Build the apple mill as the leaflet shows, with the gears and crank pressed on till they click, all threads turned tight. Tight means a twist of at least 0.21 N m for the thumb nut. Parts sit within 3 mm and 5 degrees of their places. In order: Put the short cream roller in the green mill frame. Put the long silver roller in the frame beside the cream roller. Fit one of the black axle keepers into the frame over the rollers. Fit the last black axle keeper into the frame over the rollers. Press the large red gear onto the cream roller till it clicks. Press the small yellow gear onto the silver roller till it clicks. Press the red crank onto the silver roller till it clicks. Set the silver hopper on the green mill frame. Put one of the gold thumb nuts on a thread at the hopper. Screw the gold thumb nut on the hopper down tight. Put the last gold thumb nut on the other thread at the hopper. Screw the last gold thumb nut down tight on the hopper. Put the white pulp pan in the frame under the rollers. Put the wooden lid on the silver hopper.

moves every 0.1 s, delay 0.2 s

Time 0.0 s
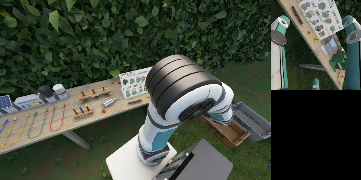C545 R571628353462555575588496547158t500410647i585472647m553573647r447573647l415472647e518530284

hold
B501498500
B502494499
R500500501 B504487497
B506481495
B508474494
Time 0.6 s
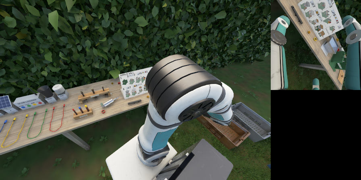C545 R571628353463555575588496547158t500410647i585472647m553573647r447573647l415472647e518530284

B510468493
B512463492
B514458491
B515453490
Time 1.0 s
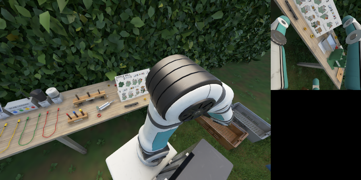C545 R571628353463555575588496547158t500410647i585472647m553573647r447573647l415472647e519530285

B516448489
B517444488
B519440487
B520437486
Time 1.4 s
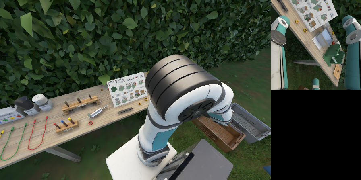C545 R571628353463555575588496547158t500410647i585472647m553573647r447573647l415472647e517530282

B521434485
B521432485
B521431485
B522430485
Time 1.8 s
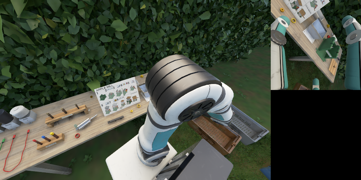C545 R571628353463555575588496547158t500410647i585472647m553573647r447573647l415472647e516530281

B522430485
B522430485
B521431485
B521433485
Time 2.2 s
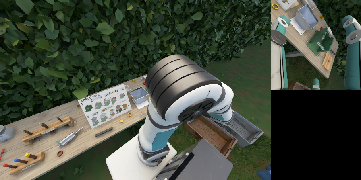C545 R571628353462555575588496547158t500410647i585472647m553573647r447573647l415472647e516530281

B520435486
B519438486
B518441487
B518445488
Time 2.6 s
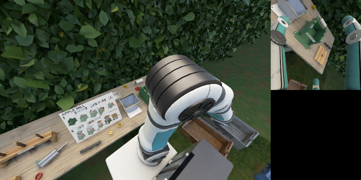C545 R571628353462555575588496547158t500410647i585472647m553573647r447573647l415472647e516530281

B517449489
B515453490
B513458491
B511464492
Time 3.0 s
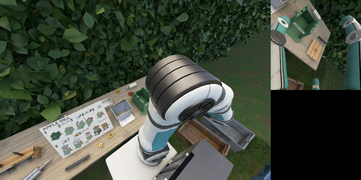C545 R571628352462555575588496547158t500410647i585472647m553573647r447573647l415472647e516530281

B509470493
B508476495
B506482496
B504489497
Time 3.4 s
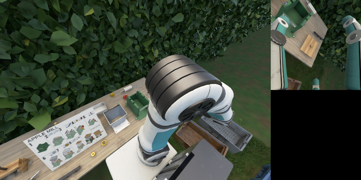C545 R571628352462555575588496547158t500410647i585472647m553573647r447573647l415472647e517530283

B502495499
hold
hold
hold
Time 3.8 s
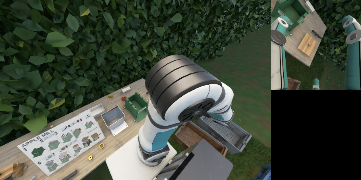C545 R571628352462555575588496547158t500410647i585472647m553573647r447573647l415472647e518530284

R500500501
hold
hold
hold
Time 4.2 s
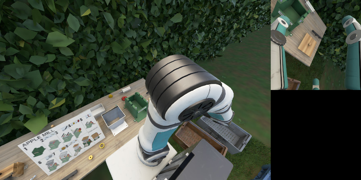C545 R571628353462555575588496547158t500410647i585472647m553573647r447573647l415472647e518530284

Ri501500500l499500500
Ri507498497l493498497
Ri514496493l486496493
Ri523493485l477493485
Ri519494487l481494487
hold
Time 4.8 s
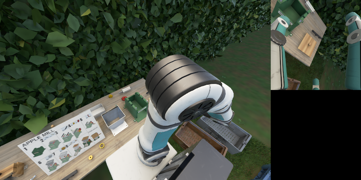C545 R571628353462555575588496547158t500410647i592470644m553573647r447573647l408470644e518530284

Ri507497494l493497494
hold
hold
R498503514500497497500t500503500m498498500r502498500
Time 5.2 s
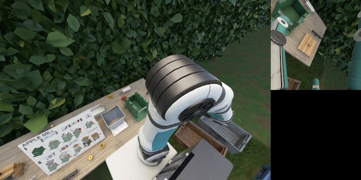C545 R571628353462555575588496547158t500410647i611464631m553573647r447573647l389464631e518530284

R496508529499493494500t500506500m496495500r504495500
R493512545499488490500t500509500m495493500r505493500
R489515556499485487500t500510500m494492500r506492500
R484517561499484486500t500510500m494491500r506491500
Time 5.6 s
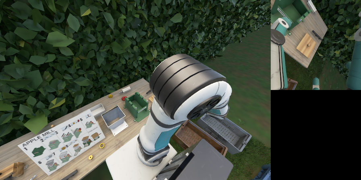C545 R570630361461558572584491554155t500415647i612463629m550569647r450569647l388463629e521530285

R480516561500484486500t500507500m494491500r506491500
R476515559501484487500t500505500m494491500r506491500
R473515557501485487500t500505500m494491500r506491500
R469515555501485487500t500506500m494491500r506491500
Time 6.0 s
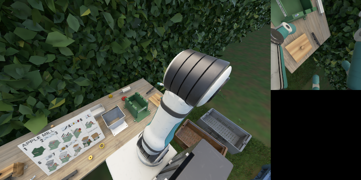C545 R562638386457567561565477572130t500426647i612463629m543558647r457558647l388463629e530531294

R465515553501485487500t500507500m493491500r507491500
R462514551502484488500t500508500m493491500r507491500
R460514549502484489500t500508500m493491500r507491500
R457514546502485489500t500508500m493491500r507491500
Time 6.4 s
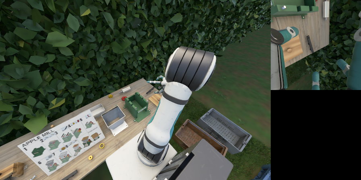C545 R549645409457575551541466584108t500433647i612463629m535548647r465548647l388463629e534535307

R454513544502485489500t500508500m493491500r507491500
R452512541503485489500t500508500m497496500r503496500
R450512539503485489500t500509500m497495500r503495500
R448512536503486490500t500510500
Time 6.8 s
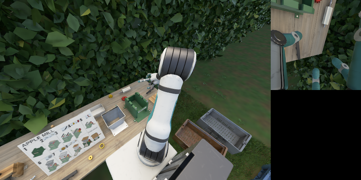C545 R530652429459581543514460590084t500443647i612463629m527538647r473538647l388463629e532540322

R446512534503486491500t500511500
R445512531503486491500t500509498i499501501m494492498r506492498l501501501
R445513528503486491500t500501500i501500500m499499500r501499500l499500500
R447520524503486490500t500501500
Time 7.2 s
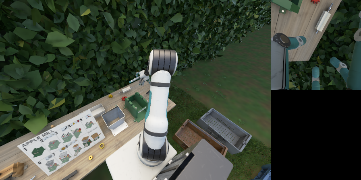C545 R508658444463585537488456589070t500456647i612463629m525534647r475534647l388463629e524547335

R452529520503487490500
R462542514503489490500r499502500
R471552509504490491500m501501500
R476558507504491491500
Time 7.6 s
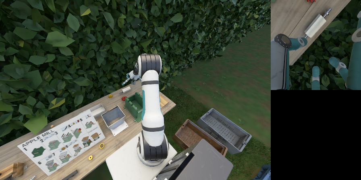C545 R486669455469589533464457583067t500458647i612464630m524533647r476533647l388464630e514557346

R479557508503492492500
R484546509502495495500
R491532508
R496516504
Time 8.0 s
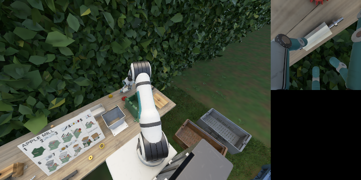C545 R477690458475591533450459576068t500458647i612464630m525534647r476534647l388464630e506571357

hold
hold
hold
R501499499500500499500
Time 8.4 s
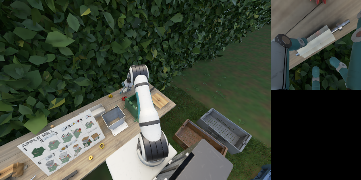C545 R474700460476591533448459575068t500458647i612464630m525534647r476534647l388464630e504579361

hold
R498506501500500500500
R495519504
R494526506
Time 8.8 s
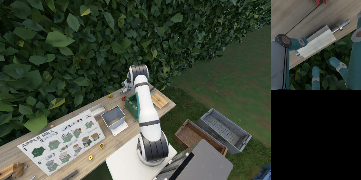C545 R474700461477591534448459575068t500458647i612464630m525534647r476534647l388464630e504579361

R495522506
R496516505
R497513503
R498509502
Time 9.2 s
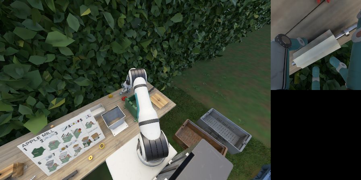C545 R472710463477591533448460575068t500458647i612464630m525534647r476534647l388464630e502587364

R499503501
hold
hold
Rt500504500m497497500r502497500
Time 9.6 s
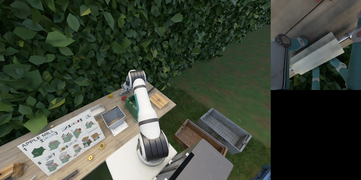C545 R471713464477591533448459575068t500458647i612464630m525534647r476534647l388464630e502591366

Rt500507500m495494500r504494500
Rt500510500m494491500r506492500
Rt500511500m493490500r507491500
Rt500511500m493490500r507490500
Rt500507497i500500499m496494497r503495498
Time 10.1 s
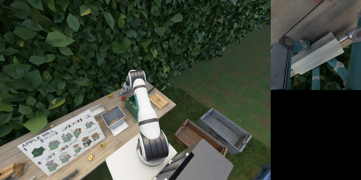C545 R471713464477591533448459575053t500466647i612464630m520528647r480528647l388464630e502591366

Rt500520489i498501502m489484490r510485491l502501502
Rt500532479i495501504m483475482r516476483l505502504
Rt500535477i494502505m483473482r517475482l507502506
Rt500535477i494502505r514474484l507502506
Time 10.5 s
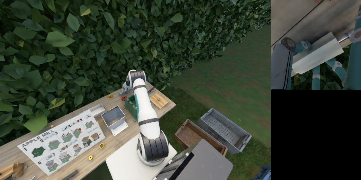C545 R471713464477591533448459575046t500468647i609465632m516526646r484525646l389464631e502591366

R500496499t500535478i496502503m487473484r512474485l505501504
R500492499t500534479i498501502m488472484r511473485l503501502
R500483500i498501501m489471484l503501502
R500473500i497501502r511472485
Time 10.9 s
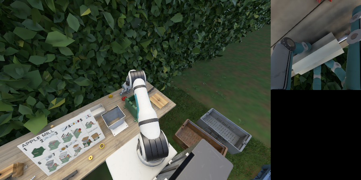C545 R471713464477591533448460575043t500470645i602467639m514526645r486526645l398467638e502591365

R501464499i497501502r510472485l503501502
R501460498i496501503m490471483r510472484l503501502
R500467499
R500484499t500534478i499500500m491470483r509472484
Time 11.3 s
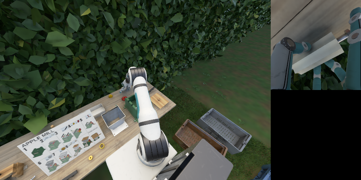C545 R471701464477591534448459575043t500470646i599468641m514525646r486525645l401468640e502585363

R500496499i502499498r508471484
hold
Rt500535478m492470484l501500501
Rr507471485
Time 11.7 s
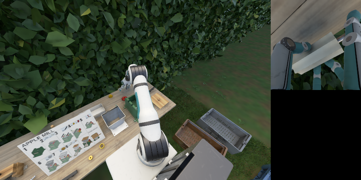C545 R471696464477591533448460575043t500469646i595469643m514525646r486525645l403468642e503580361

hold
R501497498m493470484r506471485l498500498
hold
Rm494470484r505471485
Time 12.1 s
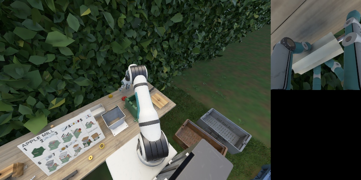C545 R471695464477591533448459575043t500469646i595469643m514525646r486525645l403468642e502580361

Rm495470484l503501502
Rl506502503
R500496499500502500500
R501490498498507502500t500534478m496470484r504471485
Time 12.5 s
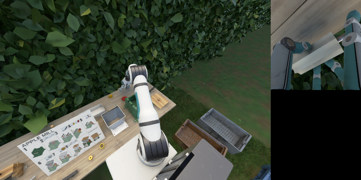C545 R471695464477591533448459575043t500469646i595469643m514525646r486525645l402468641e503579361

R502483498497513505500m496469485r503471486l504501502
R504475497495521508500
R504469496493527511500t500536477m497470485r502471486
R504466496492529512500
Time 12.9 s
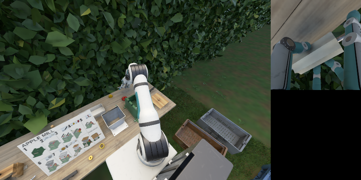C545 R471691464477591534461460583043t500469646i595469643m515524646r485524645l409471644e503577360

R504466497492530512500t500535478m498470485
R504466497492530511500
R504467496492530512500r501471486
R505470494492530512500
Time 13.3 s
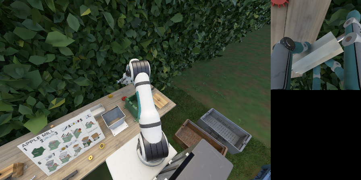C545 R473677463476591533507468594043t500468646i595469643m515524646r485524645l411471645e505570355

R507475492492530512500m499470485r500471486
R509483489492530512500
R510491487492530511500m500469485r500471486
R512496484492530511500
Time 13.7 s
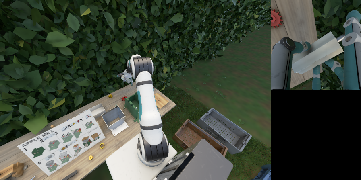C545 R475666460475591534553484583043t500468646i595469643m515524646r485524645l411471645e507562351

R513498481492530512500m501469486r499471487
R514498477492530512500
R514498473492529511500
R514498470492529511500
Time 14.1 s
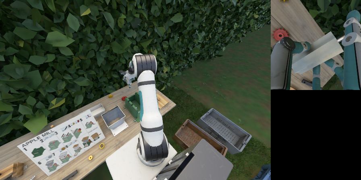C545 R480665453474590534585504552043t500468646i595469643m515524646r485524646l411471645e509557346

R515498467492530512500t500536477m502469485r498471486
R516498463492530512500
R516498459492529512500m503469486r497471487
R515498456491529512500
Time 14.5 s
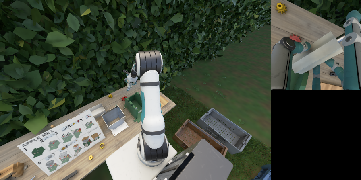C545 R486665440474590535597524509043t500468646i595469643m515524646r485524646l411471645e512549338

R516498454491530512500
R516499451492530512500t500536478m504469486r496470487
R516500449492529512500
R515503451491528511500
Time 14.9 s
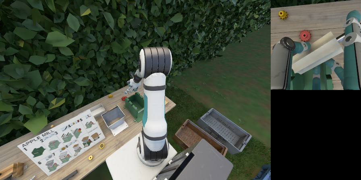C545 R493665422473589536584540463043t500468646i595469643m516524646r485524646l411471645e515541326

R513509458492526511500
R508519474495517507500
R504525490
R501518499499501500500
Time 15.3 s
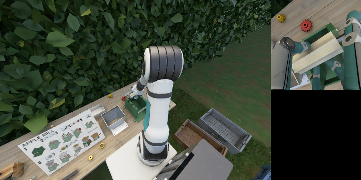C545 R498668403473589537555546430043t500468646i595469643m516524646r484524646l411471645e517535314

hold
hold
hold
R500502498
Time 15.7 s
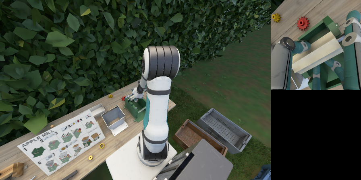C545 R499675402473589536553545428043t500468646i595469643m516524646r484524646l411471645e518537318

R499507499500500499500
R500508499
R500507499
R501506499
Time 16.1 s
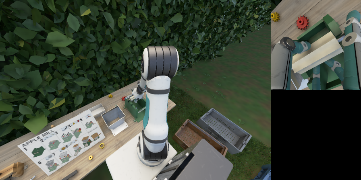C545 R498677402474590536553544428043t500468646i595469643m516524646r484524646l411471645e517538319

R501507499
R501507499
R501507499
R501507499
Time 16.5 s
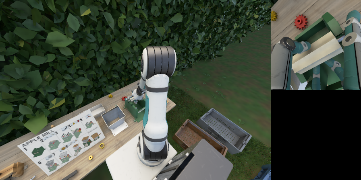C545 R498680402474590536553544428043t500468646i595469643m516524646r484524646l411471645e517539323

R501507498
R500506498
R500506499
R501503499
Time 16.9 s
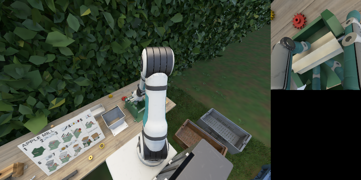C545 R498684402474590536553544428043t500468646i595469643m516524646r484524646l411471645e517541326

R501500499
hold
hold
R500500499t500520491i503499498m498484494r501485494
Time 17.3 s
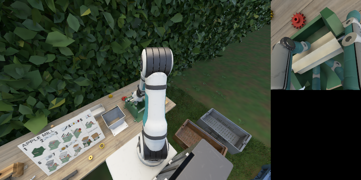C545 R498686402474590536553545428043t500468646i595469643m516524646r484524646l411471645e517542328

Rt500500499i501500500m500499500r500499500
Rt500499500m501500500r499500500
Rm501501500r499501500
Rt500501500
Rt500501499m502502500r498502500l498499499
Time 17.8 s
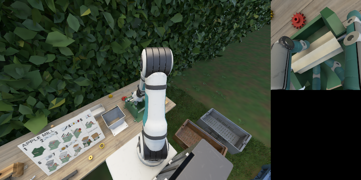C545 R498686402474590536553545428046t500465646i595469643m515524646r485524646l411471645e517542328

Rt500497499i504499497m505506500r494506500l494498497
Rt500491499i510497493m510510500r491510500l487496492
Rt500490500i513496491m507508500r493508501l483495489
Rt500495501i512496490l487496491
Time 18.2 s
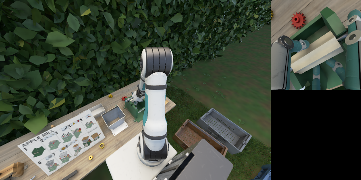C545 R498686402474590536553545428054t500463646i597469642m519528646r481528646l408470644e517542328

Rt500500501i508497493m501501501r498501501l489496492
Rt500502500i506498494l493497494
Rt500502500i507498494
Ri504499496l497499497
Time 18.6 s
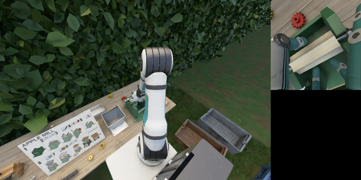C545 R498686402474590536553545428070t500456647i607465635m524534646r476534647l393465634e517542328

R501497499
R502492498i503499497
R503485496i502499498
R503477495
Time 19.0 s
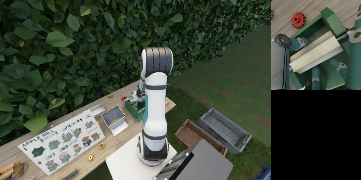C545 R498685402474590536553545428068t500458646i609465633m524534647r475534647l388463629e517542327

R504468493i504499496
R504461491
R503456490
R503455490i502499498
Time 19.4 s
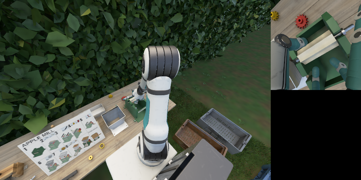C545 R500674400474589537553545428068t500458646i610465632m524534647r475534647l387463629e518537318

R503454489
R503454489
R502460491i504499496
R502469493
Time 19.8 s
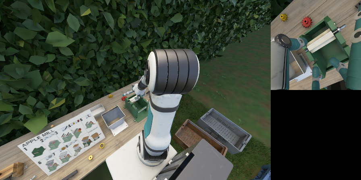C545 R500654395474589537553545428068t500458646i610465632m524534647r475534647l387463629e518531299

R501481496
R501491499
Ri502499497
hold
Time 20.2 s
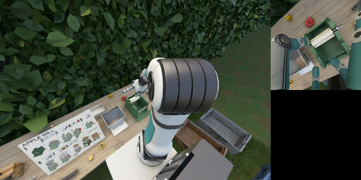C545 R501643393474590536553545428068t500458646i610465632m524534647r475534647l387463629e519530286

hold
Ri502499498
Ri502499498
R500501501
hold
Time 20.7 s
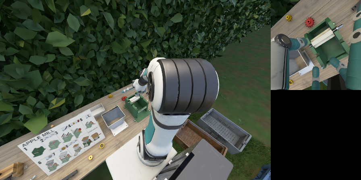C545 R501643393474590536553545428068t500458646i608465633m524534647r475534647l387463629e519530286

hold
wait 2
B500502500
B500506500
B499510500
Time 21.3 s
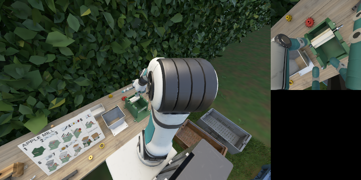C545 R501643393474590536553545428068t500458646i608465634m524534647r475534647l387463629e519530286

B499514500
B499518500
B498522500
B498525499
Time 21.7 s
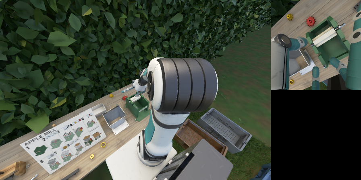C545 R501643393474590536553545428068t500458646i608465634m524534647r475534647l387463629e518530286

B498529499
B498533500
B497537500
B497540500
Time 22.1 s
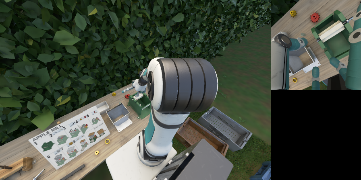C545 R501643393474590536553545428068t500458646i608465634m524534647r475534647l387463629e518530286

B497543499
B497546499
B497549499
B496552500
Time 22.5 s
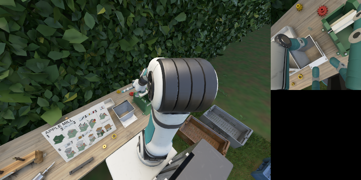C545 R501643393474590536553545428068t500458646i608465634m524534647r475534647l387463629e518530286

B496554500
B496556499
B496559499
B496561499
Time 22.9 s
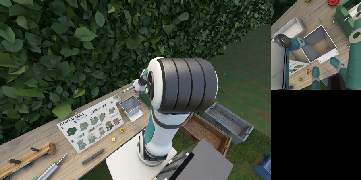C545 R501643393474590536553545428068t500458646i608465634m524534647r475534647l387463629e518530286

B496563499
B496564499
B495565500
B495566500
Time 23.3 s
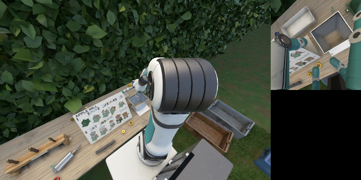C545 R501643393474590536553545428068t500458646i608465634m524534647r475534647l387463629e516530284

B495567499
B495568499
B495569499
B495569499
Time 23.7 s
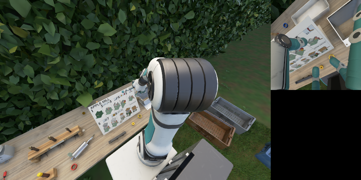C545 R501643393474590536553545428068t500458646i608465634m524534647r475534647l387463629e516530284

B496568499
B496567500
B495567499
B495566499
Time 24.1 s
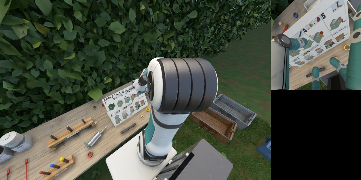C545 R501643393474590536553545428068t500458646i608465634m524534647r475534647l387463629e519530286

B495565499
B496564500
B496563499
B496561499
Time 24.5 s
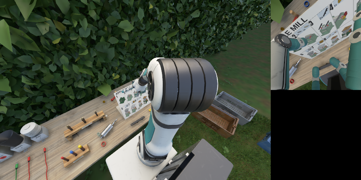C545 R501643393474590536553545428068t500458646i608465634m524534647r475534647l387463629e519530286

B496558499
B496556500
B496554500
B496551499
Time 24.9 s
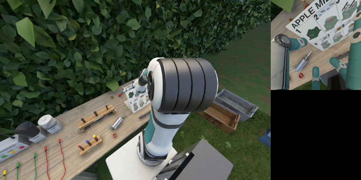C545 R501643393474590536553545428068t500458646i608465634m524534647r475534647l387463629e517530284

B497548499
B497546500
B497543500
B497539499
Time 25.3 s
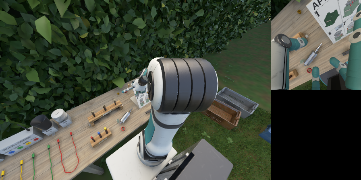C545 R501643393474590536553545428068t500458646i608465634m524534647r475534647l387463629e519530287

B497535499
B498532500
B498529500
B498525500
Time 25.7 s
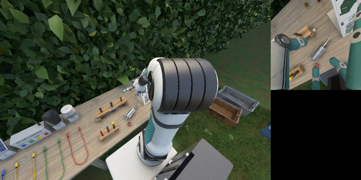C545 R501643393474590536553545428068t500458646i608465634m524534647r475534647l387463629e518530285

B498521500
B499517500
B499513499
B500509499
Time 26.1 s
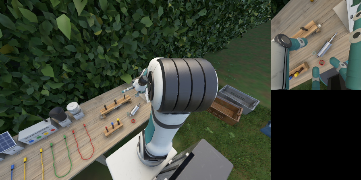C545 R501643393474590536553545428068t500458646i608465634m524534647r475534647l387463629e519530287

hold
hold
hold
hold
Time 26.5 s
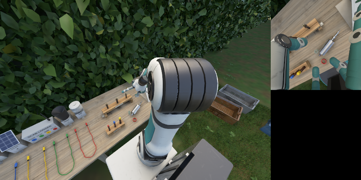C545 R501643393474590536553545428068t500458646i608465634m524534647r475534647l387463629e519530287

hold
hold
R500503500501494497500
R500507500502486493500
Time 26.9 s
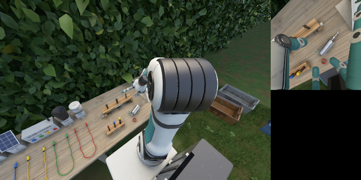C545 R501643393474590536553545428068t500458646i608465634m524534647r475534647l387463629e519530286

R499512500502478489500
R499515500503472487500
R499516500503469486500
R499516500503468486500
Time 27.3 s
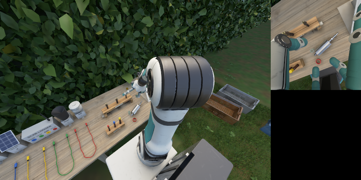C545 R501645393476591534566542437068t500458646i608465634m524534647r475534647l387463629e518530289

R498516499503468487500
R498516499502468488500
R499516500501468488500
R499517500501468488500
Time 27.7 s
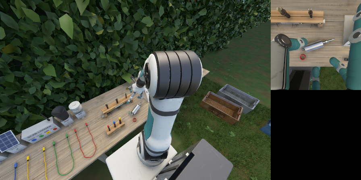C545 R500654393481594527595524482068t500458646i608465634m524534647r475534647l387463629e518531296

R499516500501468489500
R499516499501468490500
R499516499500467490500
R499516499499467490500
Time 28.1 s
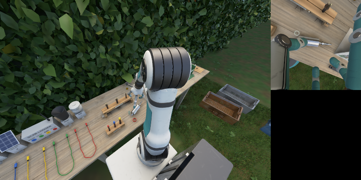C545 R499661393486597521595507530068t500458646i608465634m524534647r475534647l387463629e516533304

R498516500499467491500
R498516500499467492500
R499516499498467492500
R499516499497466493500
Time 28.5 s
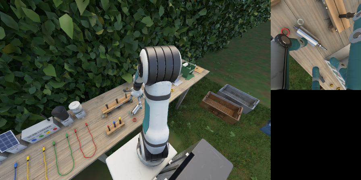C545 R499668393492599514569495572068t500458646i608465634m524534647r475534647l387463629e515535312

R499516499497466493500
R499516499497467494500
R499516500496467495500
R499516499496466495500
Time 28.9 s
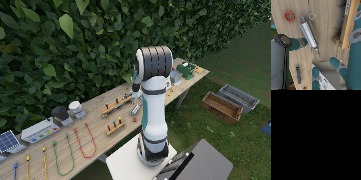C545 R498676392497600508525493597068t500458646i608465634m524534647r475534647l387463629e512538320

R498516500496466495500
R498516499495466496500
R499516499494466496500
R499516499494467497500
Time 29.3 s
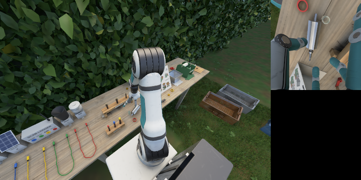C545 R497683392503600502474499597068t500458646i608465634m524534647r475534647l387463629e509542327

R499518499494467498500
R500521498493468498500
R501524498495478498500
R502525498498488499500
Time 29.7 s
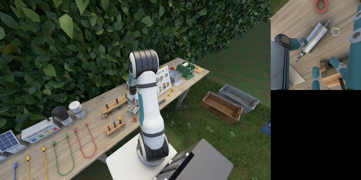C545 R497691392508600495431509572068t500458646i608465634m524534647r475534647l387463629e506547335

R502516498
R502505499
hold
hold
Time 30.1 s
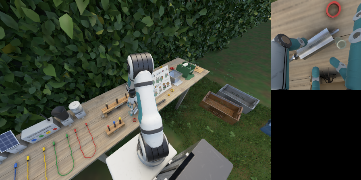C545 R497700391512599492417514554068t500458646i608465634m524534647r475534647l387463629e504553341

R500499499
hold
R501507499
R503520500
R503526500
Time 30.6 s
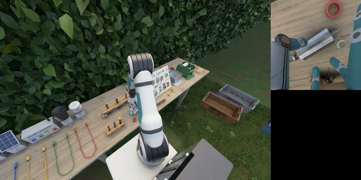C545 R497701391512599493417514554068t500458646i608465634m524534647r475534647l387463629e504553341

R503522499
R503516498500501500500
R502513498
R501509498
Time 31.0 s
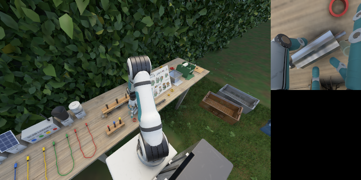C545 R498711391512599492417514554068t500458646i608465634m524534647r475534647l387463629e503559347

R501504499
hold
hold
Rt500503500i505499496m498496500r503497500
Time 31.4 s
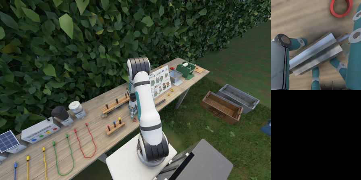C545 R499714391512599492418514555068t500458646i608465634m524534647r475534647l387463629e503562349

Rt500507500m496493500r505494500
Rt500510500m494491500r506492500
Rt500511500i503499497m493491500r507491500
Rt500511500m493491499r507490499
Rt500501499m499498499r501499499
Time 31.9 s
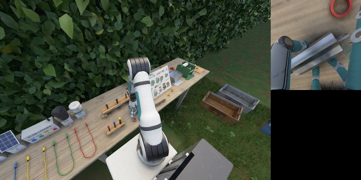C545 R499714391512599492418514555053t500466647i611464631m520527647r480528647l387463629e503562349

Rt500514493i500500499m493488493r506490494l503501503
Rt500528484i498500502m486478486r513480487l506502505
Rt500537477i495501504m482472481r518473482l506502505
Rt500536477i494502504m484473483r515475484l506502505
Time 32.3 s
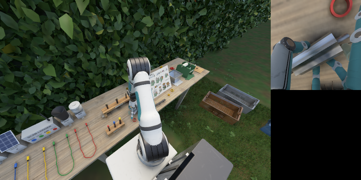C545 R499714391512599492418514555046t500467647i609465632m517525646r483525646l388463630e503562349

Ri494502505m487473484r512475485l506502505
Ri494502504m489473484r510474485l506502505
R501496500i494502504m489472484l506502504
R503490501t500535478m490472484r509473485l506502504
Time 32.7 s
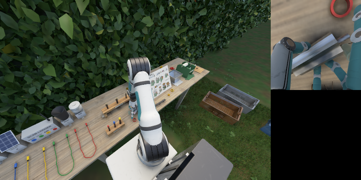C545 R499714391512599492418514555042t500469646i603466637m513524645r487524645l396466636e503562349

R504480501i494502503l506502504
R504470501i494502503m491471484l507502504
R504461495i494502503r508472485l506502503
R505458485i494502503m492471484l504502502
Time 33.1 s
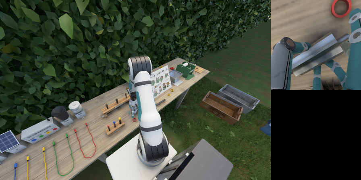C545 R500709391512599492418514555042t500469646i596469642m513524645r487524645l403468641e504559347

R506458476r507472486l504502502
R507459471
R508460468m493470484r506472485l503501501
R508461468
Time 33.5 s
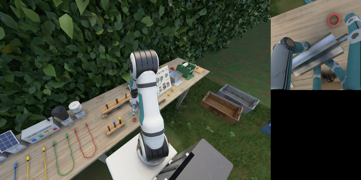C545 R502692384511599493418514555042t500469646i590471645m514524645r486524645l408470644e507548335

R508461468
R507460469m494470485r505472486
R506464472
R505472478m495470485r504471486
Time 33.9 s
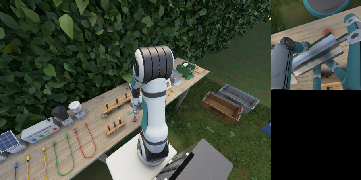C545 R505676371511599493418514555042t500468646i589471645m514524645r486524645l411471645e512536315

R504483486
R502492494m496470484r503471486
hold
hold
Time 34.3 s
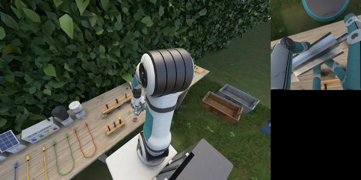C545 R507667363511599493418514555042t500468646i589471645m514524646r486524645l411471645e515531299

Rm497470485r501471486
B500499500
Rm498469485 B500495500
B500490500
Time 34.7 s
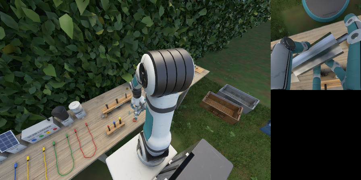C545 R507666363512599492418514555042t500468646i589471645m514524646r486524645l411471645e515531298

Rt500536477m499469485r500471486 B500485500
B500480501
Rm500469485r499471487 B500475501
B500471501
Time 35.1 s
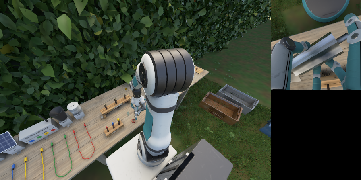C545 R507666363512599492418514555042t500468646i589471645m515524646r486524645l411471645e515531298

B500466500
Rm501469486r498471487 B500461501
B500457501
Rm502469486r497471487 B500453501
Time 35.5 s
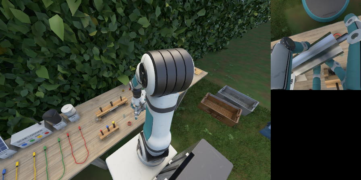C545 R507666363512599492418514555042t500468646i589471645m515524646r486524645l411471645e514531298

B500450501
Rr496471487 B500446501
B500442501
Rm503469486r495470488 B500439502
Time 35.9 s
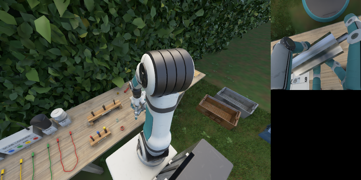C545 R507666363512599492418514555043t500468646i589471645m515524646r486524645l411471645e513531297

B501436502
B501434501
Rm504469486r494470487 B500432501
B500430502
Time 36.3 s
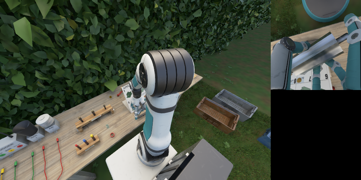C545 R507666363512599492418514555043t500468646i589471645m515523646r485524646l411471645e513531296

B500428502
B500427502
B500426501
B500426501
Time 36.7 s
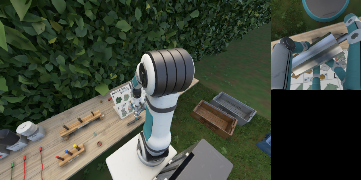C545 R507666363512599492418514555043t500468646i589471645m515523646r485523646l411471645e512531296

B500426502
B500426502
B500426502
B500427501
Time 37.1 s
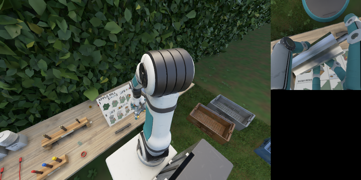C545 R507666363512599492418514555043t500468646i589471645m515523646r485523646l411471645e512531296

B500428501
B500430502
B501432502
B501434502
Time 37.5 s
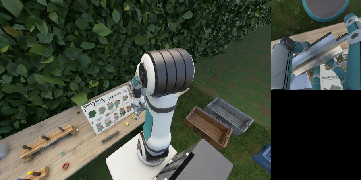C545 R507667363512599492418514555043t500468646i589471645m515523646r485523646l411471645e512531296

B500437501
B500440501
B500442501
B500445502
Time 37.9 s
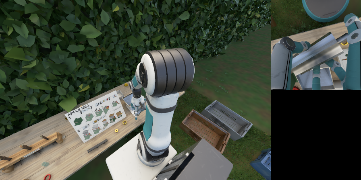C545 R507667362512599492418514555043t500468646i589471645m515523646r485523646l411471645e513531296

B500450501
B500454501
B500458501
B500462501
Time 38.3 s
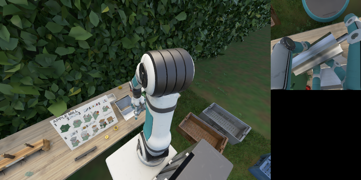C545 R506667362511599492418514555043t500468646i589471645m515523646r485523646l411471645e515531298

B500466501
B500471501
B500476500
B500481500
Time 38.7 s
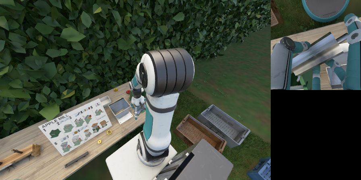C545 R507667363511599492418514555043t500468646i589471645m515523646r485523646l411471645e514531297

B500486500
B500491500
B500496500
hold
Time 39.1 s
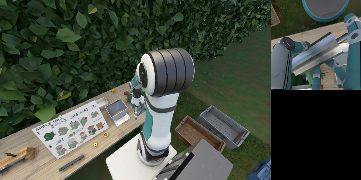C545 R507667362511599492418514555043t500468646i589471645m515523646r485523646l411471645e515531298

hold
R500485504503502502500
R501473512506504505500
R502473530509508508500
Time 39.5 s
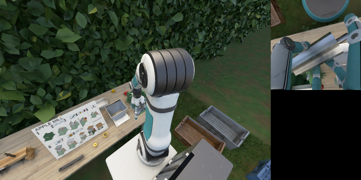C545 R507666363511599492418514555043t500468646i589471645m515523646r485523646l411471645e516531298

R502482548511510510500
R502491560512511511500
R503496564512511511500
R505498564512511512500
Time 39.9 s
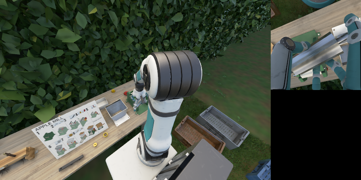C545 R507657379499600506424495565043t500468646i589471645m515523646r485523646l411471645e517531295

R506501560512511512500
R505516547511510511500
R504532534510508511500
R503537519507506508500
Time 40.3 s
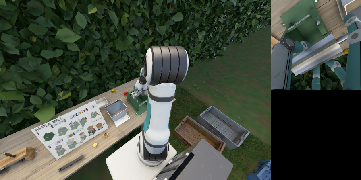C545 R508658406484596524439471574043t500468646i589471645m515523646r485523646l411471645e518534309

R503533507504503503500
R501521499502501501500
hold
R500499498
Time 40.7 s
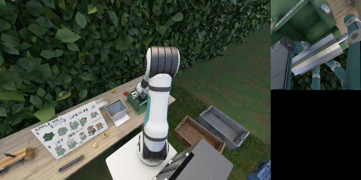C545 R509672413477592532447461575043t500467646i589471645m515523646r484523646l411471645e520540323

hold
R500498498
hold
hold
R500497498t500537476m505470487
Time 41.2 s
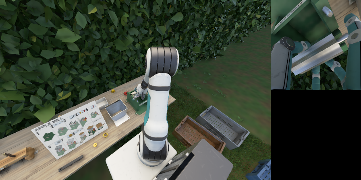C545 R509675413477592533448460575043t500467646i589471645m515523646r484523646l411471645e520541325

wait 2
R501502499
R501507499501499499500
R501509499
R500508499
R501507499
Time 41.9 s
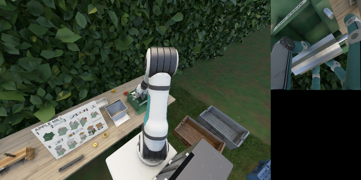C545 R509676413477592533447460575043t500467646i589471645m515523646r484523646l411471645e520541326

R501507499
R501507498
R500507498
R500508498
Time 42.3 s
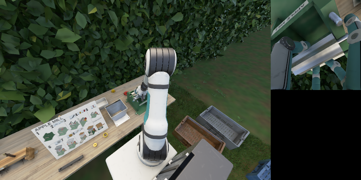C545 R509681413477592533447460574043t500467646i589471645m515523646r484523646l411471645e520543330

R500508499
hold
hold
R501499498
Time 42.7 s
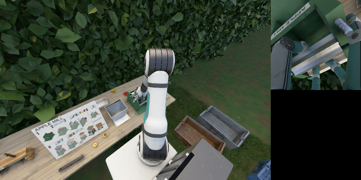C545 R509685413478592534447460574043t500467646i590471644m515523646r484523646l409471644e521545333

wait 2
R500500499t500530483i498499501m502477491r499478491
Rt500511496i499500500m499494498r501494498l501500500
Rt500499500i499500500m501500500r499500500l500499500
Ri499500500m501500500r499500500l501500500
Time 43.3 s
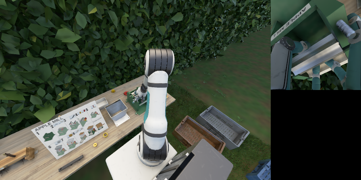C545 R509686413478592533447460574043t500467646i592472644m515523646r485523646l408472643e521545333

Rt500499500m501500500r498500500l501500500
Rm502501500r498500500
Rt500498499i501499500m504503500r496503500l499499500
Rt500494499i505498498m509508500r492508500l492496496
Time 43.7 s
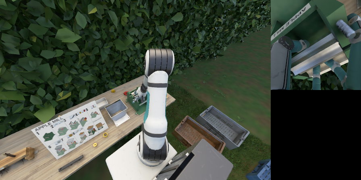C545 R509686413478592534446460574046t500464647i591472644m514524646r485524646l408472643e520545333

Rt500490500i511495493m512512501r489512501l486494492
Rt500493501i518492487m512513501r489513501l486494491
Rt500498500m511513501r490512501l489496492
Rt500502500i511496492r492512501l492497493
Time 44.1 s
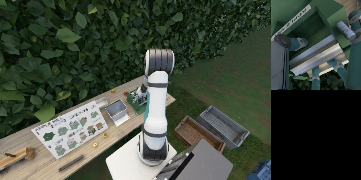C545 R509686413478591534447460574061t500457646i598469640m521529645r479529645l398468638e520545333

Rm507511502r494511502
Ri502500498
R499500502m505509503r496509503l498499498
R499497502m504509503
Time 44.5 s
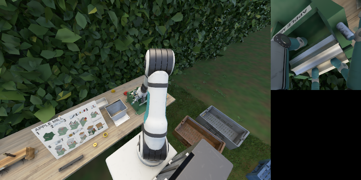C545 R509685413477591534447459574070t500457646i612463630m527534644r473534645l389464630e520545333

R500491501m503508503r497508503
R501483498r499506502
R502474495m499500501r502499500
R503464492m496494499r504494499
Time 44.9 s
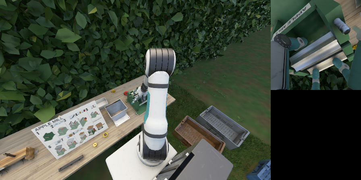C545 R509682413477591534447459574080t500458646i612464629m530541647r471541648l388464629e521544331

R503458490m495493499r504493499
R502455489m496494499
R502455489
R502454490r501498500
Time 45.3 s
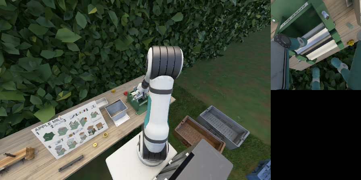C545 R510667410478591534447459574072t500458646i612464629m526536647r474536647l388463629e520538319

R502456490
R501464491
R501474494
R501486497
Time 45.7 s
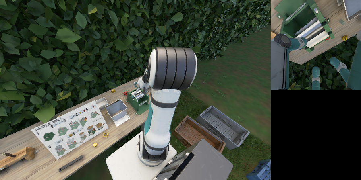C545 R511648405478591534447459574069t500458646i612464629m525534647r475534647l388463629e520532303

hold
R500500500
hold
hold
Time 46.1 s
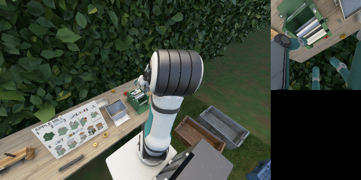C545 R511643404478591534447460574069t500458646i612464629m525534647r475534647l388463629e519531297

hold
R501500501
hold
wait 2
R490503492500494499500t500501500m499498500r501498500
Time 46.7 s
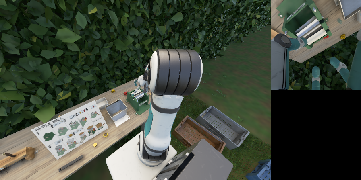C545 R511643405478591534447460574069t500458646i612464629m525534647r475534647l388463629e519531298

R478506482501488497500t500505500m497495500r503495500
R465510472501482495500t500508500m495493500r505493500
R456513464501476493500t500510500m494491500r507491500
R453515460501473493500t500511501m493491500r507490500
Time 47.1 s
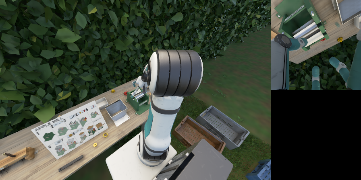C545 R508644402477592532442460571067t500458646i612464629m524533647r476533647l388463629e519531296

R455515458502472493500t500510501m496495500r504495500
R457516456502471493500t500504500m496495500r503495500
R459516455502470493500t500502499m499498499r502498499
R460517455501469493500t500505498i499500502m496495498r504495498l502501502
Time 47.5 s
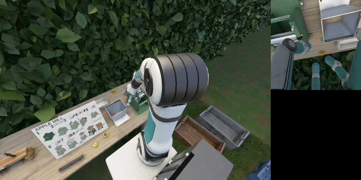C545 R489650387476594526417466545043t500470647i612464629m518524647r483523647l388463629e518530290

R461518455502469493500t500502500i501500500m499499500r501499500l499500500
R462518456502468494500
R463518457502467494500
R464518459503467494500
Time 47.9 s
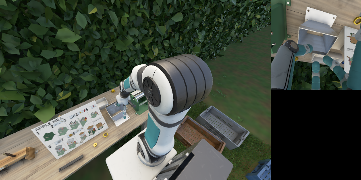C545 R469659365478596518403478497032t500476646i613464629m514520646r486519646l388464630e517530287

R464518460503467494500
R462518461503468494500
R460518463503468494500
R458518463503467495500
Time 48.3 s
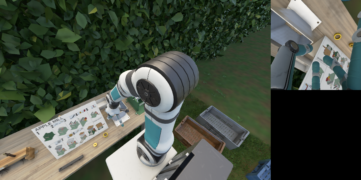C545 R453667347481597512414489450034t500475647i613464630m515520647r486520647l387463629e513531290

R457518462502467495500
R456517461503468495500
R454517460503468495500
R454517459503469496500
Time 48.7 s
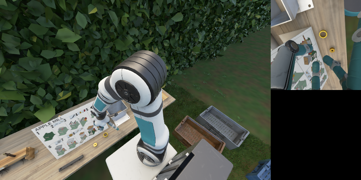C545 R435675331485599508447499415034t500475647i612464630m515520647r486520647l387463629e499533295

R455516458503471496500
R457515456503472496500
R458515454503473496500
R460514452503474497500
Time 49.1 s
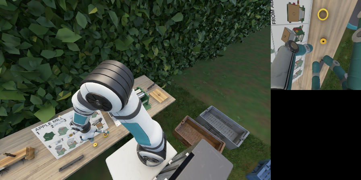C545 R418682315489599508486506401034t500475647i612464630m515520647r486520647l387463629e482539293

R463514451502475497500
R465515451502475497500
R468518453502477497500
R478522469502485499500
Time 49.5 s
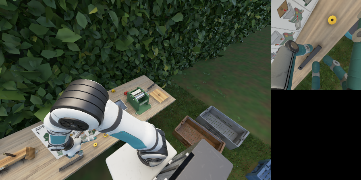C545 R398689293493599509531511405034t500475647i612464630m515520647r486520647l387463629e467547286

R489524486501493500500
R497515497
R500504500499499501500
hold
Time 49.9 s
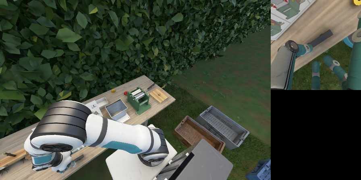C545 R388699279494599511553512416034t500475647i612464630m515521647r486520647l387463629e456557279

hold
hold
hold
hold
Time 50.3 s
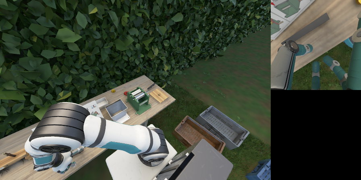C545 R388700279493599510553512416034t500475647i612464630m515521647r486520647l387463629e455558278

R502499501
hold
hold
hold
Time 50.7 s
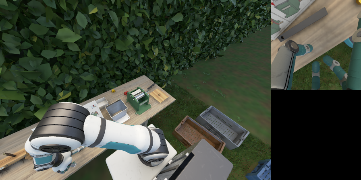C545 R388700279493599510553512416034t500475647i612464630m515521647r486520647l387463629e456557279

R500499484500499500500
R500499468500497500500
R502499462500496500500
R503499465500497500500
R502499479
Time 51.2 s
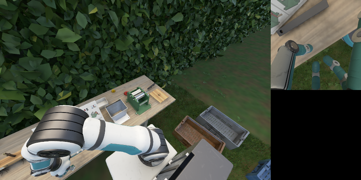C545 R388700272493599510555512417034t500475647i612464630m515521647r486520647l387463629e456558275

R501499493
R501499500
hold
R500498503
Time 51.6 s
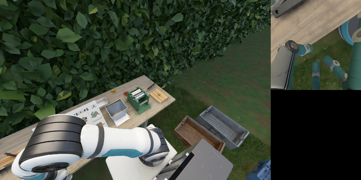C545 R388700263493599510557512419034t500475647i612464630m515521647r486520647l387463629e456558271

R493495517
R486491532
R482489541
R482488542
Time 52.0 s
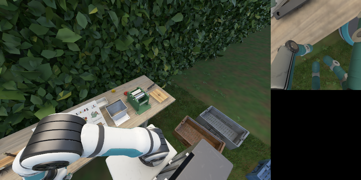C545 R387699266493599510557512419034t500475647i612464630m515521647r486520647l387463629e456558272

R482489541
R484490537
R491493523
R498496508
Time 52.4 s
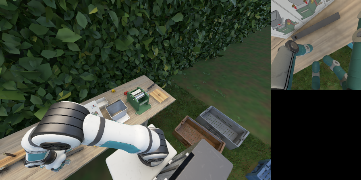C545 R379695283493599509557512419034t500475647i612464630m515521647r486520647l387463629e454559281

hold
hold
hold
hold
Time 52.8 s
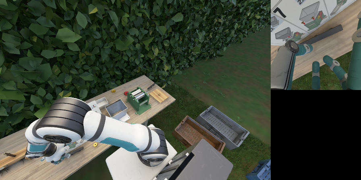C545 R376693289493599509557512419034t500475647i612464630m515521647r486520647l387463629e454559284

R506499500500507501500
R511499500499515501500
R517499501498524502500
R520499501498531503500
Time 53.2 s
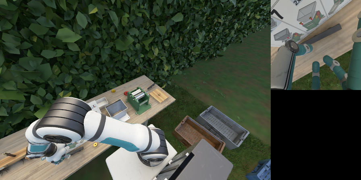C545 R377693289493599510551512415034t500475647i612464630m515521647r486520647l387463629e454559284

R522499501498534504500
R521498501498534503500
R519499501498534503500
R518499501498534503500
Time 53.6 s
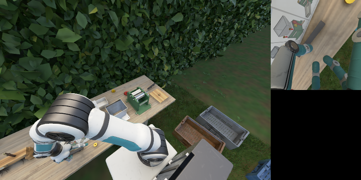C545 R385693289493599510508511401034t500475647i612464630m515521647r486520647l387463629e458555284

R516499501498535503500
R514499501498535504500
R512499501498534504500
R511499501497534503500
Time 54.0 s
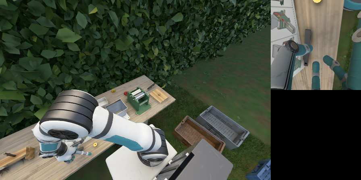C545 R392693290493599511457507410034t500475647i612464630m515521647r486520647l387463629e461552284

R507499502497535503500
R506499502498535503500
R503499502498534503500
R501499502498534504500
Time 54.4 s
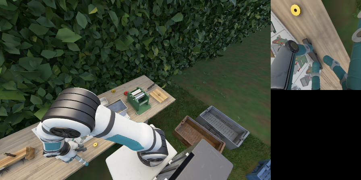C545 R396693291494599510418501443034t500475647i612464630m515521647r486520647l387463629e463551284

R498499502498534504500
R496499502498534503500
R493499502498535503500
R492499502498535504500
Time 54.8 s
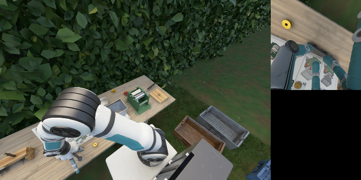C545 R395693291494599511401495490034t500475647i612464630m515521647r486520647l387463629e463551285

R490499502498534504500
R489499503498534504500
R487499503498534504500
R486499503498534503500
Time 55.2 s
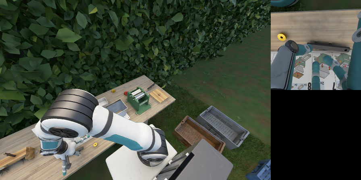C545 R391693292494599511409490541034t500475647i612464630m515521647r486520647l387463629e461552285

R485500503499534503500
R485504504499533504500
R489513504499523503500
R494520503499512502500
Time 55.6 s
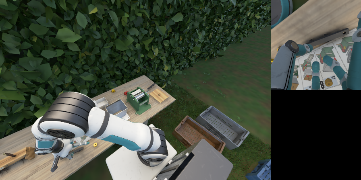C545 R384694294495599511441488580034t500475647i612464630m515521647r486520647l387463629e457556285

R498514502500505501500
R500504501
hold
hold
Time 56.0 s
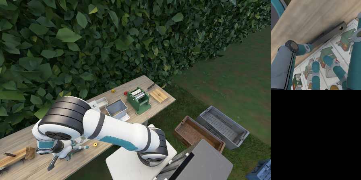C545 R381700295495599511457488589034t500475647i612464630m515521647r486520647l387463629e452561286

hold
R501512501
R500525502
R500526502
R500519502
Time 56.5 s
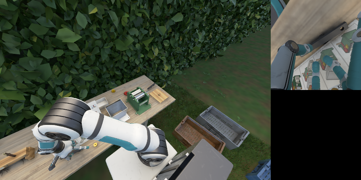C545 R381702295495599511457487589034t500475647i612464630m515521647r486520647l387463629e451562286

R501514502
R501512501
R500506500
R501502500
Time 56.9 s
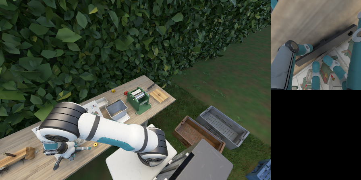C545 R381712296495599511457488589034t500475647i612464630m515521647r486520647l387463629e447568287

hold
Rt500502500m499498500r501498500
Rt500505500m497495500r503495500
Rt500509500m495493500r505493500
Rt500510500m493491500r505493500
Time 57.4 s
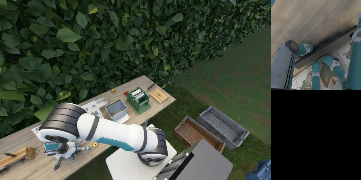C545 R381714296495599511457488589033t500476647i612464630m515520647r486520647l387463629e446570287

Rt500505500m496495500
Rt500501499m499498499r502498499
Rt500505497i499500500m498496497r503495497l502500502
Rt500510494i497501503m496493495r505492495l505501504
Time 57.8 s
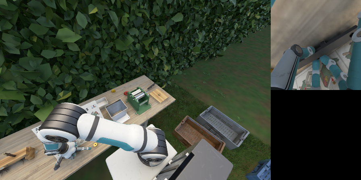C545 R381714296495599511457487589019t500483648i612464630m510514648r490514648l387463629e446570287

Rt500513493i494502505m494491494r506491494l506502505
Ri493502505m495492495l506502505
R501498500i493502505l506502505
R501493500i494502505r504492496l506502505
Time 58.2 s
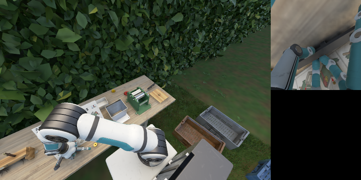C545 R381714296495599511457488589016t500484647i609465633m509513646r491513647l391464633e446570287

R501487500i493502504l506502505
R501479500i493502504l506502504
R502473499i496501502m496492496r504491495l506502504
R502465499i494502503l504501502
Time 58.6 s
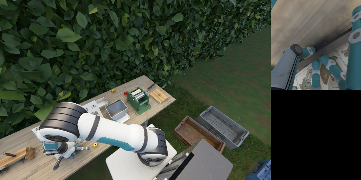C545 R381711297495599512457487589016t500484647i601468639m509513646r491513647l397467638e447568287

R501464500i494502503m497491496r503491495l504501502
R501476500l504501502
Ri496501502l505502502
R501499500
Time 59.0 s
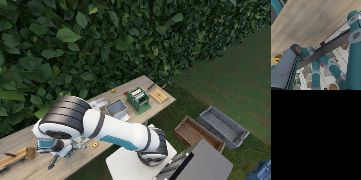C545 R381698296495599511456487589016t500484647i593470643m509513647r491513647l404469642e453560287

Rl504502502
R503498501
R511496509499497499500
R521494520499493499500
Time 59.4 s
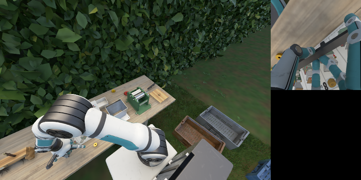C545 R381696296495599511457488589016t500484647i589471645m509513647r491513646l409470644e454559287

R533491533500489498500
R542489541500486497500m497491495r502491495l501500500
R547488543499484497500
R549488542499483496500
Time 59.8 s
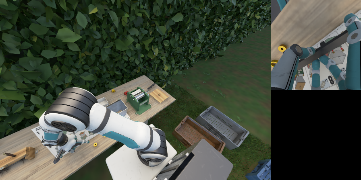C545 R389694305496599510448489585016t500484647i589471645m509513647r491513646l410471645e459555291

R550487539499483496500
R552486538499482496500
R553486537499481497500
R553486537499480497500m498491495r502491496
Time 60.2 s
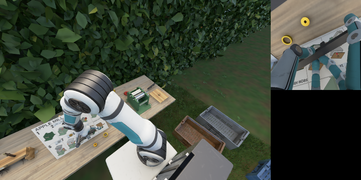C545 R409689322498600508428493569016t500484647i589471645m509513646r491513646l411471645e470546299

R552485538498479497500
R550484538498478497500
R549483540498477498500
R547482543498476499500
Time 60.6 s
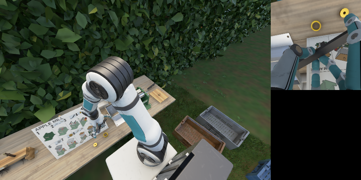C545 R431684338500600505411498545016t500484647i589471645m509513646r491512646l411471645e485540304

R544482546497476499500
R541483549497476499500t500513493m499491496r501491496
R539484551498476500500
R537484553499477501500
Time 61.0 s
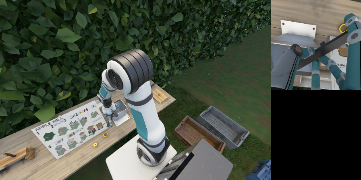C545 R451676356500600501401500512016t500484647i589471645m509513646r491512646l411471645e497536308

R537484553499479501500
R537485553499480501500
R538486553499480501500
R540487551499481502500
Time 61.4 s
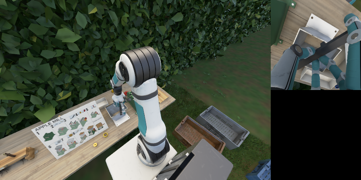C545 R467670378499600497402498478016t500484647i589471645m509513646r490512646l411471645e503537314

R542489550500482502500
R540494546500483502500
R528507531500489501500
R514518515500495500500
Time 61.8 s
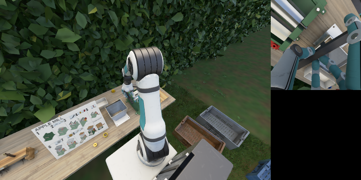C545 R484665400496600495412494452016t500484647i589471645m509513646r490512646l411471645e508541325

R504514504501498500500
R501505499
hold
Rm500491497r500491497
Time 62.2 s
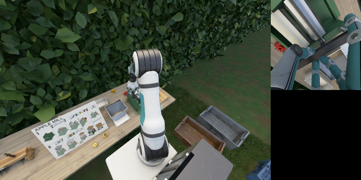C545 R492670409496600494418493443016t500484647i589471645m509513646r490512646l411471645e510546332

hold
R500499500
R500501500501500499500
R500505499502499499500
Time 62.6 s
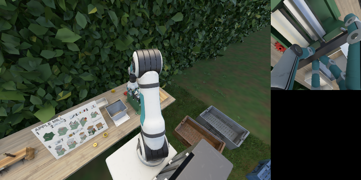C545 R492670409496600494418493443016t500484647i589471645m510513647r490513647l411471645e510545332

R500508499502499499500
R500509499502499498500
R500509499
R500508499
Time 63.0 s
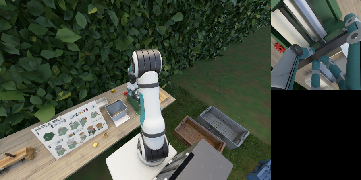C545 R492672409497600496419496442016t500484647i589471645m510513647r490512647l411471645e509546333

R501507499
R501507499
R501506499
hold
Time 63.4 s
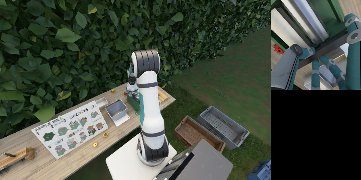C545 R492676409499600497419497441016t500484647i589471645m510513647r490512647l411471645e508547334

hold
hold
hold
hold
R500499499
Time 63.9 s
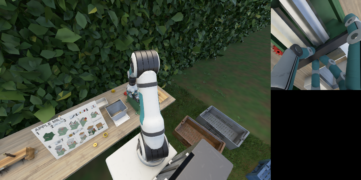C545 R492678409499600497419497441016t500484647i589471645m510513647r490512647l411471645e508548335

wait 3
Rt500507496m500495498r500495498
Rt500501500m500499500r500499500
Rt500499500m500501500r500501500
Rm501501500r499501500
Rt500500499r499501500
Rt500499499i502500499m502501500r498501500l498499499
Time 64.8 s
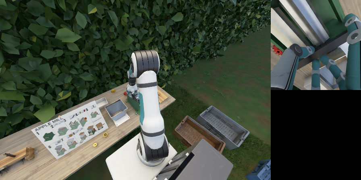C545 R492678409499600497419497441019t500482648i589471645m510514647r490513647l411471645e508548335

Rt500495500i503499499m504504500r496504500l497499499
Rt500492500i512496493m505506500r496506500l487496493
Rt500495500i513496492l484495491
Ri515495489m502503500l485495490
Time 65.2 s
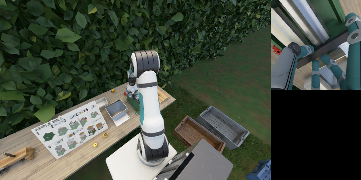C545 R492678409499600497419497441025t500479647i592470644m512516647r488516647l409470644e508548335

Ri512496491l489496491
Rl495498496
Ri505498496
Ri504499497
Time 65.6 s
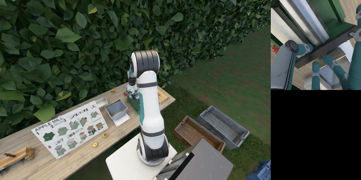C545 R492678409499600497419497441034t500475647i606466634m515520647r485520647l394466635e508548335

R501497499l496499496
R501492499
R501483499
R501474498
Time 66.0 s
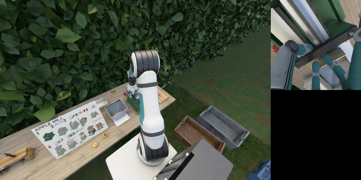C545 R492677409499600497419497441034t500475647i613464629m515520647r485520647l389464631e508547335

R502466496
R503459492
R503455488
R504453486
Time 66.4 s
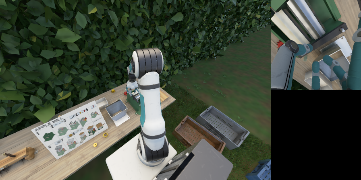C545 R492665408499600498419497441034t500475647i613464629m515520647r485520647l388464629e509544329

R504458487
R503468490
R502480494
hold
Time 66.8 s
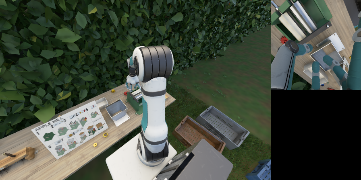C545 R493648403498600498419498441034t500475647i613464629m515520647r485520647l388464629e512537317

R501498499
hold
hold
B500497500
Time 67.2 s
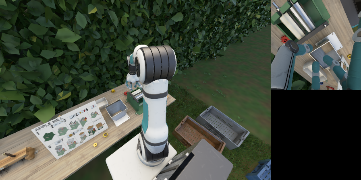C545 R493643402499600497419497441034t500475647i613464629m515520647r485520647l388464629e513536314

B500490500
B500480500
B499470500
B499461500
B499452500
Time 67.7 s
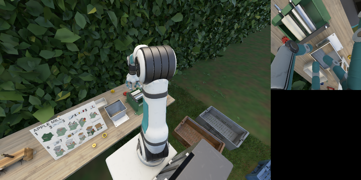C545 R494643402499600498419498441034t500475647i613464629m515520647r485520647l388464629e514535314

B499445499
B499440499
B499437500
B499435500
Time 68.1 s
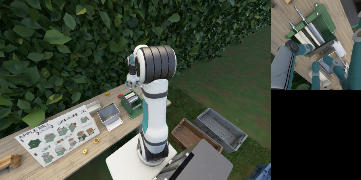C545 R494643402499600497419497441034t500475647i613464629m515520647r485520647l388464629e513536314

B499434500
B498435500
B498438500
B499442499
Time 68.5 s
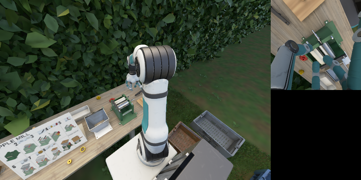C545 R493643402499600497419497441034t500475647i613464629m515520647r485520647l388464629e513536314

B499448499
B499456500
B499465500
B500474500
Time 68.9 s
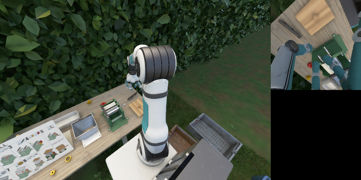C545 R493644401498600497419497441034t500475647i613464629m515520647r485520647l388464629e512536313

B500484500
hold
hold
R499500499500501500500 B500500500
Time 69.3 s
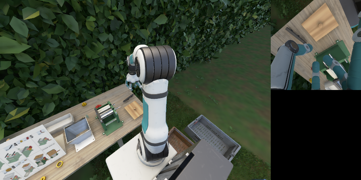C545 R493644401498600497419497441034t500475647i613464629m515520647r485520647l388464629e512536313

R499508504501507500500
R499518511501515501500
R496528518501523501500
R494536523501530501500
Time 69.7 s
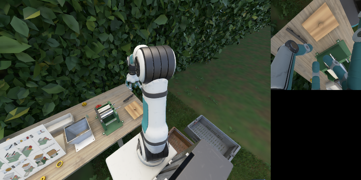C545 R493645403498600498417498445034t500475647i613464629m515520647r485520647l388464629e513536315

R493541525502533502500
R493541525502533502500
R493540524502533502500
R492540524502534503500
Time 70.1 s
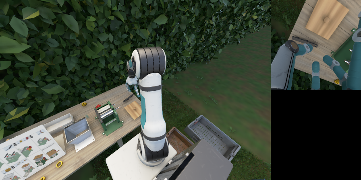C545 R490660412496600500402496483034t500475647i613464629m515520647r485520647l388464629e510542327

R492540525502534504500
R492540525501533504500
R493541524501533504500
R493542523501531504500
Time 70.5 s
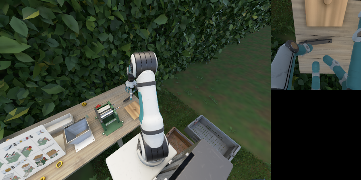C545 R487678423494600504406492532034t500475647i613464629m515520647r485520647l388464629e507552341

R494538516501521502500
R496530508501509501500
R498516502
R500505499
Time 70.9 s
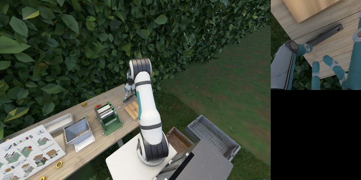C545 R484696432492599508428489568034t500475647i613464629m515520647r485520647l388464629e504565353

hold
R500499499500500500500
R500499499
R500501499
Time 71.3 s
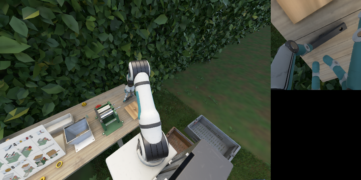C545 R483700433491599509429488569034t500475647i613464629m515520647r485520647l388464629e504568355

R499512501
R498524502
R498526502
R499520502
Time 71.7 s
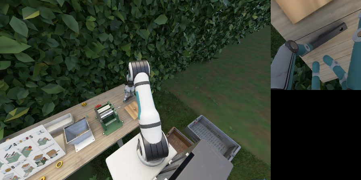C545 R483702434491599509429488569034t500475647i613464629m515520647r485520647l388464629e503570356

R499514501
R499511500
R500507499
hold
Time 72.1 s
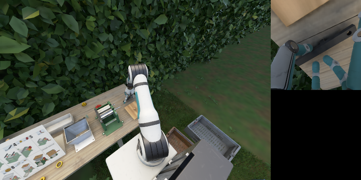C545 R482712434492599508429488569034t500475647i613464629m515520647r485520647l388464629e502576359

hold
Rt500502500m498498500r502498500
Rt500506500m496495500r504495500
Rt500509500m494493500r506492500
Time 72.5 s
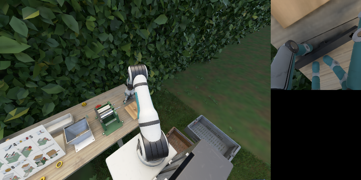C545 R482714434491599508429488569034t500475647i613464629m515520647r485520647l388464629e502578360

Rt500511500m495493500r504495500
Rt500506499r504494499
Rt500502499m499498499r502497499
R500499500t500505496i499500501m497495496r504494496l502500502
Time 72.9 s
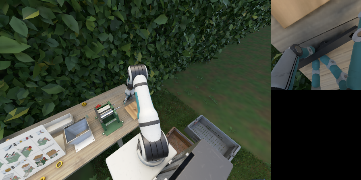C545 R482714434491599508429488569019t500483648i613464629m510515648r490515648l388464629e502578360

Rt500510494i496501504m495492494r505492494l505502505
Rt500512493i493502506m494491494r506491494l506502505
Ri493502506r505492495l506502505
R500498499i494502505m495493496r504492496l506502505
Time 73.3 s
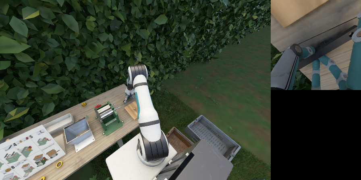C545 R482714435491599508429488569017t500483647i612464630m509513646r491513647l389464631e502578360

R500494499i494502505l506502505
R501488499i494502505m496492496l506502504
R501479499l506502504
R500472499
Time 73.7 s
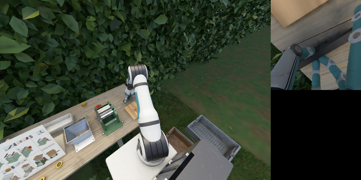C545 R482713434491599508429488569016t500484646i603467638m508513646r491513646l397467638e502577360

R500466499l506502504
R500464499
R501476499
R501491499
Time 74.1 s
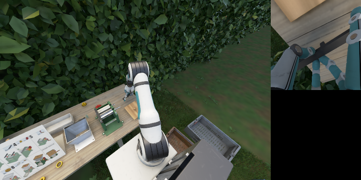C545 R482700435491599509429488569016t500484646i600468640m509513646r492513646l403469642e503570356

Rm497492496r503491496
hold
hold
hold
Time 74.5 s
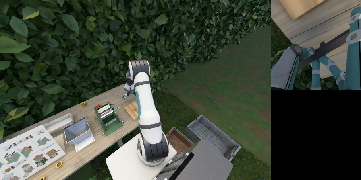C545 R482696435491599509429488569016t500484646i600468640m509513646r491513647l406470644e504567354

R496487499500495500500
R488474498500488499500
R472466494500479498500
R458466489499471498500m498491496r503491495
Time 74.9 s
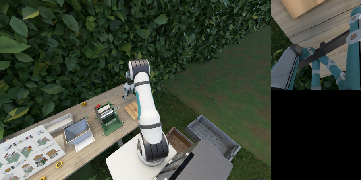C545 R481693434491599508425488566016t500484646i600468640m509513646r491513647l406470644e503566353

R450470481499467498500
R449475472499467498500
R455478462499468499500
R463478454499468499500
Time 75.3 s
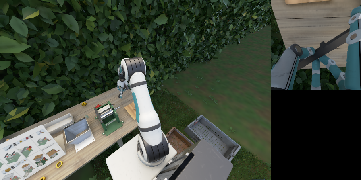C545 R462680428492600503405492528016t500483647i600468640m509512646r492512646l406470644e497561347

R472479447499470499500
R480480442499472500500r502491496
R488482440499473500500
R494483439499475500500
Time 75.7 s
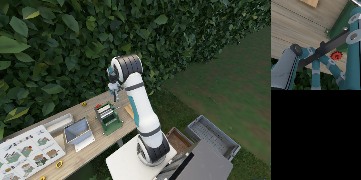C545 R447671408494600499402494483016t500483647i600468640m509512646r492512646l406470644e492553336

R499484439499476500500
R503488444499478499500
R503505465499487499500
R502521488499496500500
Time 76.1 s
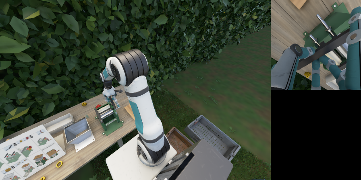C545 R445664382495600497415494448016t500483647i600468640m509512646r491512646l406470644e494541320

R502519500
hold
hold
hold
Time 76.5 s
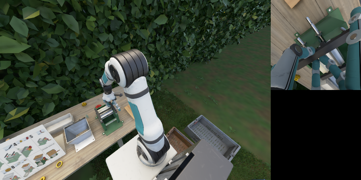C545 R445670376496600496419494441016t500483647i600468640m509512646r491512646l406470644e494541317

R501503500t500512493m498491496r501491496
R502507501
R502509501499501499500
R502508500
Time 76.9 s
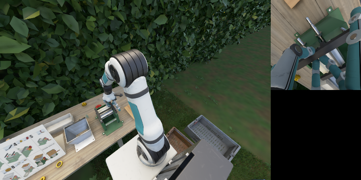C545 R445671376496600496419494442016t500483647i600468640m509512646r491512646l406470644e494541318

R501507499
R502507499
R502508499
R501507500
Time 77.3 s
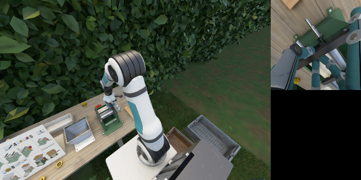C545 R445675376497600495419494442016t500483647i600468640m509512646r491512646l406470644e492542320

R501504500
hold
hold
hold
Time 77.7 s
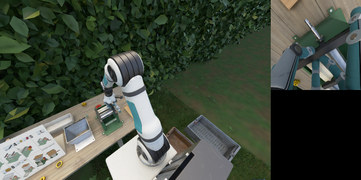C545 R445678376497600495419494442016t500483647i600468640m509512646r491512646l406470644e491544321

Rt500510495m499494497r501494497
Rt500503498m500498499r500498499
Rt500499500m500501500r499500500
Rr499500500
Rm501501500r499501500
Rt500500499
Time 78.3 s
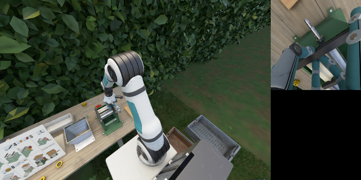C545 R445678376497600495419494442018t500482647i600468640m509513647r491513647l406470644e491543321

Rt500497500m503502500r498503500
Rt500493500i504499497m505505500r495507500l494498496
Rt500493500i507498495m504506500l490497493
Rt500497500i507498494l489496493
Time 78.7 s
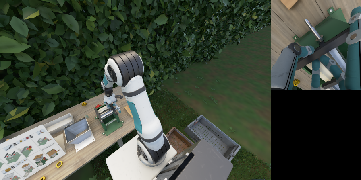C545 R445678376497600495419494442021t500480647i600468640m510514647r489514647l406470644e491543321

Ri507497494r499502500l489496492
Ri507497494m501501500l490497492
Ri506498495l493498494
Rl496499496
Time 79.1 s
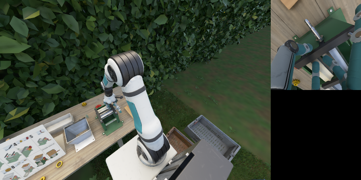C545 R445678376497600495419494442034t500475647i606466635m514520647r485520647l395466636e491543321

R501498500i502500498l497499497
R501494500l497499497
R502488500
R502479499i503499497
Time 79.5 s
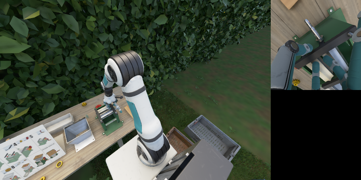C545 R445677377497600495419494442034t500475647i612464630m515520647r485520647l390464632e491543321

R503470499l496499496
R505462496
R508457492i502499498l497499497
R510454489
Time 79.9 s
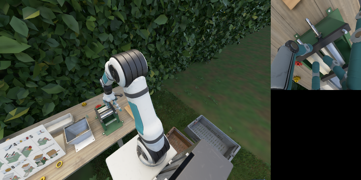C545 R446669376496600495419494442034t500475647i611464631m515520647r485520647l389464631e494540317

R510455489500500500500
R508464491
R506474494
R503486497
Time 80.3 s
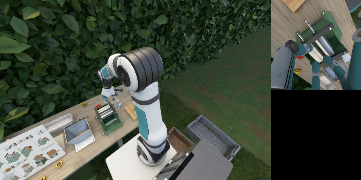C545 R449650373496600495418494442034t500475647i613463629m515520647r485520647l389464631e503534306

hold
hold
hold
hold
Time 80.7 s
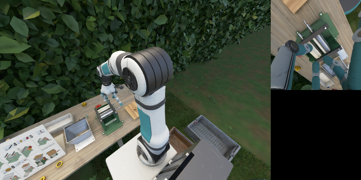C545 R450643371496600495418494442034t500475647i613463629m515520647r485520647l389464631e506533302

hold
Rt500497501i498500501m502503501r498503501l499499499
Rt500481505i492502506m511515505r489515505l505502504
Rt500461506i483506513m525534506r475534506l515505511
Rt500448500i479507513m533545500r467545500l523507514
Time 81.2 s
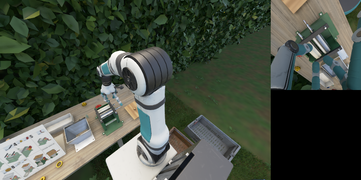C545 R450643371496600495419494442037t500473647i611464631m515521647r484521647l389464631e506533302

Rt500455495i483506509m528539495r472539495l520506512
Rt500471493i491503503
Rt500487496l506502503
Rm503504498r497504498
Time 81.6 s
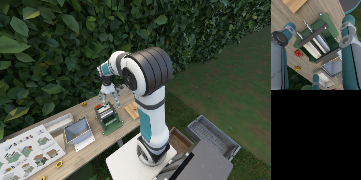C545 R450643371496600495419494442138t500423650i587472647m545562651r455562651l408470644e506533302

hold
hold
hold
R502485500t500506500i497501500m498497500r502497500l503501500
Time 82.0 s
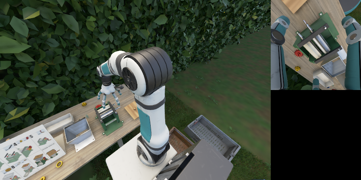C545 R450643371496600495419494442158t500410646i585472647m553573647r447573647l414472647e506533302

R502470500500499501500t500510500i493502500m496494500r504494500l507502500
R502453500499499502500t500512500i491503500m494492500r506492500l509503500
R501441499499499502500t500510500i490503500m494492500r506492500l510503499
R501435500501499503500t500507500i490503500m494492500r506492500l510503499
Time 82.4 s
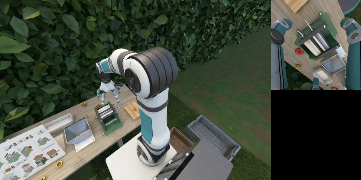C545 R450635371496600495419493442152t500418647i580474647m550568647r450568647l420474647e508532299

R502435499503500504500t500505500i490503500m494491500r506491500l510503500
R502435499505500507500t500504500i489504500m493491500r506491500l510503500
R502436499508500509500t500505500i489504500m493491500r507491500l510504500
R503436498511501510500t500506500i489504500m493491500r507491500l511504500
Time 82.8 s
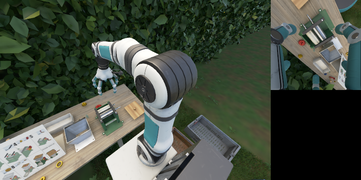C545 R450608371490600498420491441128t500427647i568478647m542558647r458558647l432477647e514531291

R503437496511501511500t500507500i489503500m494491500r507491500l511504500
R505446484510498511500t500508500i489503500m493490500r507491500l511504500
R502459477508496510500t500508500i489503500m493490500r507491500l511504500
R483476496504496507500t500509500i489504500m493490500r507490500l511504500
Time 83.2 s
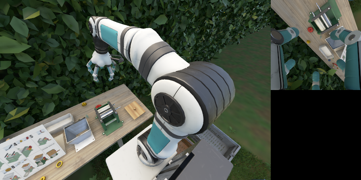C545 R450581370475596513421488440106t500435647i555482647m534547647r466547647l445482647e522530280

R461492523501496505500t500509500i489504500m493491500r507490500l511504500
R449502541500497504500t500509500i488504500m493491500r507490500l512503500
R449503545500498504500t500510500i488504500m493490500r507490500l512503500
R452501543500498504500t500510500i488504500m493490500r507490500l512503500
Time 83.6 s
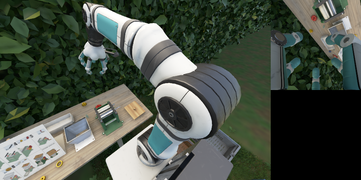C545 R439572372465592517426484434080t500446647i543486647m526536647r474536647l457486647e522530279

R452500542501498504500t500511500i489504500m493490500r507490500l511504500
R452500542501498504500t500511500i494502500r505493500
R453504541501498504500t500511500i494502500m497495500r504495500l506502500
R459518537499498503500t500511500m497496500r503496500l504501500
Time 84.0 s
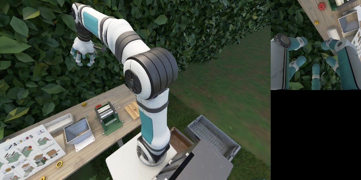C545 R418572390460590516429481432053t500458647i529491647m518525647r482525647l471490647e507532299

R467534530498497501500t500511500
R481550518496497498500t500503499i494502498m496495498r504495498l506502498
R494559507495497496500t500501500i499500500m500499500r500499500l501501500
R500562501493497495500t500502500r499500500
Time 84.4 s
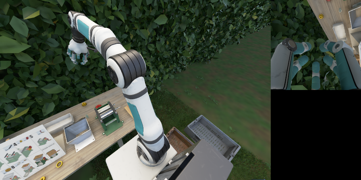C545 R401582404458590512432478430037t500472647i525492647m515521647r485521647l475492647e493541317

R502563500492497493500t500505499i496501498m498497498r502497498l504501498
R501564501491496492500t500501500i501500500m501501500r499501500l499500500
R500563501490496492500t500501500i500500499m500501500r500501500l500500499
R501563501490496493500i503499501m501503501r498503501l497499501
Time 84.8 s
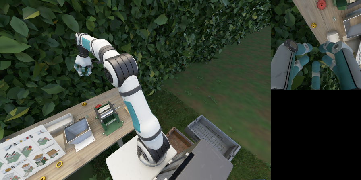C545 R401610405467594500434476429031t500474646i522493646m514518646r487518646l478493646e486547324

R502563500492496494500
R502562500493497496500i501500501m501501500
R502562500494497498500
R502563501495498499500
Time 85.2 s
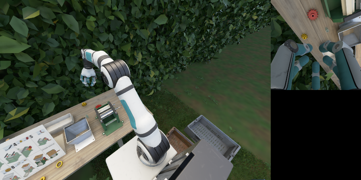C545 R401638404477596485435473429035t500474646i524492646m514520646r485520647l476492646e479558334

R502563501495498499500
R501563500497498500500
R501563500498499501500
R501562499499499502500
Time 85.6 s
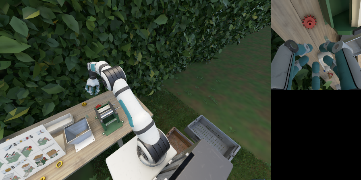C545 R401665404480595476437468429035t500474646i524492647m515521646r485521647l476492646e474570342

R501561498499499502500
R500549497
R499534497
R500517498
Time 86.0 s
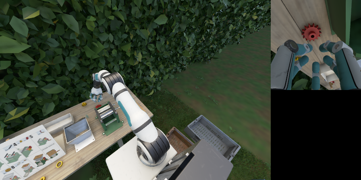C545 R401692404478594473439466429035t500474646i524492647m515521646r485521647l476492646e470584348

hold
hold
hold
R500512498
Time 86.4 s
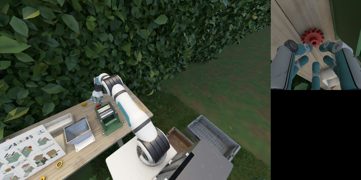C545 R400699403478594474439466428035t500474646i524492647m515521646r485521647l476492646e468589350

R499525496500499500500
R498526496
R498518497
R500514497
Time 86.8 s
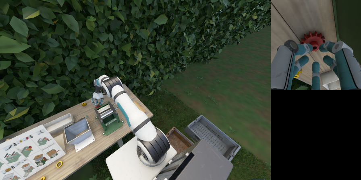C545 R400706402479594473440466428035t500474646i524492647m515521646r485521647l476492646e467593350

R500511498
R501506499
hold
hold
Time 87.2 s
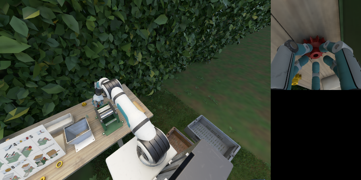C545 R399712402478594474440466428035t500476646i524492647m515521646r485521647l476492646e466597351

R501500500t500500501i498501500m499499500r501499500l501500500
Rt500503501i495502500m497496500r503496500l505501500
Rt500506501i495502500m495493500r505493500l508502500
Rt500504501i494501500r503496500l505502500
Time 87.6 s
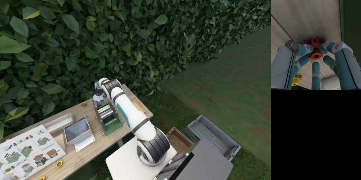C545 R399712402478594474440466428033t500477646i523493647m515520646r485520647l476492646e466598351

Rt500504501i494501500r503495500l505502500
Rt500501500i498500499m499498499r501498499l501501499
Rt500505497i492503495m495493495r506493495l508503496
hold
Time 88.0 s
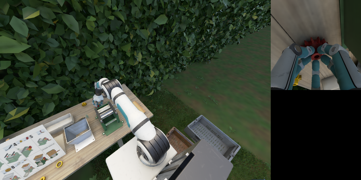C545 R399712402478594474440466428022t500482647i518494648m511515647r488516647l482494647e466598351

Rm496495496r505494496
Rm497496498r502495498l507502496
R501499499t500504498i492503496m497495498r502495498l509503496
R501494499t500505497i491503495m496494497r503494497l510503494
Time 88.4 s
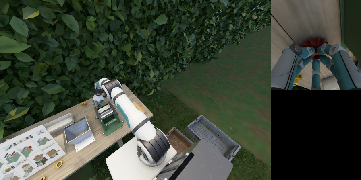C545 R399712402478594473440466428017t500483646i517494646m510513645r491514645l483494646e466598351

R501488499t500506497i490504495r503493497l511503494
R501479500t500507496i489504493m495492495r504492495l512503493
R501472500i488504493m494491495r504490495l513503493
R502465500t500507496i487504492m493490493r505489493l514504492
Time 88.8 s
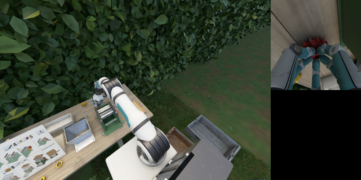C545 R399709401478594474440466428017t500484645i516495646m510513645r491514645l484495646e466596351

R502464500t500508496i486504492m493489493r506488493l515504491
R501475500i485504491m492488491r507487491l516504490
Rt500509495i484505491m491487491r507486491l517505490
Ri484505490m491486490r507485490l518505489
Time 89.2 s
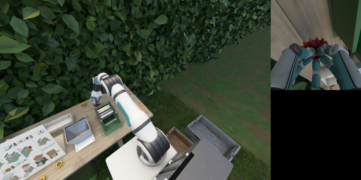C545 R399696402478594474440466428016t500485645i516495645m510513645r491514646l484495645e468587349

hold
R502497500
R504491501497506500500
R505483504494513499500
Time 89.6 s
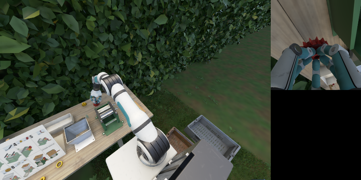C545 R399695402478594474440466428016t500485645i515495645m510513645r491513645l484495645e468586348

R507473507491521498500
R508465508488527498500
R510462508486530497500
R511463509485530496500
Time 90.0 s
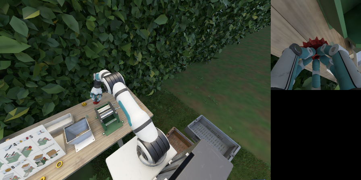C545 R400687404474592470424461448016t500485645i515495645m510513645r491513645l484495645e471584349

R510463509484529496500
R510464509484529496500
R515474511484529496500
R521485514484528496500r506484490
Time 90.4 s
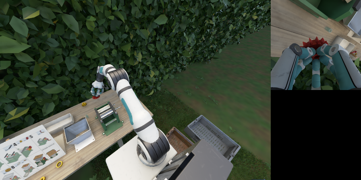C545 R403673407465587464410459489016t500485645i515495645m510513645r491513645l484495645e477578350

R528494515484528496500
R531498513483528495500
R534499509482528495500
R535499507482527496500
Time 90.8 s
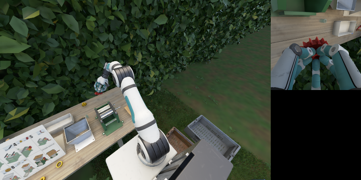C545 R413665413453580462415470542016t500485645i515495645m510513645r491513645l484495645e484576352

R538499502481526496500
R540500498480526496500
R542499493479525496500
R543499488479524496500
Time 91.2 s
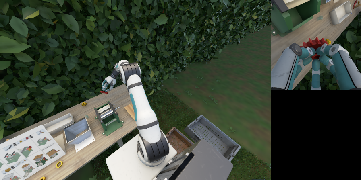C545 R428665415442572462439492579016t500485645i515495645m510513645r491513645l484495645e493572354

R544500483478524495500
R544501480478524495500
R541506480477523496500
R536513481476522497500i485505491m491485490r505483490l518506488
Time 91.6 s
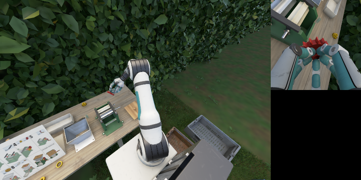C545 R446665410432564463472524593016t500485645i515495645m509513645r491513645l484495645e503566353

R528524485475520496500
R521532487473519496500
R515536487472518497500
R511535485474516498500
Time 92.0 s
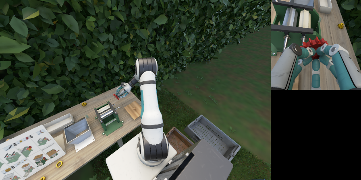C545 R459673403424555465504557582016t500485645i515495645m509513646r491513645l484495645e512564353

R498524482483511498500
R487511481492505499500
R488502488497502499500
R495500495
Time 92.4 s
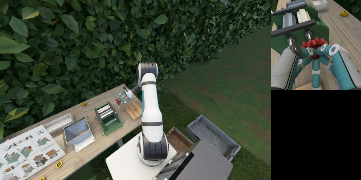C545 R460685396418546465520579558016t500485645i515495645m509513646r491513645l484495645e515573359

hold
hold
R499499497502500500500
R496499494503500500500
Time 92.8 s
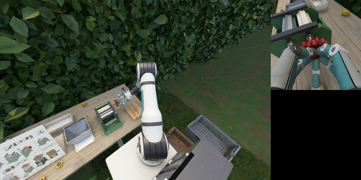C545 R458685395418546465521580556016t500485645i515495645m509513646r491513645l484495645e514573359

R494499493
R493499494
R493500494
R494499494t500508496m492485489r504482489l519506488
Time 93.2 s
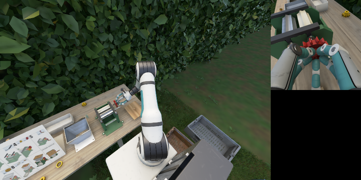C545 R457685393418547467521579558016t500485645i515495645m509513646r491513645l484495645e513571358

R496499496
hold
Rt500505498i491504495m496490494r501487494l514505492
hold
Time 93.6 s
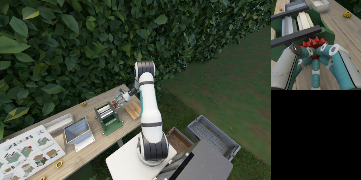C545 R454686391418547466521579558016t500485645i515495645m509513645r491513645l484494645e511570357

hold
hold
R498499497
R495499495
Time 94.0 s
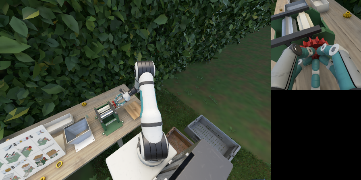C545 R454686391418547466521579558016t500484645i516495646m509513645r490513645l484494646e511571357

R493499494
R493499494
R493499493
R492498493t500506496i488503493m495488492r503486492l516506490
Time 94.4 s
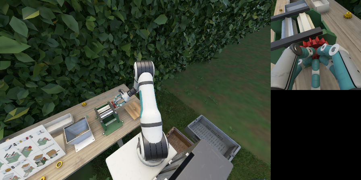C545 R452686390418547466521579558016t500484645i516495646m510513645r490513646l484494645e510570357

R491499492500500501500t500507496i486503492m493486491r504484491l518506489
R489499491t500508496i485503491m492483489r505481489l519506487
Rt500509495i484504490m490485489r511485489l517504490
hold
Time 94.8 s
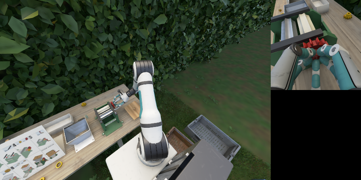C545 R450686388418547467521578558016t500486644i515496645m509514646r490514646l484496645e508569356

R495499495
R500500499
R505500502
R508499504
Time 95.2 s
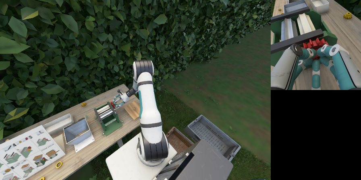C545 R450686388418547467522578558017t500488643i515497644m509515646r490515646l484497645e508569355

R507499504
hold
Ri485505491m489486490r509485490
hold
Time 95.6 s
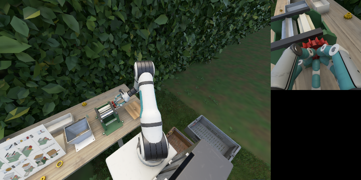C545 R453686390418546466521579558016t500487644i515495645m510514646r491514646l484496645e511570357

hold
R501498499
R499498498t500507496i488504493m492490493r507489493l513503493
R499499498t500502499i496501498m497496498r502496498l504501498
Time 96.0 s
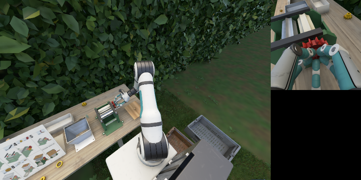C545 R453686390418546466520579558016t500486644i515495645m510514646r491514646l484496645e511571358

R499499498t500499500i500499500m501500500r499500500l499500500
Ri501500500r499501500
Rt500499500m501501500
Rt500499500i501500500m501501500r499501500l499499500
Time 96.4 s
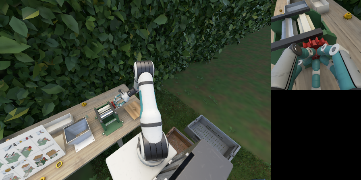C545 R452686389418546467521579558017t500485644i516495645m510514646r490514646l483496646e510570357

Rt500498500m502502500r498502500
Ri501499499l499499500
R500499499m502502500
hold
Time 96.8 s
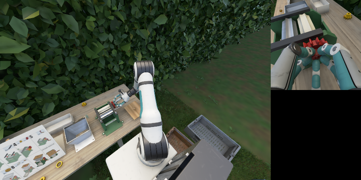C545 R452686389418546467521579558020t500484644i518495646m511515646r489516646l482495646e510570357

Ri499500500
R503499501i499500500m500499500
R508499504
R514499509t500498501i501500501m500500501l499500500
R517499511t500497502i502499502r499501501l498499501
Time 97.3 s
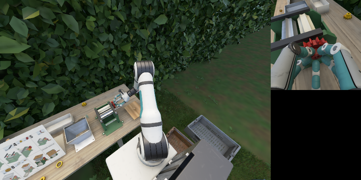C545 R453686390418546467521579558023t500483644i517495645m512516646r488517646l482495646e510570357

R512499508t500496502i503499502m501501501
R505500502i502499501
Rt500498501m500501500
Rm500501500l499499500
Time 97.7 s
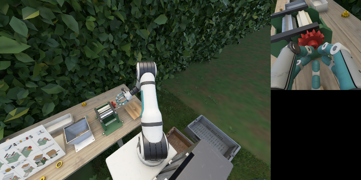C545 R458685394418546467521579558025t500481646i519494646m513517647r488517646l480494646e513572358

Rt500499500
Ri501500500
R500486499500501499500
R500462499501501499500
R500445498502501498500
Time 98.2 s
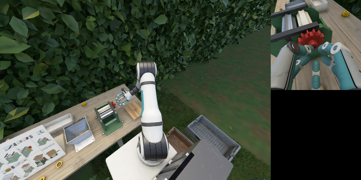C545 R458685394418546467521579558027t500478646i521493647m513518647r488518647l479493646e513572358

R501441498502502498500
R500454499
R500478499
R500495500500500500500
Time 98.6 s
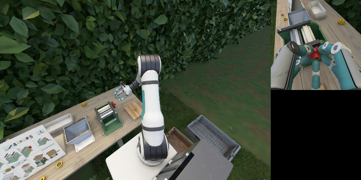C545 R458663394418549470525577559028t500478646i521493647m513518647r488518647l479493646e514557347

hold
hold
B501504500
B503516500
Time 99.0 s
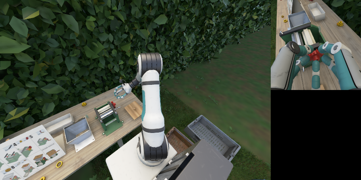C545 R458661394418550470525577559028t500478646i521493647m513518647r488518647l479493646e514554344

B507532500
B510544500
B511549500
B510546500
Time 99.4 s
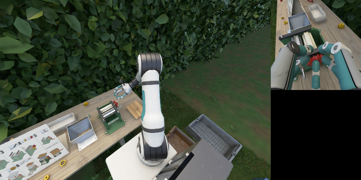C545 R457661393418549470525577559028t500478646i521493647m513518647r488518647l479493646e515554344

B508536500
R504499500 B504520501
B501508501
B502511500
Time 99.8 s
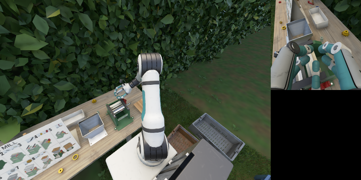C545 R458660394418550470525576559028t500478646i521493647m513518647r488518647l479493646e517554345

B505525500
B509540500
B511551500
B512558500
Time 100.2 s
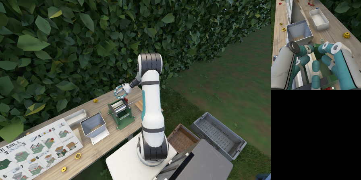C546 R457661393418549470524577559028t500478646i521493647m513518647r488518647l479493646e514554344

B513560500
B512558501
B511553501
B509545500
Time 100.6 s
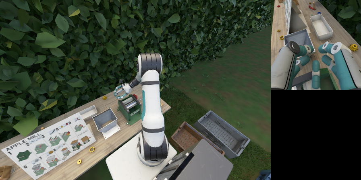C545 R458661394418549470525577559028t500478646i521493647m513518647r488518647l479493646e517554346

B507534500
B504520500
B502507500
hold
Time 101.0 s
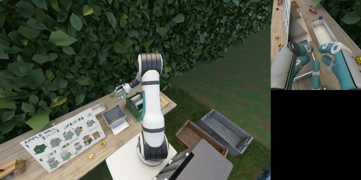C545 R458660394418550470525577559028t500478646i521493647m513518647r488518647l479493646e517554345

hold
hold
hold
hold
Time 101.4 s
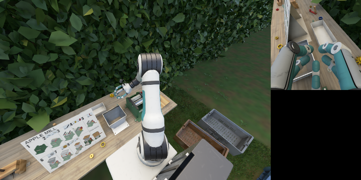C545 R458661394418549470525577559028t500478646i521493647m513518647r488518647l479493646e514554344

hold
hold
R497503505507498499500t500499500m501501500r499501500l499500500
R493507511514495497500t500498500i502499500m501502500r498502500l498500500
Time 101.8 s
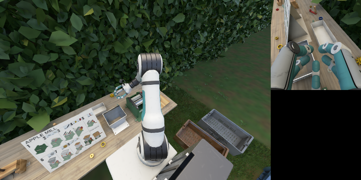C545 R458661394418549470525577559028t500478646i521493647m513518647r488518647l479493646e514554344

R488512518522492495500t500497500i503499500m502503500r498503500l497499500
R485515524527490494500
R483517526529488493500m501501500
R483517526530486492500
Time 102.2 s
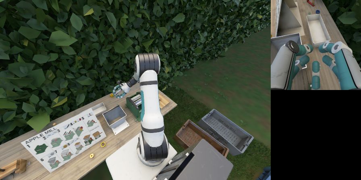C545 R454665400423560477522559578032t500476646i523493647m514520647r486519647l477493646e512554344

R483517526529485491500
R484517526528485490500
R483517526527484489500
R483517526525483487500
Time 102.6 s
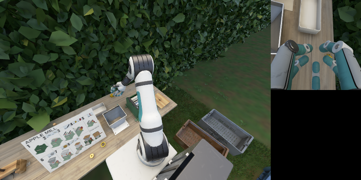C545 R447674412436576491508519598034t500475646i524492647m515520647r485521647l476492646e505556345

R483517525524482486500
R483517525523481485500
R483517525522480484500
R483518526520480483500
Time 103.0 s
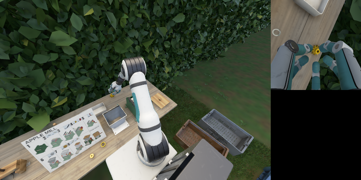C545 R441681423450586504485487598034t500475646i524492647m515520647r485521647l476492646e497560347

R483520526519480483500
R483521525517481483500
R487524518511487488500
R493526510506494494500
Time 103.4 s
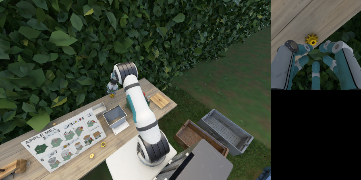C545 R433691436471593520447466578034t500475646i524492647m515520647r485521647l476492646e488569350

R499517503
R502505500
R502499499500500500500
hold
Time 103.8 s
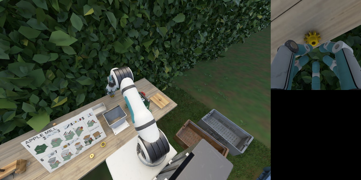C545 R430699440477594526437466569034t500475646i524492647m515520647r485521647l476492646e483578353

R500501500
R499512501
R499524502
R499526502
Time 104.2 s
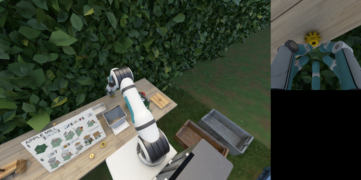C545 R430700441477594525437466569034t500475646i524492647m515520647r485521647l476492646e482578353

R499519502
R499514501
R499511501
R500507500
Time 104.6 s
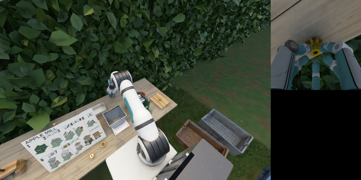C545 R429710442477594525437466570034t500475646i524492647m515520647r485521647l476492646e481586356

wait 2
Rt500502501i497501500m498497500r502497500l503501500
Rt500506501i493502500m497496500r504494500l506502500
Rt500509500i490503500m497496500r503496500l509503500
Rt500505500i495502500m497495500r503495500l505502500
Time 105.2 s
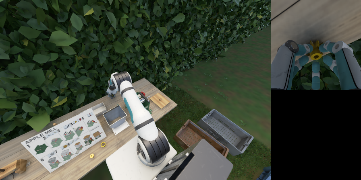C545 R429713442477594525437466570033t500476646i524493647m514520647r486520647l477492646e480588357

Rt500505500i495501500m500499500r500499500l505502500
Rt500503498i495502497m496495497r504494497l504502497
Rt500508495i487504492m492489492r509489492l511504493
Rt500512492i481506487m488483488r513483487l518506488
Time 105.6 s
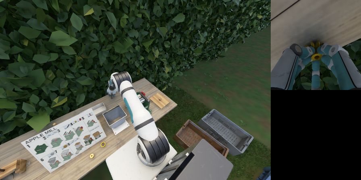C545 R429713442477594525437466569024t500483647i517494648m512517648r488517648l483494647e480588357

Rt500512493r512483488
Rt500510494i484507489m492488492r508486492
R501498499t500510494i483508489m492486491r508485491l517506489
R501492499
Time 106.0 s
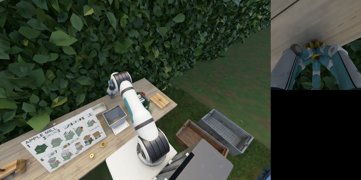C545 R429712442477594526437465569017t500486645i515494646m509514645r491515645l484495646e480588357

R501481499
R501468500r509485490l516504490
R501460499t500504498i488504492r507490493l511502494
R501454499t500505498i488504492m495493495r507491493l510503494
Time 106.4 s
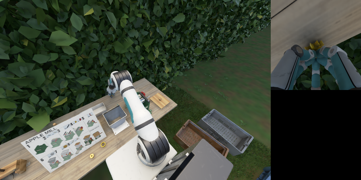C545 R429707442477594525437466569004t500491642i510497643m505508641r494509643l490498642e481585356

R501457499t500492505i505498504m505507506r496505504l493497505
R501465500t500494505i504499504m503505506r498503504l495498505
R501478500t500498501i498501499m501501501r501499500l501500500
R501490500t500499501i501500500m501502501r499501501l499499501
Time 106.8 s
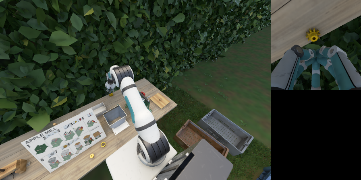C545 R429689442477594526437466569009t500488644i512496645m507510644r492511644l488496644e483575351

Ri501499501m500500501r499501501l500500501
Rm501501502
Rl499500501
hold
R499511501500503500500t500497500i503499500m502502500r498502500l497499500
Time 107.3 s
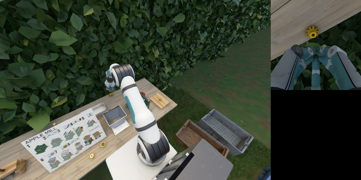C545 R429685442477594525437466570014t500485646i514495647m509512647r491512647l486495647e484572350

R495536504500510500500t500493500i507498500m504505500r496505500l493498500
R493545505500512500500t500490500i510497500m506508500r494508500l491497500
R495527503i508498500l492497500
R500505500501502501500
R502497499r499502500
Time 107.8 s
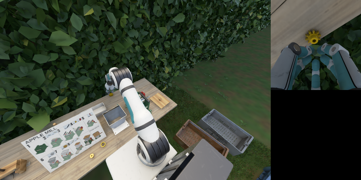C545 R427698444480594527445467576025t500479646i519493647m512516646r488516646l481494647e480580353

Rl499500500
hold
hold
R501500499
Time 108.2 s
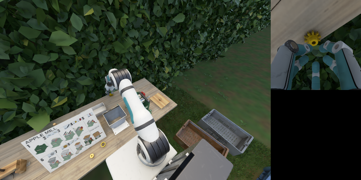C545 R426699444480594528446465577034t500475646i524492647m515520647r485520646l476492647e480581354

R501500499
hold
hold
R500512502
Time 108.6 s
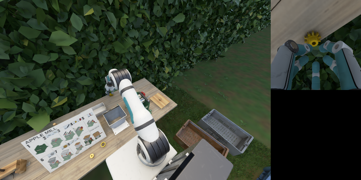C545 R426700444480594528446465577034t500475646i524492647m515520647r485520646l476492647e480581354

R499525504
R498526504
R499519502500500500500
R499514501
R500511501
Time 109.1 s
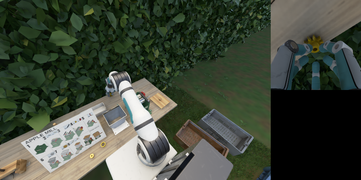C545 R426707445480594528446466577034t500475646i524492647m515520647r485520646l476492647e478588356

R500506501
hold
hold
Ri498501500m499498500r501499500l502501500
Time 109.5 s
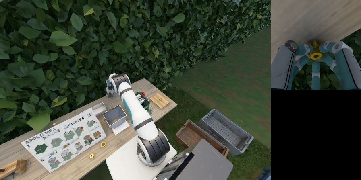C545 R425712446480594528446466577033t500477645i524492647m515520647r485520646l476492647e478592357

Rt500502501i495502500m497496500r503496500l505502500
Rt500506501m496495500r505493500l506502500
Rt500507502i494502500r503496500
Rt500502501i494502500m499499500r500500499l505501500
Ri498500499m498498499r501498499l502500499
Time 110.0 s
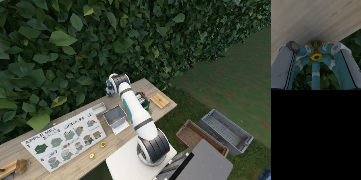C545 R425713446480594528446466577026t500480645i521494647m513518647r487518647l480494647e478593357

Rt500503497i493502495m494492495r506491495l508502496
hold
Rt500504498i494502497r506493497l506503497
Rm495494497r505494497l506503497
R502499498
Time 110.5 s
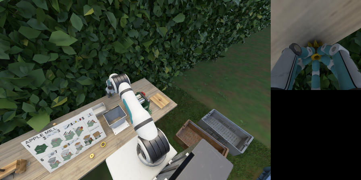C545 R425713446480594528446466577020t500483646i517494646m511515646r489515646l483494646e478593357

R502496497r504494497
R504490495i494503497
R507483491m497496498
R511477487t500504498i493503496m497495497l507503496
R513473483i492503495r503494496l509503495
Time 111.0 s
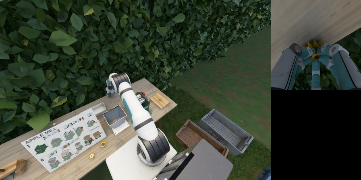C545 R425712446480594528446466577017t500484645i516495646m510513646r491513645l484495646e478590356

R513470483t500505498i491503495m496493496r504493496l510503495
R510464486t500505497i490503494m495492495r505491495l511503494
R508461489t500506496i489503494m495491494r505490494l512503493
R505465493t500507496i488503493m494489493r506489493l513504492
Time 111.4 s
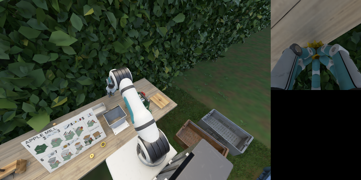C545 R430700439480594528446465577016t500485645i516495645m510514646r491514646l484495646e481577352

R504475496i487503493m494488493r507488493l514504492
R502486498t500508496i486504492m493487492r507487492l514504492
Ri485504491m492486491r508486491l515505491
R501499499t500509495i484505490m491486490r508485490l516505490
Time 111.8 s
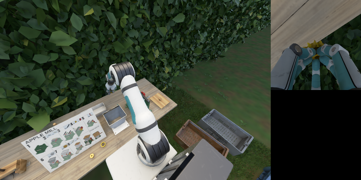C545 R432686436480594528446465577016t500486644i516495645m510513646r491513646l485495645e485567346

hold
hold
hold
hold
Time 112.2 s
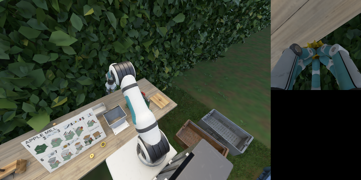C545 R433685435480594528446466577015t500486644i515495645m510513646r491513646l485495645e485566346

R501498499
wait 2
Ri485504491m492485490r508485489
hold
R501486500
R501463500
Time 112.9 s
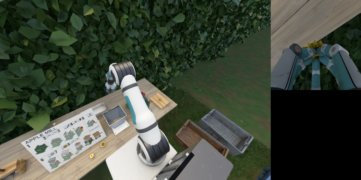C545 R433685435480594528446466577015t500486644i515495645m510513646r491513646l485495645e485566346

R501445500
R501440499
R501454499
R501478500
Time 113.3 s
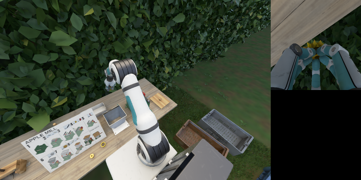C545 R433672435480594528446466577015t500486644i515495645m510513646r491513646l485495645e487560341

hold
hold
R501499499
B499499500
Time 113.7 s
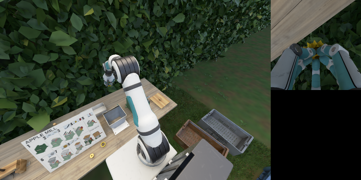C545 R433660436480594528446466577015t500486644i515495645m510513646r491513646l485495645e489556338

B495494500
Rm492484489r508484489l516504490 B490488500
B484481500
B478475500
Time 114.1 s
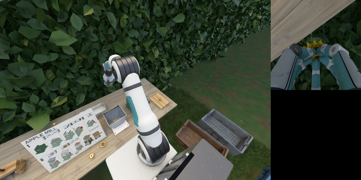C545 R433660435481594528446466577015t500486644i515495645m510513646r491513646l485495645e490555338

B474469500
B470464500
B466460500
B463457499
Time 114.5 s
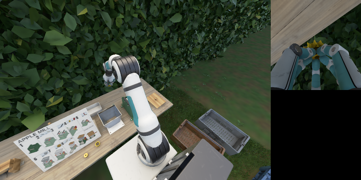C545 R433660435480594528446466577015t500486644i515495645m510513646r491513646l485495645e490555338

B461455499
B460452500
B459451500
B459451500
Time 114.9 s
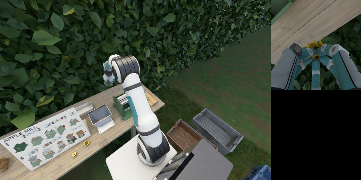C545 R433660435480594528446466577015t500486644i515495645m510513646r491513646l485495645e489555338

B459452500
Ri486504492m493484489r507483489 B460454500
B462456499
B465459499
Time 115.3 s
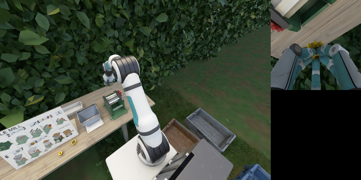C545 R433660435480594528446466577015t500486644i515495645m510513646r491513646l485495645e489555338

B469463500
B473468500
B478474500
B483480500
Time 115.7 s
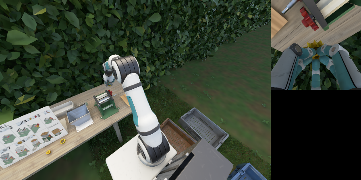C545 R432660436480594528446466577015t500486644i515495645m510513646r491513646l485495645e491556338

B488486500
B493492500
hold
hold
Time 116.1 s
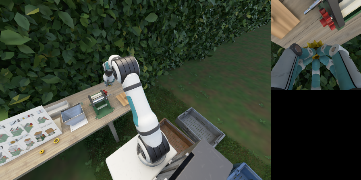C545 R432660436480594528446466577015t500486644i515495645m510513646r491513646l485495645e489556338

hold
Rm494483489r507483488
hold
hold
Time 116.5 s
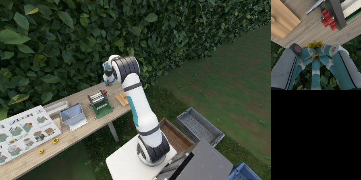C545 R433660436480594528446466577015t500486644i515495645m510513646r491513646l485495645e489556338

hold
hold
R504503499497503505500
R508507498494507512500
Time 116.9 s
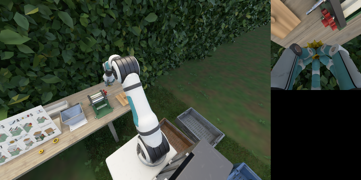C545 R433660435480594528446466577015t500486644i515495645m510513646r491513646l485495645e489555338

R512512498490512518500
R514516498486514522500
R515518498483515524500
R515518498481515524500
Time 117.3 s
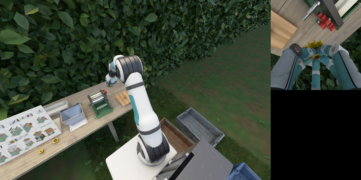C545 R435664435465591521463466587015t500486644i515495645m510513646r491513646l485495645e493556340

R515517498480514523500
R514518497479513522500t500508496i486505492m494483489r506482489
R514518497478512522500
R514518497477511521500
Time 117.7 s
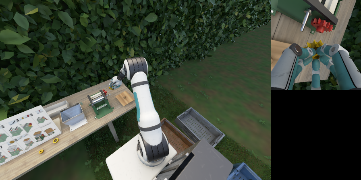C545 R440672433439579507493485599015t500486644i515495645m510513646r491513646l485495645e500561348

R514518497475510520500
R513519497474508519500
R512519496474506519500
R508518493475505517500
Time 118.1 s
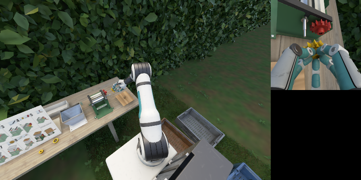C545 R445680432418557494508521597015t500485645i516495645m510513646r491513646l485494645e507574359

R496512488482503511500
R485505484492502505500t500509495
R486500487498501502500
hold
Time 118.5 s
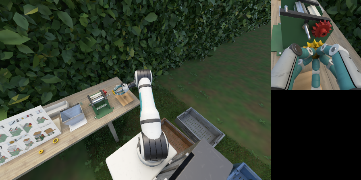C545 R445686428408535485506552585015t500485645i516495645m510513646r491513646l485494645e511590366

R500499499
hold
hold
hold
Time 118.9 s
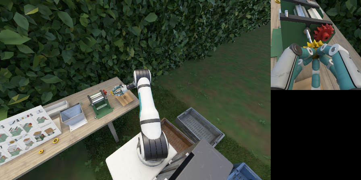C545 R443686426407534486506552585015t500485645i516495645m510513646r491513646l485494645e509589366

hold
R499499498
Rm495482489r505482489l515506491
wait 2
R498500498499498501500
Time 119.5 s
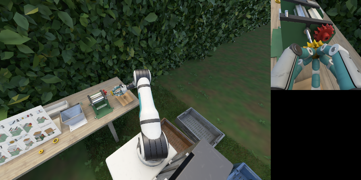C545 R443686426407534486506552585015t500485645i516495645m510513646r491513646l485494645e509589366

R495500496499497503500
R494500495499498502500
R494500494
R493499494
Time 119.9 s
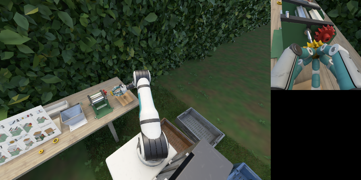C545 R442686425407533483503553585015t500485645i515494645m510513646r491513646l485495645e509591367

R493499494
R494499494
R494499494
R493498494
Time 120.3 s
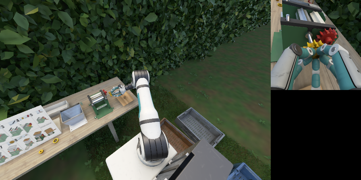C545 R439686423407532482503554584015t500485645i515494645m510513646r491513646l485495645e507591366

R493499494
hold
hold
hold
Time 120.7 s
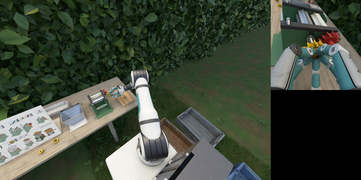C545 R436686421407532482503553584015t500485645i515494645m510512646r491513646l485495645e505589366

hold
R497499497
R494499494
R492498493m495482489r504482489l516505491
R492499493
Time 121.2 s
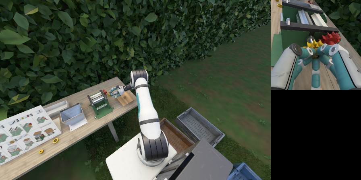C545 R435687421407532482503554584015t500485645i515494645m510512646r491513646l485495645e505589366

R492499493t500510495m495483489
R492499493
R492498493
R492499493
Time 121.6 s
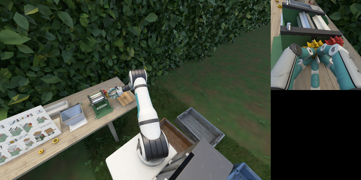C545 R432686418407532482503554584015t500485645i515494645m512511646r489511646l485494645e503588365

R490499492t500509495i486504492m492484489r508484489l516505490
R488499491
R488499491t500509495i484505490m488487490r512487490l516506490
R489499492
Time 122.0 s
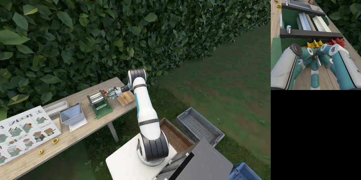C545 R429686417407532483503553585016t500486645i515495645m512512645r488512646l485495645e501587364

R494499495
R499500499
R503500502
R506500504
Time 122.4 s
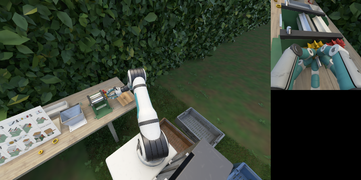C545 R429686416407533484504553585016t500487644i515496645m511513646r488513646l485496645e500586363

R506499504
hold
hold
R499499498
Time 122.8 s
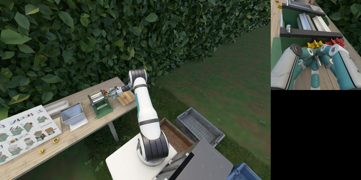C545 R432686418407532482503553584016t500487644i515495645m511512646r489512646l485495645e503588365

R497499497t500507496i488504493m491490492r509490492l512504493
R497499497t500502499i496501498m497497498r503497498l504501498
Rt500499500i500499500m501500500r499500500l499500500
Ri500499500m501501500r499501500
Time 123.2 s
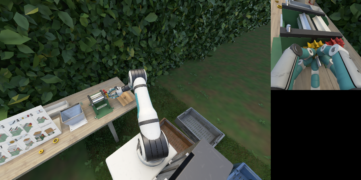C545 R431686418407532483503553584016t500486644i515495645m511512646r489512646l485495645e502588365

Rt500499500i500500499l499500500
Rt500499500i501500500m501501500r499501500l499499500
Rt500498500i502499499m502502500r498502500l499499499
Rt500498500l499499500
Rt500498500m502503501r497503501
Ri500500501m501501500
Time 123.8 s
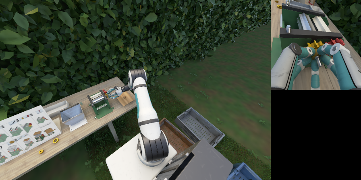C545 R430686418407532483503553584019t500484644i518495645m512514645r488514645l482494645e502587365

Ri500500501r499501501
R503499501t500497501i499500500
R507499503r501499500
R514499508t500498501i501500500r501500500l499500500
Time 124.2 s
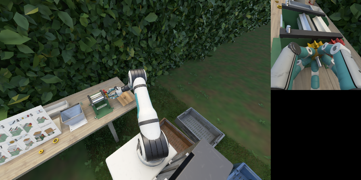C545 R430686417407532482503554584023t500484644i518494645m514515646r486516646l482494646e502588365

R518499512t500498501m500501501r501501500
R513499508t500498501i502499501m499502501l498499500
Rt500498501i502499501l498499501
R500499499t500498501r500501500
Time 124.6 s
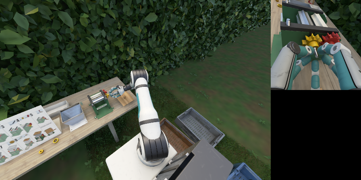C545 R436686421407532482503553584025t500481645i519494645m514516646r487516647l481494646e505589366

Rm500501500
R501498500501500500500t500499501
R505495501505499498500
R508490502510498496500t500498500i503499500m501502500r499502500l498499500
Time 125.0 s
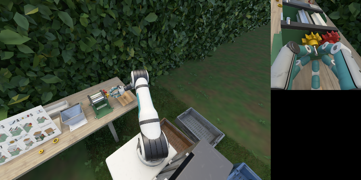C545 R436686422407532482503553584027t500479646i520493646m513517646r487517647l479493647e506590366

R506481498518495493500t500497500i503499501m502502500r499503500l497499500
R502474492525492489500
R499471489527490487500
R498471489527489487500i501500500
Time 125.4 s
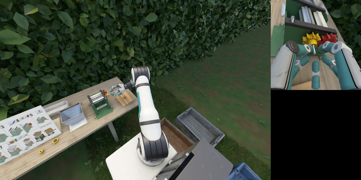C545 R439683422410540485502540592030t500477646i522493646m514519646r486518647l478493647e506582363

R498472490527488486500
R499472490526486486500
R499472490524485485500
R499472490523484485500
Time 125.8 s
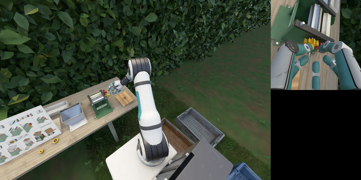C545 R438671418422562492491501600033t500475647i523493647m515520646r486520647l476492647e504563350

R499472490522483484500
R499472490521482484500
R499472490519481483500
R499472490518480482500
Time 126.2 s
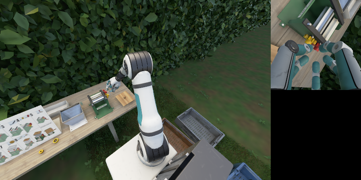C545 R438659414441581502461470587033t500475647i523493647m515520646r486520647l476492647e502550336

R499473490517479482500
R500474490515480482500
R500478492511484485500
R500484494508488489500
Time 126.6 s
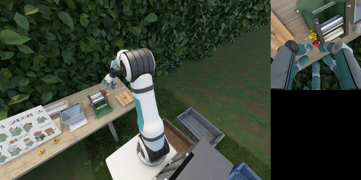C545 R438648410462592510429464560033t500475647i523493647m515520646r486520647l476492647e501542324

R501492497504493494500
hold
hold
hold
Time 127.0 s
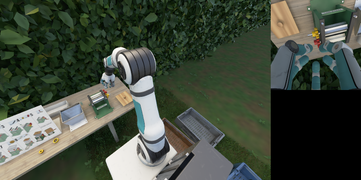C545 R438642409473595515416469545033t500475647i523493647m515520646r486520647l476492647e500539318

hold
hold
R502499500
hold
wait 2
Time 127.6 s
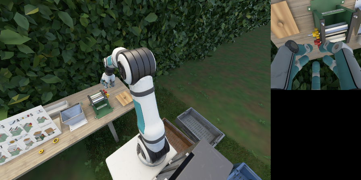C545 R439642409473595514416469546033t500475647i523493647m515520646r486520647l476492647e500539318

B500501500
B501505500
B503510500
B505515500
B507520500
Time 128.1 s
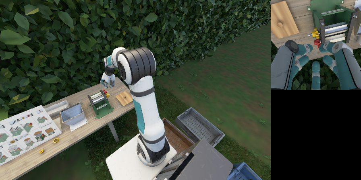C545 R438642409473595514416469546033t500475647i523493647m515520646r486520647l476492647e500540318

B508525500
B509530500
B510534500
B512539500
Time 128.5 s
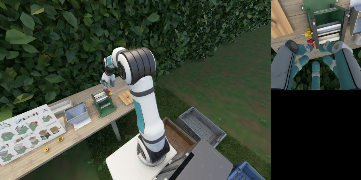C545 R438642409473595514416469546033t500475647i523493647m515520646r486520647l476492647e501540319

B513543500
R500500499 B514547500
B515550500
B517554500
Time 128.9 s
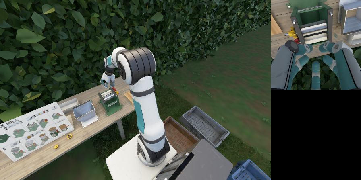C545 R438642409473595514416469546033t500475647i523493647m515520646r486520647l476492647e502540319

B518558500
B519561499
B519563499
B520565500
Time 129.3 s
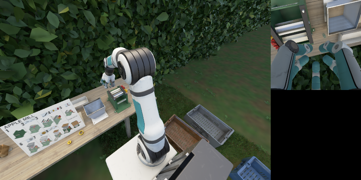C545 R438643409473595514416469546033t500475647i523493647m515520646r486520647l476492647e503540320

B520567500
B521569500
B521570500
B522571500
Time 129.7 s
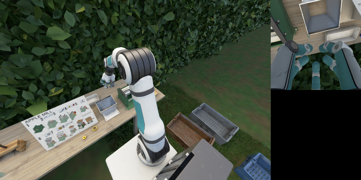C545 R438643409473595514416469546033t500475647i523493647m515520646r486520647l476492647e503540320

B522572500
B522572500
B522572500
B522571500
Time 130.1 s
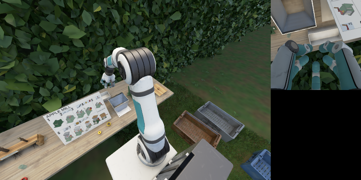C545 R438642409473595514416469546033t500475647i523493647m515520646r486520647l476492647e500540319

B521570500
B521569500
B521567499
B520565499
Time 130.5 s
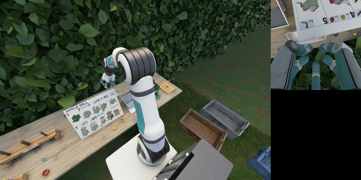C545 R439643409473595514416470546033t500475647i523493647m515520646r486520647l476492647e500539319

B519563500
B518560500
B517557500
B516554500
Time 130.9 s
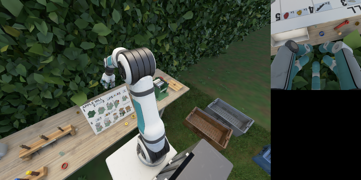C545 R439642409473595514416470546033t500475647i523493647m515520646r486520647l476492647e503539320

B515551500
B515547500
B513542500
B512538500
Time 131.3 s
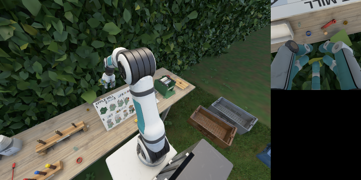C545 R439642409473595514416470546033t500475647i523493647m515520646r486520647l476492647e503539320

B510534500
B509529500
B507524500
B506519500
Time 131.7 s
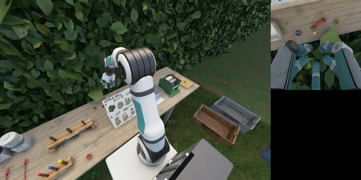C545 R439642409473595514416470546033t500475647i523493647m515520646r486520647l476492647e502539319

B505515500
B503510500
hold
hold
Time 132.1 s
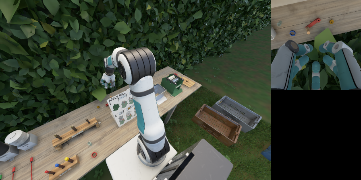C545 R439642409473595514416469546033t500475647i523493647m515520646r486520647l476492647e500539319

hold
hold
hold
hold
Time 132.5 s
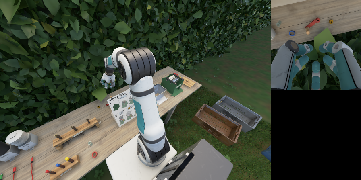C545 R439642409473595514416469546033t500475647i523493647m515520646r486520647l476492647e500539318

hold
hold
R496509502
R490520504
R482533507
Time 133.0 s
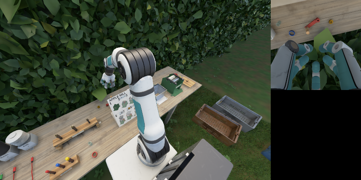C545 R439642409473595514416469546033t500475647i523493647m515520646r486520647l476492647e500539319

R478540508
R478545507
R481545504
R486545500
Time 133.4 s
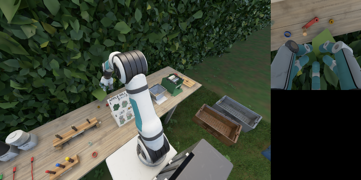C545 R431656412473595514416470546033t500475647i523493647m515520646r486520647l476492647e493545327

R490544495
R495543490
R498542488
R500540488
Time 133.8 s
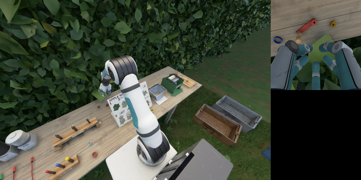C545 R425673412473595514416470546033t500475647i523493647m515520646r486520647l476492647e486554335

R500539489
R499536492
R499532495
R500518498
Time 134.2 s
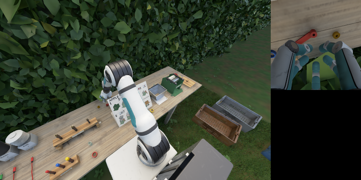C545 R423694407473595514416470546033t500475647i523493647m515520646r486520647l476492647e481561339

R501505499
hold
hold
hold
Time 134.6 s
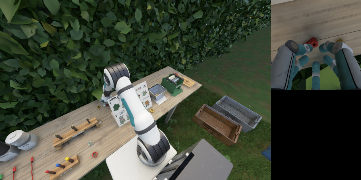C545 R423703406473595514416469546033t500475647i523493647m515520646r486520647l476492647e478566342

hold
hold
R501499500
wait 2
R500512501500501500500
R498525503500502500500
R497527503
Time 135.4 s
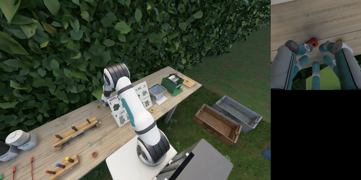C545 R422703406473595515417469546033t500475647i523493647m515520646r486520647l476492647e478566342

R498519502
R499514500
R500512500
R500507500
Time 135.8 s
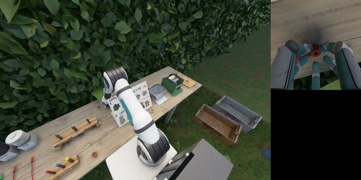C545 R421713407474595515417470547033t500475647i523493647m515520646r486520647l476492647e475573346

Rt500502500i498500500m499499500r501498500l500500501
Rt500505500i495502500m497496500r503496500l503501502
Rt500508500i492503500m495494500r505493500l506502502
Rt500505500i495502500m497496500r503496500l507502502
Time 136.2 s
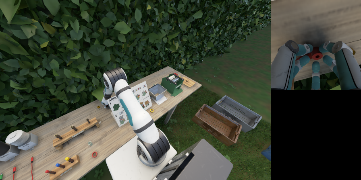C545 R421715408474595515417469547032t500476647i523493647m514519646r486519647l479493645e474576347

Rt500505500i500500499m500501500r503495500l503500501
Rt500501499i496501498m498498498r501499499l500498500
Rt500507496i487504494m493490494r506492495l506500496
Rt500513492i479507488m487482488r511485488l514502491
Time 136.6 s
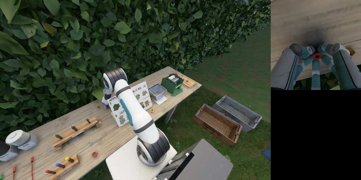C545 R421715408474595515417469547022t500482647i520493647m513518647r490514647l485497646e474576347

Rt500517490i474509484m485478485r514481485l520504487
Rt500516491i476508485l519504488
R502500499r515482486
R502493498
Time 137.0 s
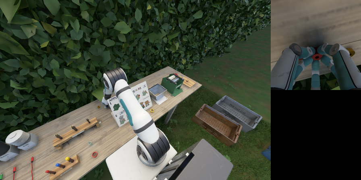C545 R421716408473595515417469547019t500484645i518495646m511516646r490513646l486496644e474576347

R502485498l518505489
R502472499t500513493i479507488m489482489r514486489l515505492
R503462500t500511494i482505490m492485491r512490491l512504493
R504455501t500513493i480506489m491483490r513488489l514505491
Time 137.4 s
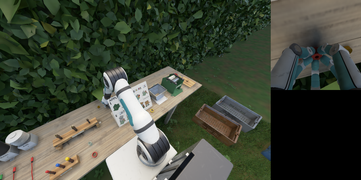C545 R421712407473595515417470547018t500483646i518494647m510515646r490512646l486496645e475574346

R504452503t500515491i478507486m489481487r515486487l517506489
R505449506t500516490i476508484m487480485r516484485l519507487
R505447509
R505445508t500516491r515484486l518506488
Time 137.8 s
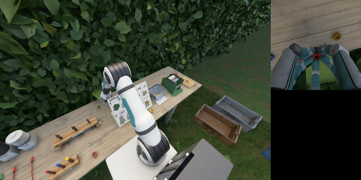C545 R422693408473595515417469547018t500483646i518494647m511515646r490512646l486496645e480563340

R506445506t500513493i476507485m490483488l519505488
R507445504
R507445502
R507445499
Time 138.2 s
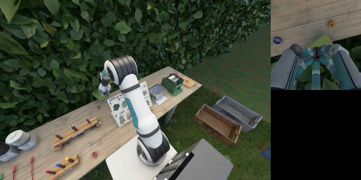C545 R424669411473595515417469547014t500486645i517494646m509513645r492512645l486497645e486553333

R508448498
R507457498
R505469499m490482487r512484487l519504487
R503484499
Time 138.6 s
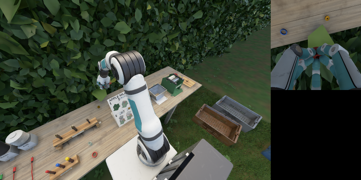C545 R427647411473595515417469547014t500486645i516494646m509513645r492512645l487498645e493545325

R502494500
hold
hold
R501499499
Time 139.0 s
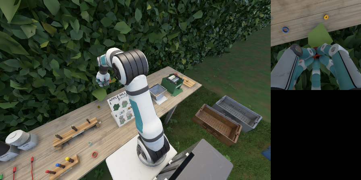C545 R427641411473595515417470547014t500486645i516494646m509513645r492512645l487497645e495543322

B500497500
Ri478509485l520503486 B499492500
B499485500
B498479500
B498473500
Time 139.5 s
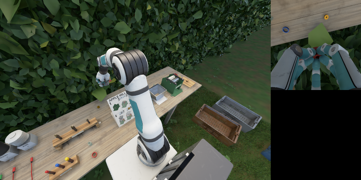C545 R428641411474595515417470547014t500486645i516494646m509513645r492512645l487497645e496542322

B497468500
B497463500
B497458500
B497452500
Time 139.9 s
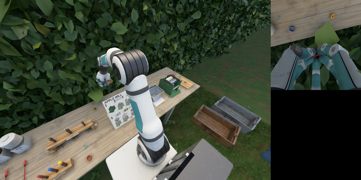C545 R428641411473595515417470547014t500486645i516494646m509513645r492512645l487497644e495543322

Rm491482488r511483487 B496448500
B495444500
B495440499
B495437499
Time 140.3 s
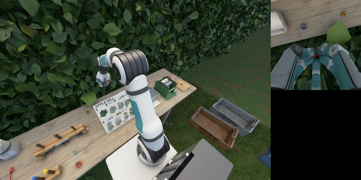C545 R428641411473595515417470547014t500486645i516494646m509513645r492512645l487497644e495543322

B495434500
B494431500
B494429500
B494428500
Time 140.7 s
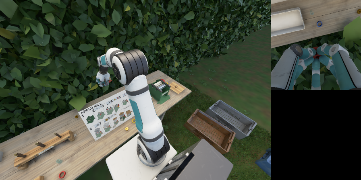C545 R428641411473595515417470547014t500486645i516494646m509513645r492512645l487497644e495543322

B494427500
B494427500
B494427500
B494427500
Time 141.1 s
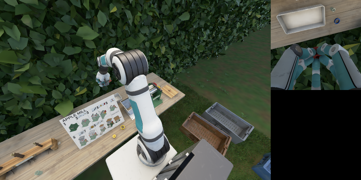C545 R427641411473595515417470547014t500486645i516494646m509513645r492512645l487497645e495543322

B495427499
B495429499
B495431500
Ri478510485m492481488r510483488l520504486 B494434500
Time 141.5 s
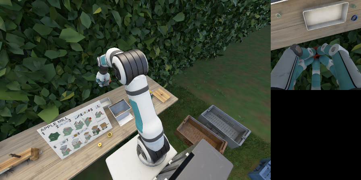C545 R427641411473595515417470547014t500486645i516494646m509513645r492512645l487497644e495543322

B495437500
B495440500
B495443500
B496448500
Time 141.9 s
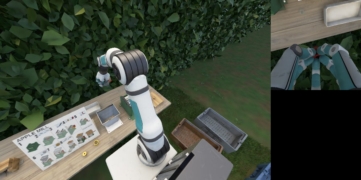C545 R427641411473595515417470547013t500486645i516495646m509513646r492511645l487497645e494543322

B496452500
B497457500
B497462500
B497468500
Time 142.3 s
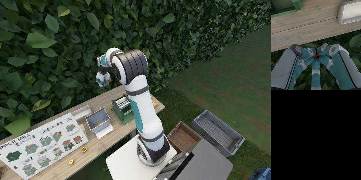C545 R427641411473595515417470547013t500486645i516495646m509513646r492511645l487497645e494543322

B497473500
B498479500
B499485500
B500491500
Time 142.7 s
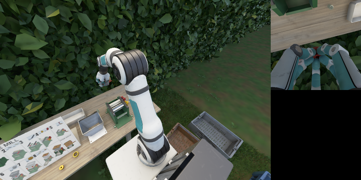C545 R427641411473595515417470547013t500486645i516495646m509513646r492511645l487497645e494543322

Rt500512493i477509485m493481488r510483487l520504485 B500495500
B499488500
B498474500
B497460500
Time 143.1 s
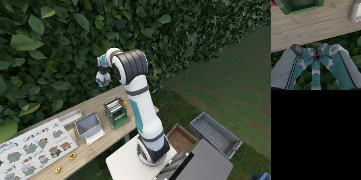C545 R427641411473595515417470547013t500486645i516495646m509513646r492511645l487497644e495543322

B496455499
B496459500
B498473500
hold
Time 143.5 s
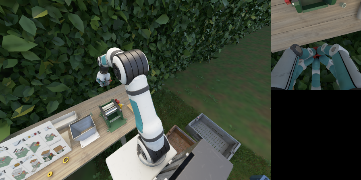C545 R428641411473595515417470547013t500486645i516494646m509513646r492511645l487497644e495543322

hold
hold
R502498499501501500500
Rm494480488r509482487l520505486
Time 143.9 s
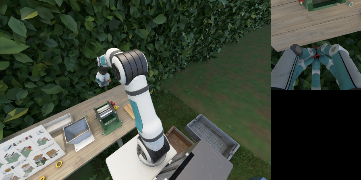C545 R427641410473595515417470547013t500486645i516494646m509513646r492511645l487497644e494543321

R503499501500500500500
hold
hold
hold
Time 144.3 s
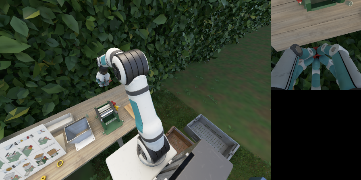C545 R427641411473595515417469547013t500486645i516494646m509513646r492511645l487497644e495542322

hold
R509504498497504504500
R517511497493510508500
R527519496488515512500
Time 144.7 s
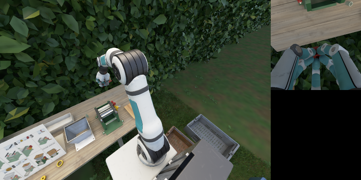C545 R427641411474595515417470547013t500486645i516494646m509513646r492511645l487497644e495543322

R533523494485519516500
R535526493482520517500
R535526492481520517500
R534527491480519516500
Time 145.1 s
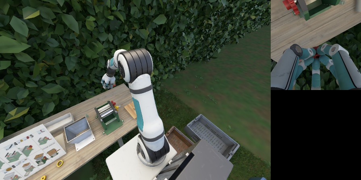C545 R435648409463592508431467564013t500486645i516494646m509513646r492511645l487497644e500542324

R534527489479519515500
R533527489478518515500
R532527488478517515500
R532528487477516514500
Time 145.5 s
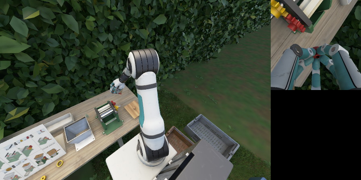C545 R450661405439579496466479591013t500486645i516494646m509513646r492511645l487497644e507545332

R531528486475515514500
R530528486474513514500
R530529485474512514500
R528529483474511513500
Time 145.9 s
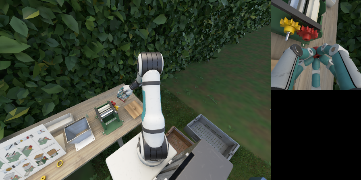C545 R463672399422561488491508599013t500486645i516494646m509513646r492511645l487497644e516554344

R523527481475509512500
R505518480483506509500
R489508480492503504500
R488501486
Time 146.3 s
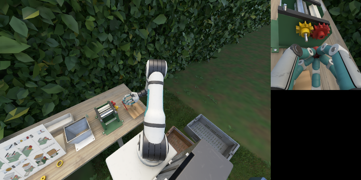C545 R474684392409538483502545589013t500486645i516494646m510513646r492511645l487497644e526570357

R495499494
Rm494480487r508481487l519504487
hold
hold
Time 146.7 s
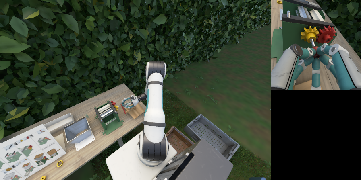C545 R471686387407533483503551586013t500486645i516494646m510513646r492511645l487497644e526572358

hold
R500499499
R499499498
hold
R500499499
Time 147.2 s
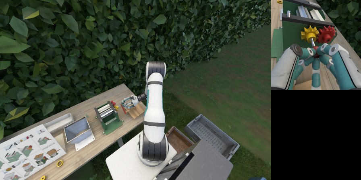C545 R471686387407533483502551586013t500486645i516494646m510513646r492511645l487497644e526572358

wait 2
R498500497
R495500495
R494500494500499499500
R494499494
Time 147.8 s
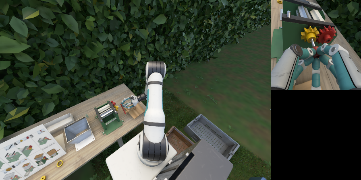C545 R470687387407533483502551586013t500486645i516494646m510513646r492511645l487497644e525572358

R493499494500500500500
R493499494
Rt501512493i477510485r507481487
R494499494
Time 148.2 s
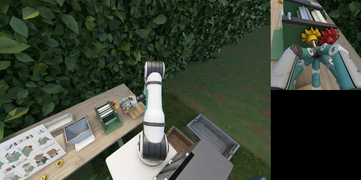C545 R468687385408534483503551586013t500486645i516494646m510513646r492512645l487497644e523571358

hold
Rt500513492i477508485m487483485r512483486l518504488
R495500495
R498500497
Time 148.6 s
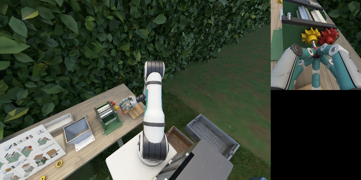C545 R467687384408534483503550586014t500486645i516495646m509513646r492512645l487497644e523570357

R502500500
R505499503
R507499505
R506499504
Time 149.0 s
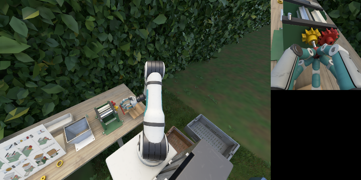C545 R468687385408534483503551586014t500487644i516495646m509514646r492512645l487497644e524571358

hold
R501499499
Rt500511493m488481486
hold
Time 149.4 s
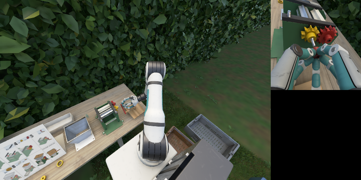C545 R470687387408534482502551586014t500487644i516495646m509514646r492512645l487497644e525572358

R498499498
R495499497
R494499496
R495499495
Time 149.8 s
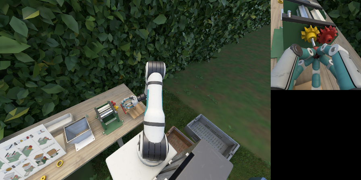C545 R470687386408534482502551586014t500487644i516494646m509513646r492512645l487497644e525572358

R495499495
R496499496
R497499497
hold
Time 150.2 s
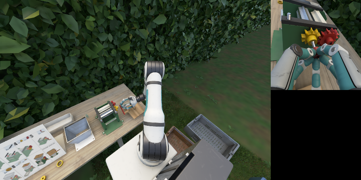C545 R468687385408534482502551586014t500487644i516494646m509513646r492512645l487497644e523571358

hold
hold
R498499497
R495499495i478509486
R493499494
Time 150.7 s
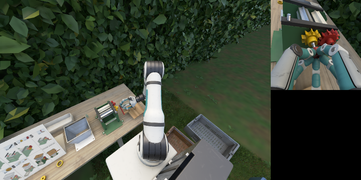C545 R467687384408534482502551586014t500487644i516494646m509513646r492512645l487497644e523571358

R493499493
R493499493
R493499494
R490499492
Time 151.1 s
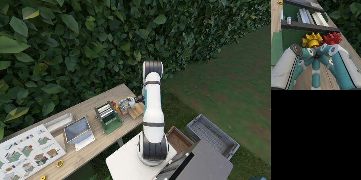C545 R464687382408534483503551586014t500487644i516495646m509514646r492512645l487497644e521570358

R488499490
Rt500512493i478507485m488481486
R490500491
R494500494
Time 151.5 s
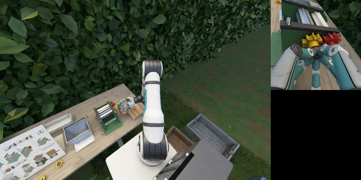C545 R462687381408535484504550586014t500488644i515495646m508514646r491513645l487498644e519569356

R499500498
R503500502
R506500504
R506500504
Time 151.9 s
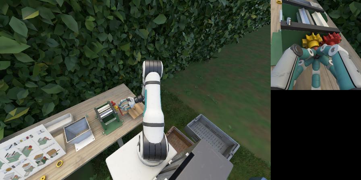C545 R463687382408535484504550586014t500488644i515495645m508514646r491513645l487498644e520569357

R505499502
hold
hold
R500499499
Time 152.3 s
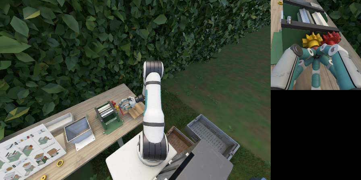C545 R466687383408534482502551586013t500487644i515494646m509514646r492512645l487497644e522571358

R498499497t500509494i484507490m491486490r509487490l514504491
R497499497t500503498i494502497m497495497r503495497l505501497
Rt500499500i500499500m501500500r499500500l500499500
Ri501500500m501501500r499501500l500499500
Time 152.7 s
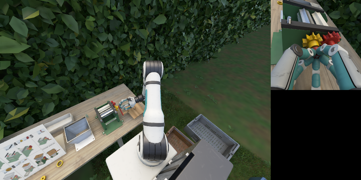C545 R465687383408534483502551586014t500487644i515494646m509514646r492512645l487497644e521570358

Rt500499500l500499500
Rt500499500i500500499m501501500r499501500l499500500
Rt500498500i501499499m501502500r498502500l499499499
Rm502502500l499499499
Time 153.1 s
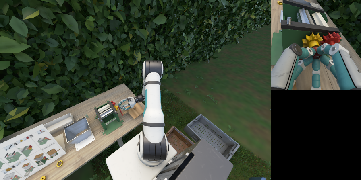C545 R464687383408534482502551586016t500485644i517494646m509515646r491513645l485497645e521570358

Rr498502500
R500500499m502502501r499500500
hold
R504499502m499500500
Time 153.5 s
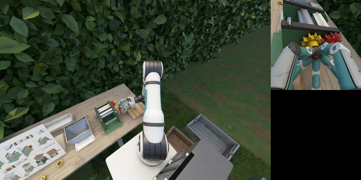C545 R464687383408534482502551586021t500483645i518493645m511516646r490515645l483496644e521570358

R507499504l501501500
R513499509t500501499
R517499511
R513499508t500501500i500501501m501500500r500501501l499500501
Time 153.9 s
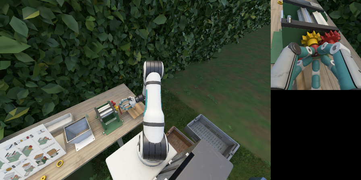C545 R466687384408534482502551586021t500483645i518493645m511517646r489515645l484496644e522571358

Rt500497502i501501501r499502501l497498502
Rt500496502
Ri501500501m501500501l497498502
R501500498500500499500t500500501i499501500r500499500l500499501
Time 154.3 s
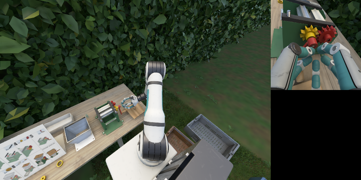C545 R470687387408534482502551586022t500483645i519493646m511517646r489516646l483496645e525572358

R504501497498503495500t500503501i497501501m498497501r502497501l503500501
R507503495496506490500t500503499i494502498m497495498r503496498l505501498
R511505493494510484500t500501500i499500500m499499500r500499500l501500500
R515507491492513480500i499501500m499499500r500499500l501500500
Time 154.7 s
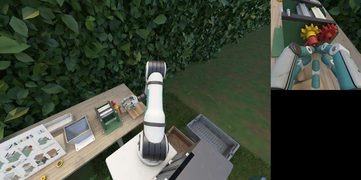C545 R471687387408536483505552585023t500481646i518494647m512516647r489516646l482494647e525570357

R516508490492515478500t500506497i492503496m495493496r505493496l508503496
R515508490492516478500t500500501i499500500m500499500r500500501l500500501
R514508490492517479500t500502499i496501498m498496498r502497498l503501498
R514508489493518479500t500506497i491503495m494492495r506493495l509503495
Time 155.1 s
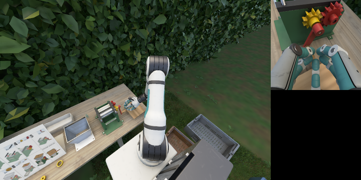C545 R477691384419559494535555576016t500484646i515495646m509513646r490513646l485495646e524560350

R512510488494519479500t500499501i503499502m501502502r499502502l498499502
R508513489495518481500r498503503l496499503
R499517490496511488500
R492519492498504495500
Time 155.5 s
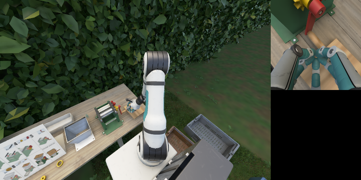C545 R484697380444583507572545553011t500486645i511496645m507510645r492510645l488496645e520550340

R493513496i501500500m501501500
hold
hold
hold
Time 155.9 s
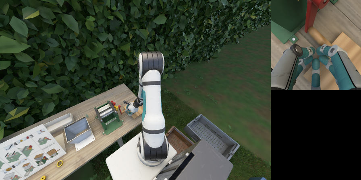C545 R482703377451587508579540546016t500484647i515495647m509513647r491512647l485495647e515552341

R498501502
R495504506
R494505508
R494505508
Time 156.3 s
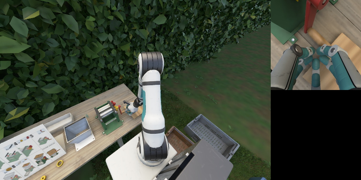C545 R481704378451587508579540547016t500484647i515495646m510513647r491512647l485495647e515552342

R495504507
R496504506
R496503505
R497502504
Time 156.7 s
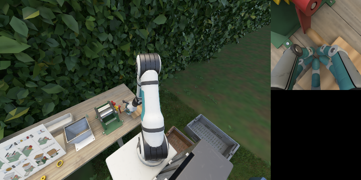C545 R479706382451587508579540547016t500484647i515495646m510513647r491512647l485495647e513555345

R501500499
R506498494
R513489496
R518479501
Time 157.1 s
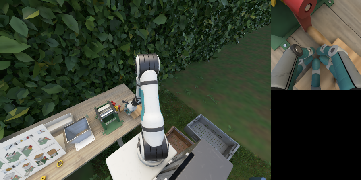C545 R478707382451587508579540547016t500484647i515495646m510513647r491512647l485495647e512556346

R521472504
R520472505
R513482504
hold
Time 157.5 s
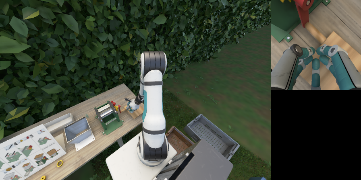C545 R485700383451587508579540547016t500484647i515495646m510513647r491513647l485495647e517551340

R500499500
hold
R499500499
R496506496
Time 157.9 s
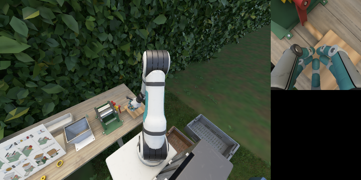C545 R488695384451587508579540547016t500484647i515495646m510513647r491513647l485495647e519548337

R491513493
R486520490
R483523490
R485518495
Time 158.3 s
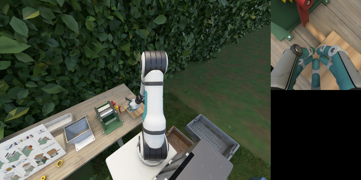C545 R485699382451587508579540547016t500484647i515495646m510513647r491513647l485495647e517550339

R489510502
R493505506
R495503506
R496502506
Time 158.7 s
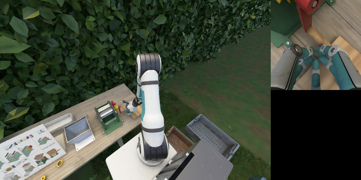C545 R479706381451587508579540547016t500484647i515495646m510513647r491513647l485495647e513555345

R497502505
R498501503
hold
hold
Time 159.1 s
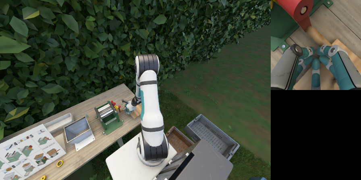C545 R477708384451587508579540547016t500484647i515495646m510513647r491513647l485495647e512557346

hold
R511491495
R520481491501500500500t500499500i502500500m501501500r499502500l498499500
R518462488501499499500t500495500i505499500m503504500r497504500l495498500
R508446487501497497500t500493500i507498500m504506500r495506500l493498500
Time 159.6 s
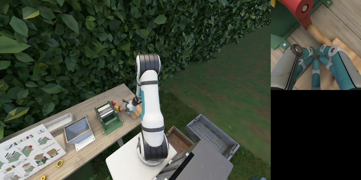C545 R480705383451587508579540547016t500484647i515495646m510513647r491513647l485495647e513556345

R498440483502496495500r496505500l494498500
R492442480502496494500
R491443479502496494500
R491443479502496494500
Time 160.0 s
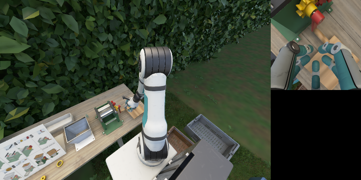C545 R482683377455589509579535551029t500477647i521493646m513518647r487518647l479493647e515541325

R487453471502493494500
R481469458502488494500
R471485452503484494500
R461494454504482493500
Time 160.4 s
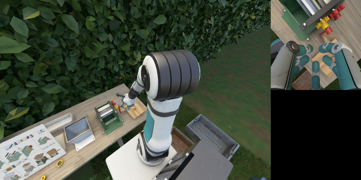C545 R478663368462592509578526557031t500477647i522493646m514519647r486519647l478493647e516531295

R451499465504481493500
R442500478504482495500
R436500489504484496500
R433500496504486496500
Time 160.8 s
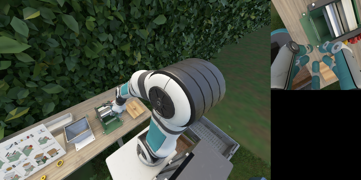C545 R459660349471596506561513578031t500477647i522493646m514519647r486519647l478493647e519530283

R433500498503488497500
R433500498503489498500
R433501498503490499500
R433504498503490499500
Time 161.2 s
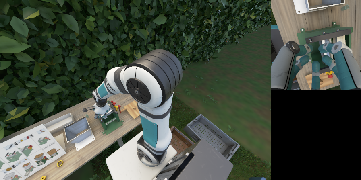C545 R435660346476597507546505588031t500477647i522493646m514519647r486519647l478493647e508531293

R440516497503491498500
R452535496504493498500
R468543497503496499500
R485540498
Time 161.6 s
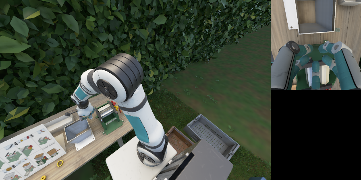C545 R407663345479597508533499594031t500477647i522493646m514519647r486519647l478493647e489537301

R497527500501500501500
R502513500
hold
hold
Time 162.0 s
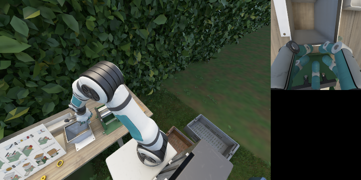C545 R399679344480597511530496595031t500477647i522493646m514519647r486519647l478493647e476545306

hold
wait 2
R503499501
hold
hold
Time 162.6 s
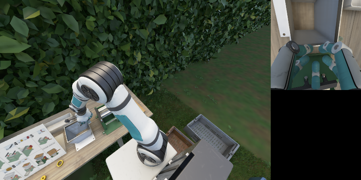C545 R399679344480597511530496595031t500477647i522493646m514519647r486519647l478493647e475545306

hold
R502513500
R502526501
R502528501
R501521500
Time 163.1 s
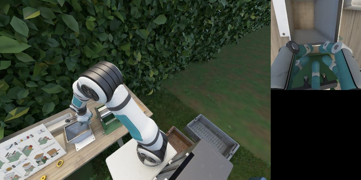C545 R399681345480597511530496595031t500477647i522493646m514519647r486519647l478493647e474546307

R502516499
R502513500
R502512500
R501511500t500502500i499500500m499498500r501498500l502501500
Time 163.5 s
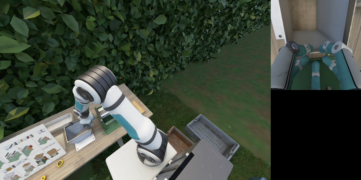C545 R399692345480597511530496595031t500477647i522493646m514519647r486519647l478493647e469551310

R501507499t500505500i496501500m497496500r503496500l505502500
Rt500507496i490503495m494491495r506492495l510503495
R500499499t500501500i499500500m499499500r501499500l501500500
Rt500502501i499500501m499498501r501498501l502500501
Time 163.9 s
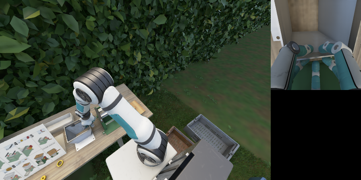C545 R399697345480597511530496595028t500479647i521493646m513518647r487517647l479493647e466553311

Rt500501502i504499502m500500502r500500502l500500502
Rt500504501m498497501r502497501l503501501
Rt500505500m497496500r503496500l505502500
Rt500506500m497496500r503496500l505502500
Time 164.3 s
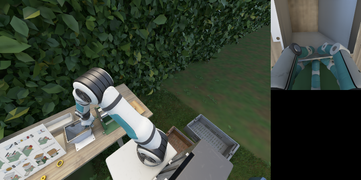C545 R399697345480597511530496595020t500482647i519494646m510515647r489514647l483494647e466553311

Rt500501499m497495499r504495499l506502499
Rm497495499r504495499l506501499
Rm497494499l507501499
Rm497494499r504495500
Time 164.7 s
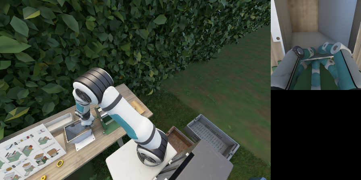C545 R399697345480597511530496595011t500486648i520494646m508512647r492510647l487497647e466553311

Rm495493501r504494501l508503501
Rt500507496i493502496m491488496r509488496l515505496
R501499499t500520487i475508484m482476476r517477476l529510476
Rt500531477i463512469m474466454r525466455l541514453
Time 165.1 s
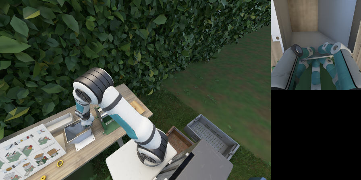C545 R399697345480597511530496595009t500484647i520494646m507509648r494508648l489496649e466553311

Rt500534473i464513467m473465447r525465448l542515446
Rt500533473i468515470m473465451r525465452l541515450
Rm473466453r524466454l541514452
R501497500t500532474i470515471r524466455l541514453
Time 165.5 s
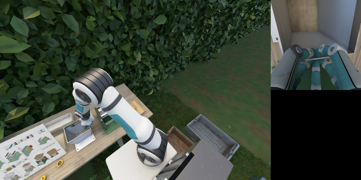C545 R399697344480597511530495595002t500487645i510493642m506505647r497505646l494497647e466554311

R501493500t500531475
R501487500t500530477i472515475m474467457r523467459l539513457
R502478500t499525482i478513482m477472466r519471468l534511466
R502471499499499501500i478514482m477472467r519471469l534511467
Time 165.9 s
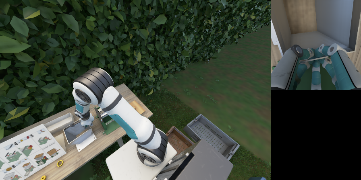C545 R399697345480597511530495595002t500487645i510493642m506505647r497506646l494498646e466553311

R501463499t499528479i474516477m475470462r521468463l537512462
R501462500t499531476i471518472m473467456r523466458l540512456
R501474500t499532474i469520469m472466453r523464455l541512454
Rt499532474l539511455
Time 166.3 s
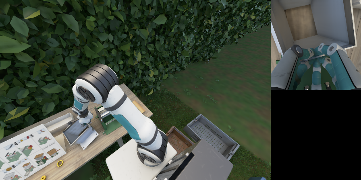C545 R399685344480597511530496595003t500487645i511490643m507505647r498507646l494499646e472547308

R501498500t499531474i470521468l538510457
hold
R502495500t499531474i470522468l538508458
R502485504498501501500
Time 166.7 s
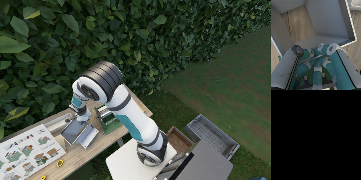C545 R399679345480597511529495595004t500488645i511490643m508503646r501508645l497500644e475545306

R501472510497501502500t499531474i470523468l538507457
R501455518496502502500
R502444522496502502500t499531474i471524468l538506457
R503438524495502502500t499531475i471525468l538505458
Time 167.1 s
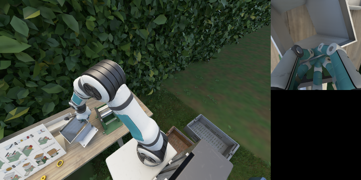C545 R399674347479597510530497595004t500488645i511490643m508503646r501508645l497500644e478543306

R505439526495502502500
R508448532495504502500
R513460539495506502500t499531475i471526468l539504458
R525478546496508502500
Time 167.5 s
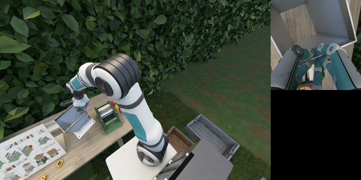C545 R400649357478597505533503594004t500488645i511490643m508503646r501508645l497500644e488538305

R537492548496510503500t499531475i471527468l539503458
R548498542496510503500t499531475l539503458
R555498532497510503500t499530475l539502458
R561498520497510503500t499530475i472528467l539502458
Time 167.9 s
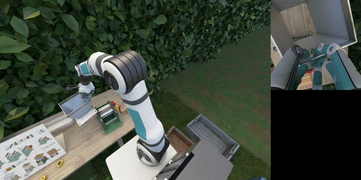C545 R409639375475597502544509590004t500488645i511490643m508503646r501508645l497500644e493538309

R564499511497510503500t499530475l539501458
R562505504497509502500t499530476
R554513499497507502500t499530476i472529467l539500458
R533522498497504502500t499530476
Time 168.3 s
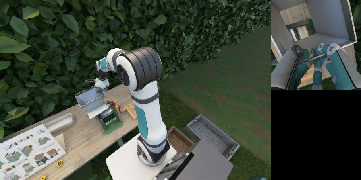C545 R434639385472596502556514582004t500488645i511490643m508503646r501508645l497500644e503535307

R513526499t498530476i472530467l539499458
R502518500t498530476
Rt498530476l539498458
Rt498530476i472531466
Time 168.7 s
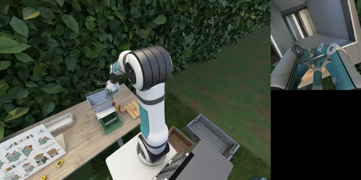C545 R449648385470595502561518577004t500488645i511490643m508503646r500508645l497500644e507534308

Rt498530476
R501498499t498530476i473532466l539497459
Rt498530476
Rt498530476m471468453
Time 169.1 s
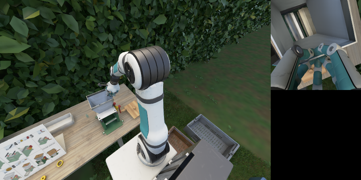C545 R449650385471596502561517577004t500487645i511490643m508503646r500508645l497500644e506534308

R501498499t498530476l540496458
Rt498530476
R501498499t498530476
Rt498530476l540495458
Rt498530476
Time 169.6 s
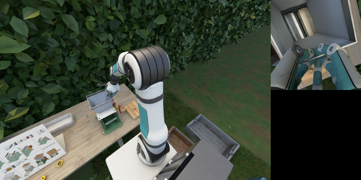C545 R448650385471596502561517577004t500487645i511490643m508503646r500508645l497500644e506534308

R502500500500499501500t498530476
R502505500502497501500t498530476
R502506500502497500500t498530476
Rt498530476l540494458
Rt498530475
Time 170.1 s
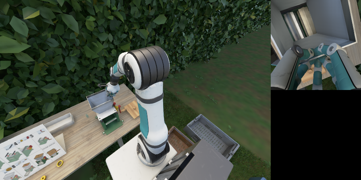C545 R449651385471596503559516579004t500487645i511490643m508503646r500508645l497500644e506535308

Rt498530475
Rt498531475
Rt498531475l541493457
Rt498531475
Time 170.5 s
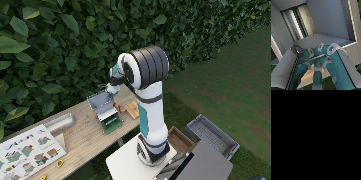C545 R449652385472596504559514580004t500487645i511490643m508503646r500508645l497500644e506535309

R502498500t498531475
Rt498531475l541492457
Rt498531475
Rt498531475
Rt498531475
Rt498531475l541491456
R501500499t498531475
R501502499499499501500t498531475
R501504499t498531475
R501504500t498531475l541490456
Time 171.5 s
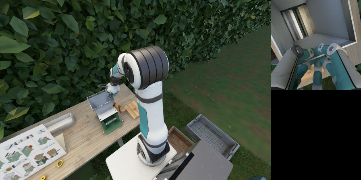C545 R449653386472596504559514580004t500487645i511490643m508503646r500508645l497500644e506535309

R501505499t498531475
R501505499t498531475
R502503499t498531475
Rt498531475l542489456
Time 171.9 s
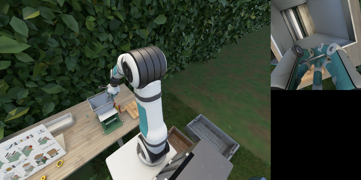C545 R449655385472596503558514580004t500487645i511490643m508503646r500508645l497500644e505535310

Rt498531475
Rt498531475
R501500500500500500500t499525482i472524471m476473467r517470469l537497463
Rt500509495i490510493m490489491r507488491l513499491
R501500499500499500500t500499500i500500501m500501500r500499500l499500500
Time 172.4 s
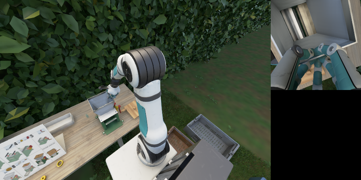C545 R449656385472596503558514580004t500487645i511490643m508503646r501508645l497500644e505536311

R501499500502494499500i501500500m500501500r499500500
R500498500505489497500t500501499i499501500m499500500r501498499l501500500
R499498500507487496500i499502499m500500499r501497498l501500500
R500497499507486495500t500502498i500502499m500500499r501498498l500499499
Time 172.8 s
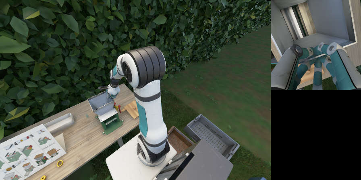C545 R449656386472596504557513581008t500485646i512489644m509504647r499511647l496500645e504536311

R501496499507486495500t500498498i504500499m503503499r499500498l496498499
R501495499506487496500t500492499i512500501m506511499r492505499l488496501
R501492499504491498500t500489499i517499502m508516498r490508499l483494501
R501488499t500489500i513501503m507517498r490507500l486495502
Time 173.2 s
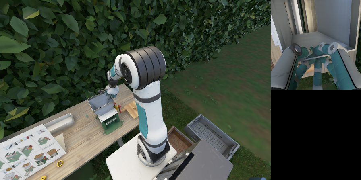C545 R448656386478597509538500593012t500482646i514489643m509507647r498513647l494499644e504535309

R502480499t500496501i506501502m503508500l491497501
R503472497t500502501i500502501m500501502
R507465491t500504501l498499501
R511464486i497502500m498497501
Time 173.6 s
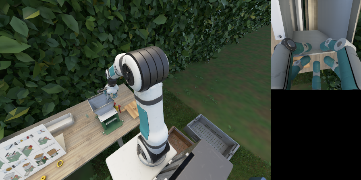C545 R448651386479597511530496595037t500471645i528490646m516522645r487520646l479493646e506534306

R511469486
R508478490t500501500i497501500m499499500
R505489495i497501500
hold
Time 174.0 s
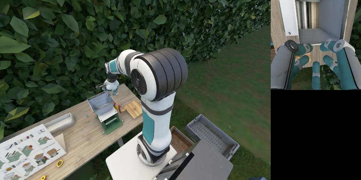C545 R451636381479597511530496595034t500475646i526491646m515520647r486520646l477493647e512531296

hold
hold
hold
B498503500
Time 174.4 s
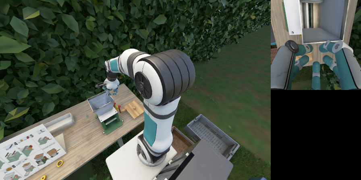C545 R452634380479597511531496595033t500476646i523492646m514520647r486520646l477493647e513531293

B493508500
B488514500
B484519500
B480524500
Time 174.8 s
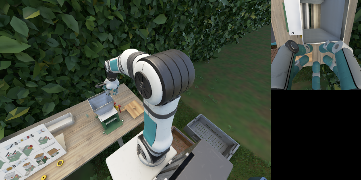C545 R452634379479597510530496595033t500476646i523492646m514520647r486520646l477493647e513531292

B476529500
R500499499 B472533500
B469537500
B467539500
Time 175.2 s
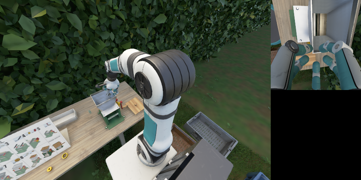C545 R452634379479597510531496595033t500476646i523492646m514520647r486520646l477493647e513531293

B466541500
B464543500
B463544500
B464544500
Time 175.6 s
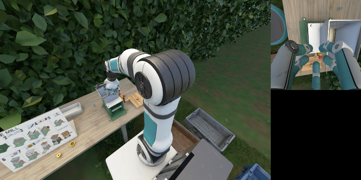C545 R452634380479597511531496595033t500476646i523492646m514520647r486520646l477493647e513531293

B465543501
B466541501
B467538500
B470535500
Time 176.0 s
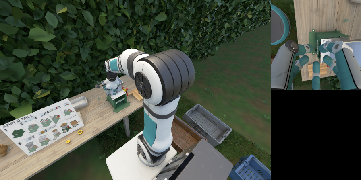C545 R452634380479597511531496595033t500476646i523492646m514520647r486520646l477493647e513531294

B473532500
B477528500
B481523500
B485518500
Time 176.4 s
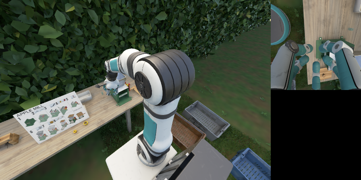C545 R452633380479597511531496595033t500476646i523492646m514520647r486520646l477493647e513531292

B489513500
B494507500
hold
hold
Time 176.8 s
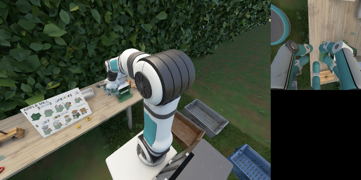C545 R453633380479597511531496595033t500476646i523492646m514520647r486520646l477493647e513531294

R489508500501495499500t500499500i501500500m501501500r499500500l499500499
R476516498503489499500
R461526495504482498500l499500500
R452533494506478498500
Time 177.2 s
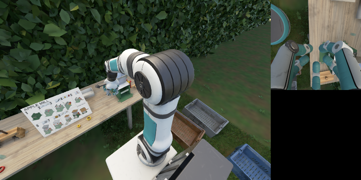C545 R451635380480597511528495596033t500476646i523492646m515520647r486520646l477493647e512531294

R447537491506476498500
R446536488506476498500
R447535485506476498500
R448534482507476498500
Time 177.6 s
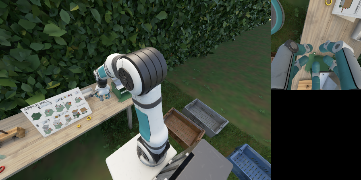C545 R431648377480597512498488599035t500475646i524492646m515521647r486520646l476492647e501534304

R449534479506477499500
R450534477506477499500
R451533475506477499500
R451532472506478499500
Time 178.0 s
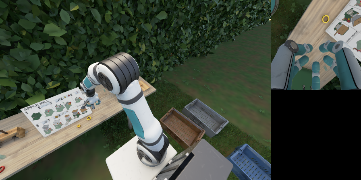C545 R408664370479597513463480591035t500475646i524492646m515521647r485520646l476492647e485542311

R452532470506478499500
R454533469506478499500
R457535468506480499500
R461536470505482500500
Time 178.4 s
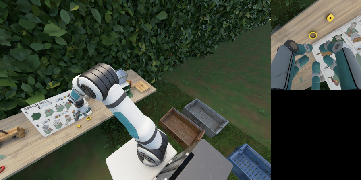C545 R389677360478596514438475575035t500475646i524492646m515521647r485520646l476492647e469552312

R474534481503488500500
R488530494
R498517500500499501500
hold
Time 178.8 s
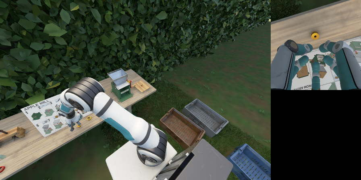C545 R371693348476596515420471552035t500475646i524492646m515521647r485520646l476492647e455564310

R502498500
hold
R501502500
R500513500500501500500
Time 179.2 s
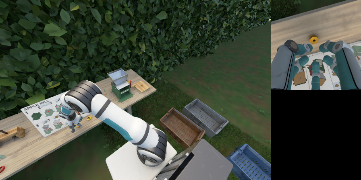C545 R369699347475596515419471550035t500475646i524492646m515521647r485520646l476492647e452567311

R498524500500502500500
R497525501
R498519501
R500514501
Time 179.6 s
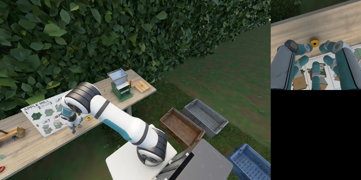C545 R368705347476596516419471551035t500475646i524492646m515521647r485520646l476492647e450571311

R500512501
R500512501
R500511501t500501500i499500500m499499500r501499500l502500500
R500507500t500502499i498501499m498497499r502498499l504501499
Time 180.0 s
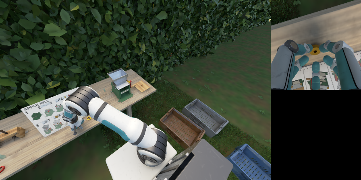C545 R367712348476596516419471552035t500475646i524492646m515521647r485520646l476492647e447577313

Rt500506497i492502496m494493496r505493496l509503496
Rt500499500i501500500m499500500r499500500l501500500
R501499500t500502499i497501499m497497498r502497498l504501498
Rt500505498i493502497m496494496r504494497l508502496
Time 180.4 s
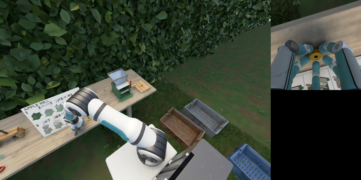C545 R367716348476596516419471552031t500476646i523493646m514519646r487519646l478493646e446579313

Rt500510496i486504493m492488493r509488493l514505492
Rt500507497i489503495m494491495r506492495l511504494
Ri489503495r504494497l512503494
Rt500506497i489503494r504493496l513502493
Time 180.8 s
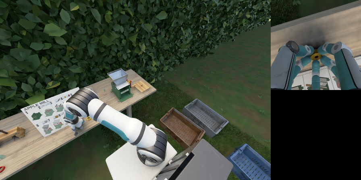C545 R367716348475596516419471552022t500480644i519494644m510515643r490514643l482494644e446579313

Ri488503494m494492495
Ri488503493r504492495
R502499500
R502495500
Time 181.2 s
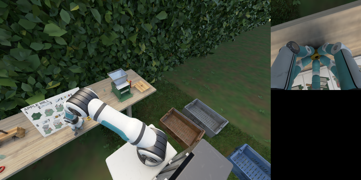C545 R367716348475596516420471552019t500481644i518494644m510514643r491513643l483495644e446579313

R501489500l514502492
R500479500
R501471500
R501464500
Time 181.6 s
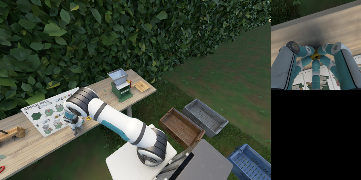C545 R367714348475596516419471552019t500481644i518494644m510514644r491513643l483495644e446578313

R502463499
R501475500
hold
hold
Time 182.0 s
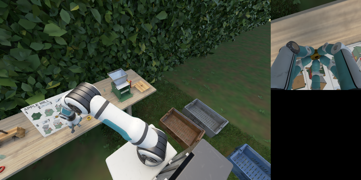C545 R367701348475596516420471552019t500481644i518494644m510514644r491513643l483494644e451569311

hold
R511495507500501500500
R523491516500502501500
R535487526500504502500
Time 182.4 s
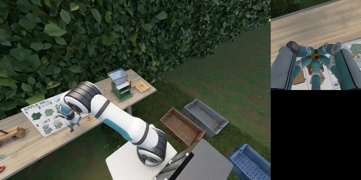C545 R367699348476596516419471552019t500481644i518494644m510514644r491513643l483494644e452568311

R544484532501505502500
R548482535501505502500
R549482534501505501500
R549482533501505501500
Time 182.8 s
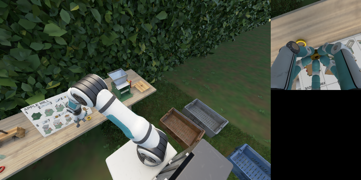C545 R380694358474595518423469555019t500481644i518494644m510514644r491513643l483494644e460561315

R549482533501505502500
R548481534501505502500
R547481535501506501500
R546481536502506501500
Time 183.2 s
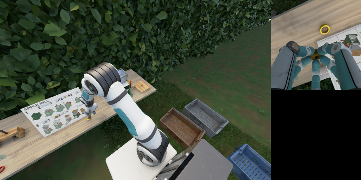C545 R401687373473594521428466561019t500481644i518494644m510514644r491513643l483494644e473552319

R545480538502506502500i488502493r504492495l514501492
R543479540502506502500
R542480541502506501500
R541481542502506501500
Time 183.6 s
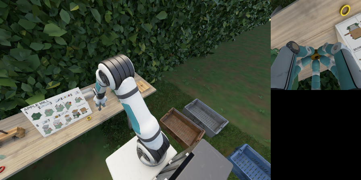C545 R420679389472593525434463566019t500481644i518494644m510514644r491513643l483494644e485546321

R540481543502506501500
R539481543503506501500
R539482543503506501500
R539484544503506501500
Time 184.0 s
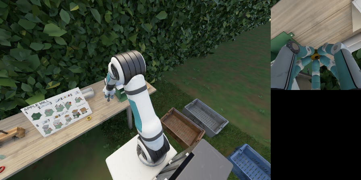C545 R437670407473592529441460570019t500481644i518494644m510514643r490513643l483494644e494544324

R537489542503505501500
R523503531
R507515519501502500500
R499513508
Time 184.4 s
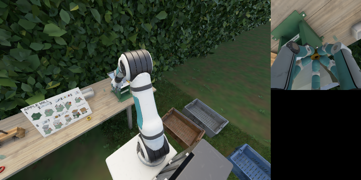C545 R453664426474590535448456573019t500481644i518494644m510514643r490513643l483494644e500545329

R499504501
Ri488501493r503492495l514503492
hold
hold
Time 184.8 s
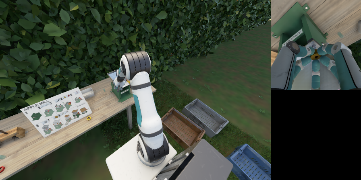C545 R455669431474590536449456574019t500481644i518494644m510514643r490513643l483494644e500548334

hold
hold
R500499499
hold
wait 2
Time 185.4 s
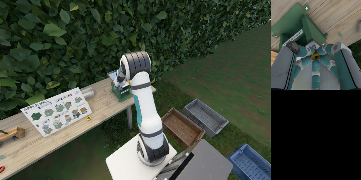C545 R455669431474590536449455574019t500481644i518494644m510514643r490513643l483494644e500548334

R499501501
R498504502500501499500
R499505502
R500504501
R501502501
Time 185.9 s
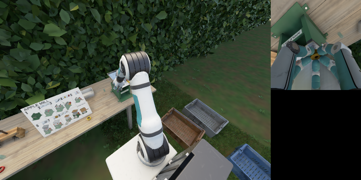C545 R454670431475590536449456574019t500481644i518494644m510514643r490513643l483494644e499549335

R501501500
R501502499
R500502499500501500500
R500501499500504500500i488502494m495492495r502492496l515503491
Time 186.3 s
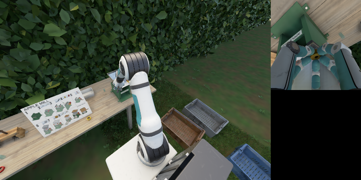C545 R454671432476590537449456574019t500481644i518494644m510514643r490513643l483494644e498550336

R500500499500508500500
R500500499500513500500
R500500499500515500500
R499500499500516500500
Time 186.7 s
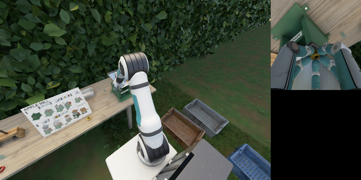C545 R454672432478590538454456577019t500481644i518493644m510513643r490513643l483494644e497550336

R499500499500516500500
R500500499500514500500
R500500499500510500500
hold
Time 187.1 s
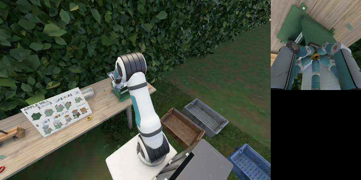C545 R454672432486590542470456585019t500481644i518493644m510513643r490513643l483494644e495550335

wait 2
Rt500503499i494501497m498496498r501496498l508501496
Rt500499500i499500500m500499500r500499500l501500500
R502498498i501500500m500501500r500501500l499500500
R504493495
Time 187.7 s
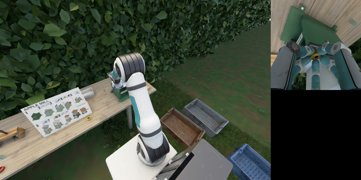C545 R454672432491590543480456588019t500481644i518494644m510513643r490513643l482494644e494550334

R507488493501501498500
R510486492502501494500t500501500
R512489494504501490500t500499501i501500501m502502501r498503501l498499501
R513494497506502486500t500497502i503499502m504504502r497505503l496499502
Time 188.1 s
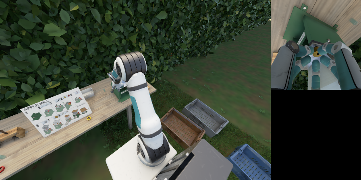C545 R456669430493590544480456587020t500480644i519494644m510514644r490513643l482494644e495549332

R513498500508503484500t500496502i504499502m504505502r496505503l496499502
R513499501509503483500m503504502r497504502l497499501
R514498500512503485500t500498501l498499501
R514498499516502487500t500498501r499502501
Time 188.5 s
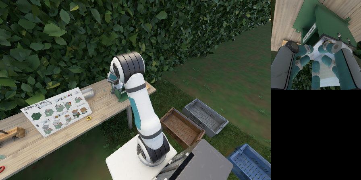C545 R461667429510586550474453584028t500478645i521493645m513517645r488517645l479493646e493547330

R514498499517502488500i501500501
R513501503518502489500l499500500
R513504509519502490500
R510507514514501494500
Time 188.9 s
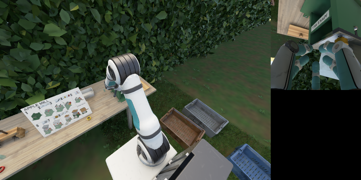C545 R468666430530567568465441573033t500475647i523492646m514519646r486520647l477492647e489549329

R505507516
R498504516
R491502514
R487500505
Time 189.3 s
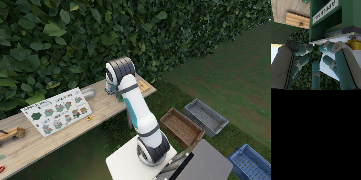C545 R471669436535553577461434564033t500475647i524492647m514519646r486520647l476492647e484555334

R485499496
R483499490i507502501
R483499488i510504502
R483499487i512505503
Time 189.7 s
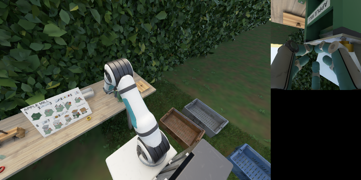C545 R466669437535553577460434564033t500475647i515487645m514519646r486520647l476492647e482557336

R485499487i515506504
R494499486i516507505
R507499486i516507504
R516498496i513507503
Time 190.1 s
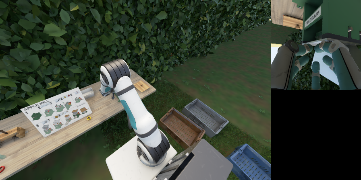C545 R460669431535553577460434564033t500475647i518487644m514519646r486520647l476492647e479557333

R520499510i508506501
R521499518i496500499
R520499520i494500499
R509499519i492499499
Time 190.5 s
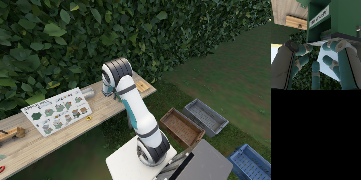C545 R467669432535553577461434564033t500475647i531494648m514519646r486520647l476492647e482555333

R495500515i495499499
R487499504
R485499495
R483499489i507503502
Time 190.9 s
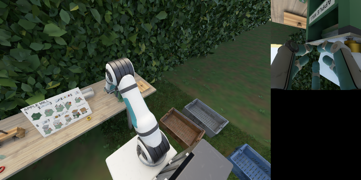C545 R469670438535554577461434564033t500475647i521490646m514519646r486520647l476492647e483557336

R483499488i509504503
R483498487i512504503
R485498487i514506504
R494498486i515507504
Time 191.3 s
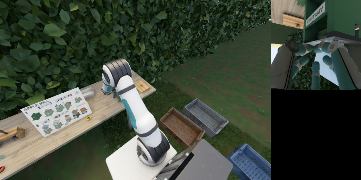C545 R463670434535553577460434564033t500475647i514486644m514519646r486520647l476492647e480557335

R506499486i514508503
R515499496i512508502
R520499509i507506501
R521499518i497500500
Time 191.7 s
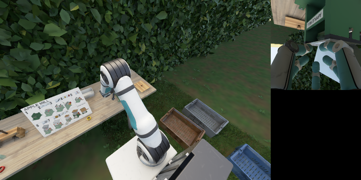C545 R462669429535553577461434564033t500475647i528492647m514519646r486520647l476492647e480556332

R520499520i495500499
R509499518i494499499
R495500515i496498499
R487500505
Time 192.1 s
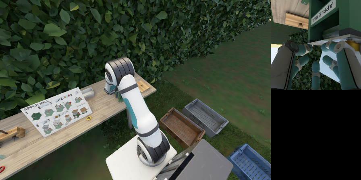C545 R470669435535553577461434564033t500475647i528494648m514519646r486520647l476492647e484556335

R484499495
R483499489i507503502
R483499487i509504503
R483499487i511505503
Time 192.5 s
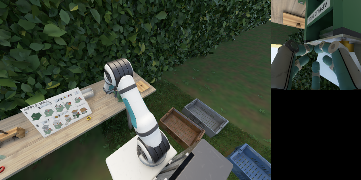C545 R466670437535554577460434564033t500475647i515487644m514519646r486520647l476492647e482557336

R485499487i513506504
R494499486i515507504
R506499486i515507504
R515498496i513507503
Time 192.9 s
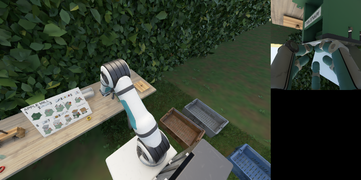C545 R460670431535553577460434564033t500475647i518487645m514520646r486520647l476492647e479557333

R520499509i508506501
R521499518i497500499
R521499519i494500498
R514499513i493499498
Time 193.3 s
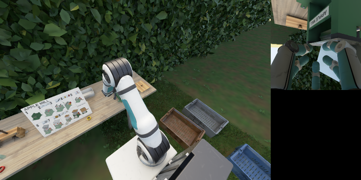C545 R467670432535553577461434564033t500475647i531495648m514520646r486520647l476492647e482555333

R506499505i496499499
Ri498498500
R501499499i499499500
hold
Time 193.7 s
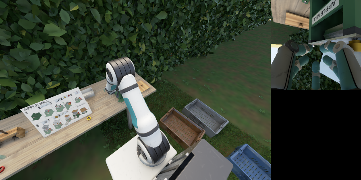C545 R471669436535553577461434564033t500475647i525493646m514520646r486520647l476492647e484556335

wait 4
R495500506
R489500510
R486500503
R485499494
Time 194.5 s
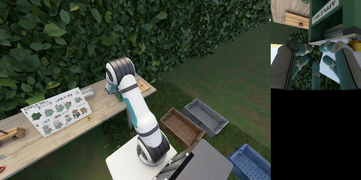C545 R470669437535553577461433564033t500475647i524492647m514520646r486520647l476492647e484556336

R484499489i507503502
R484499488i510504503
R484498487i511505503
R486498487i513507504
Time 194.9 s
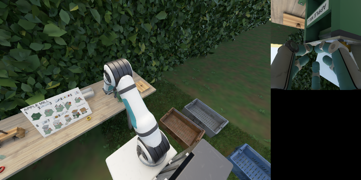C545 R465670436535554577460434564033t500475647i516487644m514520646r486520647l476492647e481557335

R497499486i514507504
R509499488i513507503
R517498499i512508502
R521499512i503503500
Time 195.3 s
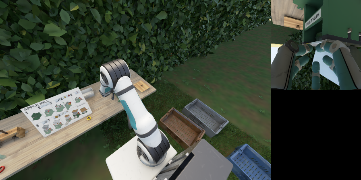C545 R460670431535553577460434564033t500475647i519488645m514520646r486520647l476492647e479556333

R522499519i496499499
R518499520i494499499
R506499517i494498499
R493500513
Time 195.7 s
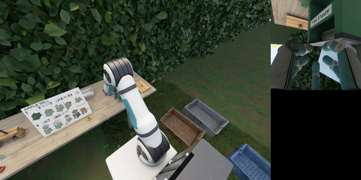C545 R467670432535553577461434564033t500475647i530495648m514520646r486520647l476492647e483555334

R487500502
R485499494
R484499490i506502501
R483499487i509503502
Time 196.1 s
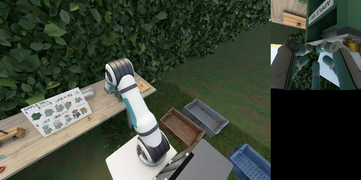C545 R468670438535554577461434564033t500475647i519488646m514520646r486520647l476492647e482557337

R483498486i511504503
R486498486i513506504
R497499486i514506504
R509499488i513507503
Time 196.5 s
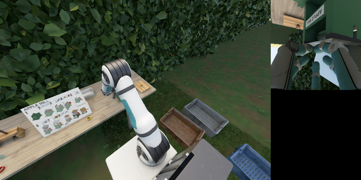C545 R462670433535554577460434564033t500475647i516486644m514520646r486520647l476492647e479557334

R517498499i511507502
R520499511i502503500
R521500518i496499499
R518499519i494497499
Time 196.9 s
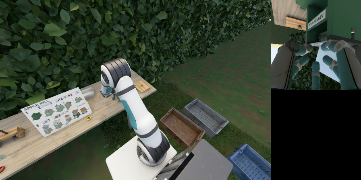C545 R464670429535553577461434564033t500475647i529494648m514520646r486520647l476492647e481555332

R506499518i495498499
R493499514
R487500502
R485499494i503503501
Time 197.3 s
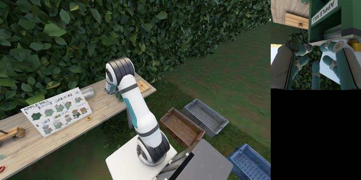C545 R470670437535553577461434564033t500475647i525492647m514520646r486520647l476492647e483557336

R483499489i505503502
R483499487i508504502
R483498486i510506503
R486498486i513507503
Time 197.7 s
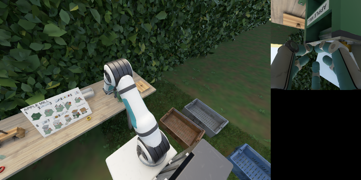C545 R466670437535554577460434564033t500475647i516487645m514520646r486520647l476492647e481557336

R497498486i513508503
R509499488i513507503
R517499499i511508502
R520499511i503503501
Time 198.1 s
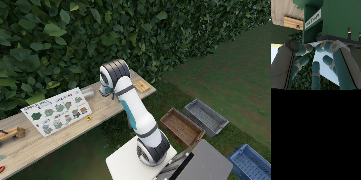C545 R461670430535553577461434564033t500475647i521489646m514520646r486520647l476492647e479557333

R521499518i496499499
R518499519i494499499
R506499518i495497499
R493499514
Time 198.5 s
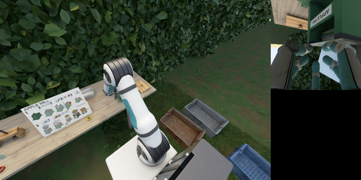C545 R468670433535553577461434564033t500475647i529495648m514520646r486520647l476492647e483556334

R487500502
R485499494
R484499489i506505501
R483499487i509507502
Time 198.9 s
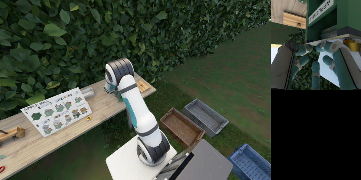C545 R468670438535554577461434564033t500475647i518487645m514520646r486520647l476492647e482558337

R483499486i511507503
R485498487i513508503
R496498486i514508504
R508498488i514509503
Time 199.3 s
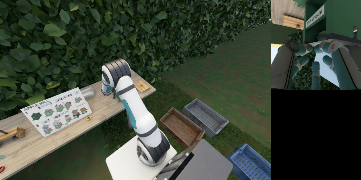C545 R462670433535554577460434564033t500475647i516487644m514520646r486520647l476492647e479557334

R516498499i512507503
R520499511
R522500518i501501500
R520499519i498501499
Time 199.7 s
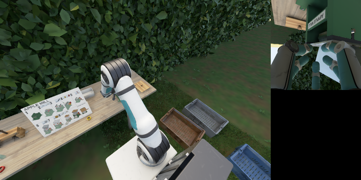C545 R464670429535553577461434564033t500475647i529495648m514520646r486520647l476492647e481555332

R513499512i495498499
Ri494496499
Ri495496499
hold
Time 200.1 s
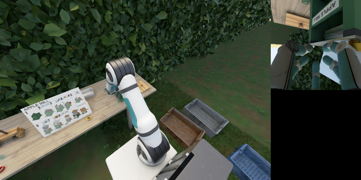C545 R471670436535553577461434564033t500475647i529496647m514520646r486520647l476492647e484556335

R500499501
R494500506i499500500
R488500510
R486500502
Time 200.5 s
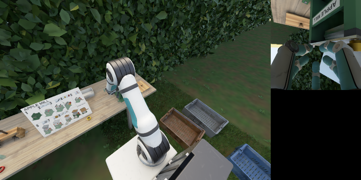C545 R471670436535553577461433564033t500475647i525492647m514520646r486520647l476492647e484556336

R486499494i504502501
R484499489i508505502
R484499488i510506502
R484499487i512507503
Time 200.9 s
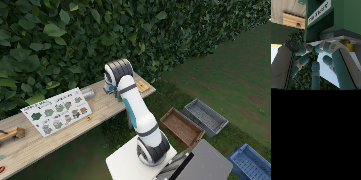C545 R466670437535554577460434564033t500475647i516487645m514520646r486520647l476492647e481558336

R486498487i514508503
R496498486i515508504
R508499488i514508503
R517499500i512507503
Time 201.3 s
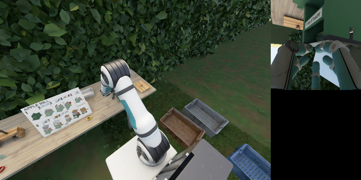C545 R461670431535553577460434564033t500475647i518488645m514520646r486520647l476492647e479557334

R521499512i506503501
R522499519i499501500
R518499520i496501499
R506499518i495500499
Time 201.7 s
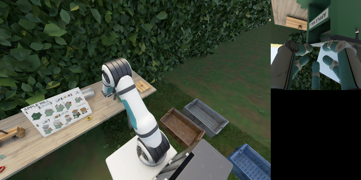C545 R466670431535553577461434564033t500475647i531496648m514520646r486520647l476492647e482556334

R493500513i495499499
R486499503i497498499
R484499495i502501500
R483499489i507502502
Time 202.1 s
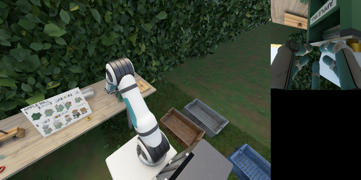C545 R469670438535554577461434564033t500475647i521492646m514520646r486520647l476492647e483557337

R483499487i509502503
R483499487i511503504
R486499487i514505504
R496499486i515506504
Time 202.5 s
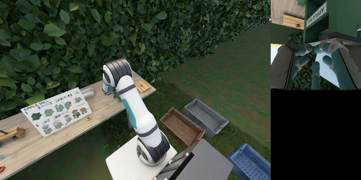C545 R463670434535554577460434564033t500475647i515487644m514520646r486520647l476492647e480557335

R509499487i515506504
R517499498i512507503
R520499511i503503500
R521499519500501500500i495500499
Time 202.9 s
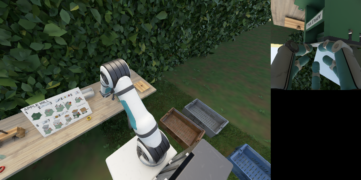C545 R461670429535553577461434564033t500475647i524490647m514520646r486520647l476492647e480556332

R519499520i493498498
R506500517i494498499
R492499513
R486499503i499499500
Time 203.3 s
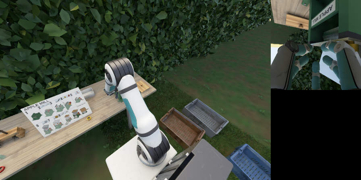C545 R469670434536553577461434564033t500475647i528494648m514520646r486520647l476492647e483556336

R485499494i504502501
R484500489i508505502
R483499487i510506502
R483499487i512507503
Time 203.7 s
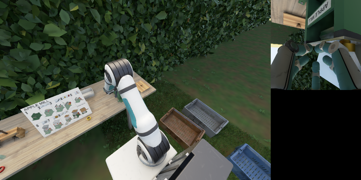C545 R466670437535554577460434564033t500475647i516487645m514520646r486520647l476492647e481558336

R485498486i515508503
R496498485i516508504
R508499488i516508504
R516499499i512506503
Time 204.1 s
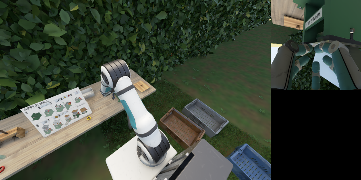C545 R461670431536553577460434564033t500475647i517488644m514520646r486520647l476492647e478558334

R520499512
R522499519i502502500
R520499519i499502500
R513499512i499501500
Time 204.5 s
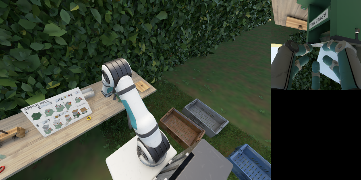C545 R465670430536553577461434564033t500475647i531495648m514520646r486520647l476492647e481556334

Ri497498500
Ri496497499
Ri496496499
R500500500i496497499
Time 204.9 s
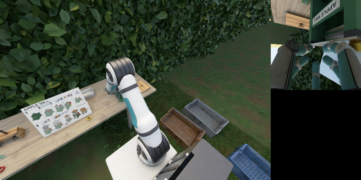C545 R471670436536553577461434564033t500475647i529497648m514520646r486520647l476492647e484556336

R494500506
R488499510
R486499503
R486500495i505502501
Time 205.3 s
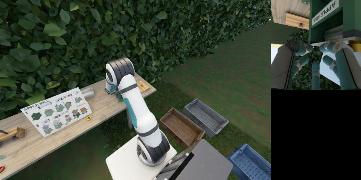C545 R470670437536553577461434564033t500475647i523493646m514520646r486520647l476492647e483557337

R484500489i507502502
R483499487i510503503
R483498486i512504504
R486498486i514506504
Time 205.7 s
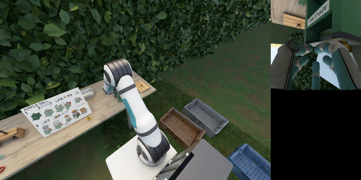C545 R466671436535553577460434564033t500475647i515488644m514520646r486520647l476492647e480558336

R496498486i515507504
R509497486500500501500i514507503
R514490490496496500500i511508502
R514484494491491499500i502503500
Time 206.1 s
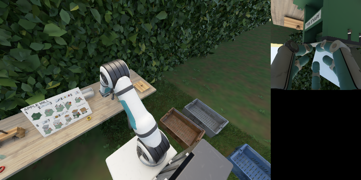C545 R460671431536553577461434564033t500475647i519487646m514520646r486520647l476492647e479557333

R509486497486487498500i495499499
R504492498482485497500i493497499
R500496499481484497500i494498499
R498497500484484498500
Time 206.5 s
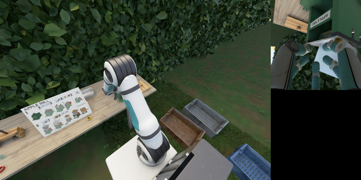C545 R465666427528562574452443566033t500475647i530495648m514520646r486520647l476492647e486549328

R499498500487485499500
R499498500488486499500
R498498500489487499500
R498498501490487499500t500501500i499500500r500499500l501500500
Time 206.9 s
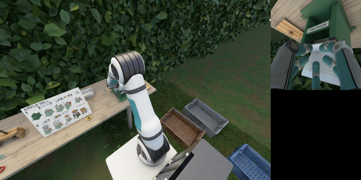C545 R464666426516576563437459565033t500475647i524493647m514520646r486520647l476492647e493545326

R497499501492486501500
R496500502494485502500
R496500503495485503500
R496501503495486503500
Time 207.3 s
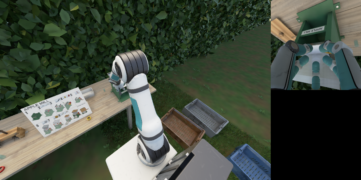C545 R462665426503586552423470556033t500476647i523493647m514520646r486520647l477492647e496544326

R495500503495486503500i499500500
R495501504496485503500m500499501
R495502504497485504500
R495503504498485505500
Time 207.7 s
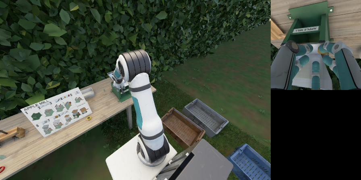C545 R459666428490589544414470541032t500476647i523493647m514520646r486519647l477492647e498545328

R494503504498485505500
R494503505498487505500
R494508505499492503500
R496511504
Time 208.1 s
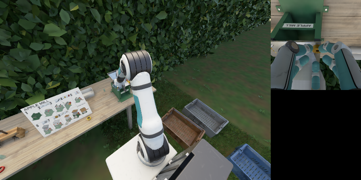C545 R457667429477590538409466525032t500476647i522493647m514519647r486519647l477492647e500547332

R498512502
R500508501t500503500i497501500m498497500r502498500l502501500
R501504500t500505500i495502500m496495500r503496500l505502500
Rt500505500i495502500r503496500
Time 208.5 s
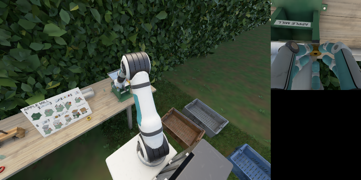C545 R454672432470589534408463516032t500476647i522493647m514519647r486519647l477492647e500550336

Rt500505500m496495499r503496500l505502500
Rt500499500i500500499m499499499r503496500l505502500
Rt500506497i490503495m493491495r505494496l508503496
Rm493491494l508502495
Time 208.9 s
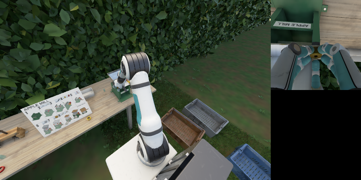C545 R454673432470589534408463516024t500480647i519494648m512516648r489516647l481494647e499551337

Rm494491495
Ri492502496
hold
R500501500
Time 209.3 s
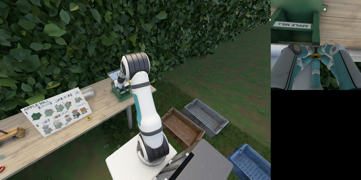C545 R454673432470589534408463516017t500481647i518494647m511515647r493510643l482494646e499551337

R500505500
R500508500500502500500
R500508500500509500500
R499508499499515500500
R498508499499518500500
R498508500499518500500
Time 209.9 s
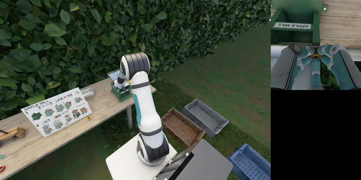C545 R454673432472589537410463521018t500482646i518494646m511516647r494511643l482495646e498551338

R499508500499518500500
R499508500499518499500
R499508500499518499500
R499507501499518500500
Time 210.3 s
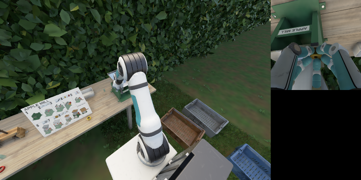C545 R454673432482589542418462543018t500481646i516492646m512515647r494512643l481497646e496550336

R499507501499518500500
R499507501499519500500
R500507501500519499500
R500507501500519499500
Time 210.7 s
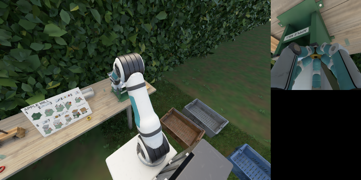C545 R453673432491589545430463560018t500481646i516492646m512515647r494512643l481497646e493551335

R500507502499518500500
R501507502499518500500
R502507501499519500500
R502507502499519500500
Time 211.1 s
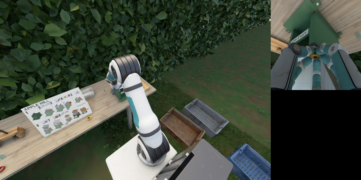C545 R453673432505589546450463578017t500481646i515492645m513512646r494512643l481499646e489553336

R502507502500519500500m492497497r499496499l507495498
R502507501500517500500t500507496i494506497m491496496l509496497
R503507501499511500500t500508496i494506497m490495496r500495498l510496496
hold
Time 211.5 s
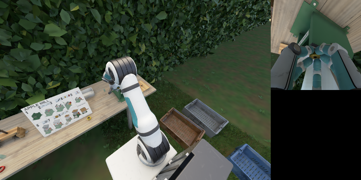C545 R453673432517589543472463589018t500480647i514491645m514510645r495513643l481501645e486556337

Rt500505498i496506498m491497498r500495499l510495497
hold
R505506501t500504498i497505498m494498497r500496499l507499497
R505502501t500501499i499501499m498499499r500499499l502499499
R505499501t500500499i501500500m500500499r500501500l499500500
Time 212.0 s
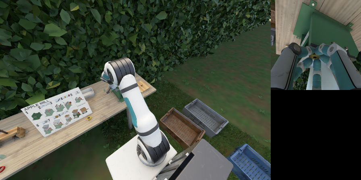C545 R452673432521589541480463591016t500482646i512491645m513509645r494513643l480501645e484557338

R505498501t500499500m500501500r499501500
R504497500500500500500i501501500r499502500
R504494498500497500500t500499500i501501500m499502500r499502500l498499500
R504490496501492500500t500497500i503500499m500504500r498503500l496499500
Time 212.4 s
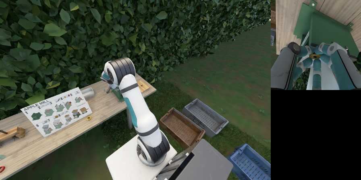C545 R453673431521589540481464591019t500480646i514489645m515508645r494513643l480501645e485557337

R505491497501482500500t500494500i508500500m502510501r495505502l495495501
R504494498500473500500t500498500i506502500m500506501r496502502l499496501
R504497500500469500500i504502501m499505501r496502502l501495501
R504499501500470500500m498502501r497501502l501496501
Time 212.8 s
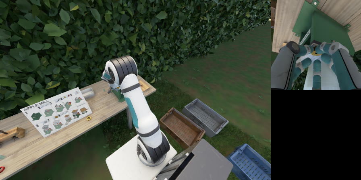C545 R454670430515589543468463587025t500477646i517490645m515513645r492516643l477500645e488553334

R503502502500475500500i501501501
R502505503500482501500i501501501r498501501l500498500
R500507502500491501500m500501500
R500507500t500501501i500501501m498499500r500499501l503500500
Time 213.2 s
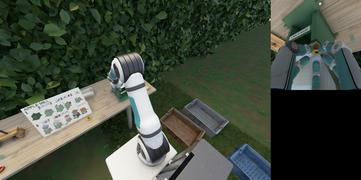C545 R454670431496589545435463567030t500477646i521492646m514518646r488518646l477494647e493550333

R500504499t500504500i496502500m497496500r502496500l505501500
R501501499t500504500m497496500r503496500
Rt500501500i495502500m497496500r503495500l505501500
Rt500501499i498500499m499499499r501499499l502500499
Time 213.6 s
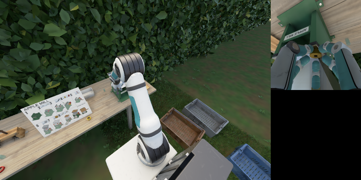C545 R454673432492589545430463561028t500478647i522493647m513518647r487518647l479494647e494551334

Rt500515492i479506488m487483487r512484488l521506487
Rt500528482i465511471m478470471r521472472l536511471
Rt500533475i458513460m475464460r523468463l542513459
Rt500530477i460511463m479466465r514481478l539508464
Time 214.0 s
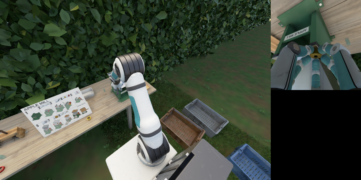C545 R454673432492589545430463561022t500479647i520494647m511516647r490514646l481494647e493551334

R500499502500500500500i461510462m478465462r502496498l541508462
Rr495507514
Ri462510463r495507513
R500500505t500522483i464509465r498503504l543505460
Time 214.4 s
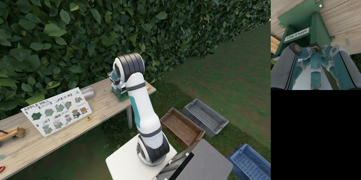C545 R454673431492589545430463561019t500486643i515498645m506516645r512483616l483499645e493551335

R500504505i465509466r499500500
R500507505501501501500
R499508506500508500500
R499508506500516500500i465508467r498500502
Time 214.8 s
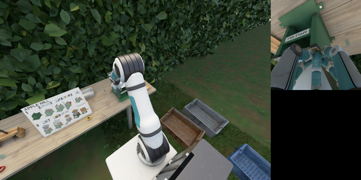C545 R454673431493589545430464562014t500490640i513499643m505517645r511487622l481501646e493551335

R499508506500519501500
R499508506500520501500
R500508506500520500500
R500508506500518500500
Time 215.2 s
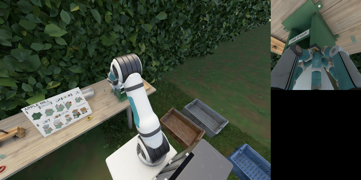C545 R453673431501589546442463573014t500491640i513499643m505517645r511487622l481501646e491552336

R501507506500512500500
hold
hold
R503503506t500520484i466509468m479464462r498501502l542506461
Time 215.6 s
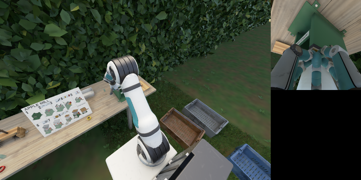C545 R453673431511589544460463584014t500491640i512498643m505517645r511487623l481501646e487554337

R503499506t500511492i476505481m485472476r492509510l532504475
R503498506t500495502i497499497m498491494r481524520l510499493
R503498505t500484506i511494504m508505501r476531523l494495501
R504494502501497500500t500483506i514494504m510507501r477529519l492493501
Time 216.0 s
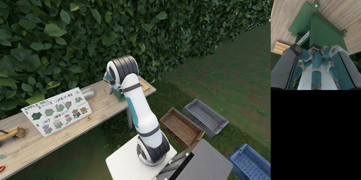C545 R453673431512589543461464585013t500490641i513498643m505517645r510488623l481501646e488554336

R505490498501492500500t500489505i508497504m509505503r487517511l494493502
R505491497500483500500t500498501m504501501r495506503l498495501
R504494499500475501500t500502500i499500500l501498500
R503499501500475501500t500503499m499499500l501500500
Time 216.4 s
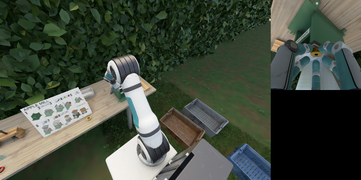C545 R454671431509589544457464582033t500474647i524492646m514521646r488518646l476494646e489552333

R502504502500481500500m499499500
R500507503500489500500
R500508501t500501500i499501500r500499500l501501500
Rt500505500i495502500m497497500r503496500l504502500
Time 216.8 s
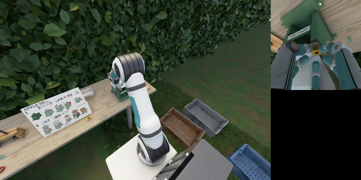C545 R454671431494589545432463564032t500476647i523492647m514519647r487519646l477492646e493550333

R501501499m497496500l505502500
Rt500505500i495502500m497496500r503496500
Rt500499500i499500500m497496500r503496500l505501500
Rt500506497i492502496m496494496r504495497l507502496
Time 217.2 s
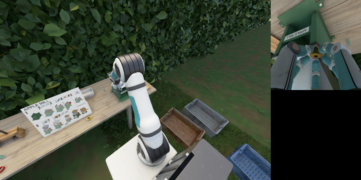C545 R454673431492589545430463561026t500479647i520494647m512517647r488516647l480494647e493551334

Rt500519489i474508483m485479483r514480484l525508483
Rt500530479i461512467m477468468r521471469l537512468
Rt500526483i466511473m482474476r516479478l531508476
Rt500522485i468509474m484471475r506492492l533505475
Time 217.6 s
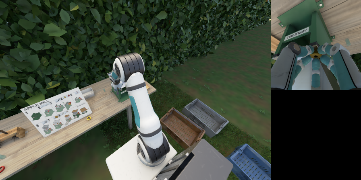C545 R454673432492589544430463562015t500481646i518495646m509514645r494509643l483496645e493551334

Rt500520486i468508473m483470473r498503506l534505473
Ri467508472m483469472l535505472
Rt500521485i467509471m482469471r499501503l536505471
R500503503t500522484i466509470m482468470r500499499l537506470
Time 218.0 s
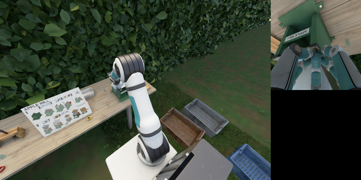C545 R454673431493589544430464562013t500487643i515497645m507516645r508489625l483499645e493551335

R500507503i465509469m481467469r501498498l537506469
R500508504500507500500t500523483i465509468m481467468r501498498l538506468
R499507504500515500500t500523483i464509467m481466467r501497498l539505467
R499507504500518500500t500523482i464510466m480465465r501497497l540505465
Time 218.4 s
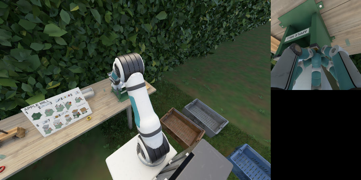C545 R454673431493589545430463562013t500487643i514498645m506516645r508491627l483499645e493551335

R500507505499519500500l542504463
R500507506499520500500t500523482i465510466m480464464r501497497l544503462
R501507506499520500500i465511464m479464462l544503460
R502507506499514500500
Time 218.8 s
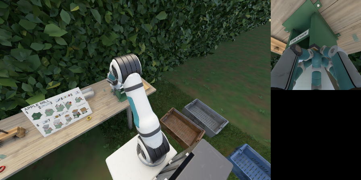C545 R453673431501589546444463574013t500489642i512497644m506516645r509490625l481502646e490552336

hold
hold
R504502505i467512466m479465464r499499500l545504459
R504499505t500515489i474510476m484472474r494505506l538503469
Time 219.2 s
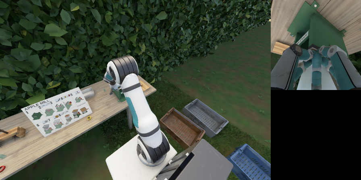C545 R453673431511589544461463584012t500490641i510496643m506515644r511488623l479503647e488554337

R505498505t500499499i494503493m496489492r484519517l517500488
R505497505t500486505i512497502m507504501r476531522l497495498
R505493502501498499500t500483506i516497504m509507503r476531521l493494500
R505490499501493500500t500489505i510499503m507507503r484521515l495493502
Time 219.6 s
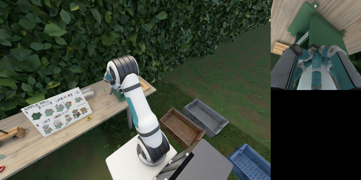C545 R453673431511589543461464585010t500489641i511495643m507514644r508491626l480503646e488554336

R504491497500483500500t500496503i506500503m503504503r494508505l498493503
R504494499500475500500t500502501i500500501m500500501
R503499501500475500500t500503499m499499500l502498500
R502504503500480500500t500502499
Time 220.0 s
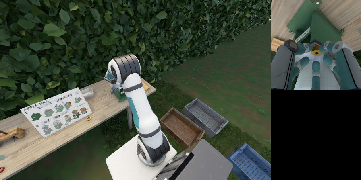C545 R454670430506589545451463579034t500474647i524493647m515520647r487519646l476495647e490551333

R500507502500489500500
R501508501500496500500t500502500i498501500m499498500r501498500l502501500
Rt500505500i495502500m497495500r503495500l505502500
R501501499i494502500
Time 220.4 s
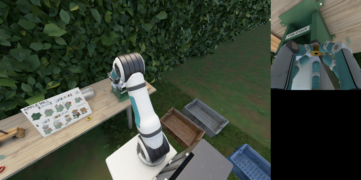C545 R454672431493589545430464562031t500477647i523493647m514519647r486519647l477493647e493550334

Rt500503500i494502500m496495500r503495500l505502500
Rt500505497i492502496m495494496r504494496l507502496
Rt500518489i474508483m484478483r515480484l525507484
Rt500529480i461512467m477467467r522470469l538511468
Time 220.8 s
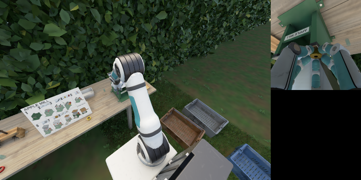C545 R454673431493589545430464561024t500480647i520494648m512517648r489515647l481494647e493551334

Rt500526483i464511471m480470472r518476477l534510473
Ri467508473m484471474r507490490l533506474
Rt500523484i467508472m483470473r498502505l534507473
Rt500523483i466508471m482469471r497504507l535507471
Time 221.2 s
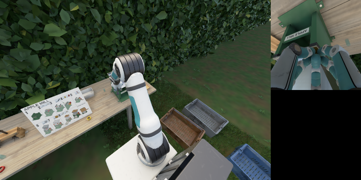C545 R454673431493589545430464561012t500484645i516497645m507515645r505493628l484498645e493551334

Rt500524482i465509470m482469470r499502503l536507470
Rt500525482i465509469m481468469r501499498l537507469
R500503502t500525482i464509468m481467468r502497497l538507468
R500507503500501500500t500525482i463509467m481466467r502497497l538507467
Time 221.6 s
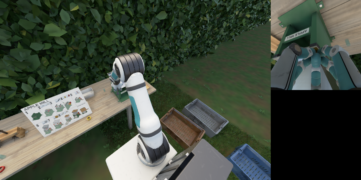C545 R454673431493589545430464561013t500485644i516498645m506516645r507490628l483498645e493551335

R500508503500507500500t500525481i463509466m481466466l539507466
R500507504500515500500t500525481i463509465m481465465r501498498l540507465
R500507504499519500500t500524481i463509464m481464463l542505463
R500507505499519500500m480464462r500498498l544504461
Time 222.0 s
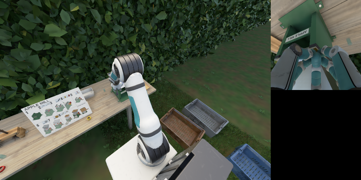C545 R453673432494589546432463564014t500488643i514498645m505516645r509488625l481500645e492551336

R501507506499520500500
R502507506499519500500
R503508506499513500500l546501459
hold
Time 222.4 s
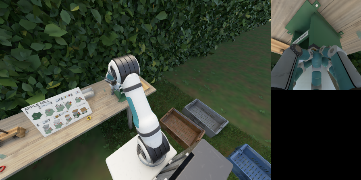C545 R453673431508589545455463581012t500490641i510496643m506515645r511488623l479503646e489553336

hold
R504503505r499499500l545503459
R504499505t500515489i474510476m483471473r495505506l538503469
Rt500499500i494503494m496488491r484520517l518499489
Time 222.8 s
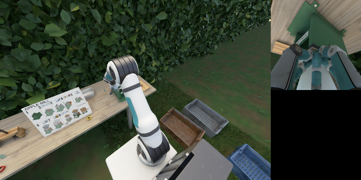C545 R453673431511589544460463584012t500490641i510496643m506515645r511488623l479503646e488554337

R505498505t500486505i512497503m507504501r478528521l498495499
R505494503t500483506i516497504m509508502r476530521l493493500
R505490498t500484506m508510503r481525516l491492502
R507483487t500493502i510498502m505507502l494492502
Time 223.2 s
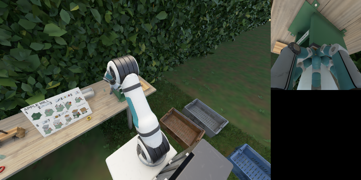C545 R453672431511589543461464585011t500482644i516494644m510514644r498504637l482500644e488554335

R510477478t500499501i503499501m501502501r496505502l499495501
R512474475t500502499
R512476476i499500500
R508485485
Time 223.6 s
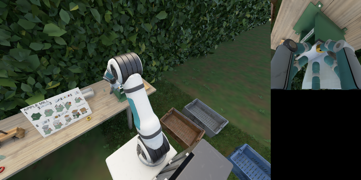C545 R456665425511589544461463585038t500472647i527491647m516522647r485521647l474492647e491548329

hold
Ri499500500
hold
R503497496
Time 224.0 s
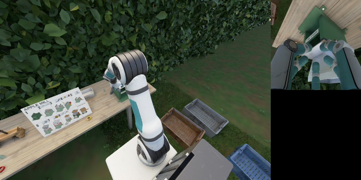C545 R458660420511589544461463585037t500473646i526491647m516522647r484521647l474492647e494543323

R510489482
R517480466
R521476458
R521476457
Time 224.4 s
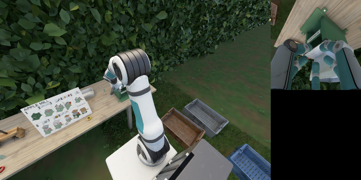C545 R461657415512589544461463585037t500473646i525492647m516522647r484521647l474492647e496541320

R521477458
R520479461
R513487476
R505495491
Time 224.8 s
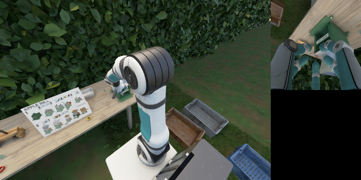C545 R469647397511589544461463584037t500473646i525492647m516522647r484521647l475492647e507533302

hold
hold
hold
hold
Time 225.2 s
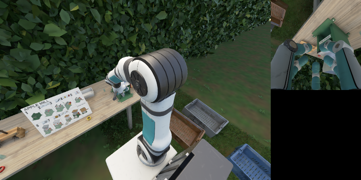C545 R471645393512589544461463585037t500473646i525492647m516522647r484521647l475492647e511531296

B500502500
B501505500
B503510500
B506515500
B508520500
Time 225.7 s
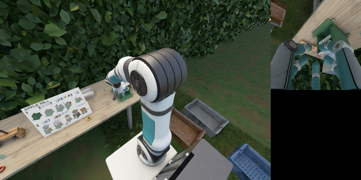C545 R471645393512589544461464585037t500473646i525492647m516522647r484521647l475492647e510531296

B509525500
B511530500
B513535500
B515539500
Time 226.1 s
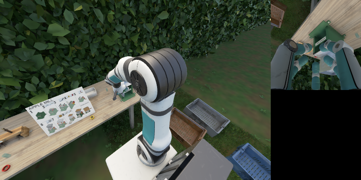C545 R471645393511589544461464585037t500473646i525492647m516522647r484521647l475492647e510531296

B516543499
B517547499
B518551500
B520554500
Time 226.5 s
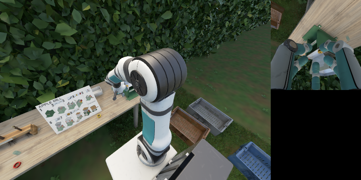C545 R471645393511589544461464585037t500473646i525492647m516522647r484521647l475492647e510531296

B522557500
B523560500
B523563500
B524565499
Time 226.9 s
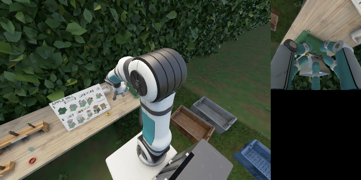C545 R471645393512589544461463585037t500473646i525492647m516522647r484521647l475492647e507531295

B525567499
B525569500
B525570500
B526570500
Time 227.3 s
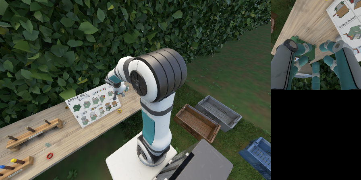C545 R471645393512589544461464585037t500473646i525492647m516522647r484521647l475492647e507531295

B526570500
B526570500
B526570499
B526569499
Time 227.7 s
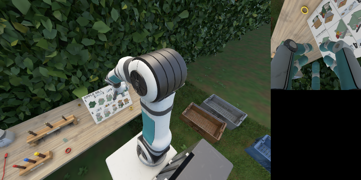C545 R471645393512589544461464585037t500473646i525492647m516522647r484521647l475492647e511531296

B525568500
B524566500
B524564500
B523562499
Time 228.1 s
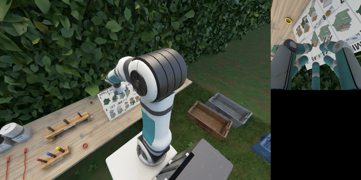C545 R471645393512589544461464585037t500473646i525492647m516522647r484521647l475492647e507531295

B522559500
B521556500
B520553500
B518549499
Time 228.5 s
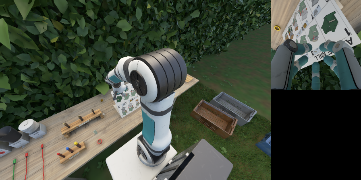C545 R471645393512589544461464585037t500473646i525492647m516522647r484521647l475492647e511531296

B517545500
B515542500
B514538500
B512533500
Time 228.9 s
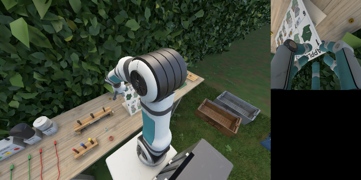C545 R471645393512589544461464585037t500473646i525492647m516522647r484521647l475492647e511531296

B510527500
B508523499
B507518500
B505513500
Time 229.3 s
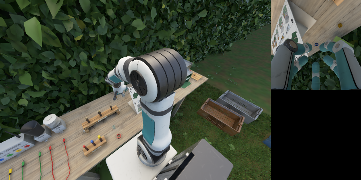C545 R471645393512589544461464585037t500473646i525492647m516522647r484521647l475492647e512531296

B503508500
hold
hold
hold
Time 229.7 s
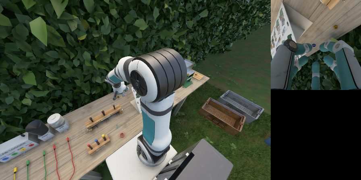C545 R471645393512589544461464585037t500473646i525492647m516522647r484521647l475492647e511531296

hold
hold
R497508507499499499500t500501501i499501500m500499500l501500500
R492517516498497498500t500503499i495502498m497495498r503496498l505501498
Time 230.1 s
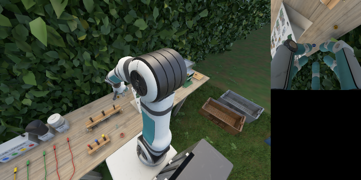C545 R471645393512589544461464585037t500473646i525492647m516522647r484521647l475492647e510531296

R485528526497495496500t500501500i499500500m500499500r501500500l501500500
R481535532496494495500
R479538535495493495500r499501501
R478538535496493496500i501500500
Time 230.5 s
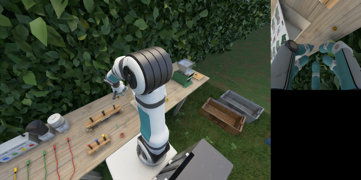C545 R467652399513590542457467584033t500475646i523493646m514519646r486519646l477492646e504534306

R478538534496493496500m500501500
R478538533496493496500
R478538533496493496500
R478538533496493496500
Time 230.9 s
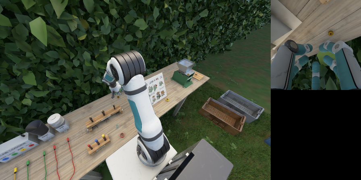C545 R458669414516592536446477581035t500475646i524492647m515520647r485521647l476492647e491546326

R479539532496493496500
R482540528497494497500
R491536518498497499500
R500528508
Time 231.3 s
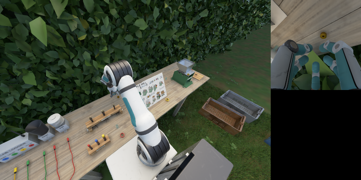C545 R448686428519593531437487577035t500475646i524492647m515521647r485521647l476492647e481564342

R503514503
hold
hold
R501499499
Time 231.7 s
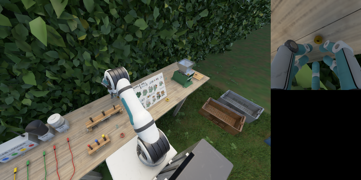C545 R446699433519594530435489575035t500475646i524492647m515521647r485521647l476492647e477575348

R501501499
R500511499500502500500
R500521498500503500500
R501523500500503500500
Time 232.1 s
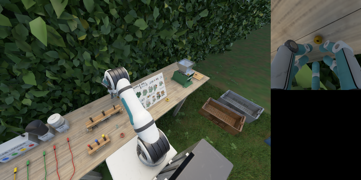C545 R446700433519593530435489575035t500475646i524492647m515521647r485521647l476492647e477575348

R502518502500502500500
R503513503
R504511503
R504510504
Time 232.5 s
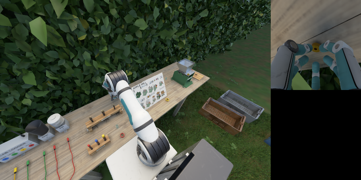C545 R446709434520593529438489578035t500475646i524492647m515521647r485521647l476492647e475582351

R503510504
R503509504
R503508504m499499500r501499500l501500500
R502505502t500501500i499500500
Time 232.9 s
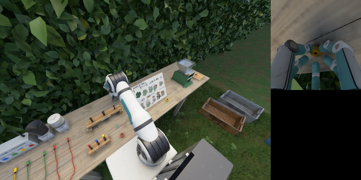C545 R447713435520593529438489578035t500475646i524492647m515521647r485521647l476492647e475586353

R501502500l501501500
R501501499t500502499i496501498m498497498r503497498l504501498
Rt500506498i491503496m494492496r506492496l509503496
Rt500508497i489504495m493490495r507490495l511504495
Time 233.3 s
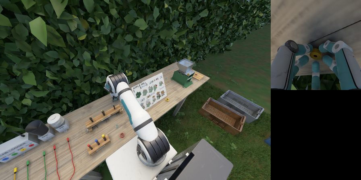C545 R447716436520593529438489578033t500475646i523492646m514520647r486520647l477492647e475588354

Rt500510495i487504493m491488493r508488493l513505493
Rt500506497i492503496m495492495r505493496l508503496
Rt500506497i492503496m495492495r505493495l510503495
Rt500507497i492503496m494491494r506492494l511503494
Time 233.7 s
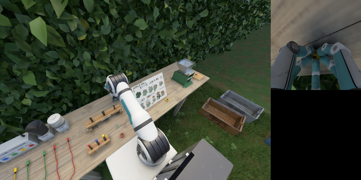C545 R447716436520593529438489578020t500481644i516495643m510514644r490513644l483495644e475588354

Rt500507496i491503495m494490494r507491493l512504493
hold
hold
Rm494491494
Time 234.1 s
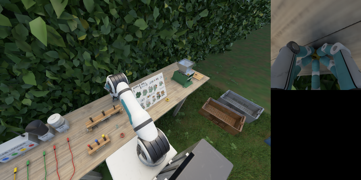C545 R447716436520593529438489578019t500481644i516495643m510514644r490513644l483494644e475588354

R500494498
R499487495
R498478489
R496471483
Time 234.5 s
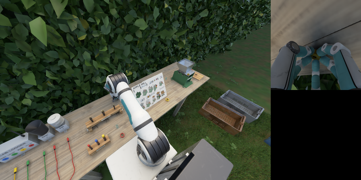C545 R447715436520593529438489578019t500481644i516495643m510514644r490513644l483494644e475588354

R496464483
R497459486
R499455491500501500500i491502496l513504492
R500451496
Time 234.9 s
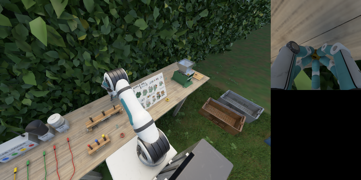C545 R445702430520593530438489578019t500481644i516495643m510514644r490513644l483494644e476577348

R501449499
R501449499
R501449499
R501449499
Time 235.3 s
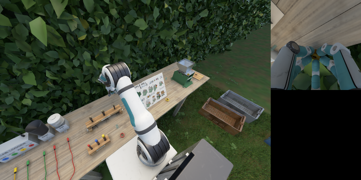C545 R445681428520593530439489578019t500481644i516495643m510514644r490513644l483494644e479565341

R501450498
R500450498
R500449498
R501451499
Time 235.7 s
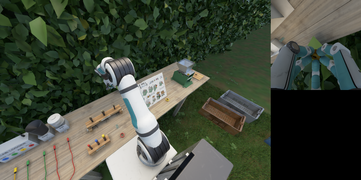C545 R445659427520593530439489578019t500481644i516495643m510514644r490513644l483494644e484556335

R501460499
R501471499
R501485499
R502494500t500507497r508491493l514505491
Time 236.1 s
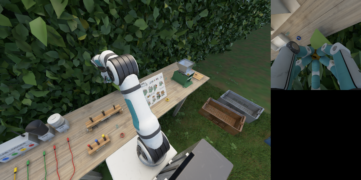C545 R444641427520593529439489578019t500481644i516495643m510514644r490513644l483494644e487550329

R502499500
hold
hold
hold
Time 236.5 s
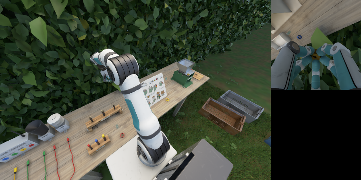C545 R445638427521593529439489578019t500481644i516494643m510514644r490513644l483495644e488549329

hold
R502499500
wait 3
B500499500
B499496500
B498493500
B496489500
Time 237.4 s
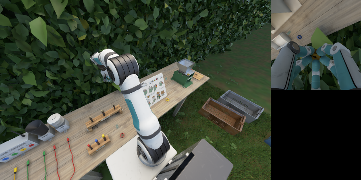C545 R445639427521593529439489578019t500481645i516494643m510514644r490513644l483495644e488549329

B495484500
Rt499507496i492502496m493492494l515504490 B494480500
B493477500
B492474500
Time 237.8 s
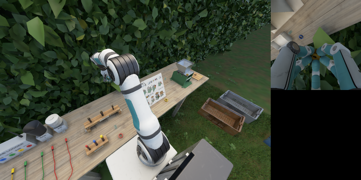C545 R445639427521593529439489578019t500481645i516494643m510514644r490513644l483495644e489549329

B491470500
B490466500
B489463500
B488460500
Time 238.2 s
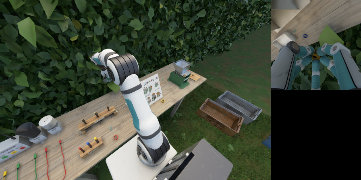C545 R445638427521593529439489578019t500481644i516494643m510514644r490513644l483495644e488549329

B487456500
B485453500
B485451500
B484448499
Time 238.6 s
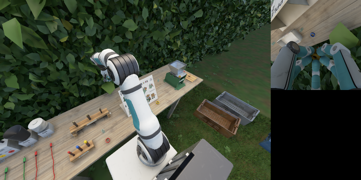C545 R445638427521593529439489578019t500481644i516494643m510514644r490513644l483495644e488549329

B484446499
B483443500
B482441500
B481439500
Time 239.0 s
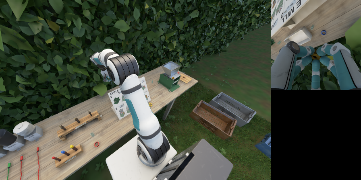C545 R445639427521593529439489578019t500481644i516494643m510514644r490513644l483495644e488549329

B481438500
B481436500
B480435500
B480434500
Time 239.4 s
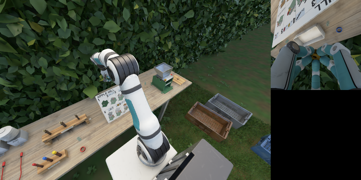C545 R445638427521593529439489578019t500481644i516494643m510514644r490513644l483495644e491549330

B480433500
B480433500
Rt499506497m493492495l516505490 B479432500
B479432499
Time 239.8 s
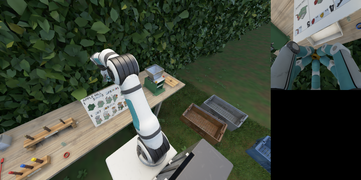C545 R445638427521593529439489578019t500481644i516494643m510514644r490513644l483495644e491549330

B479432499
B480433500
B480433500
B480434500
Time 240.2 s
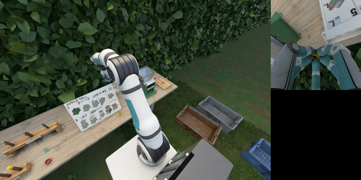C545 R445638427521593529439489578019t500481644i516495643m510514644r490513644l483495644e488549329

B480435500
B480436500
B481437500
B482439500
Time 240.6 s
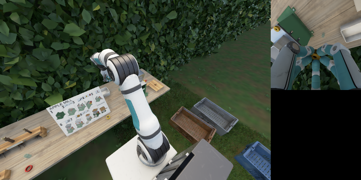C545 R445639427521593529439489578019t500481644i516495643m510514644r490513644l483495644e491549330

B482441500
B483443500
B483445500
B484448500
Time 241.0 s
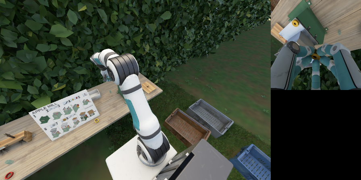C545 R445639427520593529439489578019t500481644i516495643m510514644r490513644l483495644e490549330

B485451499
B486453499
B487456500
B488459500
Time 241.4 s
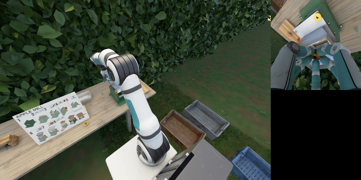C545 R445639427520593529439489578019t500481644i516495643m510514644r490513644l483495644e490549329

B489463500
Rt499506497i493502497m493491494r507491494l516505489 B489466500
B490469500
B492473500
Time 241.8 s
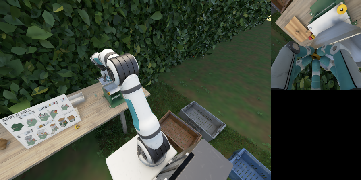C545 R445639427520593529439489578019t500481644i516495643m510514644r490513644l483495644e487549328

Rt499504498i495501498m495493496r506493495l514504491 B493477500
Rt499502499i498501499m497495497r504495496l511503493 B494481500
Rt499502499 B495484500
Rt499503499i497501499 B497488500
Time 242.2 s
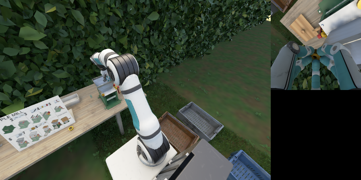C545 R444639427520593529439489578019t500481644i516495644m510514644r490513644l484495644e487549329

Rt499503499r504496497 B498492500
Rt499504499 B499496500
R500499499t499504498i496501498m495496497
Rt499504498r503496497
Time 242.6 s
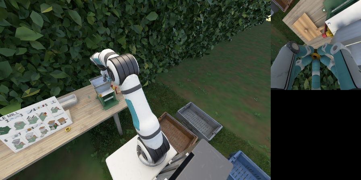C545 R444639427520593529439489578020t500480645i518494644m511514644r491513643l484494644e487549329

Rt499503498
Rt499503498
Rt499503498
Rt499503498
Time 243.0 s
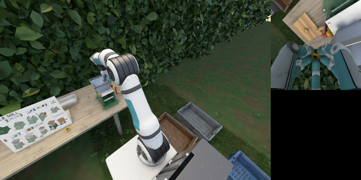C545 R445639427521593529439489578020t500480645i517494644m511514644r491513644l484495644e488549329

Rt499503499
Rt499503499l510502494
Rt499503499
Rt499503498i496501498
R504501493500496500500t499504498
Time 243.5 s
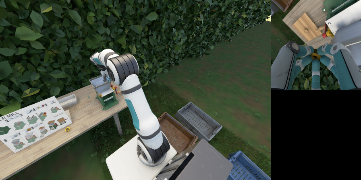C545 R445639427521593529439489578020t500480645i517494644m511514644r491513644l484494644e488549329

R508505484499490501500t499504499r503496498
R513510474499482502500t499503499
R517515466499475502500t499503499
R517518466499471502500t499505497i494501497m495493495r504495496l512503492
R514518472500470502500i492502496m493492494r505494495l513503491
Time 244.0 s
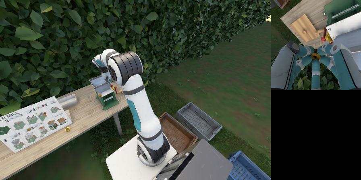C545 R446640423517594531431489572020t500480645i517494644m510514644r491513644l484494644e492544323

R507519483501470502500t499507496i490502495m492491493r506492494l515504490
R502519494503470501500t499507497
R496519504504470501500t499507497m493491494
R491518513505471501500t499507497
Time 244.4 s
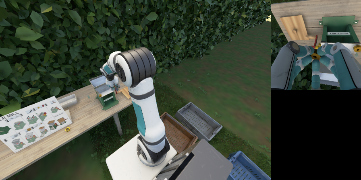C545 R451648410500594534408487536020t500480645i517494644m510514644r491513644l484494644e499538315

R488518520505472501500t499507497
R485519524506474501500t499507497
R485520525506478501500
R488522519504487500500
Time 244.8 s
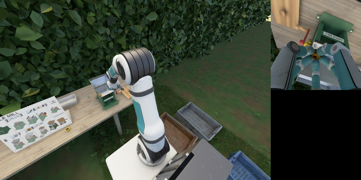C545 R447658415481591536402485488019t500480645i516494643m510514644r490513644l484494644e499540320

R493521511502495500500
R497512504
Rt499503498i497501499m496496497r503497498l511503493
Rt499503498
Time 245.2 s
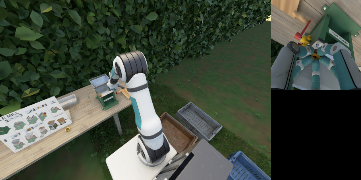C545 R442668423473589536407486467019t500480645i516494643m510514644r491513644l484494644e495547330

R501499499t499503498
Rt499503498i496501498
Rt499503498
R500499500t499503499
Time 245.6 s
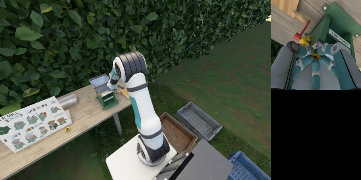C545 R441668423473589537407485467020t500480645i517494644m510514644r491513644l484494644e495548330

Rt499503499
Rt499503499
Rt499504499
Rt499504498
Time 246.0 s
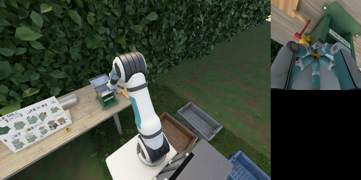C545 R441669423473589537407485467020t500480645i517494644m510514644r491513644l484494644e494548331

Rt499503498m496495497
R501499500500497500500t499503498l511502494
R500501501499492500500t499503499i495500498
R500503502498490500500t499503499
R500503503498490499500t499503499
R500503502499492499500t499504498
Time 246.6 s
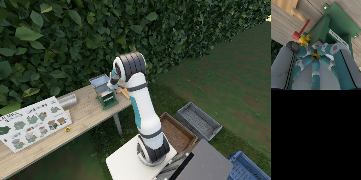C545 R441669424471589534409485460020t500480645i517494644m510514644r491513644l484494644e495548332

R500502500t499504498
R501502499t499504498
R501502499t499503498i495501498
R501502499500502500500t499503498
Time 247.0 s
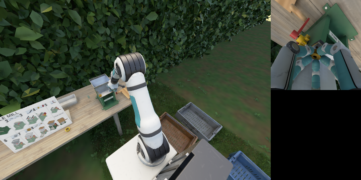C545 R440671424469590530413486452020t500480645i517494644m510514644r491513644l484494644e495550334

R501502499500504501500t499503498
R501501499500509500500t499503499
R500500499500514500500
R499500498500517500500t499505498i494502497m495494496r504495497l512502492
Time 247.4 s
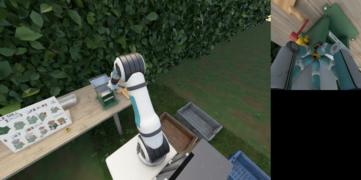C545 R440672424469590531412485455020t500480644i517494644m510514644r491513644l484494644e494550334

R499500498500518500500t499504498m495495497r503496498l512502493
R500500499500516500500t499505498i493502497m494494496r504495497l513502492
R500500499500512500500t499506497i491503496m493492495r505494496l515503491
R500500499500508500500t499507497i490503495m493491494r505493495l515503490
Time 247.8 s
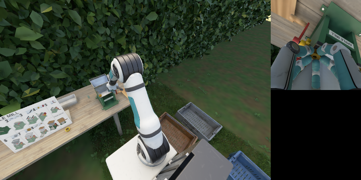C545 R440672424478590538403485479020t500480645i517494644m510514644r491513644l483494644e492550333

Rt499507497
Rt499507497m493492494
Rt499507496
Rt499506497i491503496
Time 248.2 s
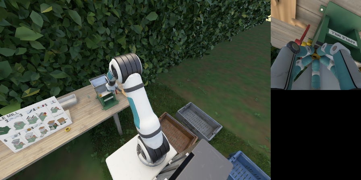C545 R440672424482590540402485489019t500481645i516494644m510514644r490513644l483494644e491550332

Rt500503499i496501498m497496498r503497498l507502496
Rt500500501i500500501m501500500r500501500l499500500
R502496498t500499500i501500500
R505491495m501501500r500501500
R508488493501504501500t500499499i501500499r499501500l499500500
R510487493503511502500t500498500i503499501m502503501r497503501l498499501
R510490495505515502500t500497501i505499502m502504502r497504502l496499502
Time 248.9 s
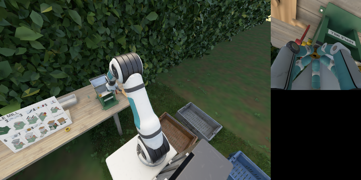C545 R441670423482590540402485489021t500479645i517494644m511514644r490514644l482494644e492549330

R508495498506516502500i505499502m503504502r497504502l496499502
R507498500505516502500t500498502i504499502m502504502r497504502l496499502
R507499500505516502500t500498501
R507499500506517503500
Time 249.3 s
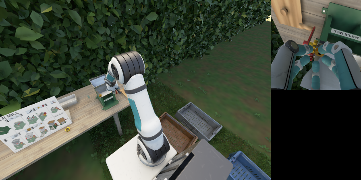C545 R445667422489586549402483509029t500477646i521493645m513518646r487518646l479493646e493546326

R508499500507518504500m501501500
R508499500507518504500i501500500
R508498500508518504500
R508499500509520505500
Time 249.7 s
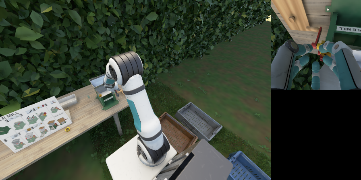C545 R448667422499581558408476531034t500475647i523493646m514520647r486520647l477493647e491545325

R508499500511521507500
R509499500513522508500
R510498500516524509500
R511499501518527510500
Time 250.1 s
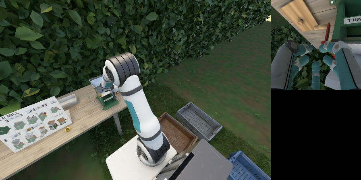C545 R451666422511573568423463552034t500475647i524493646m515520646r485520647l477493647e488546324

R511501504518527511500
R510504508516524510500
R507507513511515506500
R504509517
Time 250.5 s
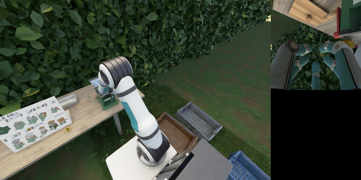C545 R456666424529557577452439564034t500475647i524493646m515520646r485520647l477493647e482551327

R498506518
R490501514
R487499503
R485499495i504503501
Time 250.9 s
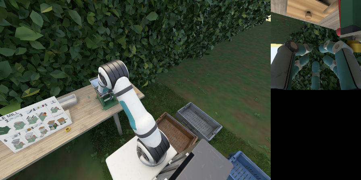C545 R456669431535553577460434563034t500475647i522491646m515520646r485520647l477493647e477557332

R483499490i507506502
R483498487i510507503
R483498487i513508503
R485498487i514509504
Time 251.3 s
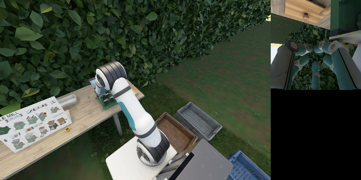C545 R450669428534553577459434563034t500475647i515486644m515520646r485520647l477493647e474559332

R495498487i516510504
R508499488i515510503
R516499498i513508503
R519499511i509504501
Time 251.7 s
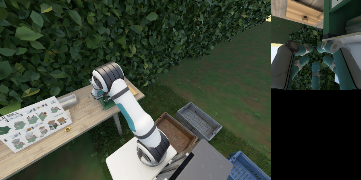C545 R448669423535553577459434563034t500475647i522491646m515520646r485520647l477493647e473558329

R521499519i505503501
R519499521i502503500
R507499519i500503500
R494499515i498503499
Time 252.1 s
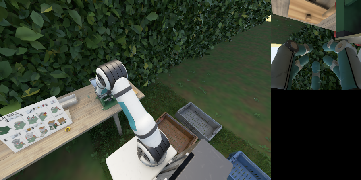C545 R455669427534553577460434563034t500475647i532496648m515520646r485520647l477493647e476557330

R486499505i498502499
R483499497i501505500
R482499491
R481499488i508507502
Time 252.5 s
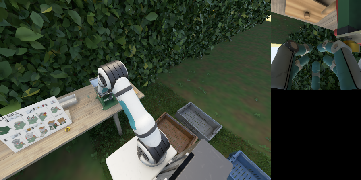C545 R453669431533554578459434563034t500475647i521489646m515520646r485520647l477493647e476558333

R482498487i511507502
R484498487i513508503
R494498487i515509503
R507499487i515510503
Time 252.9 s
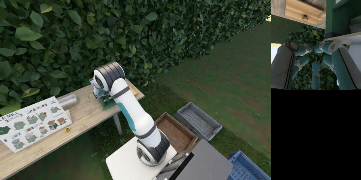C545 R448669425534553578459434563034t500475647i517487645m515520646r485520647l477493647e473558330

R516499498i513510502
R520499511i509507501
R521499519i505506501
R519499520i503506500
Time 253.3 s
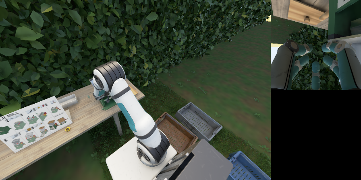C545 R450669422534553578460434563034t500475647i529496647m515520646r485520647l477493647e474557329

R506499519i501505500
R493499515i499503499
R485499505i499503499
R483499497i502504500
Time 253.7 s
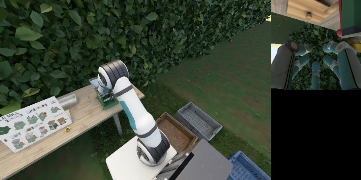C545 R456669431534554577459434563034t500475647i528496647m515520646r485520647l477493647e477557332

R481499491
R481499489i510507502
R481499487i512507503
R483499487i514507503
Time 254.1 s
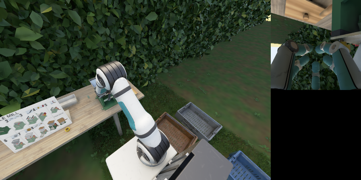C545 R451669428534553578458435563034t500475647i516489645m515520646r485520647l477493647e475558332

R493498487i516508504
R507499488i517508504
R516499498i516509503
R520499511i511506502
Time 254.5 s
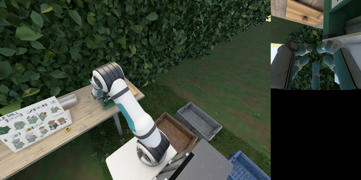C545 R448669423534553578459434563034t500475647i522491646m515520646r485520647l477493647e473558329

R521499519i506505500
R519499520i503506500
R512499513i501506499
R506499504i498501499
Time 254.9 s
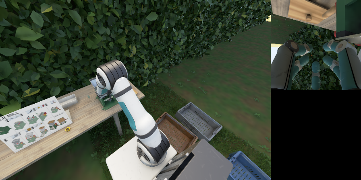C545 R455669427534553577460434563034t500475647i533497648m515520646r485520647l477493647e476557331

Ri495499499
Ri494496499
R501499500i493494499
hold
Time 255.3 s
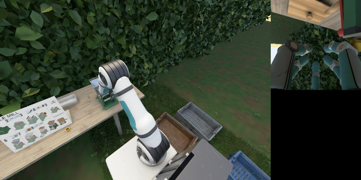C545 R457669429534553577460434563034t500475647i531499647m515520646r485520647l477493647e478557332

R498500503i496497500
R492500508
R488500507i499499500
R486499499
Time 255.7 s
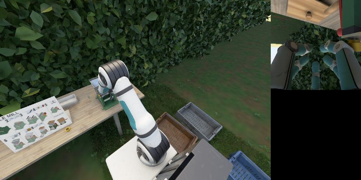C545 R457669430534553577460434563034t500475647i525493647m515520646r485520647l477493647e478557332

R485499492i504503501
R483499488i509506502
R484499487i511507503
R484499487i513509503
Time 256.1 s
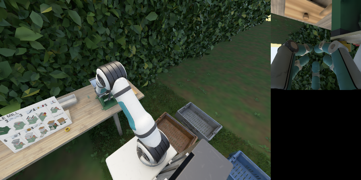C545 R451670429534553578459434563034t500475647i515486644m515520646r485520647l477493647e475559332

R490498487i515509504
R501498486i516510504
R512499492i514507503
R519499505i511506502
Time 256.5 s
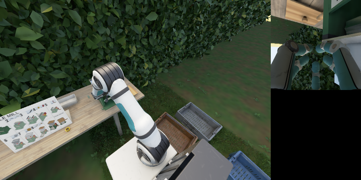C545 R447670424534553577459434563034t500475647i518488645m515520646r485520647l477493647e473558329

R521499516
R521499521i499501500
R514499520i497501499
R500500518i495501499
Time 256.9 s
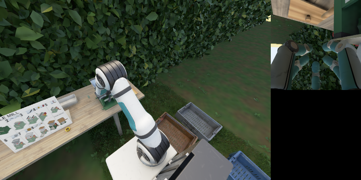C545 R454669426534553577460434563034t500475647i531495648m515520646r485520647l477493647e476557330

R489499509i495499499
R485499499i498501500
R484499493
R483499489i506503501
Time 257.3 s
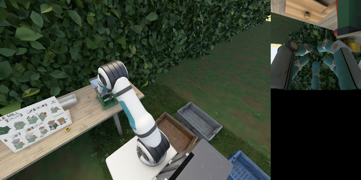C545 R454670431534554577459434563034t500475647i520488646m515520646r485520647l477493647e476558333

R483498487i510507502
R483498486i512509503
R489498486i515510504
R501498486i515510504
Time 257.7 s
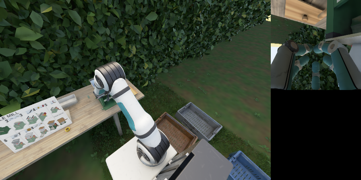C545 R448670426534553577459434563034t500475647i515486644m515520646r485520647l477493647e473559331

R512499492i515509503
R518499505i512506502
R521499515i507503501
R521499520i504503501
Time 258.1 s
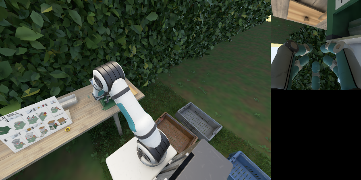C545 R450670422534553578460434563034t500475647i528496647m515520646r485520647l477493647e474557328

R514499520i501503500
R500500517i499503500
R489499510i497502499
R484499500i499502499
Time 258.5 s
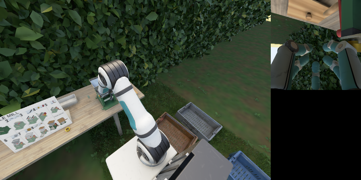C545 R456670430534553577460434563034t500475647i530495648m515520646r485520647l477493647e477557332

R482499493
R481499489
R482498487i510506503
R482498487i512507503
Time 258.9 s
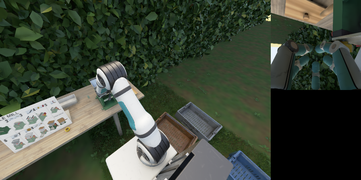C545 R451670429534553578458435563034t500475647i517488644m515520646r485520647l477493647e475559332

R488498487i514509504
R501499486i514510503
R512499492i514509503
R518499505i512509502
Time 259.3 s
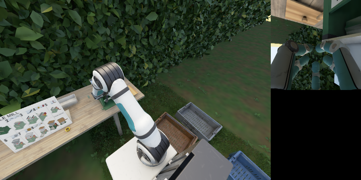C545 R447670423534553577459434563034t500475647i520489646m515520646r485520647l477493647e473558329

R521499515i507506501
R521499520i504506500
R513499520i501506500
R499500518i499502500
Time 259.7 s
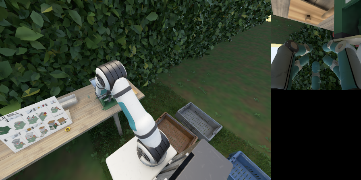C545 R454670426534553577460434563034t500475647i531496648m515520646r485520647l477493647e476557330

R488499510i498500500
R484499500i501503500
R482500493i505506500
R481499488
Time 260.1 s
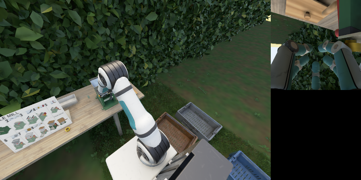C545 R455670432534554577459434563034t500475647i523491647m515520646r485520647l477493647e476558333

R481498487i512507502
R481498487i514507503
R487499487i517511503
R500499487i517512503
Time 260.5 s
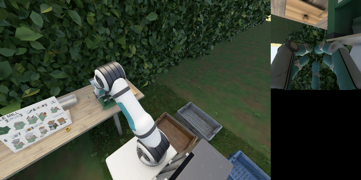C545 R448670426534553577459435563034t500475647i516488644m515520646r485520647l477493647e473559331

R512499492i516509503
R518499505i514508503
R520499516
R520499520i506505501
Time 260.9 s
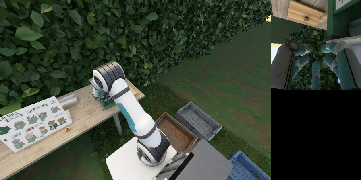C545 R450670422534553578460434563034t500475647i528496647m515520646r485520647l477493647e474557329

R517499518i503506500
Ri499502500
Ri496499500
Ri495497499
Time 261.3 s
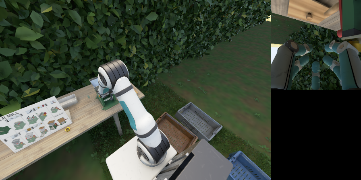C545 R457670429534553577460434563034t500475647i534500648m515520646r485520647l477493647e477557332

Ri493495499
R502499500i494495499
Ri495496499
R503499500
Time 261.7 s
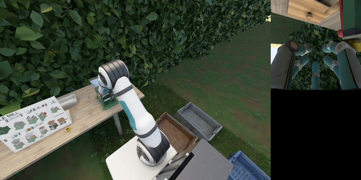C545 R457670429534553577460434563034t500475647i528496647m515520646r485520647l477493647e478557332

hold
R502499500i499499500
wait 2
R495499506
R488499510
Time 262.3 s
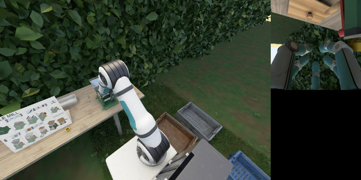C545 R458670430534553577460434563034t500475647i524492647m515520646r485520647l477493647e478557332

R486500503
R486500494
R484500489i507506501
R483499487i511506502
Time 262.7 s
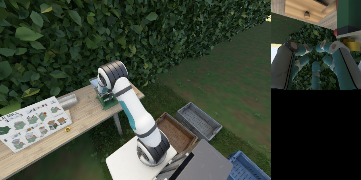C545 R454670431534553577459434563034t500475647i518487646m515520646r485520647l477493647e476559333

R484499487i513507503
R486498487i515508504
R496498487i517509504
R509499488i516508504
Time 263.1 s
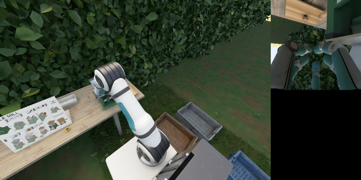C545 R448670426534553577459434563034t500475647i515487644m515520646r485520647l477493647e473559331

R517499500i513507503
R520499512i508503502
R521499520i501502500
R519499520i499502500
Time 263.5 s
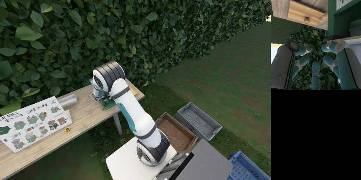C545 R450670422534553578460434563034t500475646i528495647m515520646r485520647l477493647e474557329

R506500518i497502499
R492500513i494497499
R486499503i496498499
R484499494i501501500
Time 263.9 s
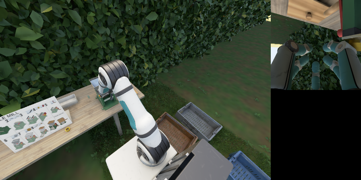C545 R457670430534553577460434563034t500475647i531497648m515520646r485520647l477493647e477558333

R483499489i505503501
R482499487i508502502
R483499487i510504503
R486499486i513506504
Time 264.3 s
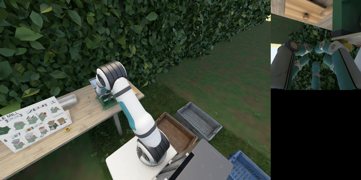C545 R451670429534553578459434563034t500475647i516487644m515520646r485520647l477493647e474559332

R497499486i515507504
R509499487i514507504
R517499499i512507502
R521499512i504504501
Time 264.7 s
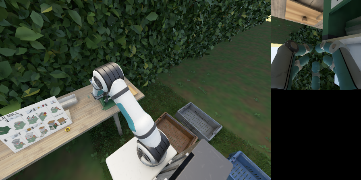C545 R447670423534553578459434563034t500475647i520489646m515520646r485520647l477493647e473558329

R521499519i496500499
R518499519i494499499
R505499517i494497499
R493499514
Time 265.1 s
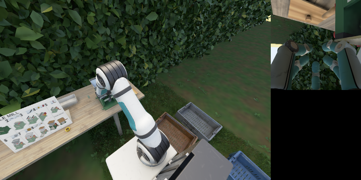C545 R455670427534553577460434563034t500475647i530495648m515520646r485520647l477493647e476557331

R487500503
R485500494i503503500
R483500489i507506501
R483499487i510507502
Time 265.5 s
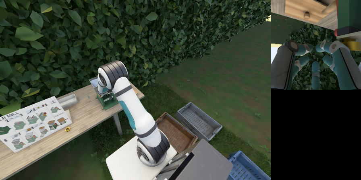C545 R454670432534553577459434563034t500475647i518487646m515520646r485520647l477493647e476559333

R484499487i513507503
R486498487i515508504
R496498486i516509504
R508499487i515509504
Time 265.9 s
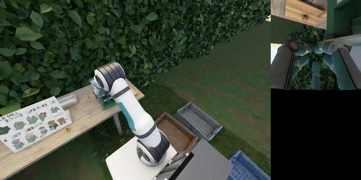C545 R449670426534553577459434563034t500475647i515487644m515520646r485520647l477493647e473559331

R516499499i513507503
R520499512
R521499519i501501500
R519499520i498501499
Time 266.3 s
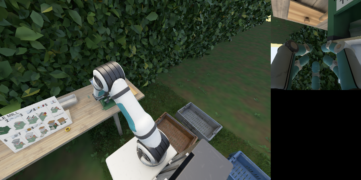C545 R451670423534553578460434563034t500475647i529495648m515520646r485520647l477493647e474557329

R506499518i495499499
R492499514i494497499
R486499503i495498499
R484500494
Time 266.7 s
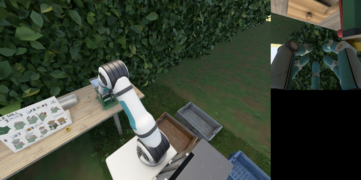C545 R457670430534553577460434563034t500475647i528494647m515520646r485520647l477493647e477558333

R483500489i505506501
R483499487i509506502
R483498486i512507503
R485498485i514508504
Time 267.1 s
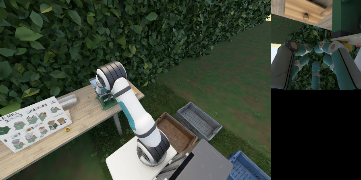C545 R451670429534553577459434563034t500475647i515487644m515520646r485520647l477493647e474559332

R495498485i516509504
R508498488i515509504
R517499499i513507503
R520499512
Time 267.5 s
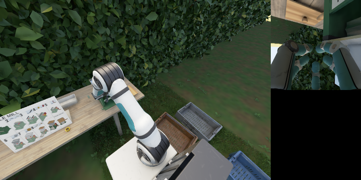C545 R447670423534553578459434563034t500475647i520490646m515520646r485520647l477493647e473558329

R521499519i504502500
R519499519i501502499
R512499512i499502499
Ri493496499
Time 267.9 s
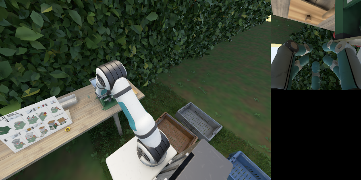C545 R455670427534553577460434563034t500475646i532496648m515520646r485520647l477493647e476557331

Ri492495499
hold
hold
hold
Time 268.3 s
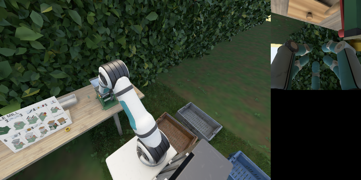C545 R458670430534553577460434563034t500475647i529495647m515520646r485520647l477493647e478557332

hold
R501500499
hold
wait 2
R495499506
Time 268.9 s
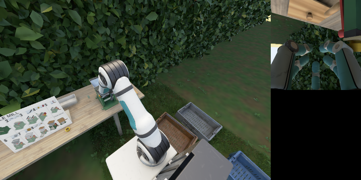C545 R457670429534553577460434563034t500475647i524493647m515520646r485520647l477493647e478557332

R488499511
R486500503
R485499494i504503501
R484499489i508505502
R483498487i511506503
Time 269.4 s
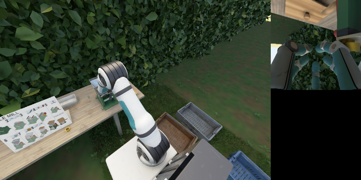C545 R454670431534553577459434563034t500475647i517488645m515520646r485520647l477493647e476559333

R483498486i513507503
R485498486i515508503
R495498486i516509503
R508498488i515509503
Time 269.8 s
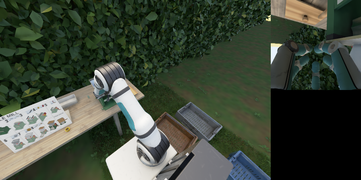C545 R448670426534553577459434563034t500475647i515487644m515520646r485520647l477493647e473559331

R517499500i513507503
R520499513
R521499520i503503501
R518499520i500503500
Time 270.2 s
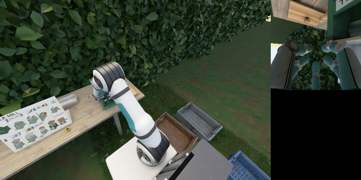C545 R449670422534553578460434563034t500475647i528495647m515520646r485520647l477493647e474557329

R506499518i499503499
R493499514i496499499
R486499504i498501499
R484499495i501504500
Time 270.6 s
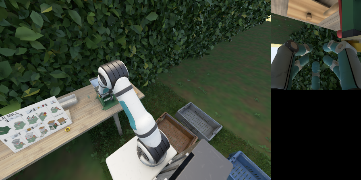C545 R456670430534553577460434563034t500475647i530495648m515520646r485520647l477493647e477558333

R482499490
R481498487i509506502
R481498486i511505503
R483498485i514506504
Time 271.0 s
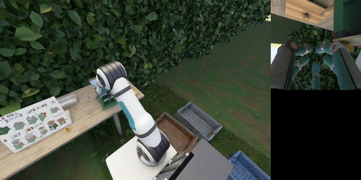C545 R451671429534553578459434563034t500475647i516488645m515520646r485520647l477493647e474559332

R494498485i516507504
R507497486500500501500i516508504
R514491491496495500500i514509502
R514485496491489499500i508506501
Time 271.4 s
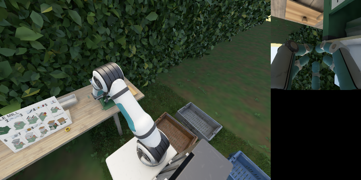C545 R447670423534553578459434563034t500475647i520489646m515520646r485520647l477493647e473558329

R510487499486481498500i496499499
R504493501482475496500i492495499
R500497502483475496500i492495499
R499498502487480497500i495497499
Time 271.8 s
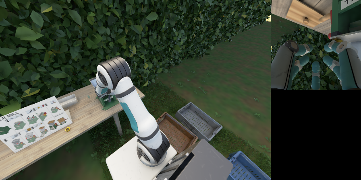C545 R451666421523562575448443563034t500475647i532498648m515520646r485520647l477493647e482550325

R500499501490485498500
R500498501491486498500
R500499501490486498500
R500499501491486498500
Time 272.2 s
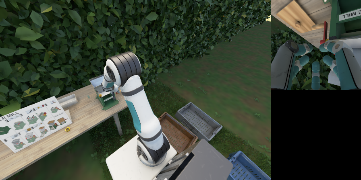C545 R450666421504576565427458554034t500475647i525492647m515520646r485520647l477493647e490545323

R500499502493487498500
R500498502494487499500
R500499501494487499500
R500499501494487498500
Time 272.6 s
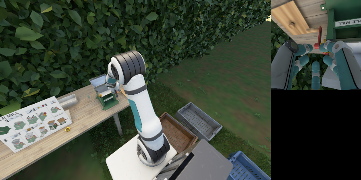C545 R449666422496583556417466544034t500475647i524492647m515520646r485520647l477493647e493544324

R500499501493487498500
R499499501493486499500
R499499501494485500500
R499500501495484500500
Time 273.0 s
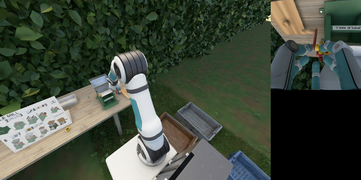C545 R449666422487588545409472529034t500475647i524492647m515520646r485520647l477493647e495545326

R499500502495483499500
R499500502495482499500
R498499502495479501500
R498499502496476502500
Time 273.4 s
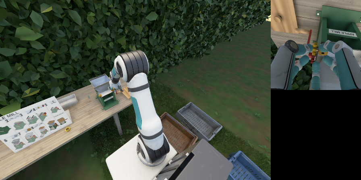C545 R448666423480591535404474512034t500475647i524492647m515520646r485520647l477493647e496546329

R497499502497474503500i499501500l501500500
R497500503498470504500t500502499i497501499m498498499r502498499l503501499
R497500504498466505500t500501500i499500500m500500501r501500500l501500500
R496501504499465506500t500502500i497501499m498498499r502497499l503501499
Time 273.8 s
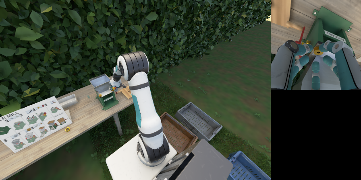C545 R446666424468593519406472479034t500475647i524492647m515520646r485520647l477493647e498549335

R495503504499466506500t500506498i491503496m494492496r505492496l509503496
R494506503500475505500t500501500i500500501m500499500r500500501l499500500
R493510502500488503500t500499501i502499501l497499501
R494511500r497504502
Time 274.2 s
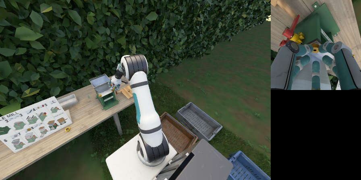C545 R443667425457590497430465438028t500478646i520493646m513518646r488517645l481494645e498557344

R496511499500499500500
R499507499i501500500
hold
R501500499
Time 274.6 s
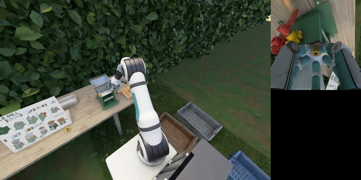C545 R441672425455589492439463430030t500477647i522493647m514518646r487519647l478493646e497562348

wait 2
Rt500504500i497501500m498498500r502497500l503501500
Rt500506500i496502500m497496500r503496500l504501500
Ri495502500l504501500
Rt500500499i500499500m497496500r503496500l505501500
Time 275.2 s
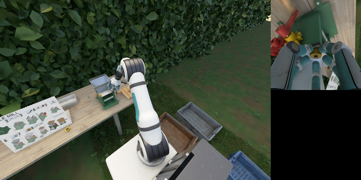C545 R440673425455589492439463430030t500477647i522493647m514518647r486519647l478493646e497563348

Rm499500500r503496500l505502500
Rt500516492i481505489m489485489r510486490l517505490
Rt500526485i468510478m481474478r517477479l528510479
Rt500527483i466511475m480472474r517477476l531510474
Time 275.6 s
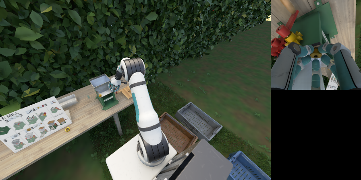C545 R440673425455589492439463430023t500479647i521493647m512516648r490514647l482494647e497563348

Rt500523485i470510478m485473477r509487487l528506478
Rt500522485i470509477m484472476r502497498l530506476
Rt500522485i470509476m484470474r498502505l531506475
Rt500523484i469509475m483470473r499502504l532506474
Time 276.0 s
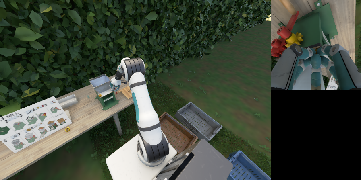C545 R441673425455589492439463430013t500486644i515496645m507516645r507491626l484498645e496563348

R497501498i468509474m483469472r500500501l533506473
R497505498t500524483i467509473m482468471r500498499l534506472
R497507498500504500500i467509472m482467470r501498498l535506471
R496507497500511500500t500524482i466509471m482466469r501498498l536506470
R496507497500517500500
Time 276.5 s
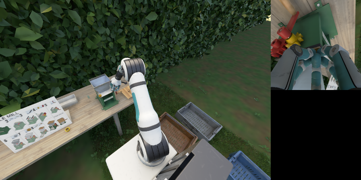C545 R441673426455589492439463430012t500487644i515497644m506517646r507491628l483499645e496563349

R495507497500518499500t500523483i467509472r500499499
R495507497501518499500t500522484i468508473m483467470r499499500l535504471
R495507497501518499500
R495507498500519499500
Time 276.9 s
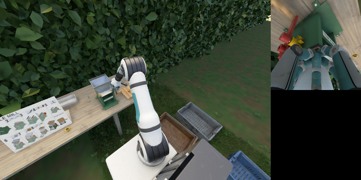C545 R441673426454589502424462446013t500488643i514497644m506518646r508491627l483500645e496560347

R494507498500519499500
R494507499500518500500
R494507499500518500500
R494507500500519499500
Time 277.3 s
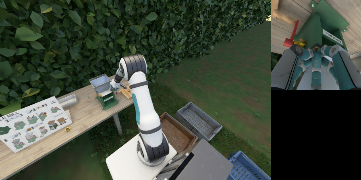C545 R441673426457589514413463468012t500488644i514497644m506517645r508491627l483500645e496555342

R494507500501519499500
R494507502501519499500
R494507502500519499500t500522484m482467470l538503469
R495507503500519499500
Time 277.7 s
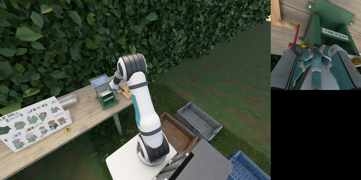C545 R441673425462589525408463491012t500489643i512495643m506516645r508491627l481501646e495552339

R495507503500519499500
R495507504500519500500
R496507504500519500500
R496507505500515499500
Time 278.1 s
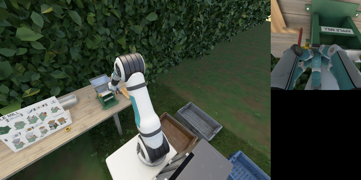C545 R440673425470589534408463516012t500488643i511494643m507516645r508491627l481502646e493551336

R497507505500508499500
hold
R498507506
hold
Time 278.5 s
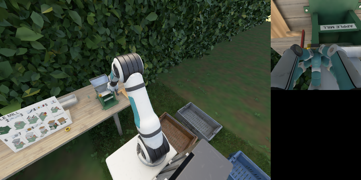C545 R440673424475589538412463529012t500488643i511494643m507515645r508490626l481502646e492550334

R498505506t500519486i474511478m483471475r498502503l535504473
R498500506t500507495i489507491m492483489r490513512l520501487
R498498506t500491502i507501501m503500499r480526518l500496498
Rt500486504i514498504m508506502r477530520l492494501
R499497503501499500500t500486503i513499503m507509502l490493501
R502492500501495500500t500489502i511499502l492492502
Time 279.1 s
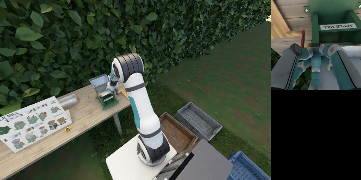C545 R440673424476589538412463530009t500485644i513493644m509514645r503496631l482501645e492550333

R505491498500489500500t500497500i505499501m503504501l498495501
R505493498500483500500i501500500m500501500r499502500
R503496500500480500500t500502500m500499500
R502498501500477501500t500504500i497501500m498497500r502498500l503500500
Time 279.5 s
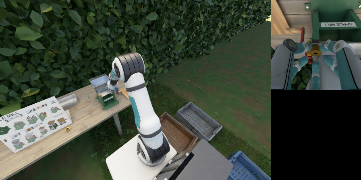C545 R441671424473589536410463523039t500471647i526492647m516522647r485520647l474492646e494549332

R503499502500473501500t500504499i495502498m497495498r504496498l505501498
R503498502500470500500t500514493i480506490m488483490r512483490l520506490
R502498502500468500500t500502500i498500500m499499500r500499500l501501500
R501500502500469500500t500507497i491503496m494493496r505493496l509503496
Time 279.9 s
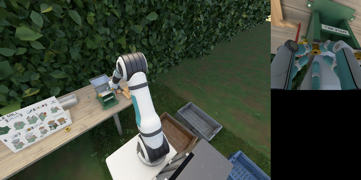C545 R441670424462589525408463491033t500475647i524492646m515520646r486519646l476492646e497550335

R500503503500474500500t500494504i508497505m505507505r494508505l491497505
R500504502500480500500t500496502i506498503l494498503
R499506501500489500500
R499507500t500500501m501501502r499501502l499500502
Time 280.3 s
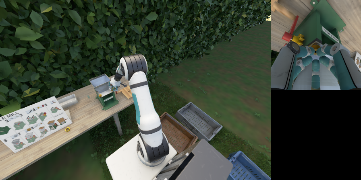C545 R441670425455589506420463453017t500482644i515495643m509513643r491512643l485495643e498556342

R499505499t500504501m498497501r502497501l503501501
R500501499t500505500m497496500r503496500l504501500
Rt500501500m496495500r504495500l506502500
Rt500503499i499501500m498497499r502498499l503501499
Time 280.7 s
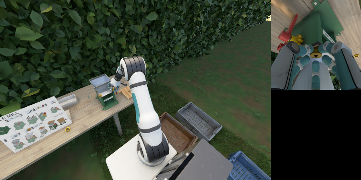C545 R440673425455589502425463445028t500478647i522493646m513517647r487518647l479493647e497559345

Rt500517491i480507489m486481486r512483487l521507487
Rt500529480i465511473m477468468r521472471l535511470
Ri467510475r518475474l533510472
Rt500524484i470509477m482471473r508488489l531507475
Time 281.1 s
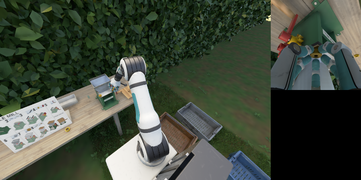C545 R440673425455589502425463445019t500480647i520494646m511515647r492511645l483495646e497559345

Rt500522485i471508477m483469471r499501503l533506473
Ri471508476m482468470r497505508l534506472
Rt500522484i470508475m482467469r498502504l535506471
R497500499t500523484i469509474m482467468r500499500l536506470
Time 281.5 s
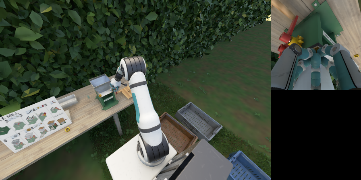C545 R441673425455589502425463445014t500486643i515496643m506516646r508489624l484499645e497559345

R497504499t500523483i468509473m481466467r501498498l536506469
R497507499501502501500t500524483m481465466r501498498l537506468
R497507498501509500500t500524482i467509471m480464464r501497497l538506466
R496507498500516499500
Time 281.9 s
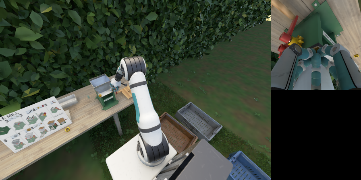C545 R441673426455589502425463445013t500487643i515497643m506517646r508491627l484499645e497559345

R495507498500519499500t500524481i467509470m480463462r501497497l540505464
R495507498500520500500t500525480i467510469m479463461l541505462
R494507500501520500500t500523482i468511469m479463460r501497498l543503461
R494508500501519499500
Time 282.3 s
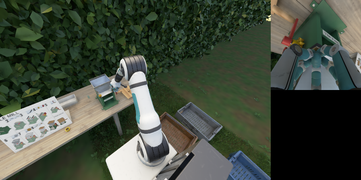C545 R441673426455589510416463460012t500490641i512496642m506516646r509490625l482501646e496556343

R494508501500512499500
hold
hold
R495503503i469513470m477464462r499499500l542505461
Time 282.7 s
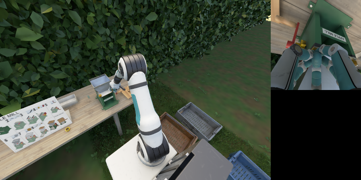C545 R441673425459589520410463479013t500490641i511494642m508515646r510488624l482502646e496553340

R495500503t500513490i479510482m483473475r493508508l532503475
R495499502t500496501i498503498m497491494r482523519l509499493
R496497501t500485505i513499504m507505500r477529521l493494500
R500490497t500483506i515499505m508508501r477530520l491493501
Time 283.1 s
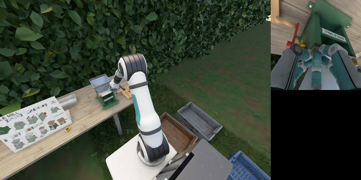C545 R441673425459589519409463480013t500489641i511493642m508515646r510488624l482502646e496553339

R507481489t500485505m508510502l489492502
R518471478t500494502i506499502m504505502l495494502
R524466472t500500499i501500500
R517477480t500502499m499500500l501499500
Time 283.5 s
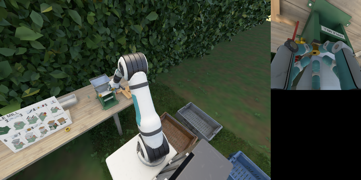C545 R441670424460589520409463481029t500475646i523492646m514519646r489515644l477496646e498550335

R506492493
hold
hold
R510489483
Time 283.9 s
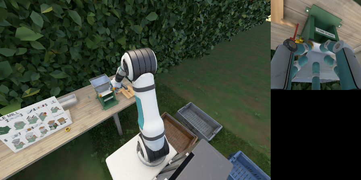C545 R448660416459589521409463481038t500473646i525492647m516522647r485521646l474492647e502543327

R520479465
R525474457
R524476458
R523477460
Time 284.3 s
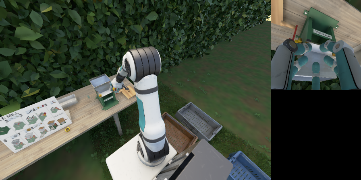C545 R451657410460589520409463481038t500473646i525492647m516522647r485521646l474492646e506538318

R522479463
R514487476
R506495491
hold
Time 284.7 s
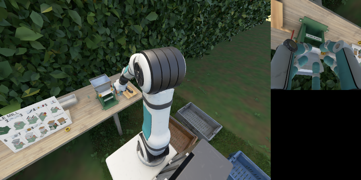C545 R461646392459589521409463481038t500473646i525492647m516522647r485521646l474492646e514532299

hold
hold
hold
B501502500
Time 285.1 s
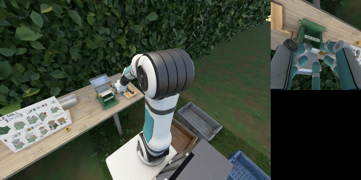C545 R463645389460589521409463481038t500473646i525492647m516522647r485521646l474492646e514531297

B506507500
B512514500
B519523500
B524530501
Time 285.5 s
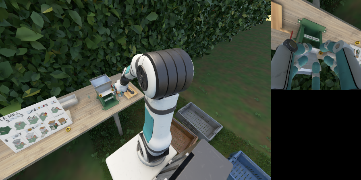C545 R462645389459589520409463481038t500473646i525492647m516522647r485521646l474492646e514531297

B530536501
B534541501
B538546500
B540550501
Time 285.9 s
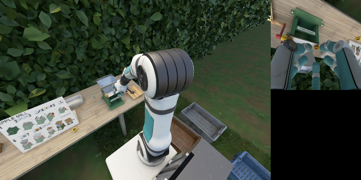C545 R462645389459589520409463481038t500473646i525492647m516522647r485521646l474492646e517531297

B542552501
B543553501
B544553500
B543552501
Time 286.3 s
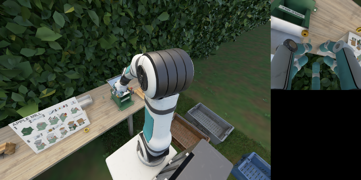C545 R463645389460589520409463481038t500473646i525492647m516522647r485521646l474492646e514531297

B541550501
B538547501
B534543500
B530537500
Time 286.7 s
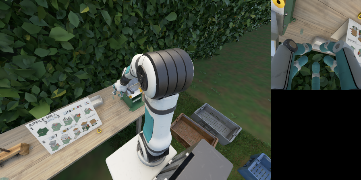C545 R463645389460589520409463481038t500473646i525492647m516522647r485521646l474492646e518531297

B525530501
B520523501
B514517500
B507509500
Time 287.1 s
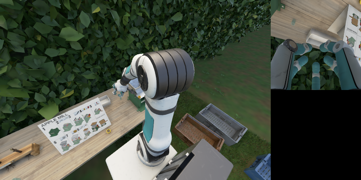C545 R463645389460589521409463481038t500473646i525492647m516522647r485521646l474492646e517531297

hold
hold
hold
hold
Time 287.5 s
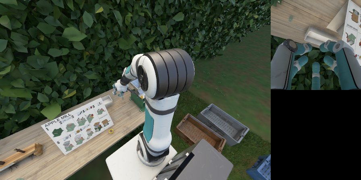C545 R463645389460589521409463481038t500473646i525492647m516522647r485521646l474492646e515531297

hold
hold
hold
hold
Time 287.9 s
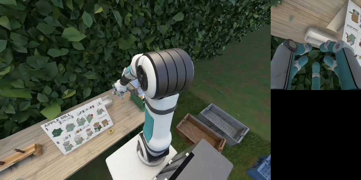C545 R463645389460589520409463481038t500473646i525492647m516522647r485521646l474492646e514531297

R498503504496506501500
R493508509491512502500
R488514515486519503500
R486518519482525504500
R484520520481528504500
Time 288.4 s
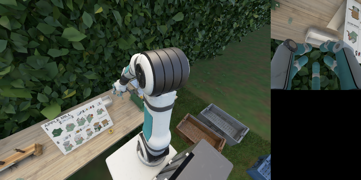C545 R461647391460590518408461491038t500473646i525492647m516522647r485521646l474492646e513532301

R484520520481528503500
R484519520481528502500
R484519519481528501500
R484519519481529500500
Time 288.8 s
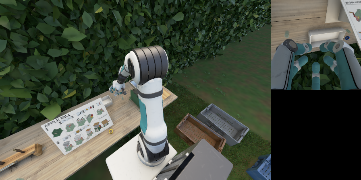C545 R454655399461592509416461538038t500473646i525492647m516522647r485521646l474492646e507537317

R483519519481529500500
R483518519482529499500
R483519519482529498500
R483519519482528497500
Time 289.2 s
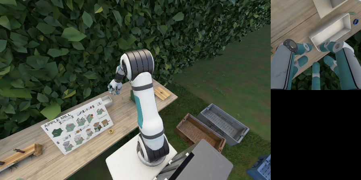C545 R447664408462593498441478578038t500473646i525492647m516522647r485521646l474492646e500546331

R482519519482528496500
R482519519482529495500
R482520518482529494500
R482523518483528493500
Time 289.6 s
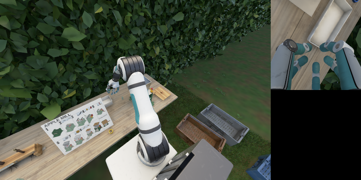C545 R439673416464592488479504598038t500473646i525492647m516522647r485521646l474492646e494559344

R483526516484526493500
R490529510490518495500
R497529504496508498500
R500517500
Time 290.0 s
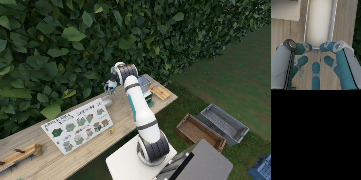C545 R431683423467592478521530593038t500473646i525492647m516522647r485521646l474492646e488576355

R501505499
hold
hold
R501513501
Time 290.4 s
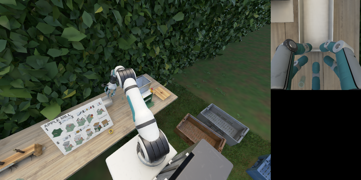C545 R430691424467591477528533590038t500473646i525492647m516522647r485521646l474492646e487583357

R502527501
R502529500
R501521500
R501515500
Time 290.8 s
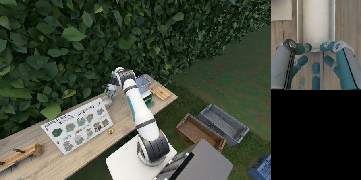C545 R430697425467591477528533590038t500473646i525492647m516522647r485521646l474492646e486587359

R501514499
R501512499
R501512499t500501500i498500500m499499500r500499500l501500500
R500506499t500504500i495501500m497496500r502496500l504501500
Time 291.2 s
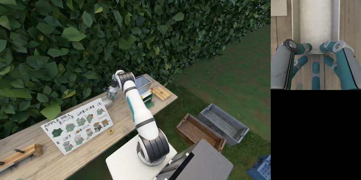C545 R430705425467591477528533590038t500473646i525492647m516522647r485521646l474492646e485592361

R500502499t500506500i494502500m497495500r503495500l506502500
R500499499t500508500i491503500m495493500r505493500l509503500
R500499499t500504500i495502500m497496500r503496500l505501500
Rt500504500i494502500m497496500r503496500l505502500
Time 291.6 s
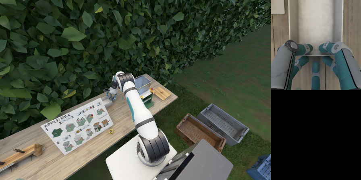C545 R430709425467591477528533590031t500476646i522493647m514519647r486519646l477493647e485594361

Rt500504500i494502499m497495500r503496500l505502500
Rt500504500i494502499r503496500l505502500
R501499499t500499500i499500499m497495500r503496500l506501500
Rt500499500m497494499r503496500l506501499
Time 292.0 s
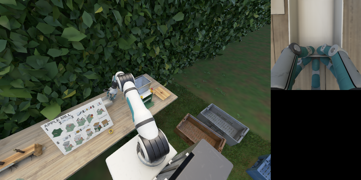C545 R430709425467591477528533590019t500482647i516495648m510514647r490514647l483495647e485594361

Rm497493499r503496500l507501499
Rm497493499r504495500l507501499
Rm496493500r504494500l507502499
Rm495492501r505493501l509502501
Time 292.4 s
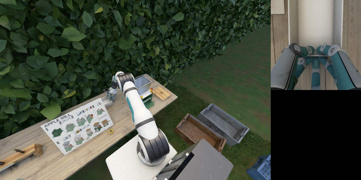C545 R430709425467592477528533590014t500481647i516494647m507511648r493510647l488497648e485594361

Rt500507497i492504496m494492495r506492495l509503495
Rt500512494i485507492m491487488r510487488l516505488
Rt500516491i480509487m487482481r513482481l521507481
Rt500515492m488482484r512483484l520506484
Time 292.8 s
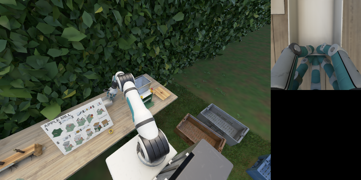C545 R430709425467592477528533590011t500480648i517492648m506508651r494508651l490497651e485594361

Rt500515493i481509488m487483486r512483486l520506486
R501493499
R501487499t500512494
R501478500
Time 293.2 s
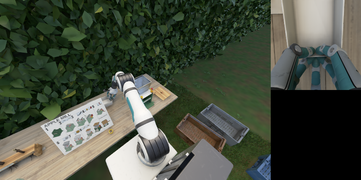C545 R430709424467592477528532590006t500484646i514493646m505507647r495507647l491497647e485594361

R501471500
R501465499499500501500
R500463499
R500475499
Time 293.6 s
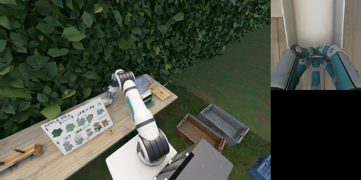C545 R430703425467592478528532590006t500485646i513493646m505507647r495507647l491498647e486588359

R501491499
hold
hold
R509486503500501501500
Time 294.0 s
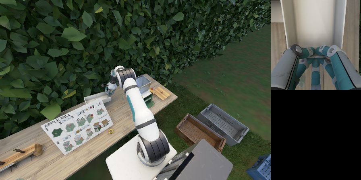C545 R430691424467592477528533590006t500485646i513494646m505507647r495507647l491497647e486583358

R518472506500502501500t500512493i484509489
R526455509500504500500
R532446509499505499500
R534441509500506499500
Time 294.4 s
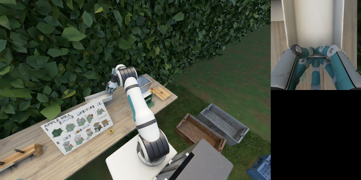C545 R434686426466592478529532590006t500485646i513493646m505507647r495507647l491498647e489579357

R533441506500506499500
R532440500500506499500
R531440494499506500500
R529440487499506500500
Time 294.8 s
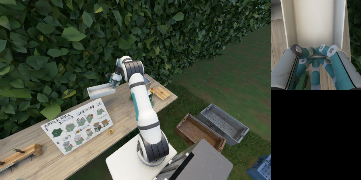C545 R445665429466592481537531588006t500485646i513494646m505507647r495507647l491497647e497566351

R529442481500506499500
R534448471500507499500
R541457461500508499500
R548473456499510499500i484510489
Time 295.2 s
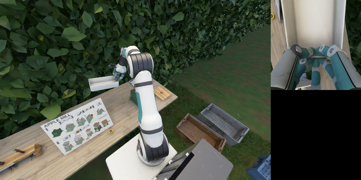C545 R460637425466593485546530584006t500485646i513494646m505507647r495507647l491497647e505551339

R552488456499511499500
R555497458499512499500
R556499460499512499500
R556500462499512499500
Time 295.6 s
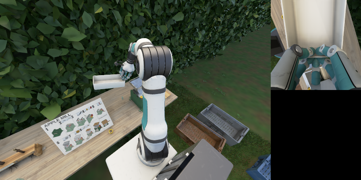C545 R479625408466594490558529576006t500485646i513494646m505507647r495507647l491497647e514537318

R556500463499513499500
R555500461499515499500
R554499459499516499500
R553499458499516499500
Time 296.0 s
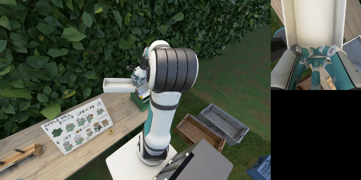C545 R503625392466594497572528563006t500485646i513494646m505507647r495507647l491498647e519531298

R553500458499517499500
R553500459499520498500
R554500461498522498500
R555500463498523498500
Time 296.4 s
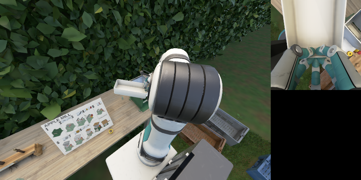C545 R525624374468594504586527544006t500485646i513494646m505507647r495507647l491497647e517530281

R555502466498524498500
R551515472499523498500
R545531478499520498500
R532548486498515498500
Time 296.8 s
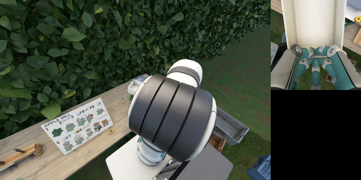C545 R545625360472595512595526516006t500485646i513494646m505507647r495507647l491497647e510531272

R520559493498510498500
R514565496499507499500
R513566496500507499500
R513565495500507499500
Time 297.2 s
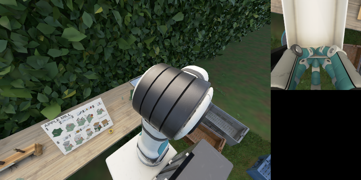C545 R562643351479596516597523489006t500485646i513494646m505507647r495507647l491497647e514530280

R513565495499506498500
R512566495499506498500
R512566495500507499500
R511565496500507499500
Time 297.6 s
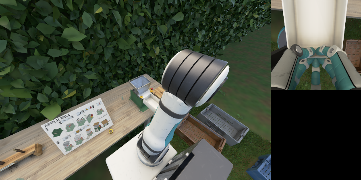C545 R568671349482597517595522479006t500485646i513494646m505507647r495507647l491497647e531532296

R508562499500506499500
R499544508500504499500
R491522515500502499500
R491507512500501499500
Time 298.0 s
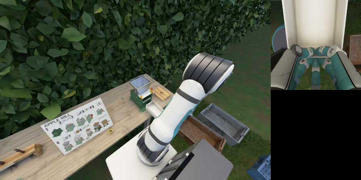C545 R572696348484597518593520471006t500485646i513494646m505507647r495507647l491497647e553543313

hold
hold
R500499500
R499499501
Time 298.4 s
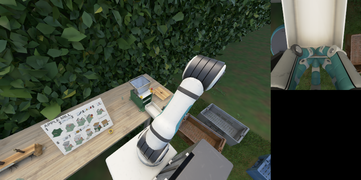C545 R570705352486598517593519468006t500485646i513494646m505507647r494507647l491497647e556547320

R496500507501499501500
R492500513500498501500
R489500516500498501500i485510490
R487500518
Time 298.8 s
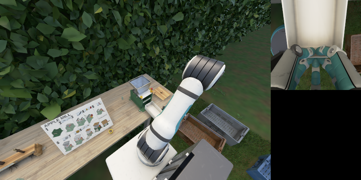C545 R569705353486597517593519468006t500485646i513494646m505507647r494507647l491497647e556547321

R483500522
R480500528
R477500532
R475500533
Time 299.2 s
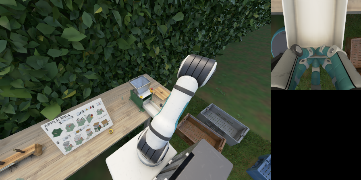C545 R564706360485598516593519470006t500485646i513494646m505507647r494507647l491497647e552548326

R477500531
R481500526
R486500518t500511494i486510491m489484488r512484488l519506488
R491500511500500500500t500508495i489507493m492488491r509488491l514504491
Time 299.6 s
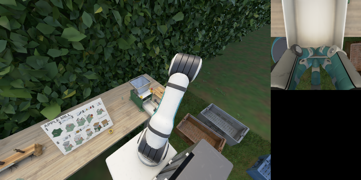C545 R554707373485598516593519470006t500485646i513494646m505507647r494507647l491497647e545550333

R495500507t500503498i496503498m497496497r503496497l505502497
R496499506t500499500i501500500m500501500r500500499l499500500
R496499505501500501500r500500499
R495499505
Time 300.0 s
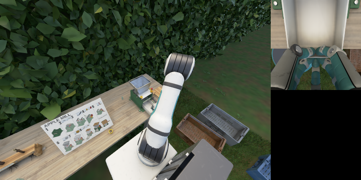C545 R549708381486598516593519470007t500484646i513494646m505507647r494508648l491497647e542552337

R493500509504500503500m500499499r501499499
R490500513508500505500t500498499i502500499m501501499r500500499l499499499
R489500514510500506500t500494499i506499499m504504499r497504499l495498499
R488500514511500507500t500489500i511498500m507509499r494509499l489496499
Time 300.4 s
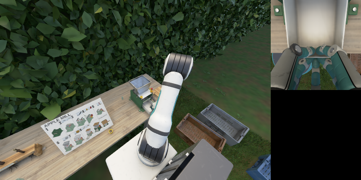C545 R547707384484597518593521470011t500483646i514494647m506509648r493510648l489497648e542552338

R488499516512500507500t500490500i511498500m507509499r494509499
R489499516512500507500t500496501i505499501
R490499514510500505500t500501500i500500501r498503500
R492499511507500503500t500504500i497501500
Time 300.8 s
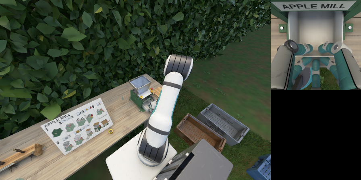C545 R541707391475591533590534474028t500473646i523492646m511516646r488516646l481494646e543555339

R493500508m501500501
R495500506
R497499504
hold
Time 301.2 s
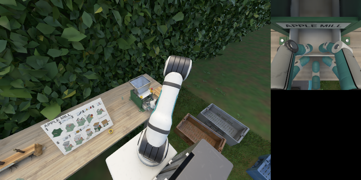C545 R538707397470586542588541478032t500475646i523492646m513519646r486519646l478493647e544557342

hold
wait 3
R499499498
hold
R499499499
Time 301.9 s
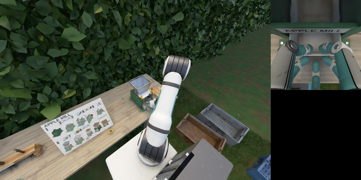C545 R537707398470586542588541478031t500476646i522492646m514519647r486519646l478493647e543557342

hold
hold
R500494499
R501488497
R504483493
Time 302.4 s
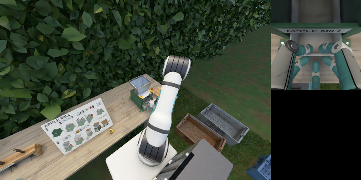C545 R537707398470586542588541478031t500476646i522492646m514519647r486519646l478493647e543557342

R508479489
R512474483
R514472478
R513476480
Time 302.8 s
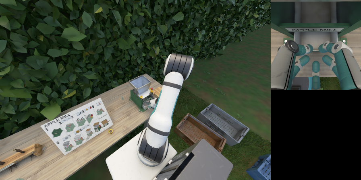C545 R539701395470586542588541478031t500476646i522492646m514519647r486519646l478493647e542552336

R510483486
R505492493
R501497498
hold
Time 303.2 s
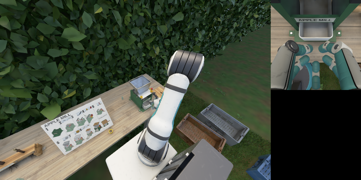C545 R544691388470586542588541478031t500476646i522492646m514519647r486519646l478493647e542544326

hold
R500500499
hold
R498502502
R494507507499500500500
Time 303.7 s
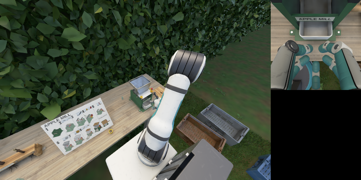C545 R544690387470586542588541478031t500476646i522492646m514519647r486519646l478493647e542544325

R489513514498500499500
R485518520498500498500
R484521521498500498500
R487521518498500498500
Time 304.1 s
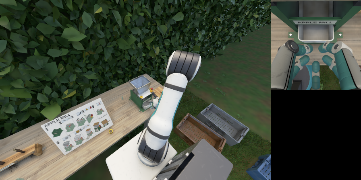C545 R542693391470587540589541478031t500476646i522492646m514519647r486519646l478493647e542546329

R491517511
R497513504
R500510500
R500509499
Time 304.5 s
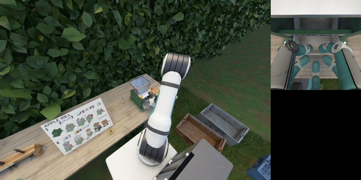C545 R536703398473589538590538476031t500476646i522492646m514519647r486519646l478493647e540553338

R500507499
R500503499
hold
hold
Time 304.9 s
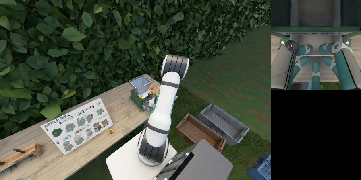C545 R536707398473588538590538477031t500476646i522492646m514519647r486519646l478493647e541556342

Rt500502501i497501501m497497500r502498501l504501500
Rt500506501i494502501m495494500r504495501l507502500
Rt500509500i491503500m494491499r506492500l510503500
Rt500509499i494502499m496494499r504494499l506501499
Rt500502499i494502499m497494499r504494499l507501499
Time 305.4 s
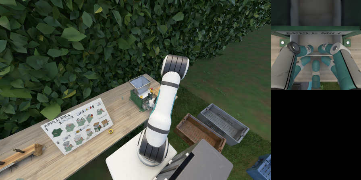C545 R536707398473588538590538476024t500480647i519493647m511516647r488516648l481495647e541556342

Rt500503498i495502497m499496498r502497498l505500497
Rt500506496i491503494m497492495r504494495l509501495
Rt500510495i487505492m495489493r506491493l512501493
Rm496490494l510500495
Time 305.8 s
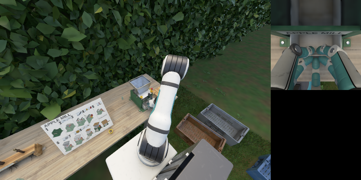C545 R536707398473588538590538476013t500483647i515494647m507512646r493510645l487498646e541556342

Rm498491495
Rm498492496l509499496
R500499499
R499499498t500509495m499492496l509498496
hold
R499499498t500505498i494503497m499496498r502497498l504499498
Rt500500501i499500500m499500500r500500501l500500501
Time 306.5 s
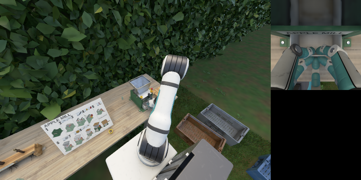C545 R536707398473589538590537476010t500484646i514494646m506511645r494508644l488498645e541556342

Rt500499500i501500500m500501500r500501500l499500500
Rm501501500r500501500
Rt500499499i501500499r500500499l499500499
Rt500499499i501500499m501501499r499501499l499499499
Rt500495500i505499500m503504500r497504500l495498500
Rt500494500i507499500m505505501r495507501l493497501
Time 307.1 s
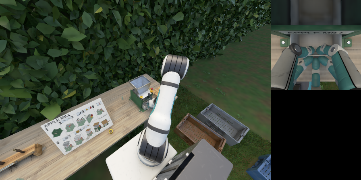C545 R536707398473588538590538476014t500482647i516494647m507513645r493510645l486498646e541556342

Rt500496500i505499500m505505501r495507502l494497501
Rm504503501r496506502l496497501
hold
hold
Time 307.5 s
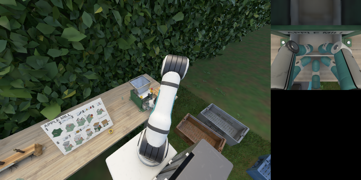C545 R536707398473588538590538476027t500476646i522493646m511517646r488516646l480495646e541556342

Rm501501500l499499500
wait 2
R501494498
R501488497
R504482494
R507479489
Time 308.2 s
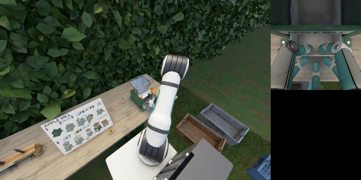C545 R536706397473588538590538477031t500476646i522492646m513519646r487518646l478493646e541555341

R512474483
R515472478
R514476480
R510483486
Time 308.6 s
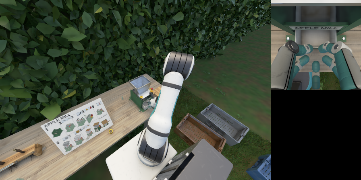C545 R539698393473588538589538476031t500476646i522492646m513519646r487518646l478493646e540548333

R505492493
hold
hold
R500499500
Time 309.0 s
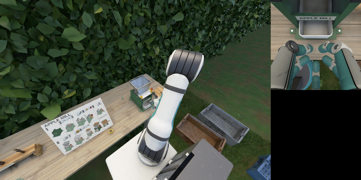C545 R544690387473588538590538477031t500476646i522492646m513519646r487519646l478493646e540543325

hold
R500499500500499499500t500499500i501500500m501501500r499501500l499500500
R504499503501494496500
R509499508503489493500t500498500i502500500m502502500r498502500l498499500
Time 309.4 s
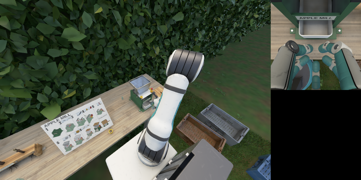C545 R544690387473588538589538476031t500476646i522492646m513519646r487519646l478493646e540543324

R515499513505482488500t500498500i503499500r498502500l497499500
R519499517506476484500
R521498519506474482500t500498500i503499500m501502500r498502500l497499500
R521498520505474482500r499502500
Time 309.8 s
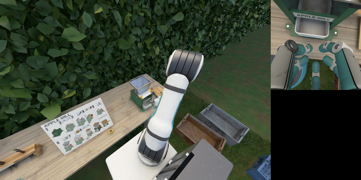C545 R548690390476590537596529493035t500475646i524492646m515521646r485520646l476492646e540544325

R521498520504474482500
R520499520504473482500
R520499520504473482500
R520498521503473483500
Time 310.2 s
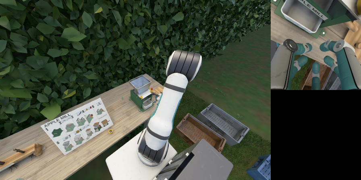C545 R556690398484592537596505528039t500473646i526491646m516522646r484522646l474491646e541546328

R519498522502474483500
R517499523501474482500
R516499525500473482500
R515499526500473482500
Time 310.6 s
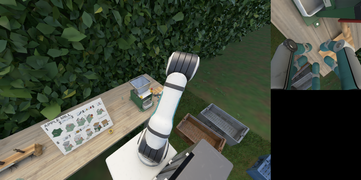C545 R566689408495593537571478567039t500473646i527491646m516522646r484523646l473491646e543549332

R514499527499473483500
R512500528499473483500
R511501528498474483500
R510501528497474482500
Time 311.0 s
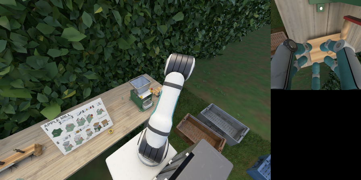C545 R573689420505593536531465588039t500473646i527491646m516522646r484523646l473491646e543553338

R508502529496473482500
R506504529495473483500
R502509532495473483500
R499513533495475483500
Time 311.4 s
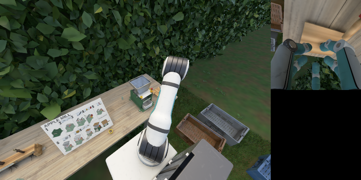C545 R578690433514593535485467593039t500473646i527491646m516522646r484523646l473491646e543559345

R496514528495479486500
R496511520496485490500
R497506510499492495500
hold
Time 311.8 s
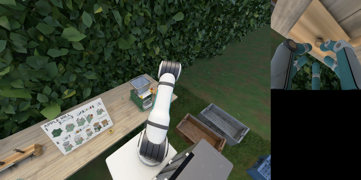C545 R579695445522591534449481584039t500473646i527491646m516522646r484523646l473491646e541569353

hold
hold
hold
hold
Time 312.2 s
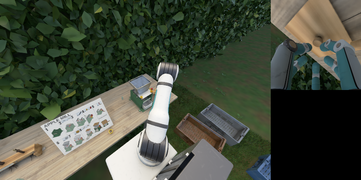C545 R578698449525591535439487578039t500473646i527491646m516522646r484523646l473491646e540572355

R502512501
R504525504
R504526504499501500500
R503519503
R501514501
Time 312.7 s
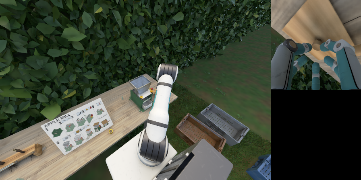C545 R579701450525591534439487578039t500473646i527491646m516522646r484523646l473491646e541576358

R501511500
R501506500
hold
R500499499
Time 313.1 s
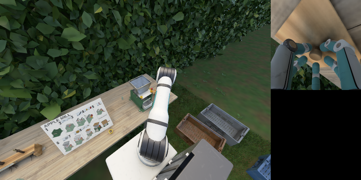C545 R580711451525591533440487579039t500473646i527491646m516522646r484523646l473491646e542582361

Rt500501500i499500500m500499500r501499500l501500500
Rt500505500i496501500m498496500r503496500l504502500
Rt500508500i493503500m496494500r505493500l507503500
Rt500510500i490503500m494492500r506491500l510503500
Rt500502499i496501498m498497498r503496498l504501498
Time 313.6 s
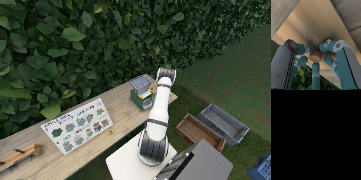C545 R580711452525591534440487579035t500475646i525492646m515521646r485521647l475492646e542583361

Rt500509495i488504493m492489493r508488492l513504493
Rt500516489i479507485m487482485r514480483l522507485
Rt500514492i483506489m489486490r511484488l518506489
Rt500513493i483506490l516506490
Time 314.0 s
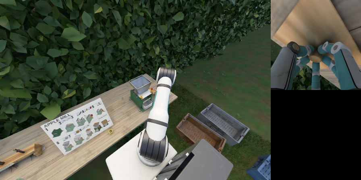C545 R580712451525591533440487579025t500480646i520493645m512516645r488517646l480493646e542583361

hold
R500497499m490487491
R503494502
R507489505
R513485508
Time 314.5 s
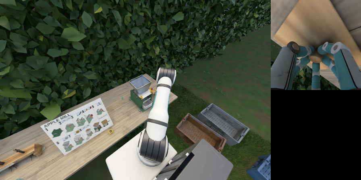C545 R580711452525591533440487579024t500480645i519494645m512516645r488517645l481494645e542583361

R517479510t500513493i482506490m490485491r511483489l517506490
R513468508t500515491i480507487m488483488r512481486l520507487
R507459505t500517490i477507485m486481486r514479484l522507486
R503460502t500518489i476508484m485480485r514478483l523508485
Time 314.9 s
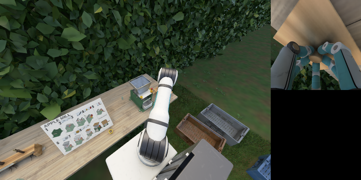C545 R586705456525591533440487579024t500480645i520494645m512516645r489517645l481494645e544583360

R501469499
R500483499
hold
hold
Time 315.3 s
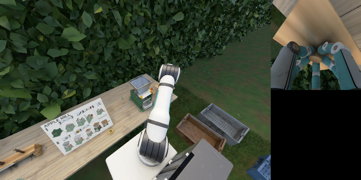C545 R587690457525591534440487579024t500480645i519494645m512516645r489516645l481494645e544576357

hold
R495484498500496500500
R490469497499491500500
R484452497498486500500
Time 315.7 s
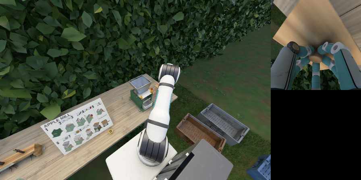C545 R587690457525591533440487579024t500480645i519494645m512516645r489516645l481494645e544575356

R479443496497483501500
R477436496497481501500
R477435496497480501500
R477436496498480501500
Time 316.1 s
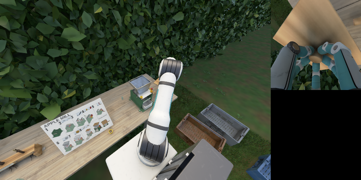C545 R579669456517592535424489564024t500480645i519494645m512516645r489516645l481494645e541565350

R477437496498480500500
R474438494498479500500
R468443492498478501500
R456462488499476501500
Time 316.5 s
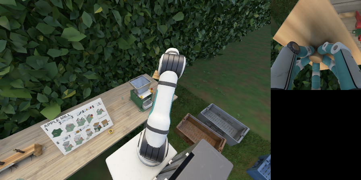C545 R569643455506593535409491540024t500480645i519494645m512516645r489516645l481494645e537554341

R444482484500474501500
R438495480500473501500
R438498477500473501500
R439499474500472501500
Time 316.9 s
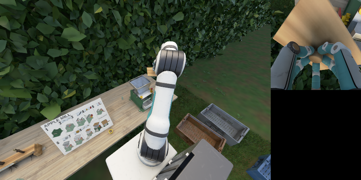C545 R552630451494594534401490509024t500480645i519494645m512516645r489516645l481494645e531547333

R441498471500472501500
R444500469501473501500
R449504471501475502500
R469515481500484502500
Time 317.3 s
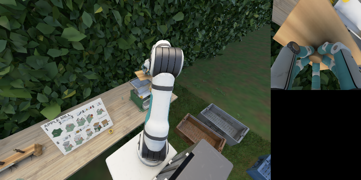C545 R522630439479593528407490464024t500480645i519494645m512516645r489516645l481494645e524541326

R490524492500493501500
R500518498t500518489i476508484m486480485r513477483l523507485
hold
R501499499
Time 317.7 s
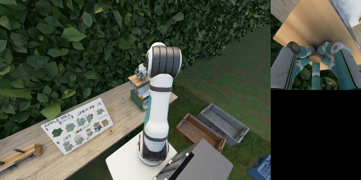C545 R511636433472593524416489447024t500480645i519494645m512516645r489516645l481494645e522540323

hold
hold
R501502499
R501506498501500501500
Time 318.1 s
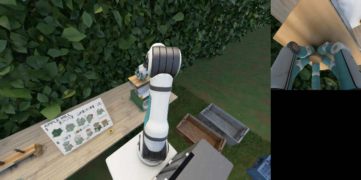C545 R511638433472593524416489446024t500480645i519494645m512516645r488516645l481494645e522540324

R501508498
R502507499501500501500
R502507499501500501500
R501506498
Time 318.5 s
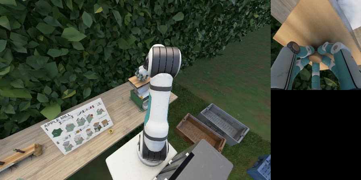C545 R511641433471592525417488446024t500480645i519494645m512516645r488516645l481494645e522540325

R500504498
R500503499
R500504499
R501504499
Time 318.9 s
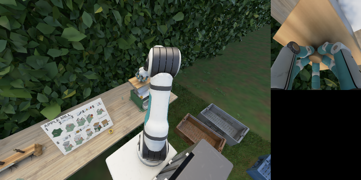C545 R511644433470592526417488446024t500480645i519494645m512516645r488516645l481494645e522541326

R501502499
hold
hold
R500500498
R499500497t500514492i481506489m490485490r510482489l518506490
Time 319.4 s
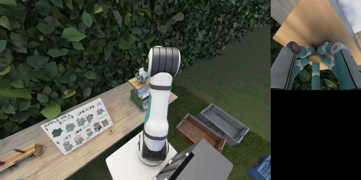C545 R511646433470592526417488446024t500480645i519494645m512516645r488516645l481494645e522541327

Rt500505498i493502497m496494497r504494497l506502497
Rt500499500i501500500m500500501r500501500l500500501
Rm500501500l499500500
Rm501501499r500500499
Rt500500499i500500499m501500499r500500499l500500499
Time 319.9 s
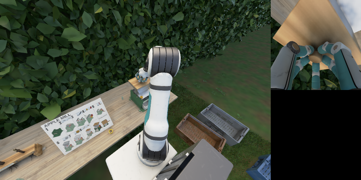C545 R511646433470592526417488446026t500479646i520493646m512516645r488517646l480493646e522541326

Rt500497500i503499500m502502500r499502500l498499499
Rt500497500i503499500m502502500r498502500
Rl498499499
Rm501501500l499500500
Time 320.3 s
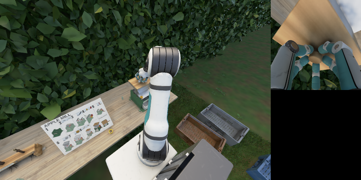C545 R511646432470592525417488446030t500477645i522493645m514518645r487519646l478493645e522541326

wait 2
R501498499
R501494498
R502488497t500499501i501500501m500501501l499500501
R503480495t500498501i502499501m501502501r499501501l498499501
R505474492t500496501i504499501m502503501r498503501l496499501
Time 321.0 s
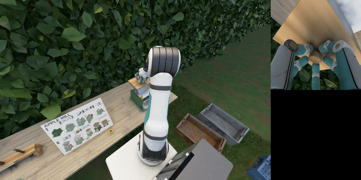C545 R511645432470592526417488446034t500475645i523492645m515520645r485520646l476492645e522541326

R505471481t500495501i505498501m503504501r497504501l495498501
R504471469t500498501i502499501m502502501r499502501l498499501
R504473461t500496500i504499500m503504500r497504500l496499500
R504475459t500499500i501500500m501502500r499502500l499500500
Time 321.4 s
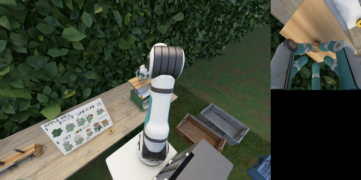C545 R513636428470592526416488446040t500472647i527491646m516522646r484522646l473491646e522538319

R504476459t500495500i504499500m503504500r497504500l496499500
R504476460t500499500i501500500m501501500r499501500l499499500
R503481467t500496500i504499500m502503500r498503500l496498500
R502486477t500494500i507498500m504505500r496505500l493498500
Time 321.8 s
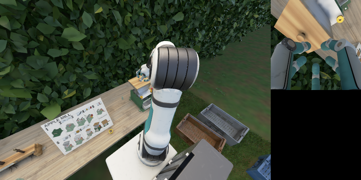C545 R514626414470592526416488446046t500469647i529491647m518525646r482525647l471491646e521532301

R502493489t500493500m504506500r496506500l493498500
R501498496i505498500
hold
hold
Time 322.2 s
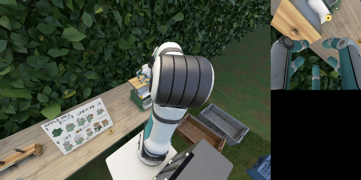C545 R515618402470592526416488446059t500462647i535489647m522530646r478530647l464488646e519530290

hold
hold
hold
hold
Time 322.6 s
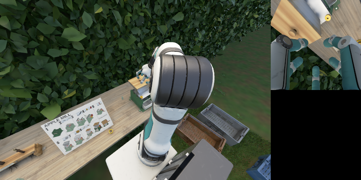C545 R515619401470592526417488446064t500460647i538488647m523532646r477532647l462488646e519530289

hold
hold
hold
hold
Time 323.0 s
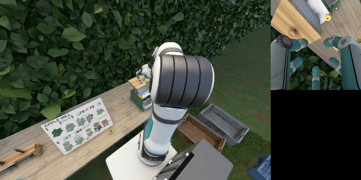C545 R515619401470592526417488446064t500460647i538488647m523532646r477532647l462488646e519530289

hold
hold
hold
hold
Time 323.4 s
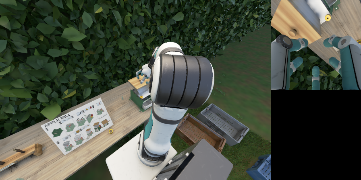C545 R515619401470592526417488446064t500460647i538488647m523532646r477532647l462488646e519530289

done
